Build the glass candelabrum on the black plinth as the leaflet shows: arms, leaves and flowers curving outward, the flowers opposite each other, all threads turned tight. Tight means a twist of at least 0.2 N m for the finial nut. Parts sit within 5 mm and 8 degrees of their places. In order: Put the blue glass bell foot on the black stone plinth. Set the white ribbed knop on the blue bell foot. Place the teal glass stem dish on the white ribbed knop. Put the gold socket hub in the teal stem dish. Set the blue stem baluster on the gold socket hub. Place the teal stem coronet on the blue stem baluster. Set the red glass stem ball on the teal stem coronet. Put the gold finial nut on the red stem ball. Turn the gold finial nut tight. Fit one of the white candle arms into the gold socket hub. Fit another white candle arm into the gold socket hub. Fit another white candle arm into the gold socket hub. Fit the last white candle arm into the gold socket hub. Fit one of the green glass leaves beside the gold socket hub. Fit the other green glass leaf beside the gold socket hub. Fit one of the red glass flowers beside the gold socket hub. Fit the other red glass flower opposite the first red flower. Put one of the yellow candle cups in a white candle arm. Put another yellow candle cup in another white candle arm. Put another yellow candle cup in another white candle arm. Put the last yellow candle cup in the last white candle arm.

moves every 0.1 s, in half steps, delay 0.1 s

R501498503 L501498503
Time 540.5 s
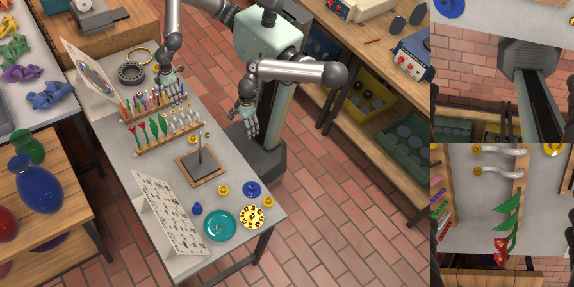C556 R459833546499600500562501422126t500425645i523574647m500574647r477574647e468743619 L544821493499600500437499578126t500576645i523426647m500426647r477426647e619736486

R501496503 L501496503
R501488503e500492496 L501488503e496488500
R501476503e499480497 L501476503e496476500
R502466504e499468497 L502466504e497466498
R502458504e500462496 L502458504e496460500
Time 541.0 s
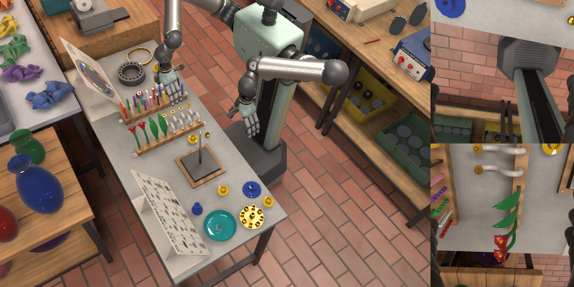C556 R459828546499600500562501422126t500425645i523574647m500574647r477574647e468738619 L544816493499600500437499578126t500576645i523426647m500426647r477426647e619732486

R501448503e502456497 L501448503e496454502
R501448503e502456497 L501446503e496454502
R501454503e500458496 L501452503e496456500
R501454503e500458496 L501454503e496456500
R501456503e500460496 L501456503e496458500
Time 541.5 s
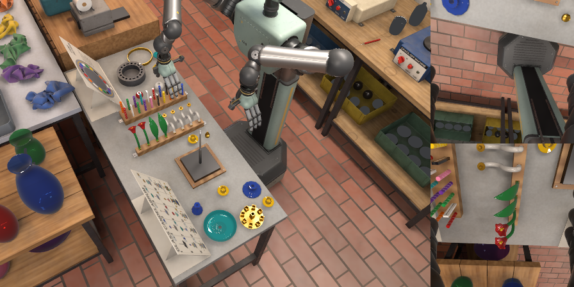C556 R459815546499600500562501422126t500425645i523574647m500574647r477574647e468726619 L545803493499600500437499578126t500576645i523426647m500426647r477426647e619720487

R501460503e500462496 L501458503e496458500
R501458503e500460496 L501458503e496458500
R502456504e500460496 L501458503e496458500
R502458504e499460497 L501458503e496458500
R501458503e500462496 L502458504e496460500
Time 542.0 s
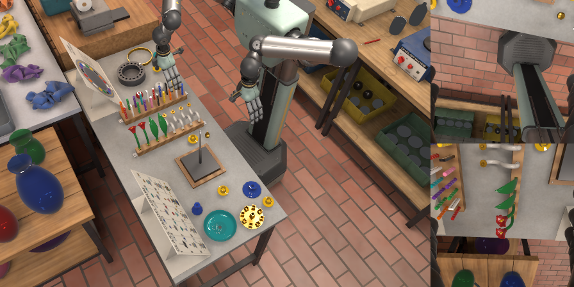C556 R459804546499600500562501422126t500425645i523574647m500574647r477574647e468715619 L544792493499600500437499578126t500576645i523426647m500426647r477426647e619708487

R501460503e499464494 L502460504e496462500
R501462503e500464496 L501460503e494462499
R501460503e500462496 L501460503e494460499
R501458503e500460496 L501458503e496458500
R502458504e500462496 L501458503e496458500
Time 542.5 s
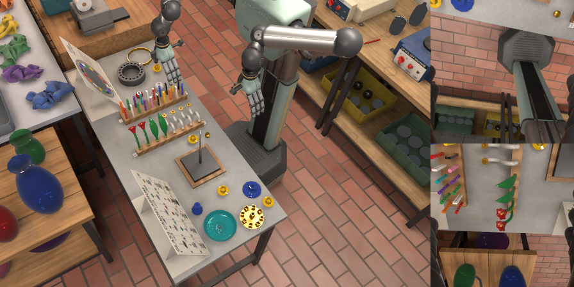C556 R459792546499600500562501422126t500425645i523574647m500574647r477574647e468704619 L544780493499600500437499578126t500576645i523426647m500426647r477426647e620697487

R502460504e498464496 L502460504e494460499
R501460503e499462494 L502460504e494460499
R501460503e499460494 L501460503e495460497
R501466503e497464493 L501466503e493462496
R502478504e496476495 L501478503e493474496
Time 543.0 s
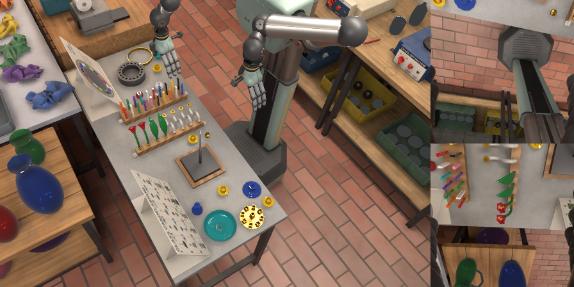C556 R459783546499600500562501422126t500425645i523574647m500574647r477574647e468693619 L544771493499600500437499578126t500576645i523426647m500426647r477426647e619687486

L501490503
hold
hold
hold
hold
hold
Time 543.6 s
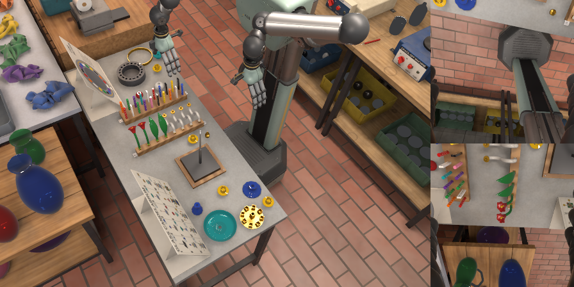C556 R459782546499600500562501422126t500425645i523574647m500574647r477574647e468692619 L544770493499600500437499578126t500576645i523426647m500426647r477426647e619685486

R501498503 L503496502500498500500
L505496496499496502500
L506494490499492502500
L510494485499488502500e512498503
L513492480500484504500e518498504
L518490476500480504500e524500503
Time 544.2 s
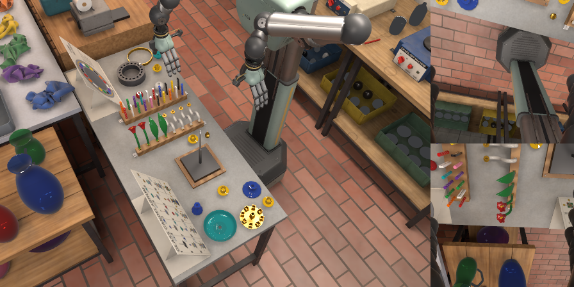C556 R459782546499600500562501422126t500425645i523574647m500574647r477574647e468692619 L546769490498600500432499573126t500576645i523426647m500426647r477426647e623686487

L521490470500476504500e527502505
L523490467499474506500e530506505
L525490464500470507500e535508505
L529490461502468508500e539508505
L531494461502466508500e541512506
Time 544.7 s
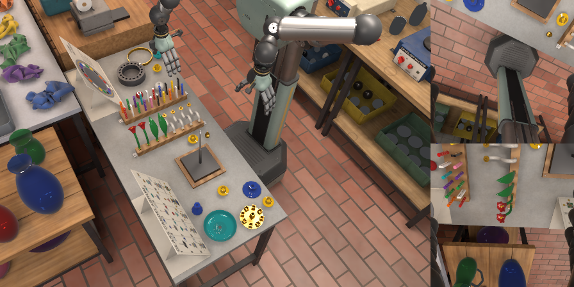C556 R459782546499600500562501422126t500425645i523574647m500574647r477574647e467692619 L552767480492600499416493554126t500576645i523426647m500426647r477426647e634688488

L535496458504464509500e542516508
L538496458505460510500e545520507
L540500462505460510500e546524505
L542506463508458510500e545528504
L541510464510458511500e543532503
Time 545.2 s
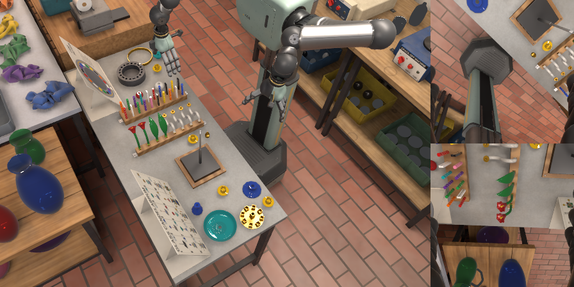C556 R459782546499600500562501422126t500425645i523574647m500574647r477574647e467692619 L561767468482598500404483521126t500576645i523426647m500426647r477426647e648695490

L538514465513456510500e544538501
L537522471514458511500e539542501
L533528473517458511500e538546500
L529532480519458512500e533552497
L524538484521460511500e529554495
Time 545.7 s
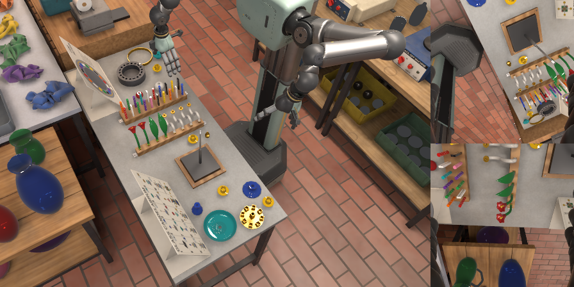C556 R459782546499600500562501422126t500425645i523574647m500574647r477574647e467692619 L571773459470595506407472478126t500576645i523426647m500426647r477426647e660708490

L516544489522462509500e522558490
L507550493524464508500e514562485
L498554499525466506500e509568482
L491554504526468504500e501568479
L483554508527472502500e493564477
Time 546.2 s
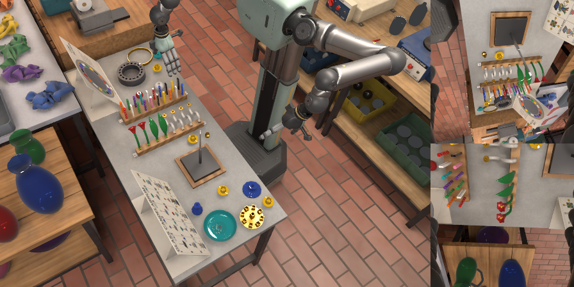C556 R459782546499600500562501422126t500425645i523574647m500574647r477574647e467692619 L573786456459590515423475441126t500576645i523426647m500426647r477426647e664725487

L474554515527476502500e487562475
L468552518526476500500e479560473
L460550520524478496500e469556467
L457548523523482493500e461548469
L454544525521484492500e456542468
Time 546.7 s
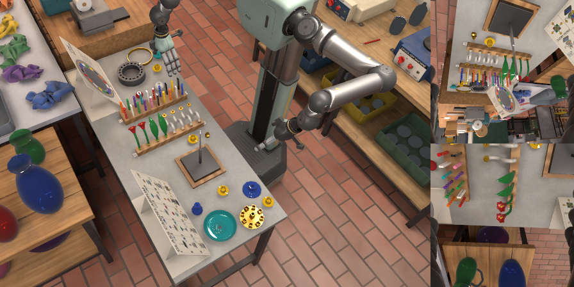C556 R459782546499600500562501422126t500425645i523574647m500574647r477574647e467692619 L562802460455585528440495420126t500576645i523426647m500426647r477426647e658740480

Re500502496 L454540525518486490500e453534469
L454536525515488488500e451524469
L452532524514488485500e441518466
L456528522511490483500e439508469
L462524516506490483500e442498471
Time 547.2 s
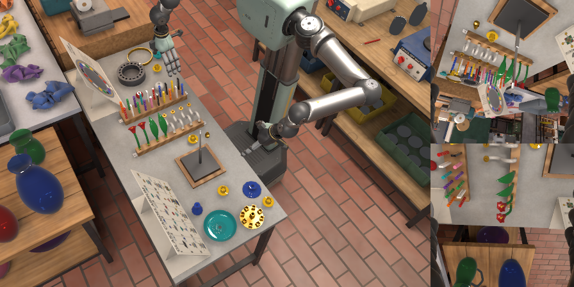C556 R459782546499600500562501422126t500425645i523574647m500574647r477574647e467692619 L550813466462585536450514415126t500576645i523426647m500426647r477426647e645745472

L467520512503490483500e447492476
L471516508500490481500e444486477
L478512501498488480500e446480481
L482508496495488481500e449474483
L487504490493490481500e452470487
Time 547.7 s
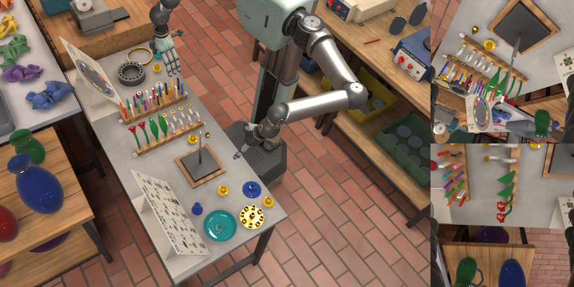C556 R459782546499600500562501422126t500425645i523574647m500574647r477574647e468692619 L543817466472590534461522411126t500576645i523426647m500426647r477426647e632741467

L492500486491488480500e452466489
L495498481488488481500e453466492
L500494477487488483500e455462496
L502490473486486484500e463460498
L506488471485486486500e467462501
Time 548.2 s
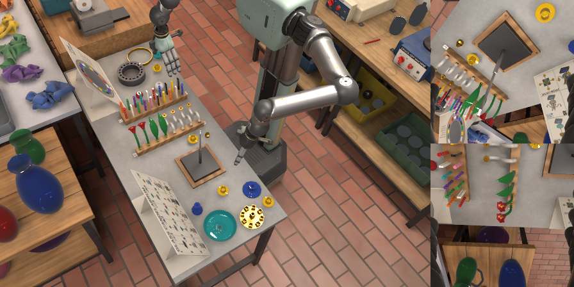C556 R459782546499600500562501422126t500425645i523574647m500574647r477574647e467692619 L542817460485596523475519405126t500576645i523426647m500426647r477426647e622731466

L509486470485488486500e468464502
L511482471487488487500e472462504
L511482471487488490500e476466504
L511482471487488490500e481470505
L511482474489490491500e481474505
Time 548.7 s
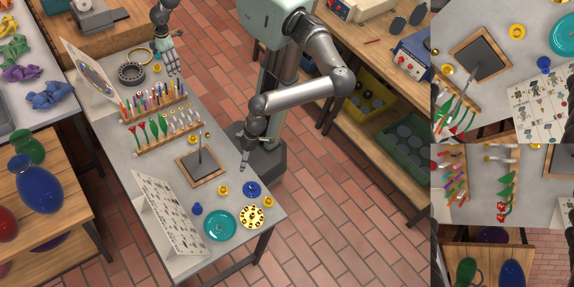C556 R459782546499600500562501422126t500425645i523574647m500574647r477574647e467692619 L545814451494599510488509401126t500576645i523426647m500426647r477426647e617722467

L511482479490490494500e482474506
L509484482490492494500e485476505
L508486486492494495500e483482504
L506488490495496497500e489488503
L504492493497496498500e492492502
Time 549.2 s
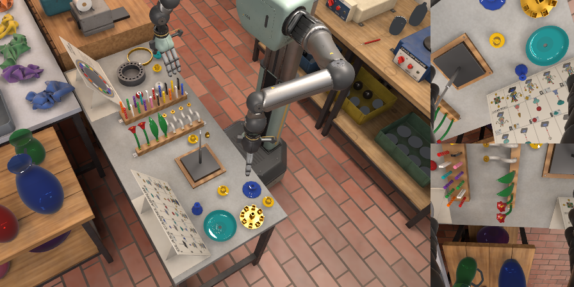C556 R459782546499600500562501422126t500425645i523574647m500574647r477574647e467692619 L548810444499600501497501400126t500576645i523426647m500426647r477426647e615716468

L503494499
hold
hold
hold
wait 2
L500496507
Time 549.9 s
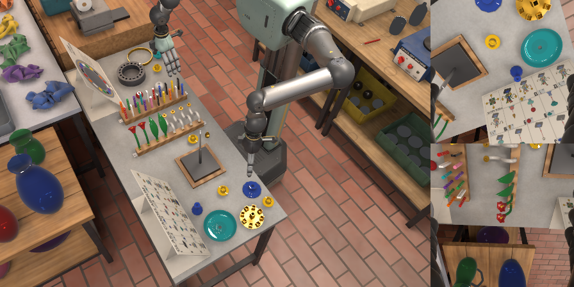C556 R459782546499600500562501422126t500425645i523574647m500574647r477574647e467692619 L548809443500600501498501400126t500576645i523426647m500426647r477426647e614716468

hold
hold
R497500508500502500500 L502498504
R485508528502516497500
R468520551505530492500
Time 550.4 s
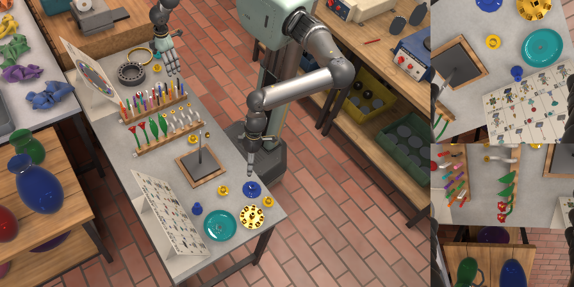C556 R458783548500600501558501419126t500425645i523574647m500574647r477574647e466692620 L548809444500600501498501400126t500576645i523426647m500426647r477426647e615716468

R455528569506542487500
R447532578506548487500
R445532581505550484500e471532550
R447532582505550484500
R447532582502550485500
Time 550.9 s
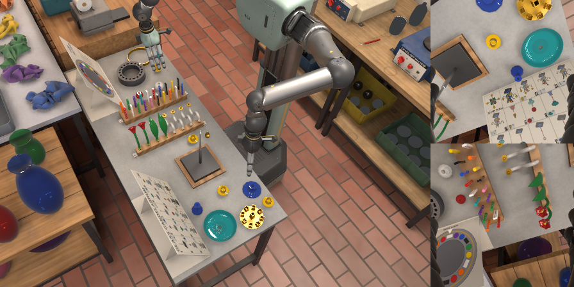C556 R444791567515599503518500402126t500425645i523574647m500574647r477574647e458701635 L548809444500600501498501400126t500576645i523426647m500426647r477426647e615716468

R448532580502550485500
R447532582501550484500
R448534580498550485500e487538563
R447534582497550486500
R447532585495550485500
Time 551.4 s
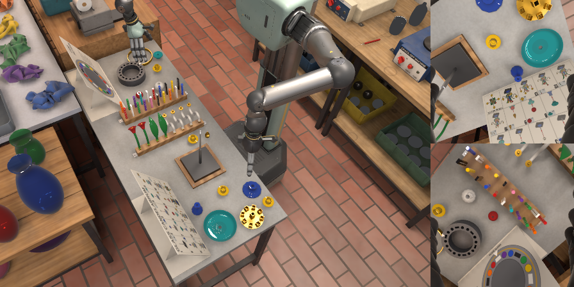C556 R430801588528596492471500404126t500425645i523574647m500574647r477574647e453712653 L548809444500600501498501400126t500576645i523426647m500426647r477426647e615716468

R448532583494550487500
R450532580493548489500
R458528568492542490500
R469520554494532491500
R484510530498518496500
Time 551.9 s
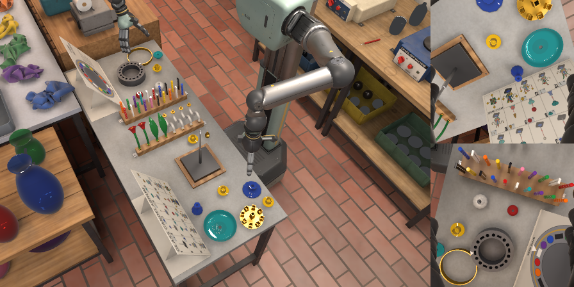C556 R417809607532591473435500424126t500425645i523574647m500574647r477574647e454723670 L548809444500600500498500400126t500576645i523426647m500426647r477426647e615716468

R497502508500506500500
hold
hold
R503498502
hold
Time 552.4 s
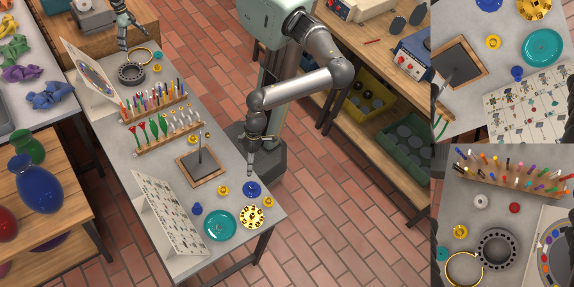C556 R417809608531591472433500425126t500425645i523574647m500574647r477574647e454724671 L548809444500600501498501400126t500576645i523426647m500426647r477426647e615716468

R504498505
R505496503
hold
hold
R503498502
hold
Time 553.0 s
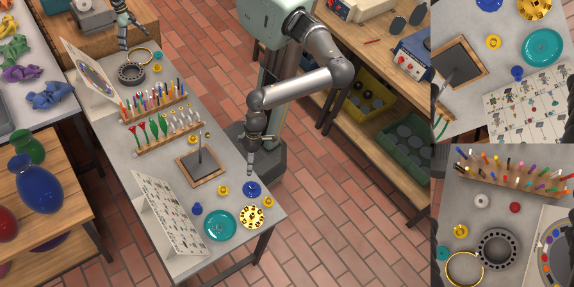C556 R417809609531591472433500425126t500425645i523574647m500574647r477574647e454724672 L548809444500600500498500400126t500576645i523426647m500426647r477426647e615716468

Li500499500r500499500
Li500493497r500493497
Li500486493r500486493
Li500482490r500482490
Li500480487r500480487
Li500485489r500485489
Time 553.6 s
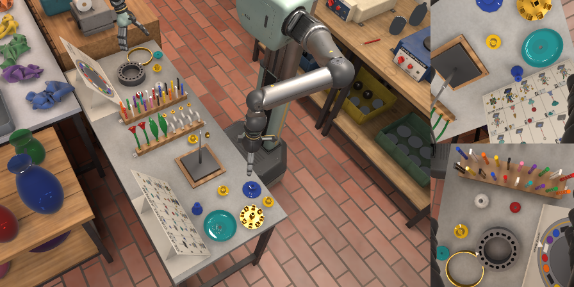C556 R417809609531591472434500425126t500425645i523574647m500574647r477574647e454724672 L548809444500600500498500400126t500576645i523407637m500426647r477407637e615716468

Li500490492r500490492
hold
hold
L507526504499518490500t500497500m500503500
L513558510497536479500t500494500m500506500
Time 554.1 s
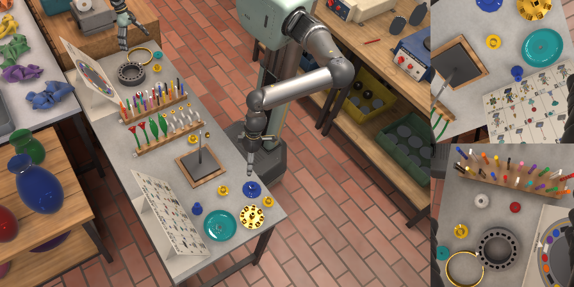C556 R417809609531591472433500425126t500425645i523574647m500574647r477574647e454724672 L549813445505600500489500401126t500574645i523398629m500428647r477398629e613716468

L513580513494546472500t500491500m500509500
L515588514492552471500t500490500m500510500
L518592516487554471500t500490500m500510500e422540496
L520592517485554472500t500492500m500510500e422542501
L522592518482554472500t500493500m500511500e425554503
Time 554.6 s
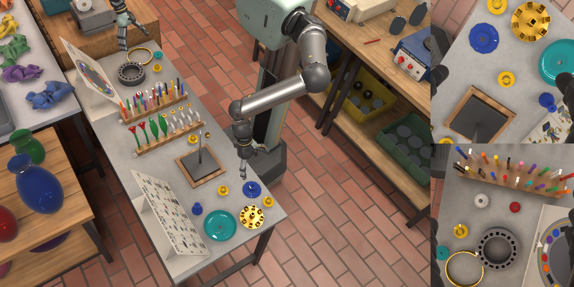C556 R417809609531591472434500425126t500425645i523574647m500574647r477574647e454724672 L552835448527595484447500415101t500561646i523397629m500442647r477397629e593724467

L520590517480554476500t500494500m500511500e434568504
L520592517478554479500t500494499m500511500e446582504
L521594515475554480500t500493499m500511500e440580512
L523596516471556482500t500492499m500511500e446590516
L523594516469556485500t500492500m500510500e457604520
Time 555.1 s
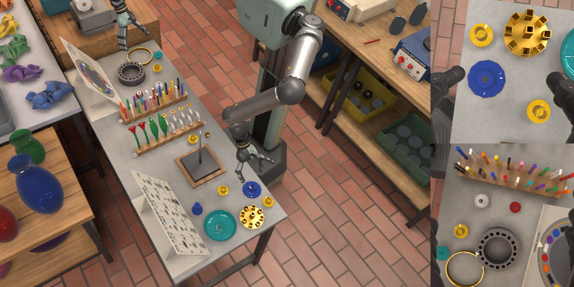C556 R417809609531591472433500425126t500425645i523574647m500574647r477574647e454724672 L557861451529581449412500452076t500552645i523397629m500459647r477397629e577745469

L523594516469554490500t500491500m500505500e474616524
L522592514469552493500t500491500m500503500e495624527
L522580514472548496500t500491500e512612526
L520560510478538501500t500496500e521586523
L514532504487520502500t500497499i500502501m500510498r500502502e517546511
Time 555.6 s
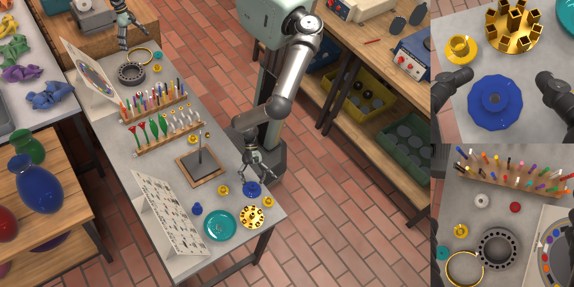C556 R417809609531591472434500425126t500425645i523574647m500574647r477574647e454724672 L562883455504563422400500495059t500541645i523397629m500464647r477397629e576774476

L507510500t500499500i500499500m500501500r500499500
Lt500496500
L503498499500500500500i500499499
L503498499m500498500
hold
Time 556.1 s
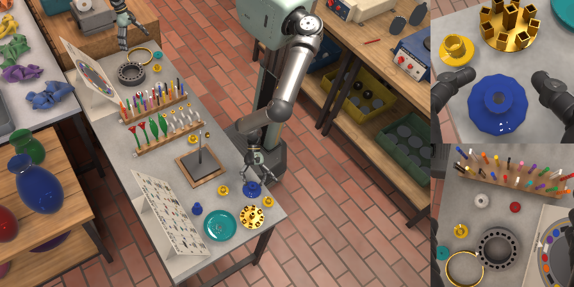C556 R417809609531591472434500425126t500425645i523574647m500574647r477574647e454724672 L562884455502561421400500497054t500538645i523398629m500466647r477398630e577776477

L504500498
L505500496
L505500496r500499499
hold
hold
hold
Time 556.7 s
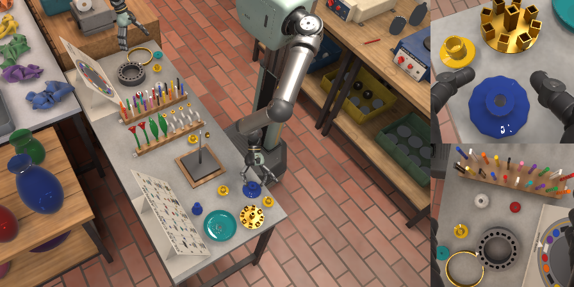C556 R417809609531591472434500425126t500425645i523574647m500574647r477574647e454724672 L563885454502561421400500497054t500537645i523398629m500465647r477398630e577775476

L502506515e508514503
L501512529501500503500e520528505
L502520523e522530507
L504528509e517526506
L503532502e513522506
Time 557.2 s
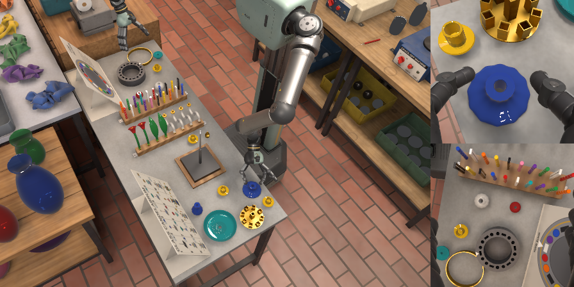C556 R417809609531591472434500425126t500425645i523574647m500574647r477574647e454724672 L562889458502561421400499497054t500537645i523398629m500465647r477398630e582782478

L502530501e511518505
L502530501e511516505
L503528502e508514505
L503516502e503506502
hold
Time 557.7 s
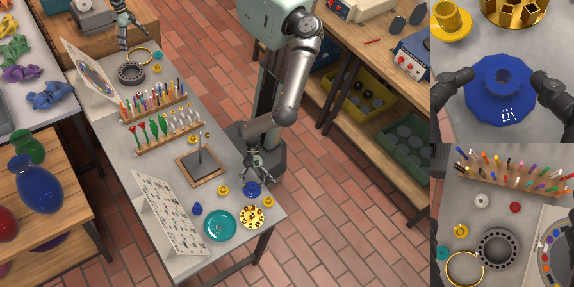C556 R417809609531591472434500425126t500425645i523574647m500574647r477574647e454724672 L563897458502561421400499497054t500537645i523398629m500465647r477398630e585786479

hold
Lt500498500m500502500r500499499
Lt500495500m500505500
Lt500492500m500509500
Lt500489500m500511500
Lt500488500m500511500
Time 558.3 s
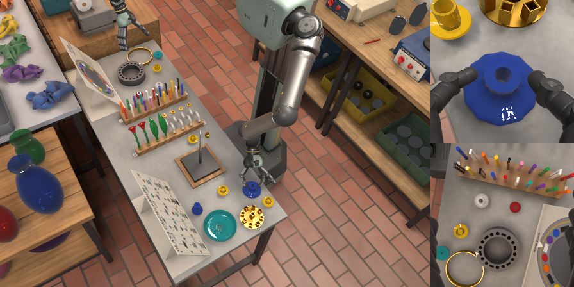C556 R417809609531591472434500425126t500425645i523574647m500574647r477574647e454724672 L563897458502562421400499497040t500531645i523398629m500473647r477399631e585786479

Lt500494499i500501501m500509498r500499499
Lt500488496i500502502m500519493r500502501
Lt500480492i500505504m500531486r500505504
L502496501t500479491i500506505m500532485r500506505
L502488501t500477491i500506505m500533485r500505504
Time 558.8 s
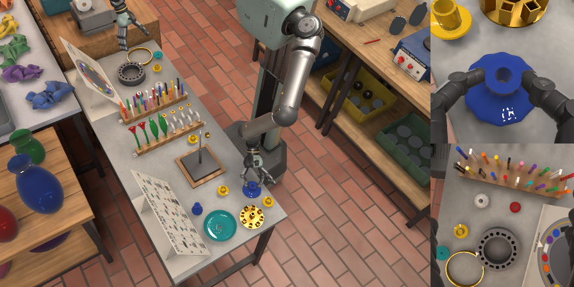C556 R417809609531591472434500425126t500425645i523574647m500574647r477574647e454724672 L563897458502562421400499497031t500526645i523401632m500477646r477405636e585786479

L503478499t500478492i500506505r500504502
L501466498i500507505r500503502
L502460501i500507504r500503502
L501458503i500507504r500505503e530492486
L503462499i500507504r500504502e538496488
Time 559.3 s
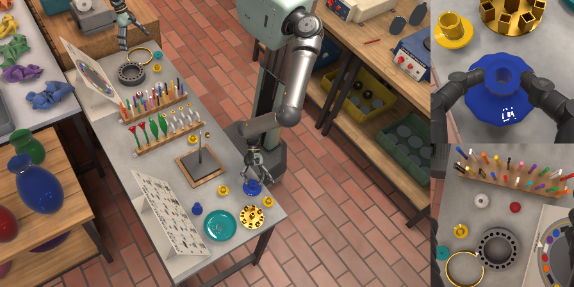C556 R417809609531591472434500425126t500425645i523574647m500574647r477574647e454724672 L562889458502562421400499497030t500525644i523411639m500477646r477411640e590784476

L503476499i500506504e526500493
Li500506503r500503502
L502498501i500507503r500505502
hold
hold
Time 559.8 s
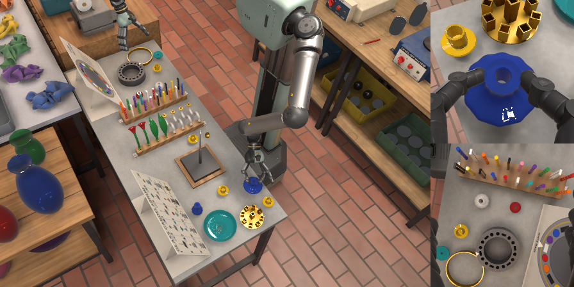C556 R417809609531591472434500425126t500425645i523574647m500574647r477574647e454724672 L563885458502562421400499497030t500525644i523421644m500477646r477419644e594784476

Li500501501r500503501
L502498504
L501498506
hold
hold
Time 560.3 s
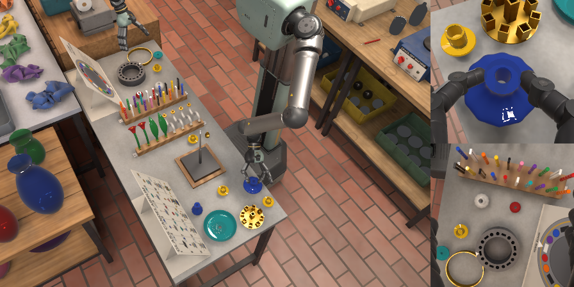C556 R417809609531591472434500425126t500425645i523574647m500574647r477574647e454724672 L562885458502562421400499497030t500525644i523422645m500477646r477422645e594784476

hold
L501482503500502500500e514498497
L501466503e533502497
L501462506e549516500
L499460506500502500500e575530509
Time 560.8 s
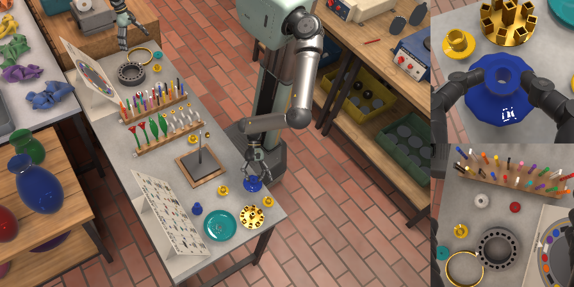C556 R417809609531591472434500425126t500425645i523574647m500574647r477574647e454724672 L562880459501562421400499498030t500525644i523422645m500477646r477422645e601786476

L498456503e597538518
L499450502499504502500e594532528
L498446503499504502500e579528528
L492446505499504502500e567520528
L488432509497508501500e568510523
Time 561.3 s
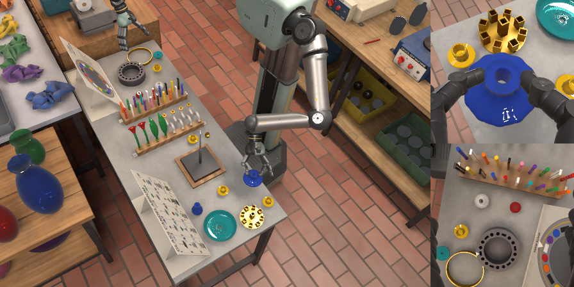C556 R417809609531591472434500425126t500425645i523574647m500574647r477574647e454724672 L561866460498562422400499501030t500525644i523422645m500477646r477422645e625794483

L479412515497516501500e568496519
L470400521499522502500e557486510
L463400526499526502500e541490509
L455410531500532500500
L447416536498536499500
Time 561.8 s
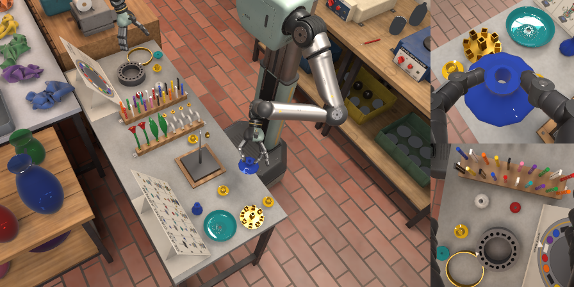C556 R417809609531591472434500425126t500425645i523574647m500574647r477574647e454724672 L552844465483562424402499521030t500525644i523422645m500477646r477422645e639793488

L440422540497540501500
L436432543499544502500
L447448533500538500500
L466468524500526500500
L473478521500520500500
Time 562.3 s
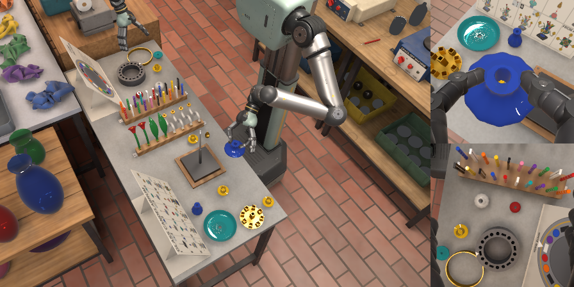C556 R417809609531591472434500425126t500425645i523574647m500574647r477574647e454724672 L536829475458562433415500553030t500525644i523422645m500477646r477422645e636792485

L475478517500518500500e471478470
L473480521502518501500e465456455
L474480519500518500500e461428441
L478484517500516500500e468408442
L485486512500512500500e481402451
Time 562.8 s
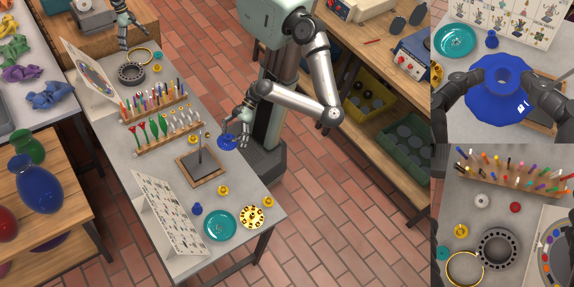C556 R417809609531591472433500425126t500425645i523574647m500574647r477574647e454724672 L528824480447561441426500567030t500525644i523422645m500477646r477422645e628777474

L490490508502510501500e495420471
Re497494493 L489488510502512501500e506442483
L487488513500512500500e508462491
L485486512500512500500e505476496
L483486513500512500500e500486496
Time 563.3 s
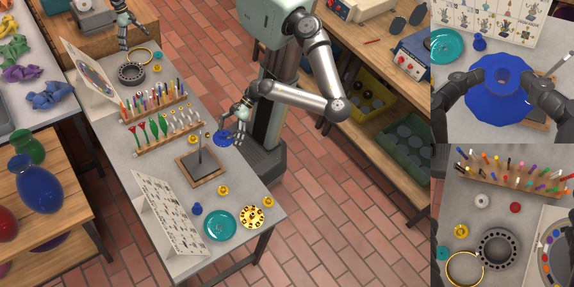C556 R417809609531591472434500425126t500425645i523574647m500574647r477574647e454723672 L524822483441561447433500574030t500525644i523422645m500477646r477422645e628763469

L483488513500514500500e501488498
L476484516500518500500e499490497
L466478524502524501500e497490498
L466478524502524501500
L483486513
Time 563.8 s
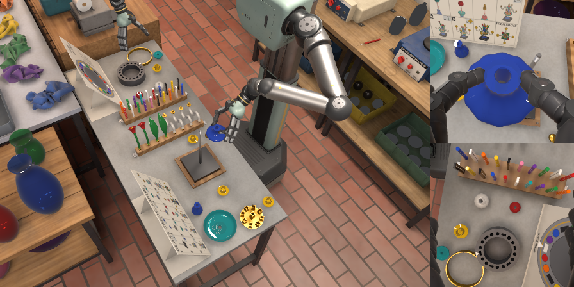C556 R417809609531591472434500425126t500425645i523574647m500574647r477574647e454723672 L516818488433562459447500585030t500525644i523422645m500477646r477422645e628760468

L497494505
hold
hold
L479498503
L451498507
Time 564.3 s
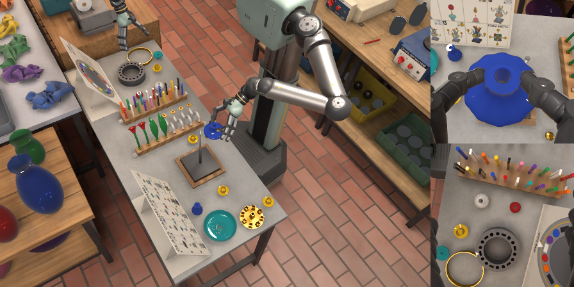C556 R417809609531591472434500425126t500425645i523574647m500574647r477574647e454723672 L514818488433562459447500585030t500525644i523422645m500477646r477422645e625761468

L438498509
L440498510
L457506509
L482518506
L499524502
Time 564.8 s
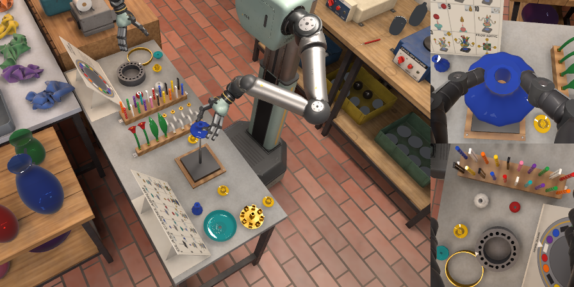C556 R416809609532591472434500425126t500425645i523574647m500574647r477574647e454723672 L500820490433562459447500585030t500525644i523422645m500477646r477422645e609766467

L504526500
L503546502500502500500
L502568501e500500500
L502584501e473488498
L503590499e451482495
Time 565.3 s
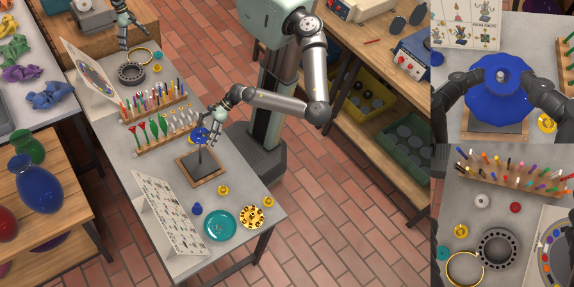C556 R417809609531591472433500425126t500425645i523574647m500574647r477574647e454723672 L500835490433562459448500585030t500525644i523422645m500477646r477422645e608766467

L504590500e434486499
L506584499499500502500e431496504
L503562499e448506508
L504542500e467510508
L506530501e477510507
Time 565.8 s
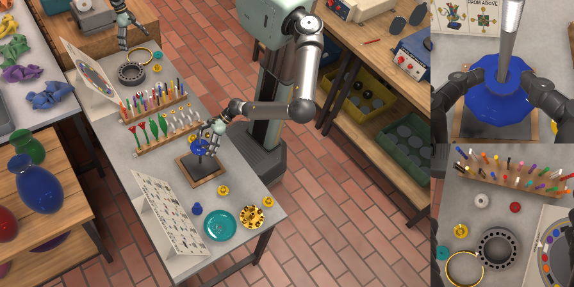C556 R417809609531591472434500425126t500425645i523574647m500574647r477574647e454723672 L500855490433562459448500585030t500525644i523422645m500477646r477422645e594765468

L506522501e485508505
L503512502
hold
hold
hold
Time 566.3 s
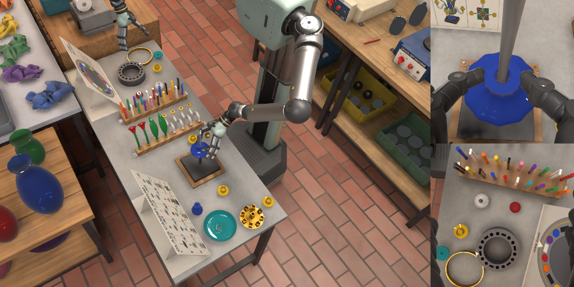C556 R417809609531591472434500425126t500425645i523574647m500574647r477574647e454723672 L500859490433562459448500585030t500525644i523422645m500477646r477422645e592766469

L503524502
L503552502
L504566500
L503568502
L503568502
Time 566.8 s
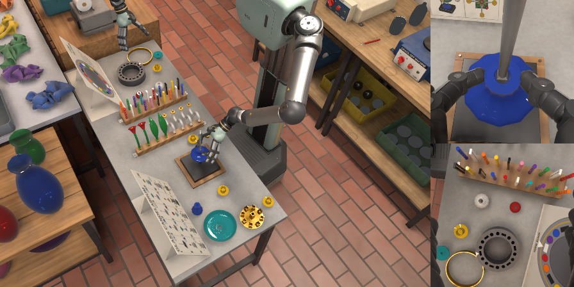C556 R417809609531591472433500425126t500425645i523574647m500574647r477574647e454723672 L500872490433562459448500585030t500525644i523422645m500477646r477422645e587774472

L503566502
L503560502
L503552502
L504538500
L503522502
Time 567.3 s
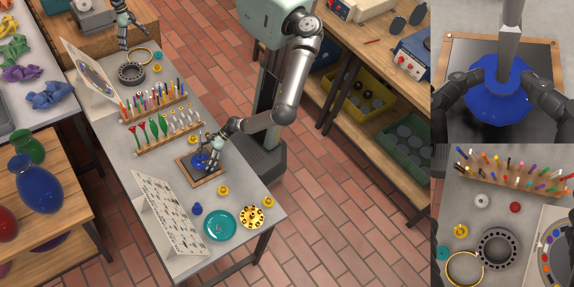C556 R417809609531591472434500425126t500425645i523574647m500574647r477574647e454723672 L500888490433561459448500585030t500525644i523422645m500477646r477422645e582783478

L503510502
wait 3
Lt500484495m500526490
Lt500494499m500509498
Lt500501500m500500501
Lm500499500
Lt500501500
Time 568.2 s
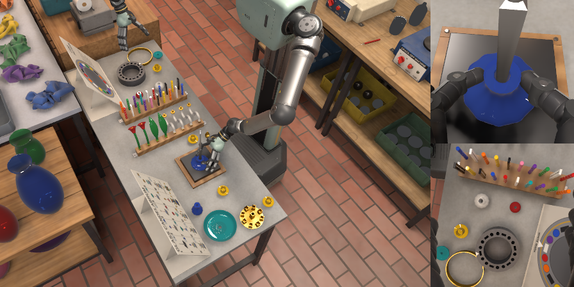C556 R417809609531591472434500425126t500425645i523574647m500574647r477574647e454723672 L500889490433561459448500585034t500526645i523422645m500475647r477422645e582784479

Lt500501500
Lt500503500m500499500
Lt500508500i500492496m500494500r500492496
Lt500510500i500484491m500490499r500487493
Lt500507500i500481488r500486492
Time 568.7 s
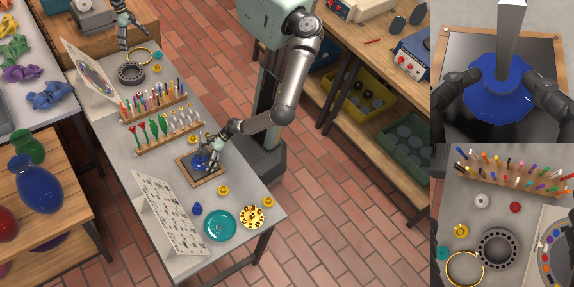C556 R417809609531591472434500425126t500425645i523574647m500574647r477574647e454723672 L500889490433562459448500585046t500533645i523415642m500469647r477415642e582784479

Li500485490m500496500r500487491
Li500490492r500489492
L506496501i500494495r500492494
L523480512r500495496
L541462521r500497497e503472483
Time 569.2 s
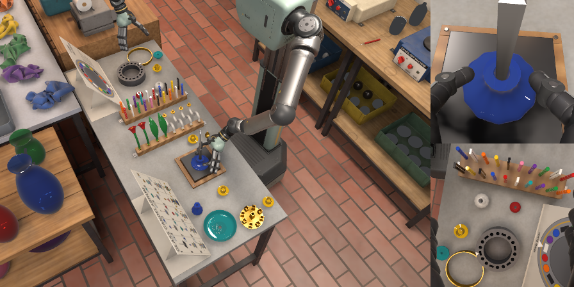C556 R417809609531591472434500425126t500425645i523574647m500574647r477574647e454723672 L503886492433562459448500585054t500536645i523398630m500465647r477399631e583783478

L553448521501498498500e498454477
L553438509502496497500r500498499e504442472
L549428481504492493500e539432460
L547422454506490490500e581426454
L545416443509490489500e607420456
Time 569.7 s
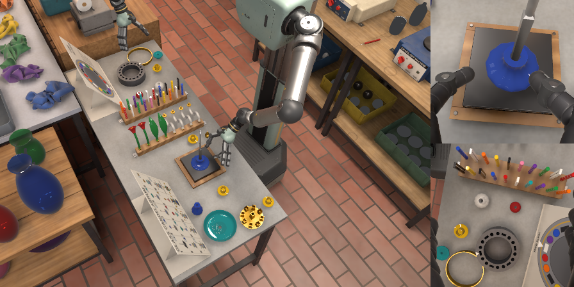C556 R417809609532591472434500425126t500425645i523574647m500574647r477574647e454723672 L515870489438566458443500583054t500536645i523398630m500465647r477397629e591767469

L544414440510488487500
L544412438510488487500
L545414439510488487500
L544416440510488487500
L544416438510488487500
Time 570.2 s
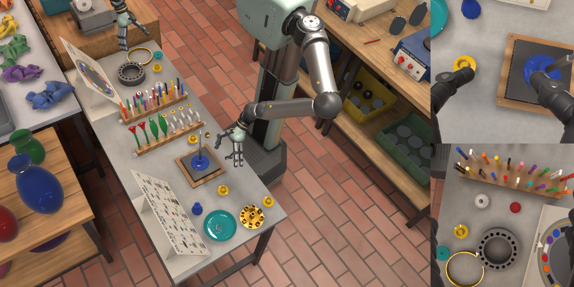C556 R417809609531591472433500425126t500425645i523574647m500574647r477574647e454723672 L526848473450576459435499576054t500536645i523398630m500465647r477397629e619750465

L545416436510488487500
L546416437511488486500e543450506
L545416439511488486500
L544412438510486487500
L544414438512486489500
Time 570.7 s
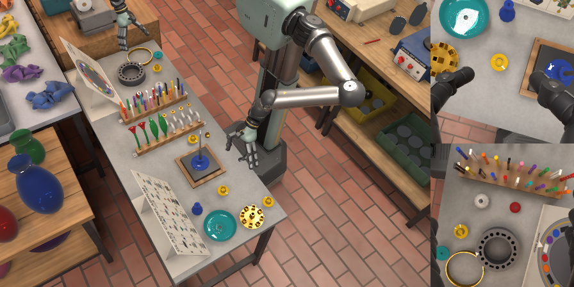C556 R417809609531591472434500425126t500425645i523574647m500574647r477574647e454723672 L539823455464585462427499568054t500536645i523398630m500465647r477397629e635738468

L542416439512488489500
L538426446510488487500
L531442458508490491500
L518466476
L507488493502498497500
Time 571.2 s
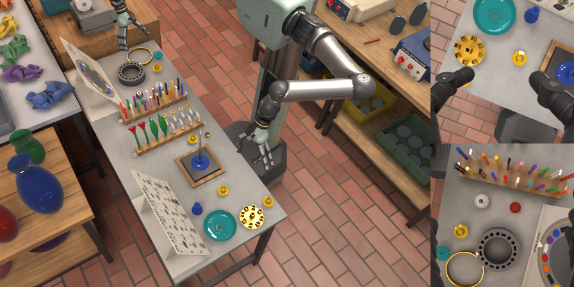C556 R417809609531591472433500425126t500425645i523574647m500574647r477574647e454723672 L547808445472590467422499562054t500536645i523398630m500465647r477397629e640735470

hold
L500498500500500500500
L502498501
hold
Ri500505498r500505498
Ri500514493r500514493
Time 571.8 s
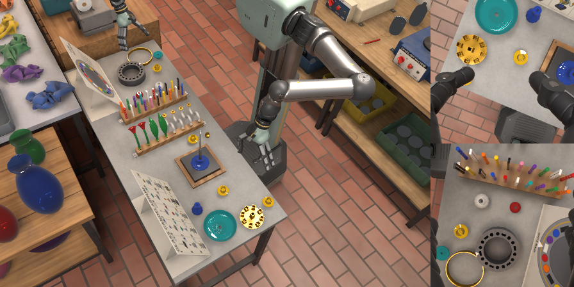C556 R417809609531591472434500425126t500425645i523574647m500574647r477574647e454723672 L547808445473590467422499562054t500536645i523398630m500465647r477397629e639735470

Ri500523487r500523487
hold
Ri500513491r500513491
Ri500509493r500509493
hold
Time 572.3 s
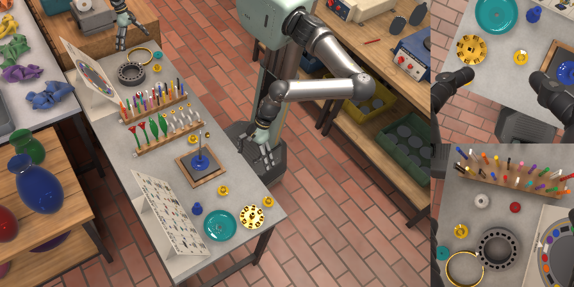C556 R417809609531591472433500425126t500424645i523598633m500574647r477598633e454723672 L547808445473590467422499562054t500536645i523398630m500465647r477397629e639735470

hold
R510528506496504495500t500502500m500499500
R519562512493510493500t500505500m500495500e499548521
R522586518490514489500t500508500m500492500e501568533
R522592521487516490500t500510500m500490500e507572535
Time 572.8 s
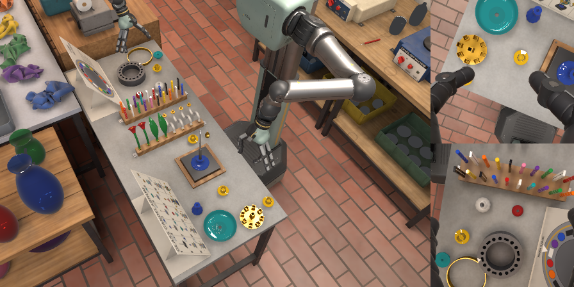C556 R420820610534588466429500429121t500429645i523603629m500568647r477603629e454731676 L547808444473590467422499562054t500536645i523398630m500465647r477397629e639735470

R524596522486516489500t500510500m500490500
R527596521486516489500t500509500m500490500
R526594519486516492500t500507499m500489499
R527596517486516492500t500506499m500489499
R527596517485516490500t500506500m500490500
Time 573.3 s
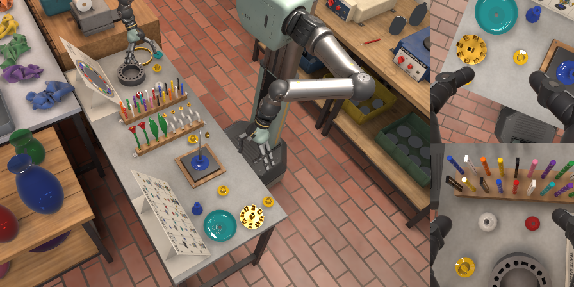C556 R425844614537580452421500439095t500441645i523603629m500554647r477603629e457747683 L547808445473590467422499562054t500536645i523398630m500465647r477397629e639735470

R526596519485516490500t500507500m500495500
R525596520484516492500t500508500m500496500
R528598520484516492500m500499500
R529596518485516493500t500503500i500499501m500489500r500499501
R529596518485516493500t500498500i500499500m500499500r500499500
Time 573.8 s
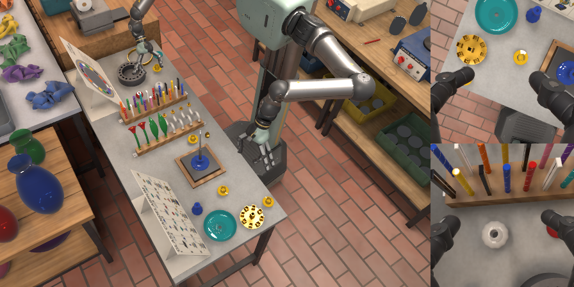C556 R432871619536569437413501451078t500450645i523603629m500546646r477603629e460763684 L547808445473590467422499562054t500536645i523398630m500465647r477397629e639735470

R524582515486514496500t500501500
R520564513488512497500i500501499m500503500r500501499
R513534506t500505500i500502498m500502500r500502498
Rt500504500
R500498500500502500500i500504496r500504496
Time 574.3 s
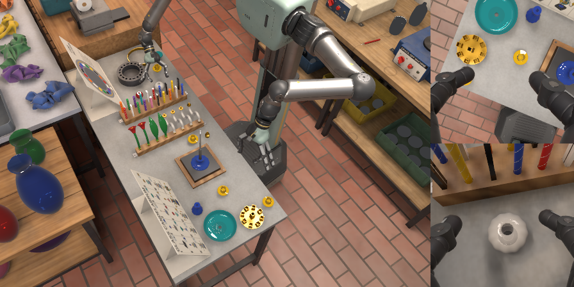C556 R436887621532561428409500459075t500451645i523599632m500544646r477599632e464776682 L547808445473590467422499562054t500536645i523398630m500465647r477397629e639735470

Ri500504496r500504496
hold
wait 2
R501498498
hold
hold
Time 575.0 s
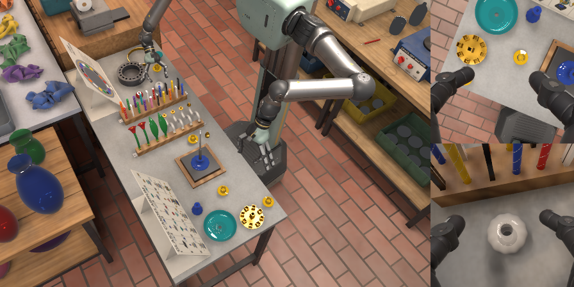C556 R436887621532561428408500460074t500453645i523599632m500545646r477599632e464776682 L547808445473590467422499562054t500536645i523398630m500465647r477397629e639735470

hold
R498522499
R498544496
R502548497
R501540498499500502500
R502536501
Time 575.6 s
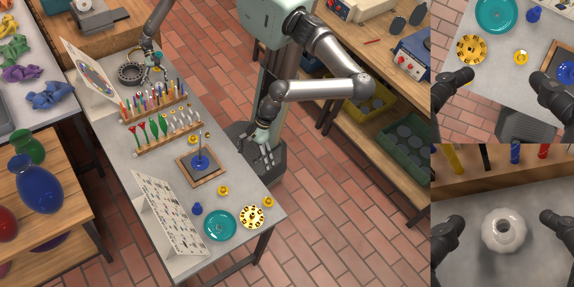C556 R435895621532561428408500460074t500453645i523599632m500545646r477599632e466785675 L547808445473590467422499562054t500536645i523398630m500465647r477397629e639735470

R503530502
R502518501
hold
hold
R503498499i500504497m500498500r500504497
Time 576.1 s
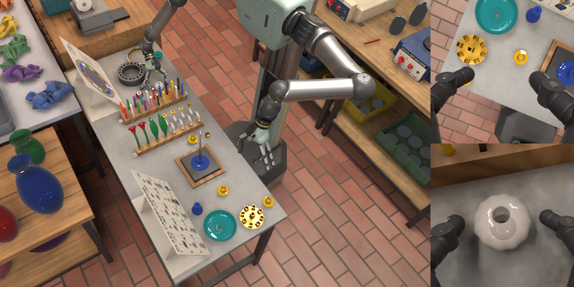C556 R435901621531561427408500460074t500453645i523599632m500545646r477599632e467790671 L547808445473590467422499562054t500536645i523398630m500465647r477397629e639735470

Rt500504500m500495500
Rt500507500m500491500
Rt500510500m500489500
Rt500511500m500494500
Rt500506500m500495500
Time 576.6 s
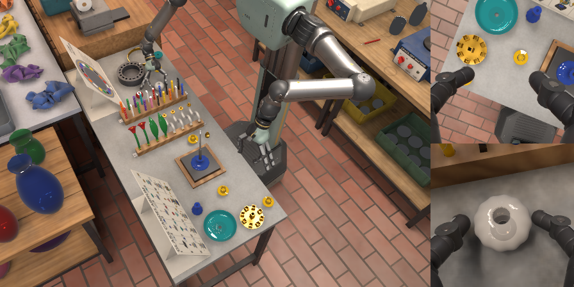C556 R436901620531561428408500460056t500462645i523602629m500535647r477602629e467790671 L547808445473590467422499562054t500536645i523398630m500465647r477397629e639735470

Rt500505500m500501500
Rt500504499m500494499
Rt500513497i500497503m500481496r500497503
Rt500520494i500494505m500468490r500494505
R502496501t500522494i500494505m500466489r500494505
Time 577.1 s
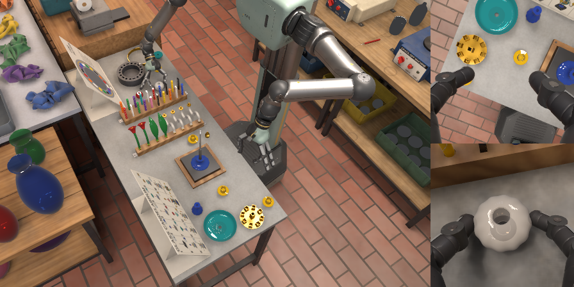C556 R436901620531561428408500460049t500466645i523600631m500533646r477600631e467790671 L547808445473590467422499562054t500536645i523398630m500465647r477397629e639735470

R500488500t500522494i500494505r500494505
R500476500t500520495i500494505m500470490r500494505
R501466503t500518496i500494505m500472492r500494505
R502460504t500517496i500494504m500473492r500494504
R502458501m500474493
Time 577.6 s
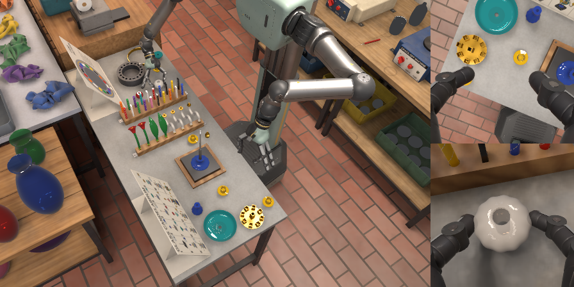C556 R435895621531561428408499460049t500466645i523591639m500533646r477591639e465784677 L547808445473590467422499562054t500536645i523398630m500465647r477397629e639735470

R502460501t500516496i500497502m500475493r500497502e487462518
R503474499i500496502r500496502
R502490501t500516497i500496502r500496502
hold
R502498501t500515497i500496502m500476494r500496502
R503492499
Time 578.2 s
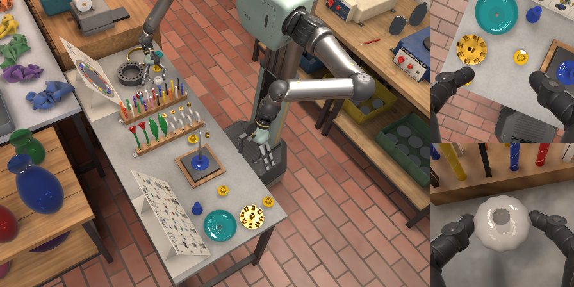C556 R435890621531561428408500460049t500466645i523585642m500533646r477585642e464778680 L547808445473590467422499562054t500536645i523398630m500465647r477397629e639735470

R502462497i500496502r500496502
R506430490
R514412473i500497501r500497501
R526408455500498500500i500497501r500497501
R536420438500496500500i500497501m500477494r500497501
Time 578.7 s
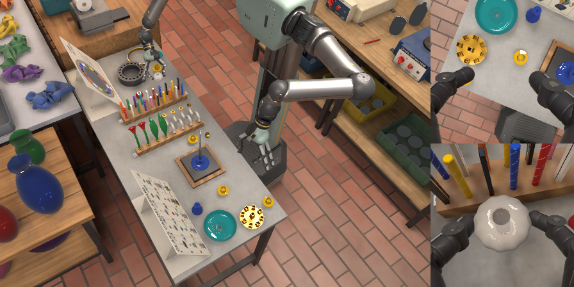C556 R438875616531561428408499460049t500466645i523580644m500533646r477580644e463764688 L547808445473590467422499562054t500536645i523398630m500465647r477397629e639735470

R543432423500496500500
R544444414500496500500e494478499
R546450411e489486488
R548452412500496500500
R549452413
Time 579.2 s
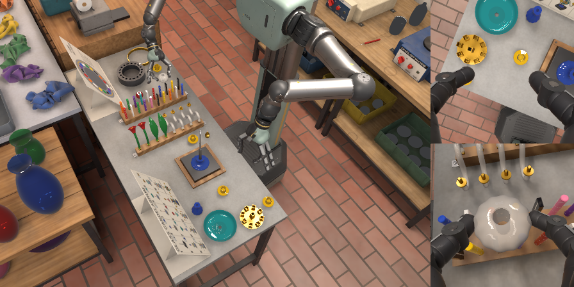C556 R449859594533562429410499457049t500466645i523578645m500533646r477578645e462758689 L547808445473590467422499562054t500536645i523398630m500465647r477397629e639734470

R548452412500496500500
R549452410
R548452412500498500500
R548452412500498500500e476500455
R548452412500496500500e475498449
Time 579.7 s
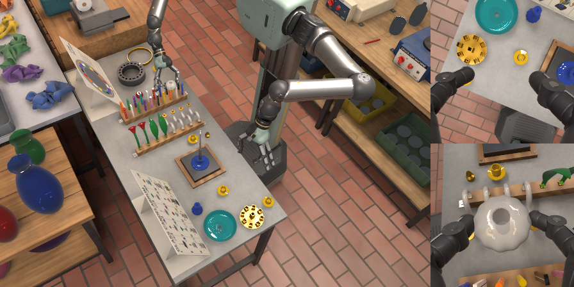C556 R462847570535563430411499455049t500466645i523578645m500533646r477578645e457759681 L547808445473590467422499562054t500536645i523398630m500465647r477397629e639735470

R548452412e475502442
R549452413500498500500e477504439
R549452413500496500500e477500431
R548450412
R548452415499498502500
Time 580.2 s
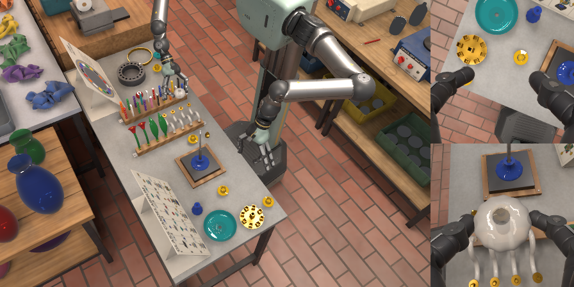C556 R475834546537563432412500452049t500466645i523578645m500533646r477578645e451759664 L547808445473590467422499562054t500536645i523398630m500465647r477397629e639735470

R549452413500496500500
R548452412500496500500
R547452414e491490408
R548454415500498500500e496486408
R549454413500496500500e502486402
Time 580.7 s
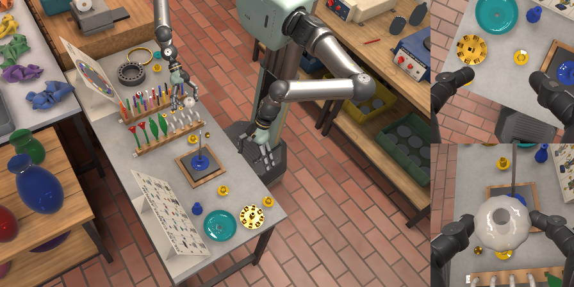C556 R488822521539563433414499450049t500466645i523578645m500533646r477578645e448757640 L547808444473590467422499562054t500536645i523398630m500465647r477397629e639735470

R546464418e508492408
R534500441499498502500e511506429
R520532468
R507528488
hold
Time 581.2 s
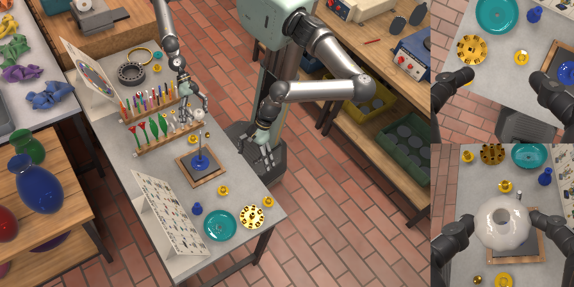C556 R497822504540564434415499448049t500466645i523578645m500533646r477578645e451759624 L547808444473590467422499562054t500536645i523398630m500465647r477397629e639735470

R500498504
hold
hold
R501498503
R500498504
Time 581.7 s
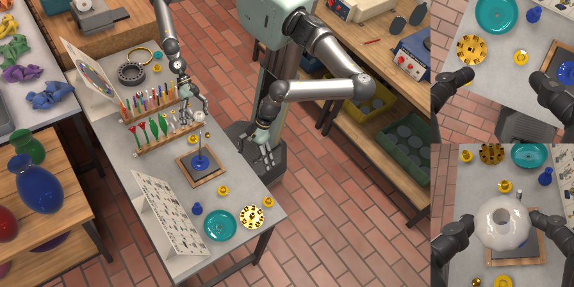C556 R497822504540563434415499448049t500466645i523578645m500533646r477578645e451759624 L547808444473590467422499562054t500536645i523398630m500465647r477397629e639735470

R499498506
hold
hold
hold
hold
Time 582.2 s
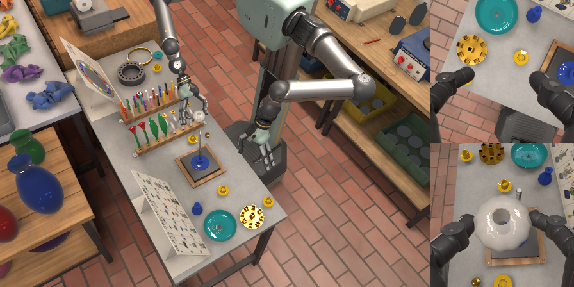C556 R497822505540563434415499448049t500466645i523578645m500533646r477578645e451759625 L547808444473590467422499562054t500536645i523398630m500465647r477397629e639735470

R505498477
R506498452498500499500
R509498440
R508500446
R507508466e515504460
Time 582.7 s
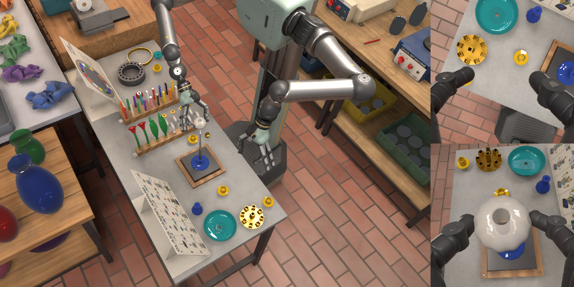C556 R498823491540563434415499447049t500466645i523578645m500533646r477578645e454761613 L547808444473590467422499562054t500536645i523398630m500465647r477397629e639735470

R502518489e509506482
R499524502e507514493
R500530504e508520495
R501548503498500499500e511530493
R503570502e516538489
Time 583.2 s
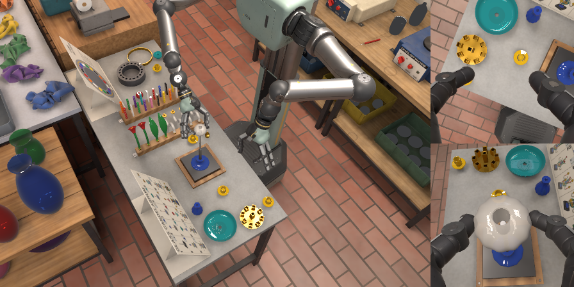C556 R498831490541562433415499448049t500466645i523578645m500533646r477578645e457765611 L547808445473590467422499562054t500536645i523398630m500465647r477397629e639734470

R501584503e520544487
R501588503e523546486
R500588504e526548485
R501582506e528544485
R501560506e523532486
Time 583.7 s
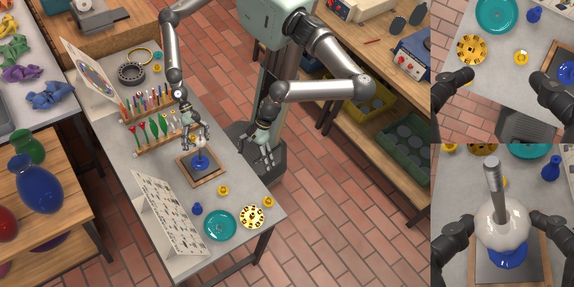C556 R498855490541562433415499447049t500466645i523578645m500533646r477578645e463777608 L547808444473590467422499562054t500536645i523398630m500465647r477397629e639734470

R500542504
R501528503
R501520503
R500512504
hold
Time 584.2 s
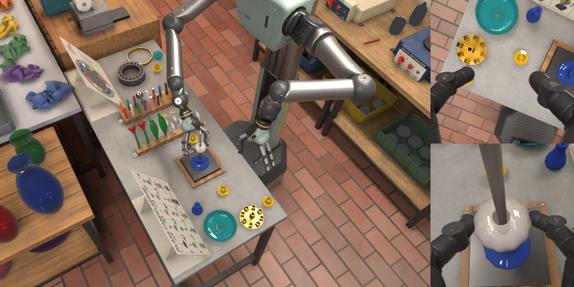C556 R498863490541562433415499448049t500466645i523578645m500533646r477578645e466782606 L547808444473590467422499562054t500536645i523398630m500465647r477397629e639734470

hold
hold
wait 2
R501494503
hold
hold
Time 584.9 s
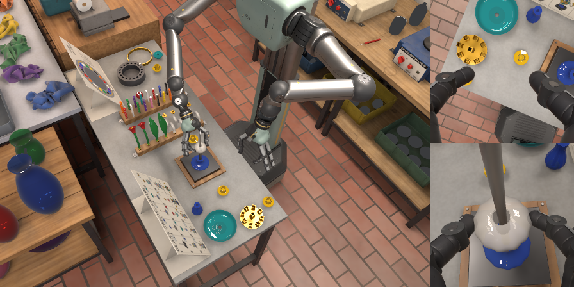C556 R498863490541562433415499448049t500466645i523578645m500533646r477578645e466781606 L547808444473590467422499562054t500536645i523398630m500465647r477397629e639734470

hold
R501522503
R502546504
R502560504
R501560503
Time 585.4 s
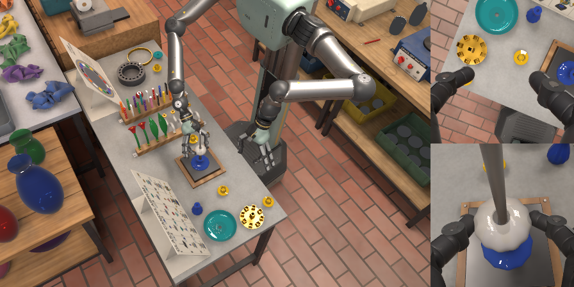C556 R498873490541562433415500447049t500466645i523578645m500533646r477578645e470786604 L547808444473590467422499562054t500536645i523398630m500465647r477397629e639734470

R501552506
R501540506
R501530503
R502520504e517506484
hold
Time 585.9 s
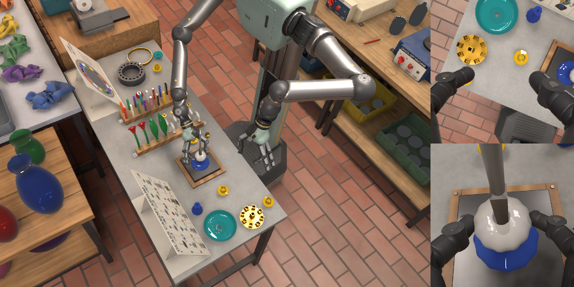C556 R498883490541562433415499448049t500466645i523578645m500533647r477578645e476792601 L547808444473590467422499562054t500536645i523398630m500465647r477397629e639734470

R501500503
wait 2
Rt500511498m500482495
Rt500504500m500494499
Rt500499500m500501500
hold
Rt500499500
Rt500499500m500501500
Rt500497500m500503500
Rt500493500i500508496m500507500r500508496
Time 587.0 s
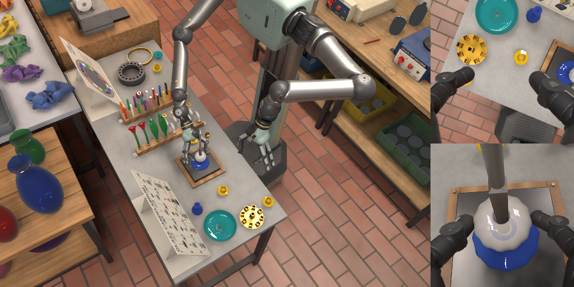C556 R498883490541562433415499448055t500463645i523578645m500536647r477578645e476791600 L547808444473590467422499562054t500536645i523398630m500465647r477397629e639734470

Rt500490500i500516491m500509500r500516491
Ri500517490r500517490
Ri500516490r500516490
Ri500510493r500510493
R499494506i500507495r500507495
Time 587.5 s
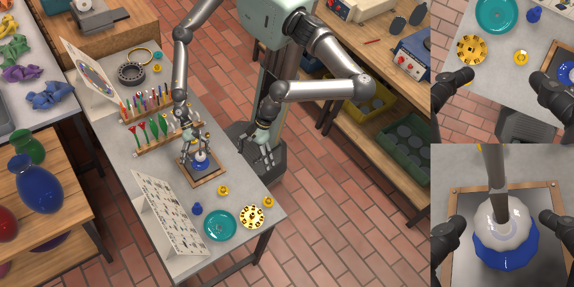C556 R499883490541562433415499448073t500454645i523600631m500544647r477600631e476791600 L547808444473590467422499562054t500536645i523398630m500465647r477397629e639734470

R488480523
R476464542
R467454553i500502498r500502498
R466452559502498501500
R459452566503496502500e448454553
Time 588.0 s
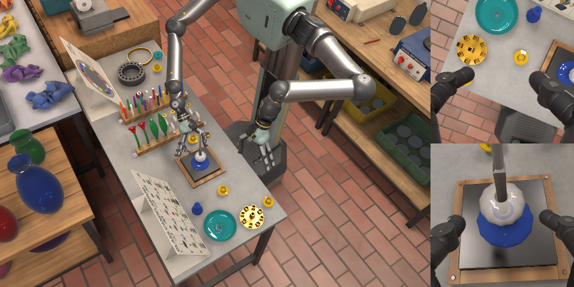C556 R491873502540563434415499447073t500454645i523601631m500544647r477601631e465786613 L547808445473590467422499562054t500536645i523398630m500465647r477397629e639734470

R454452570505494503500
R448452576507492504500
R446450579508492505500
R445450581508492505500e465442553
R446452579510492504500e471438550
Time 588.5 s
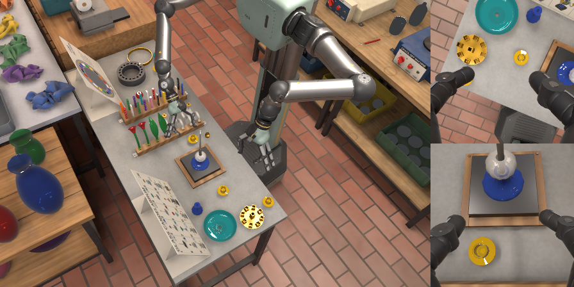C556 R478861520541569440418498443073t500454645i523601631m500545647r477601631e453771629 L547808444473590467422499562054t500536645i523398630m500465647r477397629e640735470

R445452581510492504500
R447452578508492505500
R446450579508490505500
R446450579508490505500
R443452580508492505500e493448545
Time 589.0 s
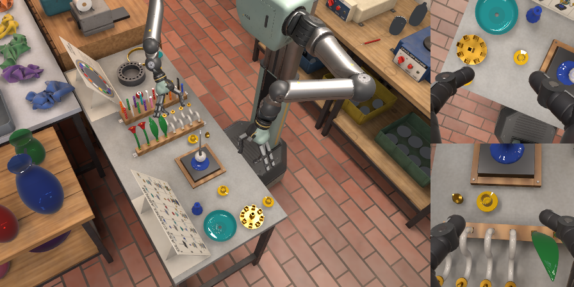C556 R462847544541576449423499436073t500454645i523601631m500545647r477601631e448757645 L547808444473590467422499562054t500536645i523398630m500465647r477397629e640735470

R446452579508492505500e495446539
R446452579508492505500e499452539
R446452579507492507500e501458540
R446452579507492507500e503458537
R446450579507492507500e506454532
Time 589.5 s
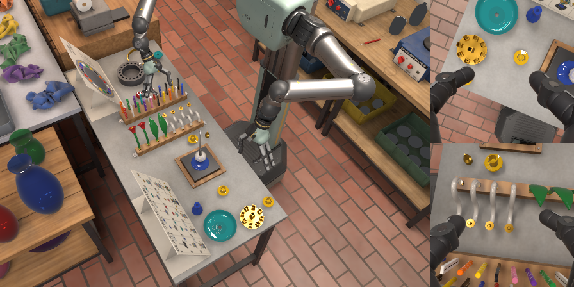C556 R448836563539581456427499432073t500454645i523601631m500545647r477601631e448744659 L547808445473590467422499562054t500536645i523398630m500465647r477397629e639735470

R447450578508492505500
R447452578508492505500
R444452578507492507500
R444452578507492507500
R447450578507492507500
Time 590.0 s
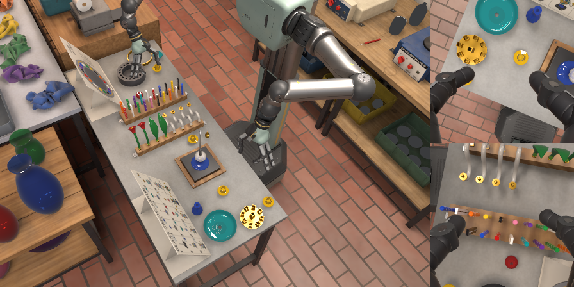C556 R433823584537586464432499427073t500454645i523601631m500545647r477601631e451734667 L547808445473590467422499562054t500536645i523398630m500465647r477397629e639734470

R447450578509492508500
R447452578509492508500e505460496
R448452576507492507500
R454458566506492506500
R465468553506494506500
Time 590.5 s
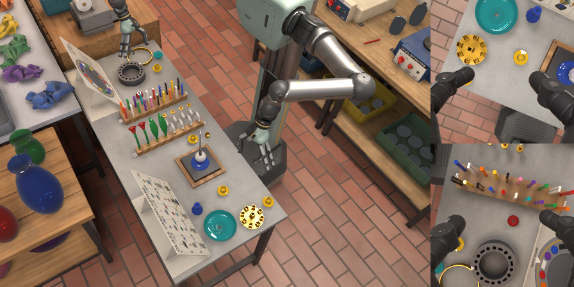C556 R419811605534590472437499423073t500454645i523601631m500545647r477601631e453725670 L547808445473590467422499562054t500536645i523398630m500465647r477397629e639734470

R479482530
R495492508
hold
hold
hold
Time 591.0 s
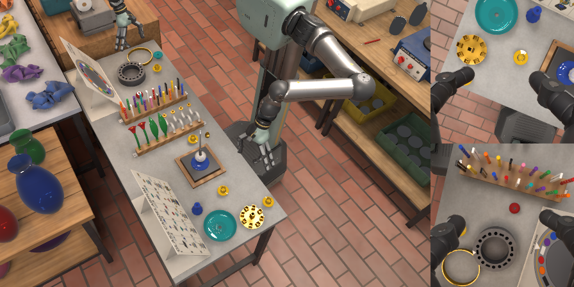C556 R417808608533591474438500422073t500454645i523601631m500545647r477601631e453724669 L547808445473590467422499562054t500536645i523398630m500465647r477397629e639734470

hold
hold
R503502502
hold
hold
hold
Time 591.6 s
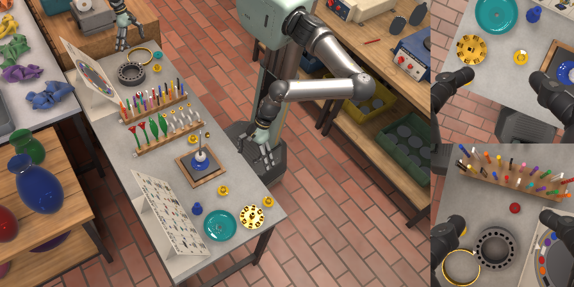C556 R417809608533591474438500422073t500454645i523601631m500545647r477601631e453724670 L547808445473590467422499562054t500536645i523398630m500465647r477397629e639734470

Lt500503501i500501501m500498501r500501501
Lt500511504i500507506m500489503r500508507
Lt500522504i500517512m500480502r500515511
R502498501 Lt500531501i500524515m500469500r500521514
Lt500528498i500521511m500472497r500517510
Li500513506r500515507
Lt500511497m500492498
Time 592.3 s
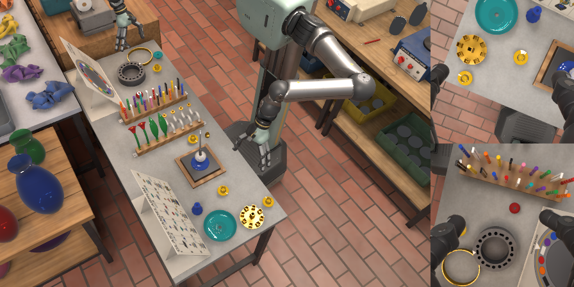C556 R417809608533591474438500422073t500454645i523601631m500545647r477601631e453724669 L547808445473590467422499562119t500568648i523422645m500431648r477419644e639734470

Lt500507498
Lt500504499
L498514499503490499500t500498499i500504500m500504500r500504500
L493544493509470501500t500493499i500508500m500508500r500507500
L487572487516454505500t500490499i500510500m500510500r500510500e445500482
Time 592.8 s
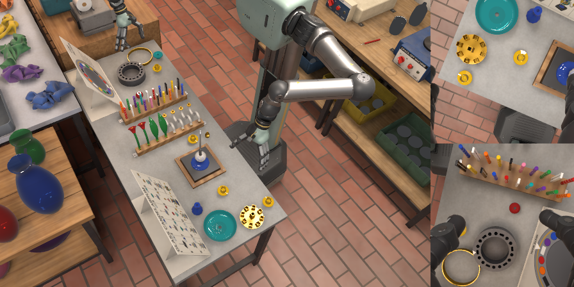C556 R417809608533591474438500422073t500454645i523601631m500545647r477601631e453724669 L547811444475591467418498558126t500573646i523428647m500429647r477428647e636734469

L483588482519444507500t500490499i500510500m500510500r500510500e436506482
L481594481520438510500t500491500i500510500m500510500r500510500e435514483
L482594484518436513500t500492500i500510500m500511500r500510500
L484594483515436514500t500494500i500511500m500511500r500511500
L484594483513438517500t500494500i500511500m500511500r500511500
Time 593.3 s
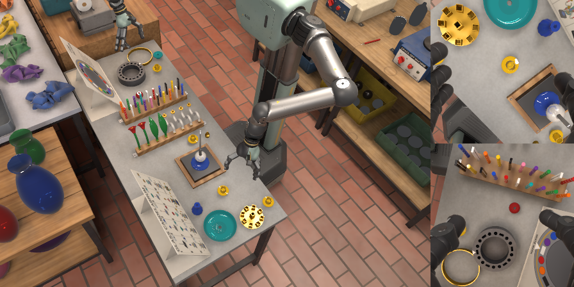C556 R417809608533591474438500422073t500454645i523601631m500545647r477601631e453724670 L541836439484595473401484504097t500560645i523444647m500445647r477444647e620739465

L484594483512438519500t500493500i500512500m500511500r500511500
L484594483509436520500t500492500i500512500m500511500r500511500
L483596482507436523500t500491500i500512500m500512500r500512500
L483596482504438524500t500491500i500511500m500512500r500512500
L484598483501436522500t500490500i500511500m500512500r500512500e454564509
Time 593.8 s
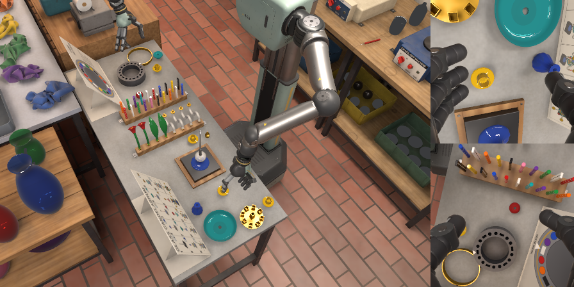C556 R417809608533591474438500422073t500454645i523601631m500545647r477601631e453724670 L536865433483594472424469442067t500549646i523464647m500464647r477463647e610754465

L483596485498436522500t500490500i500512500m500512500r500512500e449566513
L485586486496442521500t500490500i500512500m500512500r500512500e454564516
L487570490494452517500t500490500i500511500m500506500r500511500
L490546494494468513500t500489500i500505500m500506500r500506500
L498518496497486505500t500489500i500504500r500504500
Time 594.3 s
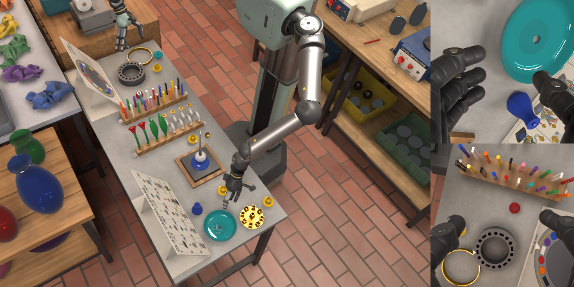C556 R417809608533591474438500422073t500454645i523601631m500545647r477601631e453724670 L532886430484591462464459416042t500537646i523478647m500477647r477478647e599769469

L503502499t500488500
Li500501500
Lt500493498i500504499m500504499r500504499
Lt500497499i500501500m500501500r500500499
L499510494
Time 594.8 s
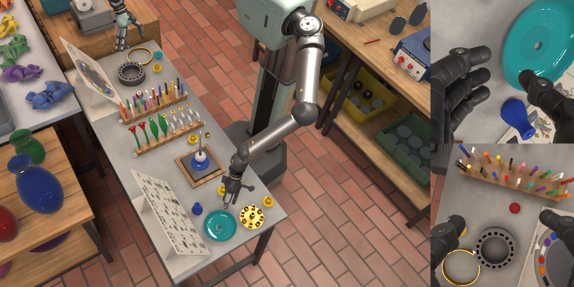C556 R417809608533591474438500422073t500454645i523601631m500545647r477601631e453724670 L531887430484591461467458416024t500524645i523482646m500482647r477482647e599770469

L497528486t500493498i500502499m500502499r500502499
L494540482t500499500i500499500m500499500r500499501
L494538482i500499500m500500499r500499501
L497532486t500500501m500498501
L497528486t500500501m500499500
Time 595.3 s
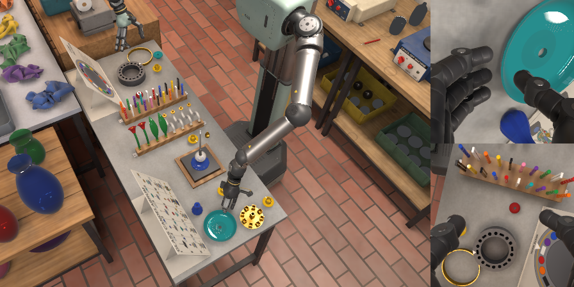C556 R417809608533591474438500422073t500454645i523601631m500545647r477601631e453724670 L530896426484591461467458416021t500521644i523482646m500482646r477481647e592777472

L498522492
hold
hold
hold
Lt500496500i500503500m500503500r500504500
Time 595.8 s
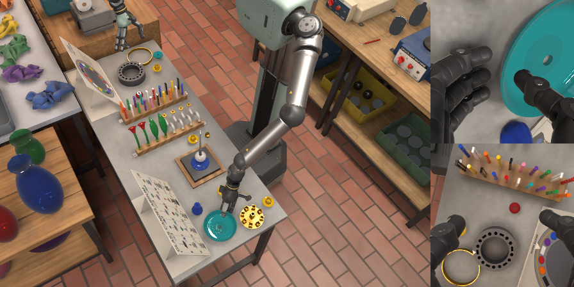C556 R417809608533591474438500422073t500454645i523601631m500545647r477601631e453724670 L529899424484591461467458416022t500521645i523482646m500481646r477481647e590779474

L503498499t500494500i500504500m500504500r500505500
Li500504500m500504500r500506500
Lt500494500i500504500m500504500r500506500
Lt500495500i500504500m500504500r500506500
Lt500495500i500504500m500504500r500506500
Lt500494500i500504500m500504500r500506500
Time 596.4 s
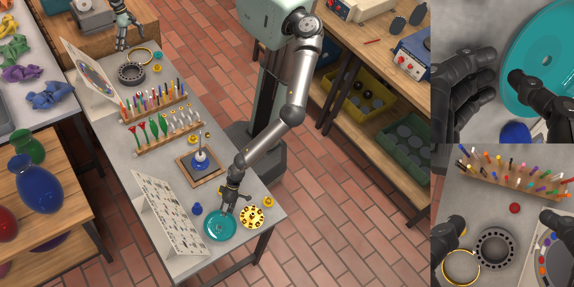C556 R417809608533591474438500422073t500454645i523601631m500545647r477601631e453724670 L529899424484591461467458416007t500512645i523488646m500488646r477490647e590779474

Lt500495500i500504500m500504500r500506500
Lt500495499i500505500m500504500
Lt500500499i500505500m500505500
L503492502497500501500t500498499i500502500m500501500r500502499
L503478502496500502500t500490496i500502498m500503498r500506497
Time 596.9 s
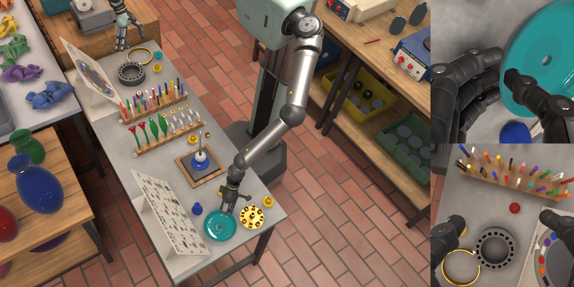C556 R417809608533591474438500422073t500454645i523601631m500545647r477601631e453724670 L529899424484590461467457416001t500510645i523493647m500491647r477495648e591779474

L502472501490500505500t500481491i500506496m500507496r500509495
L502472501478500510500t500477487i500510495m500511495r500512494
L504474505468500513500t500478488
L505474508465500514500
L503476507465500514500r500511495
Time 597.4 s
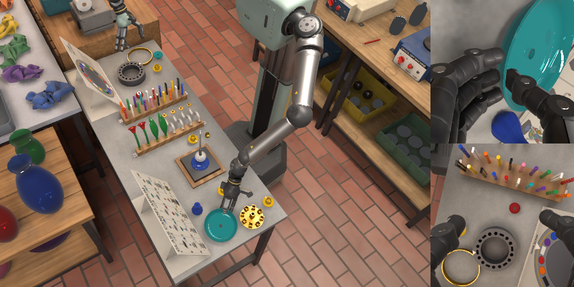C556 R417809608533591474438500422073t500454645i523601631m500545647r477601631e453724670 L529892424477578443471438427000t500509645i523493646m500491646r477496646e598776471

L502478504465500514500
L502482504475500510500
L502490504487500506500
hold
hold
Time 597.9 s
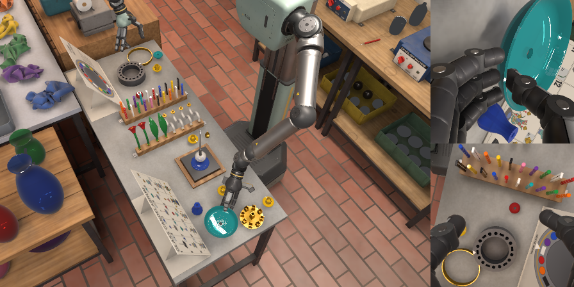C556 R417809608533591474438500422073t500454645i523601631m500545647r477601631e453724670 L530889424472565430476424439000t500509645i523493646m500491646r477496646e600777472

hold
hold
L501494503
hold
hold
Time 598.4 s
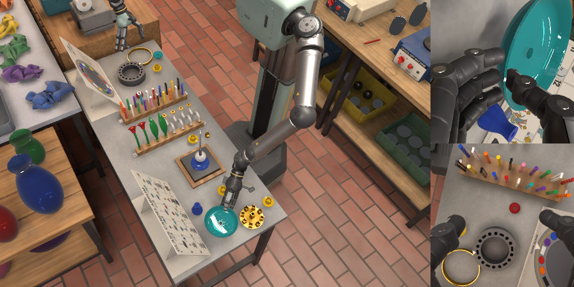C556 R417809608533591474438500422073t500454645i523601631m500545647r477601631e453724670 L529888425472565430477424439000t500509645i523493646m500491646r477496646e600777472

hold
L502462501e506476490
L502426504497502501500
L500402507497506501500
L500392514500508500500
L497386520499512502500
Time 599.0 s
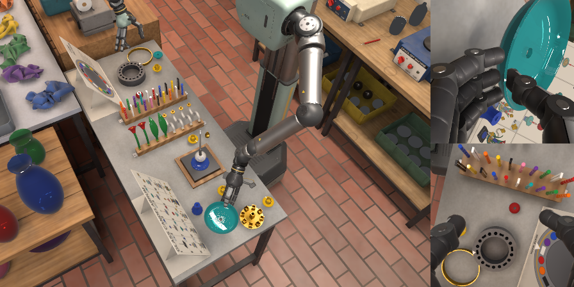C556 R417809608533591474438500422073t500454645i523601631m500545647r477601631e453724670 L529873426470565431475424440000t500509645i523493646m500491646r477496646e609765467

L496390528497518501500
L494394536498524499500
L491396544498528499500
L489402552498534499500e557450503
L488408561498540499500e555460510
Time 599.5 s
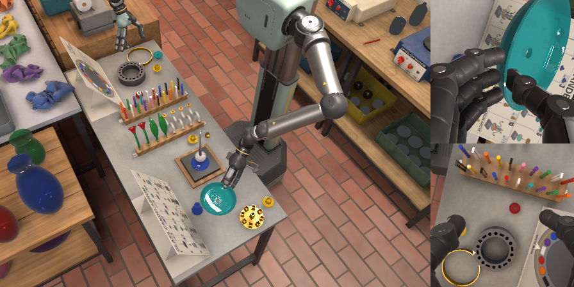C556 R417809608533591474438500422073t500454645i523601631m500545647r477601631e453724670 L527845435457565438462424447000t500509645i523493646m500491646r477496646e626751466

L484414570498546499500
L484424579499552497500
L480432584498558499500
L479440591498562499500t500477487i500509496m500511495r500510496
L479448595498564499500
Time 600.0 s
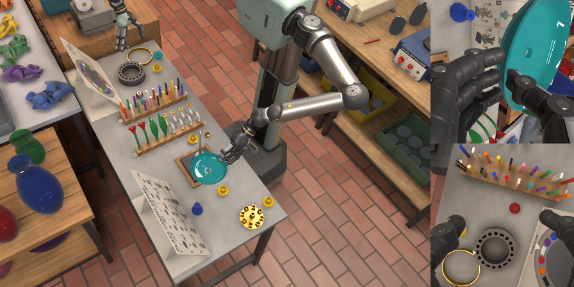C556 R417809608533591474438500422073t500454645i523601631m500545647r477601631e453724669 L522823459433567467438426474000t500509645i523493646m500491646r477496646e641745471

L475456597498564499500
L475466597498566499500
L476474596498564499500
L479480586498558499500e466488486
L483484569500548500500e462486488
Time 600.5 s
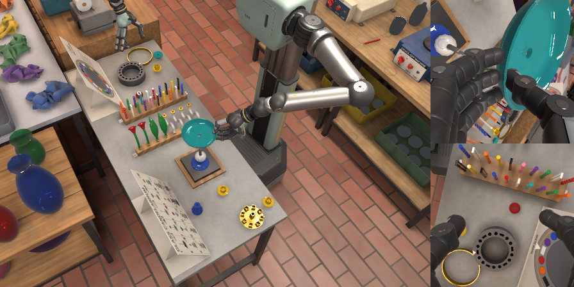C556 R417809608533591474438500422073t500454645i523601631m500545647r477601631e453724669 L516815482427568503432427511000t500509645i523493646m500491646r477496647e640742470

L492490540500528500500
hold
L502496504
hold
L504500498502500504500
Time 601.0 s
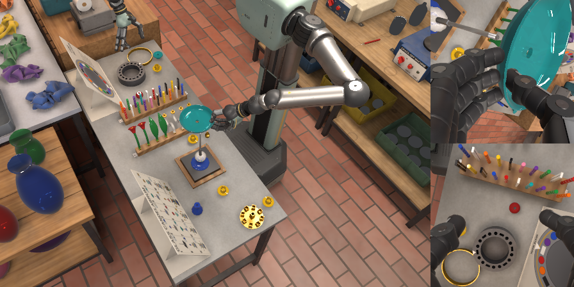C556 R417809608533591474438500422073t500454645i523601631m500545647r477601631e453724670 L514814490429569515434428523000t500509645i523493646m500491646r477496647e637741469

L511516486
L520532475502500504500
L521536478503500507500
L517534484
L509530496
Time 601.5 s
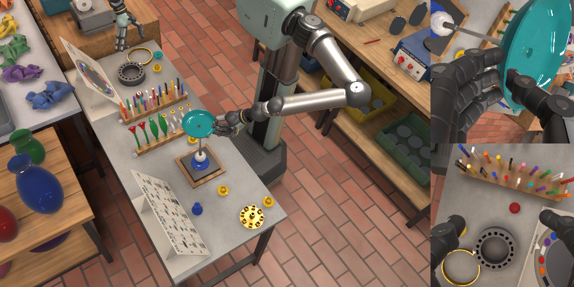C556 R417809608533591474438500422073t500454645i523601631m500545647r477601631e453724669 L517821485428567517436426521000t500509645i523493646m500491646r477496647e640744470

L502526501
L499536502
L501552503500500500500
L502566504499500497500
L503574502
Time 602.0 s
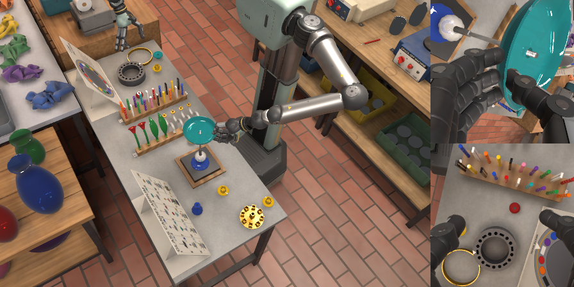C556 R417809608533591474438500422073t500454645i523601631m500545647r477601631e453724669 L517833485428567517436426521000t500509645i523493646m500491646r477496647e635748468

L503580502499498497500e455522489
L503580502499498497500
L502570501498500499500
L503558502498500499500
L503534502
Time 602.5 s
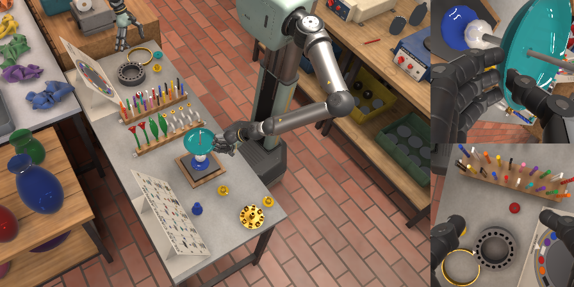C556 R417809608533591474438500422073t500454645i523601631m500545647r477601631e453724670 L516854485430570516433429522000t500509645i523493646m500491646r477496647e624755466

hold
hold
hold
L504506500499500497500
L506514499
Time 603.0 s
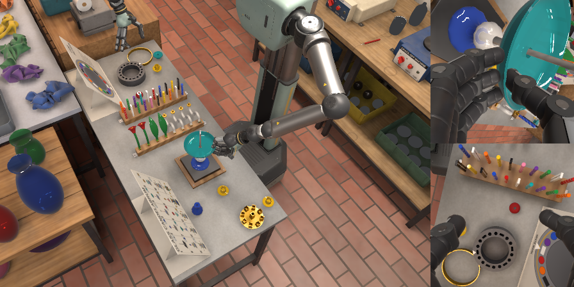C556 R417809608533591474438500422073t500454645i523601631m500545647r477601631e453724670 L517858485431571515432430522000t500509645i523493646m500491646r477496647e623756466

L503518499499500497500
L502518501
L503510502
hold
hold
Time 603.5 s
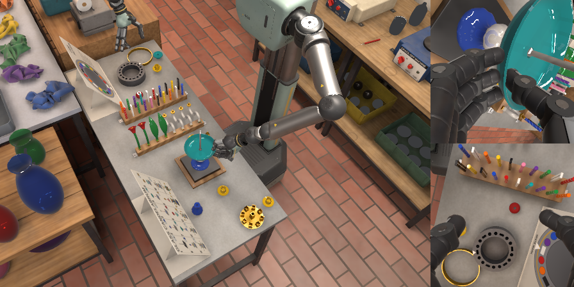C556 R417809608533591474438500422073t500454645i523601631m500545647r477601631e453724670 L517862485433572515431431522000t500509645i523493646m500491646r477496647e621757466

hold
Lt500477486i500509497m500511496
L504504500
L503520499
L502530501
L502532501
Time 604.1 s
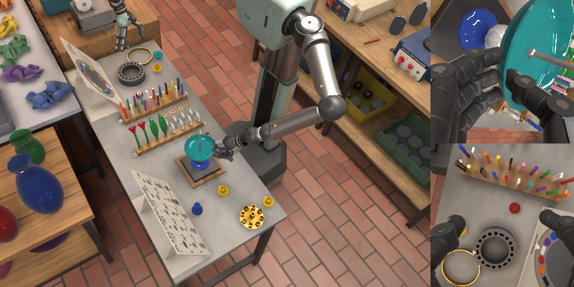C556 R417809608533591474438500422073t500454645i523601631m500545647r477601631e453724670 L517865485433572515431431522000t500509645i523493646m500491646r477496647e619759466

L502528501
L503524502
L503514502499500502500
L503504502
hold
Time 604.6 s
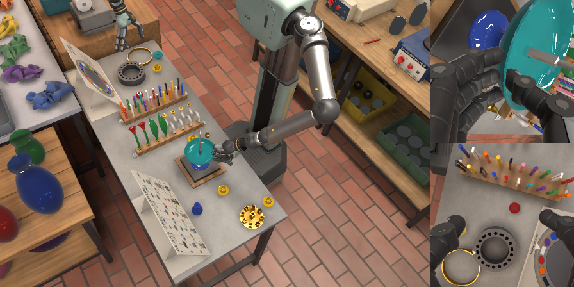C556 R417809608533591474438500422073t500454645i523601631m500545647r477601631e453724670 L517872485432572515431431522000t500508645i523493646m500491646r477496647e617763467

hold
L502498501
hold
L502498501t500488494i500505498m500506498r500505498
Lt500501500i500501500m500501500r500501500
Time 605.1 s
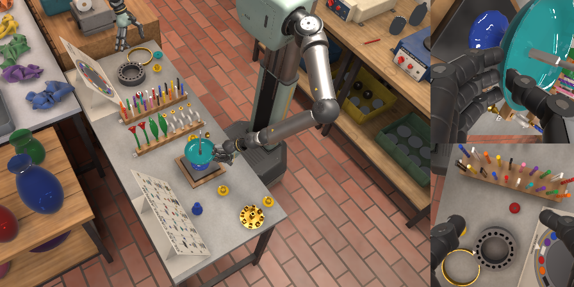C556 R417809608533591474438500422073t500454645i523601631m500545647r477601631e453724670 L517872485432572515431431522000t500509645i523493646m500491646r477496647e617763467

Li500499500m500499500r500499500
hold
Lt500500499i500498500m500499500r500499500
L502500501i500498500m500498500r500499500
Lt500504499i500495500m500495500r500494500
Lt500509499i500490500m500490500r500490499
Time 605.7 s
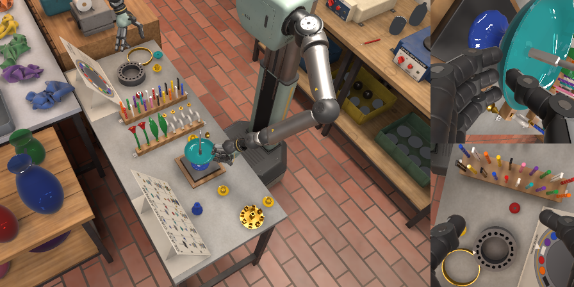C556 R417809608533591474438500422073t500454645i523601631m500545647r477601631e453724669 L517872485432572515432431522006t500512645i523490646m500488646r477493647e617763467

Lt500510499i500490500m500490500r500486499
Lt500507500i500494500m500494500r500490500
Lm500498500r500495500
Lm500501500
L513486498
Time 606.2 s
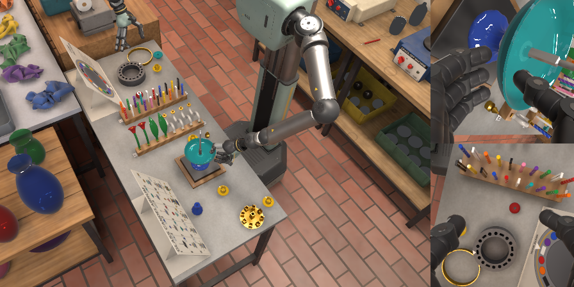C556 R417809608533591474438500422073t500454645i523601631m500545647r477601631e453724669 L517872485432572515432431522023t500520645i523481646m500479646r477481646e617763467

L532466494
L547448489498502499500
L550440484498502496500e570468508
L546432472492504490500
L539424456483506482500
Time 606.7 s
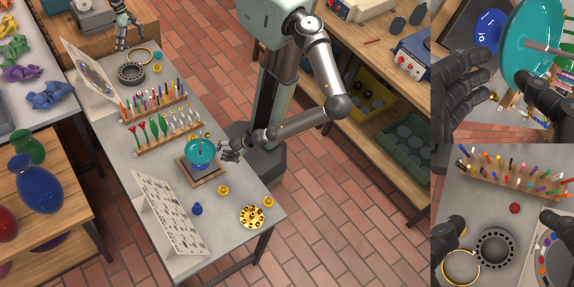C556 R417809608533591474438500422073t500454645i523601631m500545647r477601631e453724670 L526861482434574514430433524022t500521645i523481646m500480646r477481646e633755468

L529416445477508476500
L527414441474508474500
L528412440470510472500
L531412439469510474500
L531412439468508475500
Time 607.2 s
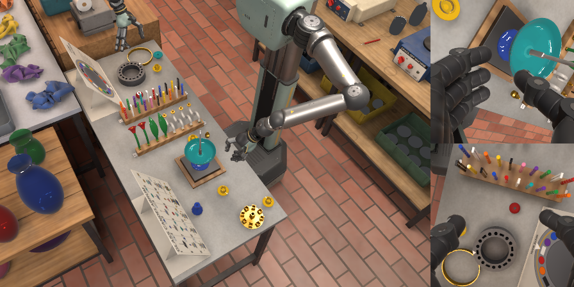C556 R417809608533591474438500422073t500454645i523601631m500545647r477601631e453724669 L535839467452588499421457543022t500521645i523481646m500481646r477481646e640744470

L530414441470508477500
L530414441469508478500
L530414441466508479500e482462496
L528420444468508480500
L522432453473506483500
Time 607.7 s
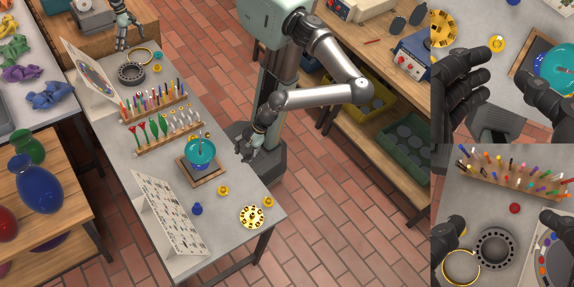C556 R417809608533591474438500422073t500454645i523601631m500545647r477601631e453724669 L545814449470591473419490558022t500521645i523481646m500481646r477481646e639736470

L516452470481504488500
L508478486
hold
hold
L502498501
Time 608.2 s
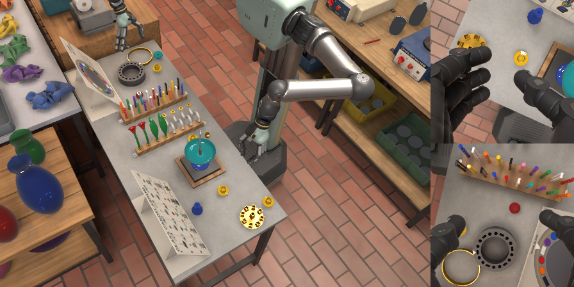C556 R417809608533591474438500422073t500454645i523601631m500545647r477601631e453724669 L547808444474590466420499560022t500521645i523481646m500481646r477481646e638735470

B500502500
B501508499
B503516497
B504526496
B505534495
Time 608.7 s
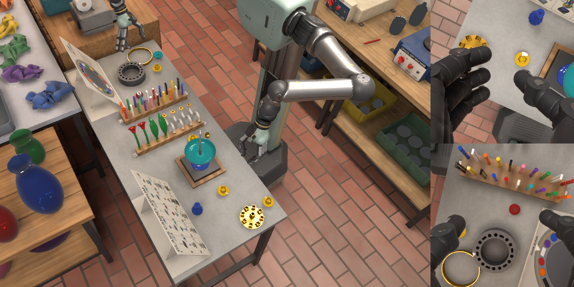C556 R419809605533590473437500422073t500454645i523601631m500545647r477601631e457724665 L548808440474590466420500560022t500521645i523481646m500481646r477481646e641735464

B506542494
B507548493
B508554491
B509558490
B510562490
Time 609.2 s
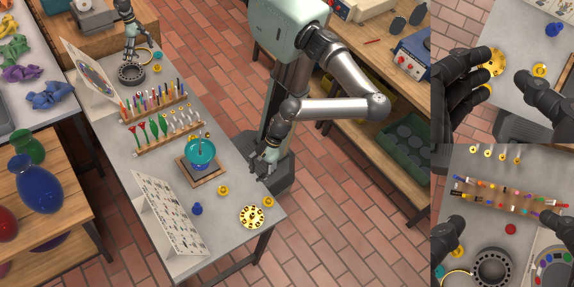C556 R432809587532591473435500424073t500454645i523601631m500545647r477601631e472724645 L557808419473590467422499562022t500521645i523481646m500481646r477481646e650735438

R503498499 B510565490
B510567490
B510568490
B510567490
B510566490
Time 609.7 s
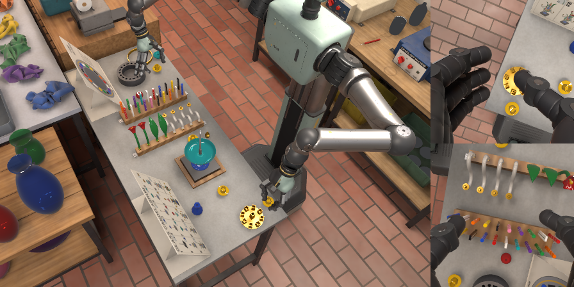C556 R449809561531591471432500426073t500454645i523601631m500545647r477601631e492724617 L567808389472590468424499565022t500521645i523481646m500481646r477481646e661735404

L501498503 B509561490
B509557491
B508552492
B507547493
B506539494
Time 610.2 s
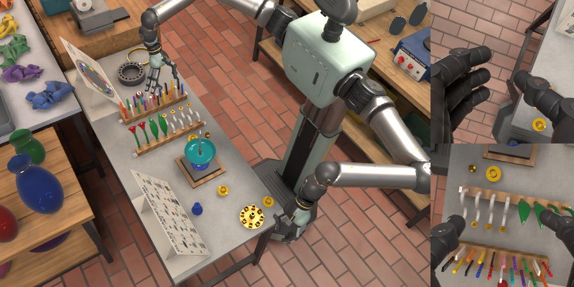C556 R464809536530591470430500429073t500454645i523601631m500545647r477601631e507724594 L576808359471590469427499568022t500521645i523481646m500481646r477481646e669735375

B505531495
B504524496
B502514498
B501505499
hold
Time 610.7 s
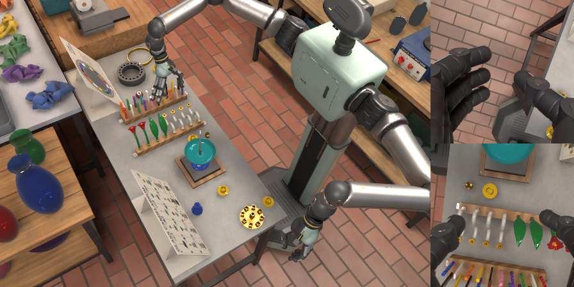C556 R469809528529591470429500430073t500454645i523601631m500545647r477601631e512724585 L579809350470591470427499569022t500521645i523481646m500481646r477481646e672734365

hold
hold
hold
hold
hold
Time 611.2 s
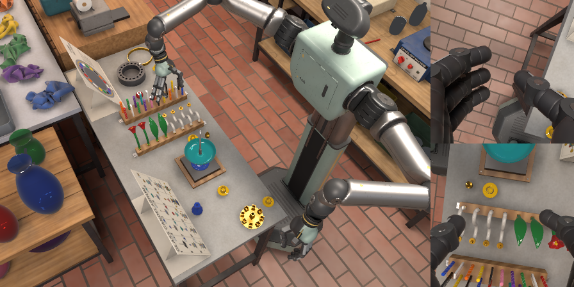C556 R469809529529591470429500430073t500454645i523601631m500545647r477601631e512724585 L578808351470590469427499569022t500521645i523481646m500481646r477481646e672735365

hold
hold
hold
R524506476496502498500t500503500i500502498m500496500r500502498
R549512446493504497500t500507500m500493500
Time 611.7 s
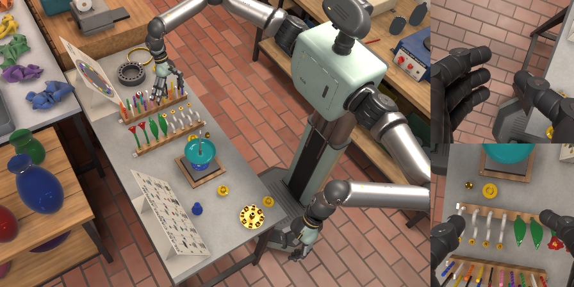C556 R469809528529591470428500430073t500454645i523601631m500544647r477601631e512725586 L578808351470590469427499569022t500521645i523481646m500481646r477481646e672735365

R567518427492504494500t500510500m500490500
R571520423492504494500t500512500m500489500
R573520419489504495500t500512500m500488500e500520509
R573520419489506495500t500504500m500499500e498520504
R573520419489506495500t500506499i500501499m500490498r500501499e495520496
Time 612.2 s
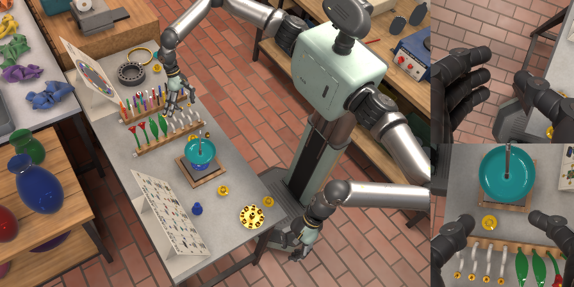C556 R487815508532587462426498433046t500467645i523600632m500530647r477600631e513731590 L578808350470590470427499569022t500521645i523481646m500481646r477481646e672734365

R573520419489506495500t500501500i500503498m500498500r500503498e492522488
R574520417487506494500t500505500m500496500e491524482
R574520417487504494500t500508498i500501499m500491498r500501499e486524478
R573522419489504495500t500501500i500502498m500499500r500502499e483522470
R572522421489506495500t500502500i500501499m500498500
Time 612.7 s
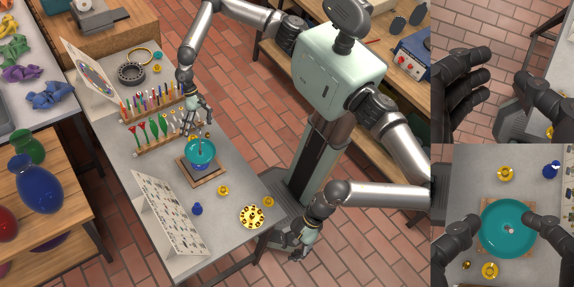C556 R506820485535581453423496436032t500473644i523602630m500523645r477602630e510737585 L578808351470590469427499569022t500521645i523481646m500481646r477481646e672734365

R574522417489506495500t500499501m500504502
R573522419489506495500
R573520419486506496500e481532451
R573522419486506496500m500501500e482532443
R573524419489504495500e483536432
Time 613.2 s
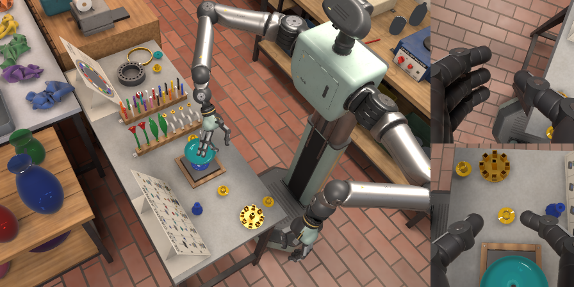C556 R526827462536574443419494441036t500472645i523602629m500526647r477602630e505745572 L578808350470590469427499569022t500521645i523481646m500481646r477481646e672735365

R570526420489504495500e487540432
R569532422488506497500
R569540424488506497500
R566552429490506498500
R562562434490504498500e510566425
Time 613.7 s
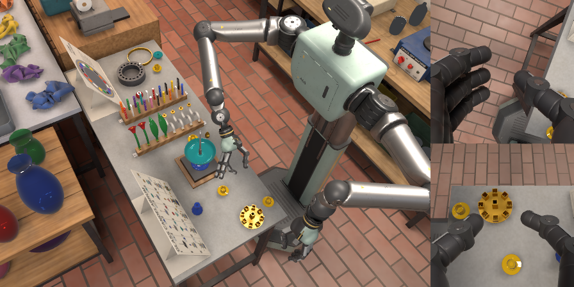C556 R545836440537567435417492445036t500472645i523602629m500526647r477601630e504759553 L578808350470590470427499569022t500521645i523481646m500481646r477481646e672735365

R554574441490504498500e517568431
R546584449492504498500
R538594460495504497500
R531600470494504499500e536576455
R523606480496502500500e539570459
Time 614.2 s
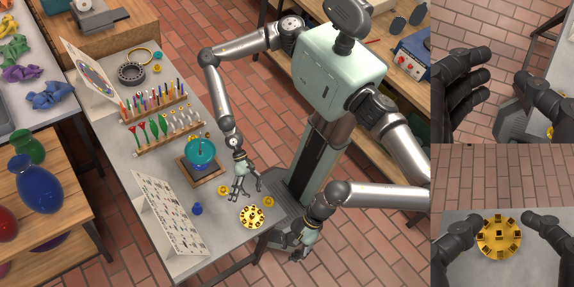C556 R558858425537562430415492448036t500472645i523602629m500526647r477601630e511778538 L578808350470590470427499569022t500521645i523481646m500481646r477481646e672735365

R516606485e541566464
R507594494e539556472
R504574500e533544480
R501542503e519524487
Re507510494
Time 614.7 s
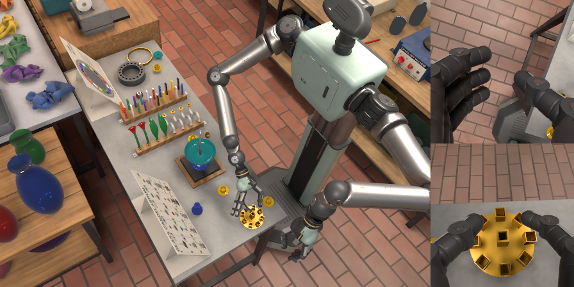C556 R561882422536561429415491448036t500472645i523602629m500526647r477601630e520791531 L578808350470590470427499569022t500521645i523481646m500481646r477481646e672734365

R498500504
hold
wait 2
R499498502
R499498502498500499500
hold
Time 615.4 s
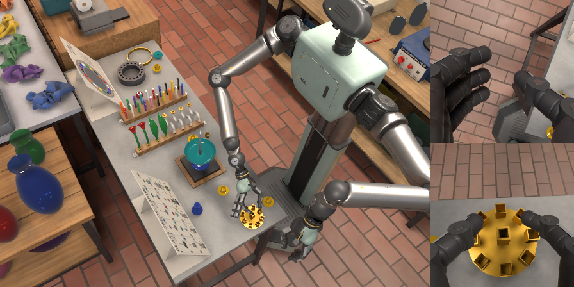C556 R561882422536561429415491449036t500472645i523602629m500526647r477601630e520792532 L578808350470590470427499569022t500521645i523481646m500481646r477481646e672735365

R500498504
hold
hold
R500520500
R500544500499502502500
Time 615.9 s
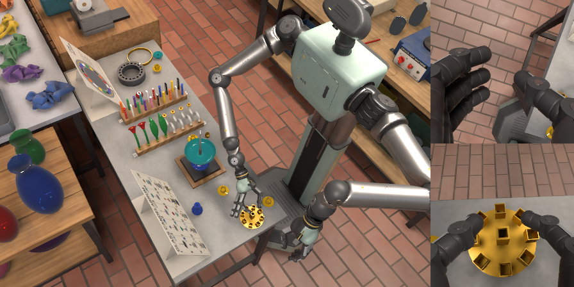C556 R560884422536560429415491449036t500472645i523602629m500526647r477601630e521793531 L578808350470590470427499569022t500521645i523481646m500481646r477481646e672734365

R499548502e525524481
R499538502
R499534502500500500500
R501532503
R501518503
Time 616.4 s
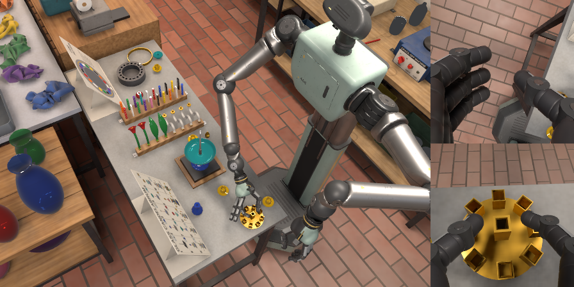C556 R560895421536560429414490449036t500472645i523602629m500526647r477601630e527799528 L578808350470590470427499569022t500521645i523481646m500481646r477481646e672734365

hold
hold
Rt500502500m500498500
Rt500505500m500494500
Rt500509500m500491500
Rt500511500m500489500
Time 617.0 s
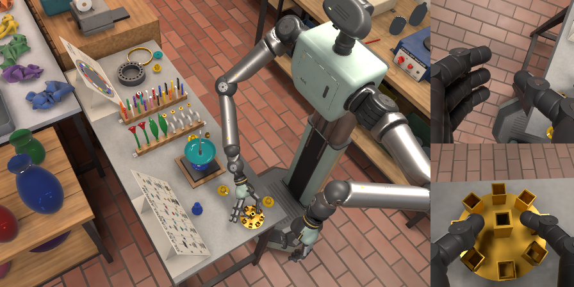C556 R560896421535560428414490449028t500476645i523602629m500521647r477601630e527799528 L578808350470590470427499569022t500521645i523481646m500481646r477481646e672734365

Rt500503500m500496499
Rt500510497i500496503m500485495r500499501
Rt500502500i500501500m500499500r500501499
Rt500501500i500501499m500499500
Rt500508497i500499501m500487495r500499500
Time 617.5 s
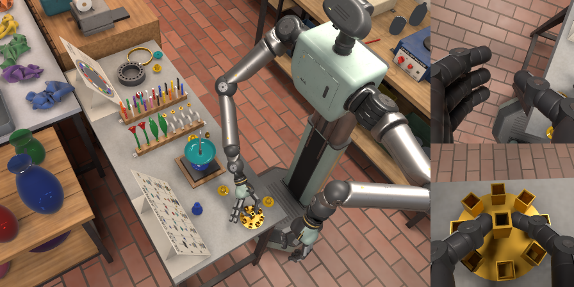C556 R560896421535560428414490449016t500482645i523602630m500516647r477601631e527799528 L578808350470590470427499569022t500521645i523481646m500481646r477481646e672734365

Rt500517493i500495504m500474487r500497503
R501496503t500520490i500494505m500469482r500494505
R501488503t500519491i500494505m500471484r500494505
R501476503t500519491i500494505m500470484r500494505
R499462502i500493505r500495504
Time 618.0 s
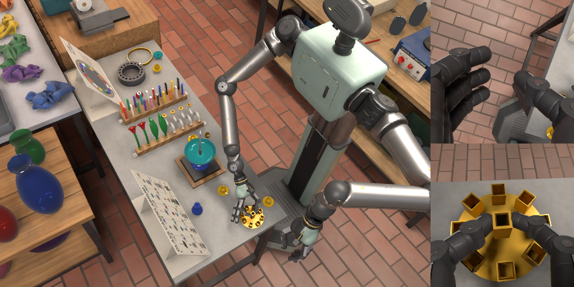C556 R560894421535560429414490449012t500484644i523594636m500514646r477592638e526798528 L578808350470590470427499569022t500521645i523481646m500481646r477481646e672734365

R499458502i500493504
R499454502i500493504m500471484r500498501
R501456503i500493504r500499501e479476503
R498472504i500493504r500498501
R501488503i500493504r500497502
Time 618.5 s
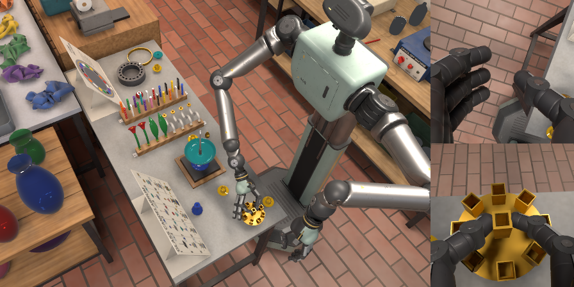C556 R560885421535560428414490450012t500484644i523584642m500514646r477589640e521793531 L578808350470590470427499569022t500521645i523481646m500481646r477481646e672734365

hold
Ri500496502r500498501
R499492506
R485472524
R465450541t500519492r500498501
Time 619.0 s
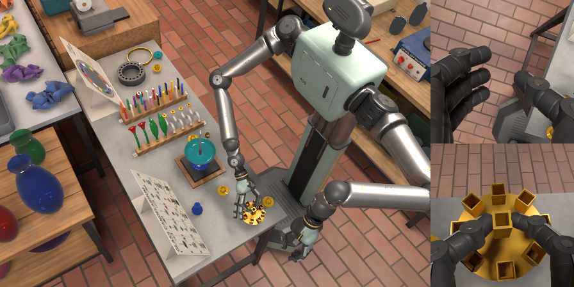C556 R559883423536560429414490449012t500484644i523578645m500514646r477586642e519791533 L578808350470590470427499569022t500521645i523481646m500481646r477481646e672734365

R451434554e458448558
R447426561e458440562
R444424564500502500500m500471485r500498501e462438566
R446424563
R445420561t500518492m500472486r500498501
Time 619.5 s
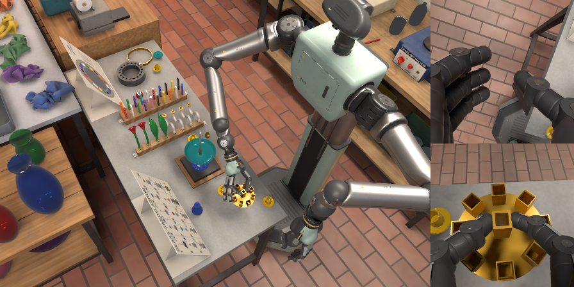C556 R544864439534561428414490451012t500484644i523578645m500514646r477583643e509776552 L578808350470590470428499569022t500521645i523481646m500481646r477481646e672735365

R447422561m500473486r500498501
R444422562t500517492e489436570
R444422564501500498500t500517493m500474487e496438566
R444422562t500516493m500475487r500499500e502440567
R446424563e507446565
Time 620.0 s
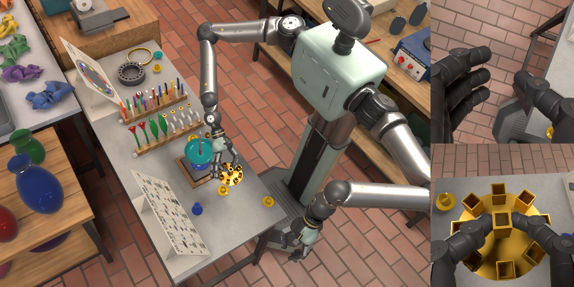C556 R529844455534561428413491451012t500484644i523578645m500514646r477581644e507759572 L578808350470590470427499569022t500521645i523481646m500481646r477481646e672734365

R446424563500500500500r500498501e513450563
R444424562m500475488r500497501e516452560
R445424561500500500500
R445424561
R453432553500502500500
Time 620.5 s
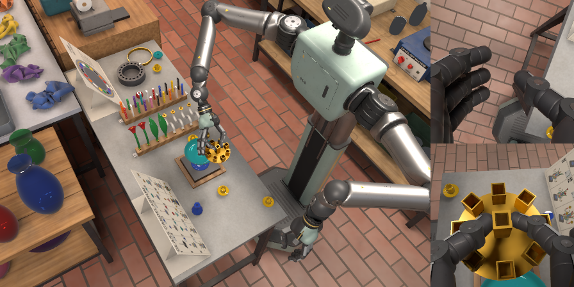C556 R513822473533561428413491452012t500484644i523578645m500514646r477577645e513747590 L578808350470590470427499569022t500521645i523481646m500481646r477481646e672734365

R463446542
R479468526
hold
Rt500515493m500476488
hold
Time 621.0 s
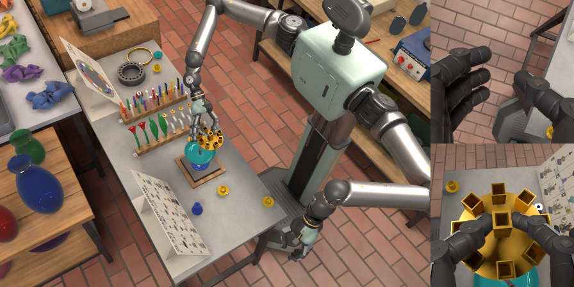C556 R509817477533561428413491452012t500484644i523578645m500514646r477577645e515744595 L578808350470590470427499569022t500521645i523481646m500481646r477481646e672734365

hold
hold
hold
R504496502
hold
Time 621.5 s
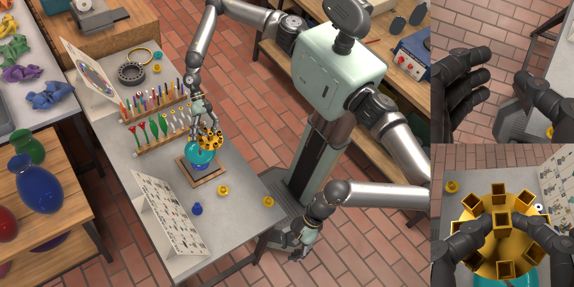C556 R510817477533561428413491452012t500484644i523578645m500514646r477577645e515744595 L578808351470590469427499569022t500521645i523481646m500481646r477481646e672734365

hold
hold
R486496520
R472496540
R463496551
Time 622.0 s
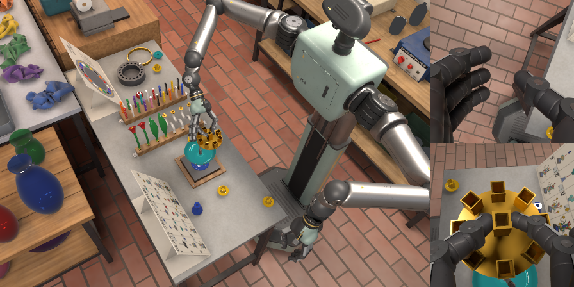C556 R507817480533561428413491452012t500484644i523578645m500514646r477577645e517744597 L578808350470590470427499569022t500521645i523481646m500481646r477481646e672734365

R464498549501498498500
R469502543
R474508537e501492503
R488508521
R497506507
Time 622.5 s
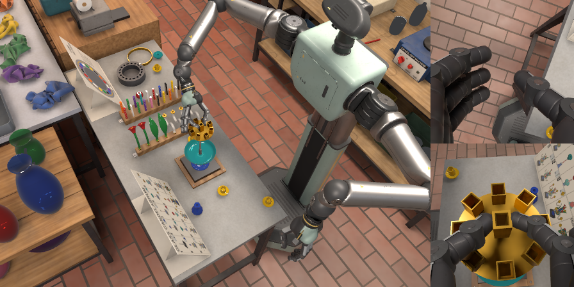C556 R498819490534561428413492452012t500484644i523578645m500514646r477577645e519743600 L578808351470590469427499569022t500521645i523481646m500481646r477481646e672735365

R504506502
R504506502
R502508501
R502508501
hold
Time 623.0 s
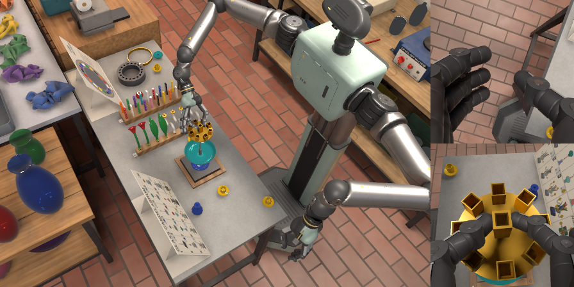C556 R499822490534561428413492451012t500484644i523578645m500514646r477577645e518744599 L578808351470590469427499569022t500521645i523481646m500481646r477481646e672735365

R501498503
hold
hold
R504528502
R504564502
R503586504
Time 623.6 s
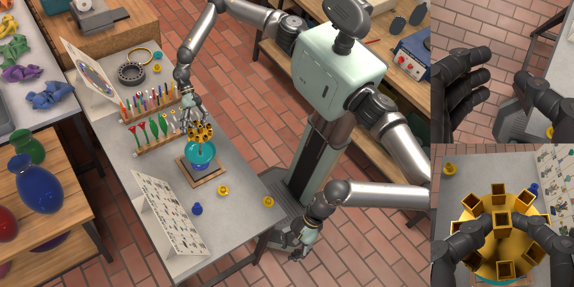C556 R499827490534561428413492451012t500484644i523578645m500514646r477577645e517747597 L578808351470590469427499569022t500521645i523481646m500481646r477481646e672735365

R499590502
R502592501
R504586502e483540461
R505566503e487532467
R503544504e491522476
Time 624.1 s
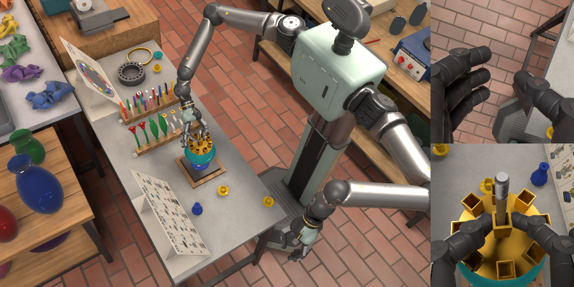C556 R498852490535561429413492451012t500484644i523578645m500514646r477577645e513757588 L578808351470590469427499569022t500521645i523481646m500481646r477481646e672735365

R503528504
R502520501
R502510501
hold
hold
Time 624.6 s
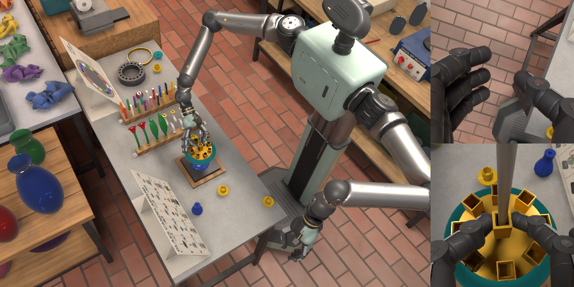C556 R499859490534561428413492451012t500484644i523578645m500514646r477577645e512759586 L578808351470590469427499569022t500521645i523481646m500481646r477481646e672734365

hold
R501512503
R501528503
R502530501
R502522501
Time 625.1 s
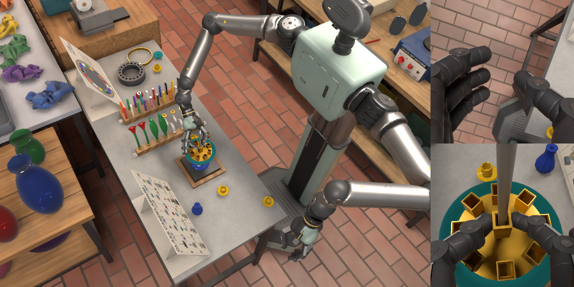C556 R498864490535561428413492451012t500484644i523578645m500514646r477577645e512763584 L578808351470590469427499569022t500521645i523481646m500481646r477481646e672734365

R503514504
R503510504
R504504502
hold
Rt500515494m500475487
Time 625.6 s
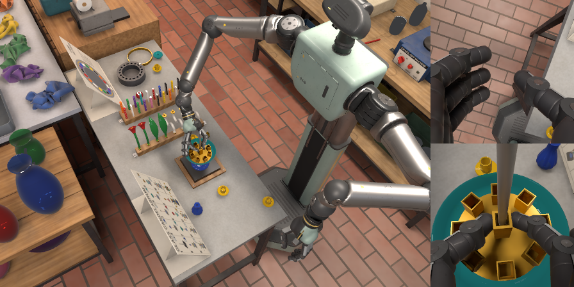C556 R498867490534561428413492451012t500484644i523578645m500514646r477578645e512764583 L578808351470590469427499569022t500521645i523481646m500481646r477481646e672734365

hold
R502502501t500512496m500480491
Rt500504499m500493498
Rt500500499m500501500
Rt500499500
hold
Rt500499500m500500499
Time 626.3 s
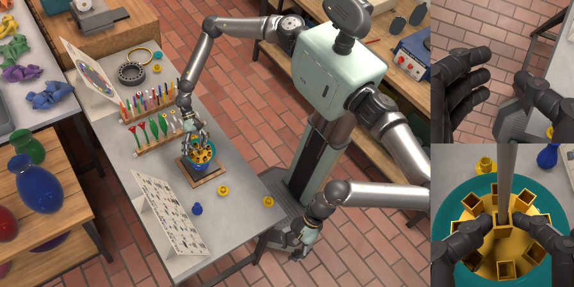C556 R498867490534561428413492451016t500482645i523578645m500516646r477579645e512765582 L578808350470590470427499569022t500521645i523481646m500481646r477481646e672734365

Rt500497500m500502500
Rt500493500i500508496m500508500r500507497
Rt500489500i500514492m500510500r500512493
Rt500493500i500515491m500508500r500518489
Ri500513491r500516490
Ri500511491r500512491
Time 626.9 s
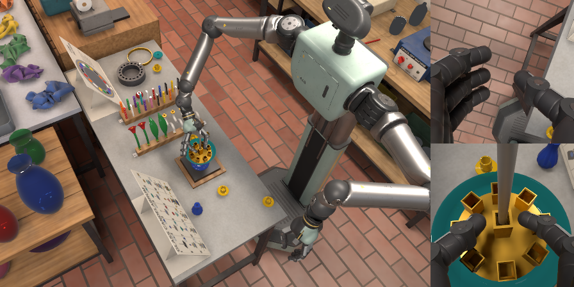C556 R499867490534561428413492451034t500473645i523592638m500525646r477593637e512765582 L578808351470590469427499569022t500521645i523481646m500481646r477481646e672734365

R500494504i500508493
R491478524i500506496r500503497
R480462544t500498500m500502500r500503498
R466454539500506500500t500496500m500504500
R455454521500512500500t500496500r500504497
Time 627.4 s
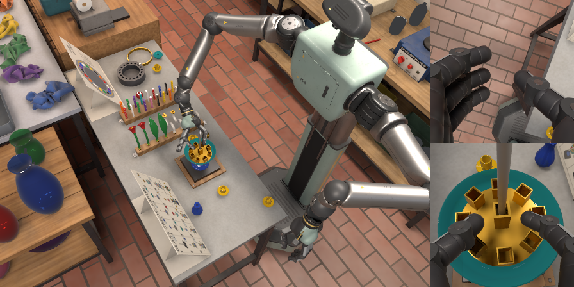C556 R495862496534561428413492452037t500472645i523602629m500527646r477600632e513760588 L578808350470590470427499569022t500521645i523481646m500481646r477481646e672734365

R440460481501520498500e493486492
R428468442503526499500
R424474423503530499500
R425474423503532499500
R431472421501536498500
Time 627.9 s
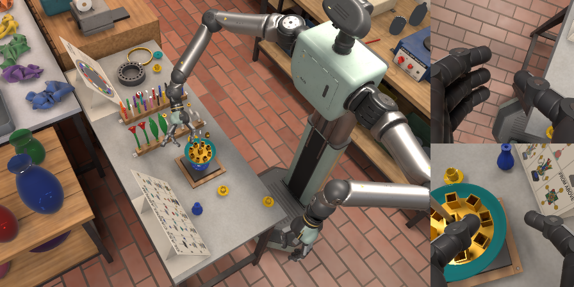C556 R474852483516562423403494475043t500469645i523602629m500530646r477601630e511760582 L578808350470591470427499569022t500521645i523481646m500481646r477481646e672734365

R439468419501538498500e486508458
R457466412503542499500e484504457
R479462402503544499500e489504462
R516464399501546498500e492510465
R545466404501544498500e498524471
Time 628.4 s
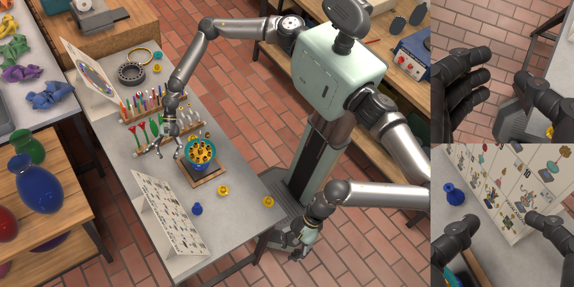C556 R464844461491563423400496509044t500469645i523602629m500530646r477601630e508761572 L578808351470590469427499569022t500521645i523481646m500481646r477481646e672734365

R569468413501540498500e505546471
R585474427501536498500e510558469
R591484432501534498500e515570458
R589500436501532498500e527592446
R582528441500530500500e543610441
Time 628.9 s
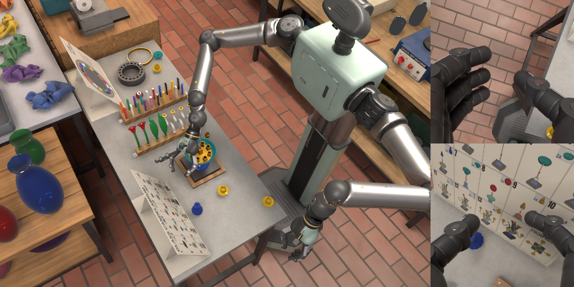C556 R484838439466564431410498543044t500468645i523602629m500530646r477601631e511778563 L578808350470590469427499569022t500521645i523481646m500481646r477481646e672734365

R573556448500526500500e556614440
R552580465500520500500e565602455
R533598480498512499500e568588468
R516610494498506499500e569578479
R505610503499502502500e559560481
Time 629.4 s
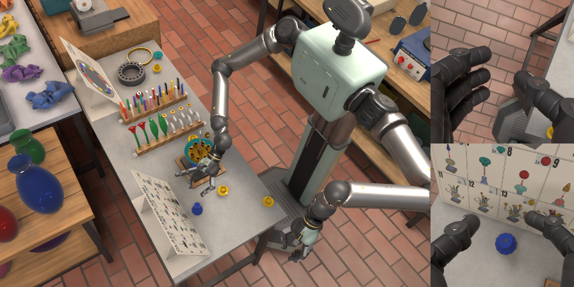C556 R498861428455565438419500559044t500468645i523602629m500530646r477601631e528805552 L578808350470590470427499569022t500521645i523481646m500481646r477481646e672735365

R500596504e539536478
R498574504e521518479
R498542504
hold
hold
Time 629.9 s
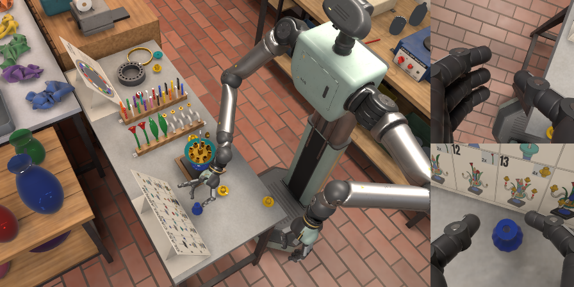C556 R498877428455565438419499559044t500468645i523602629m500530646r477601631e535810549 L578808350470590470427499569022t500521645i523481646m500481646r477481646e672735365

hold
hold
hold
R499498502
R497498501
hold
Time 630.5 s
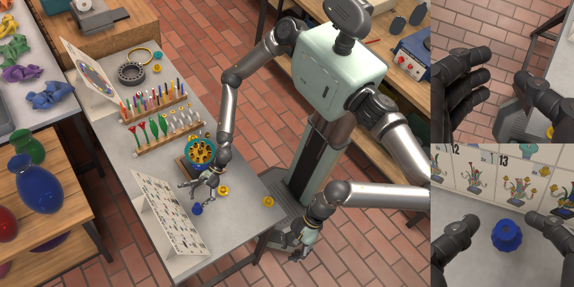C556 R498877428455564438419499559044t500468645i523602629m500530646r477601631e534810549 L578808350470590470427499569022t500521645i523481646m500481646r477481646e672735365

hold
hold
R500522504
R498544504
R498546504
R499538502
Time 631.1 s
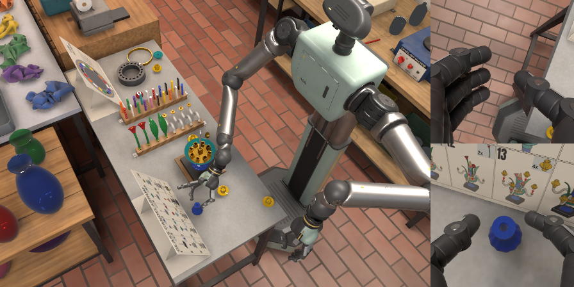C556 R497885428455564438419499559044t500468645i523602629m500530646r477601631e537812546 L578808350470590470427499569022t500521645i523481646m500481646r477481646e672735365

R501534503e509504480
R503530504e507502481
R500516504
hold
hold
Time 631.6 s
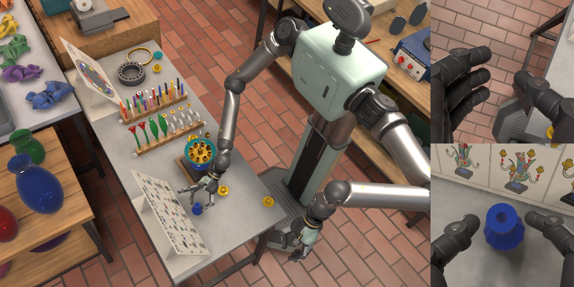C556 R498891428455564438419499559043t500469645i523602629m500530646r477601631e538813543 L578808350470590470427499569022t500521645i523481646m500481646r477481646e672734365

R501498503t500502500m500499500
Rt500505500m500495500
Rt500508500m500492500
Rt500511500m500489500
Rt500512500m500489500
Rt500505499i500499501m500493498r500501499
Rt500512496i500495504m500482493r500498502
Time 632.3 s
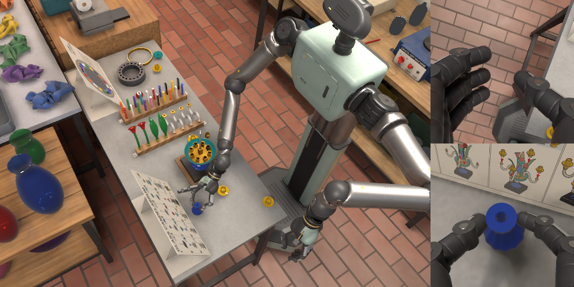C556 R498891428455564438419499559022t500479645i523602629m500519647r477601631e538813543 L578808350470590470427499569022t500521645i523481646m500481646r477481646e672734365

Rt500519491i500494505m500471485r500495504
R499496502t500521491i500494505m500469485r500493506
R501486503t500521491i500494505r500493505
R501476503i500494505r500494505
R501466503i500493505r500494504
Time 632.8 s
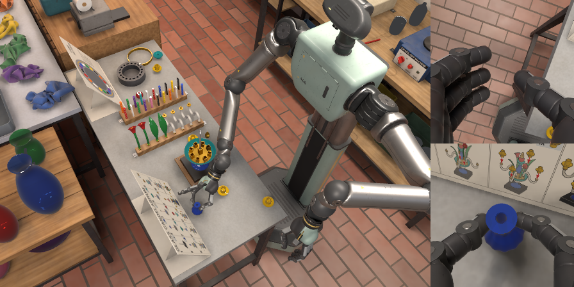C556 R498889428455565438419499559019t500481644i523594637m500517646r477592637e538812544 L578808350470590470427499569022t500521645i523481646m500481646r477481646e672734365

R501460503r500493504
R501458503
R501460503i500497502r500495503e485490508
R499474502i500497502r500495503
hold
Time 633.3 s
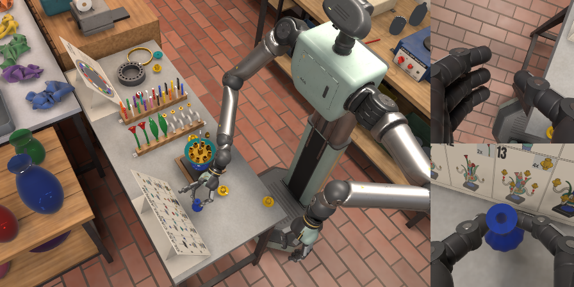C556 R498880428455564438419499559019t500481644i523588641m500517646r477585642e535810548 L578808350470590470427499569022t500521645i523481646m500481646r477481646e672734365

R502496501
hold
R501490503
R501462507500498500500
R500430513500494500500
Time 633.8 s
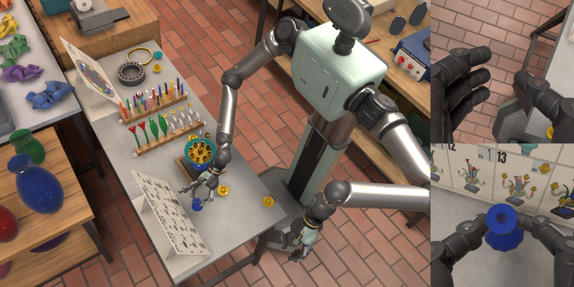C556 R498879428455565438419499559019t500481644i523586642m500517646r477581644e534810549 L578808350470590470427499569022t500521645i523481646m500481646r477481646e672734365

R499410526500486500500e466468548
R499400539500478500500e460456563
R497402554500468500500e458446575
R497408567500458500500e459436583
R497416578501452498500e462426582
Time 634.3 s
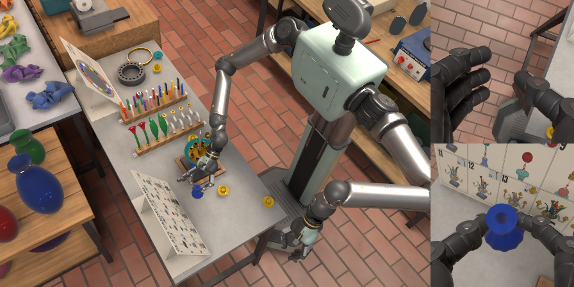C556 R498854437467564431409498541019t500481644i523586642m500518646r477581644e524797568 L578808350470590470427499569022t500521645i523481646m500481646r477481646e672735365

R499422583501450498500e468420578
R500422586501448498500e474418570
R501424584501446498500e478422556
R496422584501446498500
R497422582501448498500
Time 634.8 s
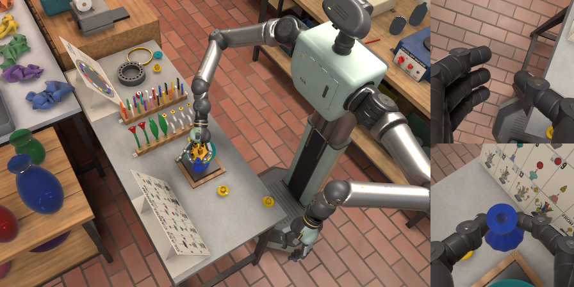C556 R498832461506565425400498491019t500481644i523586642m500518646r477581644e518777586 L578808351470590470427499569022t500521645i523481646m500481646r477481646e672735365

R497420582501446498500
R499424579501448498500
R498432570501454498500
R501444555500464500500
R501466531500478500500
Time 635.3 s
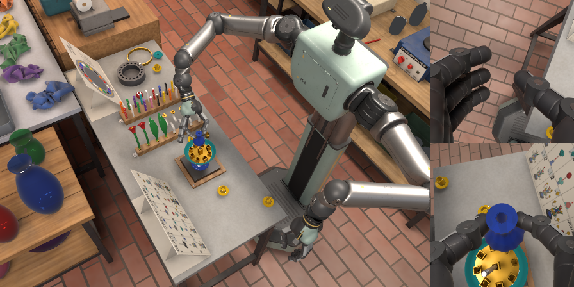C556 R498814480536566434413498451019t500481644i523586642m500518646r477581644e515763590 L578808351470590469427499569022t500521645i523481646m500481646r477481646e672735365

R501488512
hold
hold
hold
hold
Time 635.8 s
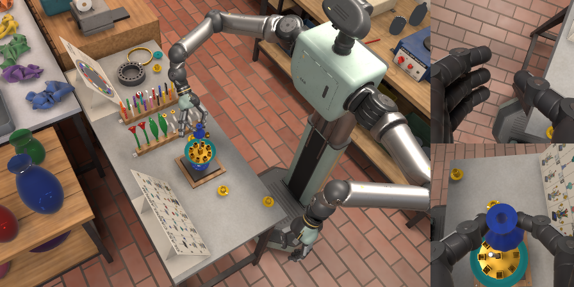C556 R498812482539566436415499448019t500481644i523586642m500518646r477581644e514762589 L578808350470590470427499569022t500521645i523481646m500481646r477481646e672735365

R504500502
hold
hold
hold
R505498522
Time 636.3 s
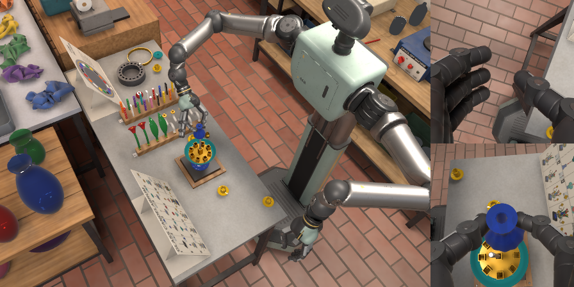C556 R498813481539566436415499448019t500481644i523586642m500518646r477581644e514762589 L578808351470590469427499569022t500521645i523481646m500481646r477481646e672735365

R507500541
R508504545
R507508536
R504510520
R502510505
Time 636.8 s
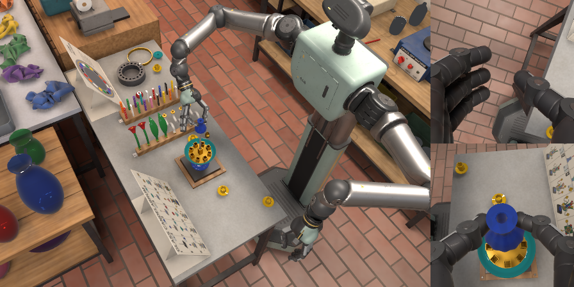C556 R499815490539566435415499448019t500481644i523586642m500518646r477581644e518761596 L578808351470590469427499569022t500521645i523481646m500481646r477481646e672735365

R502508501
R502508501
R504508502
R504508502
hold
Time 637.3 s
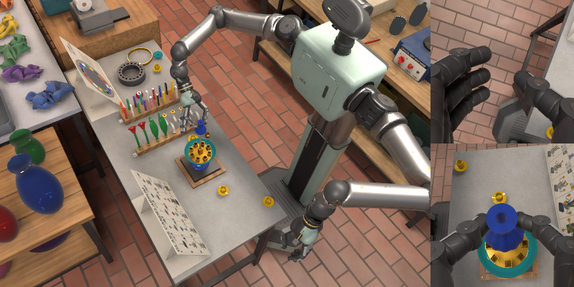C556 R499818490539566436415499448019t500481644i523586642m500518646r477581644e518762596 L578808351470590470427499569022t500521645i523481646m500481646r477481646e672735365

R501500503
hold
hold
R504522502
R504546502
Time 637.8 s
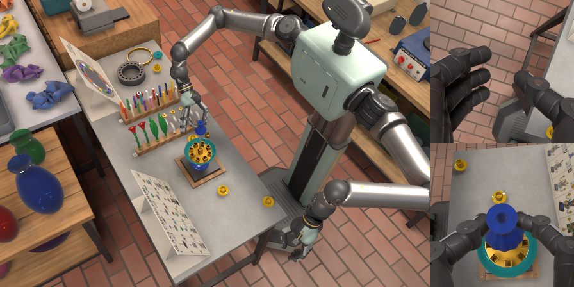C556 R499820490539566436415499448019t500481644i523586642m500518646r477581644e518763595 L578808350470590469427499569022t500521645i523481646m500481646r477481646e672735365

R504560502
R501560503e497516488
R501560503
R504558502
R504560502
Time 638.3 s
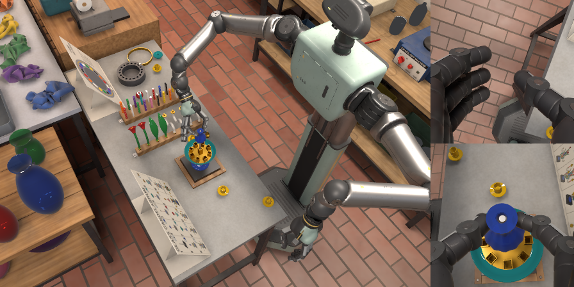C556 R499838490539566436415499447019t500481644i523586642m500518646r477581644e518768593 L578808351470590469427499569022t500521645i523481646m500481646r477481646e672735365

R503558504
R503550504
R504542502
R504532502
R503520504
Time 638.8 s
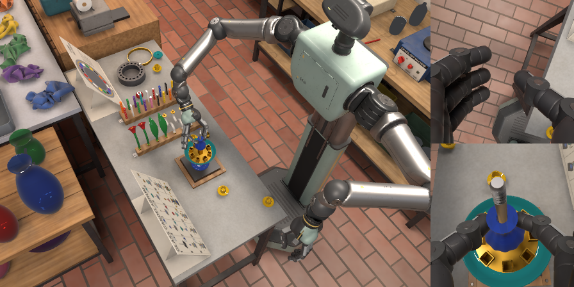C556 R499850490539566436415499447019t500481644i523586642m500518646r477581644e518773589 L578808351470590469427499569022t500521645i523481646m500481646r477481646e672735365

R504508502
R504502502
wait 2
Rt500515494m500476490
Rt500505498m500491497
Rt500499500m500500501
Rm500501500
Rt500499500
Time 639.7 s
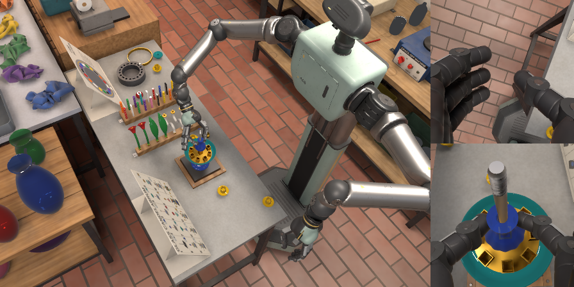C556 R499851490539566435415499448022t500480644i523586642m500520647r477581644e519774589 L578808351470590469427499569022t500521645i523481646m500481646r477481646e672735365

Rt500499500m500500499
R502500501t500497500m500502500
Rt500492500i500506496m500506500r500507496
Rt500489500i500509494m500510500r500512493
Rt500492500i500512491r500512492
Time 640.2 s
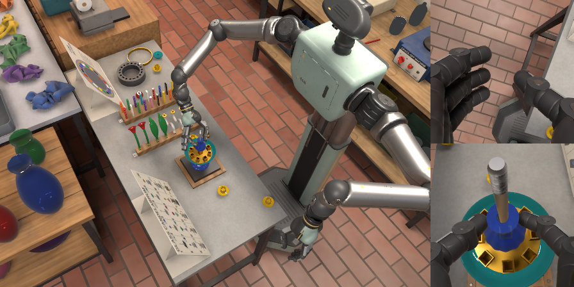C556 R499851490539566436415499447035t500473644i523590639m500526646r477587641e519774589 L578808351470590469427499569022t500521645i523481646m500481646r477481646e672735365

Ri500511491m500504500r500510493
hold
R500494504i500507494r500506495
R490478522
R478460538i500504496r500504497
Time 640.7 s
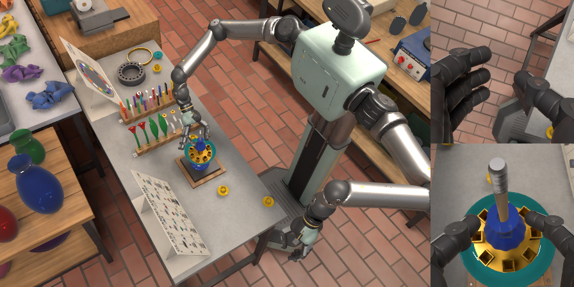C556 R498849492539566436415499448043t500469644i523599632m500530646r477596635e519773590 L578808350470590470427499569022t500521645i523481646m500481646r477481646e672735365

R474454545i500504497r500505496
R479458541r500504496
R487474527r500504496
Rr500504497
R502498501
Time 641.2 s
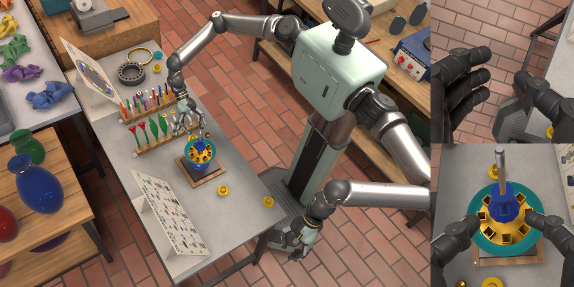C556 R493841500539566436415499448043t500469644i523603629m500530646r477602630e519768594 L578808351470590469427499569022t500521645i523481646m500481646r477481646e672735365

hold
hold
hold
B500498500
B500492500
B500483500
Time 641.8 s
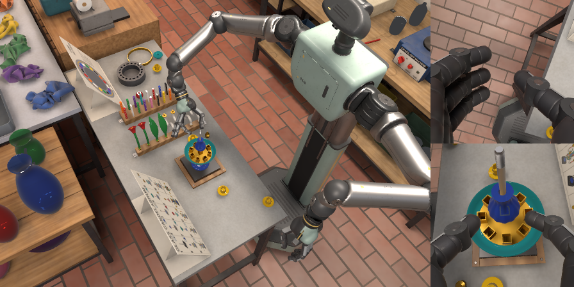C556 R493841500539566436415499448043t500469644i523603629m500530646r477603629e518768595 L578808351470590470427499569022t500521645i523481646m500481646r477481646e671735366

B500474500
B500465500
B500457500
B501451500
B501444500
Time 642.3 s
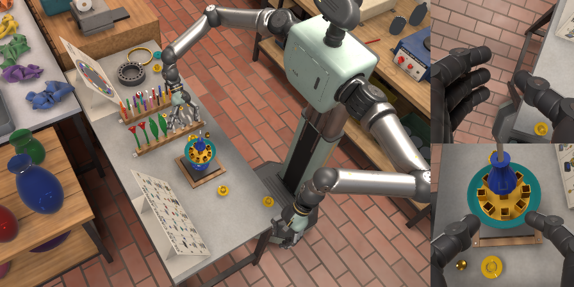C556 R484841516539566436415499448043t500469644i523603629m500530646r477603629e508768612 L568808366470590470428499569022t500521645i523481646m500481646r477481646e660734383

B500440501
B500437501
B500434500
B501433500
B501434500
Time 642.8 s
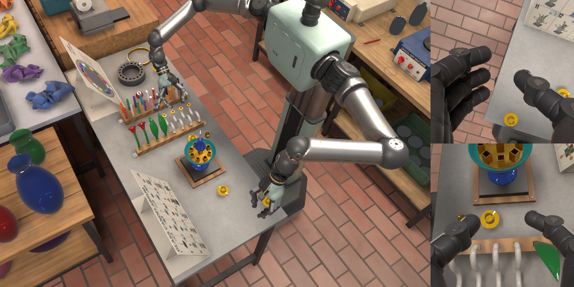C556 R466841544539566436415499447043t500469644i523603629m500530646r477603629e489768641 L551808395470590470427499569022t500521645i523481646m500481646r477481646e642735412

B500435500
B500438500
B501440500
B501446500
B500452500
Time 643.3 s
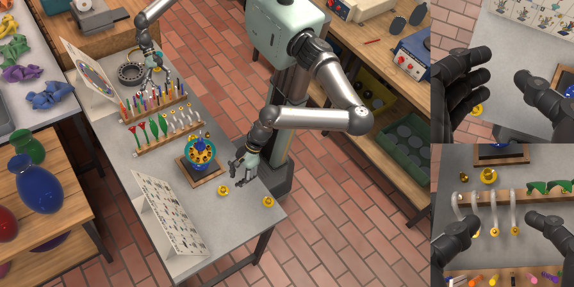C556 R447841573539566436415499447043t500469644i523603629m500530646r477603629e471768669 L532808424470590469427500569022t500521645i523481646m500481646r477481646e625735440

B500459500
B500467500
B500475500
B500485500
B500494500
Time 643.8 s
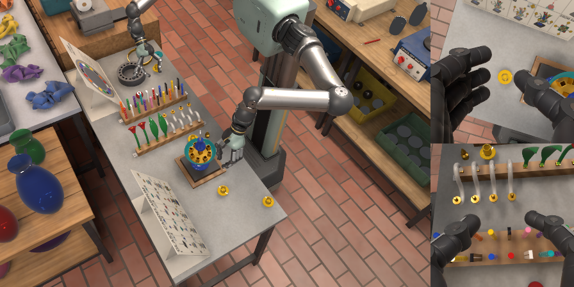C556 R437841589539566436415499447043t500469644i523603629m500530646r477603629e463768683 L522808440470590469427500569022t500521645i523481646m500481646r477481646e616735454

hold
hold
hold
hold
hold
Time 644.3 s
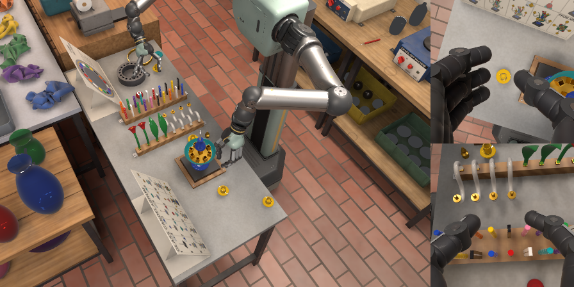C556 R437841589539566436415499447043t500469644i523603629m500530646r477603629e463768683 L522808440470590470427499569022t500521645i523481646m500481646r477481646e616735454

R500512533502510501500t500496500m500504500
R500526562504522502500t500492500m500507500
R500536584505528503500t500489500m500510500
R498540594505532503500t500488500m500511500
R497542596505534503500t500489500m500510500
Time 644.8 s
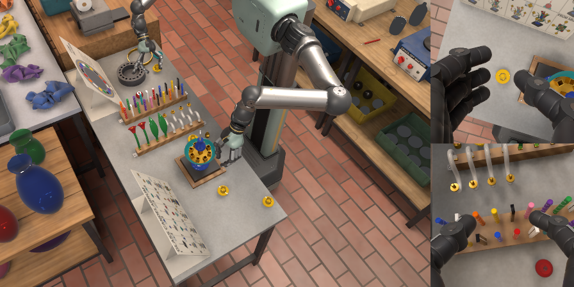C556 R436848603528568433408499462058t500461644i523603629m500538646r477603629e472763697 L522808440470590469427499569022t500521645i523481646m500481646r477481646e616735454

R497544596505534503500
R496542593505534503500
R495544595506534501500
R497542596506534501500
R497542596506534501500
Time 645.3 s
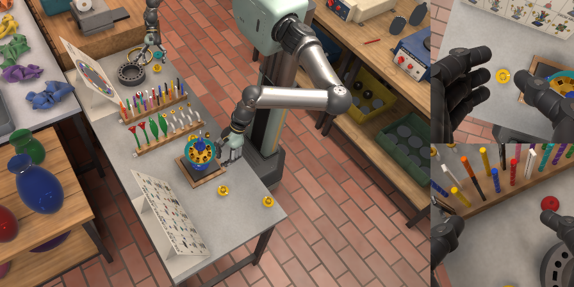C556 R434860628505573431400500493075t500453644i523603629m500545646r477603629e481753708 L522808440470590469427499569022t500521645i523481646m500481646r477481646e616735454

R497542596506534501500
R498544594506534501500
R498544594506534501500
R496542593505534498500
R496542593505534498500
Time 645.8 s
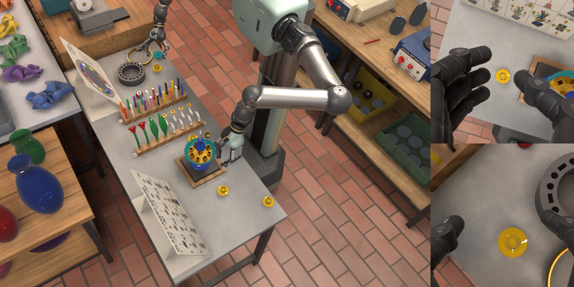C556 R432872654484576437403500524075t500452644i523603629m500546646r477603629e484750710 L522808440470590469427499569022t500521645i523481646m500481646r477481646e616735454

R496544593507534499500
R497542591507534499500
R498542590505534498500
R498536579504530497500
R496526560504522500500
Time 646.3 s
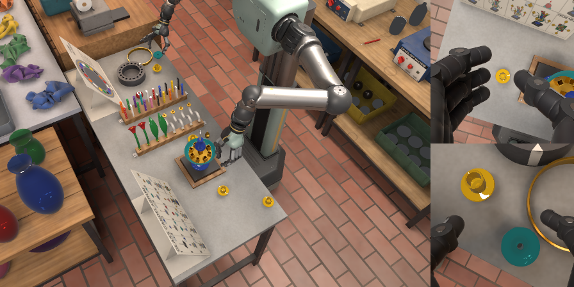C556 R430884679468580449415500553075t500452644i523603629m500546646r477603629e486756710 L522808440470590469427499569022t500521645i523481646m500481646r477481646e616735454

R500516533503512499500
R502504510
R502498501
R503498499502500501500
hold
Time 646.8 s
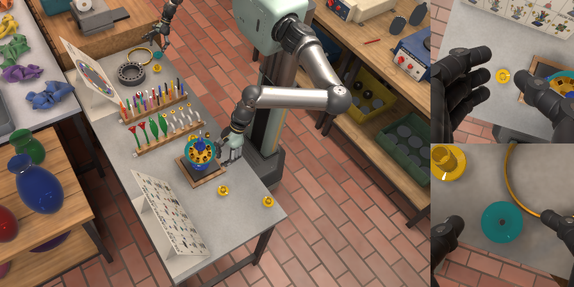C556 R429887685465581453420500559075t500452644i523603629m500546646r477603629e486758710 L522808440470590469427499569022t500521645i523481646m500481646r477481646e616735454

hold
hold
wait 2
R503496499
hold
hold
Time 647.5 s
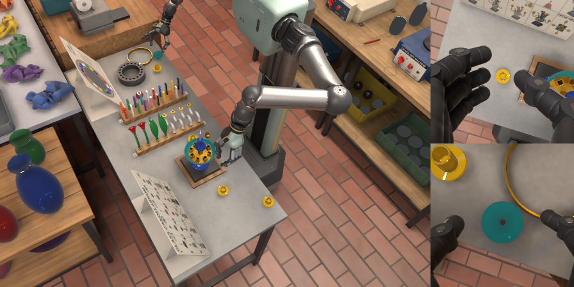C556 R429887685465581453420500559075t500452644i523603629m500546646r477603629e486758710 L522808440470590469427499569022t500521645i523481646m500481646r477481646e616735454

hold
R503522499
R504544497
R504546495
R503536499
R502534501e498536486
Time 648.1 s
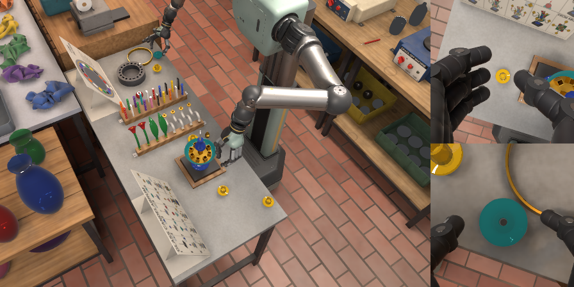C556 R430896684465581453419500559075t500452644i523603629m500546646r477603629e487767708 L522808440470590469427499569022t500521645i523481646m500481646r477481646e616735454

R502530501e496534485
R501516498
hold
Rm500502501
Rt500503501m500498501
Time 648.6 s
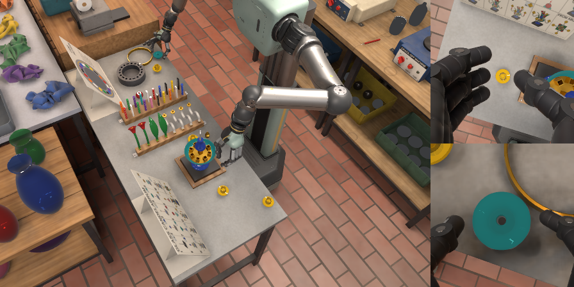C556 R430900685464581453420499559075t500452644i523603629m500545646r477603629e486771707 L522808440470590469427499569022t500521645i523481646m500481646r477481646e616735454

Rt500506501m500494501
Rt500510500m500491500
Rt500511500m500489500
Rt500502500i500499501m500497500
Rt500506499i500497503m500490499r500497503
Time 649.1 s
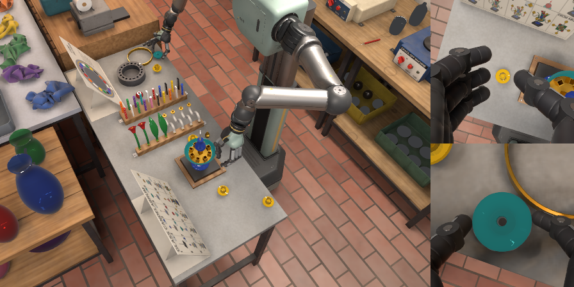C556 R429900684465581453420500559057t500461645i523603629m500536646r477603629e486771706 L522808440470590469427499569022t500521645i523481646m500481646r477481646e616735454

Rt500511498i500494505m500483497r500494505
Rt500514498i500494505m500480496r500494505
Rt500513498i500494505r500494505
R502488501t500515497i500494505m500480495r500494505
R502476501i500494505r500494505
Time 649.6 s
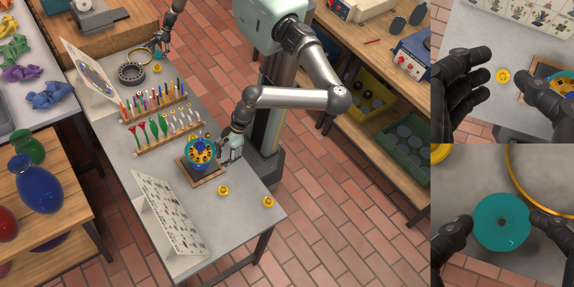C556 R430899684465581453420500559053t500463645i523595635m500533646r477595635e486771707 L522808440470590469427499569022t500521645i523481646m500481646r477481646e616735454

R502466501i500494504r500494504
R503460499
R503458499i500497502r500497502
R502462501i500495503r500496503
R502476501
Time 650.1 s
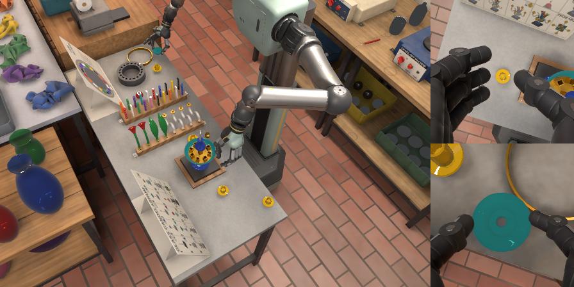C556 R430890685465581453420500560052t500463645i523588640m500533646r477589640e486761710 L522808440470590469427499569022t500521645i523481646m500481646r477481646e616735454

Ri500497502r500499501
Ri500498501r500502499
hold
R504496495
R513486468500494500500i500499500
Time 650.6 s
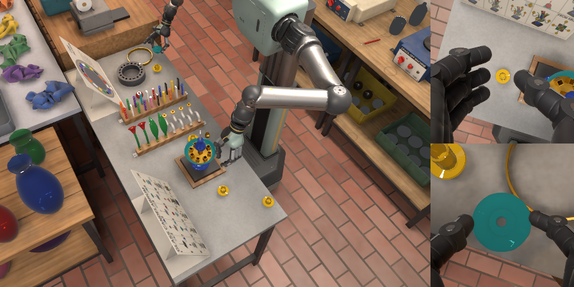C556 R430889684465581453420500559052t500463645i523584643m500533646r477588640e486760710 L522808440470590469427499569022t500521645i523481646m500481646r477481646e616735454

R523474440500488500500
R532466418500484500500i500498501
R536464409500484500500i500496502
R535460402500482500500
R536462404500482500500
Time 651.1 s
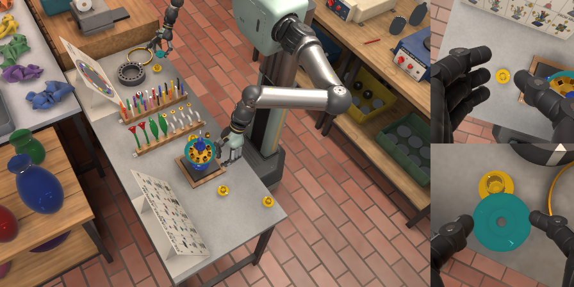C556 R438881663472581449412499548052t500463645i523580644m500533646r477589640e485751711 L522808440470590469427499569022t500521645i523481646m500481646r477481646e616735454

R536462404498482499500
R537462402498482499500
R536462404500482500500
R536462404500480500500
R537462402500480500500
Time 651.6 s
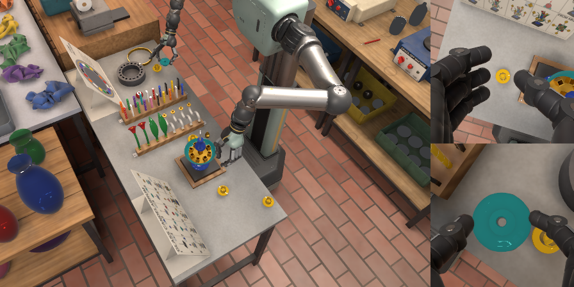C556 R447871636481581445405499532052t500463645i523579645m500533646r477589640e484748711 L522808440470590469427499569022t500521645i523481646m500481646r477481646e616735454

R535462406500482500500
R536462404498482499500
R537462402498482499500
R536462404500482500500
R535462406500482500500
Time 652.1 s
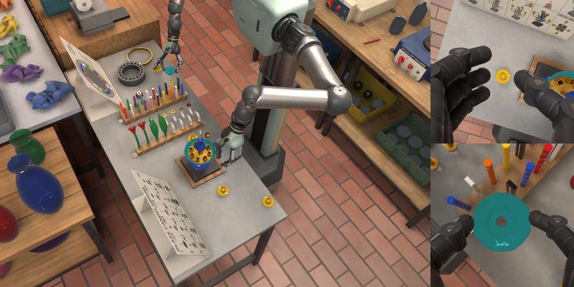C556 R458860607491581442401499514052t500463645i523579645m500533646r477589640e482754708 L522808440470590469427499569022t500521645i523481646m500481646r477481646e616735454

R537462402500482500500
R536464404500482500500e470554460
R535462402500482500500
R534462403500482500500
R536462404500482500500
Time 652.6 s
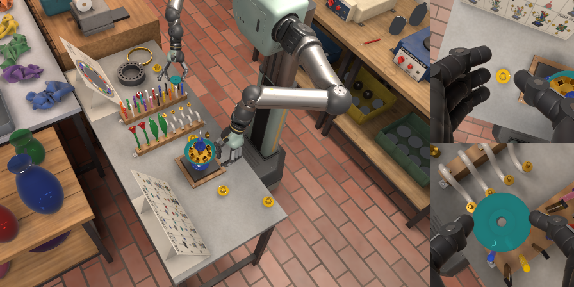C556 R466851584500581442400499499052t500463645i523579645m500533646r477589640e474769697 L522808440470590469427499569022t500521645i523481646m500481646r477481646e616735454

R537460402500482500500
R537462402500482500500
R536462404500482500500e456542400
R536462404500480500500e457532394
R536462404500480500500e460524387
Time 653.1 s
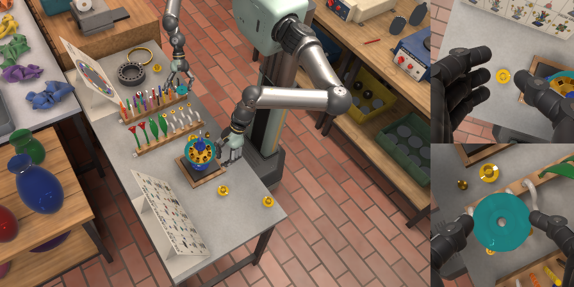C556 R476841557510581443402498481052t500463645i523579645m500533646r477589640e463782673 L522808440470590469427499569022t500521645i523481646m500481646r477481646e616735454

R536462404500482500500
R535462406500484500500
R535462406500482500500
R536462404500482500500
R536460404500482500500
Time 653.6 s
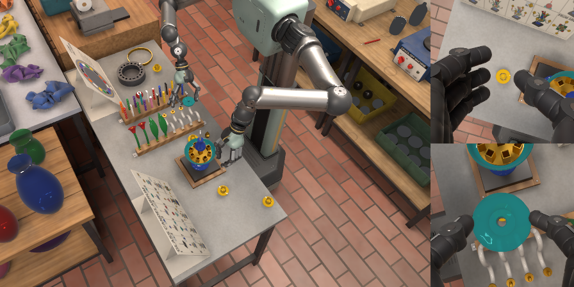C556 R485832530519581445406499465052t500463645i523579645m500533646r477589640e457784641 L522808440470590469427499569022t500521645i523481646m500481646r477481646e616735454

R537462407500482500500
R534462408500482500500e502472388
R534462408500482500500e507466391
R530466421499486502500e513468407
R525474441497490501500
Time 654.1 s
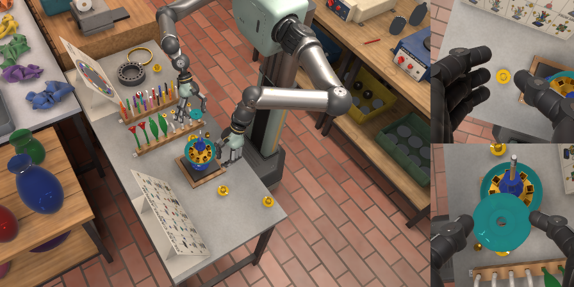C556 R496822503528582450414499449052t500463645i523579645m500533646r477589640e458777611 L522808439470590469427499569022t500521645i523481646m500481646r477481646e616735454

R514482469498494499500
R503492493
hold
hold
hold
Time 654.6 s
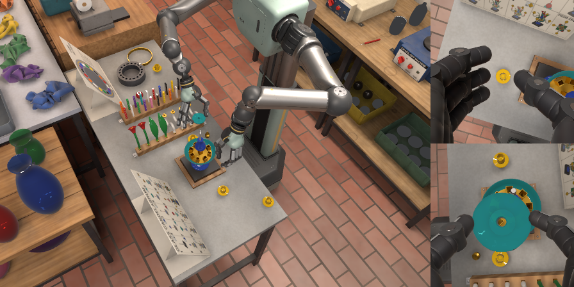C556 R496821501530581450415499448052t500463645i523579645m500533646r477589640e459776607 L522808440470590469427499569022t500521645i523481646m500481646r477481646e616734454

hold
R503498504
hold
hold
hold
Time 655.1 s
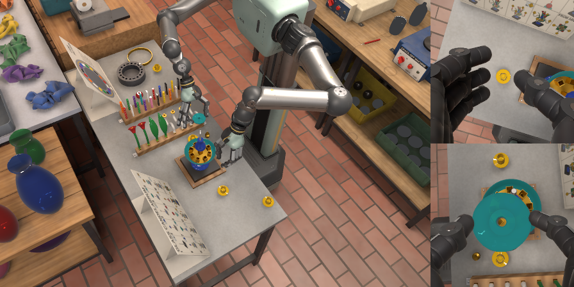C556 R497821501530581450415499448052t500463645i523579645m500533646r477589640e459776607 L522808440470590470427499569022t500521645i523481646m500481646r477481646e616735454

R505500480
R509502458
R509506451501500503500
R508508460
R506508478
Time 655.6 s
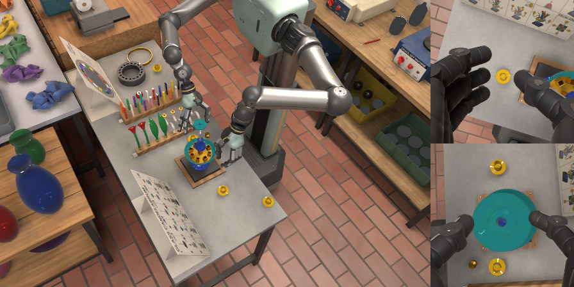C556 R498823490529582451415499448052t500463645i523579645m500533646r477589640e463774598 L522808439470590470427499569022t500521645i523481646m500481646r477481646e616735454

R501506498
R499508506
R500508504
R501508503
R502508501
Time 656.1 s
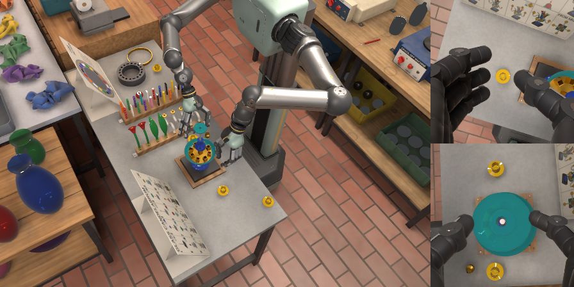C556 R498825490529582450415498448052t500463645i523579645m500533646r477589640e464775597 L522808440470590469427499569022t500521645i523481646m500481646r477481646e616734454

R501506503
hold
hold
hold
hold
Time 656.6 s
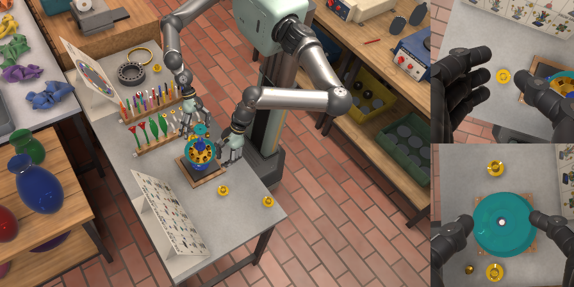C556 R498826490529582450415498448052t500463645i523579645m500533646r477589640e464776598 L522808440470590469427499569022t500521645i523481646m500481646r477481646e616735454

hold
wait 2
R500524504
R500550504
R499560506
R498552504
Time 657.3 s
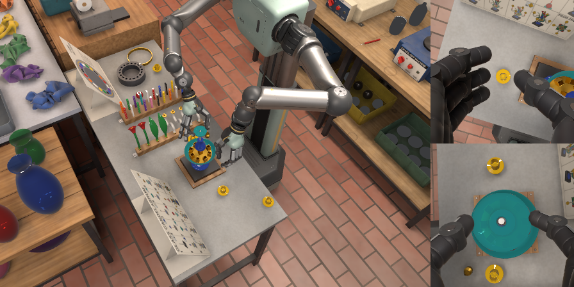C556 R498833490529582451415499448052t500463645i523579645m500533646r477589640e466780599 L522808440470590469427499569022t500521645i523481646m500481646r477481646e616735454

R500538504
R500524504
R500510504
R500502504
hold
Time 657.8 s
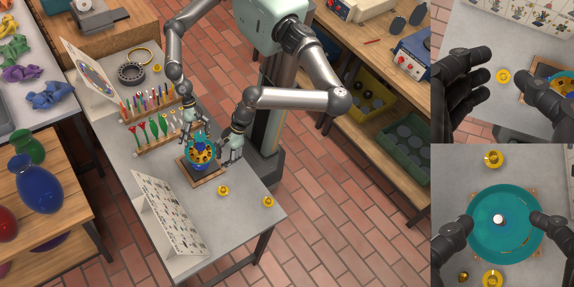C556 R498841490529582450415498448052t500463645i523579645m500533646r477589640e467783599 L522808440470590469427499569022t500521645i523481646m500481646r477481646e616734454

hold
Rt500511499i500499500m500484497
Rt500504499m500495499
Rt500499500i500501500m500501500
Ri500501500
Rt500499500
Rt500499500m500501500
R501498503t500497500m500503500
Rt500493500i500507496m500508500r500504497
Rt500490500i500513492m500510500r500507495
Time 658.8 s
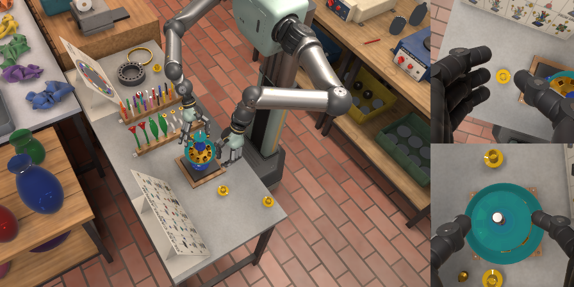C556 R498841490529582451415498448062t500459645i523581644m500538646r477589640e467783599 L522808440470590470427499569022t500521645i523481646m500481646r477481646e616735454

Rt500493500i500517489r500510492
Ri500513491m500504500
Rt500499500i500511492
R499494506r500503498
R492472518i500504496e485484508
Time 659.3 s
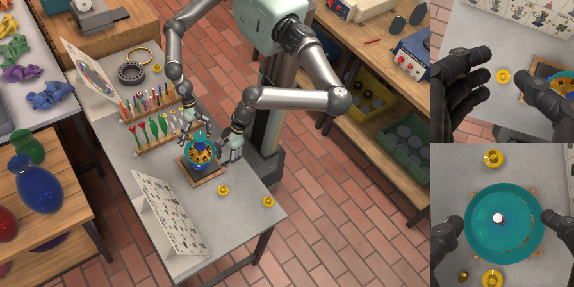C556 R498841490529582451415498448075t500452645i523601631m500546646r477596635e467783600 L522808440470590470427499569022t500521645i523481646m500481646r477481646e616735454

R482450534t500502500i500502498m500498500r500507494e474476523
R473446547t500505500m500495500e470478535
R467458557501504498500m500495500
R453486568501508498500t500505500m500495500
R443514579500512500500t500505500m500495500
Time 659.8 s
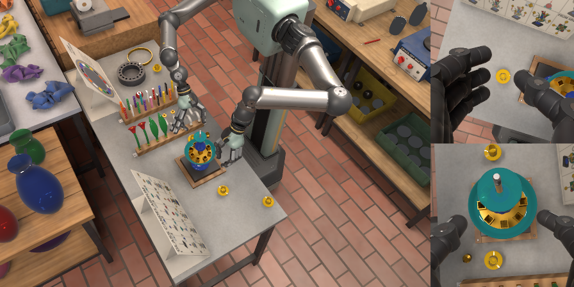C556 R489831503527582450413499451066t500457645i523600631m500541646r477603629e459780612 L522808440470590470427499569022t500521645i523481646m500481646r477481646e616734454

R438528586500514500500t500501500m500499500
R438530586498514499500t500504500i500502498m500494500r500499501
R435532587498514499500t500501500m500499500r500500499e491508595
R436532585500514500500t500503500m500496500r500499500e495502590
R436530585500514500500i500504496m500501500r500501499e501500587
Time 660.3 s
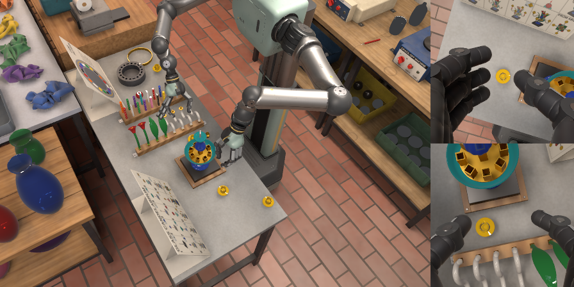C556 R470840528520582446407498464058t500460645i523599632m500536647r477599632e456783638 L522808440470590470427499569022t500521645i523481646m500481646r477481646e616735454

R436530585500516500500i500504496e506500587
R439530584500516500500m500501500r500503498e508498581
R438530586500514500500i500503498r500503497e512494578
R436530585500514500500r500502498e514492573
R437532583500514500500i500503497e516490569
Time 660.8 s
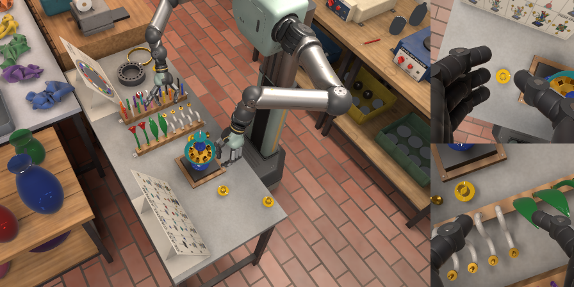C556 R454848548513582444403499476058t500461645i523601631m500537647r477602630e459782661 L522808440470590470427499569022t500521645i523481646m500481646r477481646e616735454

R439532584498514499500e517488563
R436530585498516499500i500501499
R435530587500516500500
R438530586500514500500
R437530583500514500500
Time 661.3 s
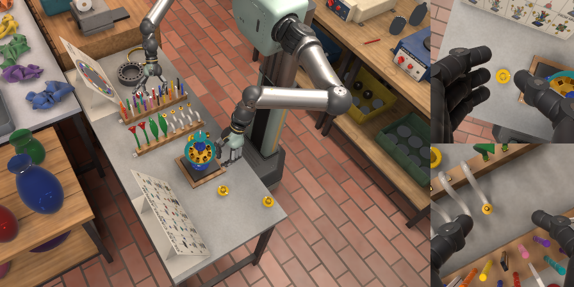C556 R435858573505581442400499491058t500461645i523603629m500537647r477603629e464779677 L522808440470590469427499569022t500521645i523481646m500481646r477481646e616735454

R437532583500516500500
R439530584500516500500
R439530584500514500500e509488524
R440536580499514502500e505494513
R443546575499514502500e505504504
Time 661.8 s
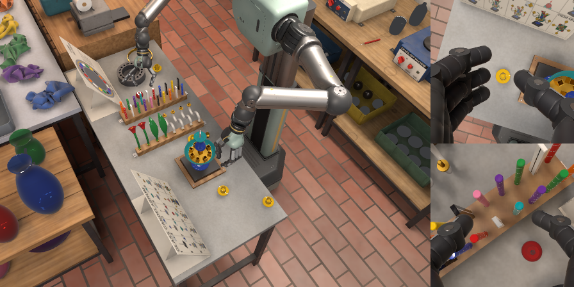C556 R419866592497581442400499504058t500461645i523603629m500537647r477603629e467776685 L522808440470590469427499569022t500521645i523481646m500481646r477481646e616735454

R452566564500512500500
R464580549500510500500
R480580528
R491568514
R500538504
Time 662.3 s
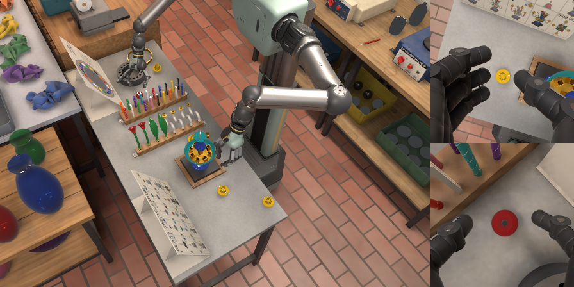C556 R410885603494581441401500510058t500461645i523603629m500537647r477603629e468784679 L522808440470590469427499569022t500521645i523481646m500481646r477481646e616735454

hold
R502498501
R502498501
R502502501
R503522499500502500500
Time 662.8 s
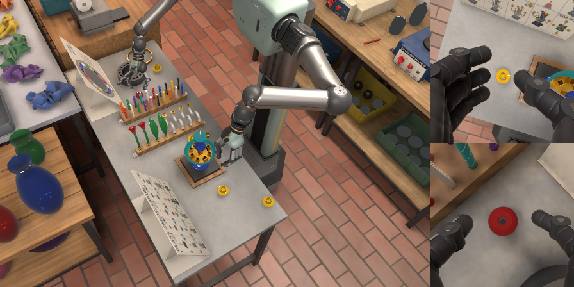C556 R410887604494581442401500510058t500461645i523603629m500537647r477603629e468785678 L522808440470590469427499569022t500521645i523481646m500481646r477481646e616735454

R503542499
R503546499
R503540499
R503534499
R502530501
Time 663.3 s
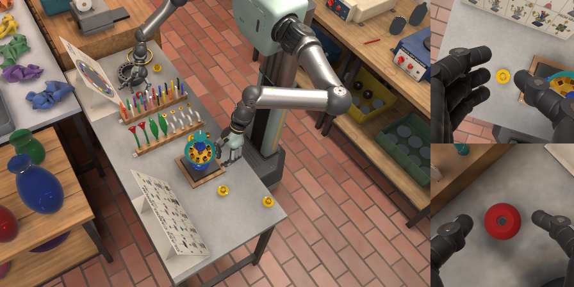C556 R410899603494581442401500511058t500461645i523603629m500537647r477603629e468791671 L522808440470590469427499569022t500521645i523481646m500481646r477481646e616735454

R501516503
R502504501
hold
R502498501t500502500m500498500
Rt500505500m500495500
Rt500508500m500492500
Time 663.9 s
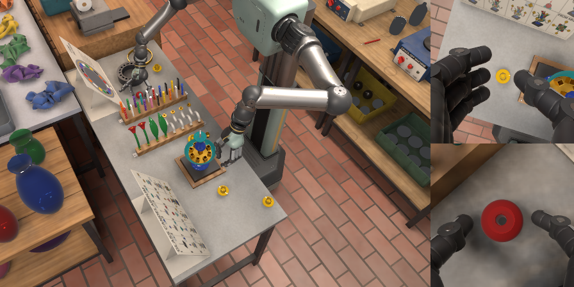C556 R410901603493581442401500511052t500464645i523603629m500534647r477603629e468793669 L522808440470590469427499569022t500521645i523481646m500481646r477481646e616735454

Rt500511500m500489500
Rt500502500m500497500
Rt500509498i500497503m500487497r500497503
Rt500502500i500500501m500499500r500501500
Rt500501500m500499500
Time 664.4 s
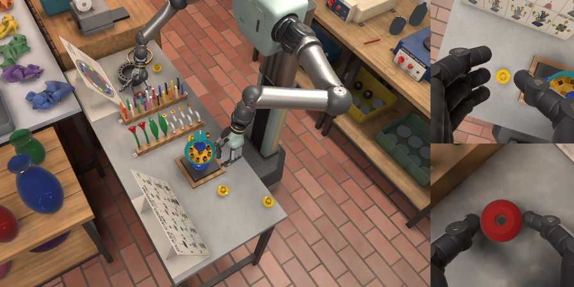C556 R410901603493581442401500511038t500470645i523602630m500526646r477602630e468793669 L522808440470590469427499569022t500521645i523481646m500481646r477481646e616735454

Rt500509498i500499501m500487497r500499501
Rt500517495i500496503m500474491r500495504
R502496501t500522493i500493506m500469487r500492506
R502488501t500521493i500493505r500493505
R502476501t500522492i500494505m500470487r500494505
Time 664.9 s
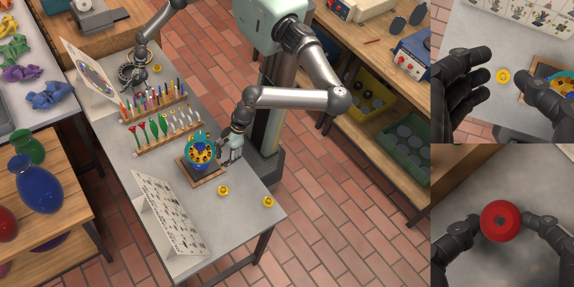C556 R410900603493581442401500511035t500472645i523594636m500524646r477594636e468792670 L522808440470590469427499569022t500521645i523481646m500481646r477481646e616735454

R502466501i500493505m500470488r500493504
R502462501i500493504r500493504
R504460502t500522493i500496503r500494504
R504462502i500496502r500493504e493476519
R502474501i500495503r500493504
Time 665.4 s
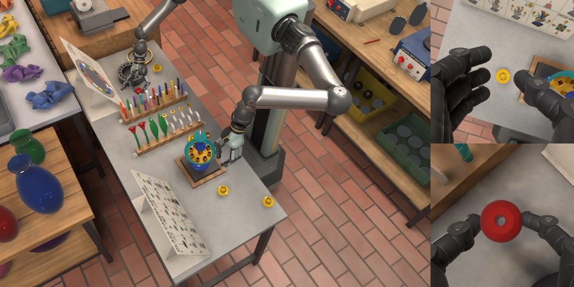C556 R410891603493581442401500511035t500472644i523588641m500524646r477586641e468787676 L522808440470590469427499569022t500521645i523481646m500481646r477481646e616735454

Ri500498501r500496502
Ri500497501r500496502
hold
Ri500497501
Ri500496502r500498501
Ri500495502
R503498499
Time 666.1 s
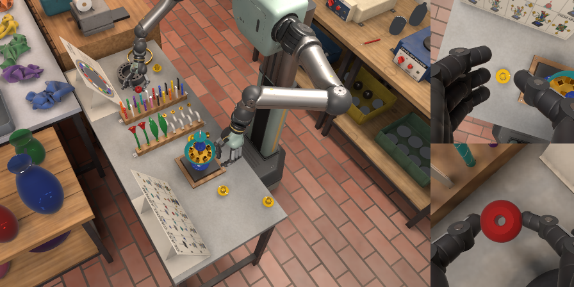C556 R410890603493581442401500511035t500472644i523579645m500525646r477579645e468786677 L522808440470590469427499569022t500521645i523481646m500481646r477481646e616735454

hold
hold
hold
R504464500
R507426494500498500500
R513404486 L504498502
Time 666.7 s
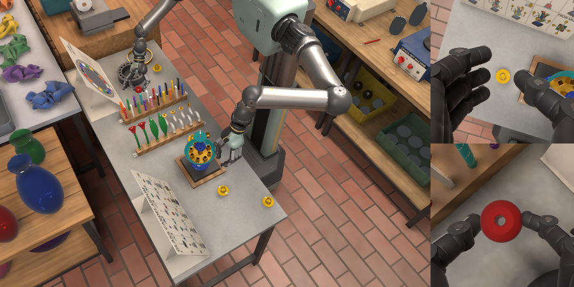C556 R410885603493581442401500511035t500472644i523577645m500525646r477578645e468782681 L522808440470590469427499569022t500521645i523481646m500481646r477481646e616735454

R523400475500496500500
R533402462500492500500
R539410450500490500500
R548424436498488499500
R555438429499486497500e483490483
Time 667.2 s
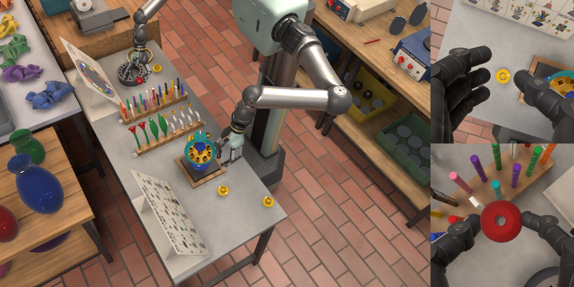C556 R418860593496581442400499505035t500472644i523577645m500525646r477578645e468774687 L522808440470590469427499569022t500521645i523481646m500481646r477481646e616735454

R563450421501484498500e480498473
R564460420500484500500
R567466419498484499500
R565468418498484499500
R566468416500484500500
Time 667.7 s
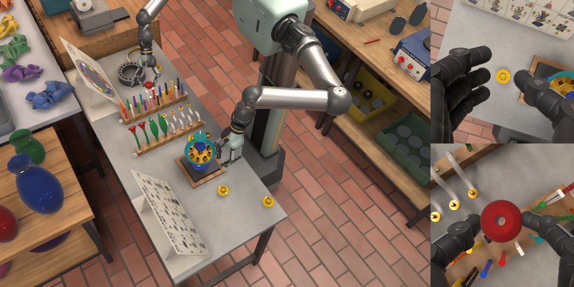C556 R436848569506581442401500490035t500472644i523577645m500525646r477578645e463776678 L522808440470590469427499569022t500521645i523481646m500481646r477481646e616735454

R566468416500486500500
R565468418500486500500e477512432
R568468417500484500500e476510425
R567468419500484500500e478510419
R567468419501484498500e482510416
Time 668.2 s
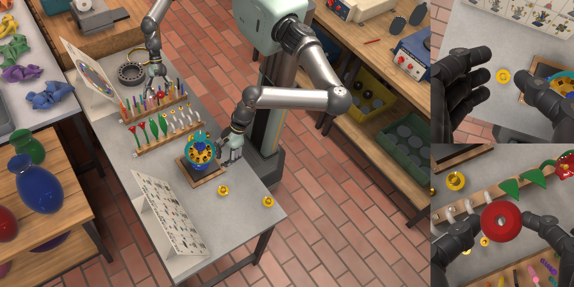C556 R453841548513581443403500477035t500472644i523577645m500525646r477578645e457780660 L522808440470590469427499569022t500521645i523481646m500481646r477481646e616735454

R565466418500484500500e484506411
R564468420500486500500e490504409
R565468418500486500500e493498406
R564470420500486500500e497494403
R567468419500484500500e500492401
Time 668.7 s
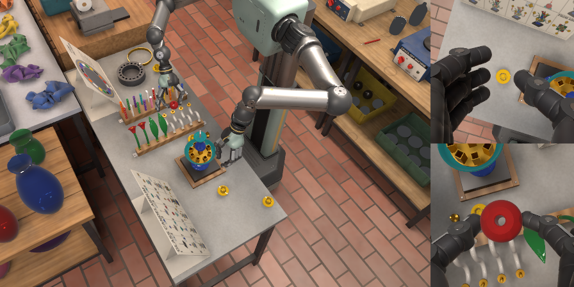C556 R470833526521582446407500463035t500472644i523577645m500525646r477578645e455780635 L522808440470590469427499569022t500521645i523481646m500481646r477481646e616735454

R566468420500484500500e506488401
R564468420500486500500e512482399
R563468421498486499500
R556470431498488499500
R543476450500490500500
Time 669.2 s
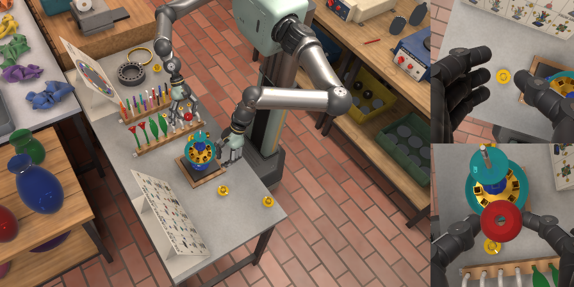C556 R489824501529581450413500450035t500472644i523577645m500525646r477578645e458776610 L522808439470590470427499569022t500521645i523481646m500481646r477481646e616735454

R525486474
R507494494
R500498504
hold
hold
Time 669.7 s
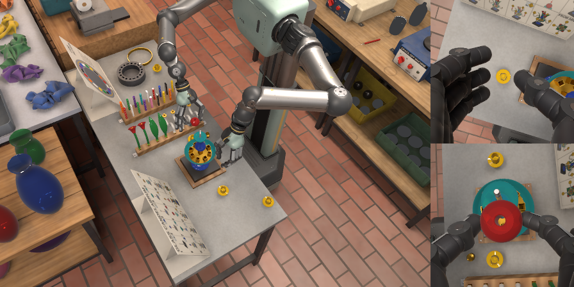C556 R492823498530582451415500448035t500472644i523577645m500525646r477578645e459774605 L522808440470590469427499569022t500521645i523481646m500481646r477481646e616735454

hold
R516498485
R527500471
R530504468
R525508474500500500500
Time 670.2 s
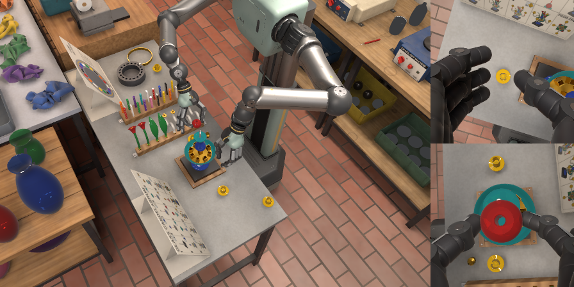C556 R496823492531582451415501448035t500472644i523577645m500525646r477578645e462774599 L522808440470590469427499569022t500521645i523481646m500481646r477481646e616735454

R514508489
R504508500
R500508504
R500508504
R501508503
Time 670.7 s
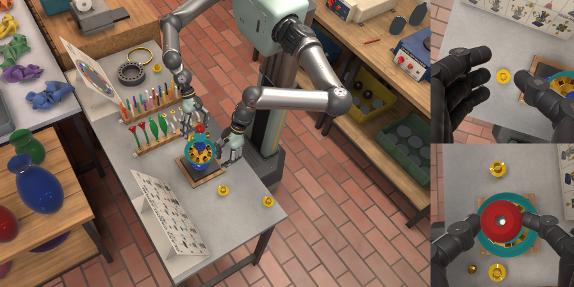C556 R498826490531582451415501448035t500472644i523577645m500525646r477578645e464776598 L522808440470590469427499569022t500521645i523481646m500481646r477481646e616735454

R501508503
hold
hold
R500498504
hold
hold
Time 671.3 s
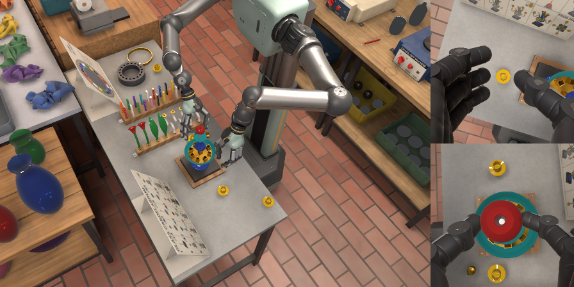C556 R498828490531582451415501448035t500472644i523577645m500525646r477578645e464776598 L522808440470590469427499569022t500521645i523481646m500481646r477481646e616735454

hold
hold
R502498505
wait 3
R501516503
R501534503
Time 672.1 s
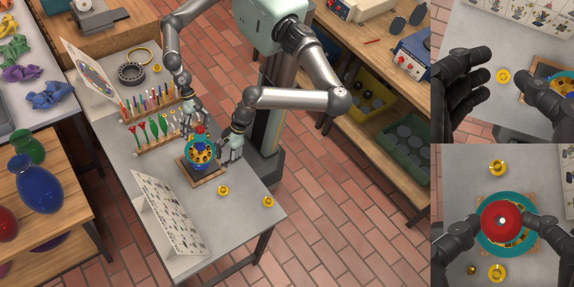C556 R498829490531582451415501448035t500472644i523577645m500525646r477578645e464777598 L522808440470590469427499569022t500521645i523481646m500481646r477481646e616735454

R501536503
R501524503
R500518504
R500514504
R500508504
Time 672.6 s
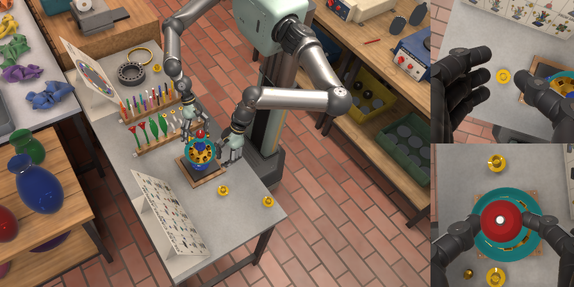C556 R498837490531582451415501448035t500472644i523577645m500525646r477578645e466781599 L522808440470590469427499569022t500521645i523481646m500481646r477481646e616735454

hold
hold
R501502503t500517495m500476492
Rt500506499m500492498
Rt500499500m500500501
Rm500501500
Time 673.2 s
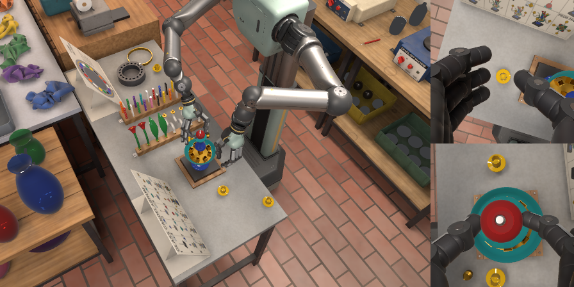C556 R498837490531581451415501448036t500472645i523577645m500526646r477578645e466781599 L522808440470590469427499569022t500521645i523481646m500481646r477481646e616735454

Rt500499500
Rt500499500m500500499
Rt500497500m500502500
Rt500493500i500508496m500508500r500508496
Rt500490500i500514493m500510500r500514492
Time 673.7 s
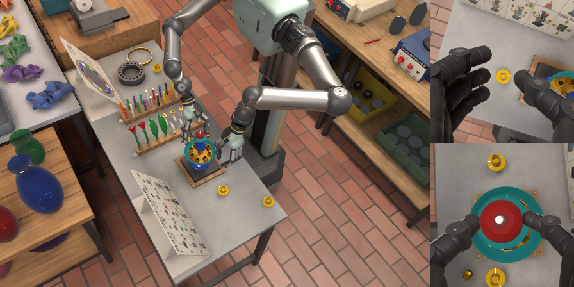C556 R498837490531582451415501448041t500469645i523577645m500528646r477579645e466781599 L522808440470590470427499569022t500521645i523481646m500481646r477481646e616735454

Rt500493500i500514492r500514492
Ri500516490m500504500r500512492
Rt500499500i500512491r500510493
R499494506i500509493
R492474518r500506495e486482507
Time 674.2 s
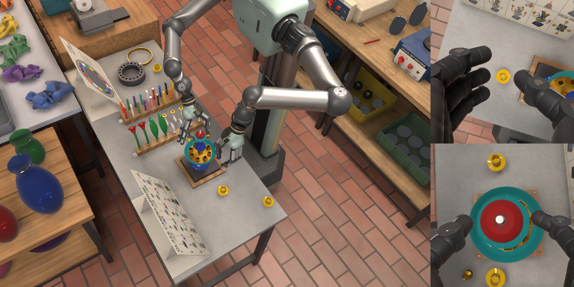C556 R498837490531582451415501448057t500462645i523599633m500537646r477598633e466781599 L522808440470590469427499569022t500521645i523481646m500481646r477481646e616735454

R484454530
R481440535
R482436534i500501499r500502498
R488434521
R495440511
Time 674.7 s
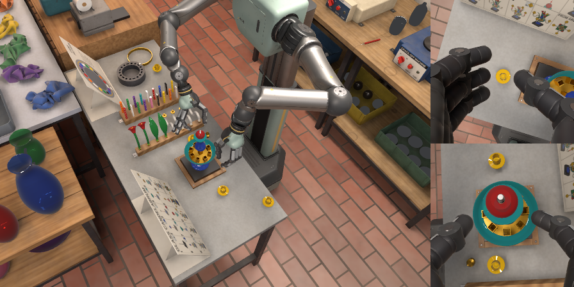C556 R494824497530581451414500448057t500462645i523602630m500537646r477602630e460774604 L522808440470590469427499569022t500521645i523481646m500481646r477481646e616735454

R500462504i500502498r500502498
Ri500502498
hold
hold
B500501500
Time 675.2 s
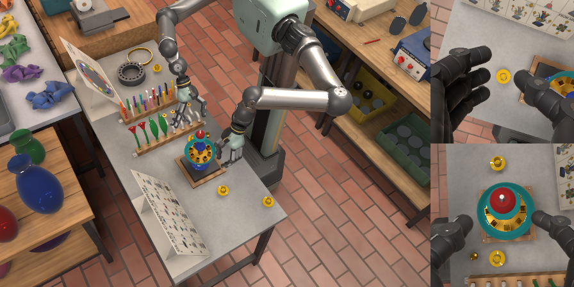C556 R493817498530582451415501448057t500462645i523601631m500537646r477601631e459772604 L522808440470590470427499569022t500521645i523481646m500481646r477481646e616735454

B500505500
B500513500
B500522500
B500531500
B500539500
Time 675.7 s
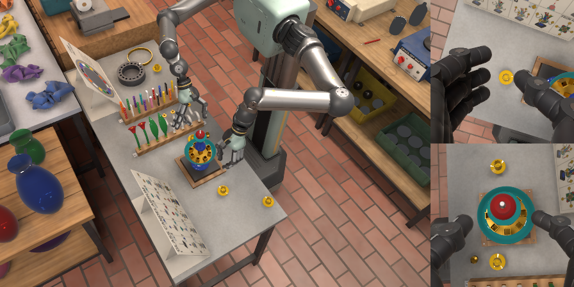C556 R496817493531581451415501448057t500462645i523601631m500537646r477601631e464772596 L525808435470590469427500569022t500521645i523481646m500481646r477481646e621735447

B500546499
B500551499
B500555500
B500556500
B500558499
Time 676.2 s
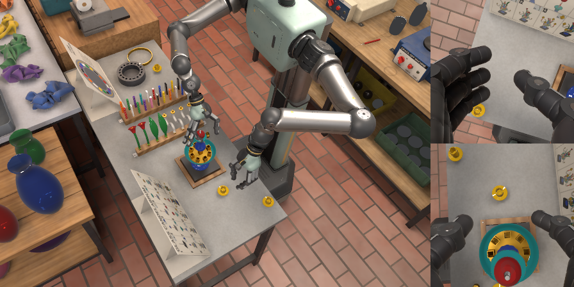C556 R511817469530582451415501448057t500462645i523601631m500537646r477601631e478772573 L540808411470590470427499569022t500521645i523481646m500481646r477481646e635735423

B500558499
B500556500
B501552500
B501546500
B500539500
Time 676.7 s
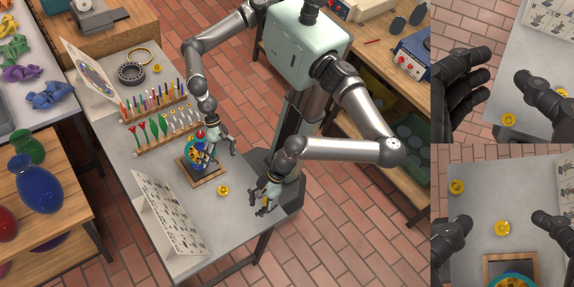C556 R527817443530582451414501448057t500462645i523601631m500537646r477601631e493772548 L556809385470590470428499569022t500521645i523481646m500481646r477481646e650735398

B500533500
B500524499
B500515500
B500506500
hold
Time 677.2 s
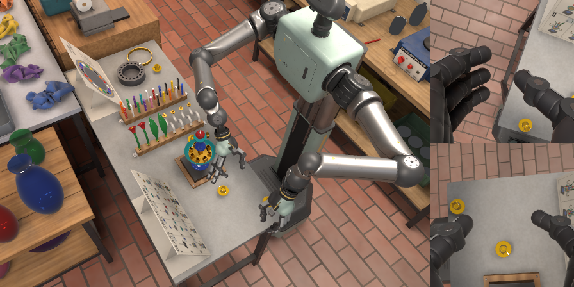C556 R534817432530582451414501448057t500462645i523601631m500537646r477601631e499772539 L563808374470590470428499569022t500521645i523481646m500481646r477481646e655734388

hold
hold
hold
hold
R505516531503478503500t500503500i500502498m500497500r500502498
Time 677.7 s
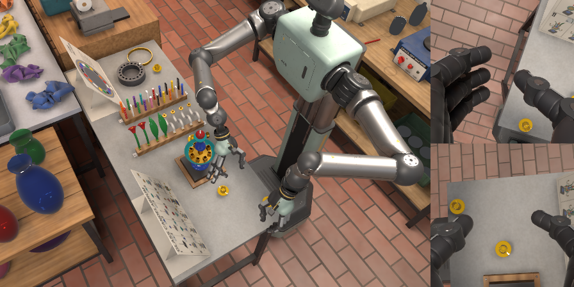C556 R533817432530582451414501448057t500462645i523601631m500537646r477601631e499772539 L562808374470590470428499569022t500521645i523481646m500481646r477481646e656735388

R505532566508456506500t500505500m500495500e487480514
R504544588509442509500e477454516
R505548593510436511500t500505500m500495500e476434509
R506550596509432513500t500501500m500499500e480428500
R509548595508432512500t500506499i500502498m500492498r500502498e487438494
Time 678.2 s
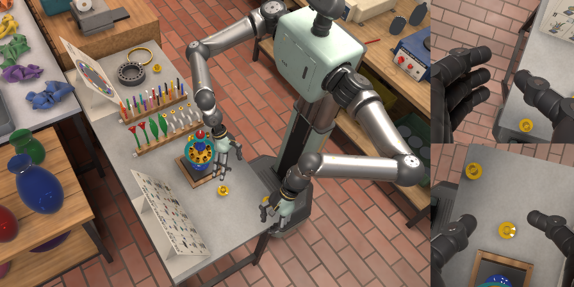C556 R535828451541587474446500416047t500466645i523600632m500531646r477600632e494760542 L562808374470590470428499569022t500521645i523481646m500481646r477481646e656735388

R507550594507432514500t500501500m500499500r500503497e494450493
R505552595504432515500t500503500m500497500e497460488
R501550593502434514500t500509499i500501499m500488498r500501499e499472488
R494550594501434516500t500501500i500503497m500499500r500503497
R488552592500432515500i500504496m500503501r500503497
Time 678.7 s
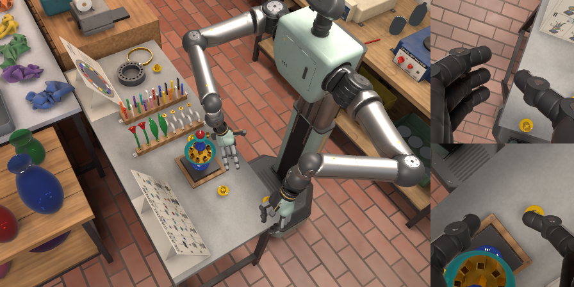C556 R535842476536593503506501400033t500472644i523599633m500523645r477599633e493751542 L562808374470590470428499569022t500521645i523481646m500481646r477481646e656735388

R485550590496432514500t500497501i500504496m500507502r500503498
R479550587493434515500i500503498m500504501
R473550587493432515500r500504496
R466552588492432512500i500504496
R462552586489432510500r500502498
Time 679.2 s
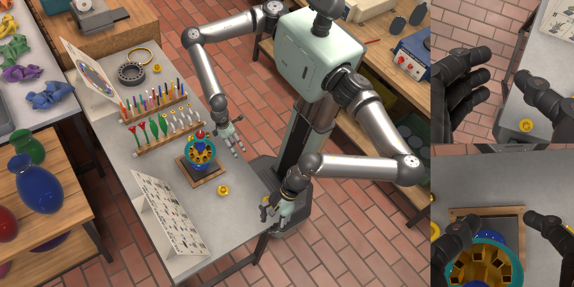C556 R529857500516597516565502424041t500470645i523600631m500529647r477601630e491751548 L562808374470590470428499569022t500521645i523481646m500481646r477481646e656735388

R456552585487432509500i500502498
R452550584488434508500
R452550586486434507500e489520590
R451552583485434504500e494532612
R452558579484436501500e506540622 L500496504
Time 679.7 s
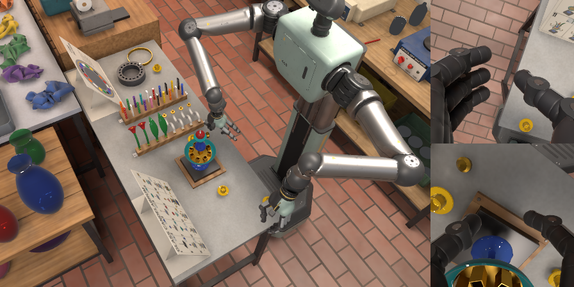C556 R516871523501600509597501477041t500470645i523603629m500529647r477603629e488755570 L562808374470590470428499569022t500521645i523481646m500481646r477481646e656735388

R455564574487440500500e514544617
R469566552491460500500e518546576
R485562528493478501500
R495538511497490501500
R499512502
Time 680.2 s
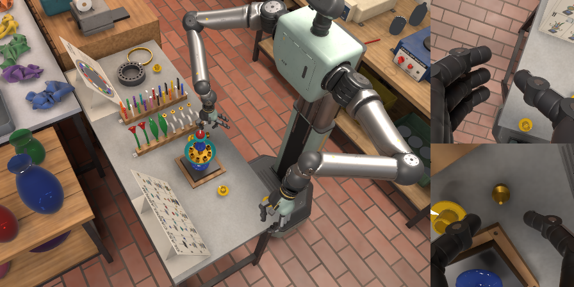C556 R507888536499600501599501515041t500470645i523603629m500529647r477603629e491765588 L562808375470590470428499569022t500521645i523481646m500481646r477481646e656735388

hold
hold
R502522501
R503544499498500499500
R503548499
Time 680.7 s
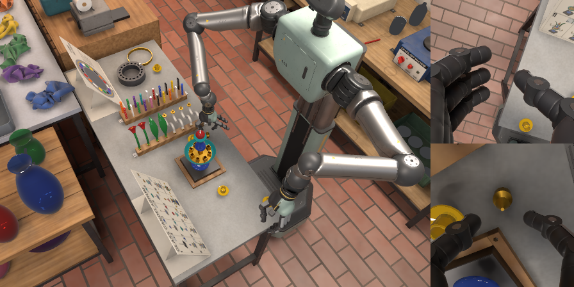C556 R507892536499600501599501515041t500470645i523603629m500529647r477603629e492769586 L562808374470590470428499569022t500521645i523481646m500481646r477481646e656735388

R500540500
R502534501
R502532501
R501520503e507518499
hold
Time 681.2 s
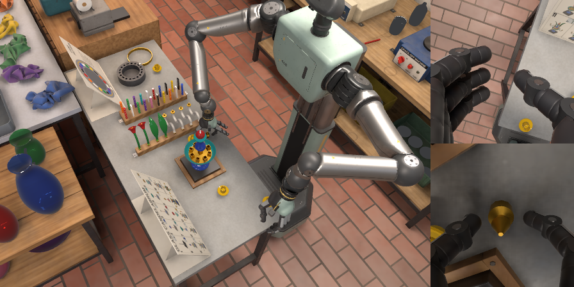C556 R507902535500600501599500516041t500470645i523603629m500529647r477603629e493775584 L562808374470590470428499569022t500521645i523481646m500481646r477481646e656735388

R501500503
Rt500502500m500498500
Rt500505500m500495500
Rt500509500m500491500
Rt500511500m500489500
Rt500507500m500495500
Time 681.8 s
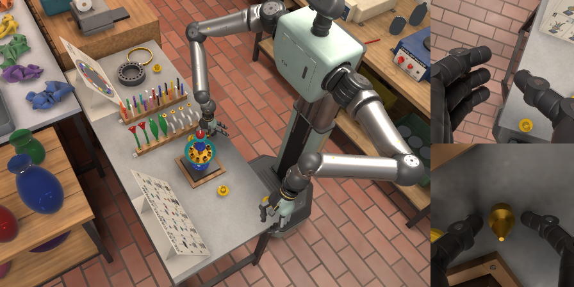C556 R507902535499600500599501516027t500476645i523603629m500521647r477603629e494775584 L562808374470590470428499569022t500521645i523481646m500481646r477481646e656735388

Rt500509497i500497503m500487496r500497502
Rt500516494i500494505m500476490r500494505
Rt500521491i500494505m500470485r500494505
Ri500494505r500494505
R502488501i500494505r500494505
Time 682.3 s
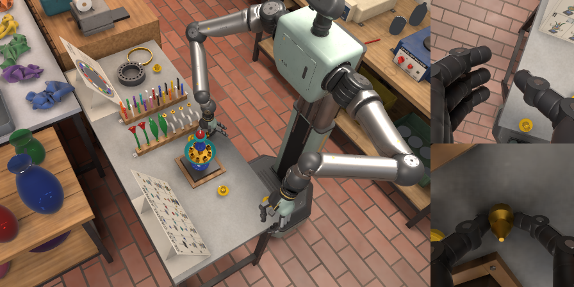C556 R507902535500600500599500515018t500481644i523598633m500516646r477597633e494775584 L562808374470590470428499569022t500521645i523481646m500481646r477481646e656735388

R502478501i500493505m500471486r500493505
R499468502i500493505r500493504
R501462503i500493504r500493504
R502458501i500494504r500493504
R501462503i500495503r500493504
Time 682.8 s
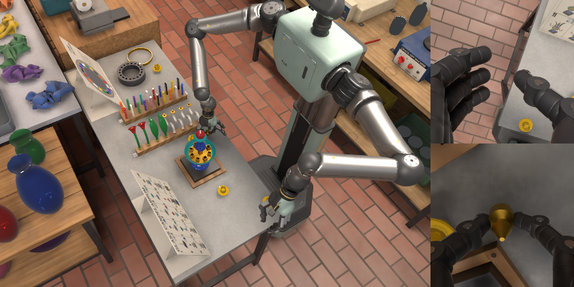C556 R507894535499600500599501516018t500481644i523587641m500516646r477586641e492770587 L562808374470590470428499569022t500521645i523481646m500481646r477481646e656735388

R502476501i500495503r500493504
Ri500497501r500494503
hold
Ri500498501
Ri500496502
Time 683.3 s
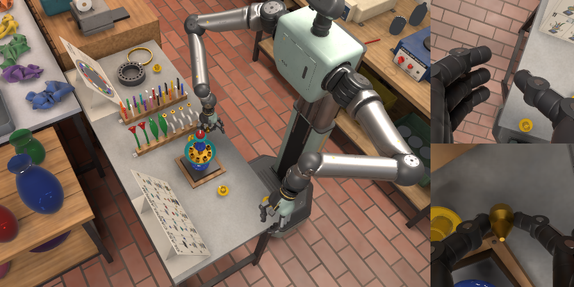C556 R508891535500600500599500515018t500481644i523581644m500516646r477578645e492769588 L562808374470590470428499569022t500521645i523481646m500481646r477481646e656735388

R501498503
R490484498500490500500
R472458485500472500500
R456436475500454500500
R448424469500444500500e482438476
R443416465502440501500
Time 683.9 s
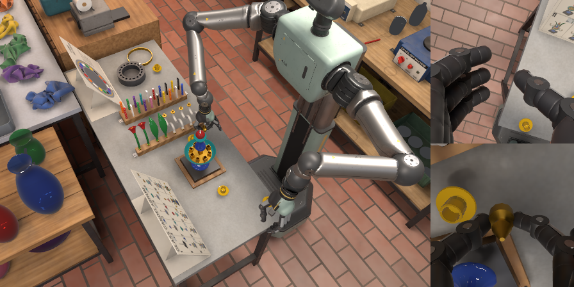C556 R501881531500600500592500540018t500481644i523579645m500516646r477578645e489759586 L562808374470590470428499569022t500521645i523481646m500481646r477481646e656735388

R445414466502438501500
R451412464502436501500
R460410462502436501500
R474408457502434501500
R488408455502434501500
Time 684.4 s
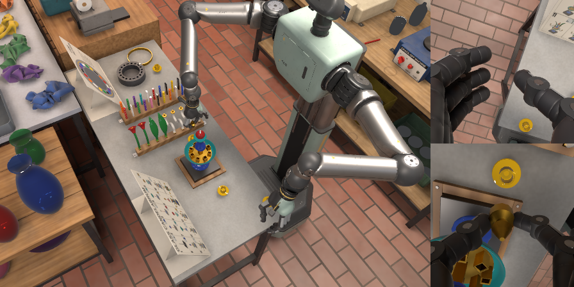C556 R487855520498600501548500588018t500481644i523579645m500516646r477578645e487742580 L562808374470590470428499569022t500521645i523481646m500481646r477481646e656735388

R500408452502434501500
R515410449500434500500e505438456
R527410446500434500500e508434453
R537412449502436501500
R543418449502438501500
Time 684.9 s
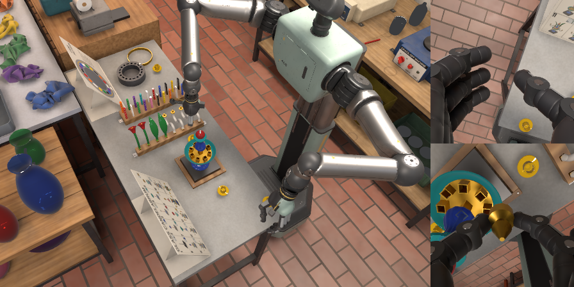C556 R491831505497600501488498599018t500481644i523579645m500516646r477578645e489725569 L562808374470590470428499569022t500521645i523481646m500481646r477481646e656735388

R544418448500440500500
R537446453500448500500
R525496470500462500500
R516524485500478500500
hold
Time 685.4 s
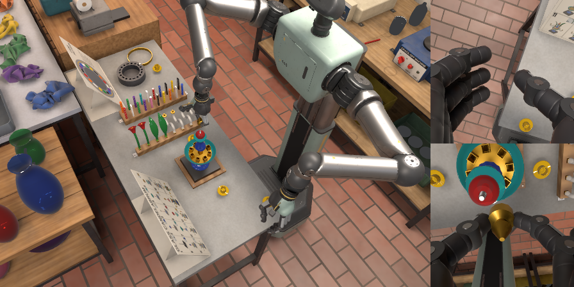C556 R500823495496600501449497586018t500481644i523579645m500516646r477578645e491719559 L562808374470590470428499569022t500521645i523481646m500481646r477481646e656735388

hold
R500498504498500499500
hold
hold
R499504484
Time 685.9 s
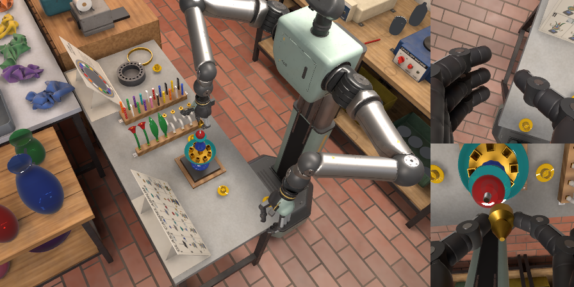C556 R500823495496600500448498585018t500481644i523579645m500516646r477578645e491719560 L562808374470590470428499569022t500521645i523481646m500481646r477481646e656735388

R495510469499500502500
R496510476
R501508494
R503508503
R504508506
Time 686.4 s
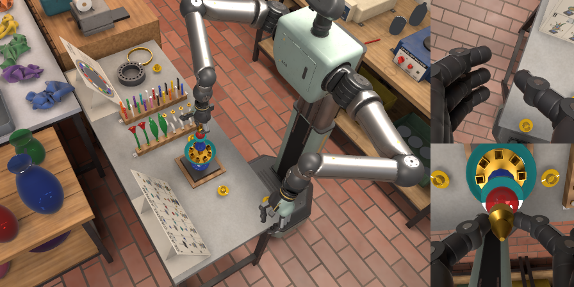C556 R499826489495600500448497585018t500481644i523579645m500516646r477578645e491721555 L562808374470591470428499569022t500521645i523481646m500481646r477481646e656735388

R502508505
R500506504
R501504503
hold
R501498503
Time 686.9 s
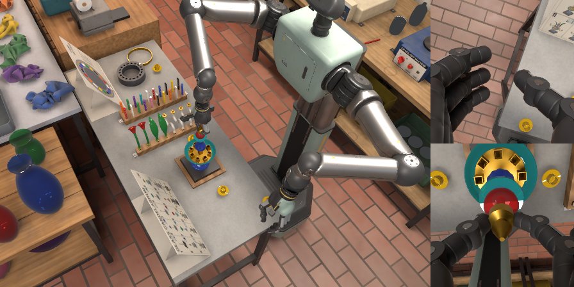C556 R499828490495600500448497585018t500481644i523579645m500516646r477578645e491722554 L562808374470590470428499569022t500521645i523481646m500481646r477481646e656735388

hold
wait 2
R501498503
R501500503500504500500
R502500501500524500500
R502500501500548500500
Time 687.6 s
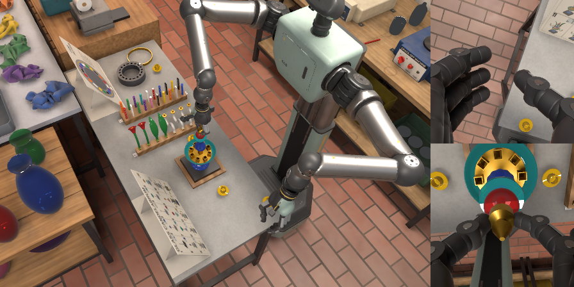C556 R499828490495600501455497589018t500481644i523579645m500516646r477578645e491723554 L562808374470590470428499569022t500521645i523481646m500481646r477481646e656735388

R502500501498576499500e498514495
R502500501498600499500
R502500501500608500500
R502500501500610500500e501512489
R502500501500610500500e503500488
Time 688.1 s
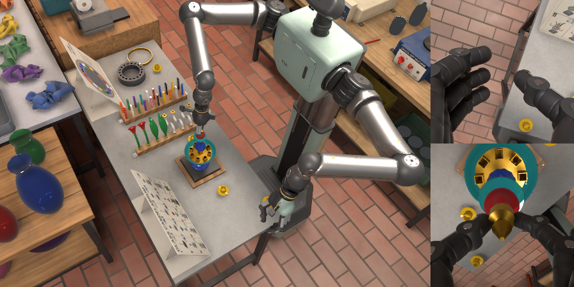C556 R499828489497600503540498592017t500481644i523579645m500516646r477578645e490727553 L562808374470590470428499569022t500521645i523481646m500481646r477481646e656734388

R501500503500612500500
R501500503498610499500e501500498
R501500503498610499500
R501500503500612500500e498504504
R501500503500612500500e500500500
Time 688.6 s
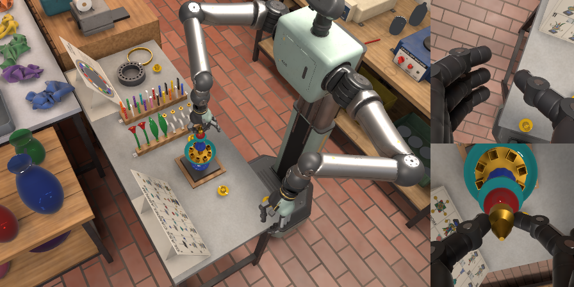C556 R499828489501600503600499501017t500481644i523579645m500516646r477578645e490727554 L562808374470590470428499569022t500521645i523481646m500481646r477481646e656735388

R501500503500612500500
R501500503500610500500e494516513
R500500504498610499500e498502508
R500498504498612499500
R500500504500610500500e495514511
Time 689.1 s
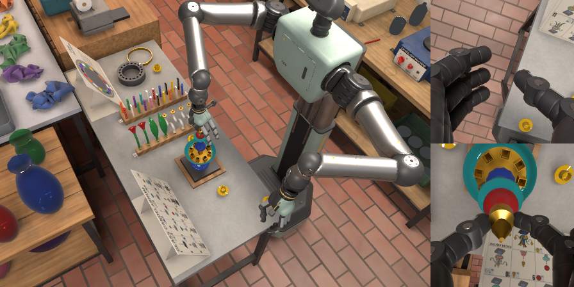C556 R498828489502600500551499414017t500481644i523579645m500516646r477578645e489729557 L562808374470590470428499569022t500521645i523481646m500481646r477481646e656735388

R500500504500610500500e496514509
R503500503500610500500e498498508
R503500503498610499500
R503500503498610499500e497516507
R503500503498608499500
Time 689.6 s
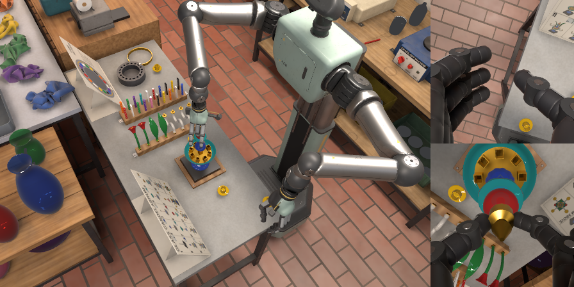C556 R498829490501600497462497408017t500481644i523579645m500516646r477578645e488731560 L562808374470590470428499569022t500521645i523481646m500481646r477481646e656735388

R503500503500590500500
R503500503500564500500
R502498501500534500500
hold
R502500501
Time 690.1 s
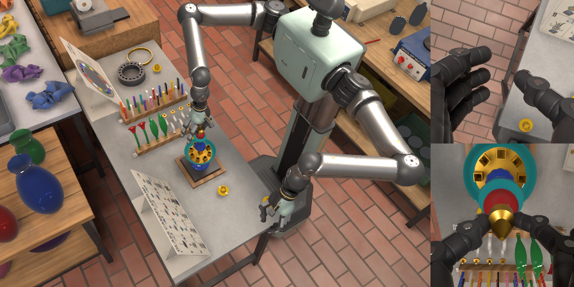C556 R498829490499600497422497438017t500481644i523579645m500516646r477578645e488734561 L562808374470590470428499569022t500521645i523481646m500481646r477481646e656735388

hold
Rt500515495m500477490
Rt500505498m500492497
Rt500499500m500500501
Rm500501500
Rt500499500
Rm500500499
Rt500498500m500502500
Rm500502500
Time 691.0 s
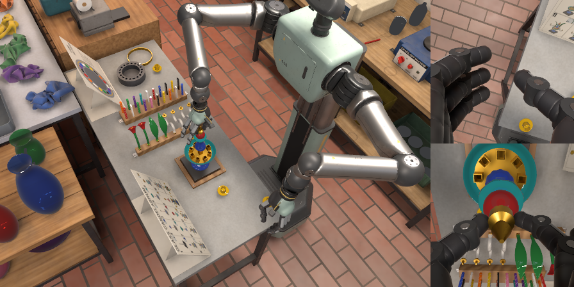C556 R498829489499600497422497437025t500477645i523579645m500520646r477578645e488734560 L562808374470590470428499569022t500521645i523481646m500481646r477481646e656735388

Rt500498500
hold
R500498504500498500500i500511494m500502500r500511494e502488496
R504498502504478502500i500514492r500514492e507468481
R504498500506454501500i500514492r500514492
R503498499505426503500i500513491m500501500r500512492e509476471
R501500503502404501500i500510492r500510492
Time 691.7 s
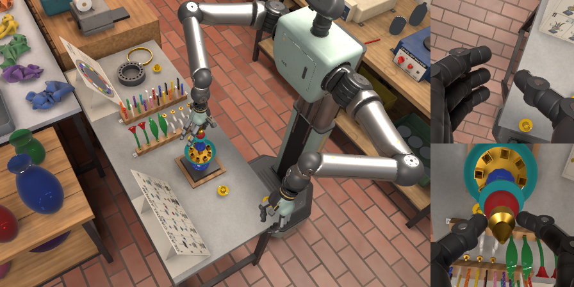C556 R499829489499600500439499421028t500476645i523593637m500522646r477592637e489729556 L562808374470590470428499569022t500521645i523481646m500481646r477481646e656735388

R501500503500392500500i500506495r500508494e507474490
R500500504500392500500i500504496r500505496
R502496505500394500500
R503498503500392500500i500504496
R501498503500394500500i500504496r500502498
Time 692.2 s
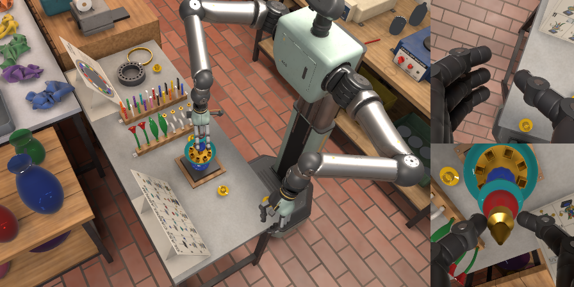C556 R499829489499600500543500410028t500476645i523598633m500522646r477601631e491723554 L562808374470590470428499569022t500521645i523481646m500481646r477481646e656735388

R501498503500394500500i500504496
R501498503499394502500
R503498503499392502500
R502500505500394500500e511474485
R500500504500392500500i500504496
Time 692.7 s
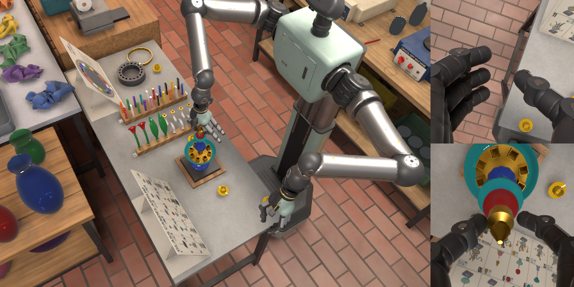C556 R499829489499600500598501478028t500476645i523598633m500522646r477601631e493717552 L562808374470590470428499569022t500521645i523481646m500481646r477481646e656735388

R501498503500392500500
R501498503500394500500e503496493
R501498503500394500500e496510500
R500500504500394500500i500504496
R500500504499392502500e498506499 L500498504
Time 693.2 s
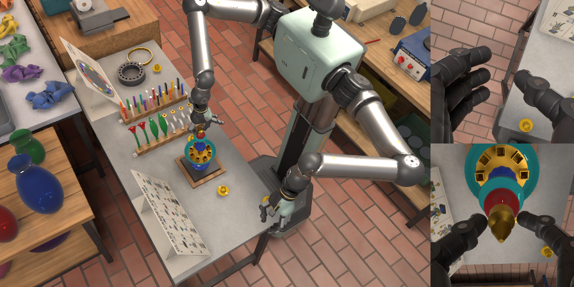C556 R499829489499600500570500571028t500476645i523598633m500522646r477601631e494715551 L562808374470590470428499569022t500521645i523481646m500481646r477481646e656734388

R500498504499392502500
R501498503500392500500e498506499
R501498503500392500500i500504496
R501500503500394500500e499504497
R501498503500392500500e501500498
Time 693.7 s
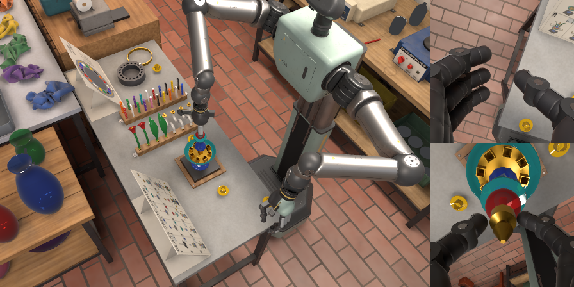C556 R499829489499600500477500597028t500476645i523598634m500522646r477601631e494715551 L562808374470590470428499569022t500521645i523481646m500481646r477481646e656734388

R500498504500394500500e502498496
R500498504499392502500i500504496e499506497
R501498503499392502500
R501500503500396500500
R502498501500416500500
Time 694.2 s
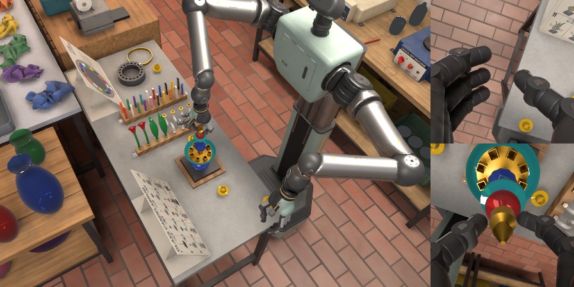C556 R499829489499600500406499533028t500476645i523597634m500522646r477601631e495714551 L562808374470590470428499569022t500521645i523481646m500481646r477481646e656734388

R501498503500438500500t500501500i500505495m500499500r500502498
R501498503500466500500t500504500m500495500
hold
Rt500504500m500495500r500502498
Rt500499500m500499500
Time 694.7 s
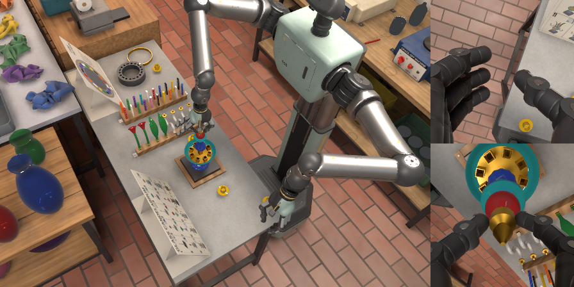C556 R499829489499600500400499495022t500479645i523598634m500519647r477600631e496712550 L562808374470590470428499569022t500521645i523481646m500481646r477481646e656734388

Rt500503499i500504496m500493498r500501499
Rt500507497i500501499m500487495r500498501
Rt500510497i500497502m500484494r500495504
R503500503500504500500i500495504r500494505
R503498503500522500500t500510497i500496503m500484494r500495503
R502498505500546500500t500509497i500498501r500497502
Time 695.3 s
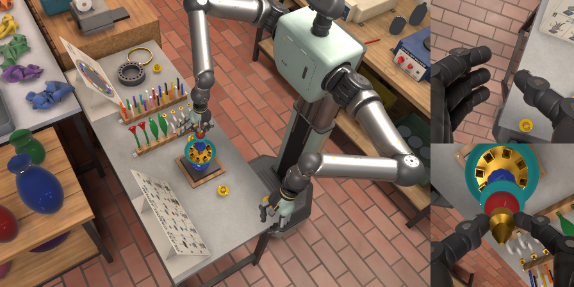C556 R499829489499600500400499498019t500481644i523591638m500518646r477593637e495713550 L562808374470590470428499569022t500521645i523481646m500481646r477481646e656734388

R502498505498576499500i500498501r500497502
R502498505498600499500i500497502r500494503
R502498505500610500500i500495503r500495503e492524503
R503498503500612500500
R503498503500610500500i500497501r500495502
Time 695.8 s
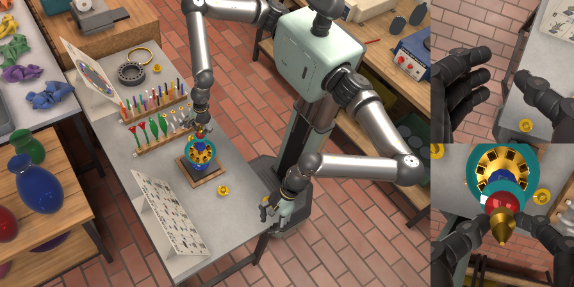C556 R499829489499600500431499572019t500481644i523587641m500518646r477586642e493718553 L562808374470590470428499569022t500521645i523481646m500481646r477481646e656735388

R503500503498610499500i500498501r500496502
R503498503498612499500i500497501r500496502e493524506
R503498503500610500500i500496502r500496502
R504500502500610500500
R504498502498610499500i500496502m500485494
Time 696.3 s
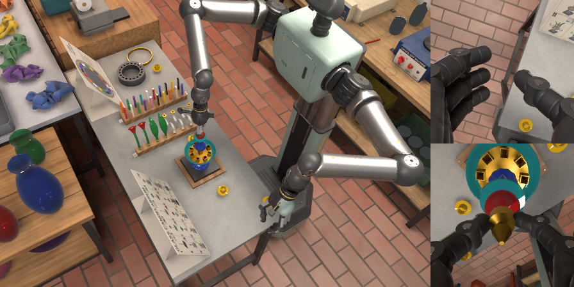C556 R499829490498600500527500596019t500481644i523582643m500517646r477580644e490725555 L562808374470590470428499569022t500521645i523481646m500481646r477481646e656735388

R504498502498610499500e495520506
R504498502500610500500
R504498502500612500500e499506497
R502498501498610499500e501502494
R502498501498610499500
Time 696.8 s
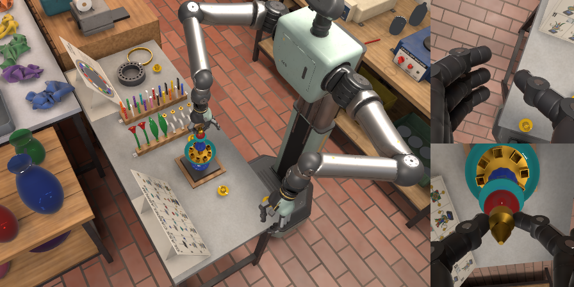C556 R499829489499600500596501526019t500480644i523579645m500517646r477579645e490728556 L562808374470590470428499569022t500521645i523481646m500481646r477481646e656734388

R502498501498612499500e502498496
R502498501500610500500
R502498501500610500500e500508496
R502498501498612499500e500496500
R501498503498610499500
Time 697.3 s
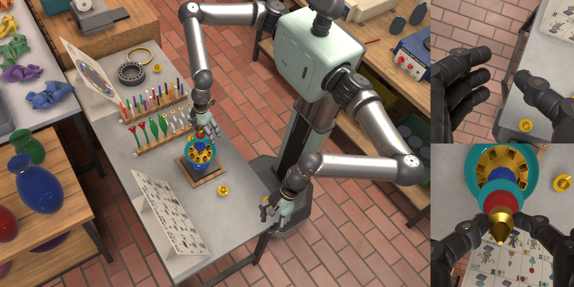C556 R499829489499600500564501423019t500480644i523579645m500516646r477579645e489729556 L562808374470590470428499569022t500521645i523481646m500481646r477481646e656735388

R501498503500610500500e500508496
R501498503500610500500e502492496
R501498503498610499500
R501498503498612499500e501500498
R501498503500610500500e501494498
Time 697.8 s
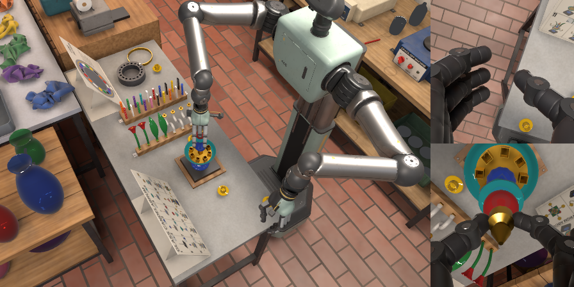C556 R499829489499600500466500406019t500480644i523578645m500516646r477579645e489729556 L562808374470590470428499569022t500521645i523481646m500481646r477481646e656735388

R501498503500606500500
R501498503498588499500
R501498503498564499500e498512499
R503498503500534500500t500511496i500499500m500487495r500499500
hold
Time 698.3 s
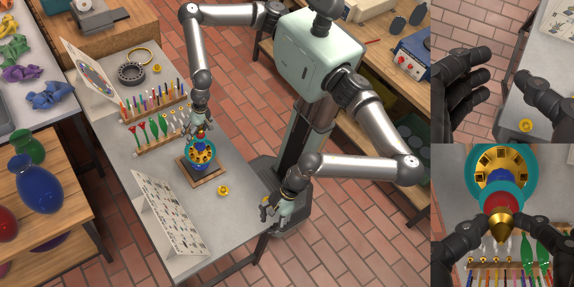C556 R499829489499600500414499448019t500480644i523578645m500516646r477578645e489731557 L562808374470590470428499569022t500521645i523481646m500481646r477481646e656734388

hold
R501498503
Rt500507498m500489497
Rt500502499m500496499
Rt500499500m500501500
hold
Rt500499500
Rt500499500m500501500
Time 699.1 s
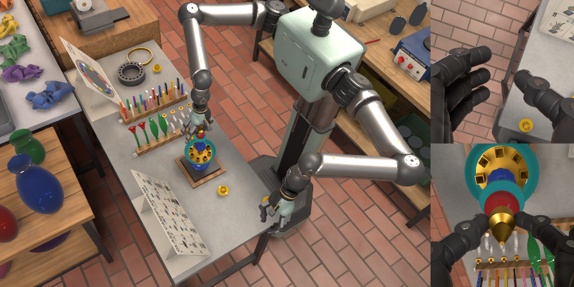C556 R499829489499600500414499449024t500478644i523577645m500520646r477577645e489731557 L562808374470590470428499569022t500521645i523481646m500481646r477481646e656734388

Rt500498500m500502500
hold
R501498503500498500500
R501498503500478500500i500511494m500502500r500511494
R503500503500452500500i500517491r500517491
R503500503500424500500t500499500i500516490r500516490
R503498503500402500500i500514490r500513491e505476494
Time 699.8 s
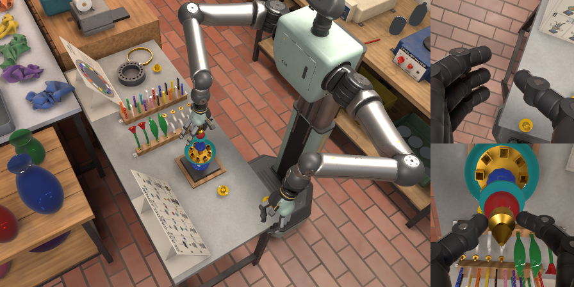C556 R499829489499600500436500424027t500477644i523592638m500522646r477592637e489730556 L562808374470590470428499569022t500521645i523481646m500481646r477481646e656734388

R500498504500392500500i500510492r500510493
R501498503500390500500
R503498503500388500500r500503497e507476490
R500498504500390500500r500501499
R501498503500390500500i500501499r500503497
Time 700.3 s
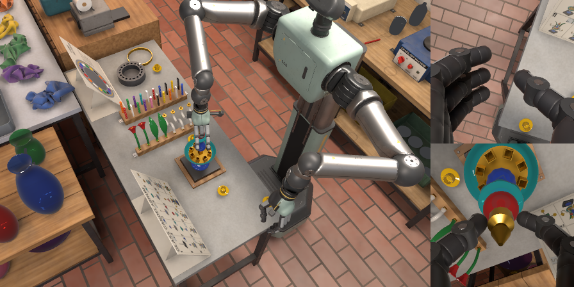C556 R499829489499600500532501405028t500476644i523602630m500522646r477600632e491723554 L562808374470590470428499569022t500521645i523481646m500481646r477481646e656735388

R503500503500390500500r500503498e509478486
R503498503500390500500r500504497
R500498504500390500500r500502498
R500498504500390500500e511478485
R501498503500390500500e506490492
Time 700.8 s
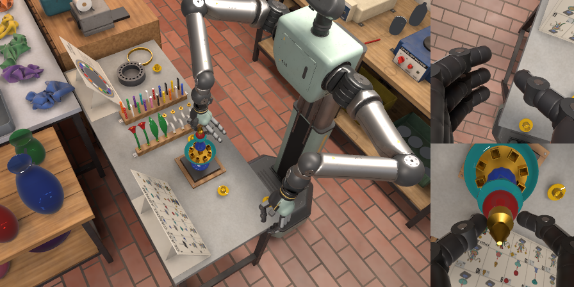C556 R499829489499600501598501480028t500476644i523602629m500522646r477601630e494716551 L562808374470590470428499569022t500521645i523481646m500481646r477481646e656734388

R501498503500388500500r500502498
R500500504500388500500e501500498
R500498504500388500500e498504499
R502500505500390500500e497506501
R501500503500390500500e499502497
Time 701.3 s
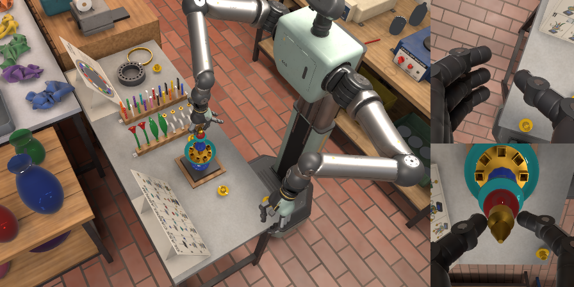C556 R499829489499600500567500575028t500476644i523602629m500522646r477601631e494716551 L562808374470590470428499569022t500521645i523481646m500481646r477481646e656735388

R501500503500390500500
R501498503500390500500e501500498
R501498503500388500500
R500498504500388500500e497506501
R501498503500390500500
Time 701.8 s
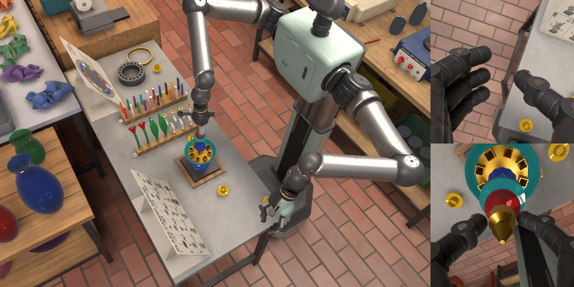C556 R499829489499600500460499591028t500476644i523602629m500522646r477601631e494715551 L562808374470590470428499569022t500521645i523481646m500481646r477481646e656735388

R500500504500390500500e497508501
R499498502500388500500
R501498503500388500500
R502498501500392500500
R501498503500414500500
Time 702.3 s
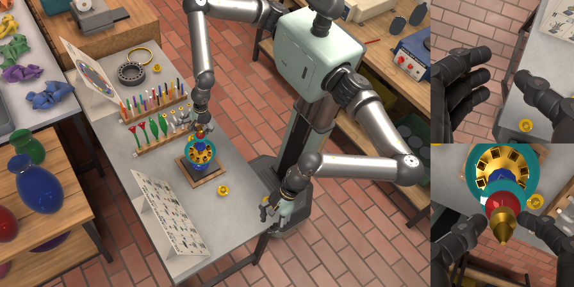C556 R499829489499600500401499514028t500476644i523602629m500522646r477601631e495713550 L562808374470590470428499569022t500521645i523481646m500481646r477481646e656735388

R501498503500438500500t500501500m500498500r500502498
R500498504498466499500t500504500m500495500
hold
R500500504500500500500t500504500m500501500
Rt500501501m500501500
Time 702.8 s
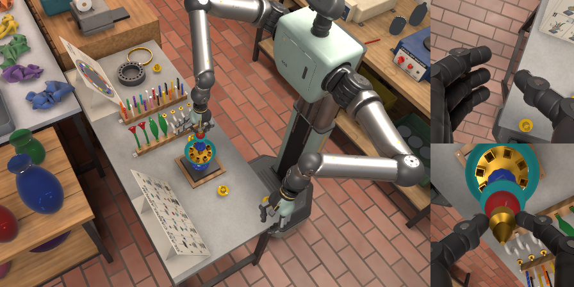C556 R499829489499600500400499493024t500479645i523602629m500521647r477600632e496711549 L562808374470590470428499569022t500521645i523481646m500481646r477481646e656735388

Rt500503499i500499501m500493498r500502498
Rt500506498i500495504m500486496r500499501
Rt500510496i500494505m500482493r500496504
R501498503500504500500i500494505m500483494r500494505
R503498503500522500500t500510497i500494505r500493505
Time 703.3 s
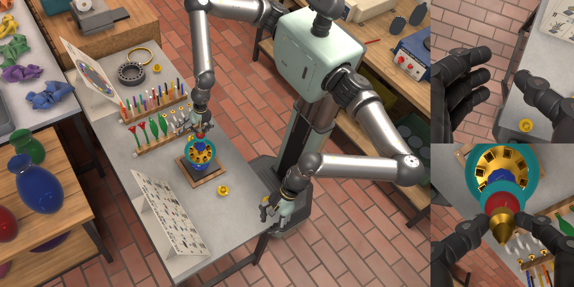C556 R499829489499600500400499494021t500480644i523597634m500518646r477596635e496711549 L562808374470590470428499569022t500521645i523481646m500481646r477481646e656735388

R503498503500548500500i500493505r500494505
R502498505498576499500i500493504r500495503
R502498505498598499500i500493504m500483494r500496503
R502498505500610500500i500493504r500498501
R503498503500610500500i500493504e491524505
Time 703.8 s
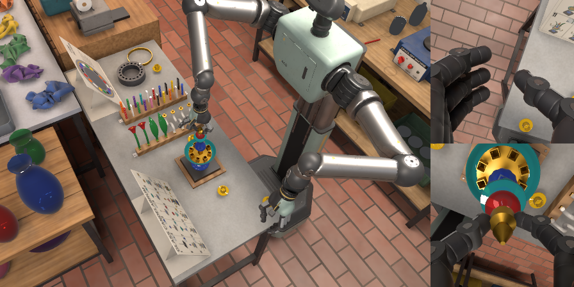C556 R499829489499600500422499563019t500481644i523587640m500518646r477587641e493717552 L562808374470590470428499569022t500521645i523481646m500481646r477481646e656735388

R503498503500610500500i500493504
R503498503500612500500i500494503
R503498503500610500500i500495503
R503498503500610500500e493520506
R503498503500610500500
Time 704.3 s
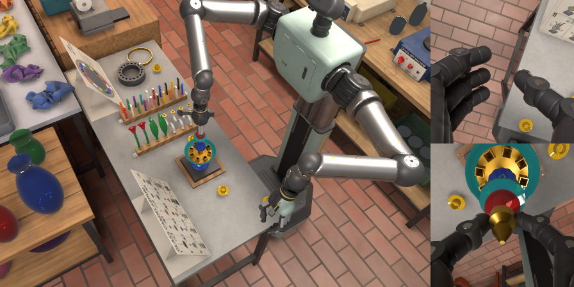C556 R499829489499600500515500599019t500481645i523579645m500517646r477584643e491723555 L562808374470590470428499569022t500521645i523481646m500481646r477481646e656735388

R503500503499610502500
R503498503499610502500
R503498503498610499500e497520503
R502500501498610499500
R504498502500612500500e500504496
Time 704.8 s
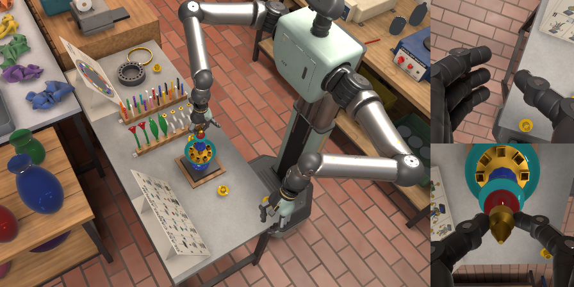C556 R499829489499600500592501538019t500480645i523578646m500517646r477584643e489729556 L562808374470590470428499569022t500521645i523481646m500481646r477481646e656735388

R503498503500610500500e501500494
R501500503500610500500m500486495e500504496
R501498503498610499500e502498496
R503498503498610499500
R501498503500610500500e500502496
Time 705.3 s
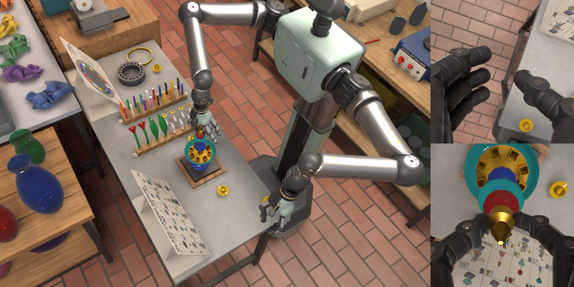C556 R499829489498600500580501440019t500480645i523578646m500516646r477584643e489729556 L562808374470590470428499569022t500521645i523481646m500481646r477481646e656735388

R501500503500610500500e502496490
R503500503500610500500
R503498503498610499500e502500496
R501498503498612499500e502498496
R501498503500610500500
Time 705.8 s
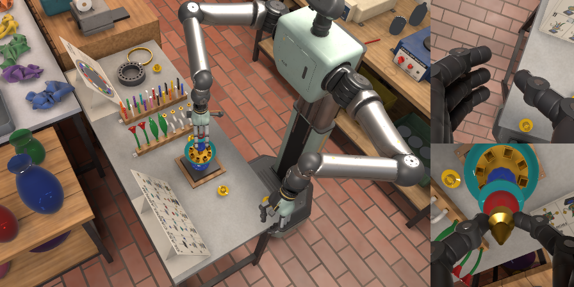C556 R499829489499600500489500401019t500480645i523578646m500517646r477584643e490729556 L562808374470590470428499569022t500521645i523481646m500481646r477481646e656735388

R503498503500612500500e500500500
R503500503497606501500e502494496
R503498503499588502500
R503498503500564500500
R501500503498534499500
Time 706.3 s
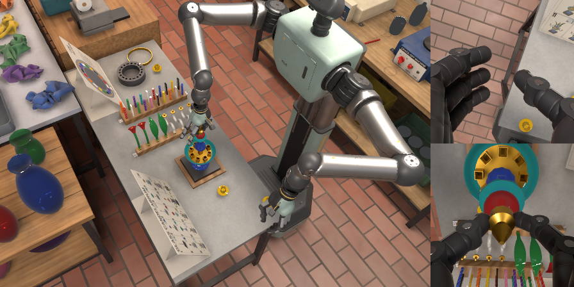C556 R499829489498600501417499444019t500480645i523578646m500517647r477584643e489730556 L562808374470590470428499569022t500521645i523481646m500481646r477481646e656734388

hold
hold
R501498503500500500500t500507497m500489496r500504498
Rt500502499m500496499r500501499
Rt500499500m500501500r500499500
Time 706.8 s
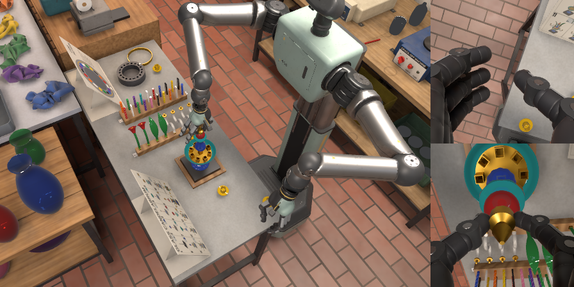C556 R499829489499600500414499448020t500480645i523578646m500517647r477585642e489731557 L562808374470590470428499569022t500521645i523481646m500481646r477481646e656734388

Rr500499501
Rt500499500
Rt500499500m500501500
Rt500497500i500505498m500503500r500502499
Rt500497500m500504500r500503498
Ri500507496r500505497
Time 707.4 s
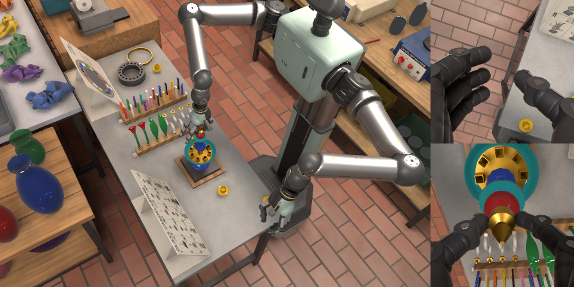C556 R499829489499600500415499448025t500477645i523581644m500521647r477586642e489731557 L562808374470590470428499569022t500521645i523481646m500481646r477481646e656734388

Rt500499500i500510494m500501500r500510493
R501498503500496500500i500515490r500508494
R501500503500476500500i500514490r500511491
R501500503498452499500r500509493
R501498503498424499500i500506495e504482495
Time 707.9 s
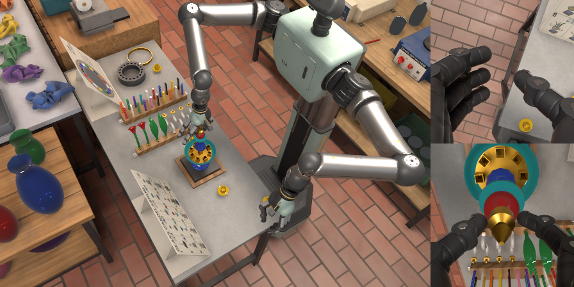C556 R499829489499600500422499438029t500476645i523597634m500523647r477596634e489730557 L562808374470590470428499569022t500521645i523481646m500481646r477481646e656734388

R500498504500402500500i500504496r500504496
R503498503499392502500r500502498
R503498503499390502500e507478490
R501498503500388500500
R501498503500390500500
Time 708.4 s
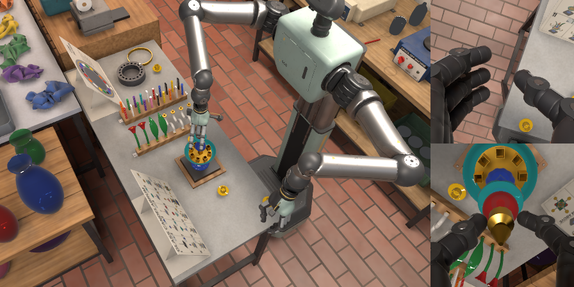C556 R499829489499600499504499400029t500476645i523602629m500523647r477602629e491724555 L562808374470590470428499569022t500521645i523481646m500481646r477481646e656735388

R501500503499390502500e509476486
R502500505499390502500
R500498504500390500500
R502500505502390501500e512476484
R501498503499390502500e508484488
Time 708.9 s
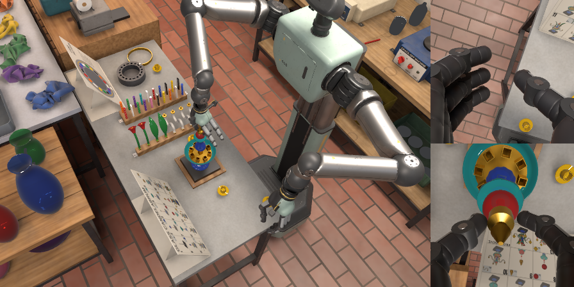C556 R499830489499600499588500453029t500476645i523602629m500522647r477603629e493717552 L562808374470590470428499569022t500521645i523481646m500481646r477481646e656735388

R501498503499390502500e502496496
R500498504500390500500
R500500504500392500500e501500498
R501498503499390502500
R503500503499390502500e498506499
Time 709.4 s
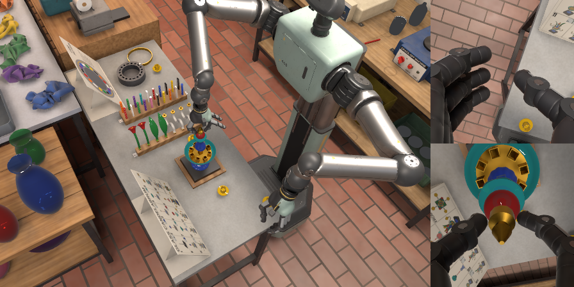C556 R499830489499600499586501551029t500476645i523602629m500522647r477603629e494715552 L562808374470590470428499569022t500521645i523481646m500481646r477481646e656735388

R501498503499388502500
R500498504500390500500e497508501
R501498503500390500500
R501500503499390502500e499504497
R501498503499390502500e499502497
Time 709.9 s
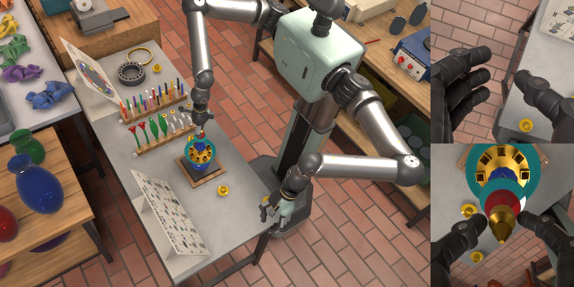C556 R499829489499600500499500600029t500476645i523602629m500522647r477603629e494716552 L562808374470590470428499569022t500521645i523481646m500481646r477481646e656735388

R501498503500390500500e498506499
R499498502499390502500e499506497
R501500503499390502500
R500498504499390502500e502500496
R501498503500394500500
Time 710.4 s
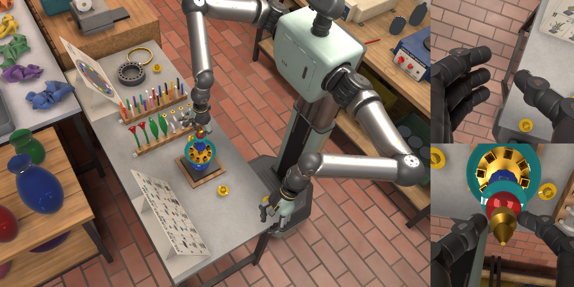C556 R499829489499600499414499550029t500476645i523602629m500522647r477603629e494716552 L562808374470590470428499569022t500521645i523481646m500481646r477481646e656735388

R501500503500412500500
R501498503500436500500t500502500m500497500
R501498503500466500500t500505500m500494500
hold
Rt500505500m500499500
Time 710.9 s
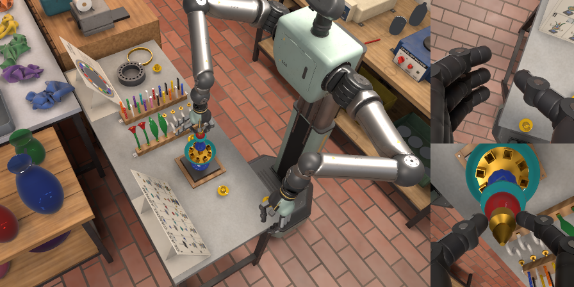C556 R499829489499600499400499492024t500478645i523602629m500520647r477603629e495714550 L562808374470590470428499569022t500521645i523481646m500481646r477481646e656735388

R500498504500500500500t500503499i500499501m500494498r500499501
Rt500506497i500497503m500488495r500495504
R500500504500504500500t500508497i500495505m500484494r500494505
R500500504500524500500i500494505r500494505
R502498505500548500500t500510497i500494505m500485495r500494505
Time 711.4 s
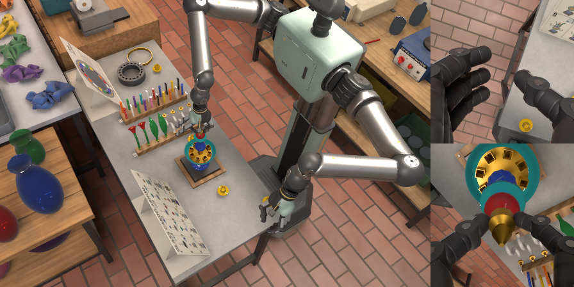C556 R499830489499600500400499504020t500480645i523597634m500518646r477597634e495714551 L562808374470590470428499569022t500521645i523481646m500481646r477481646e656735388

R502498505500576500500i500494505r500494505
R502498505500598500500i500493505m500484494r500493505
R502498505500608500500i500493505r500493504
R504498506498612499500m500483494r500494504
R505498504498612499500i500496503r500494504e491522509
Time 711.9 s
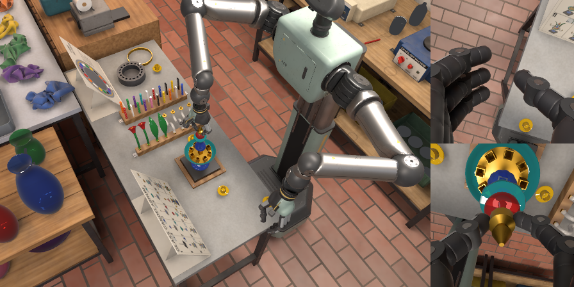C556 R498829489499600499436500577020t500480645i523589640m500518647r477588640e492721554 L562808374470590470428499569022t500521645i523481646m500481646r477481646e656735388

R505498504501612498500r500494503
R505498503501610498500t500510496i500499500r500497501
R505498503500610500500i500501499m500484494r500499500
R505498503498612499500r500497501
R506498501498610499500i500497501r500496502e497520503
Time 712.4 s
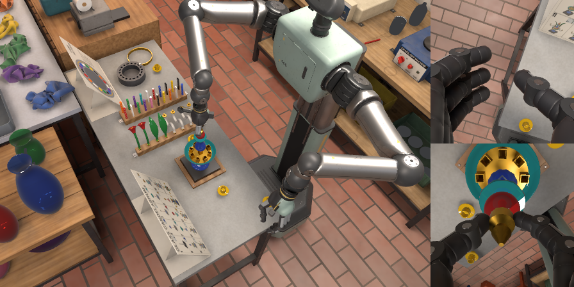C556 R498830490499600500534501594020t500480645i523588641m500518647r477582643e490727556 L562808374470590470428499569022t500521645i523481646m500481646r477481646e656735388

R504498500498610499500
R504498500501610498500i500495502r500497501e498518495
R504498500501610498500i500495503e500500496
R503498499498612499500i500494503
R503498499498610499500e501498498
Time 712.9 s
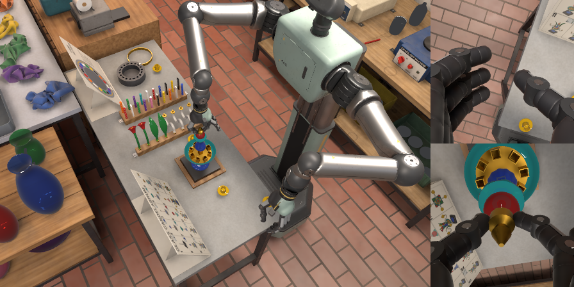C556 R499830490499600500598501519020t500480645i523580644m500518647r477577645e489730557 L562808374470590470428499569022t500521645i523481646m500481646r477481646e656735388

R503498499498610499500i500498501e502496490
R501498498500612500500
R501498498500612500500e502502492
R500498500498612499500e503498495
R501498503498608499500e501504498
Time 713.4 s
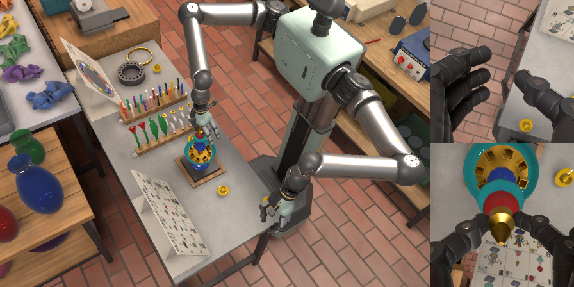C556 R499830489499600500558500418019t500480645i523578645m500516646r477577645e489729556 L562808374470590470428499569022t500521645i523481646m500481646r477481646e656735388

R501498503498610499500e502498496
R501498503500610500500
R501498503501612498500e499508497
R501498503499612497500e501496498
R501498503498610499500
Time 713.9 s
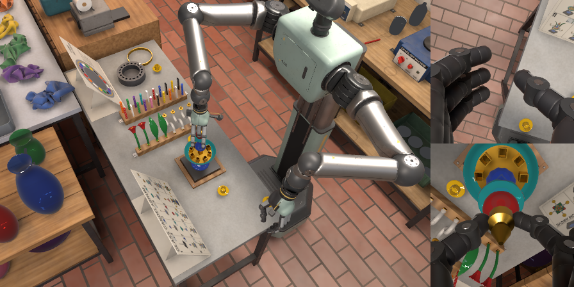C556 R499830489499600500469500405019t500480645i523578645m500516646r477577645e489730556 L562808374470590470428499569022t500521645i523481646m500481646r477481646e656734388

R501498503500606500500e498516499
R501498503500588500500
R501498503500564500500
R501498503500534500500
hold
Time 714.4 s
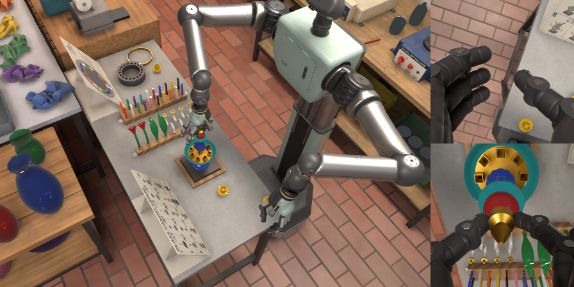C556 R499830489499600500415499447019t500480644i523578645m500516646r477577645e489733557 L562808374470590470428499569022t500521645i523481646m500481646r477481646e656735388

Rt500507498i500499500m500491497
Rt500505499i500500499m500495499r500501500
Rt500504499i500502499m500496499r500502499
Rt500502499i500501500m500498499r500501500
Rt500500499m500499500r500499500
Rm500500499
Rt500499500
Rt500499500m500501500
Rt500497500m500503500
hold
Ri500503499r500503499
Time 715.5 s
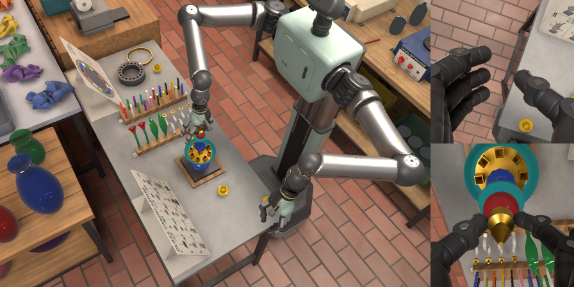C556 R499830489499600500415499447026t500476645i523578645m500520646r477577645e489733557 L562808374470590470428499569022t500521645i523481646m500481646r477481646e656735388

Rt500500501i500513493m500502500r500514493
R500498504500498500500t500501500i500514492r500515492
R503498503500478500500i500511493r500514492e502488496
R503498503500454500500i500509493r500512491
R501498503500426500500i500508494r500510492
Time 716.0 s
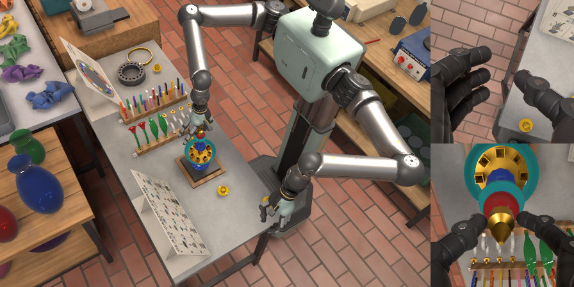C556 R499830489499600500422499438028t500476645i523593637m500522647r477594636e489731557 L562808374470590470428499569022t500521645i523481646m500481646r477481646e656735388

R501500503500406500500i500508493
R501498503500396500500i500506495e506480487
R503498503500392500500
R501498503499394502500i500504496r500501499
R503500503500394500500i500502498e507476490
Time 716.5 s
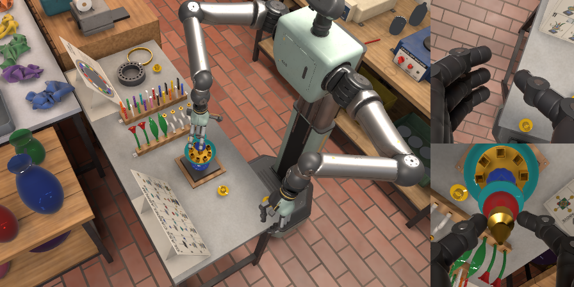C556 R499830489499600500500500400028t500476645i523601631m500522647r477602630e490727555 L562808374470590470428499569022t500521645i523481646m500481646r477481646e656735388

R503498503500394500500t500499500i500502498
R501498503500394500500i500503497
R501498503500394500500
R500498504500394500500e510474489
R500498504500392500500
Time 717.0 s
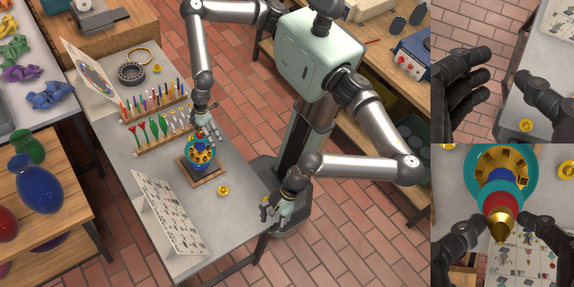C556 R499830489499600500589501455029t500475645i523600631m500522647r477602629e492720553 L562808374470590470428499569022t500521645i523481646m500481646r477481646e656735388

R503498503500394500500
R503500503500394500500
R500500504499396502500e503494495
R500498504499394502500
R500498504500392500500e499506497
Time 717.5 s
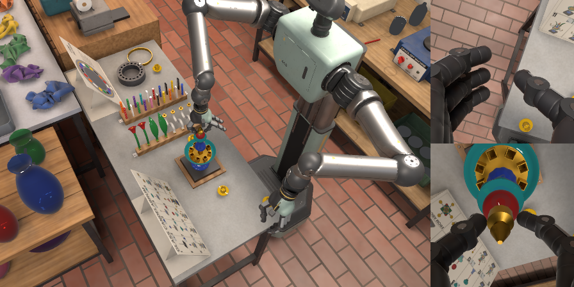C556 R499830489499600500591501541029t500475645i523600631m500522647r477602629e494716551 L562808374470590470428499569022t500521645i523481646m500481646r477481646e656734388

R501498503500394500500
R501500503500396500500e499506497
R501498503500392500500
R501500503500394500500e499506497
R501498503500394500500e498506499
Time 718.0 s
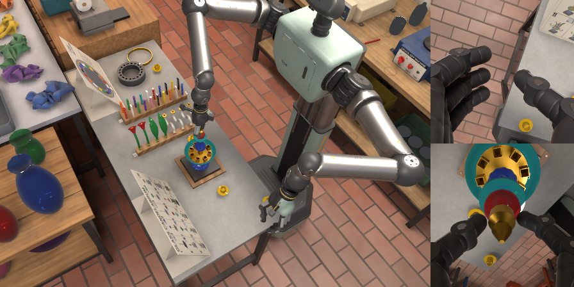C556 R499830489499600500514500599029t500475645i523600631m500522647r477602629e494716551 L562808374470590470428499569022t500521645i523481646m500481646r477481646e656735388

R500498504500394500500
R498498504500394500500e499504497
R501498503500394500500
R501500503500394500500e498506499
R499498502499398502500
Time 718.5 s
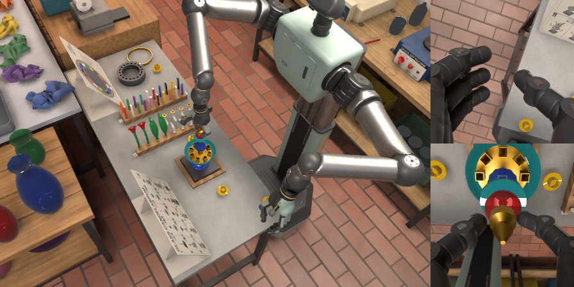C556 R499830489499600500425499566029t500475645i523600631m500522647r477602629e494716551 L562808374470590470428499569022t500521645i523481646m500481646r477481646e656734388

R501500503500416500500
R501498503500440500500t500501500i500502498m500498500
R501498503500468500500t500504500m500495500
R501498503
Rt500504500m500495500
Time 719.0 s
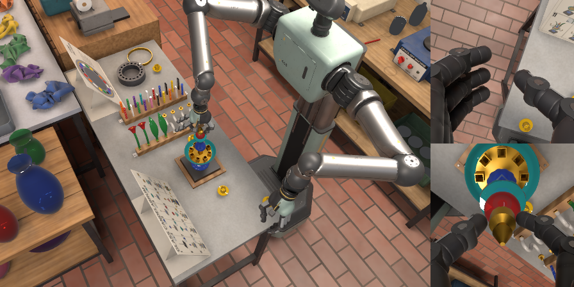C556 R499830489499600500401499514025t500477645i523600632m500520647r477602629e495714550 L562808374470590470428499569022t500521645i523481646m500481646r477481646e656734388

Rt500504500m500500499
Rt500499500m500499499
Rt500507497i500502499m500486495r500498502
Rt500515494i500499501m500474489r500495504
R501498503500504500500t500521491i500495504m500467483r500494505
R503498503500522500500i500494505m500468484r500494505
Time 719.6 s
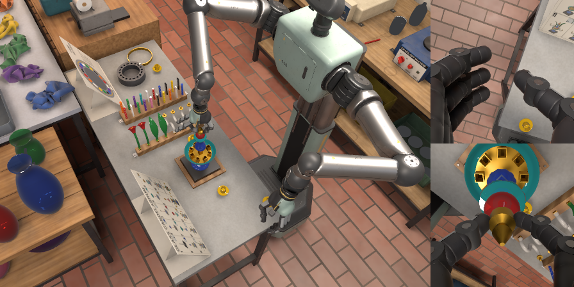C556 R499830489499600500401499515019t500480644i523600632m500517646r477599632e495714550 L562808374470590470428499569022t500521645i523481646m500481646r477481646e656734388

R503498503498546499500i500494505r500494505
R503498503498574499500i500494505r500493505
R503498503500596500500i500495504r500493504
R503498503500606500500i500496503r500493504
R503498503500610500500r500493504
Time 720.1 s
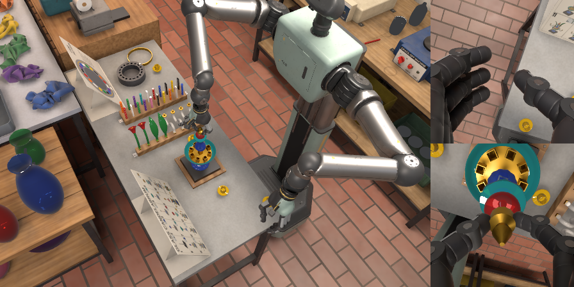C556 R499830489499600500436499576018t500481644i523590639m500517646r477588639e492720553 L562808374470590470428499569022t500521645i523481646m500481646r477481646e656735388

R503496503500610500500r500493504
R505498504500610500500r500493504e493522506
R505498503498612499500r500493503
R504496502498610499500
R504496502500608500500
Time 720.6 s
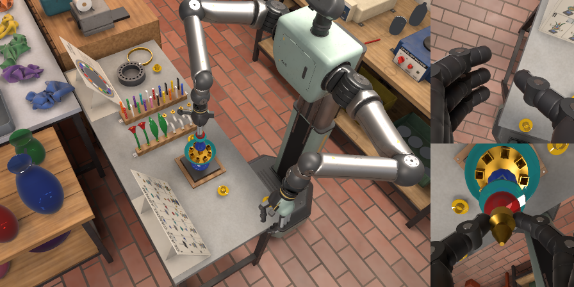C556 R499830490499600500532500595018t500481644i523589640m500517646r477578645e490726555 L562808374470590470428499569022t500521645i523481646m500481646r477481646e656734388

R504498502500608500500e497518503
R504498502499610502500
R504496502499608502500e501504494
R504496500498610499500e502496496
R503498499498608499500
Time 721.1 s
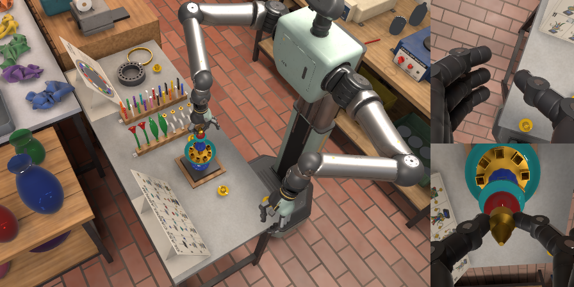C556 R499830490498600500595501532018t500481644i523589640m500516646r477577645e489729556 L562808374470590470428499569022t500521645i523481646m500481646r477481646e656735388

R502496501498610499500e502500496
R502496501500608500500
R502498501500608500500e500504496
R502496501500608500500e501492498
R502496501499610502500
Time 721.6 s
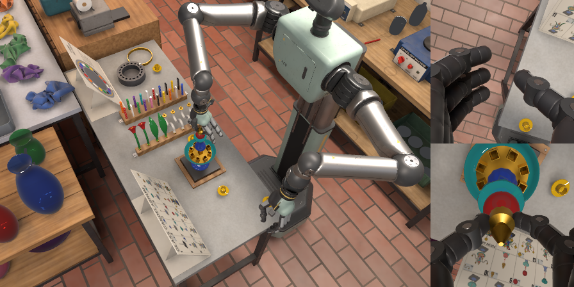C556 R499830489499600500570501428018t500481644i523589640m500516646r477577645e490729556 L562808374470590470428499569022t500521645i523481646m500481646r477481646e656735388

R500496500499606502500e499504497
R499496502498588499500e502492496
R501498503498564499500
R501496503500544500500
R501496503500530500500
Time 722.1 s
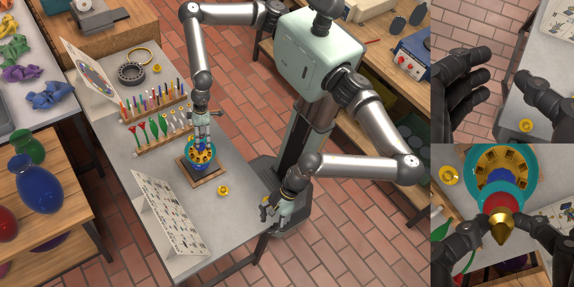C556 R499830489499600500508500400018t500481644i523589640m500516646r477577645e489730556 L562808374470590470428499569022t500521645i523481646m500481646r477481646e656735388

R501498503500518500500
hold
hold
R501496503500518500500
R501496503500534500500t500521491m500471485e500500500
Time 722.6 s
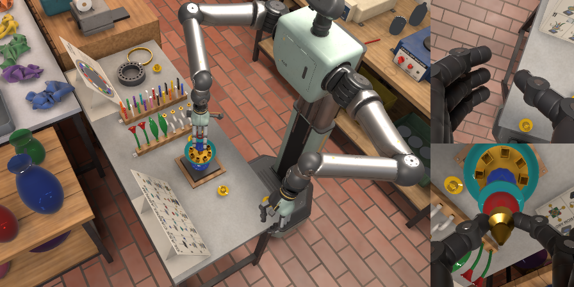C556 R499830489499600500496500400017t500480644i523589640m500516646r477577645e489731556 L562808374470590470428499569022t500521645i523481646m500481646r477481646e656735388

R501498503500540500500e502492496
R501496503500540500500e504484491
R501496503500526500500
hold
hold
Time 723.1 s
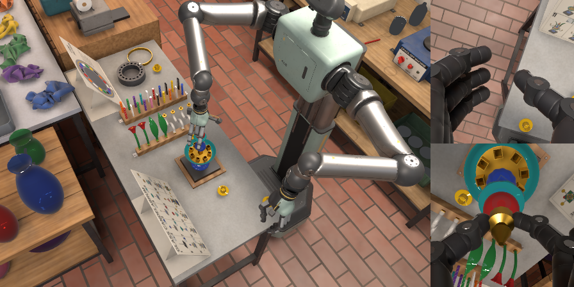C556 R499830489499600500467500406018t500481644i523589640m500516646r477577645e490728556 L562808374470590470428499569022t500521645i523481646m500481646r477481646e656735388

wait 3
R498496504
hold
hold
R498496504499520502500
R498496504499536502500
R501496503500542500500
R501496503500540500500e501504494
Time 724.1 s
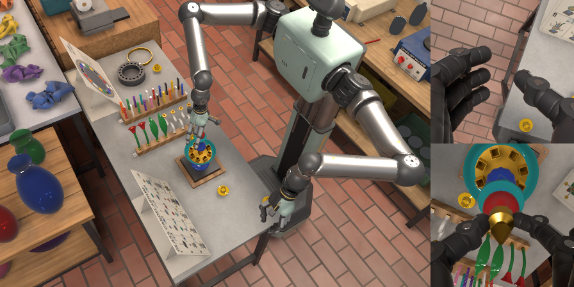C556 R499830489498600500452499412018t500480644i523589640m500516646r477577645e489730556 L562808374470590470428499569022t500521645i523481646m500481646r477481646e656735388

R501496503500526500500
hold
hold
hold
R501496503500520500500
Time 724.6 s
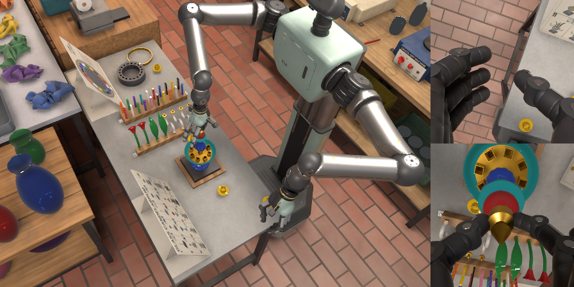C556 R499830489499600500439499421018t500480644i523589640m500516646r477577645e489730556 L562808374470590470428499569022t500521645i523481646m500481646r477481646e656734388

R501496503500536500500
R501496503500542500500
R501496503500540500500
R501496503500526500500
hold
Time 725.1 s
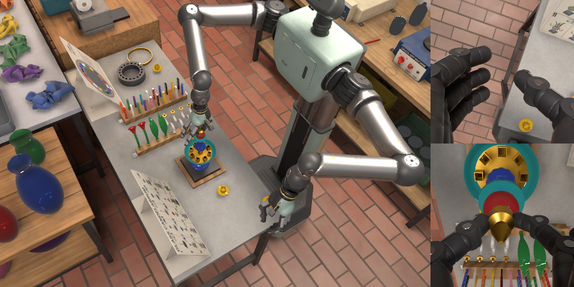C556 R498830489499600500418499442018t500480644i523589640m500516646r477577645e489732557 L562808374470590470428499569022t500521645i523481646m500481646r477481646e656734388

R501498503500504500500
hold
Rt500517493m500477490
Rt500506498m500492497
Rt500499500m500500501
Rm500501500
hold
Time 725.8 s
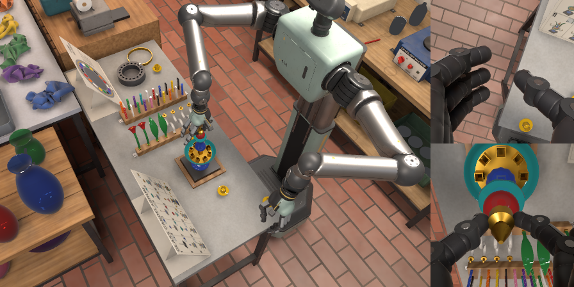C556 R498830489499600501418499443023t500478645i523589640m500519646r477577645e489732556 L562808374470590470428499569022t500521645i523481646m500481646r477481646e656734388

Rt500500499m500500499
Rt500498500i500502499m500503500r500503499
Rt500498500m500503500
R501498503500496500500t500498500
R501498503500476500500t500499500m500501500e502490496
R503498503500452500500i500505496r500508496
R503500503500424500500t500501500m500501500r500514492
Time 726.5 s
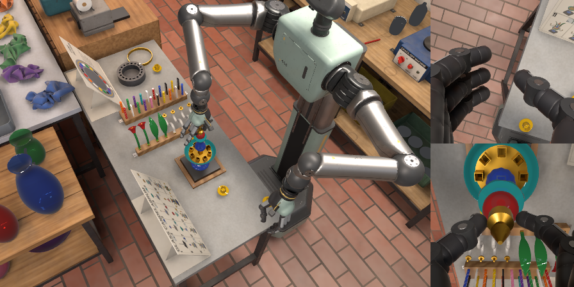C556 R499830489499600501429500429028t500476645i523590639m500521647r477582643e489731556 L562808374470590470428499569022t500521645i523481646m500481646r477481646e656735388

R501498503498402499500i500510492r500514492e505480494
R500498504500392500500i500511492r500513491
R500498504500392500500i500508494r500509493
R503498503500412500500
R501498503500436500500t500501500i500504496m500498500r500504496e505486489
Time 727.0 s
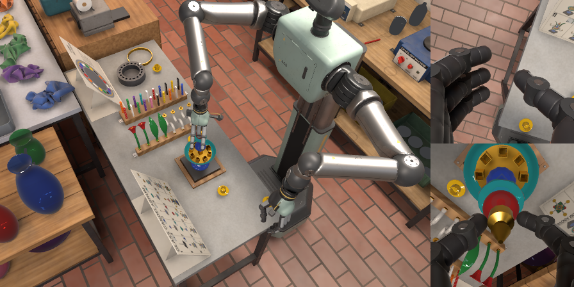C556 R499830489499600500513500401028t500476645i523599632m500522647r477599632e490726555 L562808374470590470428499569022t500521645i523481646m500481646r477481646e656735388

R501498503500466500500t500504500m500495500
Ri500503497r500503497
Rt500502500m500495500
Rm500498500
Rt500508497i500502498m500487495r500502498
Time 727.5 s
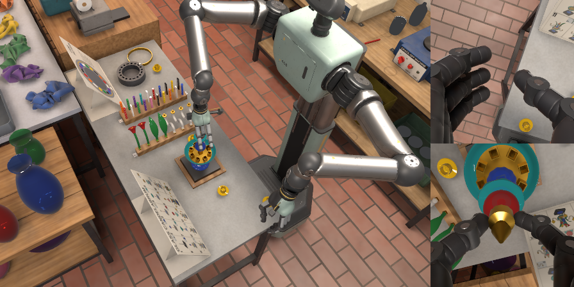C556 R499829489499600500528501404021t500479645i523599632m500518647r477599632e491724554 L562808374470590470428499569022t500521645i523481646m500481646r477481646e656735388

R501500503t500517493i500499501m500475488r500499501
Rt500522490i500496503m500468483r500496503
R501498503500502500500t500521491i500494504m500470484r500494504
R501498503500516500500t500521491i500494504m500470484r500494504
R501498503500532500500i500493504r500493504
R501498503500540500500i500493504r500493504
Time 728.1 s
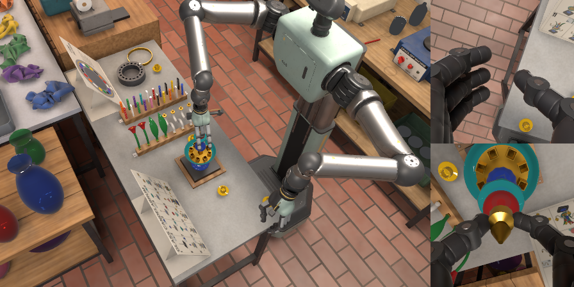C556 R499830489499600501516501401018t500480644i523591638m500516646r477591638e490725554 L562808374470590470428499569022t500521645i523481646m500481646r477481646e656735388

R501498503500540500500i500493504r500493504
R501498503500526500500i500493504m500470485r500493504
Ri500493504r500493504
Ri500493503r500493503
hold
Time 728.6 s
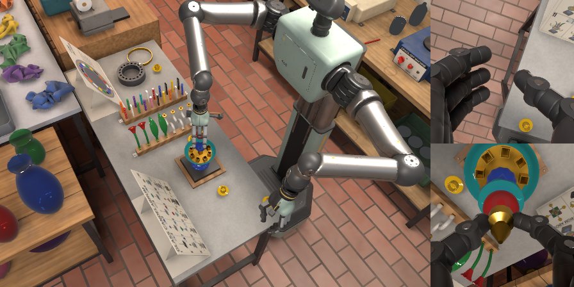C556 R499830489499600501497501400018t500480644i523578645m500516645r477578645e490727555 L562808374470590470428499569022t500521645i523481646m500481646r477481646e656735388

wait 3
R503498503
hold
hold
R503500503499520502500e500498500
R501500503499536502500
R501498503500542500500
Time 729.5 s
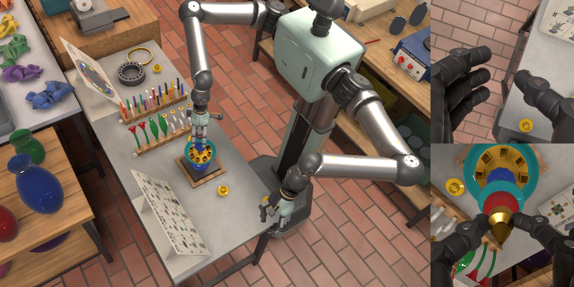C556 R499830489498600500481500402018t500480644i523577645m500516646r477577645e490727555 L562808374470590470428499569022t500521645i523481646m500481646r477481646e656735388

R501498503500540500500
R501500503498526499500
hold
R501498503500504500500
hold
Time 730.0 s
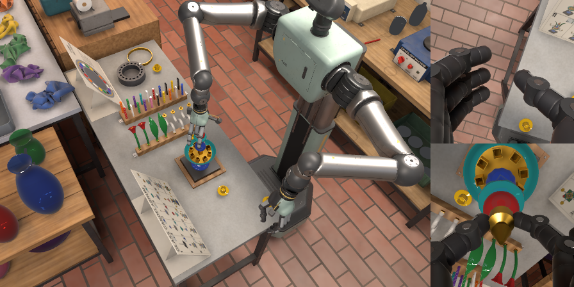C556 R499830489499600500467500406018t500480644i523577645m500516646r477577645e490728556 L562808374470590470428499569022t500521645i523481646m500481646r477481646e656735388

R501500503500506500500
R501500503500520500500
R501498503500536500500
R501498503500542500500
R501500503500542500500e500506496
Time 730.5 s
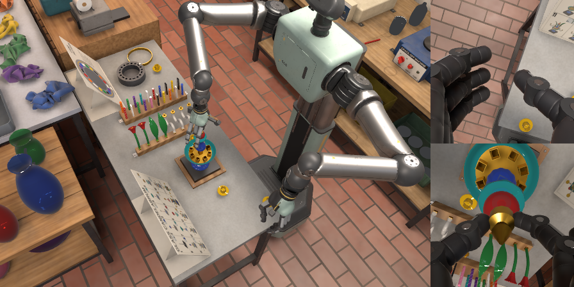C556 R499830489499600500449499414018t500480644i523577645m500516646r477577645e489730556 L562808374470590470428499569022t500521645i523481646m500481646r477481646e656735388

R495500506500528500500
hold
hold
hold
Rt500515494m500477489
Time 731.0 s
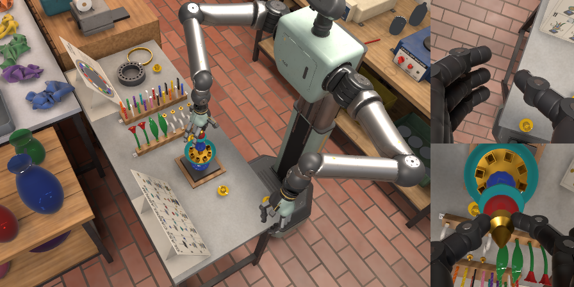C556 R499830489499600499439499421017t500481644i523577645m500516646r477577645e489730556 L562808374470590470428499569022t500521645i523481646m500481646r477481646e656734388

Rt500505498m500492497
Rt500499500m500500501
Rm500501500
R497500507
Rt500500499m500499499
Rt500498500i500502499m500502499r500502499
Rt500493500i500509496m500508499r500509495
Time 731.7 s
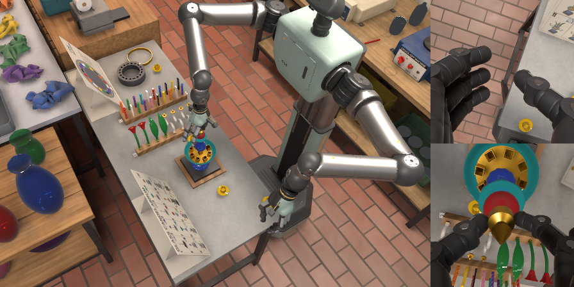C556 R498830489499600500439499421023t500478644i523578645m500519647r477577645e489730557 L562808374470590470428499569022t500521645i523481646m500481646r477481646e656734388

Rt500490501i500513493m500511500r500514493
Rt500492501i500517490m500508501r500518490
Rt500497501i500515490m500503501r500512492
Ri500511492r500510492
R500494504t500501500i500507495
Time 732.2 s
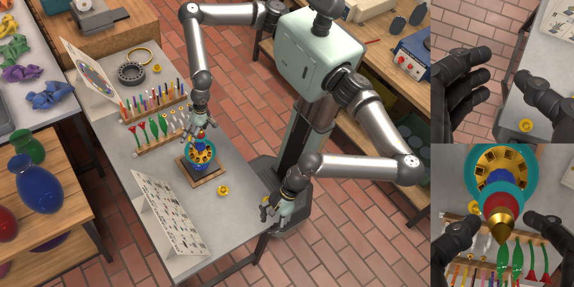C556 R499830489499600500439499421041t500470645i523598633m500528647r477597634e489730556 L562808374470590470428499569022t500521645i523481646m500481646r477481646e656734388

R500470504r500505496
R499446506502498501500t500502500i500502498m500498500r500503498e506458505
R485450517502484501500t500506500m500494500e508456506
R469472534504466500500e503472517
R450502552506452501500t500502500m500498500e499488526
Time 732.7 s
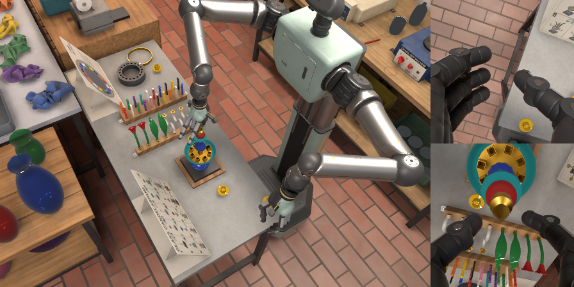C556 R496821491499600501446500416034t500473645i523600631m500525647r477603629e490722560 L562808374470590470428499569022t500521645i523481646m500481646r477481646e656734388

R438528562508442502500t500506498i500502498m500491497r500499501
R434540566509438504500t500502500i500503497m500498500r500500499
R435540565509438504500t500504499i500502498m500495499r500499500
R441540565508436506500t500500501i500504496m500503501r500501499
R447538566506434507500i500503498e497504530
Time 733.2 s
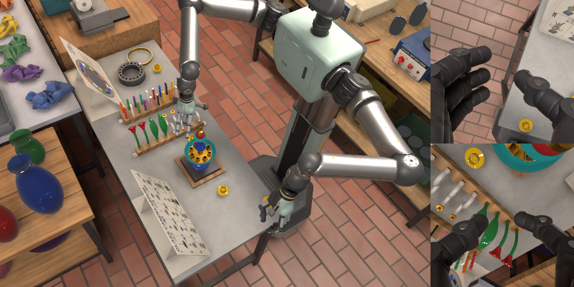C556 R478830509493599508503508400023t500478644i523599632m500519646r477599632e489724568 L562808374470590470428499569022t500521645i523481646m500481646r477481646e656735388

R458538567506436507500r500503498e496514542
R469540567506436507500i500503497r500503497e493538558
R482542569503438508500r500502498e495548573
R490540568502438510500e501550580
R503540570502436510500e508550587
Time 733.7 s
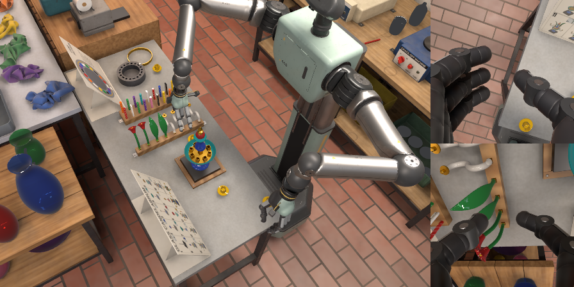C556 R470842527482598505558515420027t500477645i523602629m500522646r477602629e488732585 L562808374470590470428499569022t500521645i523481646m500481646r477481646e656734388

R514540570502434510500e516548593
R529540571500436509500e527546603
R540540571498436508500e537542610
R549538571498436510500e553540615
R554540574496436509500e571540619
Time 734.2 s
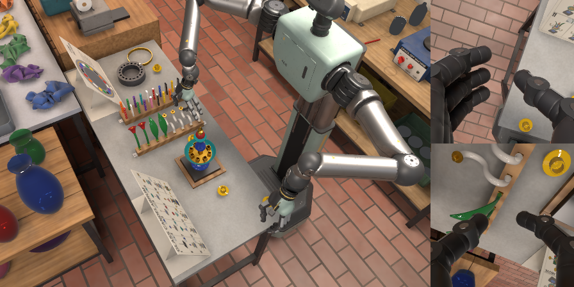C556 R476852543475597494590520461027t500477645i523603629m500522646r477603629e497744615 L562808374470590470428499569022t500521645i523481646m500481646r477481646e656735388

R558540571496436509500e582536617
R559542572494436508500
R558548571495438506500
R549554560493444506500
R536560541496462505500
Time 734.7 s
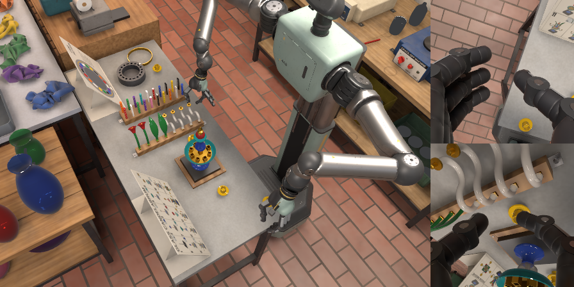C556 R493866563479594475594527520027t500477645i523603629m500522646r477603629e518750640 L562808375470590470428499569022t500521645i523481646m500481646r477481646e656735388

R517556521497480503500
R507536508
hold
hold
hold
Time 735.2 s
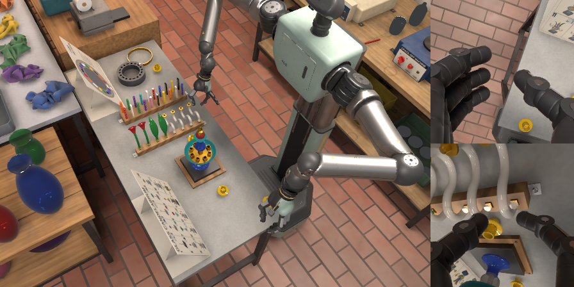C556 R495874566480594472592528528027t500477645i523603629m500522646r477603629e518751639 L561808374470591470428499569022t500521645i523481646m500481646r477481646e655735388

hold
hold
R499500497
hold
hold
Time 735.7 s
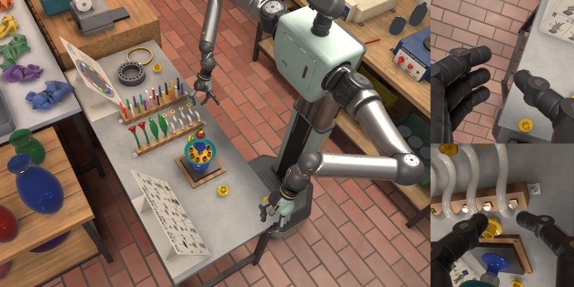C556 R495874565480594471592528528027t500477645i523603629m500522646r477603629e518751639 L562808374470590470428499569022t500521645i523481646m500481646r477481646e655735388

hold
hold
R497522497499498497500e488514488
R490542493495498496500e475524473
R489546490495500496500e472524470
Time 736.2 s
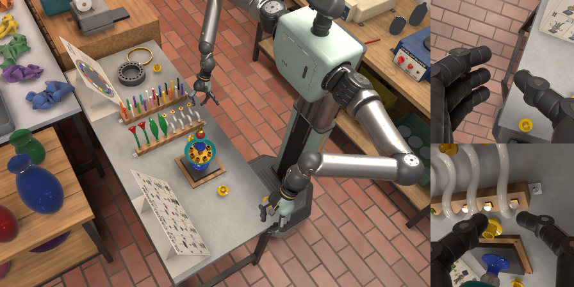C556 R494877565482594471592527528027t500477645i523603629m500522646r477603629e515754637 L562808375470590470428499569022t500521645i523481646m500481646r477481646e655735388

R489538490
R494534493499500497500
R496528494
R498516495
hold
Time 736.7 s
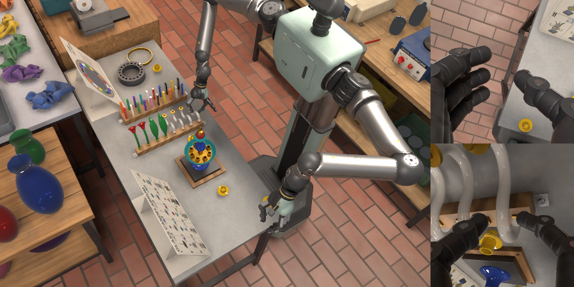C556 R491887562484594469593525528027t500477645i523603629m500522646r477603629e510759631 L562808374470590470428499569022t500521645i523481646m500481646r477481646e656734388

hold
Rt500503500m500499500
R502498501t500506500m500495500
hold
Rt500506500m500495500
Rt500506500m500495500
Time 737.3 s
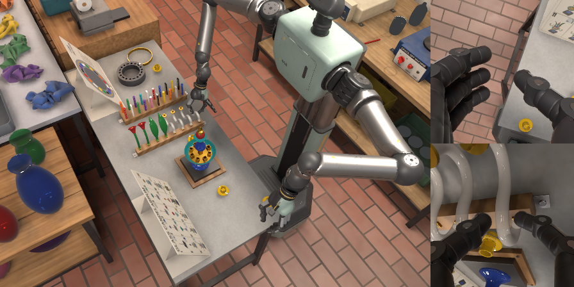C556 R491887562484594469593525528018t500482645i523603629m500518646r477603629e510759631 L562808374470590470428499569022t500521645i523481646m500481646r477481646e655734388

Rt500506500m500495500
Rt500505500m500495500
Rt500502499m500499499
Rt500509496i500497502m500487495r500497502
Rt500516492i500494505m500477488r500494505
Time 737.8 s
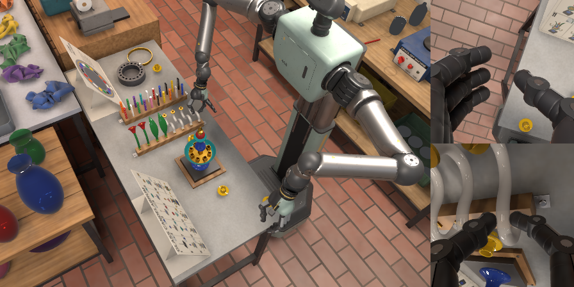C556 R491887562484594469593525528010t500486645i523602630m500514646r477602630e510759631 L562808374470590470428499569022t500521645i523481646m500481646r477481646e655734388

R502498501t500519490i500494505m500471485r500494505
R502488501i500494505r500494505
R502476501t500520490i500494505m500470484r500494505
R502466501i500493505m500469483r500493505
R502460501i500493504r500493504
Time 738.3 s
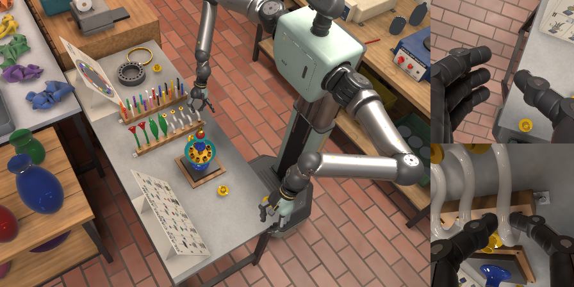C556 R492883562484594469593525528007t500488644i523593637m500513646r477593637e512757633 L562808374470590470428499569022t500521645i523481646m500481646r477481646e656734388

R500458500i500493504r500493504
R502462501i500493504r500493504
R502476501i500493504r500493504
Ri500493504r500493504
Ri500494503
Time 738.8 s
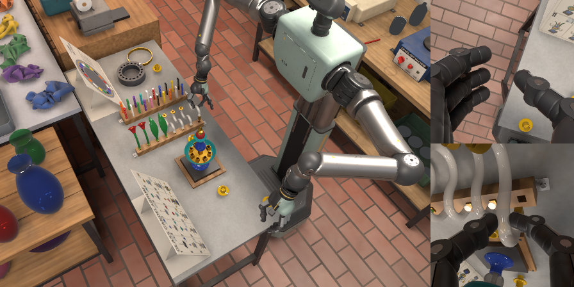C556 R492876562484594469593525528007t500488644i523581644m500513646r477581644e515753637 L562808374470590470428499569022t500521645i523481646m500481646r477481646e655734388

hold
R503492499
R511466494500508500500
R524442487502518501500
R547448471502536501500
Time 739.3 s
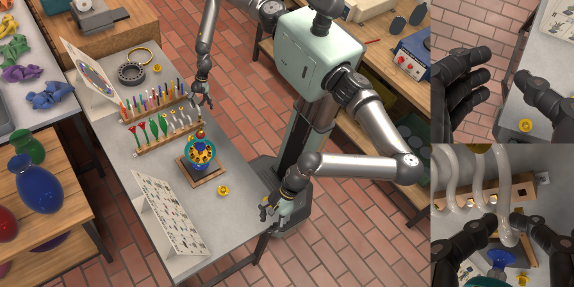C556 R494870561482594470594525522007t500488644i523578645m500513646r477579645e517751639 L562808375470590470428499569022t500521645i523481646m500481646r477481646e655734388

R565464455502554501500
R569478450502558501500
R561484453503554499500
R554490459501546498500
R545492470500538500500
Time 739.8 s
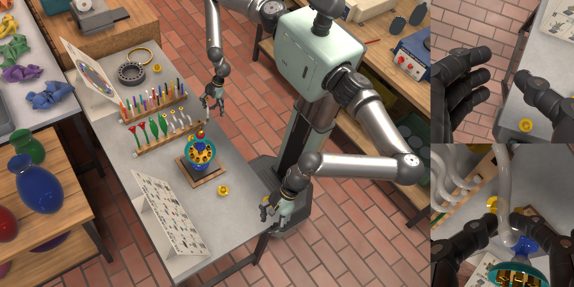C556 R511863548470594484593525473007t500488644i523578645m500513646r477579645e507758626 L562808374470591470428499569022t500521645i523481646m500481646r477481646e655734388

R537492477502532501500
R537492477503530499500e439534384
R535492477501530498500e446532369
R531492475501530498500e454522351
R530494472503532499500e455502325
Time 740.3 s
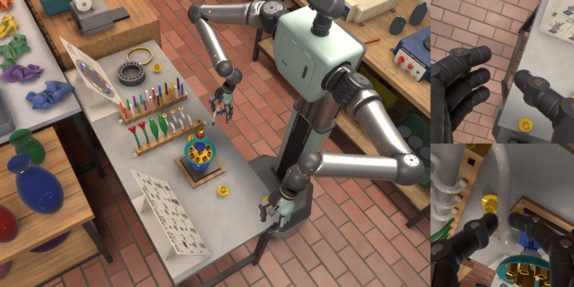C556 R519861542467594491584524451007t500488644i523578645m500513646r477579645e493766596 L562808374470590470428499569022t500521645i523481646m500481646r477481646e655735388

R530492474503532499500e468468307
R529490476504532500500e486454311
R532488469504542500500e509450315
R539486454504558500500e528446317
R537484444503566499500e537436348
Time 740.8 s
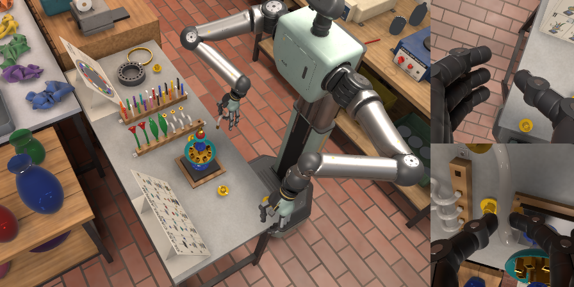C556 R528858531467594507555525420007t500488644i523578645m500513646r477579645e492756546 L562808374470590470428499569022t500521645i523481646m500481646r477481646e656735388

R530482439503568499500e541428382
R520482439502566496500e534420417
R510484436500566496500e524442452
R499484436499566497500e509472486
R489482433499566497500e500490500
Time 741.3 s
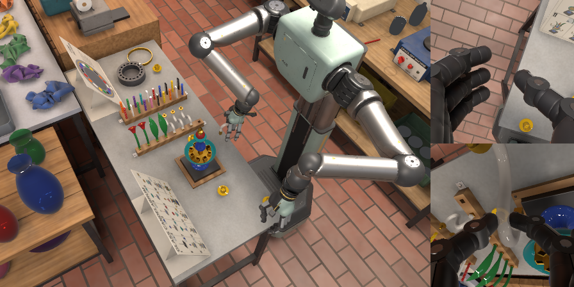C556 R532855515477595523504525403007t500488644i523578645m500513646r477579645e500741526 L562808374470590470428499569022t500521645i523481646m500481646r477481646e655734388

R480482429500566496500e503488499
R470482427499566497500e506476492
R464484426499564497500e506484492
R457482425496564498500e501494498
R452482427496564498500
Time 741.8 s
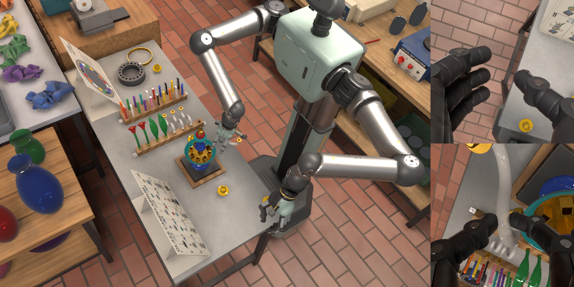C556 R523850492499595530443524422007t500488644i523578645m500513646r477579645e501738525 L562808374470590470428499569022t500521645i523481646m500481646r477481646e656735388

R449482428496564498500
R451484429498564499500
R452484427498564499500
R462494439498552499500
R473512459497538501500
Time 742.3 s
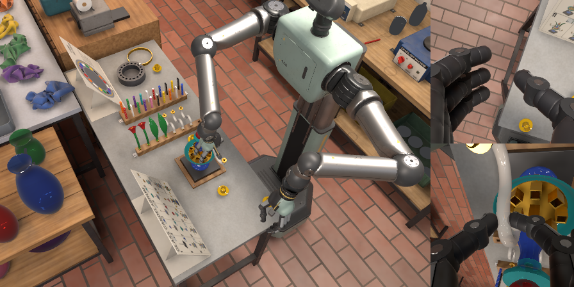C556 R511847475515595526412525460007t500488644i523578645m500513646r477579645e504743521 L562808374470590470428499569022t500521645i523481646m500481646r477481646e656734388

R484516477497522501500
hold
hold
R502498505499500502500
hold
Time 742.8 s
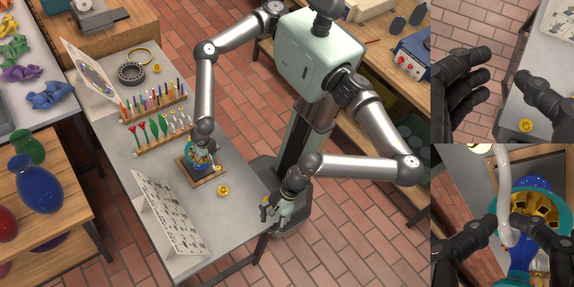C556 R509849472517596523408524469007t500488644i523578645m500513646r477579645e505746520 L562808374470590470428499569022t500521645i523481646m500481646r477481646e656734388

hold
R501502503498500499500
R501508503
R501510503497500501500
R501508503
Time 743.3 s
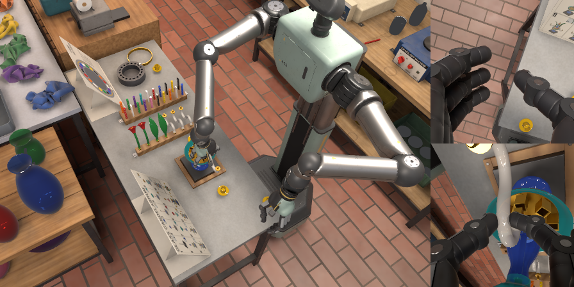C556 R509851471516596522408523469007t500488644i523578645m500513646r477579645e505747520 L562808374470590470428499569022t500521645i523481646m500481646r477481646e656735388

R502506505
R501508507
R499510506
R498510504
R501508503
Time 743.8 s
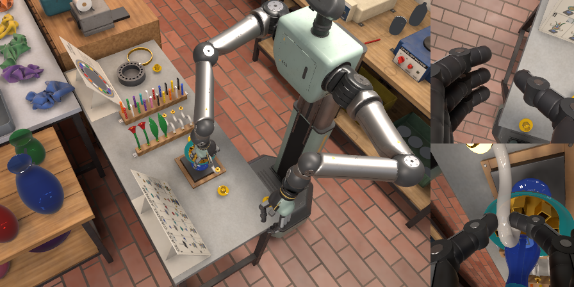C556 R509854472516596522408523469007t500488644i523578645m500513646r477579645e505749520 L562808374470590470428499569022t500521645i523481646m500481646r477481646e656735388

hold
hold
hold
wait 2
R501496507
hold
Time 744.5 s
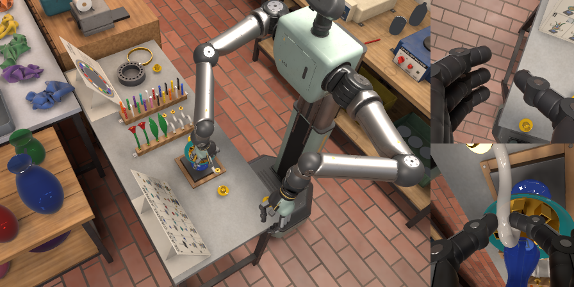C556 R509854472516596522408523469007t500488644i523578645m500513646r477579645e505749521 L562808374470590470428499569022t500521645i523481646m500481646r477481646e656735388

hold
hold
R501516503e510510489
R501530503e513518486
R501522503e511512490
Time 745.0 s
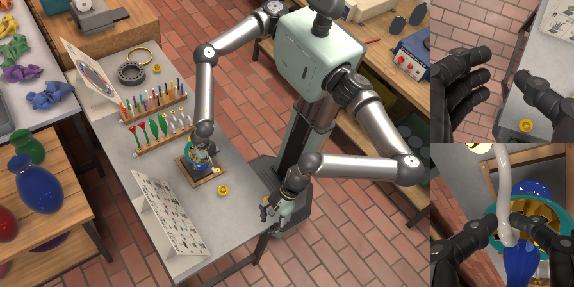C556 R509859472517596522408523469007t500488644i523578645m500513646r477579645e505751520 L562808374470590470428499569022t500521645i523481646m500481646r477481646e656735388

R501504503498500499500e503504493
hold
hold
R502498505500500500500
Rt500514494m500476488r500499500
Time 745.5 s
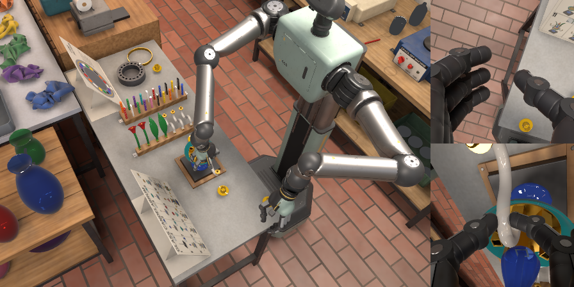C556 R509859472517596522408523469007t500488644i523578645m500513646r477579645e506751520 L562808374470590470428499569022t500521645i523481646m500481646r477481646e656734388

Rt500505498m500491497r500499500
Rt500499500m500500501r500501500
Rm500501500r500501500
hold
Rt500500499m500500499
Rt500497499m500502499
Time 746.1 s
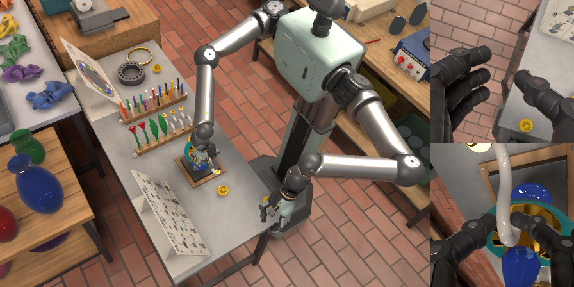C556 R509859472517596522408523469012t500486645i523578645m500515647r477580645e505751520 L562808374470590470428499569022t500521645i523481646m500481646r477481646e656734388

Rt500492500i500508496m500507500r500507496
Rt500491500i500514492m500508500r500513493
Ri500516490m500505500r500514492
Rt500497500i500513491m500501500r500511492
Ri500510492
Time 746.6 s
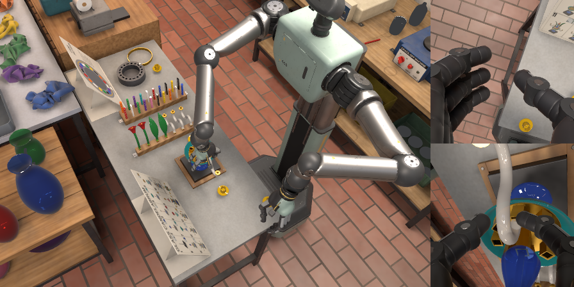C556 R509859472517596522408523469027t500478644i523592637m500522646r477592638e506751520 L562808374470590470428499569022t500521645i523481646m500481646r477481646e656734388

R499494502i500507495r500507494
R495470496i500505496r500507494
R493440492i500503498r500506495
R492418494
R496408498i500501499
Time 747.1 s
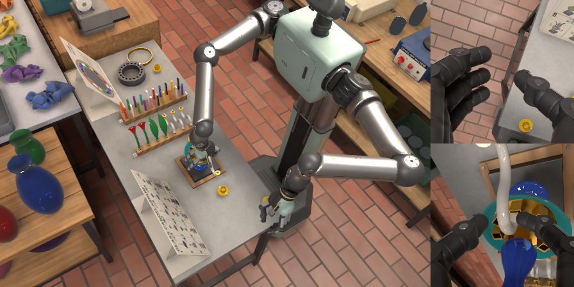C556 R508848470517596522408523469027t500477644i523603629m500522646r477602630e505744520 L562808374470590470428499569022t500521645i523481646m500481646r477481646e656734388

R501398503500498500500e500426504
R506394511501494498500e504414506
R519414535503476499500e501422516
R533440557503456499500e504422520
R544480576503442497500e502442521
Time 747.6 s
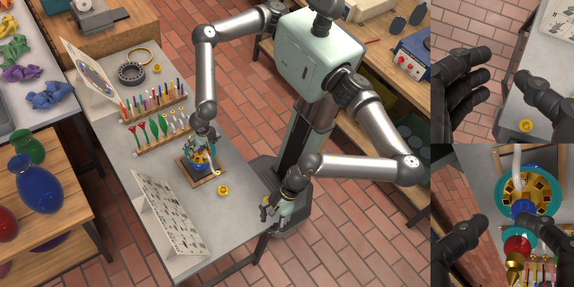C556 R510826475514596524413523457026t500477644i523602629m500522646r477602629e503723526 L562808374470590470428499569022t500521645i523481646m500481646r477481646e656735388

R548512586505436498500
R549530589504434500500
R548534586503432499500
R548536586504432500500e503494497
R544536586504432500500
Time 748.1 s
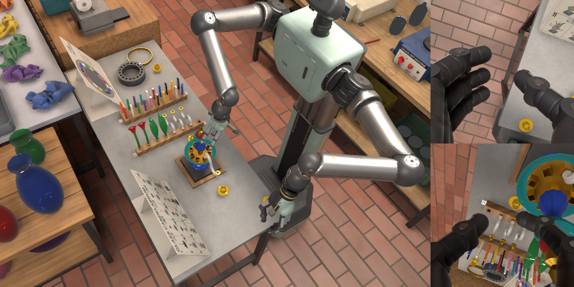C556 R522831497497595531454526415026t500477644i523603629m500522646r477602629e503718529 L562808374470590470428499569022t500521645i523481646m500481646r477481646e656735388

R534534584504434500500
R524534582504434502500e496520494
R512534578502434501500
R502534576502434501500
R491534573503434503500
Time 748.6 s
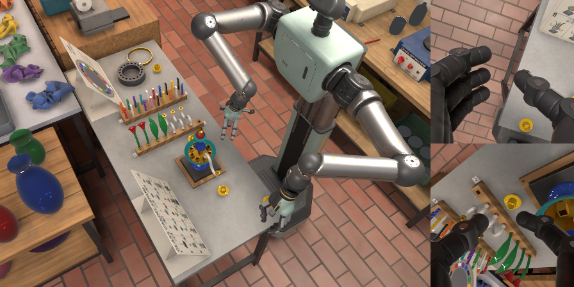C556 R528840518477594526512529405026t500477644i523603629m500521646r477602629e502722528 L562808374470590470428499569022t500521645i523481646m500481646r477481646e655734388

R480534572503432503500
R470534570501432503500
R461532566501434503500e461546557
R453530560500440504500e447552590
R449528553498446504500e445540629
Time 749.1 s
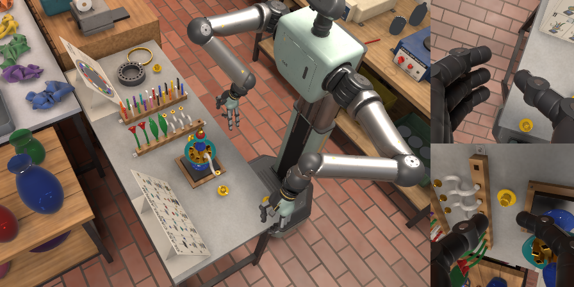C556 R520850535463593509565532431026t500477644i523603629m500521646r477602629e494733539 L562808374470590470428499569022t500521645i523481646m500481646r477481646e655734388

R450526545499452502500e449534657
R460520534499460502500e465526667
R468514527499468502500e487520666
R469512525499470502500e504520678
R468512522499472502500e523522680
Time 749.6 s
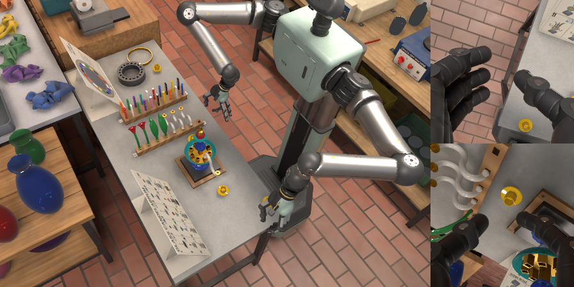C556 R509856545461592494585533460026t500477644i523603629m500521646r477602629e487740583 L562808374470590470428499569022t500521645i523481646m500481646r477481646e656735388

R467512524499470502500e547522678
R466512526499470502500e560522662
R466514526499470502500e567524641
R465514523497468501500e565514612
R462516524497466503500e565512594
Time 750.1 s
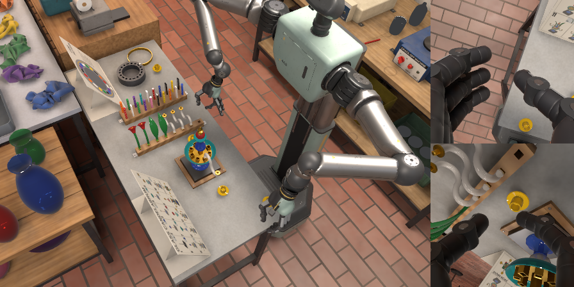C556 R499860552463592485592535484026t500477644i523603629m500521646r477602629e502745622 L562808375470590470428499569022t500521645i523481646m500481646r477481646e656734388

R451528530497456503500e570520583
R439540540497448503500e562518566
R447552537497456501500e532522530
R470558521499474502500e498526495
R490542508499488502500
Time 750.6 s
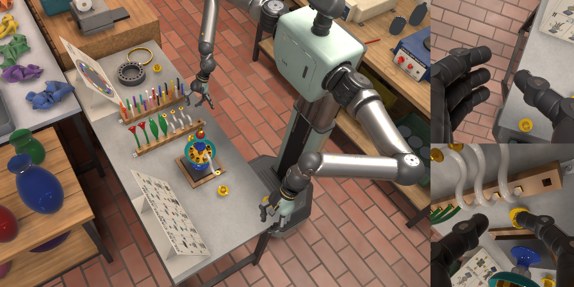C556 R486870560470591471592536518026t500477644i523603629m500521646r477602629e512751634 L562808375470590469428499569022t500521645i523481646m500481646r477481646e655735388

hold
R503500499
hold
hold
hold
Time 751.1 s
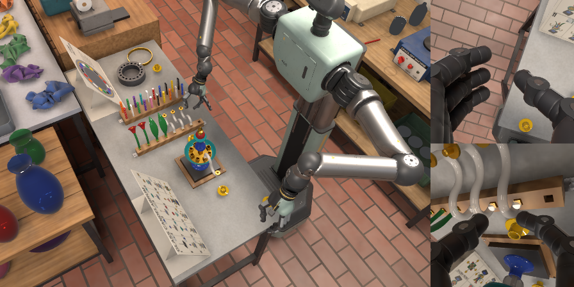C556 R486874560471591470591536520026t500477644i523603629m500521646r477602629e512752634 L562808374470590470428499569022t500521645i523481646m500481646r477481646e656735388

hold
R501500498
hold
hold
hold
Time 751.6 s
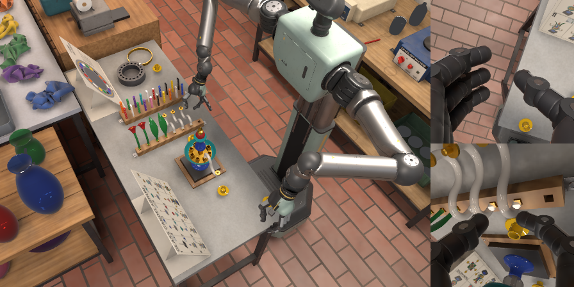C556 R485874559471591470591536520026t500477644i523603629m500521646r477602629e512752633 L562808374470590470428499569022t500521645i523481646m500481646r477481646e655735388

R495520497496500498500
R486542491495500497500e482526476
R487544490495500496500e486532478
R491538491e491530482
R489530490498500499500e491526482
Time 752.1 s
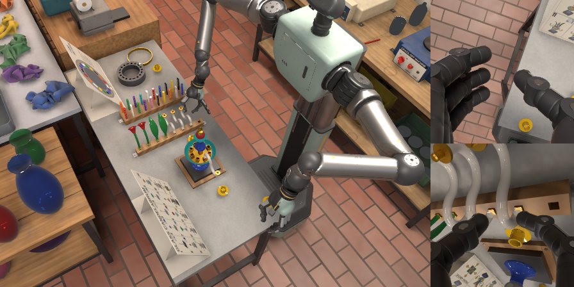C556 R483882558473590467592535519026t500477644i523603629m500521646r477602629e509758629 L562808374470590470428499569022t500521645i523481646m500481646r477481646e655735388

R493528492e492524483
R498516495
hold
hold
R501498503m500499500
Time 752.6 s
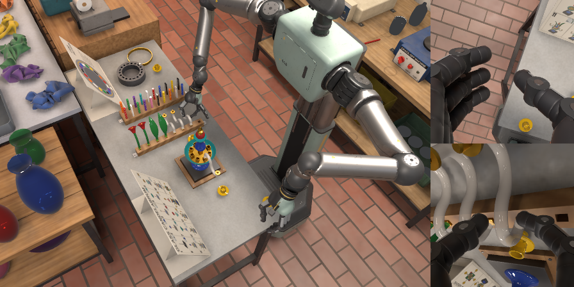C556 R481887556473590467592534519026t500477644i523603629m500521646r477602629e508761627 L562808374470590470428499569022t500521645i523481646m500481646r477481646e656734388

Rt500504500m500496500
hold
Rm500496500
Rt500504500m500496500
Rm500496500
Rt500504500m500496500
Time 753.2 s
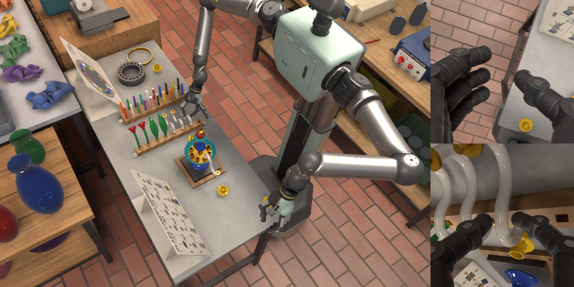C556 R481887556473590467592534519015t500482644i523603629m500516646r477602629e508761627 L562808374470590470428499569022t500521645i523481646m500481646r477481646e656734388

Rt500504500m500496500
Rm500496500
Rt500502499m500495498
Rt500510496i500496504m500483492r500496504
Rt500518492i500494505m500473485r500494505
R502496501t500520490i500494505m500470483r500494505
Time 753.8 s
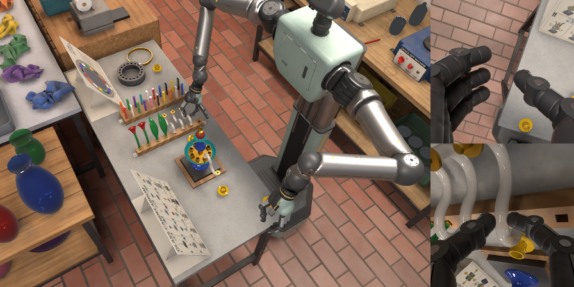C556 R481887556473590467592534519008t500485644i523600632m500511646r477600632e508761627 L562808374470590470428499569022t500521645i523481646m500481646r477481646e656734388

R502488501t500520490i500494505r500494505
R502476501i500494505r500494505
R502466501i500493505r500493505
R502462501m500470483
R502460501
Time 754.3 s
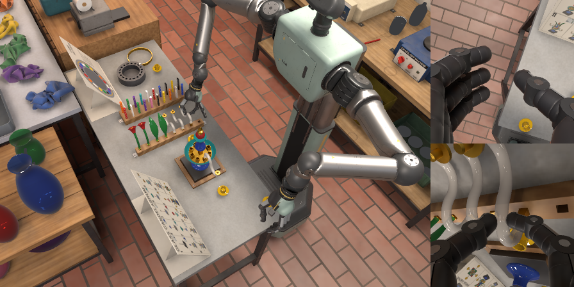C556 R481881556473590467592534519007t500486644i523590639m500511646r477590639e510758630 L562808374470590470428499569022t500521645i523481646m500481646r477481646e656734388

R500460500i500495503r500496503
R501474498i500495503r500495503
Ri500495503r500497502
hold
Ri500497501r500499500
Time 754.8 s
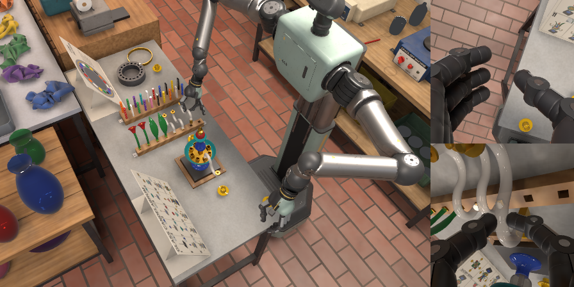C556 R481876556473590467592534519007t500486644i523584643m500511646r477586642e511755633 L562808374470590470428499569022t500521645i523481646m500481646r477481646e655734388

R504492502
R504464502i500498501
R500432500i500496502r500497501
R498410495499496502500r500496502
R492402483500490500500
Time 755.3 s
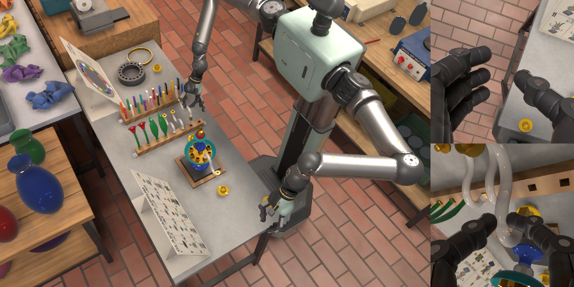C556 R481864555473590466592535520007t500486644i523580645m500511646r477582643e516751638 L562808375470590470428499569022t500521645i523481646m500481646r477481646e656734388

R481408465502478501500r500496502
R469424444502466501500
R457448425502456501500
R451468411504450502500e428494427
R453486406504446502500
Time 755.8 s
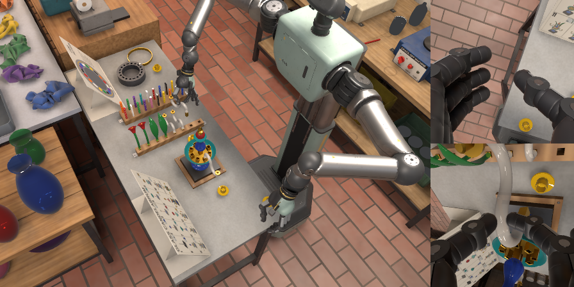C556 R471846537486591460577535554007t500486644i523579645m500511646r477578645e508748630 L562808374470590470428499569022t500521645i523481646m500481646r477481646e655734388

R459492404504442502500
R477496401503440503500
R490496398500440504500
R506496397501440503500
R518496398503440503500
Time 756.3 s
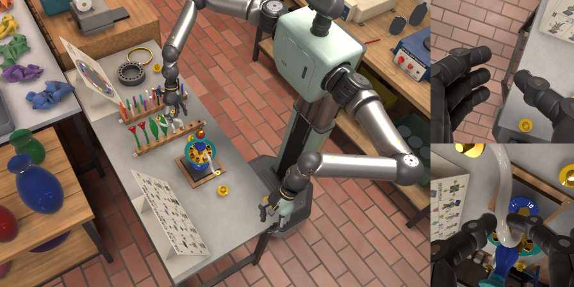C556 R467846512506591460540535585007t500486644i523579645m500511646r477578645e492748602 L562808374470590469428499569022t500521645i523481646m500481646r477481646e656735388

R534498403502442505500
R544498406500444504500e479492389
R550496406500446504500e484486382
R547498412500448504500
R539510430499458502500
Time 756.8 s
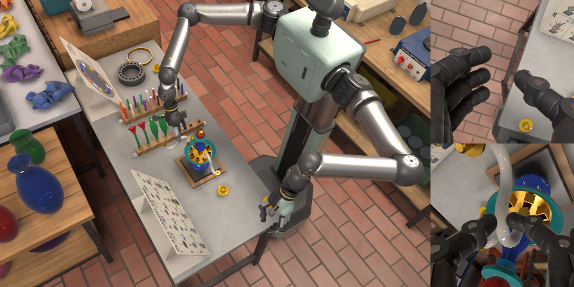C556 R478845486521592469490534594007t500486644i523579645m500511646r477578645e487745572 L562808374470590470428499569022t500521645i523481646m500481646r477481646e656735388

R527524455499472502500
R514518480499486502500
hold
hold
hold
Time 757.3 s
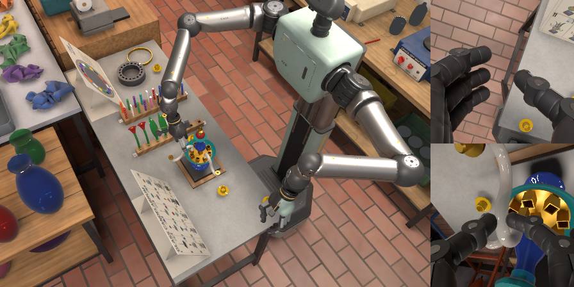C556 R481849479525593472477534591007t500486644i523579645m500511646r477578645e487747563 L562808374470590470428499569022t500521645i523481646m500481646r477481646e656735388

hold
R502498501
R501502503
R498508504
R498510504
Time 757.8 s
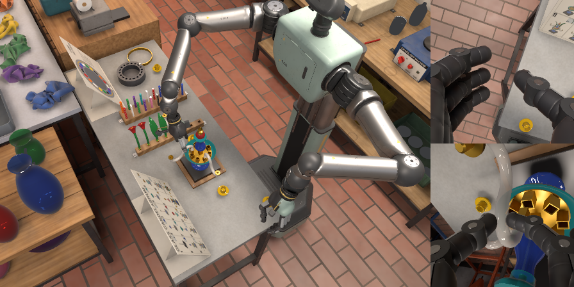C556 R481850479525593472478534591007t500486644i523579645m500511646r477578645e487747563 L562808374470590470428499569022t500521645i523481646m500481646r477481646e656735388

R498510504498502499500
R501508503
R505508504
R505508503
R503510503
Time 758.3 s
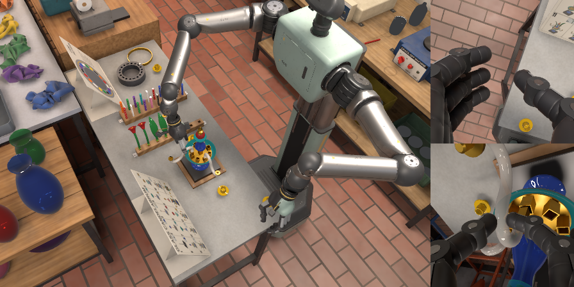C556 R481853479525592471479535591007t500486644i523579645m500511646r477578645e488749563 L562808374470590470428499569022t500521645i523481646m500481646r477481646e656735388

R501508503
R502508505
hold
hold
hold
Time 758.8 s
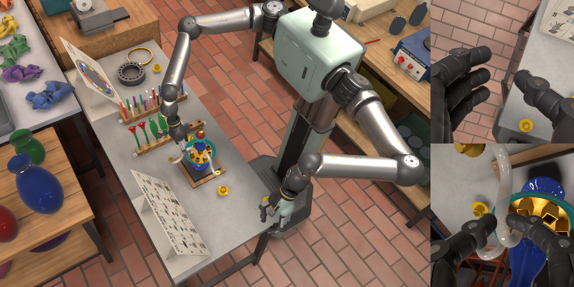C556 R481855479525592471479535591007t500486644i523579645m500511646r477578645e488750562 L562808374470590470428499569022t500521645i523481646m500481646r477481646e656735388

hold
hold
R503494503
hold
hold
hold
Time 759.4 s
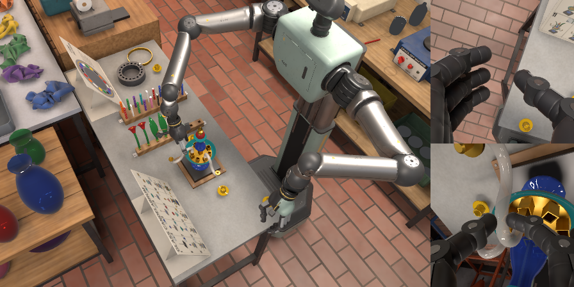C556 R481854479525592471478535591007t500486644i523579645m500511646r477578645e488750563 L562808374470590470428499569022t500521645i523481646m500481646r477481646e656735388

R501516503
R501530503
R503524503
Rt500520490i500499500m500471484r500499500
hold
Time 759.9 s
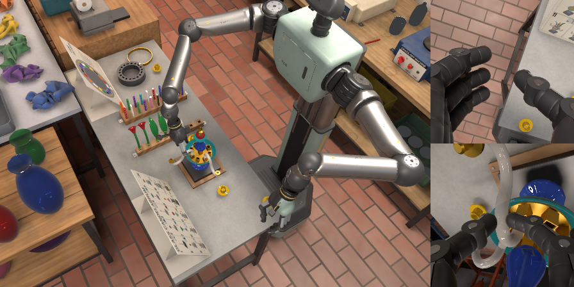C556 R481859479525592471479535591007t500486644i523579645m500511646r477578645e488753561 L562808374470590470428499569022t500521645i523481646m500481646r477481646e656735388

hold
R503500503t500510495m500484493
Rt500499500m500499500
Rm500501500
hold
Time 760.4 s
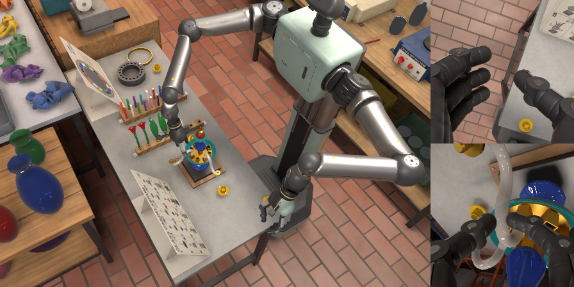C556 R481859479525592471479535591010t500484644i523578645m500512646r477577645e488753561 L562808374470590470428499569022t500521645i523481646m500481646r477481646e656735388

Rt500500499m500501500
Rt500499500
Rt500495500i500502499m500505500r500502499
Rt500492501i500513493m500509500r500513493
Ri500517491m500507500r500517491
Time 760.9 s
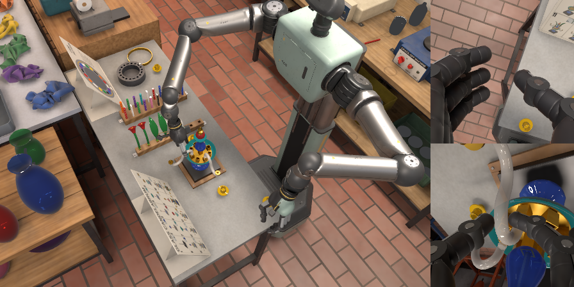C556 R481859479525592471478535591016t500482644i523579645m500516646r477578645e488753561 L562808374470590470428499569022t500521645i523481646m500481646r477481646e656735388

Rt500497500i500516490r500514492
Rt500499500i500512491r500512491
Ri500505496r500509493
R497484507r500507494
R490458517r500504497
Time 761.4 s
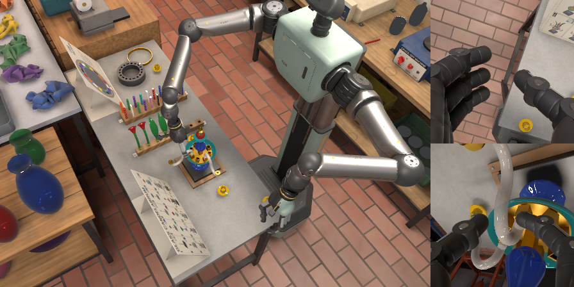C556 R481858480525592471478535591026t500477645i523597634m500521646r477602630e488752562 L562808374470590470428499569022t500521645i523481646m500481646r477481646e656735388

R486454540502512501500i500504496r500501499
R488478569502532501500i500504496r500503497
R491506591503548499500r500502498
R492524602501556498500i500502498r500502498
R494530603501560498500r500503497
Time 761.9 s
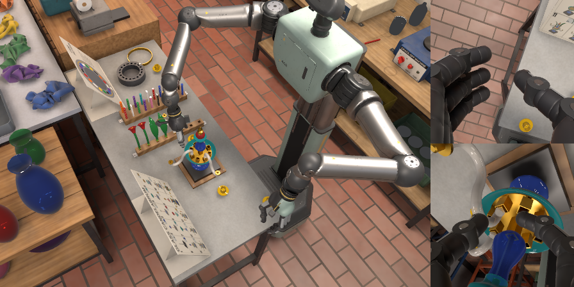C556 R478855498515593466508533594026t500477645i523598633m500521646r477601631e488751585 L562808374470590470428499569022t500521645i523481646m500481646r477481646e656735388

R494534603503562497500r500503497
R496532599503562497500i500505495
R497534602502560496500e531508585
R495532601501560498500
R495532601501560498500
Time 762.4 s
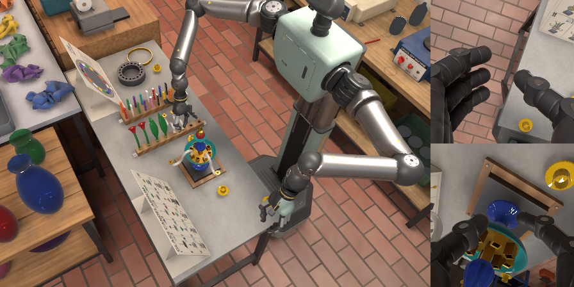C556 R476863522499593464555531578026t500477645i523598633m500521646r477601631e496755611 L562808374470590470428499569022t500521645i523481646m500481646r477481646e656735388

R497534602502560496500
R496534599502562496500
R496530591499556497500
R496524575499546497500
R499514550501530498500
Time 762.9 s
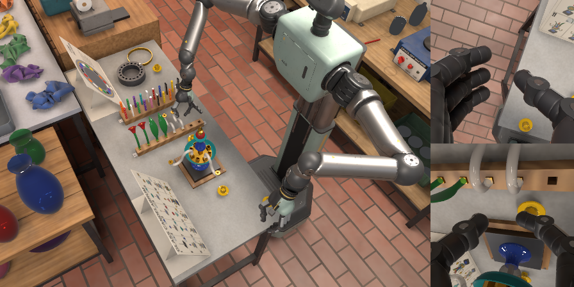C556 R474872548483594470588528537026t500477645i523598633m500521646r477601631e506756626 L562808375470590470428499569022t500521645i523481646m500481646r477481646e656735388

R501506522500514500500
hold
hold
hold
hold
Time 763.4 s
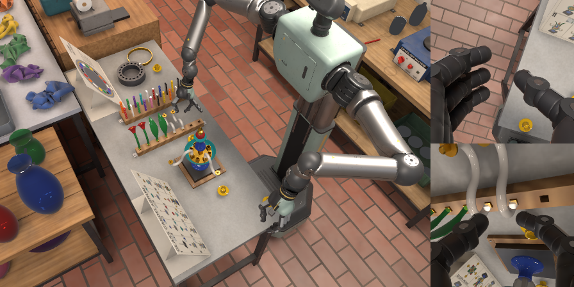C556 R473874553480594472592528528026t500477645i523598633m500521646r477601631e507756628 L562808374470590470428499569022t500521645i523481646m500481646r477481646e655735388

hold
R501498498
hold
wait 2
R495522497496500498500
R489542495494498495500
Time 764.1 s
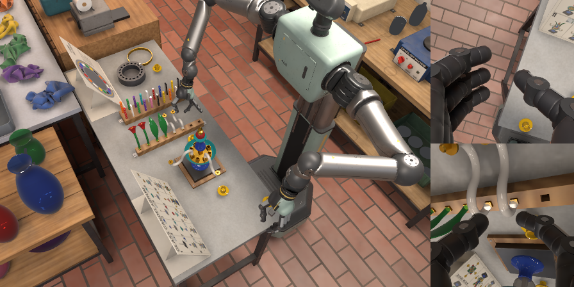C556 R473874552480594471592528528026t500477645i523598633m500521646r477601631e506757626 L562808374470590470428499569022t500521645i523481646m500481646r477481646e656735388

R489546495495498496500
R491538491496500498500
R495534491
R497528492e486514474
R500516496
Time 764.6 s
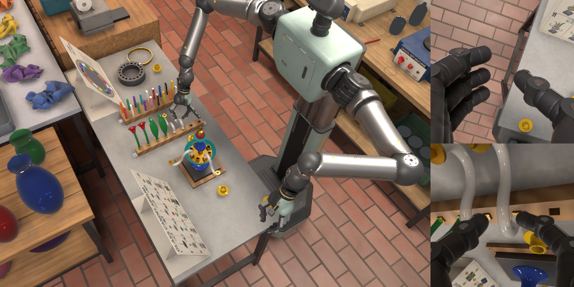C556 R470886550483593468592526528026t500477645i523598633m500521646r477601631e503763620 L562808374470590470428499569022t500521645i523481646m500481646r477481646e656735388

R498504499500500500500
hold
Rt500501500m500499500r500502498
Rt500504500m500496500
R502498501
Rt500504500m500496500
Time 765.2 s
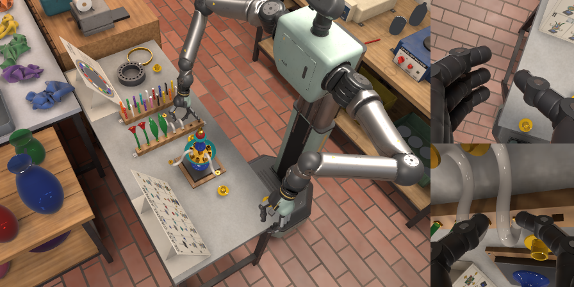C556 R470887549483593468592526528023t500479645i523598633m500519646r477600632e503763619 L562808374470590470428499569022t500521645i523481646m500481646r477481646e656735388

Rt500504500m500496500
Rt500504500m500496500
Rt500504500m500496500
Rt500504500m500496500
Rt500504500m500495500
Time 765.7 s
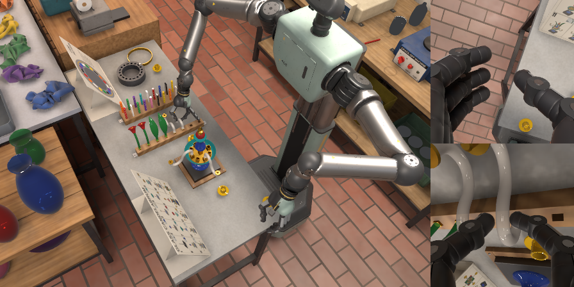C556 R470887549483593468592526528011t500485645i523598633m500514647r477600632e503763619 L562808374470590470428499569022t500521645i523481646m500481646r477481646e656735388

Rt500501500m500499499
Rt500507497i500503497m500487494r500501499
Rt500515493i500500499m500475487r500498502
R502496501t500520489i500497502m500469482r500495504
R502488501i500496503m500470483r500494505
R502476501t500520490i500497502m500470483r500494505
R502466501i500498501r500494504
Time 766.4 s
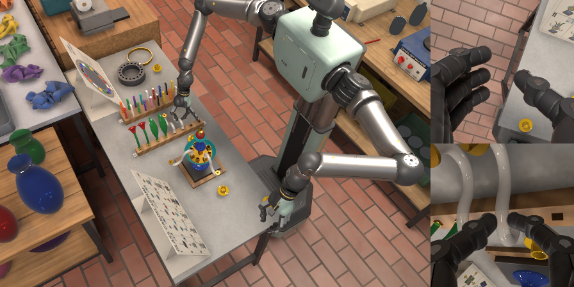C556 R470885549483593468592526528007t500487644i523590639m500512646r477594637e503762620 L562808374470590470428499569022t500521645i523481646m500481646r477481646e656735388

R502460501
R502458501i500501499
R500462500
R502476501
hold
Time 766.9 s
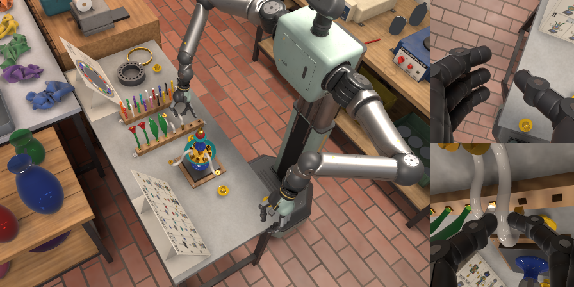C556 R470876549483593468592526528007t500487644i523584643m500512646r477585643e505758624 L562808374470590470428499569022t500521645i523481646m500481646r477481646e656735388

hold
hold
hold
R506468501500502500500
R513436500500506500500
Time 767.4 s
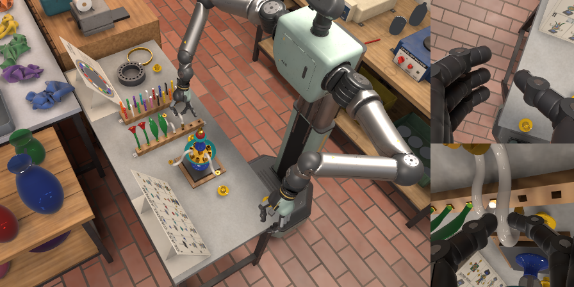C556 R470875549484593468593526528007t500487644i523584643m500512646r477585643e505757625 L562808374470590470428499569022t500521645i523481646m500481646r477481646e656735388

R532418493500518500500
R553422485502530501500
R574438479504540502500
R587458474504548500500
R587474470503552499500e464506455
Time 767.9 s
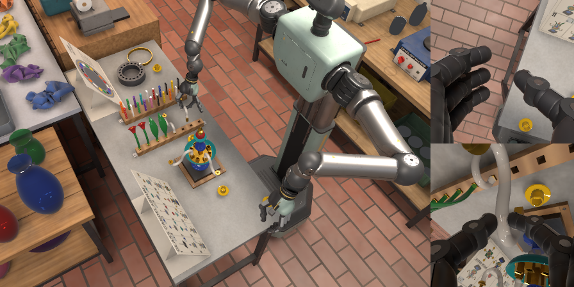C556 R483857546475593475596527504007t500487644i523584643m500512646r477585643e508753630 L562808375470590469428499569022t500521645i523481646m500481646r477481646e656735388

R580482469503550499500
R571486467503546499500
R561488464503544499500
R553488461503542499500
R548486454503544497500e444506331
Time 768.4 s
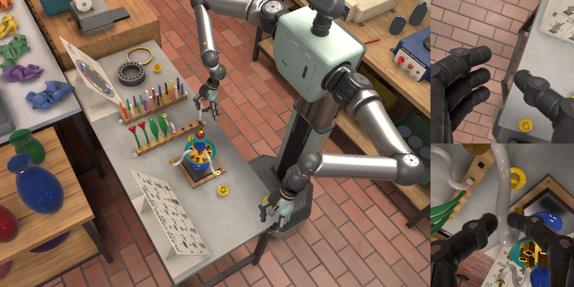C556 R503852536467594490588526460007t500487644i523584643m500512646r477585643e493757603 L562808374470590470428499569022t500521645i523481646m500481646r477481646e655734388

R543486445503546497500e454478309
R539486439505548498500e473452296
R533484425505552498500e497436302
R528482411505556498500e517428316
R527482404503558497500e537430339
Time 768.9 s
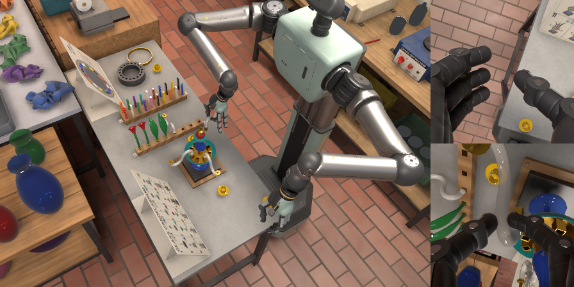C556 R511849520467594505565526429007t500487644i523584643m500512646r477585643e489745553 L562808374470590470428499569022t500521645i523481646m500481646r477481646e656735388

R523482407502558496500e548436368
R517496424500546496500e544456404
R514514447499532497500e536484433
R505514474499518497500e521498464
hold
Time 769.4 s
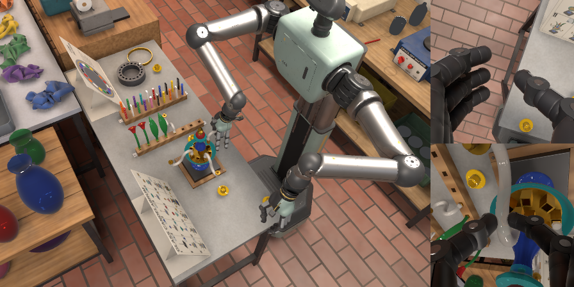C556 R516849499474595519530527408007t500487644i523584643m500512646r477585643e499736529 L562808374470590470428499569022t500521645i523481646m500481646r477481646e656735388

hold
hold
hold
hold
hold
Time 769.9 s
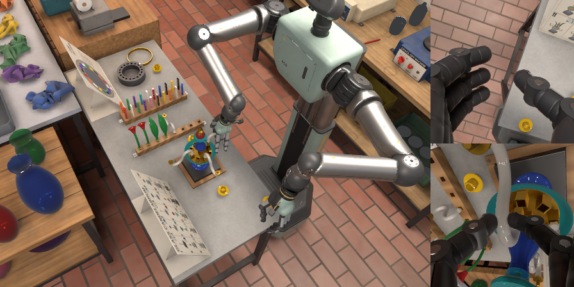C556 R516849499475595519530526408007t500487644i523584643m500512646r477585643e499735529 L562808374470590470428499569022t500521645i523481646m500481646r477481646e656735388

R500500504
hold
hold
hold
hold
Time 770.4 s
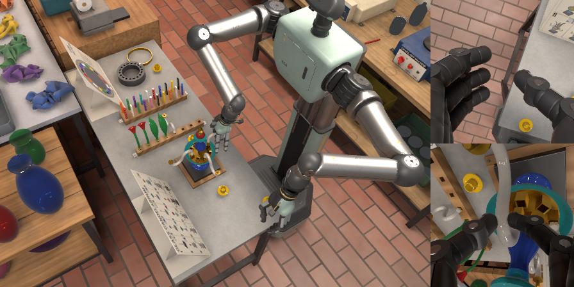C556 R516849499475595519530526408007t500487644i523584643m500512646r477585643e499735530 L562808374470590470428499569022t500521645i523481646m500481646r477481646e656735388

R503504503
R503510503501500498500
R502510505
R500508504
R499508502
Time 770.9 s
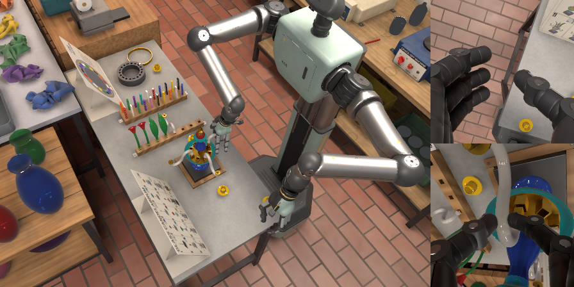C556 R516852500476595519530526408007t500487644i523584643m500512646r477585643e499737529 L562808374470590470428499569022t500521645i523481646m500481646r477481646e656735388

R497508501
R499510502
R501510503
R501508503
hold
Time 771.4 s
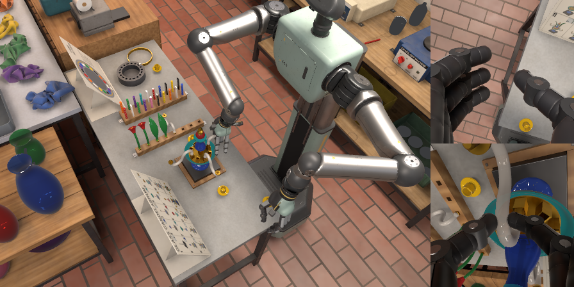C556 R516854500476595519530526408007t500487644i523584643m500512646r477585643e499739529 L562808374470590470428499569022t500521645i523481646m500481646r477481646e656735388

hold
hold
hold
hold
R501514503
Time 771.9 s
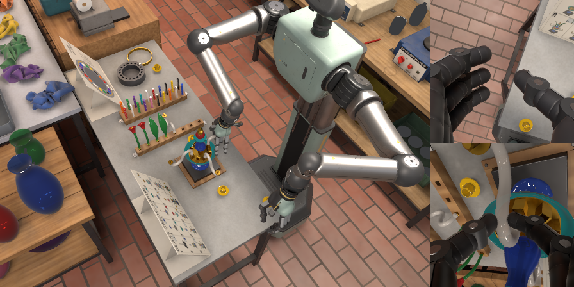C556 R516855500476595519530526408007t500487644i523584643m500512646r477585643e499740529 L562808374470590470428499569022t500521645i523481646m500481646r477481646e656735388

R499530502
R501522503
R501506503
hold
hold
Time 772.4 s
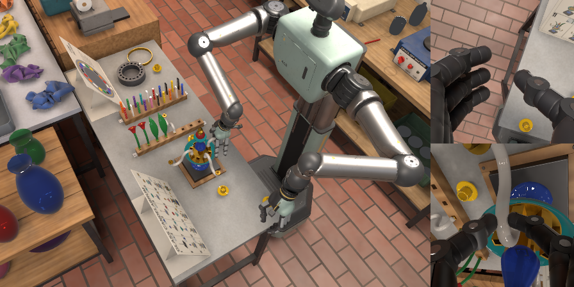C556 R516859499476595519530526408007t500487644i523584643m500512646r477585643e499743528 L562808374470590470428499569022t500521645i523481646m500481646r477481646e656735388

Rt500510496i500503499m500484493r500502499
Rt500499500i500501500m500499500r500501500
Rm500501500
Ri500498501
Rt500500499r500499500
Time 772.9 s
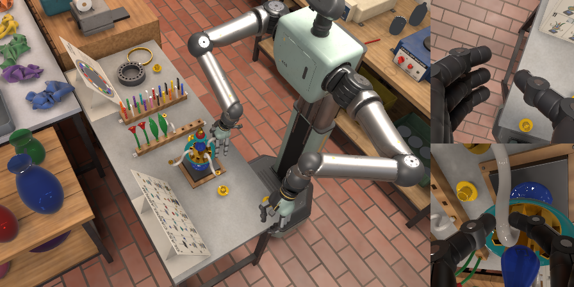C556 R516859499476595519530526408011t500485644i523584643m500514646r477585643e499743528 L562808374470590470428499569022t500521645i523481646m500481646r477481646e656735388

Rt500499500i500499501m500501500r500501500
Rt500495500i500504498m500505500r500503498
Rt500491501i500512492m500508500r500511493
Rt500493501i500512491r500511492
Ri500508494m500504500r500510493
Ri500510492
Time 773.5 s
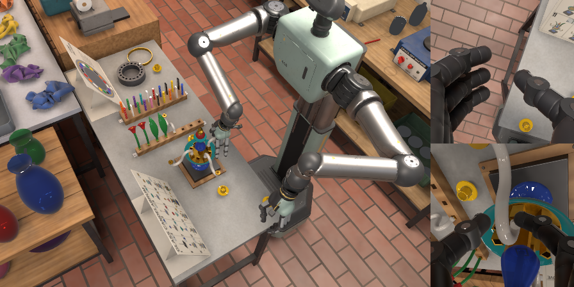C556 R516859499476595519530526408025t500478645i523592638m500521646r477594637e499743528 L562808374470590470428499569022t500521645i523481646m500481646r477481646e656735388

Ri500510492r500505496
R504484502
R508456497500498500500r500504497
R497440507499486502500i500502498r500504497
R469444534501466503500r500504496e486442535
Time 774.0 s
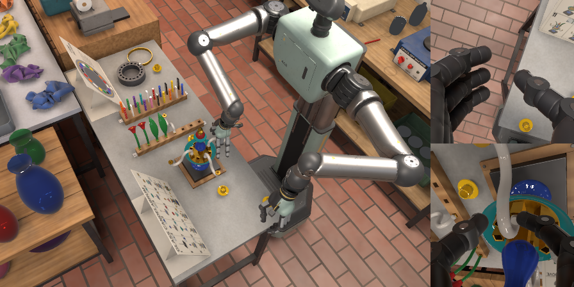C556 R517853499475595518532526409027t500477645i523601630m500522646r477599633e498737530 L562808374470590470428499569022t500521645i523481646m500481646r477481646e656735388

R442456559503450503500i500501499r500503497
R428466570503442503500i500503497r500504497
R424470575502440505500i500503497
R423470577502438505500r500503497e464480644
R425472576499440506500i500503497r500501499e474490666
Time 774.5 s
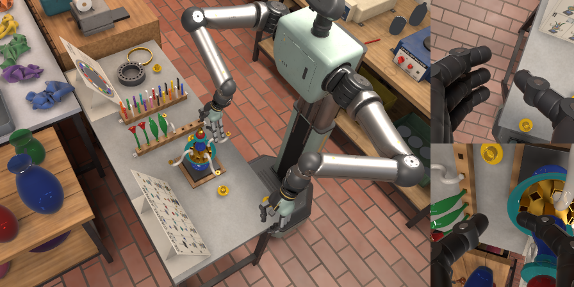C556 R500842514465594506570530435027t500477645i523601631m500522646r477602629e490725557 L562808374470590470428499569022t500521645i523481646m500481646r477481646e656735388

R426474574499440506500
R431480567499442506500
R436490563500448504500
R439500560498450504500
R438516557498450504500e552556654
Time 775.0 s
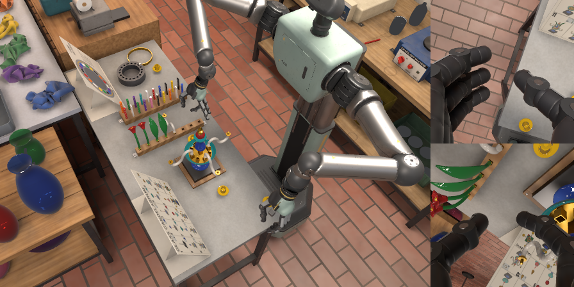C556 R479838533464592485593533483027t500477645i523600631m500522646r477603629e494727604 L562808374470590470428499569022t500521645i523481646m500481646r477481646e656735388

R438534557497450505500e559576635
R444556555497456505500e552574597
R455576545498464504500e531564552
R468594531498472504500e513560515
R482602516499484502500e497562492
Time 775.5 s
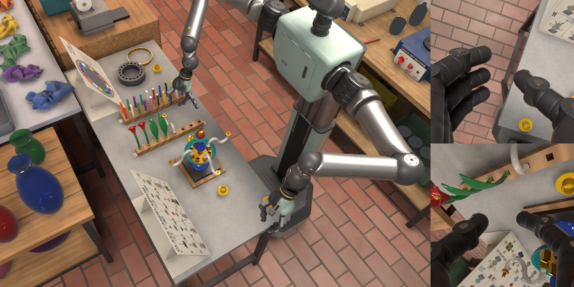C556 R466852545469591472592535515027t500477645i523600631m500522646r477603629e504745626 L562808375470590469428499569022t500521645i523481646m500481646r477481646e656734388

R492602507499492502500e490564478
R502586501e487550472
R505560498e488532474
R506526496
hold
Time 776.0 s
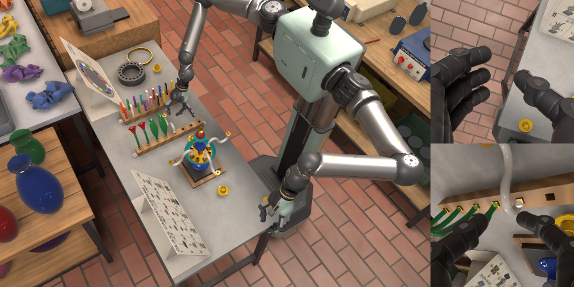C556 R464874547470591470591536519027t500477645i523600631m500522646r477603629e502756621 L562808374470590470428499569022t500521645i523481646m500481646r477481646e656735388

hold
R504500500
R499510497499498497500
R490530493495498496500
R486542491493500497500
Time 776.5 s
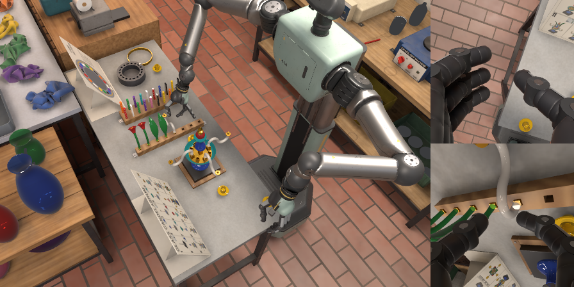C556 R463877546472591469592535520027t500477645i523600631m500522646r477603629e501757619 L562808374470590470428499569022t500521645i523481646m500481646r477481646e656735388

R486540491495500497500
R489532490496500498500
R492530490
R494522493
R499510497
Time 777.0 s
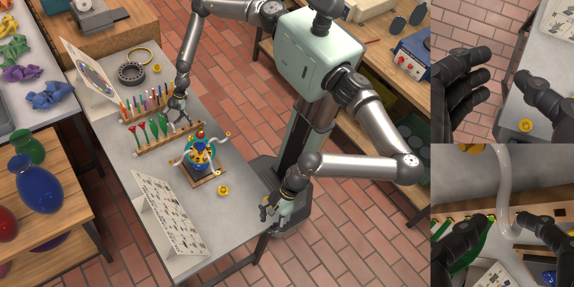C556 R460887543474590466592534519027t500477645i523600631m500522646r477603629e499763613 L562808374470590470428499569022t500521645i523481646m500481646r477481646e656735388

hold
hold
Rt500503500i500502498m500498500
Rt500505500m500496500
Rt500505500m500496500
Rt500505500m500496500
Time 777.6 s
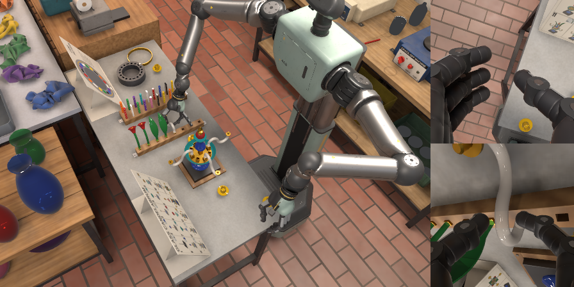C556 R460887543473590466592534518022t500480645i523600632m500519646r477603629e499763612 L562808374470590470428499569022t500521645i523481646m500481646r477481646e656735388

Rt500505500m500496500
Rt500505500m500496500
Rt500505500m500496500
Rt500501500m500496500
Rm500498500
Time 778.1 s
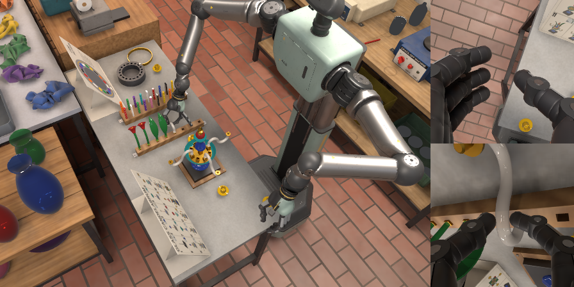C556 R460887543473590466592534518011t500485645i523600632m500514647r477603629e499763612 L562808374470590470428499569022t500521645i523481646m500481646r477481646e656735388

Rt500508497i500502498m500489496r500498502
Rt500517492i500499501m500478489r500494505
Rt500523488i500496503m500470482
R502494501t500521489i500494505m500471483r500494505
R502484501i500494505m500470483r500494505
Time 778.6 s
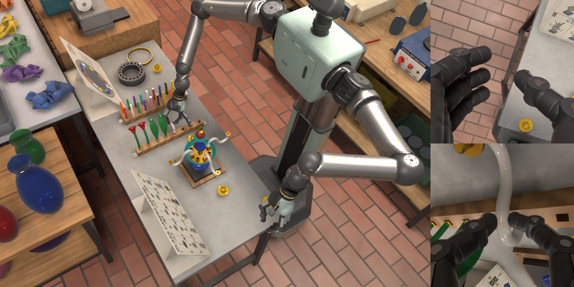C556 R460887543473590466592534519007t500487644i523596635m500512646r477598633e499763613 L562808374470590470428499569022t500521645i523481646m500481646r477481646e656735388

R500472500t500521490i500493505r500494505
R502464501i500495503r500493505
R502458501
R502458501
R499466502i500503498r500498501
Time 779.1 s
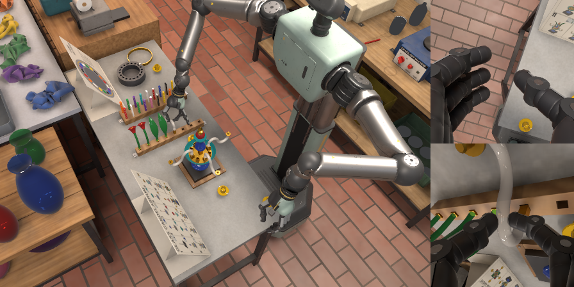C556 R460878543473590466592534518007t500488644i523585643m500512646r477589640e500759617 L562808374470590470428499569022t500521645i523481646m500481646r477481646e656735388

R502482501r500497502
hold
hold
R507468494
R516438485r500501499e500470509
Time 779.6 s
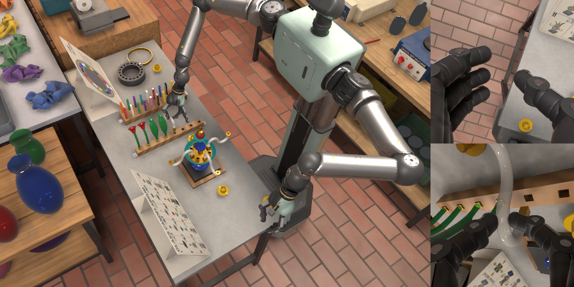C556 R460874542473590466592534519007t500488644i523585642m500512646r477586642e501757619 L562808374470590470428499569022t500521645i523481646m500481646r477481646e656735388

R532430464502500501500e495472497
R548438445506500501500r500500499
R556446431506500501500r500497501
R558452428505500503500r500496502
R560456427505498503500r500494503
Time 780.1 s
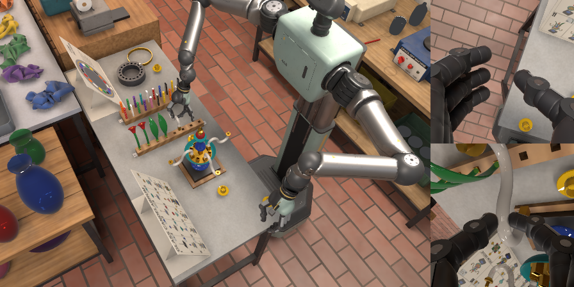C556 R471859530473591469592534520007t500488644i523586642m500512646r477585642e498752614 L562808374470590470428499569022t500521645i523481646m500481646r477481646e656735388

R560456427504498500500e466486427
R560454428504500500500
R558458432506500501500r500497501
R548478445
R534500460504500502500
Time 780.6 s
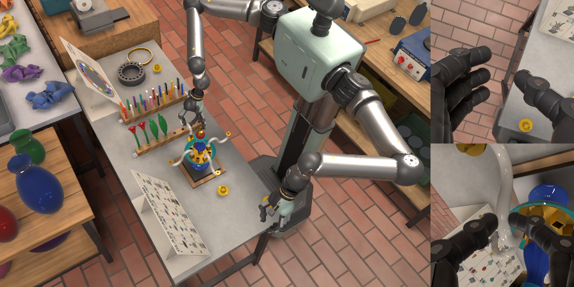C556 R486848511472592473591535522007t500488644i523586642m500512646r477578645e490749595 L562808374470590470428499569022t500521645i523481646m500481646r477481646e656735388

R519506482
hold
hold
hold
hold
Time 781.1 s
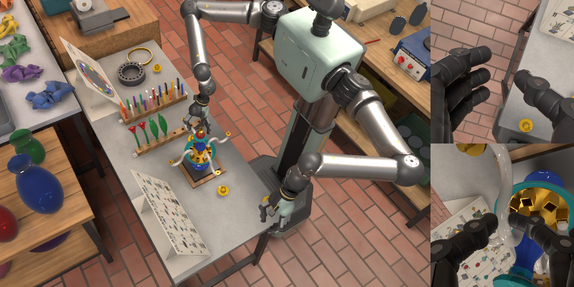C556 R489849507471592474591535522007t500488644i523586642m500512646r477578645e489750590 L562808374470590470428499569022t500521645i523481646m500481646r477481646e656735388

R498506504501500498500
R497512505501502498500
R499512506
R500508504
R501508503
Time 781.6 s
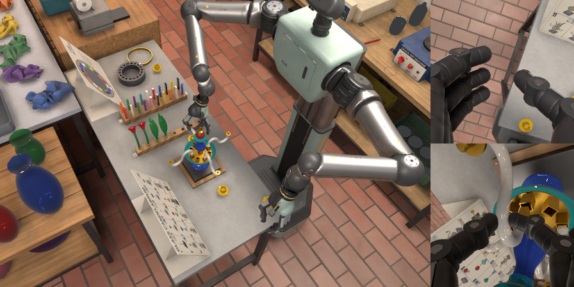C556 R489851507472592475591534522007t500488644i523586642m500512646r477578645e489751590 L562808374470590470428499569022t500521645i523481646m500481646r477481646e656735388

R503508499
R503510499
R502512501
hold
hold
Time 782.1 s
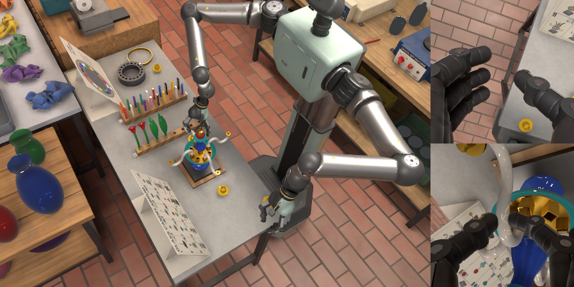C556 R489855507472593475592534522007t500488644i523586642m500512646r477578645e489753589 L562808374470590470428499569022t500521645i523481646m500481646r477481646e656735388

hold
R501514503
R502530501
R502524501
hold
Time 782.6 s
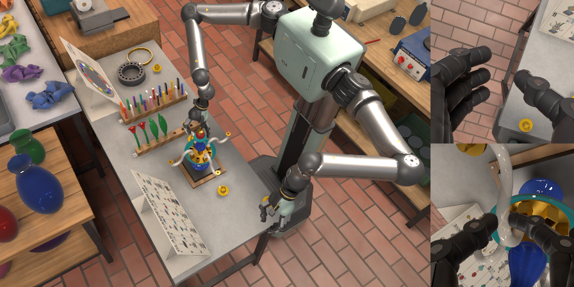C556 R489859507472593475592534522007t500488644i523586642m500512646r477578645e489755589 L562808374470590470428499569022t500521645i523481646m500481646r477481646e656735388

hold
hold
Rt500511496i500501499m500483493
Rt500499500i500501500m500499500
Rm500501500
hold
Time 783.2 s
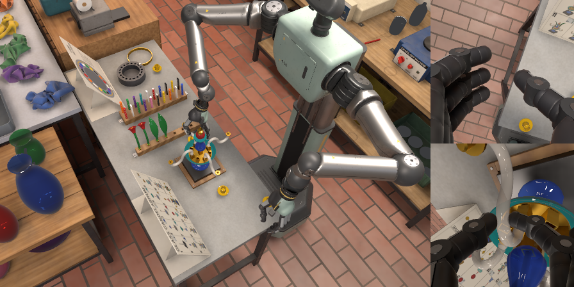C556 R489859507472592475591534522011t500485645i523585642m500514647r477578645e489755589 L562808374470590470428499569022t500521645i523481646m500481646r477481646e656735388

R502500501t500500499m500500499
Rt500499500m500501500r500502499
Rt500495500m500504500r500503499
Rt500491500i500509494m500508500r500512494
Ri500511492r500514492
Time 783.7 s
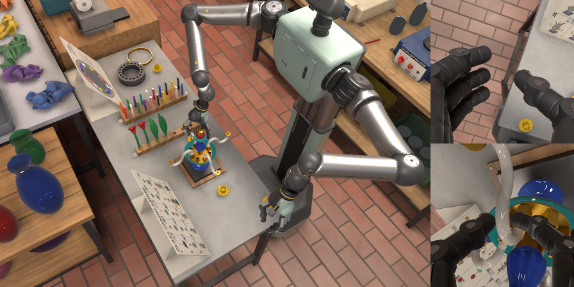C556 R489859507472592475591534522022t500480645i523591639m500520646r477585642e489756589 L562808374470590470428499569022t500521645i523481646m500481646r477481646e656735388

Rt500495500m500503500r500514492
Ri500505496r500513491
Rr500510492
R506484507
R513460515i500504497r500504496e497472512
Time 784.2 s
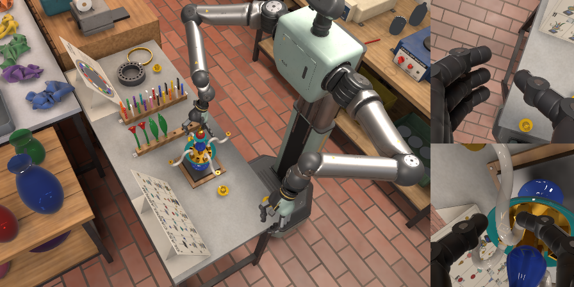C556 R489858507472593475591534522027t500477645i523597634m500521646r477599632e489755589 L562808374470590470428499569022t500521645i523481646m500481646r477481646e656735388

R511454534501486503500t500501500i500505495
R500470557503466503500t500504499i500503497m500494499r500503498
R489494576504452506500t500501500i500503497m500499500r500504497
R479508583503442508500t500503499m500496499r500503497
R475516583502438510500t500500501m500502501
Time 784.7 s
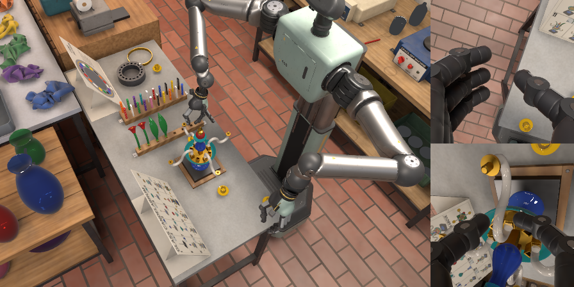C556 R488853522477592469578537551022t500479644i523602630m500518646r477601630e496749611 L562808374470590470428499569022t500521645i523481646m500481646r477481646e656735388

R470518579501436512500r500502498
R465518570501436512500m500502501
R456516557499436511500
R448518546497436512500
R440518534495436511500
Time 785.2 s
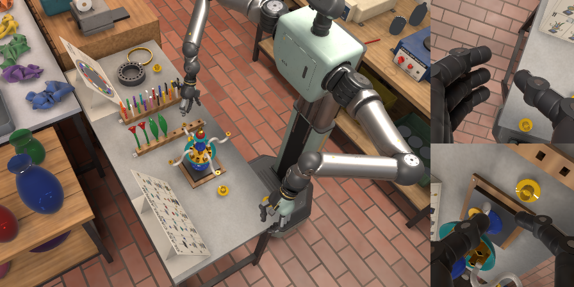C556 R477858539490591459532542585024t500478645i523602629m500520647r477601631e506749627 L562808374470590470428499569022t500521645i523481646m500481646r477481646e656735388

R433518522495436511500
R424516511495436511500
R419516504494438508500
R415518498492438507500
R422516497492442507500
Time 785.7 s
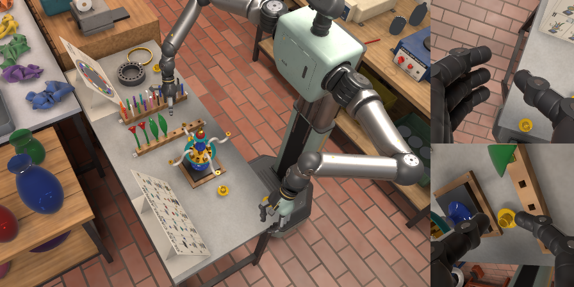C556 R456863542509588453476548584024t500478645i523602629m500520647r477601631e497751613 L562808375470590470428499569022t500521645i523481646m500481646r477481646e656735388

R437512497493452506500
R459506499497470503500
R485500500499488502500
hold
R503496503
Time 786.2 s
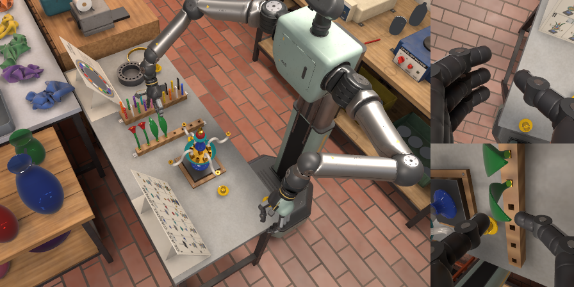C556 R447865541519586454455550574024t500478645i523602629m500520647r477601631e492753600 L562808374470590470428499569022t500521645i523481646m500481646r477481646e656735388

hold
R503508493498500499500
R509524480495498497500
R514532474495498496500
R514528475497498497500
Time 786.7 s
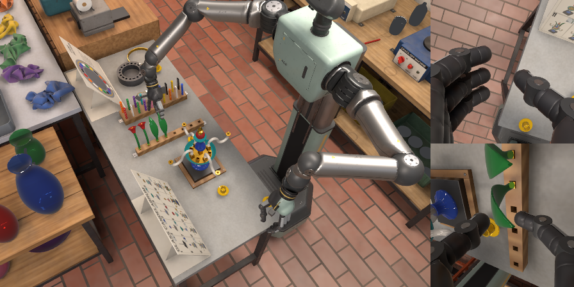C556 R448869538521585452456552573024t500478645i523602629m500520647r477601631e491757596 L562808374470590470428499569022t500521645i523481646m500481646r477481646e656735388

R512522479
R514520480498500499500
R509514485
hold
R503500499499500502500
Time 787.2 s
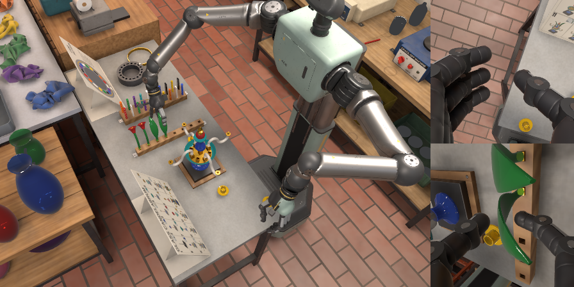C556 R450874533522584451456554572024t500478645i523602629m500520647r477601631e491761593 L562808374470590470428499569022t500521645i523481646m500481646r477481646e656735388

hold
Rt500505500m500496500r500502498
Rt500506500m500495500
Rt500506500m500495500
Rt500506500m500495500
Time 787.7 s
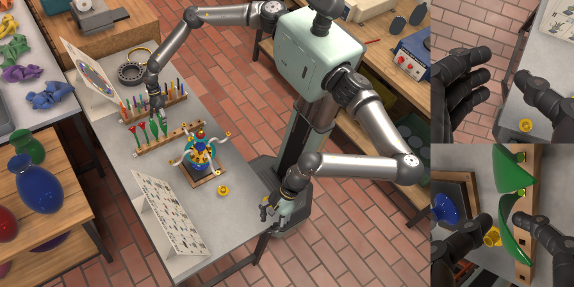C556 R450874533522584451456554572015t500483645i523602629m500516647r477600631e491761593 L562808374470590470428499569022t500521645i523481646m500481646r477481646e656735388

Rt500506500m500495500
Rt500506500m500495500
Rt500506500m500494500
Rt500501500m500494500
Rt500503499m500498499
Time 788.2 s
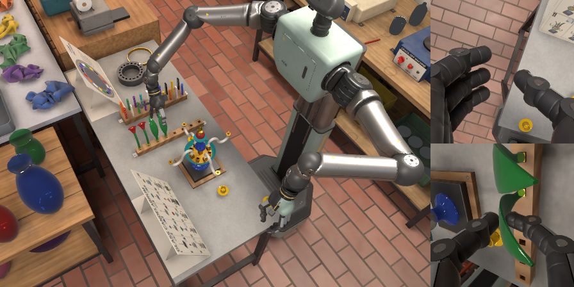C556 R450874533522584451456554572004t500488646i523602629m500510648r477600631e491761593 L562808374470590470428499569022t500521645i523481646m500481646r477481646e656735388

Rt500510495i500498502m500487493r500501499
R502498501t500518491i500495504m500477487r500498502
Rt500522488i500494505m500470482r500495504
R501492503i500494505r500493505
R501482503i500494505r500493505
R501468503i500493505r500493505
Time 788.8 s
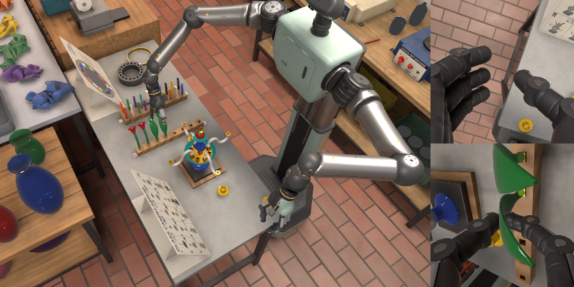C556 R451874533522584451456553572000t500491645i523596635m500508646r477594636e491760594 L562808374470590470428499569022t500521645i523481646m500481646r477481646e656735388

R504460502i500493504r500493504
R504458502i500493504r500494504
R503458499i500493504r500495503
R502468501i500493504r500495503
R502484501i500493504r500497501
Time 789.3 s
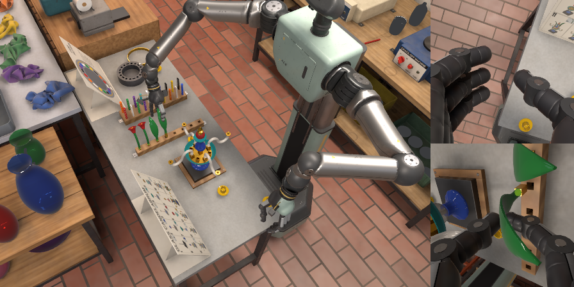C556 R450863533521584451456553572000t500491645i523585641m500508646r477585642e491753598 L562808374470590470428499569022t500521645i523481646m500481646r477481646e656735388

Ri500494503r500498501
Ri500495502r500498501
Rr500497501
R520494505500510500500
R554482512500530500500
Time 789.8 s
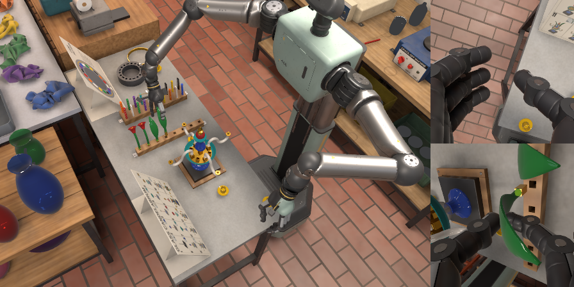C556 R451863533521584451456553572000t500491645i523577645m500508646r477580644e492753601 L562808374470590470428499569022t500521645i523481646m500481646r477481646e656735388

R585472517502546501500r500498501
R603464521502556501500e566494623
R610460520502560501500
R612462519501562498500
R610462509501564498500
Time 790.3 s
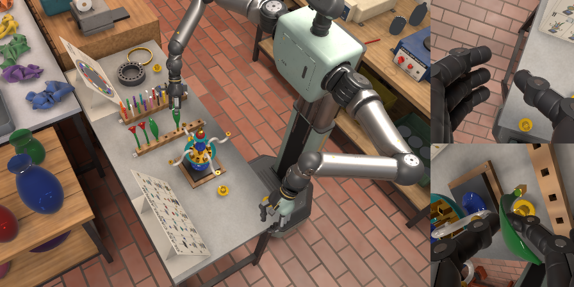C556 R478854538493585448499552586000t500491645i523577645m500508646r477578645e510750632 L562808375470590469428499569022t500521645i523481646m500481646r477481646e656735388

R606462500503566499500
R598462488503566499500
R587464479501564498500
R567468474501556498500
R542476475501540498500
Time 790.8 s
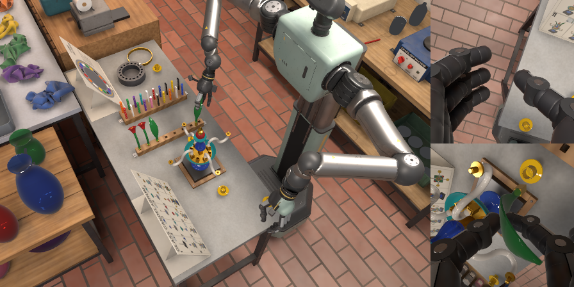C556 R500845536469586460545550574000t500491645i523577645m500508646r477578645e511751633 L562808374470590470428499569022t500521645i523481646m500481646r477481646e655735388

R524482476501528498500
R521486479503524499500e432502405
R520488481502524501500e426496384
R520488481502524501500e430502366
R520488476501524498500e439500346
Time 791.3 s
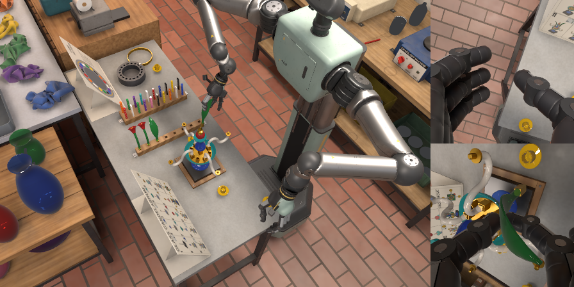C556 R506841530460586470563550560000t500491645i523577645m500508646r477578645e495752608 L562808374470590470428499569022t500521645i523481646m500481646r477481646e655735388

R517486468501524498500e447476319
R511484466503526499500e463432298
R508484468504526500500e482408300
R506484472504526500500e509418328
R510484469504528500500e524438363
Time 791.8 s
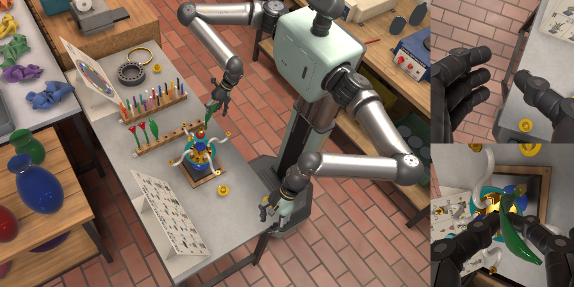C556 R510837521455587479575549544000t500491645i523577645m500508646r477578645e488737561 L562808374470590470428499569022t500521645i523481646m500481646r477481646e656735388

R511478448503538499500e542432361
R513470420501552498500e566414352
R514464398501560498500e585408363
R516464395501562498500e591420390
R516476399499560497500e589442407
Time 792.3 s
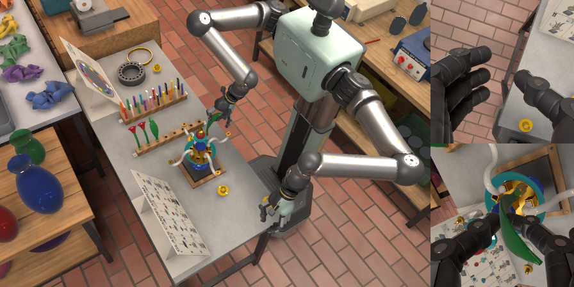C556 R513830501451587501587549509000t500491645i523577645m500508646r477578645e506716525 L562808374470590470428499569022t500521645i523481646m500481646r477481646e656735388

R512498411500554496500e570484424
R507526442499536497500e539526445
R501554478e514548465
R497548501498502499500
R499520506
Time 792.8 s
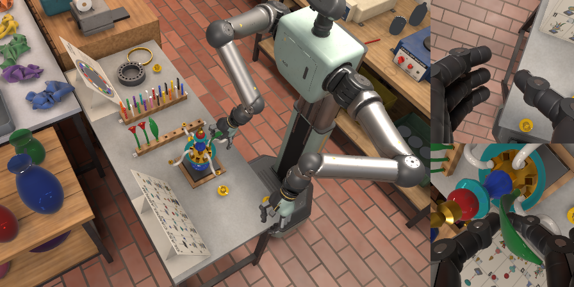C556 R515836485455588517586547479000t500491645i523577645m500508646r477578645e516719512 L562808374470590470428499569022t500521645i523481646m500481646r477481646e655734388

hold
hold
hold
hold
R501504503501500498500
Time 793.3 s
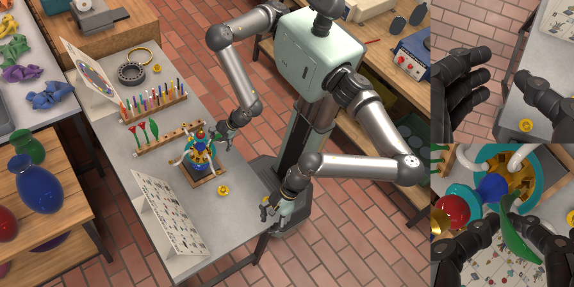C556 R515837485456588516586547479000t500491645i523577645m500508646r477578645e516720512 L562808374470590470428499569022t500521645i523481646m500481646r477481646e656734388

R501508503502500496500
R503508503
R502508505
R501508503
R499508502
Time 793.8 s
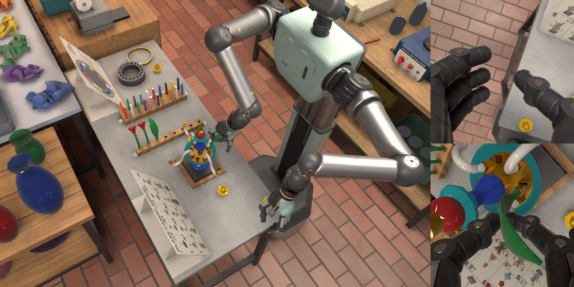C556 R515839485457589517587546480000t500491645i523577645m500508646r477578645e516722512 L562808374470590470428499569022t500521645i523481646m500481646r477481646e656734388

R499510502
R500512504
R500508504
hold
hold
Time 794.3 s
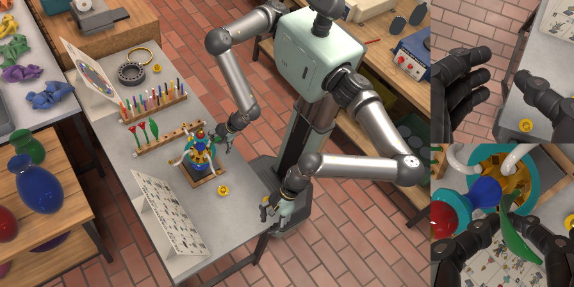C556 R515842485457589517587546480000t500491645i523577645m500508646r477578645e516724511 L562808374470590470428499569022t500521645i523481646m500481646r477481646e655734388

hold
R501516503t500519490m500470482
R498530504
R498524504
hold
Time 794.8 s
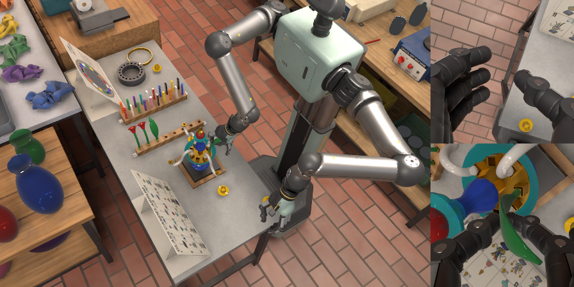C556 R514846485457589517587546480000t500491645i523577645m500508646r477578645e516727510 L562808374470590470428499569022t500521645i523481646m500481646r477481646e655734388

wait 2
Rt500515493m500477488
Rt500505498m500492497
Rt500499500m500500501
Rm500501500
hold
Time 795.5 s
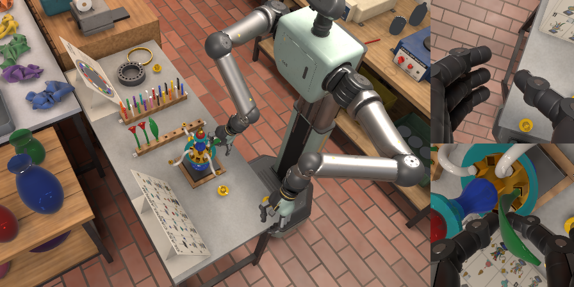C556 R514846485457589517587546480004t500488645i523577645m500510647r477578645e516727510 L562808374470590470428499569022t500521645i523481646m500481646r477481646e655734388

Rt500500499m500501499
R501500503t500498499m500503499
Rt500493500i500508496m500507500r500508496
Rt500488500i500514492m500511500r500514492
Rt500491500i500514492m500507500r500516491
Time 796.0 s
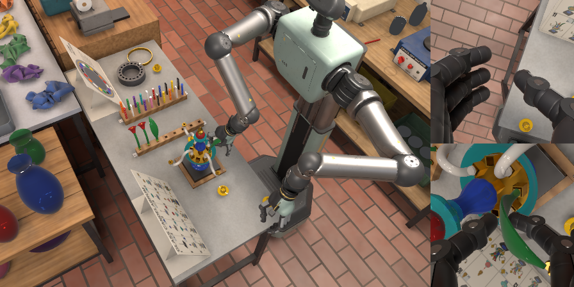C556 R514847485457589517587546480015t500483645i523584642m500516646r477584642e516728510 L562808374470590470428499569022t500521645i523481646m500481646r477481646e655734388

Rt500495500i500513492m500504500r500515490
Ri500509494r500511491
R504496502i500508494r500505496
R521480497i500507495r500505495
R541462492r500505495
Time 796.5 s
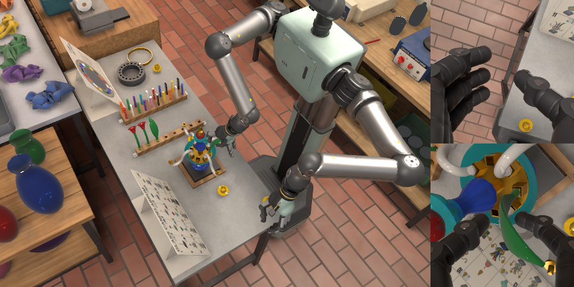C556 R516845484457589517587546480024t500478645i523600631m500520646r477598633e516727509 L562808374470590470428499569022t500521645i523481646m500481646r477481646e655734388

R545456503500492500500i500503498
R537464524502482501500
R508486559504470502500e493474515
R481510588504458502500e476484528
R469520605504450502500r500504496
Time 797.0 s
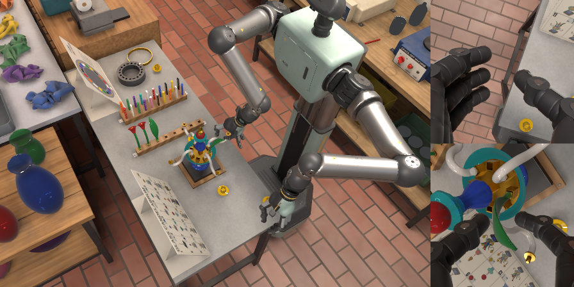C556 R521839494453588509588547500024t500478645i523602630m500520646r477598633e516720512 L562808374470590470428499569022t500521645i523481646m500481646r477481646e655734388

R468520607505450504500i500501499
R469520605505452504500e452522546
R473520597503452503500e436538567
R474518585503456503500r500504496e426546589
R473514567503464503500e431540601
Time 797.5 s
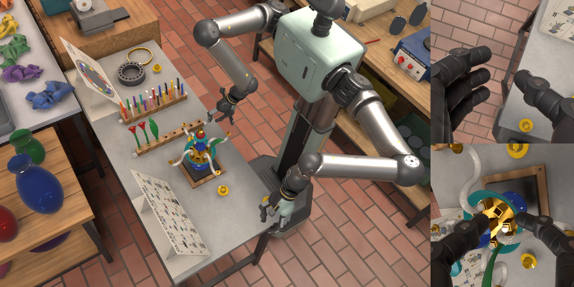C556 R512845521451586489576549543024t500478645i523601631m500520646r477598634e501727528 L562808374470590470428499569022t500521645i523481646m500481646r477481646e656734388

R473514558503468503500i500502498e435534622
R476512548501472503500e442526645
R480508535499476502500r500504496e454520653
R482506525499480502500e469520658
R484506521499482502500e486524674
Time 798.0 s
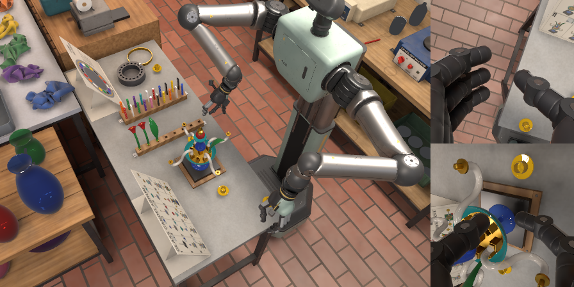C556 R506848530453586480564549559024t500478645i523601631m500520646r477597634e488734565 L562808374470590470428499569022t500521645i523481646m500481646r477481646e656735388

R485506522499482502500e504530687
R483504523501482503500r500504497e523536683
R482504520499482502500e544534668
R476506520499480502500e560536656
R466508522498474504500r500504496e573532642
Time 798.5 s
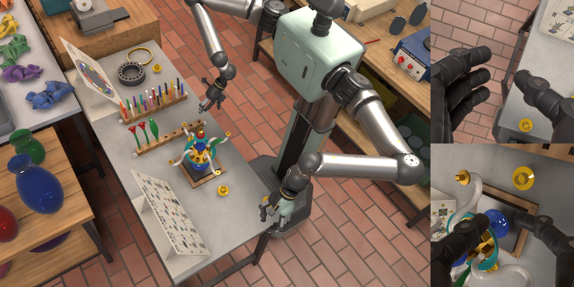C556 R500851537455585473552550570024t500478645i523601631m500520646r477600632e495743610 L562808374470590470428499569022t500521645i523481646m500481646r477481646e656735388

R457508522498468504500e569518618
R453510520498466504500r500504497e564516589
R443512518497462505500r500502498e558516569
R424518518497452505500r500503497e547514550
R404522513497444505500e526512525
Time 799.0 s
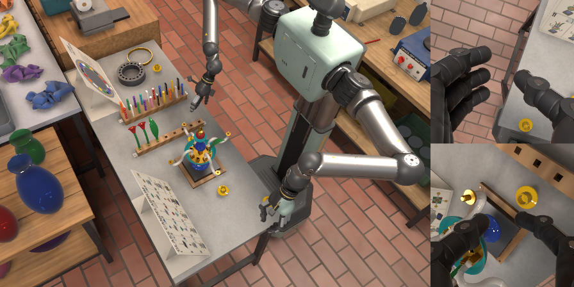C556 R486854541463583459525551582024t500478645i523601631m500520646r477601630e511747633 L562808374470590470428499569022t500521645i523481646m500481646r477481646e655735388

R397520503497444505500e499512497
R397518494497448505500e476516471
R399520489497450505500e465522457
R398520488496450505500e452518438
R398520488497450503500
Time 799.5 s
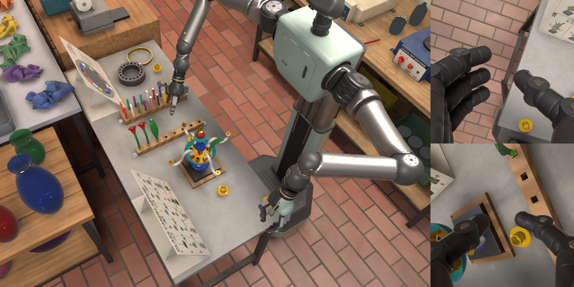C556 R458861540484581444482554582024t500478645i523601631m500520646r477603629e505752626 L562808374470590470428499569022t500521645i523481646m500481646r477481646e655734388

R402514488496454505500
R419512489497462503500
R442508493498472504500
R470502497499486502500
hold
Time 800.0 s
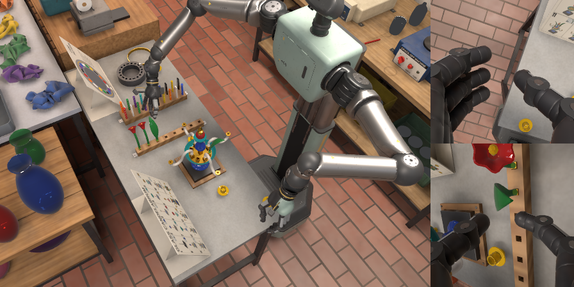C556 R438864537501579439456555571024t500478645i523601631m500520646r477603629e495756607 L562808374470590470428499569022t500521645i523481646m500481646r477481646e656734388

hold
hold
hold
hold
R503500499
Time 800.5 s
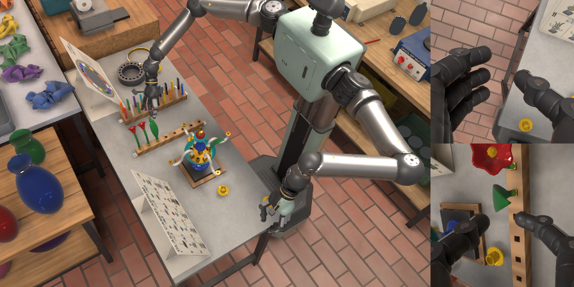C556 R439864537501579439456555571024t500478645i523601631m500520646r477603629e495756607 L562808374470590470428499569022t500521645i523481646m500481646r477481646e656734388

hold
R503498499
hold
hold
R502514486496500498500
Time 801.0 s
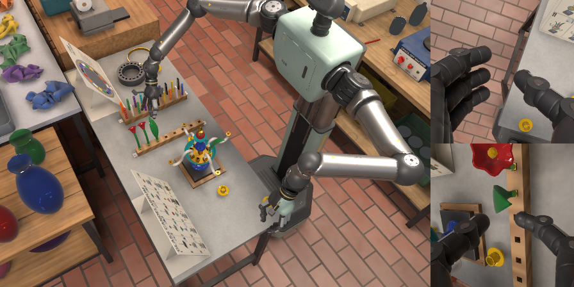C556 R439864537501579439456555571024t500478645i523601631m500520646r477603629e495756607 L562808374470590470428499569022t500521645i523481646m500481646r477481646e656734388

R502528472495500496500
R502530468495498496500
R503524470
R505522476498500499500
R507518479
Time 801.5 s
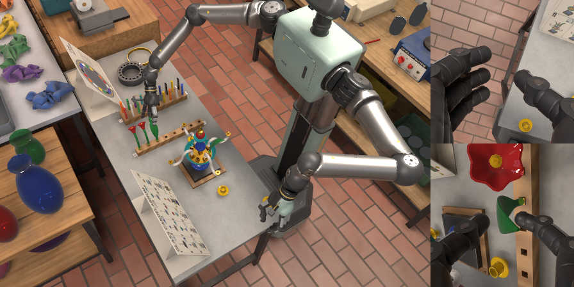C556 R439871529504577437458559569024t500478645i523601631m500520646r477603629e493764599 L562808374470590470428499569022t500521645i523481646m500481646r477481646e656734388

R504508486
R503502497
hold
R502498501t500501500i500502498
Rt500505500m500496500
hold
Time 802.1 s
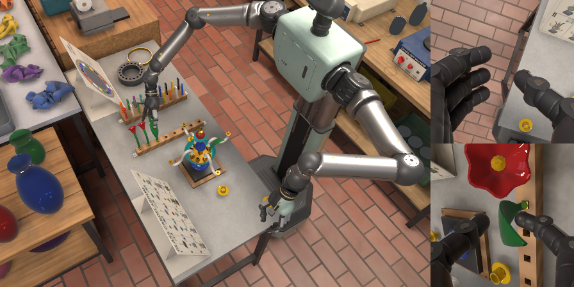C556 R439873527503577436458559569022t500479645i523601631m500520646r477603629e493765597 L562808374470590470428499569022t500521645i523481646m500481646r477481646e656734388

Rt500505500i500502498
Rt500505500m500496500
Rt500505500
Rt500505500m500496500
Rt500505500m500496500
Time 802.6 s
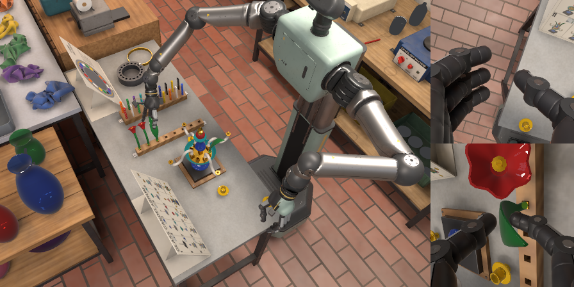C556 R439873527503577436458559569008t500487645i523600632m500513646r477603629e493765597 L562808374470590470428499569022t500521645i523481646m500481646r477481646e656734388

Rt500505500m500496500
Rt500505500m500496500
Rt500499500m500496500
Rt500504498i500502498m500494498r500499501
Rt500512494i500499500m500483492r500495504
Rt500520490i500497503m500474485r500494505
R502496501t500520489i500495504m500472483r500494505
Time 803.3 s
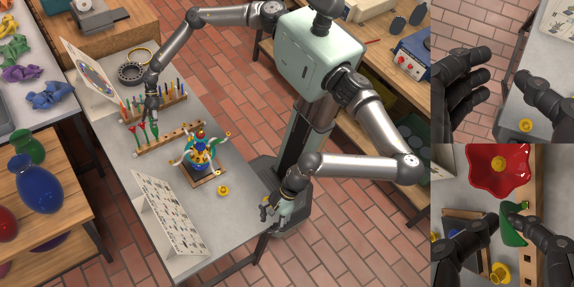C556 R439873527503577437458559569001t500490645i523598634m500509646r477600631e493765597 L562808374470590470428499569022t500521645i523481646m500481646r477481646e656734388

R502488501t500520489i500495504r500494505
R501476503i500495504r500494505
R501464503t500519490i500495503r500493505
R503460503m500472483r500493504
R502458501i500497502r500494504
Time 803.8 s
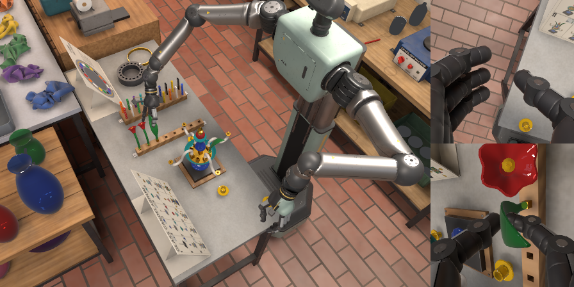C556 R439867527503577437458559569000t500491644i523589640m500509646r477589639e493760600 L562808374470590470428499569022t500521645i523481646m500481646r477481646e656734388

R502460501i500495503r500494504
R503474499i500494503r500494503
Ri500497502r500497501
Ri500497502r500499500
Ri500497501r500497501
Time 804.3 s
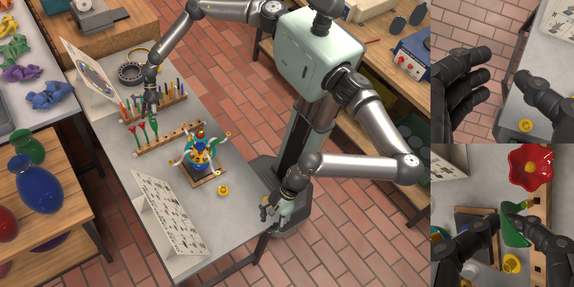C556 R439861527503577437458559569000t500491644i523585642m500509646r477582643e493757602 L562808374470590470428499569022t500521645i523481646m500481646r477481646e656734388

Ri500499500r500496502
Ri500499500r500496502
R503498503i500497501r500497501
R503496503
hold
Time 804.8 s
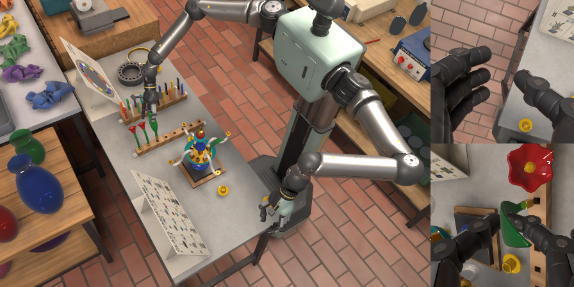C556 R439861527503577437458559569000t500491644i523580644m500509646r477578645e493757603 L562808374470590470428499569022t500521645i523481646m500481646r477481646e656734388

hold
hold
R505468498500498500500
R512436492500496500500
R526418481500488500500
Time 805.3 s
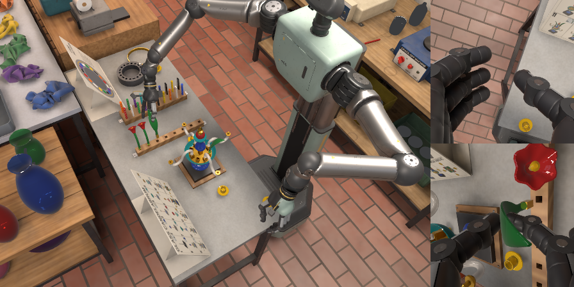C556 R441853526505577437456559568000t500491644i523579644m500509646r477577645e493753605 L562808374470590470428499569022t500521645i523481646m500481646r477481646e656734388

R542418471502478501500
R559432454502470501500
R570450444502464501500
R577466439502460501500
R578472437502458501500
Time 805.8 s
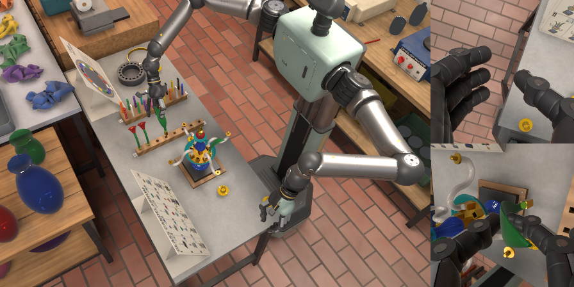C556 R456839514520578441439557555000t500491644i523579644m500509646r477577645e492743603 L562808374470590470428499569022t500521645i523481646m500481646r477481646e656734388

R580476438502458501500
R579476439501458503500
R579476439501460503500e485470432
R576478440501462503500e489470424
R561496453502468501500e489488433
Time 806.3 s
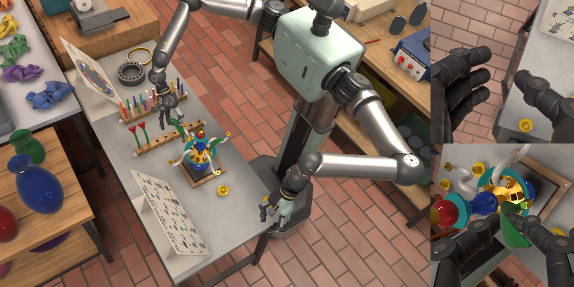C556 R479834496540580455420554526000t500491644i523579644m500509646r477577645e488735587 L562808374470590470428499569022t500521645i523481646m500481646r477481646e656734388

R540514470502478501500
R520512485500488500500
R507504499
hold
hold
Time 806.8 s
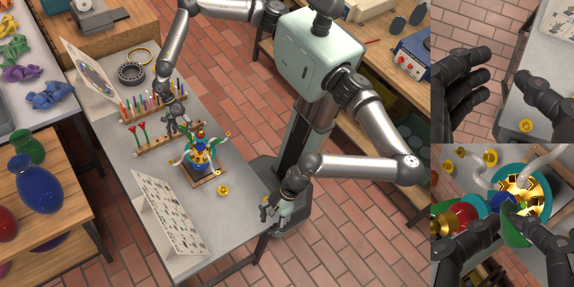C556 R483836493543580459418554520000t500491644i523579644m500509646r477577645e487736581 L562808374470590470428499569022t500521645i523481646m500481646r477481646e656734388

hold
hold
R497504501
R495508502500502500500
R496510505
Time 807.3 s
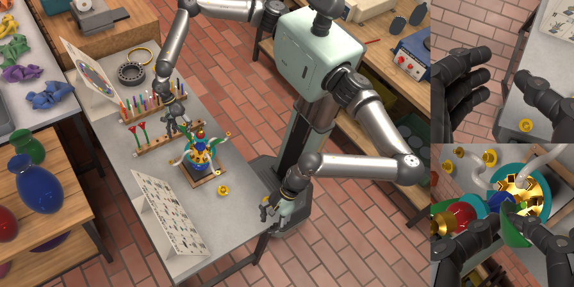C556 R482837493543580459419554521000t500491644i523579644m500509646r477577645e487737580 L562808374470590470428499569022t500521645i523481646m500481646r477481646e656734388

R500508504
R503508503
R504508502
R504510502
R504510502
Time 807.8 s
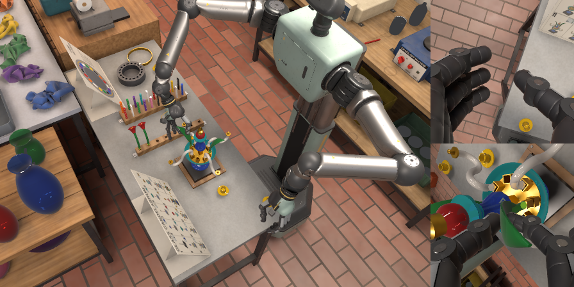C556 R482840493543580459419554521000t500491644i523579644m500509646r477577645e487738580 L562808374470590470428499569022t500521645i523481646m500481646r477481646e656734388

R501506503
hold
R501498503
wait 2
R502516501
R502532501
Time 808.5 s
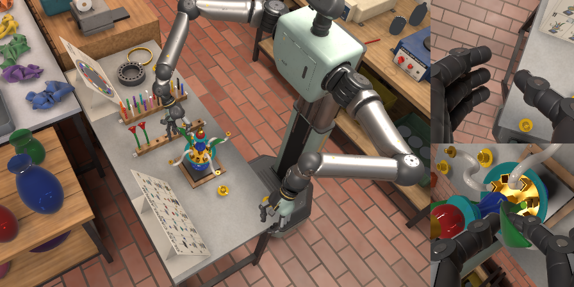C556 R482841493543580459419554521000t500491644i523579644m500509646r477577645e487740579 L562808374470590470428499569022t500521645i523481646m500481646r477481646e656734388

R504524502
hold
hold
R503502503t500514493i500499500m500478488
Rt500505498m500492497
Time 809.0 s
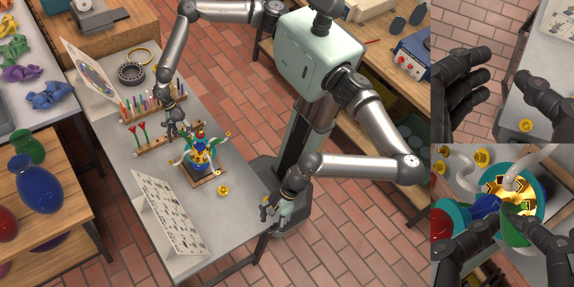C556 R482845493543580459419554521000t500491644i523579645m500509645r477577645e487741578 L562808374470590470428499569022t500521645i523481646m500481646r477481646e656734388

Rt500499500i500501500m500500501
Ri500501500m500501500
hold
Rt500500499m500501499
Rt500497500m500502500
Rt500491500i500508496m500507500r500508496
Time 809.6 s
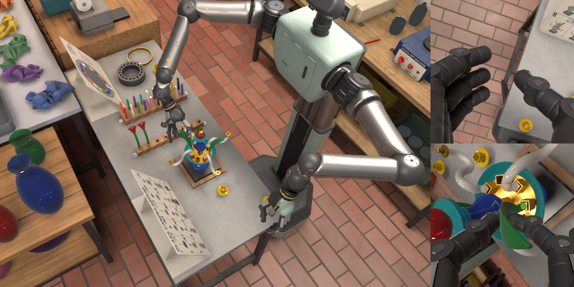C556 R482846493543580459419554521005t500489644i523579645m500512646r477577645e487742578 L562808374470590470428499569022t500521645i523481646m500481646r477481646e656734388

Rt500488500i500514492m500510500r500516491
Rt500492500i500514492m500507500r500517491
Ri500513491r500512492
Ri500510492r500510492
R497496505i500508494m500500501r500504496
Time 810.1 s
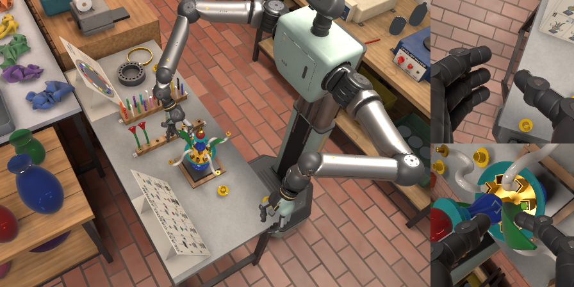C556 R482846493543580459419554521023t500479644i523596635m500520646r477596635e487742578 L562808374470590470428499569022t500521645i523481646m500481646r477481646e656734388

R482480516i500505496
R464462530
R456458543503506499500i500501499r500505496
R458468553506518501500
R463492565513536501500
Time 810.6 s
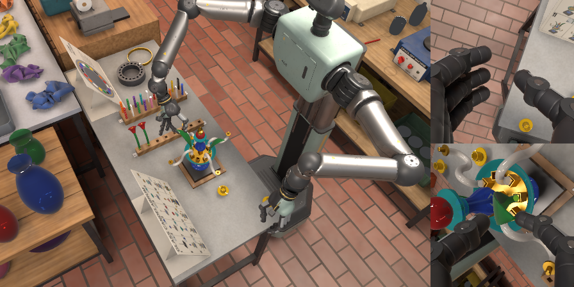C556 R474839500541581458420554525024t500479644i523602630m500520647r477597634e488737584 L562808374470590470428499569022t500521645i523481646m500481646r477481646e656734388

R474516572518552499500i500502498r500504496
R476530575521562498500r500503497
R476530571521564497500r500503497
R470530559521564492500e511528543
R463530547518564491500e507528528
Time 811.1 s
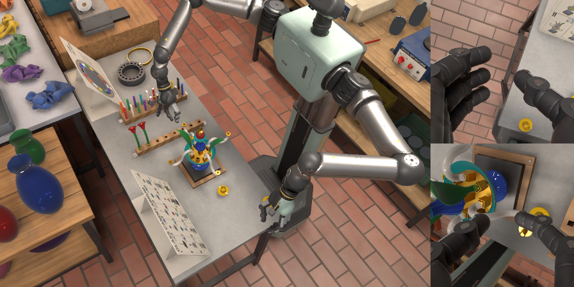C556 R465845520519589458451546574024t500479644i523601631m500520647r477600632e492741602 L562808375470590470428499569022t500521645i523481646m500481646r477481646e656734388

R455530534517564488500e504526506
R449530520517564486500r500504496e493524481
R442530506516562485500e487524461
R434530496512562484500e483528446
R431530488508564482500
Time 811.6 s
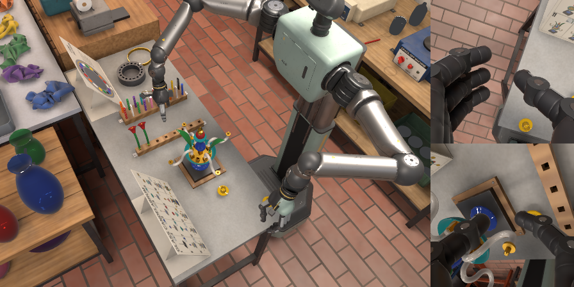C556 R451853524508592463502537593024t500479644i523601631m500520647r477600632e490747597 L562808374470590470428499569022t500521645i523481646m500481646r477481646e656735388

R431528483506562483500
R439524485505552485500
R455518488501540487500
R478508494501522494500
R493500501
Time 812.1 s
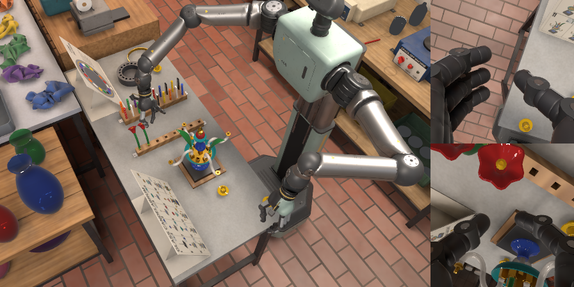C556 R435860520505593464551529581024t500479644i523601631m500520647r477600631e488755584 L562808374470590470428499569022t500521645i523481646m500481646r477481646e656735388

R501496503499502502500
hold
hold
R490520502496500498500
R483542503495500497500
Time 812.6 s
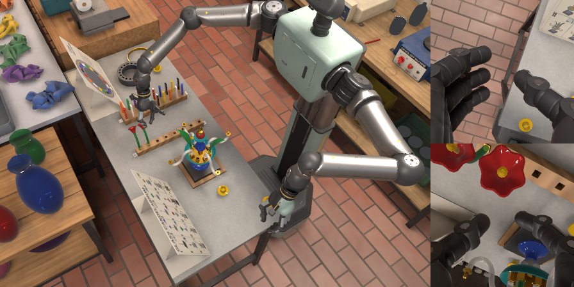C556 R434860520504593463551530580024t500479644i523601631m500520647r477600631e488757583 L562808374470590470428499569022t500521645i523481646m500481646r477481646e656735388

R483546503495500497500
R485536500496502498500
R489532499
R492528498
R497516501
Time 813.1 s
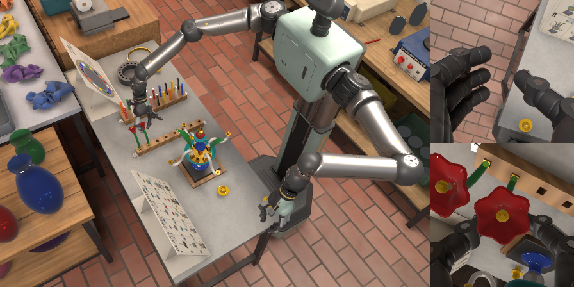C556 R429872520506592460553531579024t500479644i523601631m500520647r477600631e490766572 L562808374470590470428499569022t500521645i523481646m500481646r477481646e656735388

hold
R501498503499500502500
Rt500501501i500502498m500497500r500503498
R503498503t500504501m500494500
hold
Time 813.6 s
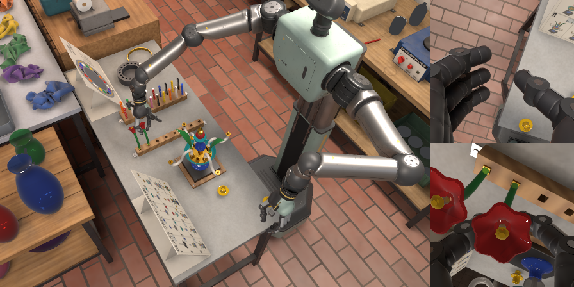C556 R429873520505591460552532579022t500479645i523601631m500519647r477601631e490767571 L562808374470590470428499569022t500521645i523481646m500481646r477481646e656735388

Rt500505500m500494500
Rt500506500m500494500
Rt500506500m500494500
Rt500506500m500494500
Rt500503499m500495498
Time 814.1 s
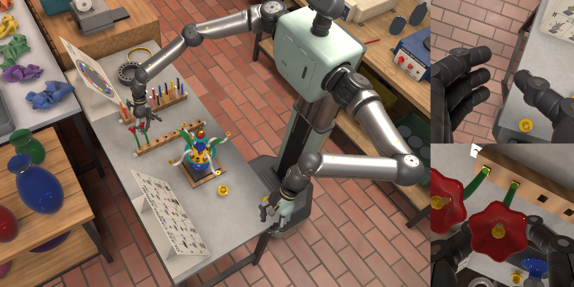C556 R429873520505591460552532579008t500486646i523600631m500511648r477602629e490767571 L562808374470590470428499569022t500521645i523481646m500481646r477481646e656735388

Rt500506497i500500499m500489495r500497503
Rt500510495i500497502m500483491r500494505
R504496502t500512494i500494505m500482490r500494505
R504486502t500513495i500495504m500481491r500494505
R503476503t500512495i500496503r500494505
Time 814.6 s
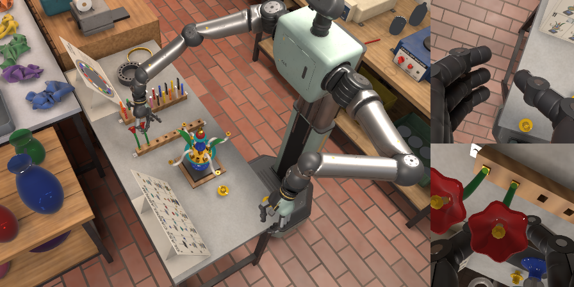C556 R429872520505591460552532579005t500487645i523593637m500510646r477597634e490766572 L562808374470590470428499569022t500521645i523481646m500481646r477481646e656735388

R503466503r500493505
R504460502i500497502r500494504
R504458502
R504462502r500495503
R502474501i500499501r500495503
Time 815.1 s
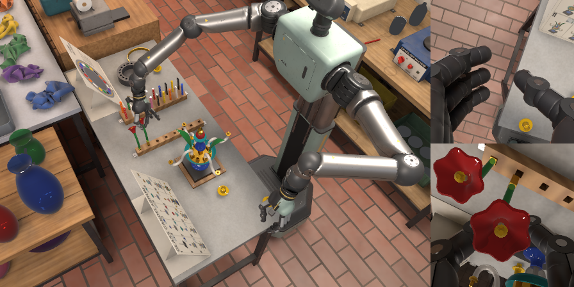C556 R429863520505592460552532579005t500487645i523589640m500510647r477589640e488759578 L562808374470590470428499569022t500521645i523481646m500481646r477481646e656735388

hold
Rr500496502
hold
R504492502
R504464502i500501499r500497501
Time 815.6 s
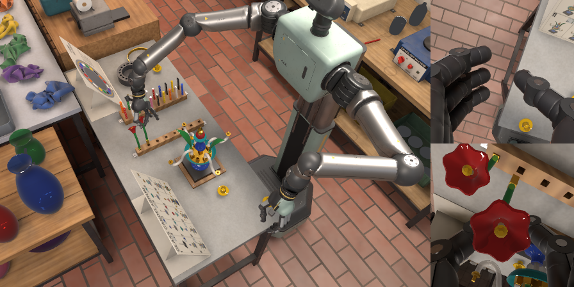C556 R429861520505591460552532579005t500487645i523587641m500510647r477583643e488758578 L562808374470590470428499569022t500521645i523481646m500481646r477481646e656735388

R504430500500504500500
R506406496500508500500r500497501
R510396493500514500500r500497501
R514392484501524498500
R517398477501534498500
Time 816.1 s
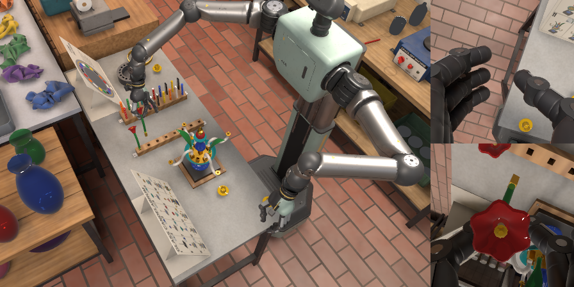C556 R431835517499592460564531570005t500487645i523584643m500510647r477578645e488745590 L562808375470590470428499569022t500521645i523481646m500481646r477481646e656735388

R520406465500546500500
R526420457500558500500
R531442453501564498500e500480500
R529462452501568498500
R527480451501568498500
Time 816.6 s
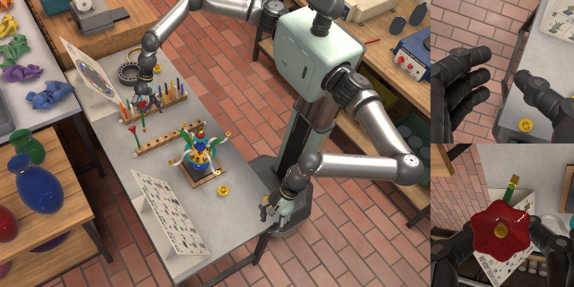C556 R437819507480592466590531531005t500487645i523584643m500510647r477578645e489739594 L562808375470590470428499569022t500521645i523481646m500481646r477481646e656735388

R528490449501568498500
R529498452501566498500
R530500454500566500500
R533502458500566500500
R535502457501568498500e499488394
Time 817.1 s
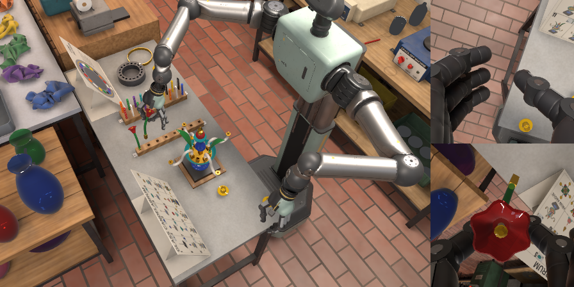C556 R444818494464592484591531472005t500487645i523584643m500510647r477578645e487740576 L562808374470590470428499569022t500521645i523481646m500481646r477481646e656735388

R534502460501566498500e506468386
R535502463501566498500e516460384
R537504468501568498500e526460382
R538500471500568500500e534466384
R539500474500568500500e542470390
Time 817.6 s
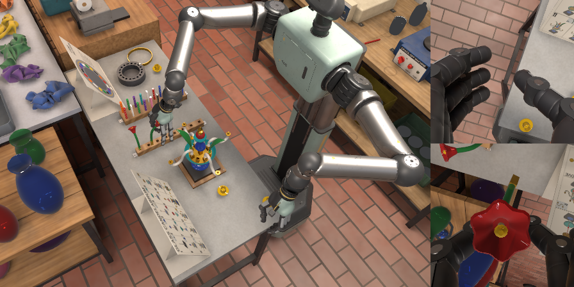C556 R453820484462592508558530424005t500487645i523584643m500510647r477578645e492730547 L562808374470590470428499569022t500521645i523481646m500481646r477481646e656735388

R541502477499568497500e546482396
R543500478498568499500e550490402
R544502481500568500500e555494409
R544502485501566498500e556502418
R545502488498566499500e551508429
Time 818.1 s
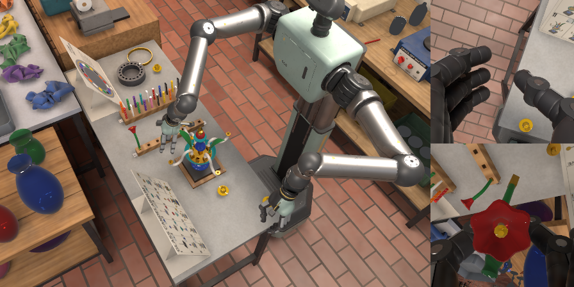C556 R464821478475593528502529404005t500487645i523584643m500510647r477578645e505726522 L562808374470590470428499569022t500521645i523481646m500481646r477481646e656735388

R549502490498566499500e548512439
R551502495498566499500e541514449
R551502495498566499500e537514458
R552502498498568499500e532510464
R552502498500566500500e521510479
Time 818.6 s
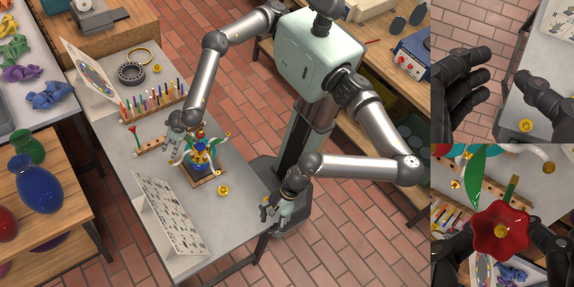C556 R479822475498593536440528425005t500487645i523584643m500510647r477578645e514728511 L562808374470590470428499569022t500521645i523481646m500481646r477481646e656735388

R551502499500566500500e511502490
R553504500498566499500e497502503
R551504499498566499500e484502515
R547522502498560499500e478512519
R540540503500550500500
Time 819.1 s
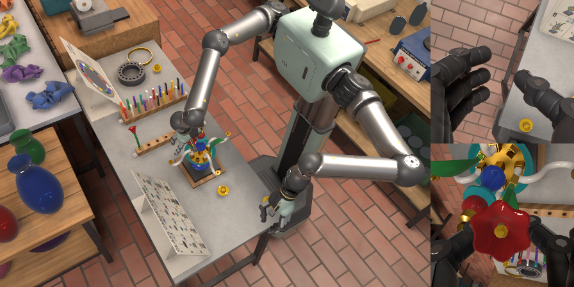C556 R493826474518594530408527470005t500487645i523584643m500510647r477578645e512727514 L562808374470590470428499569022t500521645i523481646m500481646r477481646e656734388

R525556503500530500500
R510558502
R503538503
hold
hold
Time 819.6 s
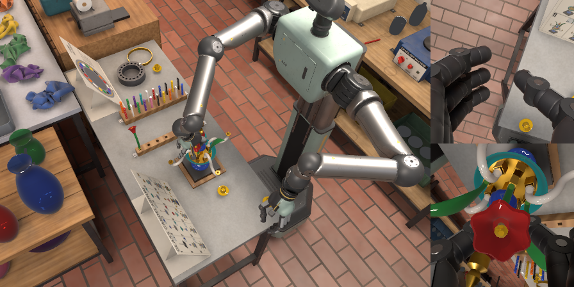C556 R495836473520594529406527478005t500487645i523584643m500510647r477578645e510736515 L562808374470590470428499569022t500521645i523481646m500481646r477481646e656735388

hold
hold
hold
R500500504
hold
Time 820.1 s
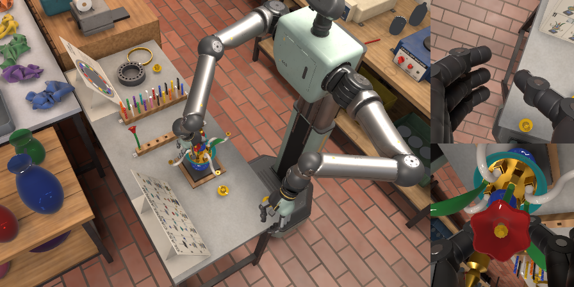C556 R495836473520594529406527478005t500487645i523584643m500510647r477578645e509736515 L562808374470590470428499569022t500521645i523481646m500481646r477481646e656735388

R502498505
hold
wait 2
R500504504497502501500
R499510502
R499510502
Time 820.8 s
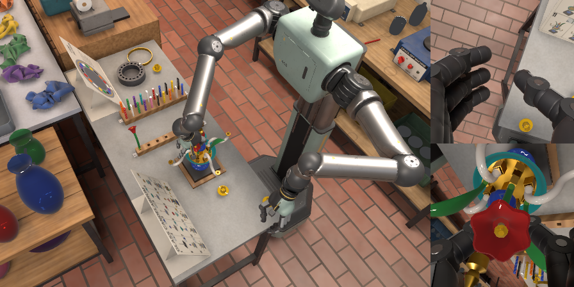C556 R494837473520594528406526479005t500487645i523584643m500510647r477578645e509736516 L562808374470590470428499569022t500521645i523481646m500481646r477481646e656735388

R501508503
R502508505
R503510508
R501510507
R502510505
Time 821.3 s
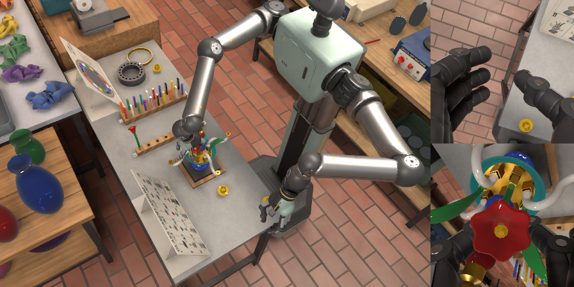C556 R494840473520594528406526479005t500487645i523584643m500510647r477578645e509738515 L562808374470590470428499569022t500521645i523481646m500481646r477481646e656735388

R502506505
hold
hold
hold
R502516505
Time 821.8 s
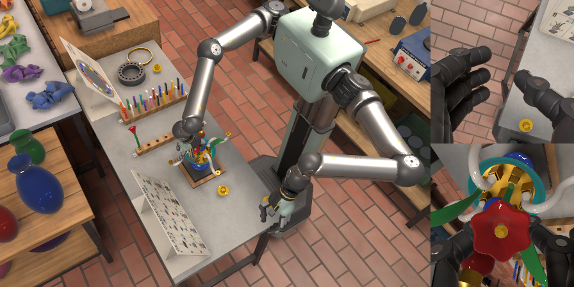C556 R494841473520594528406526479005t500487645i523584643m500510647r477578645e509739515 L562808374470590470428499569022t500521645i523481646m500481646r477481646e656735388

R502530505
R505524504
hold
hold
R502502505
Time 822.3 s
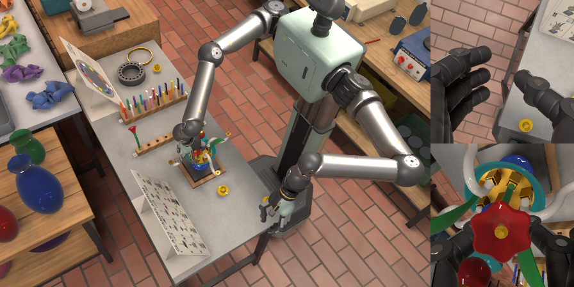C556 R494845473520594528406526479005t500487645i523584643m500510647r477578645e509742514 L562808374470590470428499569022t500521645i523481646m500481646r477481646e656735388

hold
Rt500509496i500504498m500486494
Rt500503499i500501499m500495498
Rt500499500i500499500m500501500
Ri500499501
Rt500499500
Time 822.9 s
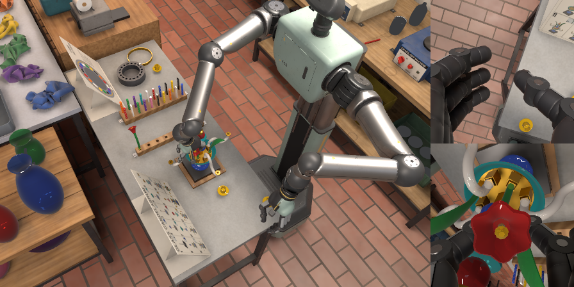C556 R494845473520594527406526479008t500486645i523584643m500511647r477578645e510743514 L562808374470590470428499569022t500521645i523481646m500481646r477481646e656735388

Rt500499500m500501500
Rt500497500i500503499m500504500r500505498
Rt500493500i500508495m500508500r500511494
Rt500492500i500511492m500508500r500516491
Rt500495500i500508494m500505500r500516490
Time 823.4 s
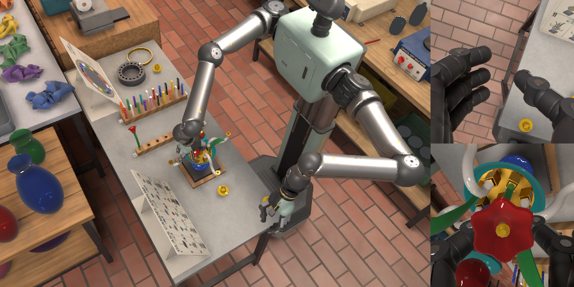C556 R494846473520594528406526479020t500480645i523590639m500518647r477587640e509743514 L562808374470590470428499569022t500521645i523481646m500481646r477481646e656735388

Rt500498500i500511491r500513491
Ri500510492r500509493
R500494504
R493474510i500507494
R485450513i500503497
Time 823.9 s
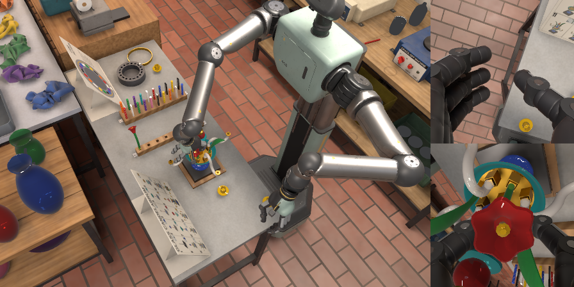C556 R494843474520594528406526479024t500478645i523601631m500520647r477601630e509741515 L562808374470590470428499569022t500521645i523481646m500481646r477481646e656735388

R482436516r500501499e497456507
R484430517e499452506
R490422513e502454505
R496414509e508450502
R499406506e516440499
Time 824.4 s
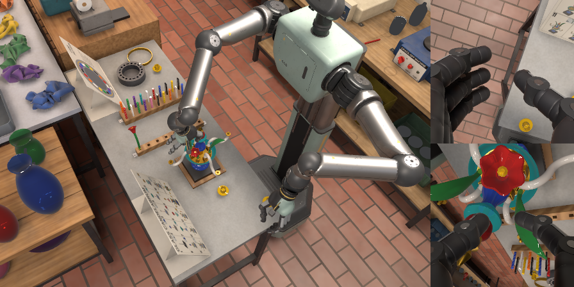C556 R490826476520594527406526479024t500478645i523602629m500520647r477602629e507727519 L562808374470590470428499569022t500521645i523481646m500481646r477481646e656735388

R502400505e524432496
R504402506e530434492
R504406506e536436488
R502418505e537448486
R502436505
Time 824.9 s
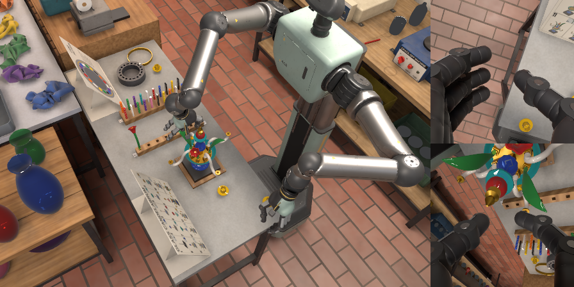C556 R490800476520594527406526479024t500478645i523602629m500520647r477602629e514708520 L562808374470590470428499569022t500521645i523481646m500481646r477481646e656735388

R502466505
R502488505
hold
hold
R502500505
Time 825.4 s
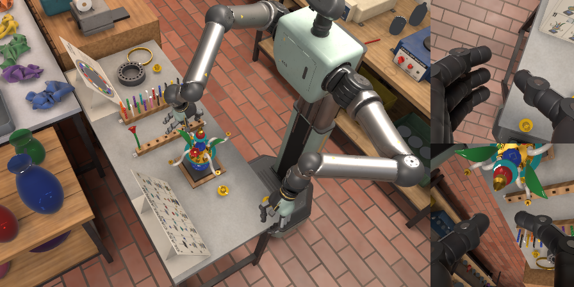C556 R490794476520594527406526479024t500478645i523602629m500520647r477602629e516706519 L562808374470590470428499569022t500521645i523481646m500481646r477481646e656735388

hold
hold
R504500506
hold
R502500505
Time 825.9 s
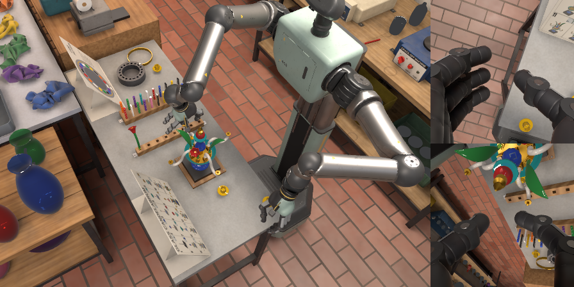C556 R490794476520594527406526479024t500478645i523602629m500520647r477602629e516706520 L562808374470590470428499569022t500521645i523481646m500481646r477481646e656735388

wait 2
R502504505 L501502503
R502514505e504520491 L501512503e496514498
R502528505e507536490 L500526504e496530498
R502542505e506548492 L500540504e496542498
R503550503e502554492 L501550503e496548498
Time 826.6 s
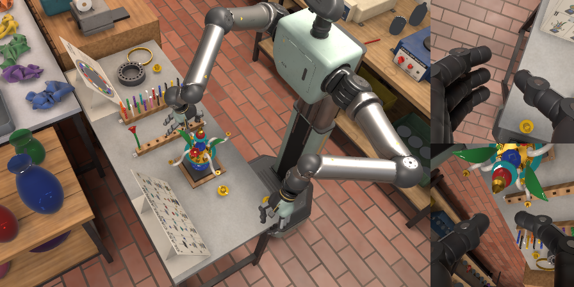C556 R490799476520594527406526479024t500478645i523602629m500520647r477602629e516712520 L562813374470590470428499569022t500521645i523481646m500481646r477481646e656740388

R502554505e499556493 L501554503e496548498
R502550505e501554494 L501548503e496546498
R502544505e503550493 L501540503e496544498
R502544505e504550491 L503542503e496544498
R502542505e504548491 L502540505e496544498
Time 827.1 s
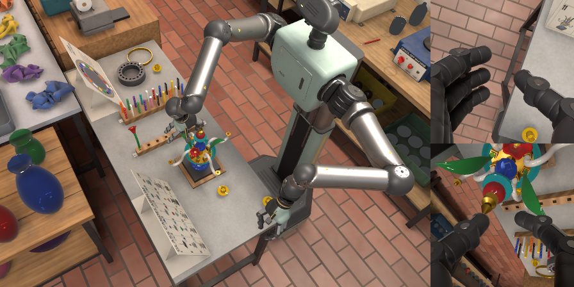C556 R490813476520594527406526479024t500478645i523602629m500520647r477602629e515725520 L562827374470590470428499569022t500521645i523481646m500481646r477481646e656753388

R503540503e504546491 L500538504e496542498
R503534503e506544492 L501534503e496540498
R502522505e510534492 L501520503e496530500
Re509516491
hold
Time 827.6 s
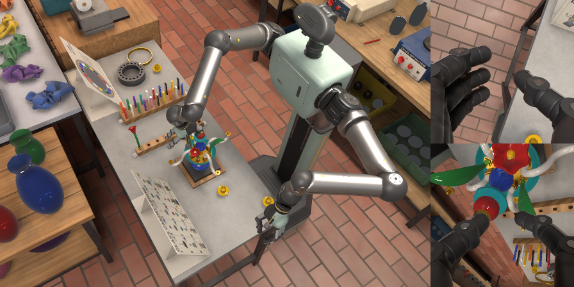C556 R490822476520594527406526479024t500478645i523602629m500520647r477602629e516733520 L562836374470590470428499569022t500521645i523481646m500481646r477481646e656762388

hold
L501500503
hold
R500488504
R501456507500496500500e528470491
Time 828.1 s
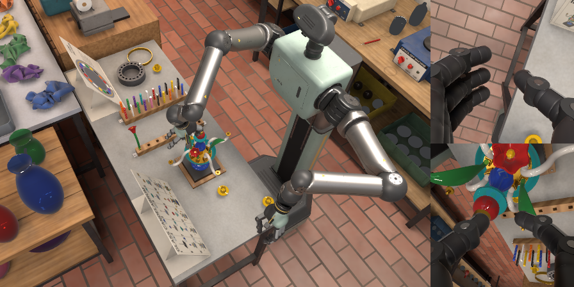C556 R490821477520594527406526479024t500478645i523602629m500520647r477602629e516733520 L562835374470590470428499569022t500521645i523481646m500481646r477481646e656761388

R501432518500484500500e542448495
R497432540500464500500e537444506
R492454556500446500500
R488486565500438500500
R487510567501436498500
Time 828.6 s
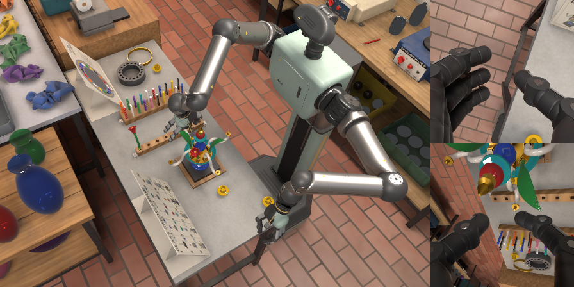C556 R488808485510594532417526451024t500478645i523602629m500520647r477602629e522717526 L562835374470590470428499569022t500521645i523481646m500481646r477481646e656761388

R487520567501434498500
R488520565502434501500e484476554
R490520564499434502500e476484562
R490522564499436502500e472490566
R488522565500436500500e465500570
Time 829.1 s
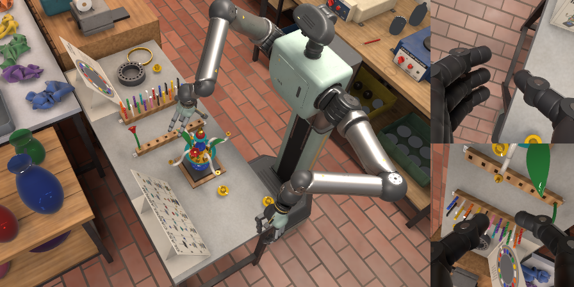C556 R484813502490594533461527412024t500478645i523602629m500520647r477602629e517711544 L562836374470591470428499569022t500521645i523481646m500481646r477481646e656761388

R483520560500434500500e463506571
R479522554500434500500e464512574
R477522549500436500500e467516571
R477522545502436501500e467522575
R473520540501434503500e462534582
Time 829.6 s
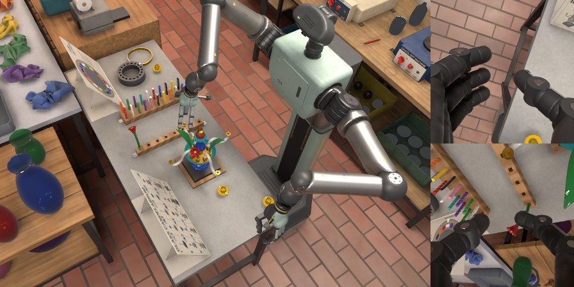C556 R477820517471593520525528407024t500478645i523602629m500520647r477602629e507714565 L562835374470590470428499569022t500521645i523481646m500481646r477481646e656761388

R469520534499434502500e469536582
R463522532500434500500e469546587
R461522526500434500500e467564590
R459522521500434500500e471572590
R456522515499434502500e478578587
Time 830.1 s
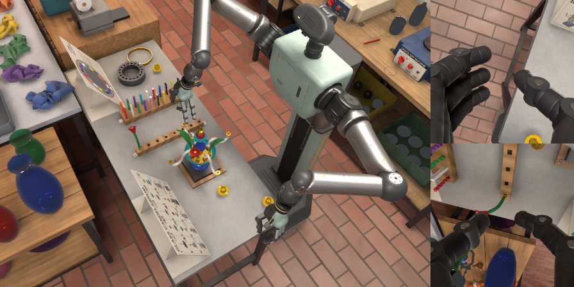C556 R468826523464593502571528435024t500478645i523602629m500520647r477602629e499728590 L562835374470590470428499569022t500521645i523481646m500481646r477481646e656761388

R455522508499434502500e482584578
R450522503499434502500e488580565
R445520499499434502500e493568548
R443520494499434502500e496552529
R443520489499434502500
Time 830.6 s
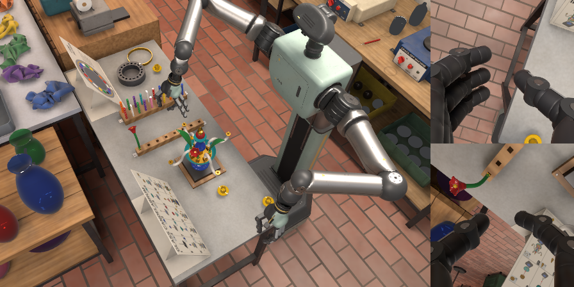C556 R455832523470593481595528488024t500478645i523602629m500520647r477602629e496747606 L562835374470590470428499569022t500521645i523481646m500481646r477481646e656761388

R441520486499432502500
R439520485499432502500
R439522485499434502500
R438522482499434502500
R438528482499434502500e474522424
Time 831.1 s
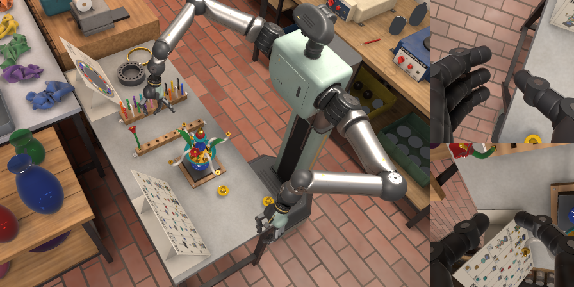C556 R438838519487593467584528546024t500478645i523602629m500520647r477602629e492751597 L562835374470590470428499569022t500521645i523481646m500481646r477481646e656761388

R443542485499438502500
R451566486499448502500
R463580489499460502500e479564411
R480578495499478502500e489564438
R493560501499492502500
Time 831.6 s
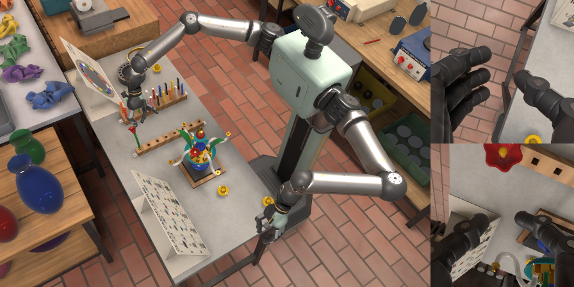C556 R425854514504593464554528579024t500478645i523602629m500520647r477602629e487763576 L562835374470590470428499569022t500521645i523481646m500481646r477481646e656761388

R500528504499498502500
hold
hold
hold
hold
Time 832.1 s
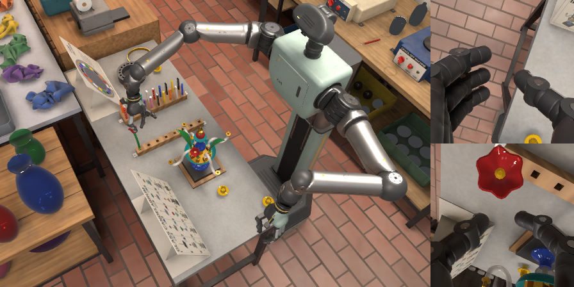C556 R424860514504593464552529580024t500478645i523602629m500520647r477602629e487766575 L562835374470590470428499569022t500521645i523481646m500481646r477481646e656761388

hold
R501498498
hold
hold
R492518503496500498500
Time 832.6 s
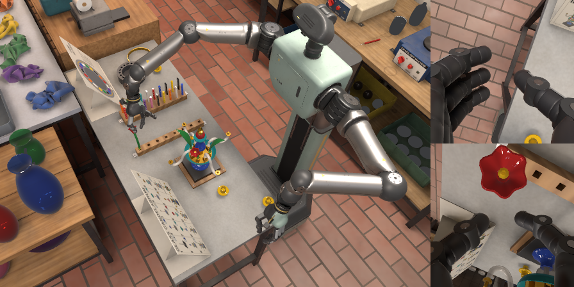C556 R424860514504593464552529580024t500478645i523602629m500520647r477602629e487766574 L562835374470590470428499569022t500521645i523481646m500481646r477481646e656761388

R480540504494500495500
R481546502495500496500
R485536500496500498500
R488530501
R491528500
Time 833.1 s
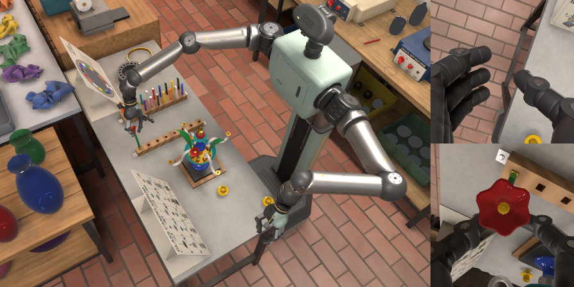C556 R419870514507592461553530579024t500478645i523602629m500520647r477602629e487777564 L562835374470590470428499569022t500521645i523481646m500481646r477481646e656761388

R496516498
hold
hold
R503498503t500502500m500497500
Rt500505500m500494500
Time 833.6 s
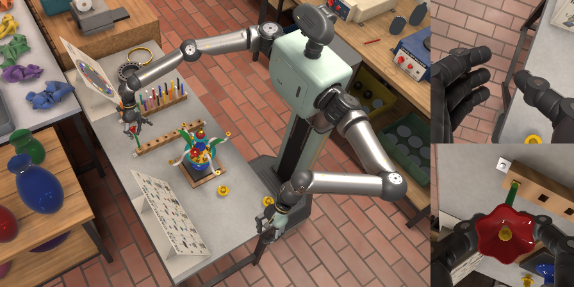C556 R418873513507592460553530579024t500478645i523602629m500520647r477602629e488780561 L562835374470590470428499569022t500521645i523481646m500481646r477481646e656761388

Rt500505500
Rt500505500m500494500
Rt500505500m500494500
Rt500505500m500494500
Rt500505500m500493499
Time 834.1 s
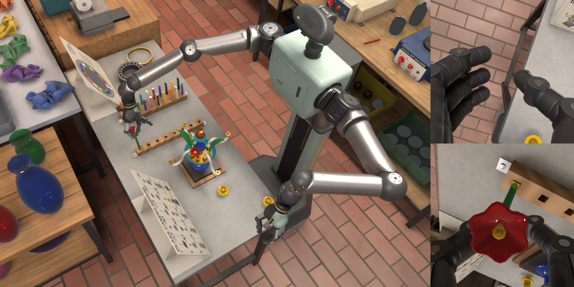C556 R418873513506592460553530579009t500485645i523602629m500512647r477602629e488780561 L562835374470590470428499569022t500521645i523481646m500481646r477481646e656761388

Rt500502499m500496498
Rt500506497i500497502m500489495r500497502
Rt500510495i500494505m500483492r500494505
R504496502t500512495i500494505m500482491r500494505
R504486502i500494505m500481491r500494505
R505474503i500494505m500482491r500494505
R505466504i500493505r500493505
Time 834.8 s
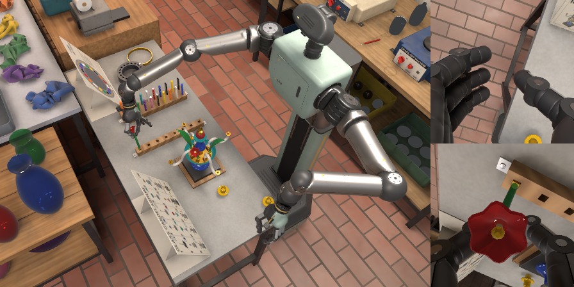C556 R418870513506592460553530579005t500486645i523594636m500510647r477594636e488778563 L562835374470590470428499569022t500521645i523481646m500481646r477481646e656761388

R505462504i500493504r500493504
R504458502i500493504r500493504
R504460502i500493504r500493504
R504476502i500493504r500493504
R504490502i500493504r500493503
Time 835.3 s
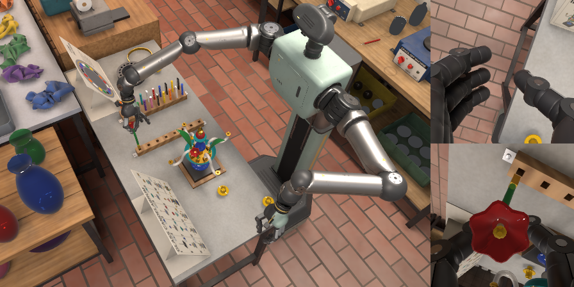C556 R418862513506592460553531579005t500487645i523585642m500510647r477585642e487771566 L562835374470590470428499569022t500521645i523481646m500481646r477481646e656761388

hold
Ri500497501r500496502
hold
hold
R505498503
R507498503
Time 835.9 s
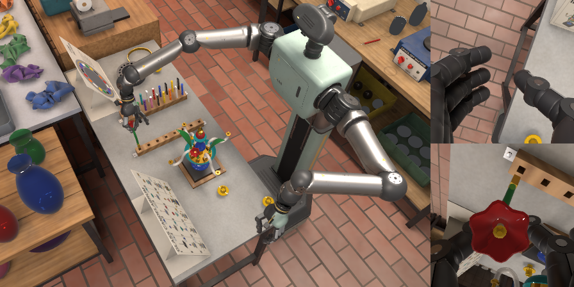C556 R418861513506592460553530579005t500487645i523578645m500510647r477578645e487771566 L562835374470590470428499569022t500521645i523481646m500481646r477481646e656761388

hold
hold
hold
R503464503
R503430503
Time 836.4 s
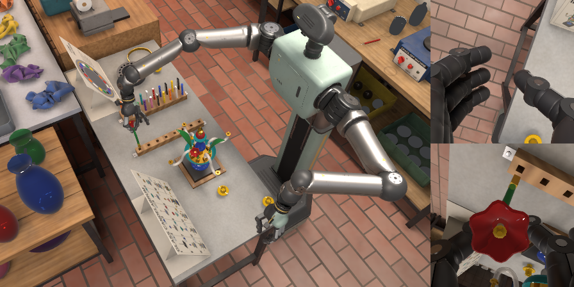C556 R419861513507592461553530579005t500487645i523578645m500510647r477577645e487769567 L562835374470590470428499569022t500521645i523481646m500481646r477481646e656761388

R503404503
R509398504
R515396509500502500500
R523400517500506500500
R537408530500508500500e512454560
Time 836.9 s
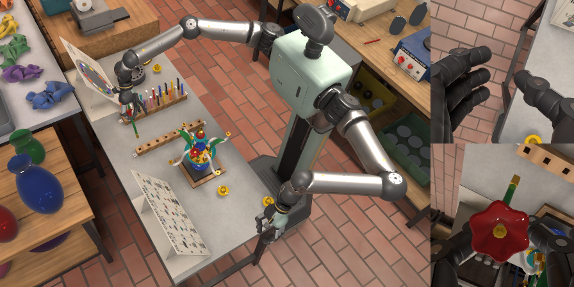C556 R421832515505592460554531578005t500487645i523579645m500510647r477577645e489752576 L562835374470590470428499569022t500521645i523481646m500481646r477481646e656761388

R552420544501510498500
R566440557501514498500
R577458562500516500500
R582478566500518500500
R584492565503520499500
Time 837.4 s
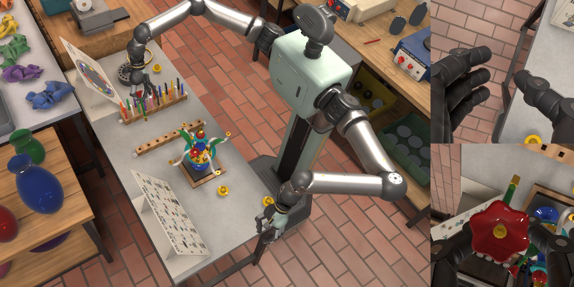C556 R436819528499592460563531571005t500487645i523579645m500510647r477577645e497747607 L562835374470590470428499569022t500521645i523481646m500481646r477481646e656761388

R589502561503520499500
R592506549501520498500
R601508534501524498500
R603506515502524501500
R604506491503524499500e522510528
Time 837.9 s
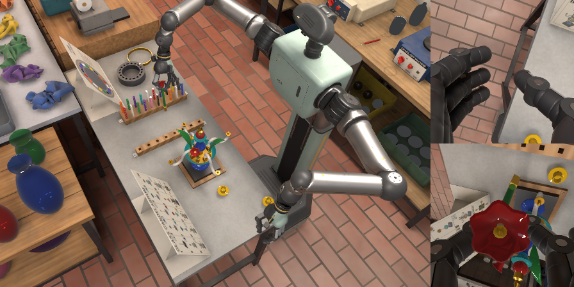C556 R461820541491592462577531556005t500487645i523579645m500510647r477577645e509757630 L562835375470590470428499569022t500521645i523481646m500481646r477481646e656761388

R597506466503524499500e502494501
R590506444503524499500e481478474
R582506432501522498500e469462453
R575504424501520498500
R571504423501520498500
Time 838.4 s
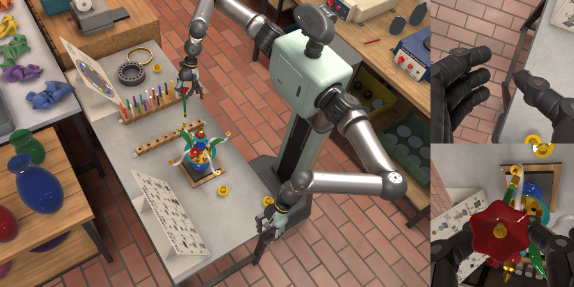C556 R487822526482593468588530537005t500487645i523579645m500510647r477577645e505750622 L562835374470590470428499569022t500521645i523481646m500481646r477481646e655761388

R572504421501520498500
R569508422502518501500
R560524433500516500500e469460382
R548542445500514500500e473480397
R529554471
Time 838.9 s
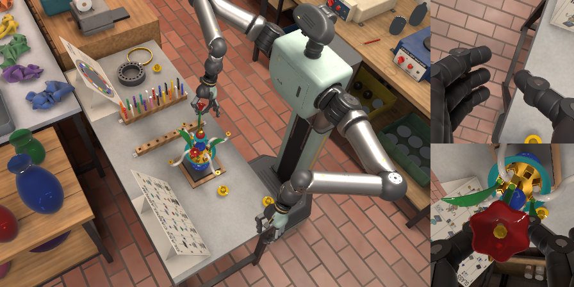C556 R502827508477593472592530524005t500487645i523579645m500510647r477577645e494739592 L562835374470590470428499569022t500521645i523481646m500481646r477481646e655761388

R510556493
R500536504498500499500
R499512506
hold
hold
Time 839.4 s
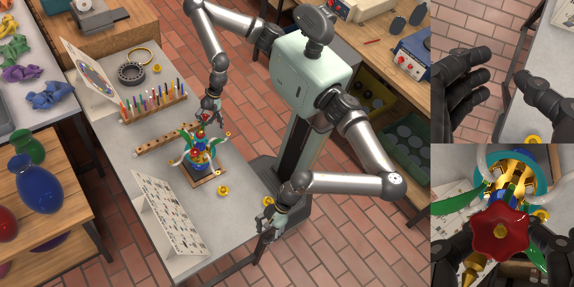C556 R504836506476593472593530522005t500487645i523579645m500510647r477577645e492743588 L562835374470590470428499569022t500521645i523481646m500481646r477481646e656761388

hold
hold
R498498504
R497498503
hold
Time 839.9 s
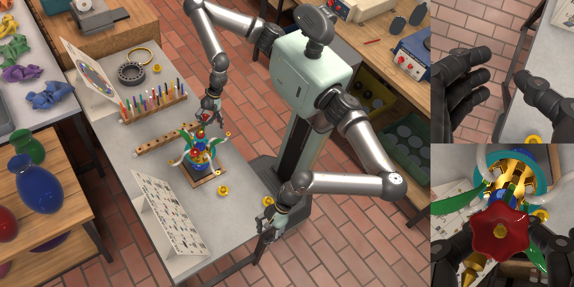C556 R503836505476593472593530522005t500487645i523579645m500510647r477577645e492743588 L562835374470590470428499569022t500521645i523481646m500481646r477481646e656761388

hold
hold
R503506503501500498500
R502512505
R500512504
R500508504
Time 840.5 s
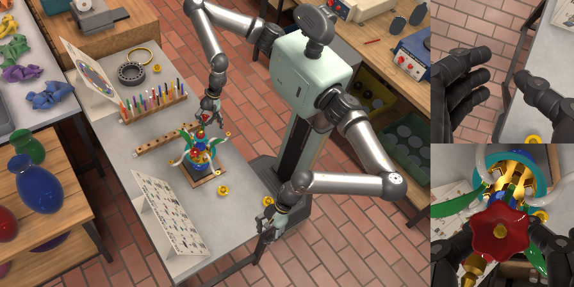C556 R503838506477593472593529522005t500487645i523579645m500510647r477577645e492745588 L562835374470590470428499569022t500521645i523481646m500481646r477481646e656761388

R501508503
R502508501
R503510499
R502512501
hold
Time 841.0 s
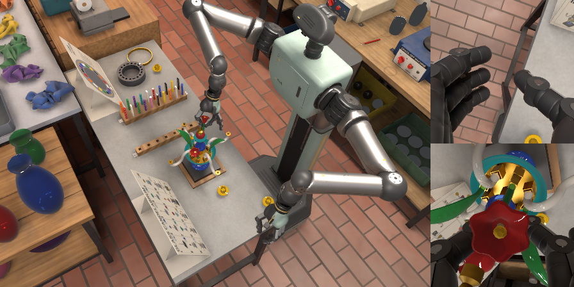C556 R503841505477593472593529522005t500487645i523579645m500510647r477577645e491747587 L562835374470590470428499569022t500521645i523481646m500481646r477481646e656761388

hold
R501498503
hold
R501502503
R501516503
R501528503
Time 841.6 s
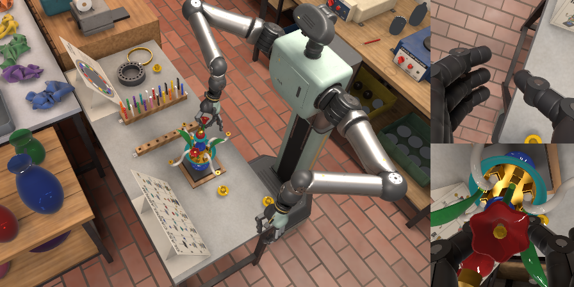C556 R503842505477593472593529522005t500487645i523579645m500510647r477577645e490748586 L562835374470590470428499569022t500521645i523481646m500481646r477481646e656761388

R501522503
hold
Rt500512495i500499501m500483492
hold
Rt500509496i500499500m500487494
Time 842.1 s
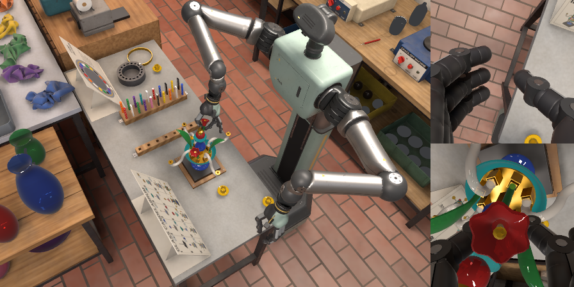C556 R503846505477593472593530522005t500487645i523578645m500510646r477577645e490750586 L562835374470590470428499569022t500521645i523481646m500481646r477481646e656761388

Rt500503499i500500499m500495498
Rt500499500i500501499m500499500
Rm500501500
Rt500499500
Rt500499500m500501500
Rt500497500m500502500
Rt500493500i500508496m500508500r500508496
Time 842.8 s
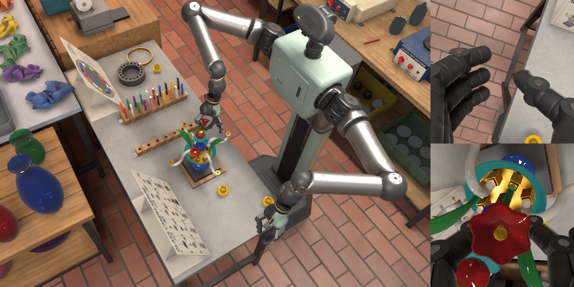C556 R503846505477593472593529522010t500484645i523578644m500512647r477577645e490750586 L562835374470590470428499569022t500521645i523481646m500481646r477481646e656761388

Rt500493500i500516492m500508500r500514492
Rt500495500i500515492r500519488
Rt500498500i500513491r500515490
Rr500511492
R502494501i500507494r500507495
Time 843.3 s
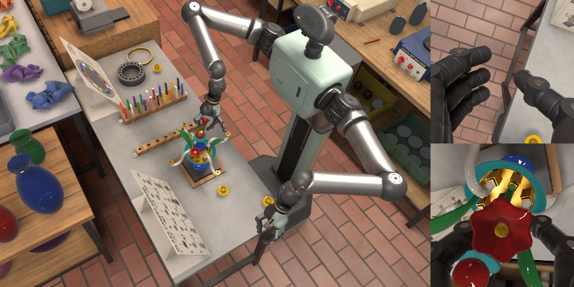C556 R503846505477593472593529522024t500478645i523596635m500520647r477597634e490750586 L562835374470590470428499569022t500521645i523481646m500481646r477481646e656761388

R511470496i500507494e505474489
R521444492t500499500m500501500r500502498
R524428491t500495500i500503497m500505500r500501499
R521422492t500492500m500508500
R514410498503502499500t500491500i500501499m500509500
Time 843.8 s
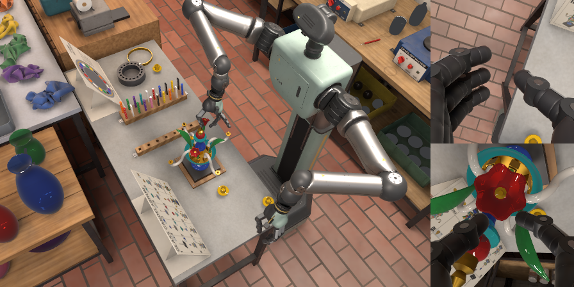C556 R507834503477593472593530522029t500476645i523601630m500523647r477602630e493740584 L562835374470590470428499569022t500521645i523481646m500481646r477481646e656761388

R507404508503508499500i500503497e530438512
R506428529508530497500e535428501
R508464550515550496500i500503497e542418480
R507492561518562495500e538430469
R508508563517564492500e530450472
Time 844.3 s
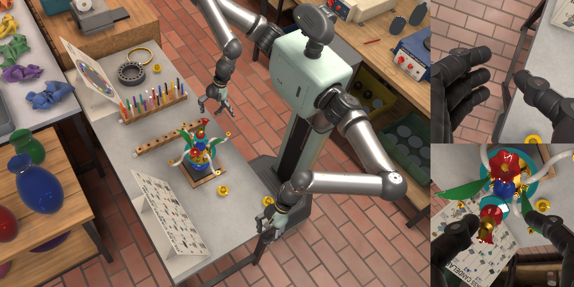C556 R509817510473595486596527499044t500468645i523601631m500530647r477602629e502721583 L562835374470590470428499569022t500521645i523481646m500481646r477481646e656761388

R507516567516566490500e523466480
R505516566516566490500e510486489
R503516565515564487500e495508502
R501516564512564484500e487522518
R497516558510566483500e485526528
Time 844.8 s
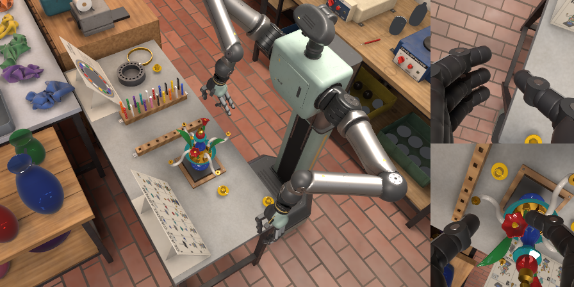C556 R511821529486598515578520441045t500468645i523600631m500530647r477602629e504718583 L562835374470590470428499569022t500521645i523481646m500481646r477481646e655761388

R491516553508564484500
R485516546506564483500
R479516545504564482500
R471516539502564481500
R467516533500564480500e494540550
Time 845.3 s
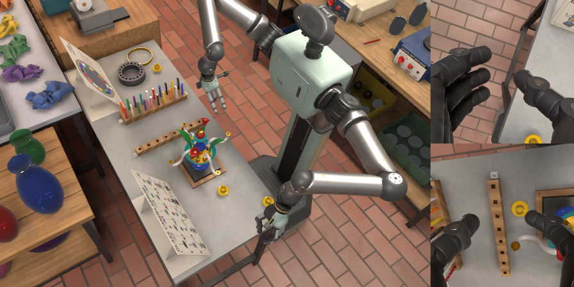C556 R507826541512597520538514409045t500468645i523600631m500530647r477602629e500729597 L562835374470590470428499569022t500521645i523481646m500481646r477481646e656761388

R462516529498564481500e499538550
R456514524497564483500
R451516519494562484500
R447516515491564485500
R443516509489564486500
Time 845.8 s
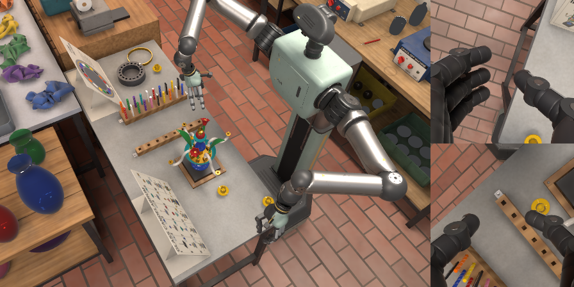C556 R494830547537593498475508404045t500468645i523600631m500530647r477602629e501741611 L562835374470590470428499569022t500521645i523481646m500481646r477481646e656761388

R438516506488564488500
R437516504485564489500
R437520502485564491500
R437534502484564492500e519566550
R442552502483562494500e522572548
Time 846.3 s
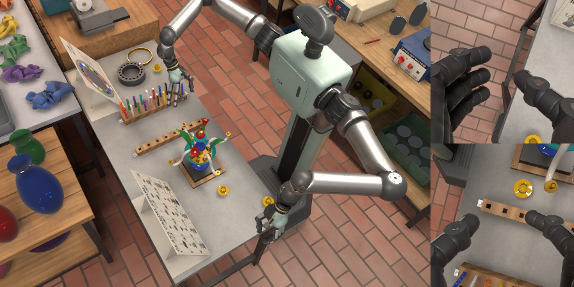C556 R479835546537587466429503430045t500468645i523600631m500530647r477603629e504756624 L562835374470590470428499569022t500521645i523481646m500481646r477481646e656761388

R452576504484552497500
R466592502489536499500
R482602501493520501500
R493606497497510503500
R499608497
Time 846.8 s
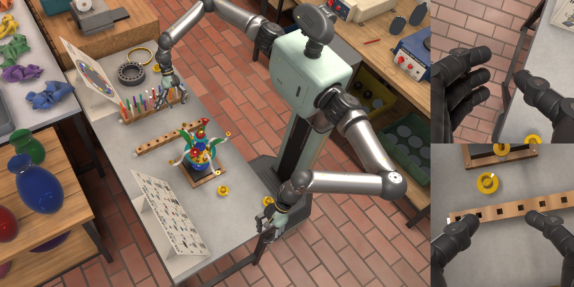C556 R468862546524581446408500460045t500468645i523600631m500530647r477603629e506768627 L562835375470590470428499569022t500521645i523481646m500481646r477481646e656761388

R507606494
R528586478
R551562457
R569532442
R579508433
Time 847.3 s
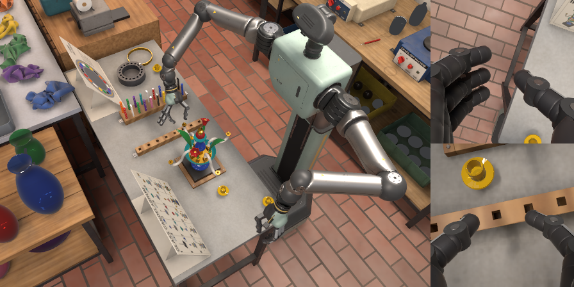C556 R474882540523581446408500460045t500468645i523600631m500530647r477603629e502776622 L562835375470590470428499569022t500521645i523481646m500481646r477481646e656761388

R572498439e491502487
R558498452
R533498471
hold
hold
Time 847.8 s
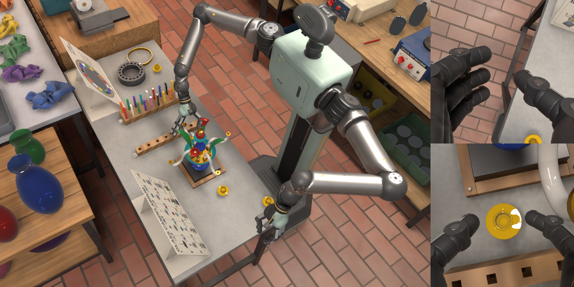C556 R488882528523581447408499460045t500468645i523600631m500530647r477603629e501776620 L562835374470590470428499569022t500521645i523481646m500481646r477481646e656761388

hold
R502520501
R502542501
R502546501
R500538500
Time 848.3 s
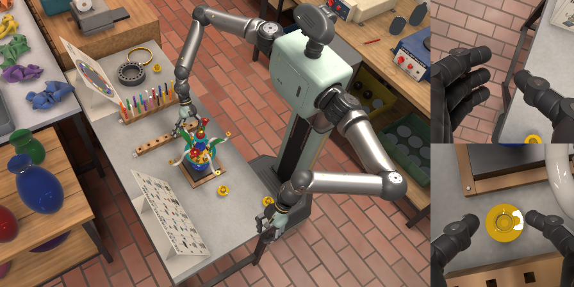C556 R488888528523581446408499460045t500468645i523600631m500530647r477603629e499780617 L562835374470590470428499569022t500521645i523481646m500481646r477481646e656761388

R499534502
R501530503
R502518501
hold
hold
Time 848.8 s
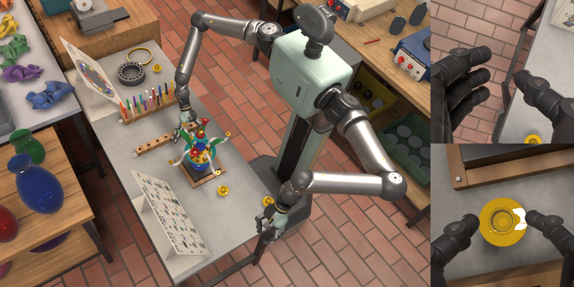C556 R488896527523581446408499460045t500468645i523600631m500530647r477603629e498783614 L562835374470590470428499569022t500521645i523481646m500481646r477481646e656761388

Rt500502500i500502498m500497500
Rt500505500m500494500
Rt500509500m500491500
Rt500511500m500494500
Rt500505500m500494500
Rt500505500m500494500
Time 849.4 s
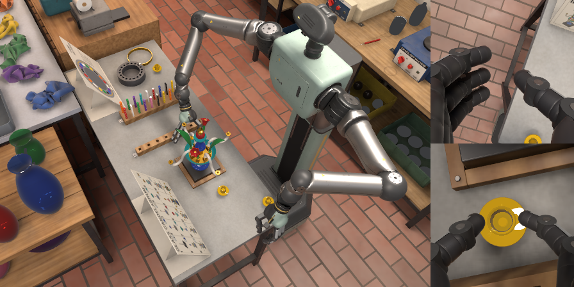C556 R488896527523581446408499460028t500476645i523600632m500523647r477603629e498783614 L562835374470590470428499569022t500521645i523481646m500481646r477481646e656761388

Rt500503499m500494498r500499501
Rt500507498i500501499m500488496r500496503
Rt500512496i500497502m500482493r500494505
Rt500513495i500494505m500481492r500494505
Rt500514495i500494504m500481492r500494505
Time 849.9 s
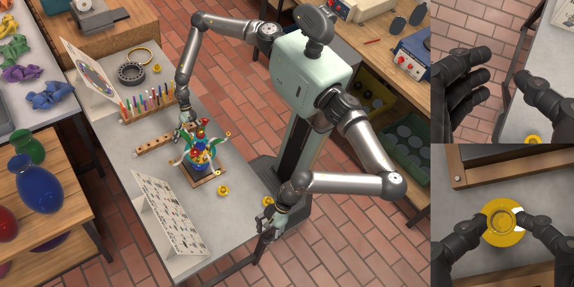C556 R488896528523581446408499460022t500479645i523595636m500519646r477597633e498783614 L562835374470590470428499569022t500521645i523481646m500481646r477481646e656761388

R502488501t500510497i500496503m500487495r500494505
R502476501t500506499i500497502m500492498r500493505
R502466501i500496503r500493504
R502462501t500506498i500498501r500497502e504480511
R502460501t500507497m500488496r500496503e504478511
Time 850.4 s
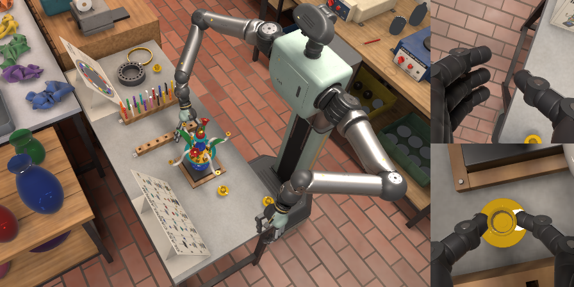C556 R488891528523581446408499460023t500479645i523590640m500520647r477588640e499780617 L562835374470590470428499569022t500521645i523481646m500481646r477481646e656761388

R502460501t500508497m500487495r500494503e504482511
R502476501t500509497m500485495r500497502e502492505
Rt500511497m500483494e497496497
Rt500512496i500504497m500481493r500499500
Rt500513495m500480492r500499500
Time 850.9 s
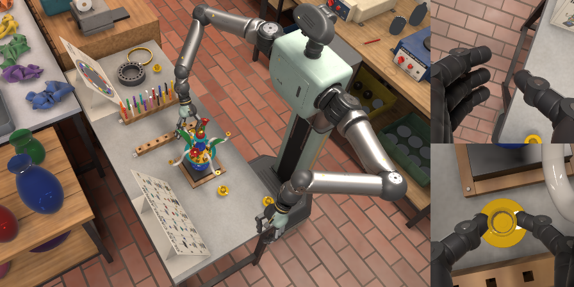C556 R488884527523581446408499460022t500479645i523584643m500519647r477585642e500777619 L562835374470590470428499569022t500521645i523481646m500481646r477481646e656761388

R496498500498500499500
R471498491t500512496m500481493r500497501
R440498481500500500500
R418498473r500496502
R411496474r500496502
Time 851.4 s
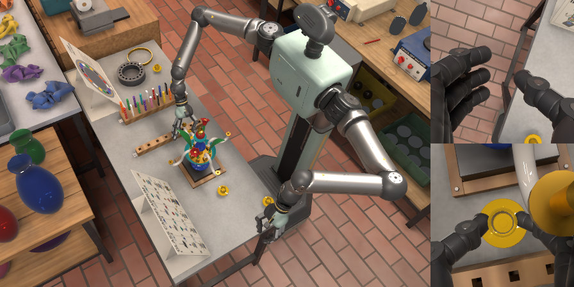C556 R479884525523581446408499460022t500479645i523584643m500519647r477581644e496778612 L562835375470590469428499569022t500521645i523481646m500481646r477481646e656761388

R427478497500498500500
R452458527
R490444555499496502500e511464534
R521436574499494502500
R537430572499494502500
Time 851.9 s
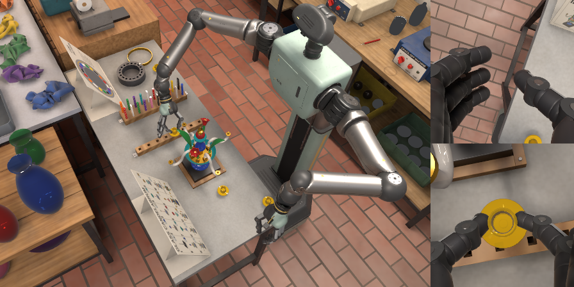C556 R467875530525581446410499457022t500479645i523584643m500519647r477578645e498772615 L562835374470590470428499569022t500521645i523481646m500481646r477481646e656761388

R543426560500494500500e545482569
R547420531501492498500e537490553
R551416499500492500500e530488536
R553422467500492500500e511486514
R554426446500492500500e497480492
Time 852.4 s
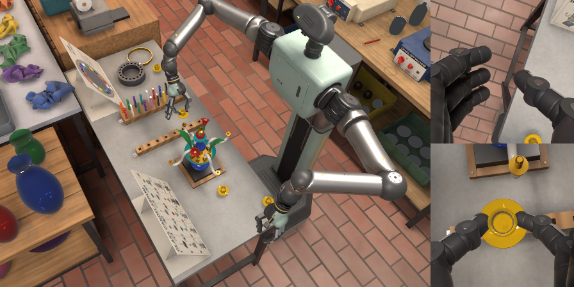C556 R480853537527581448412498452022t500479645i523584643m500519647r477578645e507768630 L562835375470590470428499569022t500521645i523481646m500481646r477481646e656761388

R552434436501494498500
R549446432501494498500
R537488449498494499500
R523524469
R512526488
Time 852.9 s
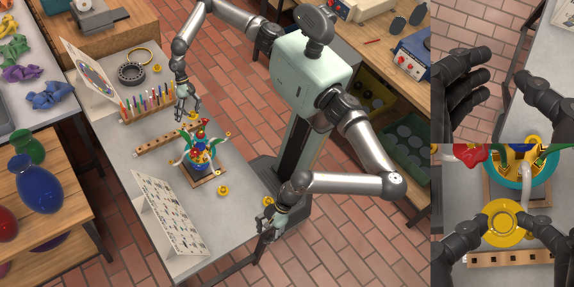C556 R490844523530581449415498448022t500479645i523584643m500519647r477578645e503765624 L562835374470590470428499569022t500521645i523481646m500481646r477481646e655761388

hold
hold
hold
hold
hold
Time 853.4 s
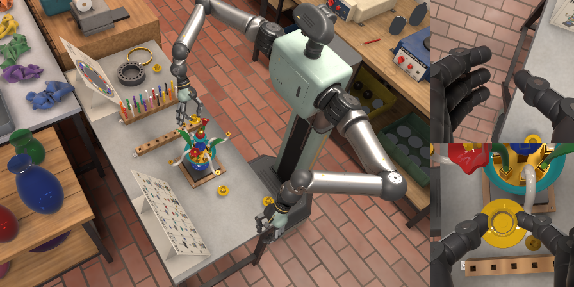C556 R491847522530580449415498448022t500479645i523584643m500519647r477578645e503766624 L562835374470590470428499569022t500521645i523481646m500481646r477481646e656761388

R482500505498500499500
R464500507496500498500
R456500508496500498500
R456500508496500498500
R464504507496500498500
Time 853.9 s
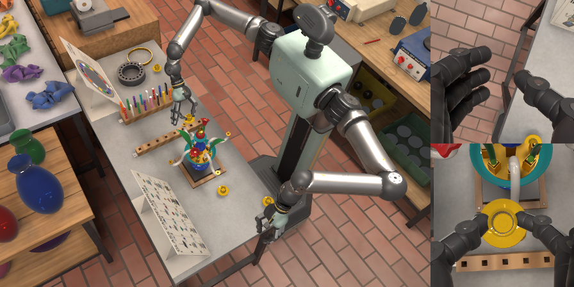C556 R482847524531579447415498448022t500479645i523584643m500519647r477578645e502766622 L562835374470590470428499569022t500521645i523481646m500481646r477481646e656761388

R473508505
R486510502
R496508500
R502508501
R501508503
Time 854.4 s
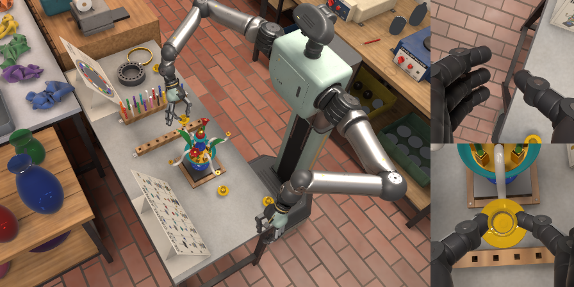C556 R478850524532578446415498448022t500479645i523584643m500519647r477578645e500767620 L562835374470590470428499569022t500521645i523481646m500481646r477481646e656761388

R501508503
R502506501
R502504501
R502500501
hold
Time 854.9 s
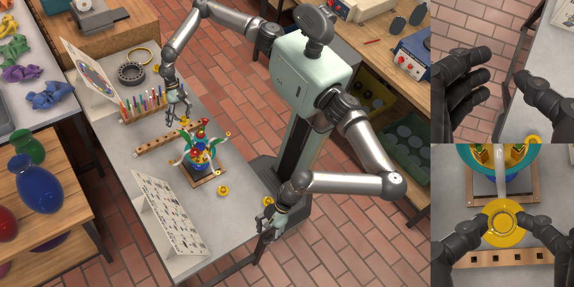C556 R478852524532578446415498448022t500479645i523584643m500519647r477578645e500767620 L562835374470590470428499569022t500521645i523481646m500481646r477481646e656761388

hold
hold
hold
R504498502
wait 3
R502506501
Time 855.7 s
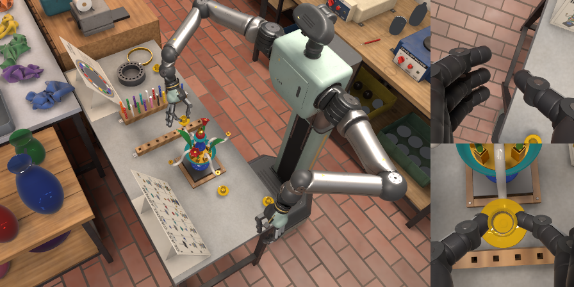C556 R478852524531578446415498448022t500479645i523584643m500519647r477578645e500767620 L562835374470590470428499569022t500521645i523481646m500481646r477481646e656761388

R502512501
R502510501
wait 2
Rt500509497i500504497m500486495
Rt500503499i500501499m500495499
Rt500499500i500501500m500501500
hold
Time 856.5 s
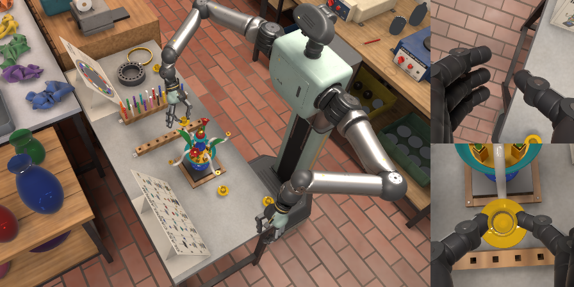C556 R478853524531578446415498448023t500479645i523582644m500520647r477578645e500768619 L562835374470590470428499569022t500521645i523481646m500481646r477481646e656761388

Rt500499500
Rt500499500m500500499
Rt500497500i500504498m500503500r500505498
Rt500492500i500508495m500507500r500511494
Rt500490500i500509494m500510500r500514492
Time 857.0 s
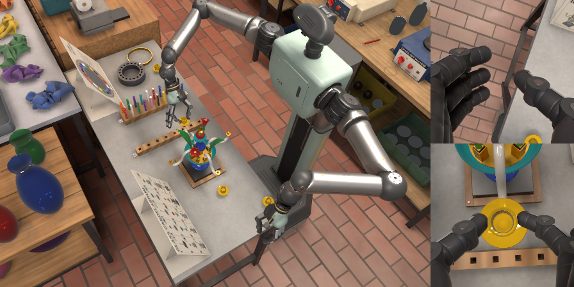C556 R478854524531578446415498448031t500475645i523587641m500524647r477582643e500768619 L562835374470590470428499569022t500521645i523481646m500481646r477481646e656761388

Rt500493500i500512491m500507500r500513491
Ri500509493r500513491
Ri500505496r500511492
R502494501i500504497
R502468501i500504497r500503497
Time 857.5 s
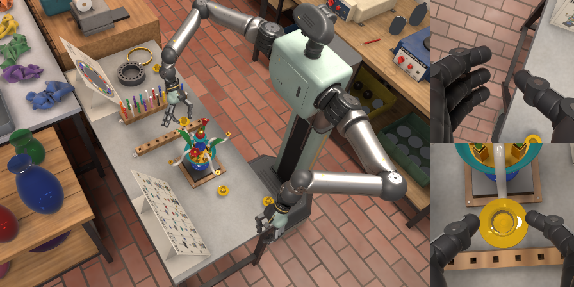C556 R478853524531578446415498448045t500468645i523598634m500531647r477601631e500768619 L562835374470590470428499569022t500521645i523481646m500481646r477481646e656761388

R497440505498502499500i500504496e508480512
R484426521496506498500i500503497r500501499e515476520
R471426539495512496500i500504496
R458426553492516494500i500504496
R452428561490518493500r500503497
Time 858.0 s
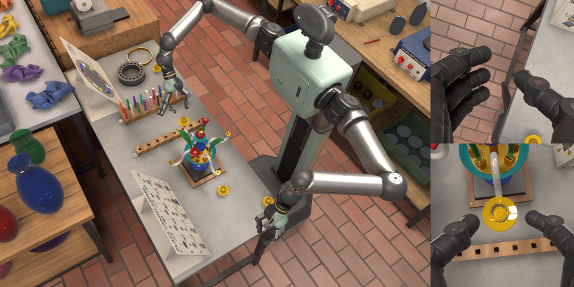C556 R472835531529575440411498455045t500468645i523599632m500531647r477600631e506764627 L562835374470590470428499569022t500521645i523481646m500481646r477481646e656761388

R448428564489520495500
R449428562489520495500r500503497
R449428562489520495500
R451428559491520496500i500504496
R458438553493518497500
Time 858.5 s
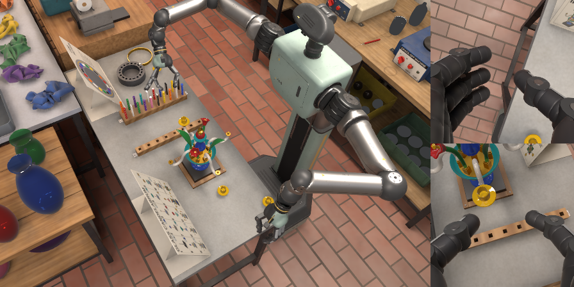C556 R458816548519567428404499473045t500468645i523598633m500531647r477600631e512764635 L562835374470590470428499569022t500521645i523481646m500481646r477481646e656761388

R468452540493514497500
R483472523
R496490509i500504496
hold
hold
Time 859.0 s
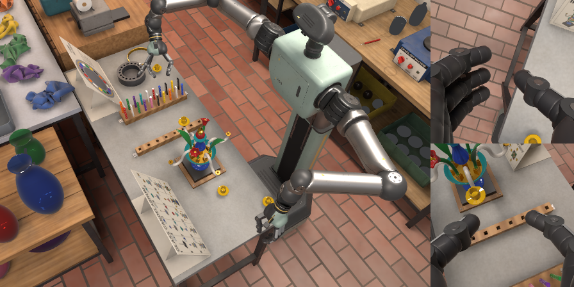C556 R453809553516564425402500479045t500468645i523598633m500531647r477600631e513764635 L562835374470590470428499569022t500521645i523481646m500481646r477481646e656761388

hold
Ri500504496
hold
Ri500506494
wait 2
Ri500504496 Lt500503501i500496502m500498501r500496502
R504498500 Lt500515505i500479504m500485505r500479504
Lt500532505i500450501m500465504r500450501
Lt500546501i500431487m500455500r500431487
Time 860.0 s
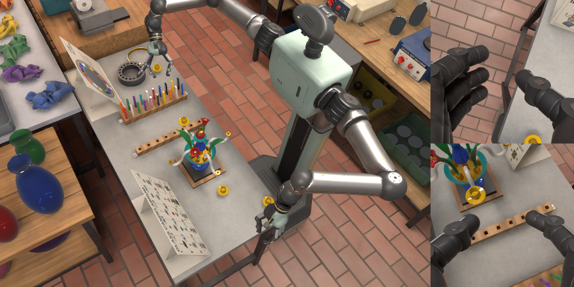C556 R453809553516564425402500479045t500468645i523599633m500531647r477600631e513764636 L562835374470590470428499569038t500528648i523469650m500472650r477469650e656761388

Lt500541496i500446484m500461495r500446484
Ri500504496 Lm500476495
Lt500515496i500487491r500487491
Lt500508497i500490493r500490493
Lr500492494
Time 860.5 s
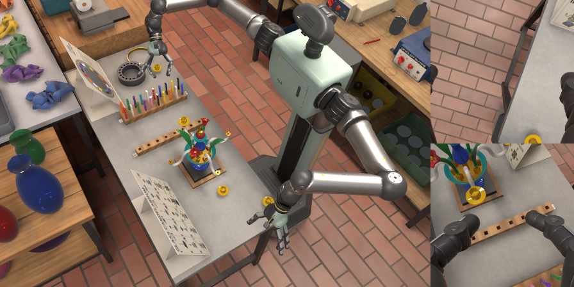C556 R453809553516564425402500479045t500468645i523598633m500531647r477600631e513764636 L562835374470590470428499569126t500573646i523405635m500427647r477405635e656761388

Ri500504496 L495508515499502502500t500498499i500495496m500504500r500495496
L485522542497506501500t500494500m500507500
L477536564497510503500t500491500m500510500
L469546581496512505500t500489500m500510500
Ri500504496 L467550586496512505500t500490500m500510500
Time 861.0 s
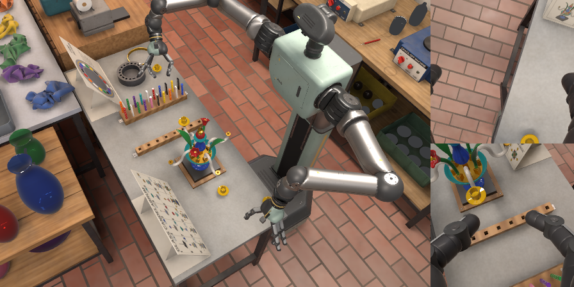C556 R453809553516564425402500479045t500468645i523598633m500531647r477600631e513764636 L558841384467589469431500573114t500567645i523400631m500435647r477400631e649762387

L466550588496512505500t500492500m500510500
L467550586497514505500t500494500m500511500
L468548584497514505500t500494499m500511499
R503498499i500504496 L467548586497512505500t500494499m500511499e411518503
L466550588497512507500t500493499m500511500e405522509
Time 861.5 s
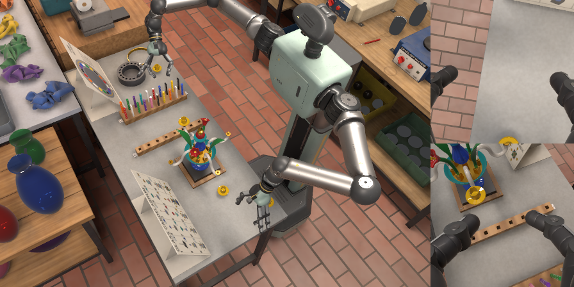C556 R453809553516564425402500479045t500468645i523598633m500531647r477600631e513764636 L547855408460587470440500580087t500556645i523400632m500452646r477400631e628766386

L467550586497514507500t500492500m500511501e404524513
Re500492500 L467550586497514505500t500491500m500511500e407532521
Ri500504496 L467548586497512505500t500491500m500506500
L467548586497512505500t500491500m500505500
L469552585496514505500t500491500m500504500
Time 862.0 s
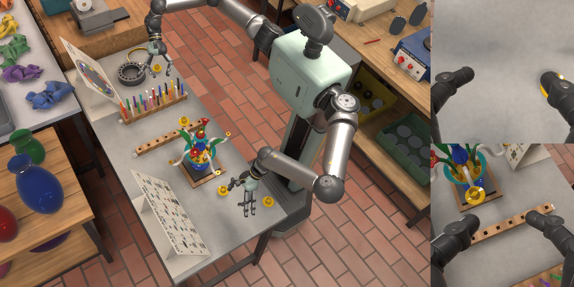C556 R453810553516564425402500479045t500468645i523597634m500531647r477600631e513763636 L536871434452584473451500587061t500544645i523400632m500466647r477400631e602775393

L467548586497514507500t500491500
Ri500504497 L470544579497512505500t500494500m500501500
L477536564497510505500t500495499i500498498m500510498r500499499
L484524543t500499500m500501500r500498498
Ri500504496 L496510518t500497500i500497497
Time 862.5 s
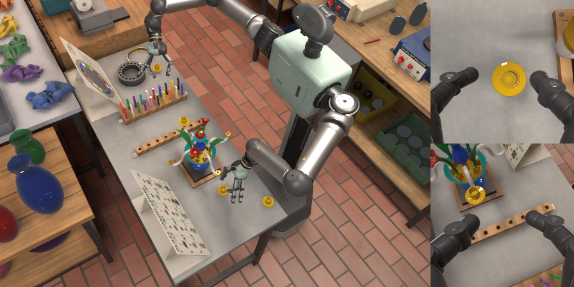C556 R453810553516564425402500479045t500468645i523599632m500531647r477600631e514763636 L528882453446581476460501592045t500536645i523401632m500473646r477400632e585787404

Lt500495500i500497498m500503500
Ri500504497 L504498500502502501500t500496500i500496496m500498500r500496496
Ri500502498 L503498499t500498500i500497497
Ri500503497
Lr500497498
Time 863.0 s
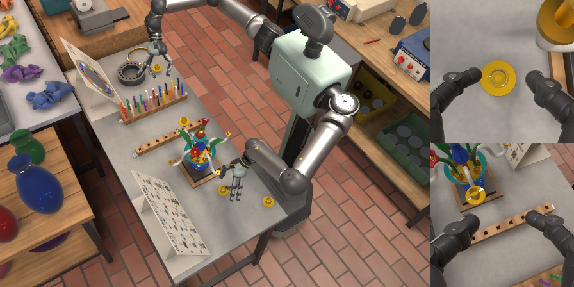C556 R453809553516564425402500479045t500468645i523601630m500531647r477600631e514763636 L528882453446581477461500592044t500533645i523397629m500470646r477400631e585787404

hold
hold
hold
L503498497
hold
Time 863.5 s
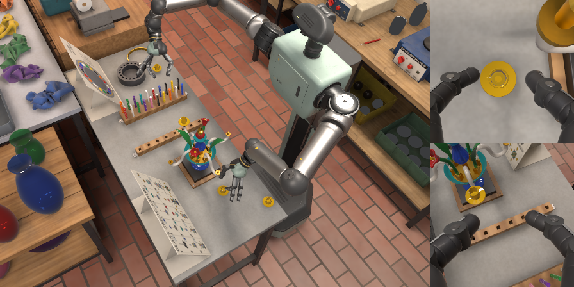C556 R453809553516564425402500479045t500468645i523603629m500531647r477600631e514763636 L528882453446581477461500592045t500533645i523397629m500470646r477398629e585787404

hold
hold
L503522499
L503544497
L505546498
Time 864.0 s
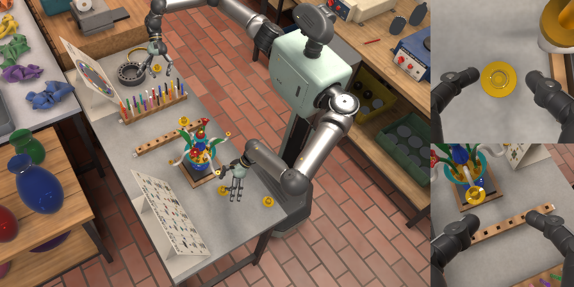C556 R453809553516564425402500479045t500468645i523603629m500531647r477600631e514763636 L528885453446581477461500592045t500533645i523397629m500470646r477397629e586789404

L505538498
L503532499e490506511
L503530499e490506511
L502518501e492502507
hold
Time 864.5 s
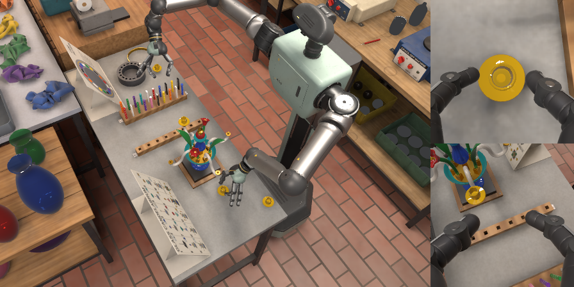C556 R453809553516564425402500479045t500468645i523603629m500531647r477600631e514763636 L528895452446581476461500592045t500533645i523397629m500470646r477397629e584791406

L503498499
Lt500498500m500501500
Lt500495500m500505500
Lt500492500m500508500
Lt500489500m500510500
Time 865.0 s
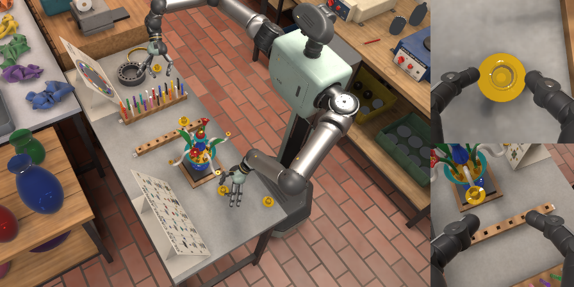C556 R453809553516564425402500479045t500468645i523603629m500531647r477600631e514763636 L528895453445581477461500592040t500530645i523397629m500472646r477397629e584790406

Lt500498500m500502500
Lt500494499i500503503m500508498r500503502
Lt500498500i500500501m500502500r500499500
Lt500495500m500503501r500499499
Lt500498499m500503499r500499499
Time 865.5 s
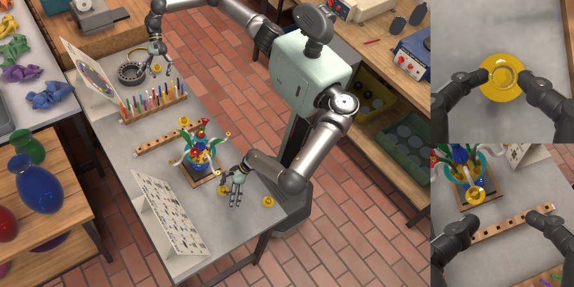C556 R453809553516564425402500479045t500468645i523603629m500531647r477600631e514763636 L528895453446581477461500592025t500523645i523398630m500480646r477399630e584790406

Lt500493498i500502502m500511496r500504503
Lt500489496i500505504m500518493r500506505
Li500508506r500506505
L503496499t500488496i500507505m500518494r500506505
L503488499i500507505r500507505
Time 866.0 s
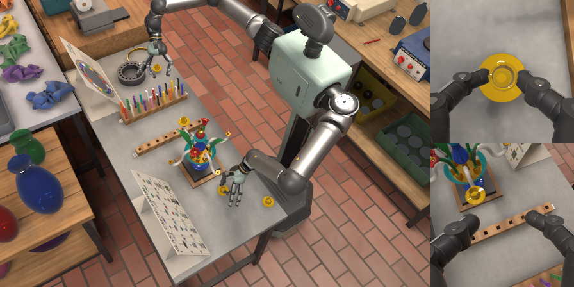C556 R453809553516564425402500479045t500468645i523603629m500531647r477600631e514763636 L528895453446581477461500592022t500521644i523405635m500482646r477404634e584790406

L503478499i500507504r500507504
L502468501t500488496i500507504m500518493r500507504
L502460501i500507504r500507504
L502458501i500507504r500506503
L503462499500498500500i500507504r500505503
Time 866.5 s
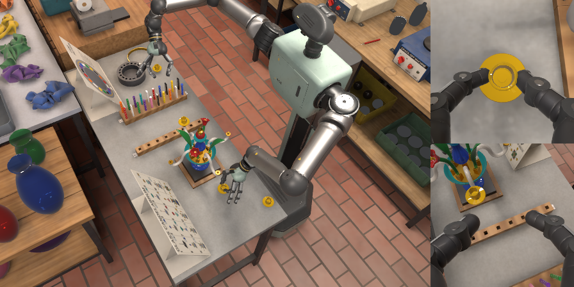C556 R453809553516564425402500479045t500468645i523603629m500531647r477600631e514763636 L528888453445581477461500592022t500521644i523415641m500482646r477414640e586788404

L503476499i500506503r500505503
hold
Lr500505503
hold
hold
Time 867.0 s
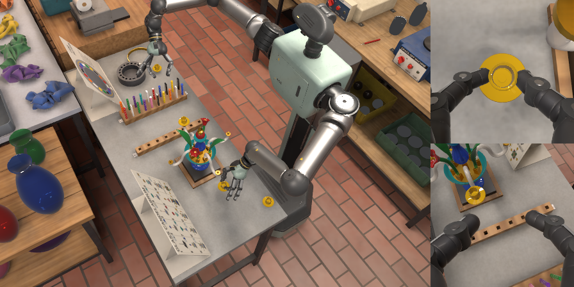C556 R453809553516564425402500479045t500468645i523603629m500531647r477600631e514763636 L528884453446581476460500592022t500521644i523422645m500482646r477421644e586787403

hold
L516476508499506502500
L533450515499512502500
L542430519500516500500
L545422523498518499500
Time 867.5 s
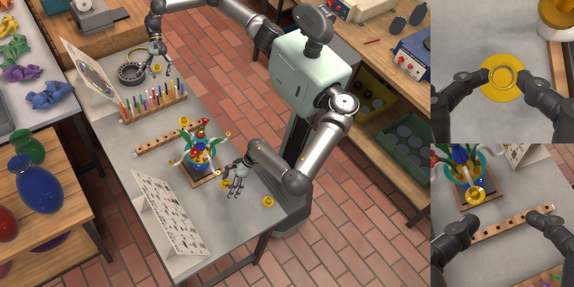C556 R453809553516564425402500479045t500468645i523603629m500531647r477600631e514763636 L532877455444580480466500594022t500521644i523422645m500482646r477422645e588783401

L533418524498520499500
L520412524500522500500
L499412522500520500500
L480414519498520499500
L465418519497520501500
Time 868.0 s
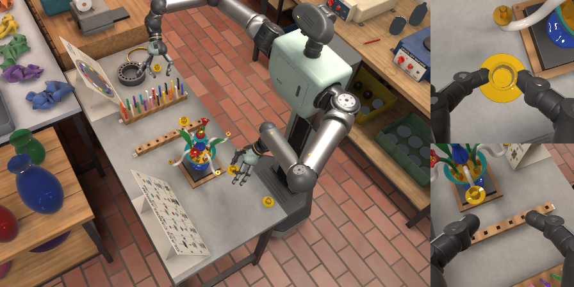C556 R453809553516564425402500479045t500468645i523603629m500531647r477600631e513763636 L536852462441580491486501599022t500521644i523422645m500482646r477422645e588767400

L457430517499520502500
L464472512500514500500
L478512505500510500500
L490520502
hold
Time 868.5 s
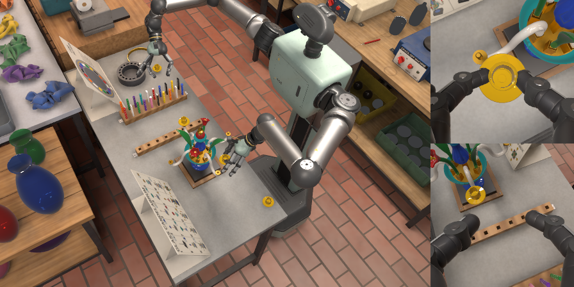C556 R453809553516564425402500479045t500468645i523603629m500531647r477600631e513763636 L527847465440580498498502600022t500521644i523422645m500482646r477422645e590766399

hold
hold
hold
L490500480504500502500e533506482
L475500458505500503500e557514467
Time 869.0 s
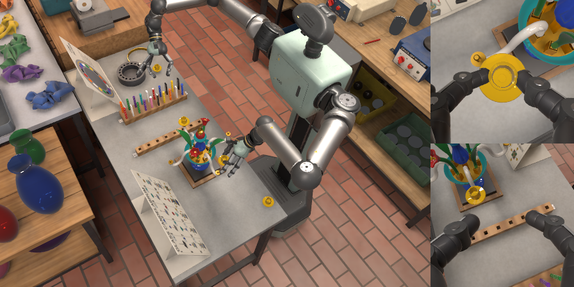C556 R453810554516564425402500479045t500468645i523603629m500531647r477600631e514763636 L526847464440580498498501600022t500521644i523422645m500482646r477422645e593766397

L474504451507500503500e562516467
L479508459e546520477
L489508477504500502500e526516486
L498506495
L502510501
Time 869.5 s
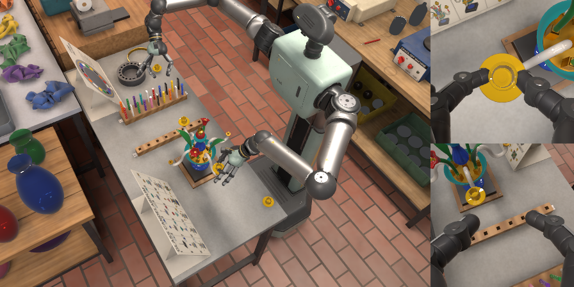C556 R453809553516564425402500479045t500468645i523603629m500531647r477600631e514763636 L521849455439579501498497600021t500521644i523422645m500482646r477422645e603770392

L502508501
L503508499
L503506499
L504504500
hold
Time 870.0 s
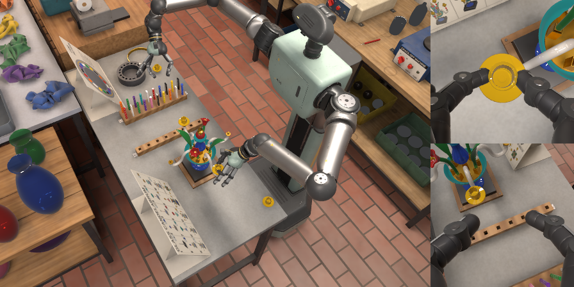C556 R453809553516564425402500479045t500468645i523603629m500531647r477600631e514763636 L521851455439579501498497600021t500521644i523422645m500482646r477422645e603772392

hold
hold
L503506499
L503512499
L503508499
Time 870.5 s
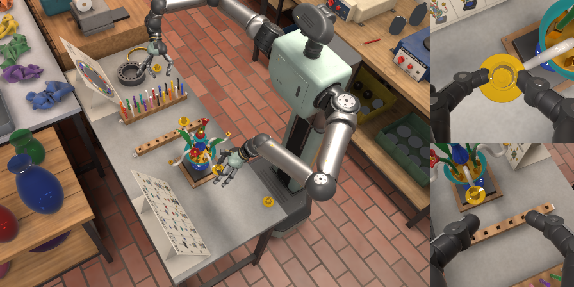C556 R453809553516564425402500479045t500468645i523603629m500531647r477600631e514763636 L521852455439579501498497600021t500521644i523422645m500482646r477422645e603773392

L503502499
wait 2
Lt500491497m500514494
Lt500497499m500505498
Lt500501500m500499500
hold
Lt500501500
Lt500501500m500499500
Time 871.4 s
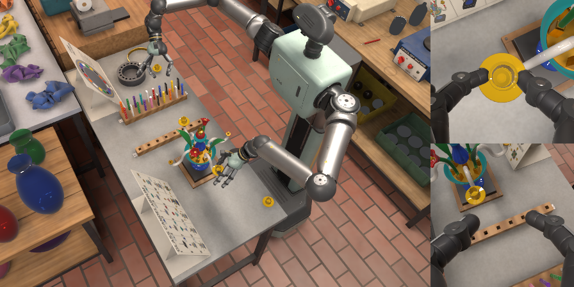C556 R453809553516564425402500479045t500468645i523603629m500531647r477600631e513763636 L521853455438579501498497600025t500523645i523422645m500480646r477422645e603773392

Lt500503500m500497500
Lt500507500i500492496m500492500r500492496
Lt500510500i500486492m500491500r500486492
Lt500507500i500484491r500481488
Li500487491r500485490
Lt500501500i500489492r500489492
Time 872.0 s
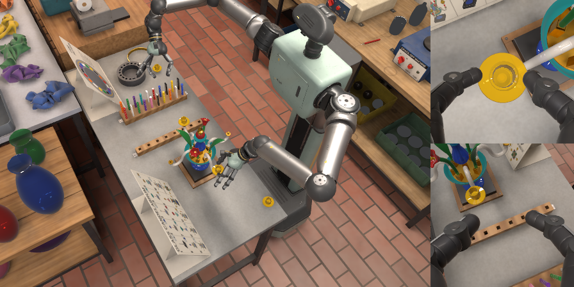C556 R453809553516564425402500479045t500468645i523603629m500531647r477600631e513763636 L521853455439579501498497600043t500532645i523407637m500471646r477407637e603773392

L502494501i500496496r500493495
L504470500m500499500
L512450499498496499500i500496496
L537472491499486493500i500494495r500499499
L564508486501474489500r500498498
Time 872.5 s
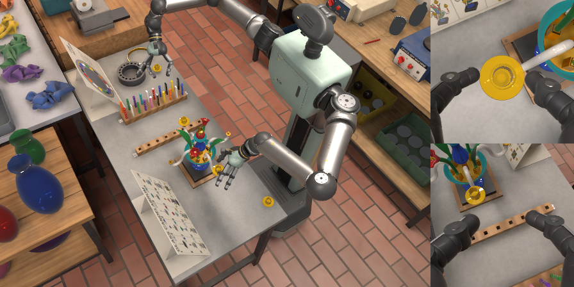C556 R453809553516564425402500479045t500468645i523603629m500531647r477600631e514763636 L524847455440580498493497600045t500532645i523403634m500470646r477399631e602768392

L580534480502466486500
L583546477500464485500
L586554476501462483500e468500516
Re497500497 L588554477503462484500e466486517
L585552478505464485500e474490514
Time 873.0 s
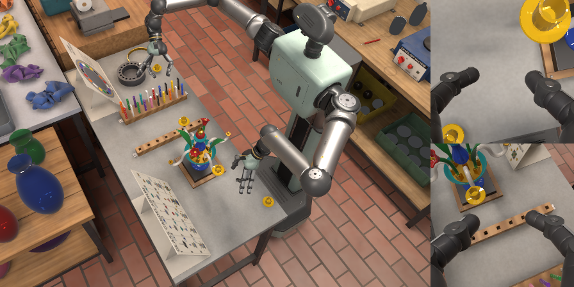C556 R453809553516564425402500479045t500468645i523603629m500531647r477600631e513762636 L544858449453587485464497593045t500532645i523398630m500470646r477399631e596767395

L588554477506462483500e478494514
L586550476508462484500e492502503
L586554476509464486500e515522491
L586552476509464486500
L583548477510464487500e552542478
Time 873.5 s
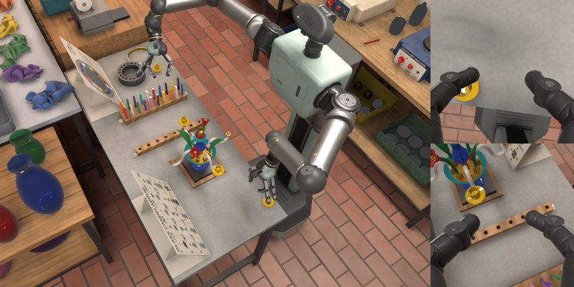C556 R453810553516564425402500479045t500468645i523603629m500531647r477600631e513763636 L567873443472593478434498576045t500532645i523398629m500470646r477399631e597770395

L573544481510470489500e562542476
L558534485508476493500
L533518491
L512506497501496498500
hold
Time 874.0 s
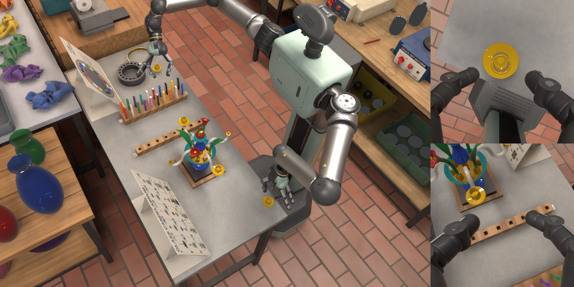C556 R453809553516564425402500479045t500468645i523603629m500531647r477600631e513763636 L582882439483596479420499560045t500532645i523398629m500470646r477399631e608777390

hold
L500500500
hold
L503512499
L501534498
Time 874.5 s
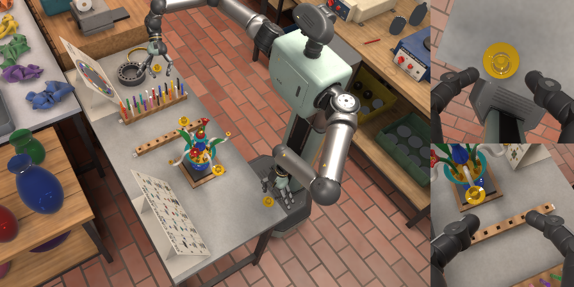C556 R453809553516564425402500479045t500468645i523603629m500531647r477600631e513763636 L581882439484596479420499560045t500532645i523398629m500470646r477399631e608778391

L501546498e522546499
L501542498e529548500
L503536499
L502534501
L502526501
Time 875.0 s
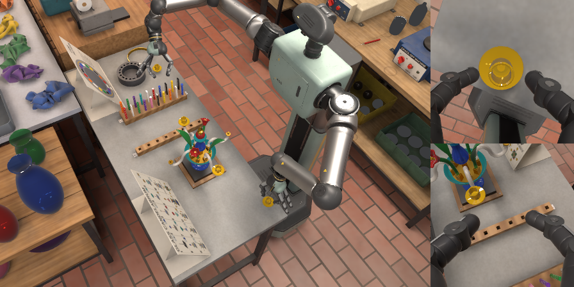C556 R453809553516564425402500479045t500468645i523603629m500531647r477600631e513763636 L581893439484596479420500560045t500532645i523398629m500470646r477399631e612788391

hold
L503500499
hold
Lt500497500m500503500r500498498
Lt500493500m500506500
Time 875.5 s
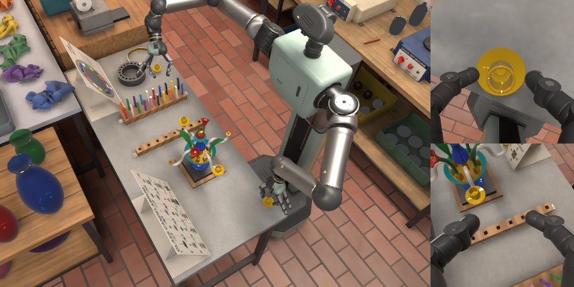C556 R453809553516564425402500479045t500468645i523603629m500531647r477600631e513763636 L581896439484596479420499560045t500532645i523398629m500470646r477399631e613789391

Lt500490500m500509500
Lt500489500m500510500
Lt500497499m500505499r500498498
L503500499t500500501m500500501
Lt500498499m500503499
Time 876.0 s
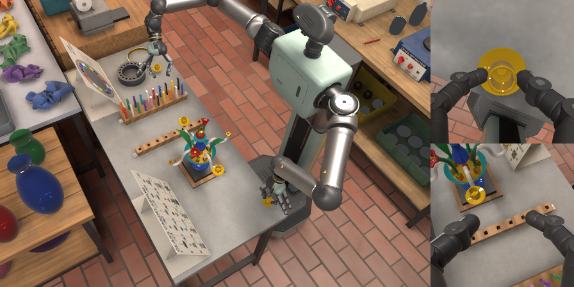C556 R453809553516564425402500479045t500468645i523603629m500531647r477600631e513763636 L581896439484596479420499560026t500523645i523398629m500479646r477400632e613789391

Lt500492498i500502502m500511497r500499499
Lt500487496i500506505m500518494r500503502
Lt500487496i500508507m500518494r500505504
L502492501t500487496i500507506r500506504
L503482499i500506505r500504503
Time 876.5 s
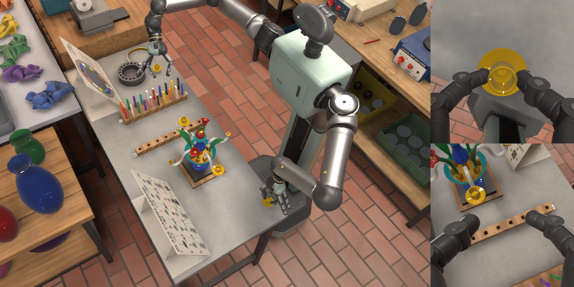C556 R453809553516564425402500479045t500468645i523603629m500531647r477600631e513763636 L581896439484596479420499560022t500521644i523404635m500481646r477407637e613788391

L503474499i500506504m500518493
L502466501
L502460501i500503502r500500499
L503460499i500505503r500501500
L503468499
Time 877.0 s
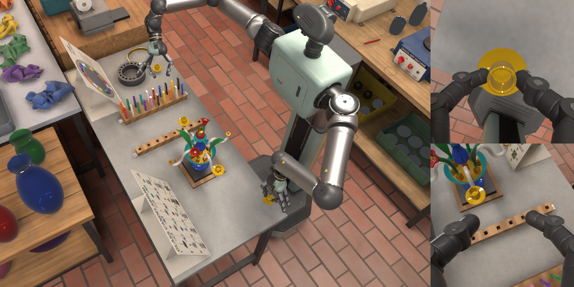C556 R453809553516564425402500479045t500468645i523603629m500531647r477600631e513763636 L581886439483596479420499560022t500520644i523412640m500481646r477413641e612783390

hold
L503496499i500503501
hold
Li500503501
L487490494500504500500i500504502
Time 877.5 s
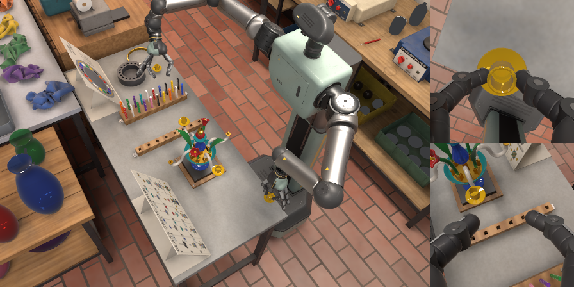C556 R453809553516564425402500479045t500468645i523603629m500531647r477600631e513763636 L581884439484597479420499560022t500520644i523418643m500481646r477416643e612782390

L458476485500512500500i500505502m500519493
L432464475500518500500e499462497
L416456468500522500500e496452498
L408452466500522500500
L410452465500522500500
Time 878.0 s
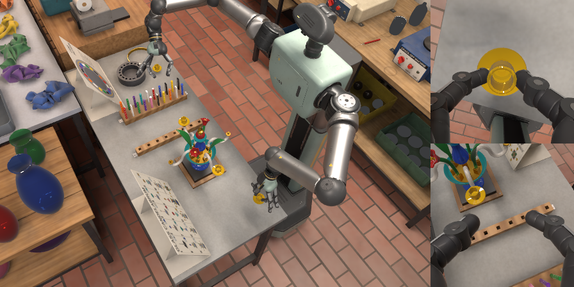C556 R453809553516564425402500479045t500468645i523603629m500531647r477600631e513763636 L562875432481596482430500572022t500520644i523422645m500481646r477416643e611772389

L410450465499524502500
L410450467499524502500
L408448471500524500500
L407448477500526500500e465466514
L407446486499526502500
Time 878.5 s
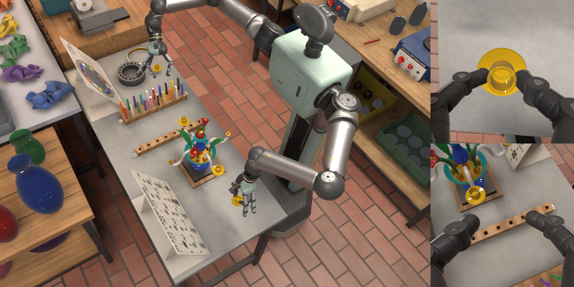C556 R453809553516564425402500479045t500468645i523603629m500531647r477600631e513763636 L536861424477596486449500586022t500520644i523422645m500481646r477416643e606764391

L407444497499526502500
L410444509500528500500
L414444520500528500500
L417442532499528502500
L420442544499528502500
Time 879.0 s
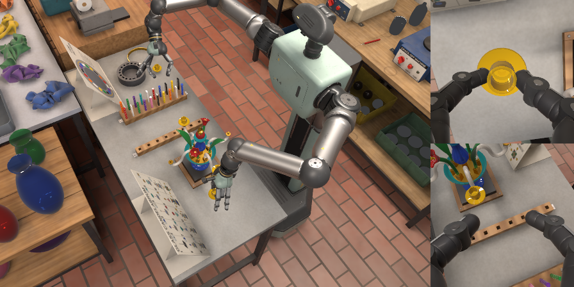C556 R453809553516564425402500479045t500468645i523603629m500531647r477600631e514763636 L509845429474596493476501597022t500520644i523422645m500481646r477416643e591756399

L426444554500526500500
L430444565500526500500
L437448570499524502500
L441450574499524502500
L446454579500524500500
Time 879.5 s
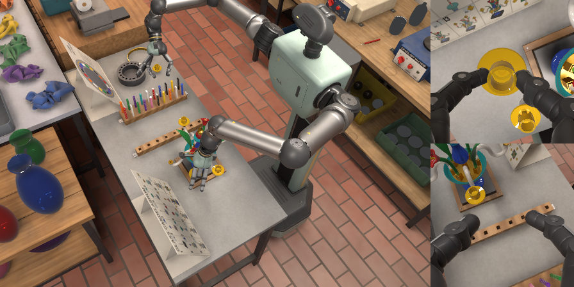C556 R453810553516564425402500479045t500468645i523603629m500531647r477600631e514763636 L492832446473596498497501600022t500520644i523422645m500481646r477416643e576749413

L445458580500524500500
L443474581499524502500
L441496585499524502500
L450532574500522500500
L465568552500516500500
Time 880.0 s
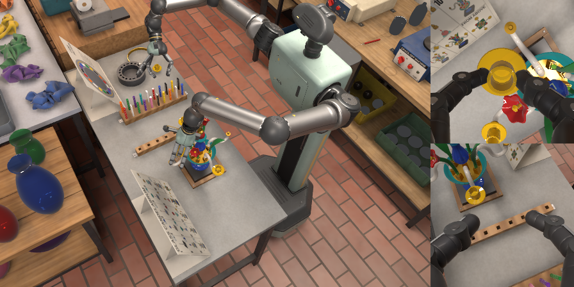C556 R453809554516564425402500479045t500468645i523603629m500531647r477600631e514763636 L476830468474597503519502598022t500520644i523422645m500481646r477416643e561748433

L479584530501510503500
L492578512501504503500
L502554501
L505524498
hold
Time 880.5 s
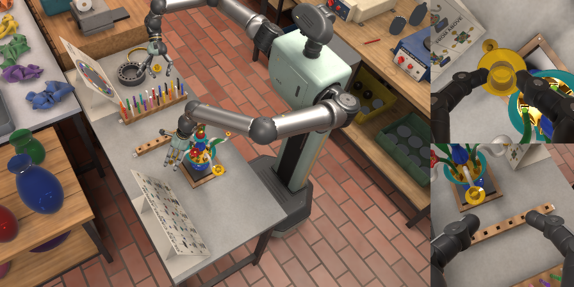C556 R453809553516564425402500479045t500468645i523603629m500531647r477600631e514763636 L472847472474596505524501597022t500520644i523422645m500481646r477416643e557758437

hold
hold
L485500491502500496500
L468502483505500494500
L466504482505500494500
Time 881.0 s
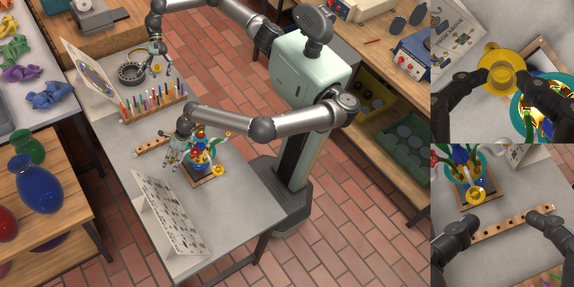C556 R453809553516564425402500479045t500468645i523603629m500531647r477600631e514763636 L469847471477597507524499597022t500520644i523422645m500481646r477416643e555759442

L475506486503500495500
L488506492
L499506497
L505508498
L505508498
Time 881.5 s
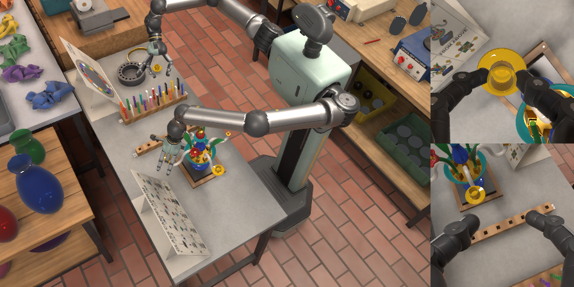C556 R453809553516564425402500479045t500468645i523603629m500531647r477600631e514763636 L465849469479597508524497597022t500520644i523422645m500481646r477416643e552762448

L507510499
L504506500
L504502500
hold
L504498500502500501500
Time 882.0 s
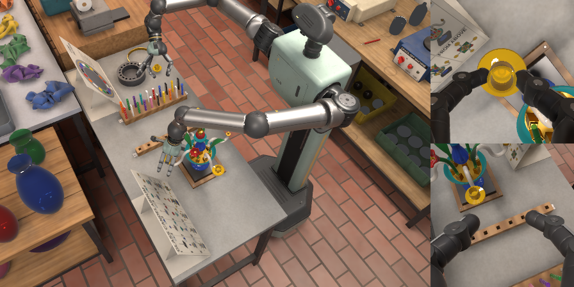C556 R453810553516564425402500479045t500468645i523603629m500531647r477600631e514763636 L465851469479597508524497597022t500520644i523422645m500481646r477416643e552763448

hold
hold
L505506498
L504512500
L504508500
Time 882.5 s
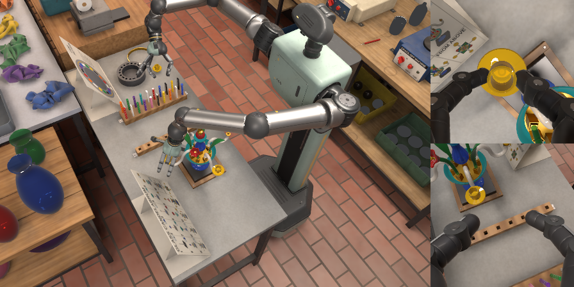C556 R453809553516564425402500479045t500468645i523603629m500531647r477600631e514763636 L465853469479597509524497597022t500520644i523422645m500481646r477416643e552764448

hold
hold
hold
L504504500t500494498m500510497r500497498
Lt500499500m500501500r500499500
Lt500501500m500499500
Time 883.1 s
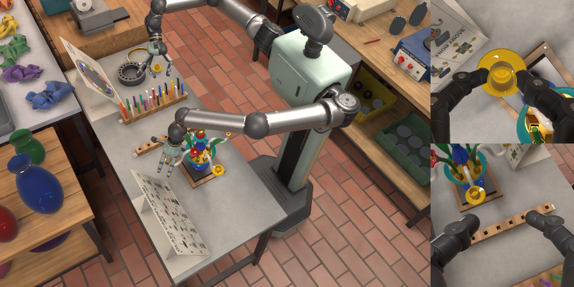C556 R453809553516564425402500479045t500468645i523603629m500531647r477600631e514763636 L465853469479597508524497597023t500521645i523422645m500480646r477417644e552764448

hold
Lt500501500m500499500
Lt500501500i500498499
Lt500506500i500494497m500495500r500496497
Lt500511500i500487493m500490500r500489493
Lt500512500i500486492m500489500r500489493
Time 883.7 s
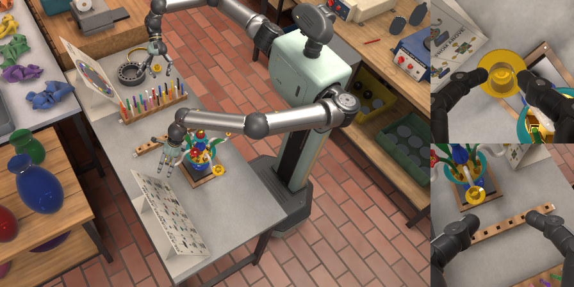C556 R453809553516564425402500479045t500468645i523603629m500531647r477600631e514763636 L465853469479597509524497597030t500525645i523419643m500477646r477414642e552764448

Lt500507500i500487492m500490500r500489492
Lt500502500i500490493m500494500r500493494
Li500491494m500500501r500493494
R502508514502506501500 L505482498i500493495m500502500r500493494
R498524539506516501500 L506454496498498499500m500503500
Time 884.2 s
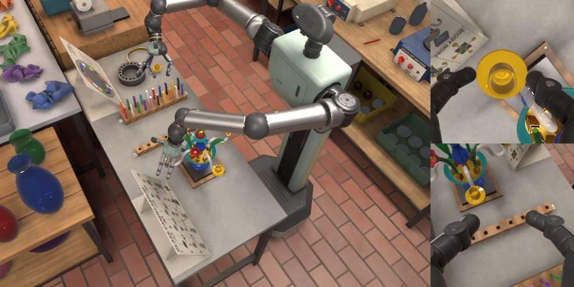C556 R453810554515564425402500480045t500468645i523603629m500531647r477600631e514764637 L465853469479597509524497597048t500533645i523400632m500467647r477402633e552764447

R495540559510524502500 L519436487498488499500r500497497
R492550575513528501500 L540436470499470497500
R490554579515530500500 L557448449500452496500i500499499
R488554578515532500500 L567456436500440496500
R488556578515532500500 L572460430502436496500i500498498e540460437
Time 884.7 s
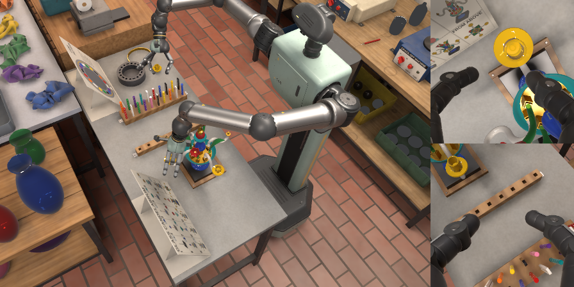C556 R449823572497572431400500504045t500468645i523603629m500531647r477600631e525771645 L474839461479598502497497600046t500533645i523399631m500469647r477398629e559754434

R488556578514532498500 L573462432502436496500e542442451
R487556580514532498500 L574460435501434494500e540440466
R487558584515532496500 L574460435503434495500e541446468
R486556582515532496500 L573460432503434495500e544454467
R486556577515532496500 L572462430503434495500e546452473
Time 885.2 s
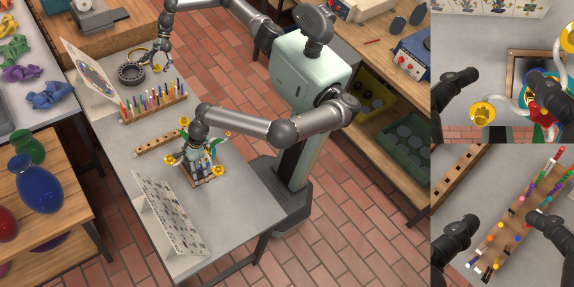C556 R444840596480581446407500536045t500468645i523603629m500531647r477600631e532775650 L495827441486599492435497576046t500533645i523399631m500469647r477398629e573739421

R488556578513532495500 L573462428504434495500e549446479
R487554580513532495500 L571462432504434495500e550458477
R487556580512532492500 L573460432504434495500e550464477
R485556579512532492500 L573460432504434495500e553468476
R485556579512532492500 L571460432505436498500e556468480
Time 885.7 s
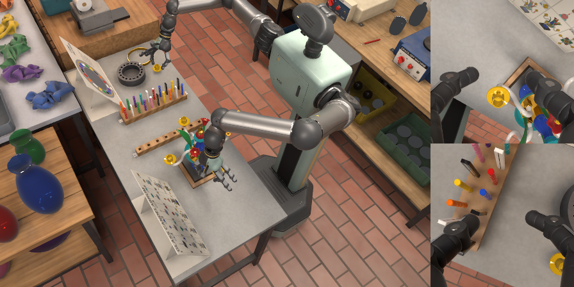C556 R440855616472588461420501559045t500468645i523603629m500531647r477600631e533775650 L512818424494599490405497530046t500533645i523399631m500469647r477398629e588727413

R485556579513532491500 L572462430505436498500e557476478
R485552579511532490500 L571462432505436498500e556478480
R485554581511532490500 L572462430504434500500e557478482
R485554581509532491500 L574460431503434499500e559482483
R485556579509532491500 L574460431504434500500e558480489
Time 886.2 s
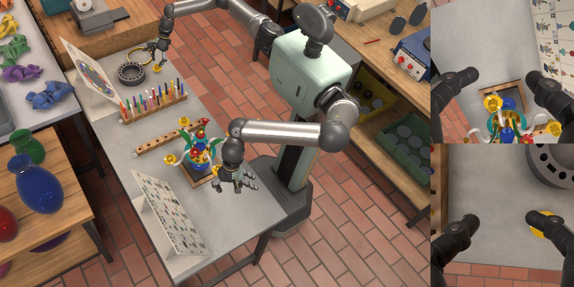C556 R435871639472594479441501581045t500468645i523603629m500531647r477600631e523773644 L531808405500600493405497468046t500533645i523399631m500469647r477398629e607721406

R487550571509530491500e442518453 L571460432504436500500e558486489
R488540559506524492500e449532452 L573462432504436502500e556486493
R496536547504520491500e458538458 L573464432504436502500e555486495
R499520522 L574466431504436502500e554496492
L570488435503438503500e550512483
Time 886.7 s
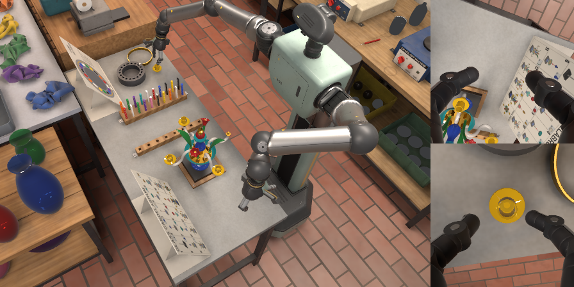C556 R431883655477597489460501592045t500468645i523603629m500531647r477600631e512779634 L550798387501600498441499419046t500533645i523399631m500469647r477398629e624718404

R503496499 L566520438501442503500
R504496500 L552548454502456501500
L527562475500478500500
L510550492500492500500
L503524499
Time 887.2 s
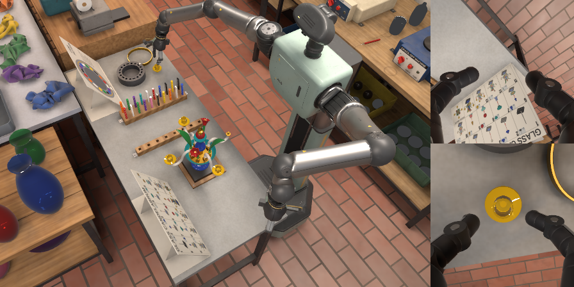C556 R431882655477597489460501592045t500468645i523603629m500531647r477600631e512779634 L562807375499600500476500403046t500533645i523399631m500469647r477398629e633726397

hold
hold
hold
hold
hold
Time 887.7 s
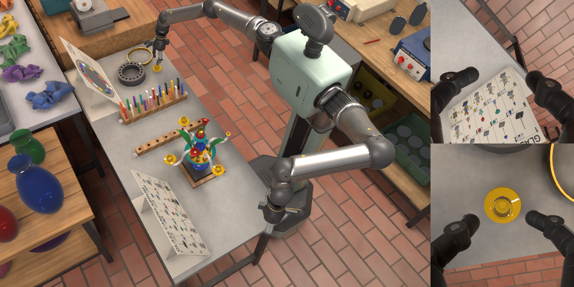C556 R431883655477597489460501592045t500468645i523603629m500531647r477600631e512779634 L562808375499600500476500403046t500533645i523399631m500469647r477398629e633727397

R502496496 L503500497
hold
hold
hold
R503518499
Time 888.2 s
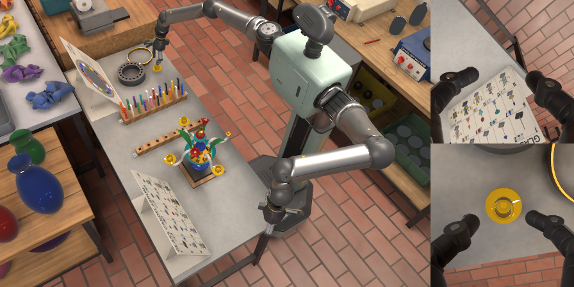C556 R431882654477597489460501592045t500468645i523603629m500531647r477600631e512778634 L562808375499600500476500403046t500533645i523399631m500469647r477398629e633727397

R503540499502502501500
R503546499
R503538499
R504532500499500502500
R504526500
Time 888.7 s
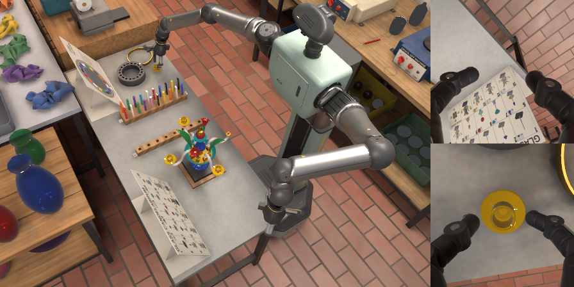C556 R431893654476597490461500592045t500468645i523603629m500531647r477600631e510785630 L562808374499600500476500403046t500533645i523399631m500469647r477398629e633727397

R504516500
R503504499
L503500499
Rt500501500m500498500r500502498
Rt500505500m500495500
Rt500508500m500491500
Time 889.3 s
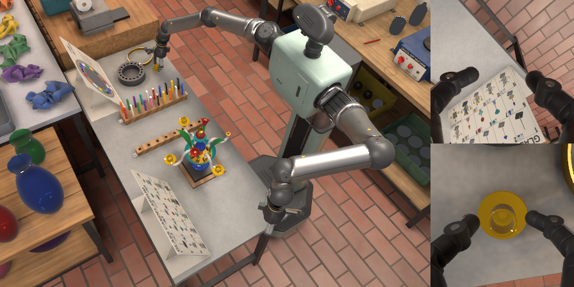C556 R431896655476596490460500592042t500469645i523603629m500529647r477600632e510788629 L562809374499600500476500403046t500533645i523399631m500469647r477398629e633727397

Rt500511500m500489500
Rt500502500m500496499
Rt500507498i500496503m500490497r500501499
Rt500502500i500501500m500498500r500503497
Rt500501500i500501499m500501500
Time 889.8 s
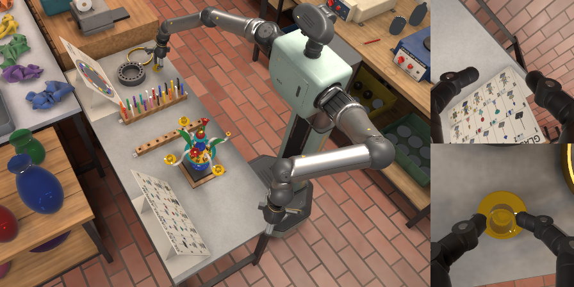C556 R431896655476596490460500592025t500477645i523601630m500520646r477599632e510788629 L562808375499600500476500403046t500533645i523399631m500469647r477398629e633727397

Rt500504499i500500501m500494498r500502498
Rt500509497i500495504m500485495r500499501
R503494499t500512496i500494505m500482493r500496503
R503486499i500494505r500494504e498504499
R503476499t500512496i500494505m500483494r500494504
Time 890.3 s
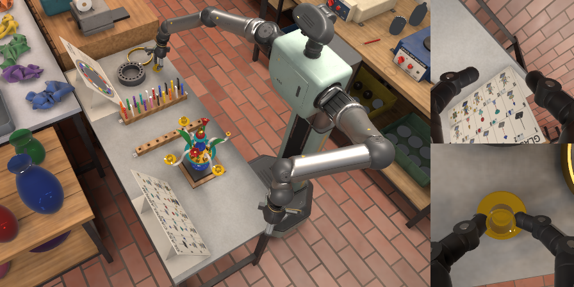C556 R431895654476596490460500592022t500478644i523597634m500518645r477594636e510788630 L562808375499600500476500403046t500533645i523399631m500469647r477398629e633727397

R504468500t500512496i500493505r500493504
R504460500i500493505r500493504
R503456499i500493504r500493504
R503458499i500493504r500493504
R503474497i500494504r500493504
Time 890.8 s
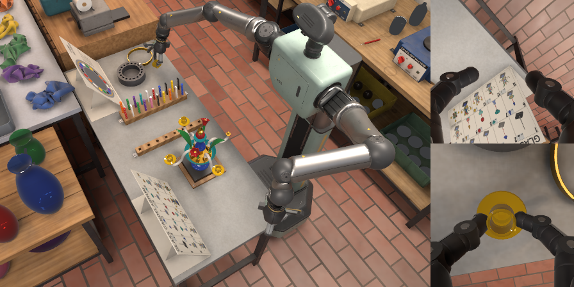C556 R431885655476596490460500592022t500479644i523586641m500518646r477584642e513782634 L562808375499600500476500403046t500533645i523399631m500469647r477398629e633727397

Ri500494503r500493503
hold
Ri500498501
R503492499i500497501
R507464490500494500500
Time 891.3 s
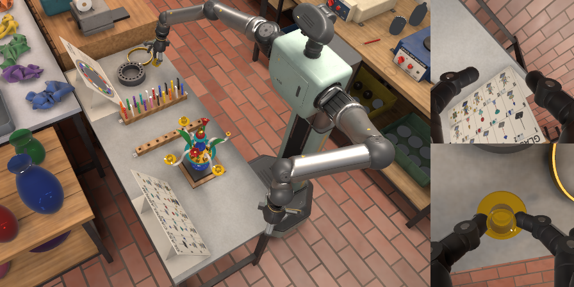C556 R431884654476597490460500592022t500479644i523581644m500518646r477577645e513781634 L562809375499600500476500403046t500533645i523399631m500469647r477398629e633727397

R511438476500486500500
R521434450500474500500
R529446423500460500500
R534454408500452500500
R534460403500448500500
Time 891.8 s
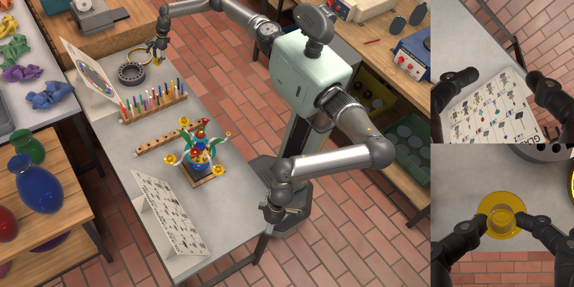C556 R437870639479597484436499577022t500479644i523578645m500518646r477577645e521773643 L563808375499600500476500403046t500533645i523399631m500469647r477398629e633727397

R535464406498448499500
R534464403498448499500
R535464406500450500500
R536462404500450500500
R537462405498450499500
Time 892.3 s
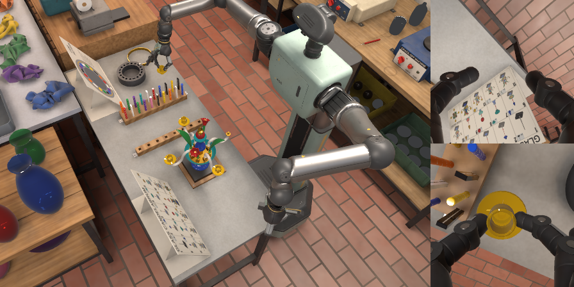C556 R446860613489597477408498538022t500479644i523578645m500518646r477577645e524771645 L562808375499600500476500403046t500533645i523399631m500469647r477398629e633727397

R537464405498448499500
R542464405498448499500
R542462409500448500500
R546462411500448500500
R549464413499450497500
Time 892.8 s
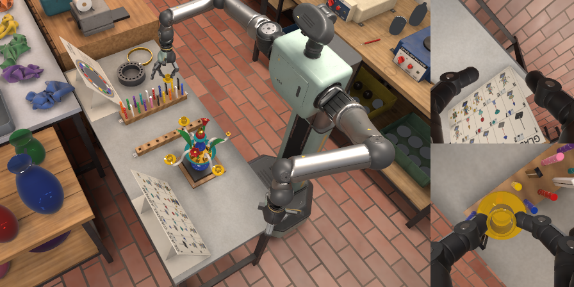C556 R457851588501597474401498490022t500479644i523578645m500518646r477577645e520771642 L562809374499600500476500403046t500533645i523399631m500469647r477398629e633727397

R542470433499460497500
R533476447500468500500
R529480456500472500500
R532480455498472499500e480488482 Le496500500
R536478451498470499500e479476479 Le496500500
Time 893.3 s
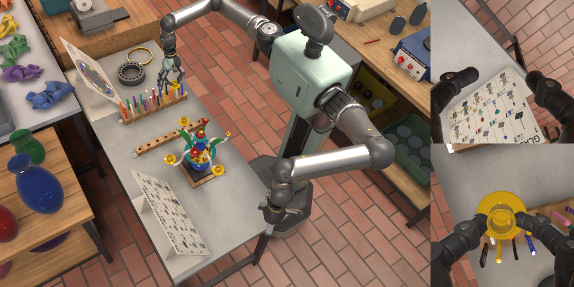C556 R466845573510597476408499460022t500479644i523578645m500518646r477577645e515770637 L562809374499600500476500403046t500533645i523399631m500469647r477398629e633727397

R541472444500466500500e477472474
R547470442500462500500e474474470
R556468436500456500500e470470464
R565464426500450500500e466462460
R570462424498448499500e464452448
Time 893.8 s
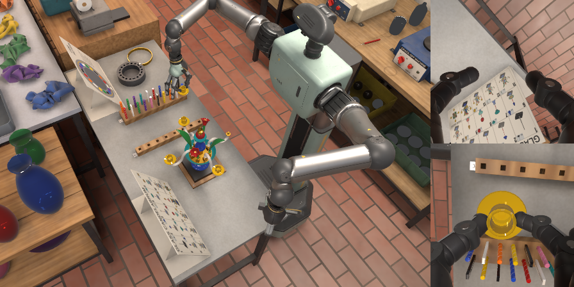C556 R482836554518597482435498424022t500479644i523578645m500518646r477577645e508762630 L562808374499600500476500403046t500533645i523399631m500469647r477398629e633727397

R573464428499448497500e466444445
R574464431500450500500e470436440
R576464431500450500500e472436436
R578464432498450499500e476434427
R578466432499450497500e478436419
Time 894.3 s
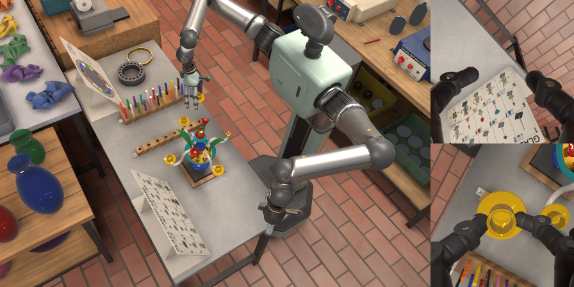C556 R502827536524597493477499403022t500479644i523578645m500518646r477577645e501745614 L562809374499600500476500403046t500533645i523399631m500469647r477398629e633727397

R578474432499450497500e478448408
R578488430498448499500e478460404
R576512431498450499500e477476397
R567540441499456497500
R551570455499466497500
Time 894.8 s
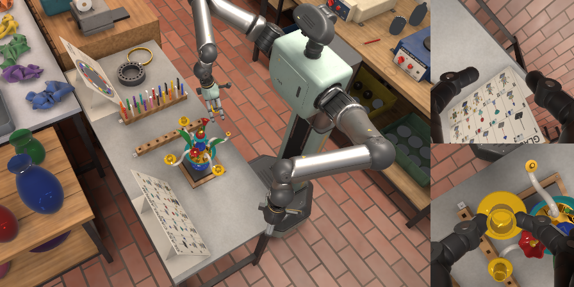C556 R520829520526597505518500402022t500479644i523578645m500518646r477577645e495736587 L563809374499600500476500403046t500533645i523399631m500469647r477398629e633727397

R532584473498478499500
R517580488
R505562498497496501500m500482493
R501532503
hold
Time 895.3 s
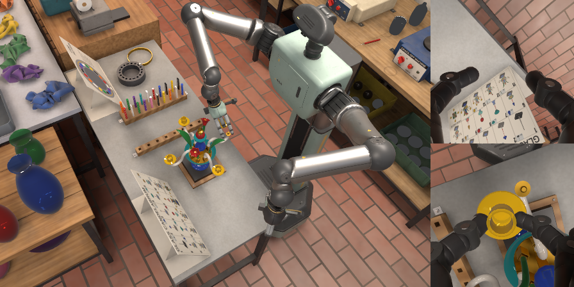C556 R524847515525596507529499404022t500479644i523578645m500518646r477577645e490745576 L562809374499600500476500403046t500533645i523399631m500469647r477398629e634727397

hold
hold
hold
hold
R500500504
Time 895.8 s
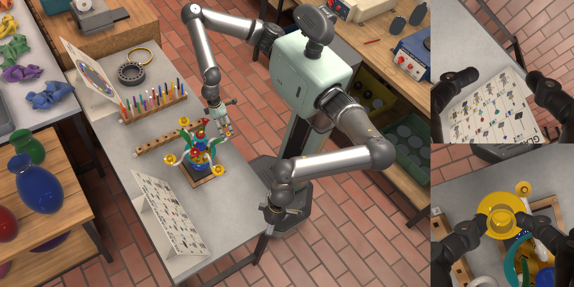C556 R524847515525597507529499404022t500479644i523578645m500518646r477577645e490745576 L563809374499600500476500403046t500533645i523399631m500469647r477398629e633727397

R499500506
hold
hold
hold
R520498490497500501500
R539500478497500503500
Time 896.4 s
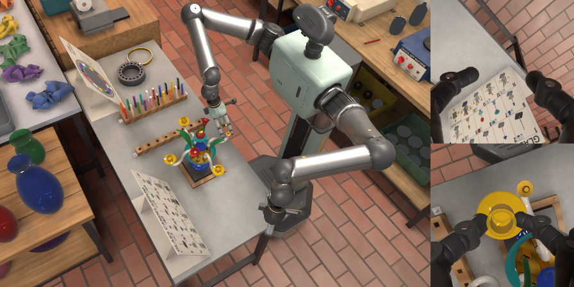C556 R525847515525597506529498404022t500479644i523578645m500518646r477577645e490745576 L563809374499600500476500403046t500533645i523399631m500469647r477398629e634727397

R542504475497500503500
R536508479497500503500
R520508490
R507508499
R501508503
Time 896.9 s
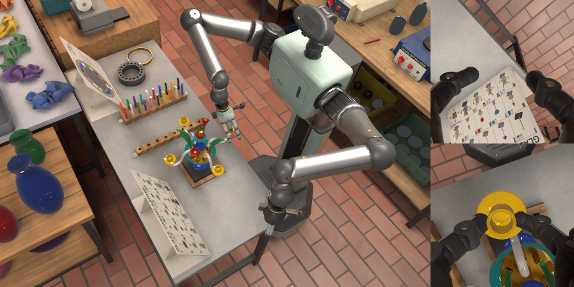C556 R532849510523597504529497404022t500479644i523578645m500518646r477577645e490747569 L563809374499600500476500403046t500533645i523399631m500469647r477398629e633727397

R499510502
R499508502
R501506503
R501504503
hold
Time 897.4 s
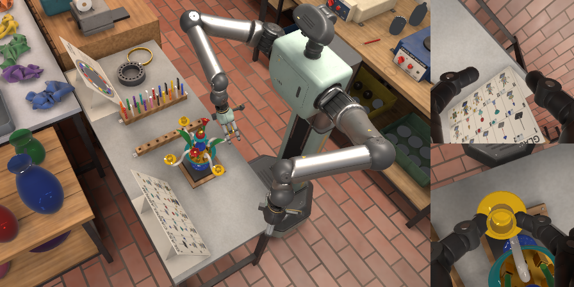C556 R532851510523597504529497404022t500479644i523578645m500518646r477577645e489749569 L563809374499600500476500403046t500533645i523399631m500469647r477398629e633727397

hold
hold
R503506503
R503512503
R501510503
hold
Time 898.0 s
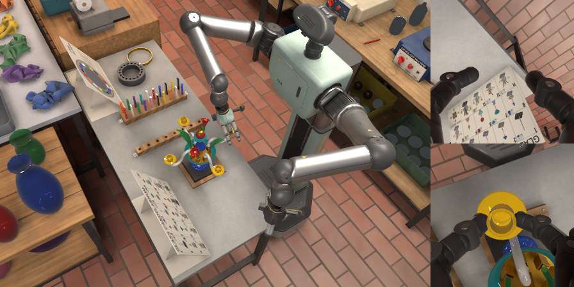C556 R532853510523597504529497404022t500479644i523578645m500518646r477577645e489750568 L563809374499600500476500403046t500533645i523399631m500469647r477398629e634727397

R501500503
hold
Rt500508498m500486495
Rt500503499m500495498
Rt500499500m500501500
hold
Rt500499500
Rt500499500m500501500
Rt500497500i500502499m500503500r500502499
Rt500492500i500509495m500508500r500509495
Rt500491500i500516491m500509500r500513493
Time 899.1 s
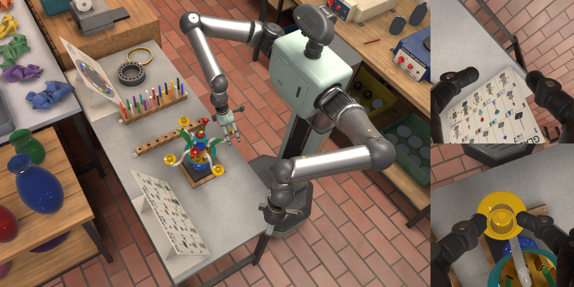C556 R532853510523597504529497404029t500476644i523579645m500522646r477578644e489750568 L563809374499600500476500403046t500533645i523399631m500469647r477398629e633727397

Rt500494500i500516490r500518490
Ri500514490
Ri500509493r500510493
R501494503t500499500i500506495r500506495
R501470503i500504497
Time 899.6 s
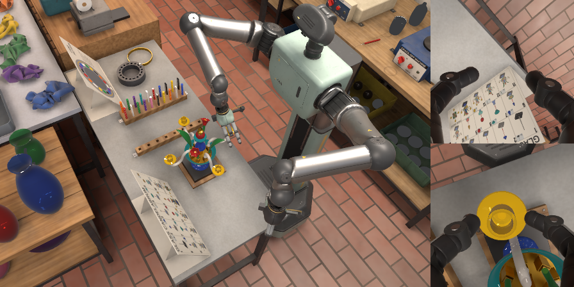C556 R532853510523597504529497404044t500469645i523599632m500530646r477599632e489750568 L563809374499600500476500403046t500533645i523399631m500469647r477398629e633727397

R498446508
R490438531
R481442555r500501499e512462574
R472450575
R466456588
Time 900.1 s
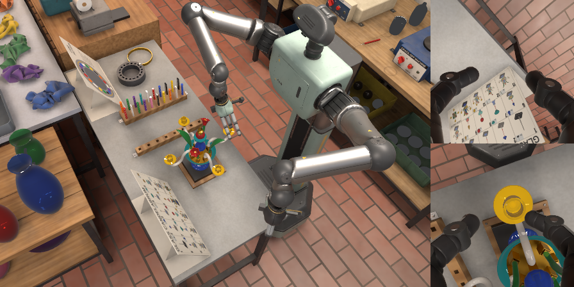C556 R528839520523597504529497404044t500468645i523602629m500530646r477602630e492741584 L563809374499600500476500403046t500533645i523399631m500469647r477398629e634727397

R466458592
R465458590
R466458588e537502596
R467458586502500501500r500502498e543496588
R472464575e542492570
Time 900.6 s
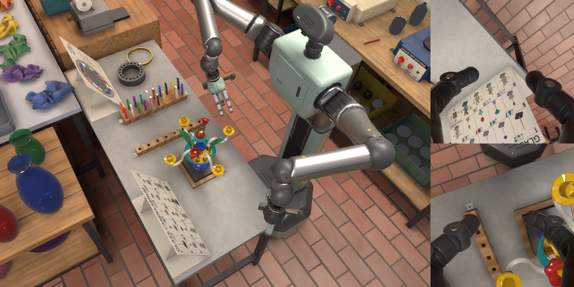C556 R519828542523597503529496404044t500468645i523602629m500530646r477601631e502742614 L562809374499600500476500403046t500533645i523399631m500469647r477398629e633727397

R479472559e531500552
R489484534
hold
hold
hold
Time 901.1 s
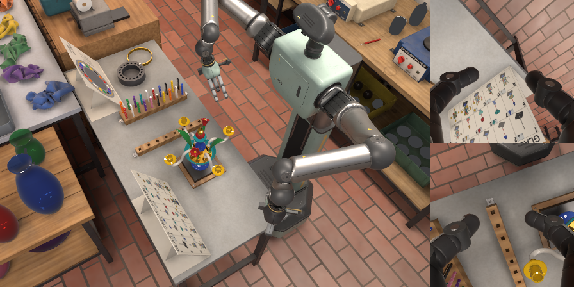C556 R515824552523597504529497404044t500468645i523602629m500530646r477601631e507742621 L562809374499600500476500403046t500533645i523399631m500469647r477398629e633727397

R502498501
hold
hold
R504498502
hold
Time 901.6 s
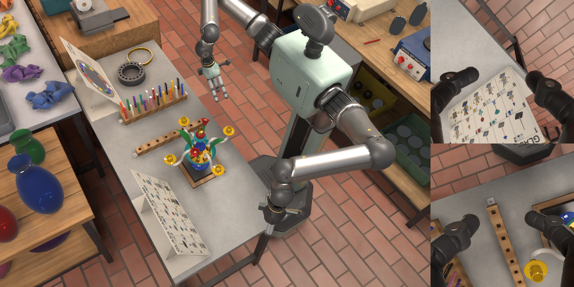C556 R516824552523597504529497404044t500468645i523602629m500530646r477601631e507742621 L563809374499600500476500403046t500533645i523399631m500469647r477398629e633727397

R502498501
hold
hold
hold
hold
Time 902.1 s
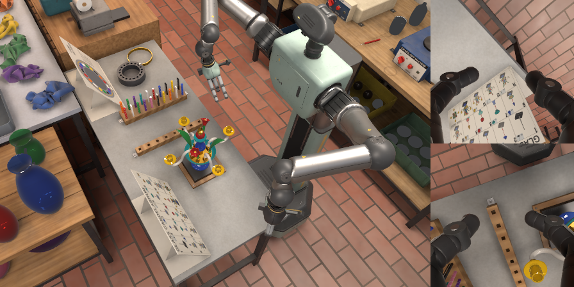C556 R516824552523597504529497404044t500468645i523602629m500530646r477601631e507742621 L562809374499600500476500403046t500533645i523399631m500469647r477398629e633727397

hold
hold
hold
hold
hold
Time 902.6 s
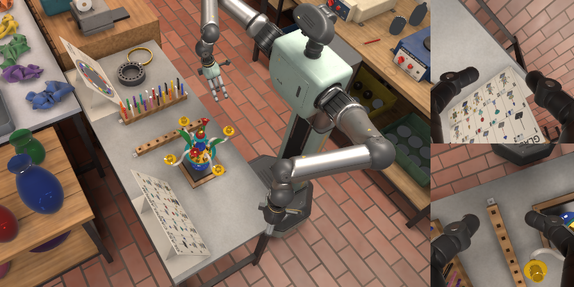C556 R516824552523597504529497404044t500468645i523602629m500530646r477601631e507742621 L563809374499600500476500403046t500533645i523399631m500469647r477398629e633727397

done
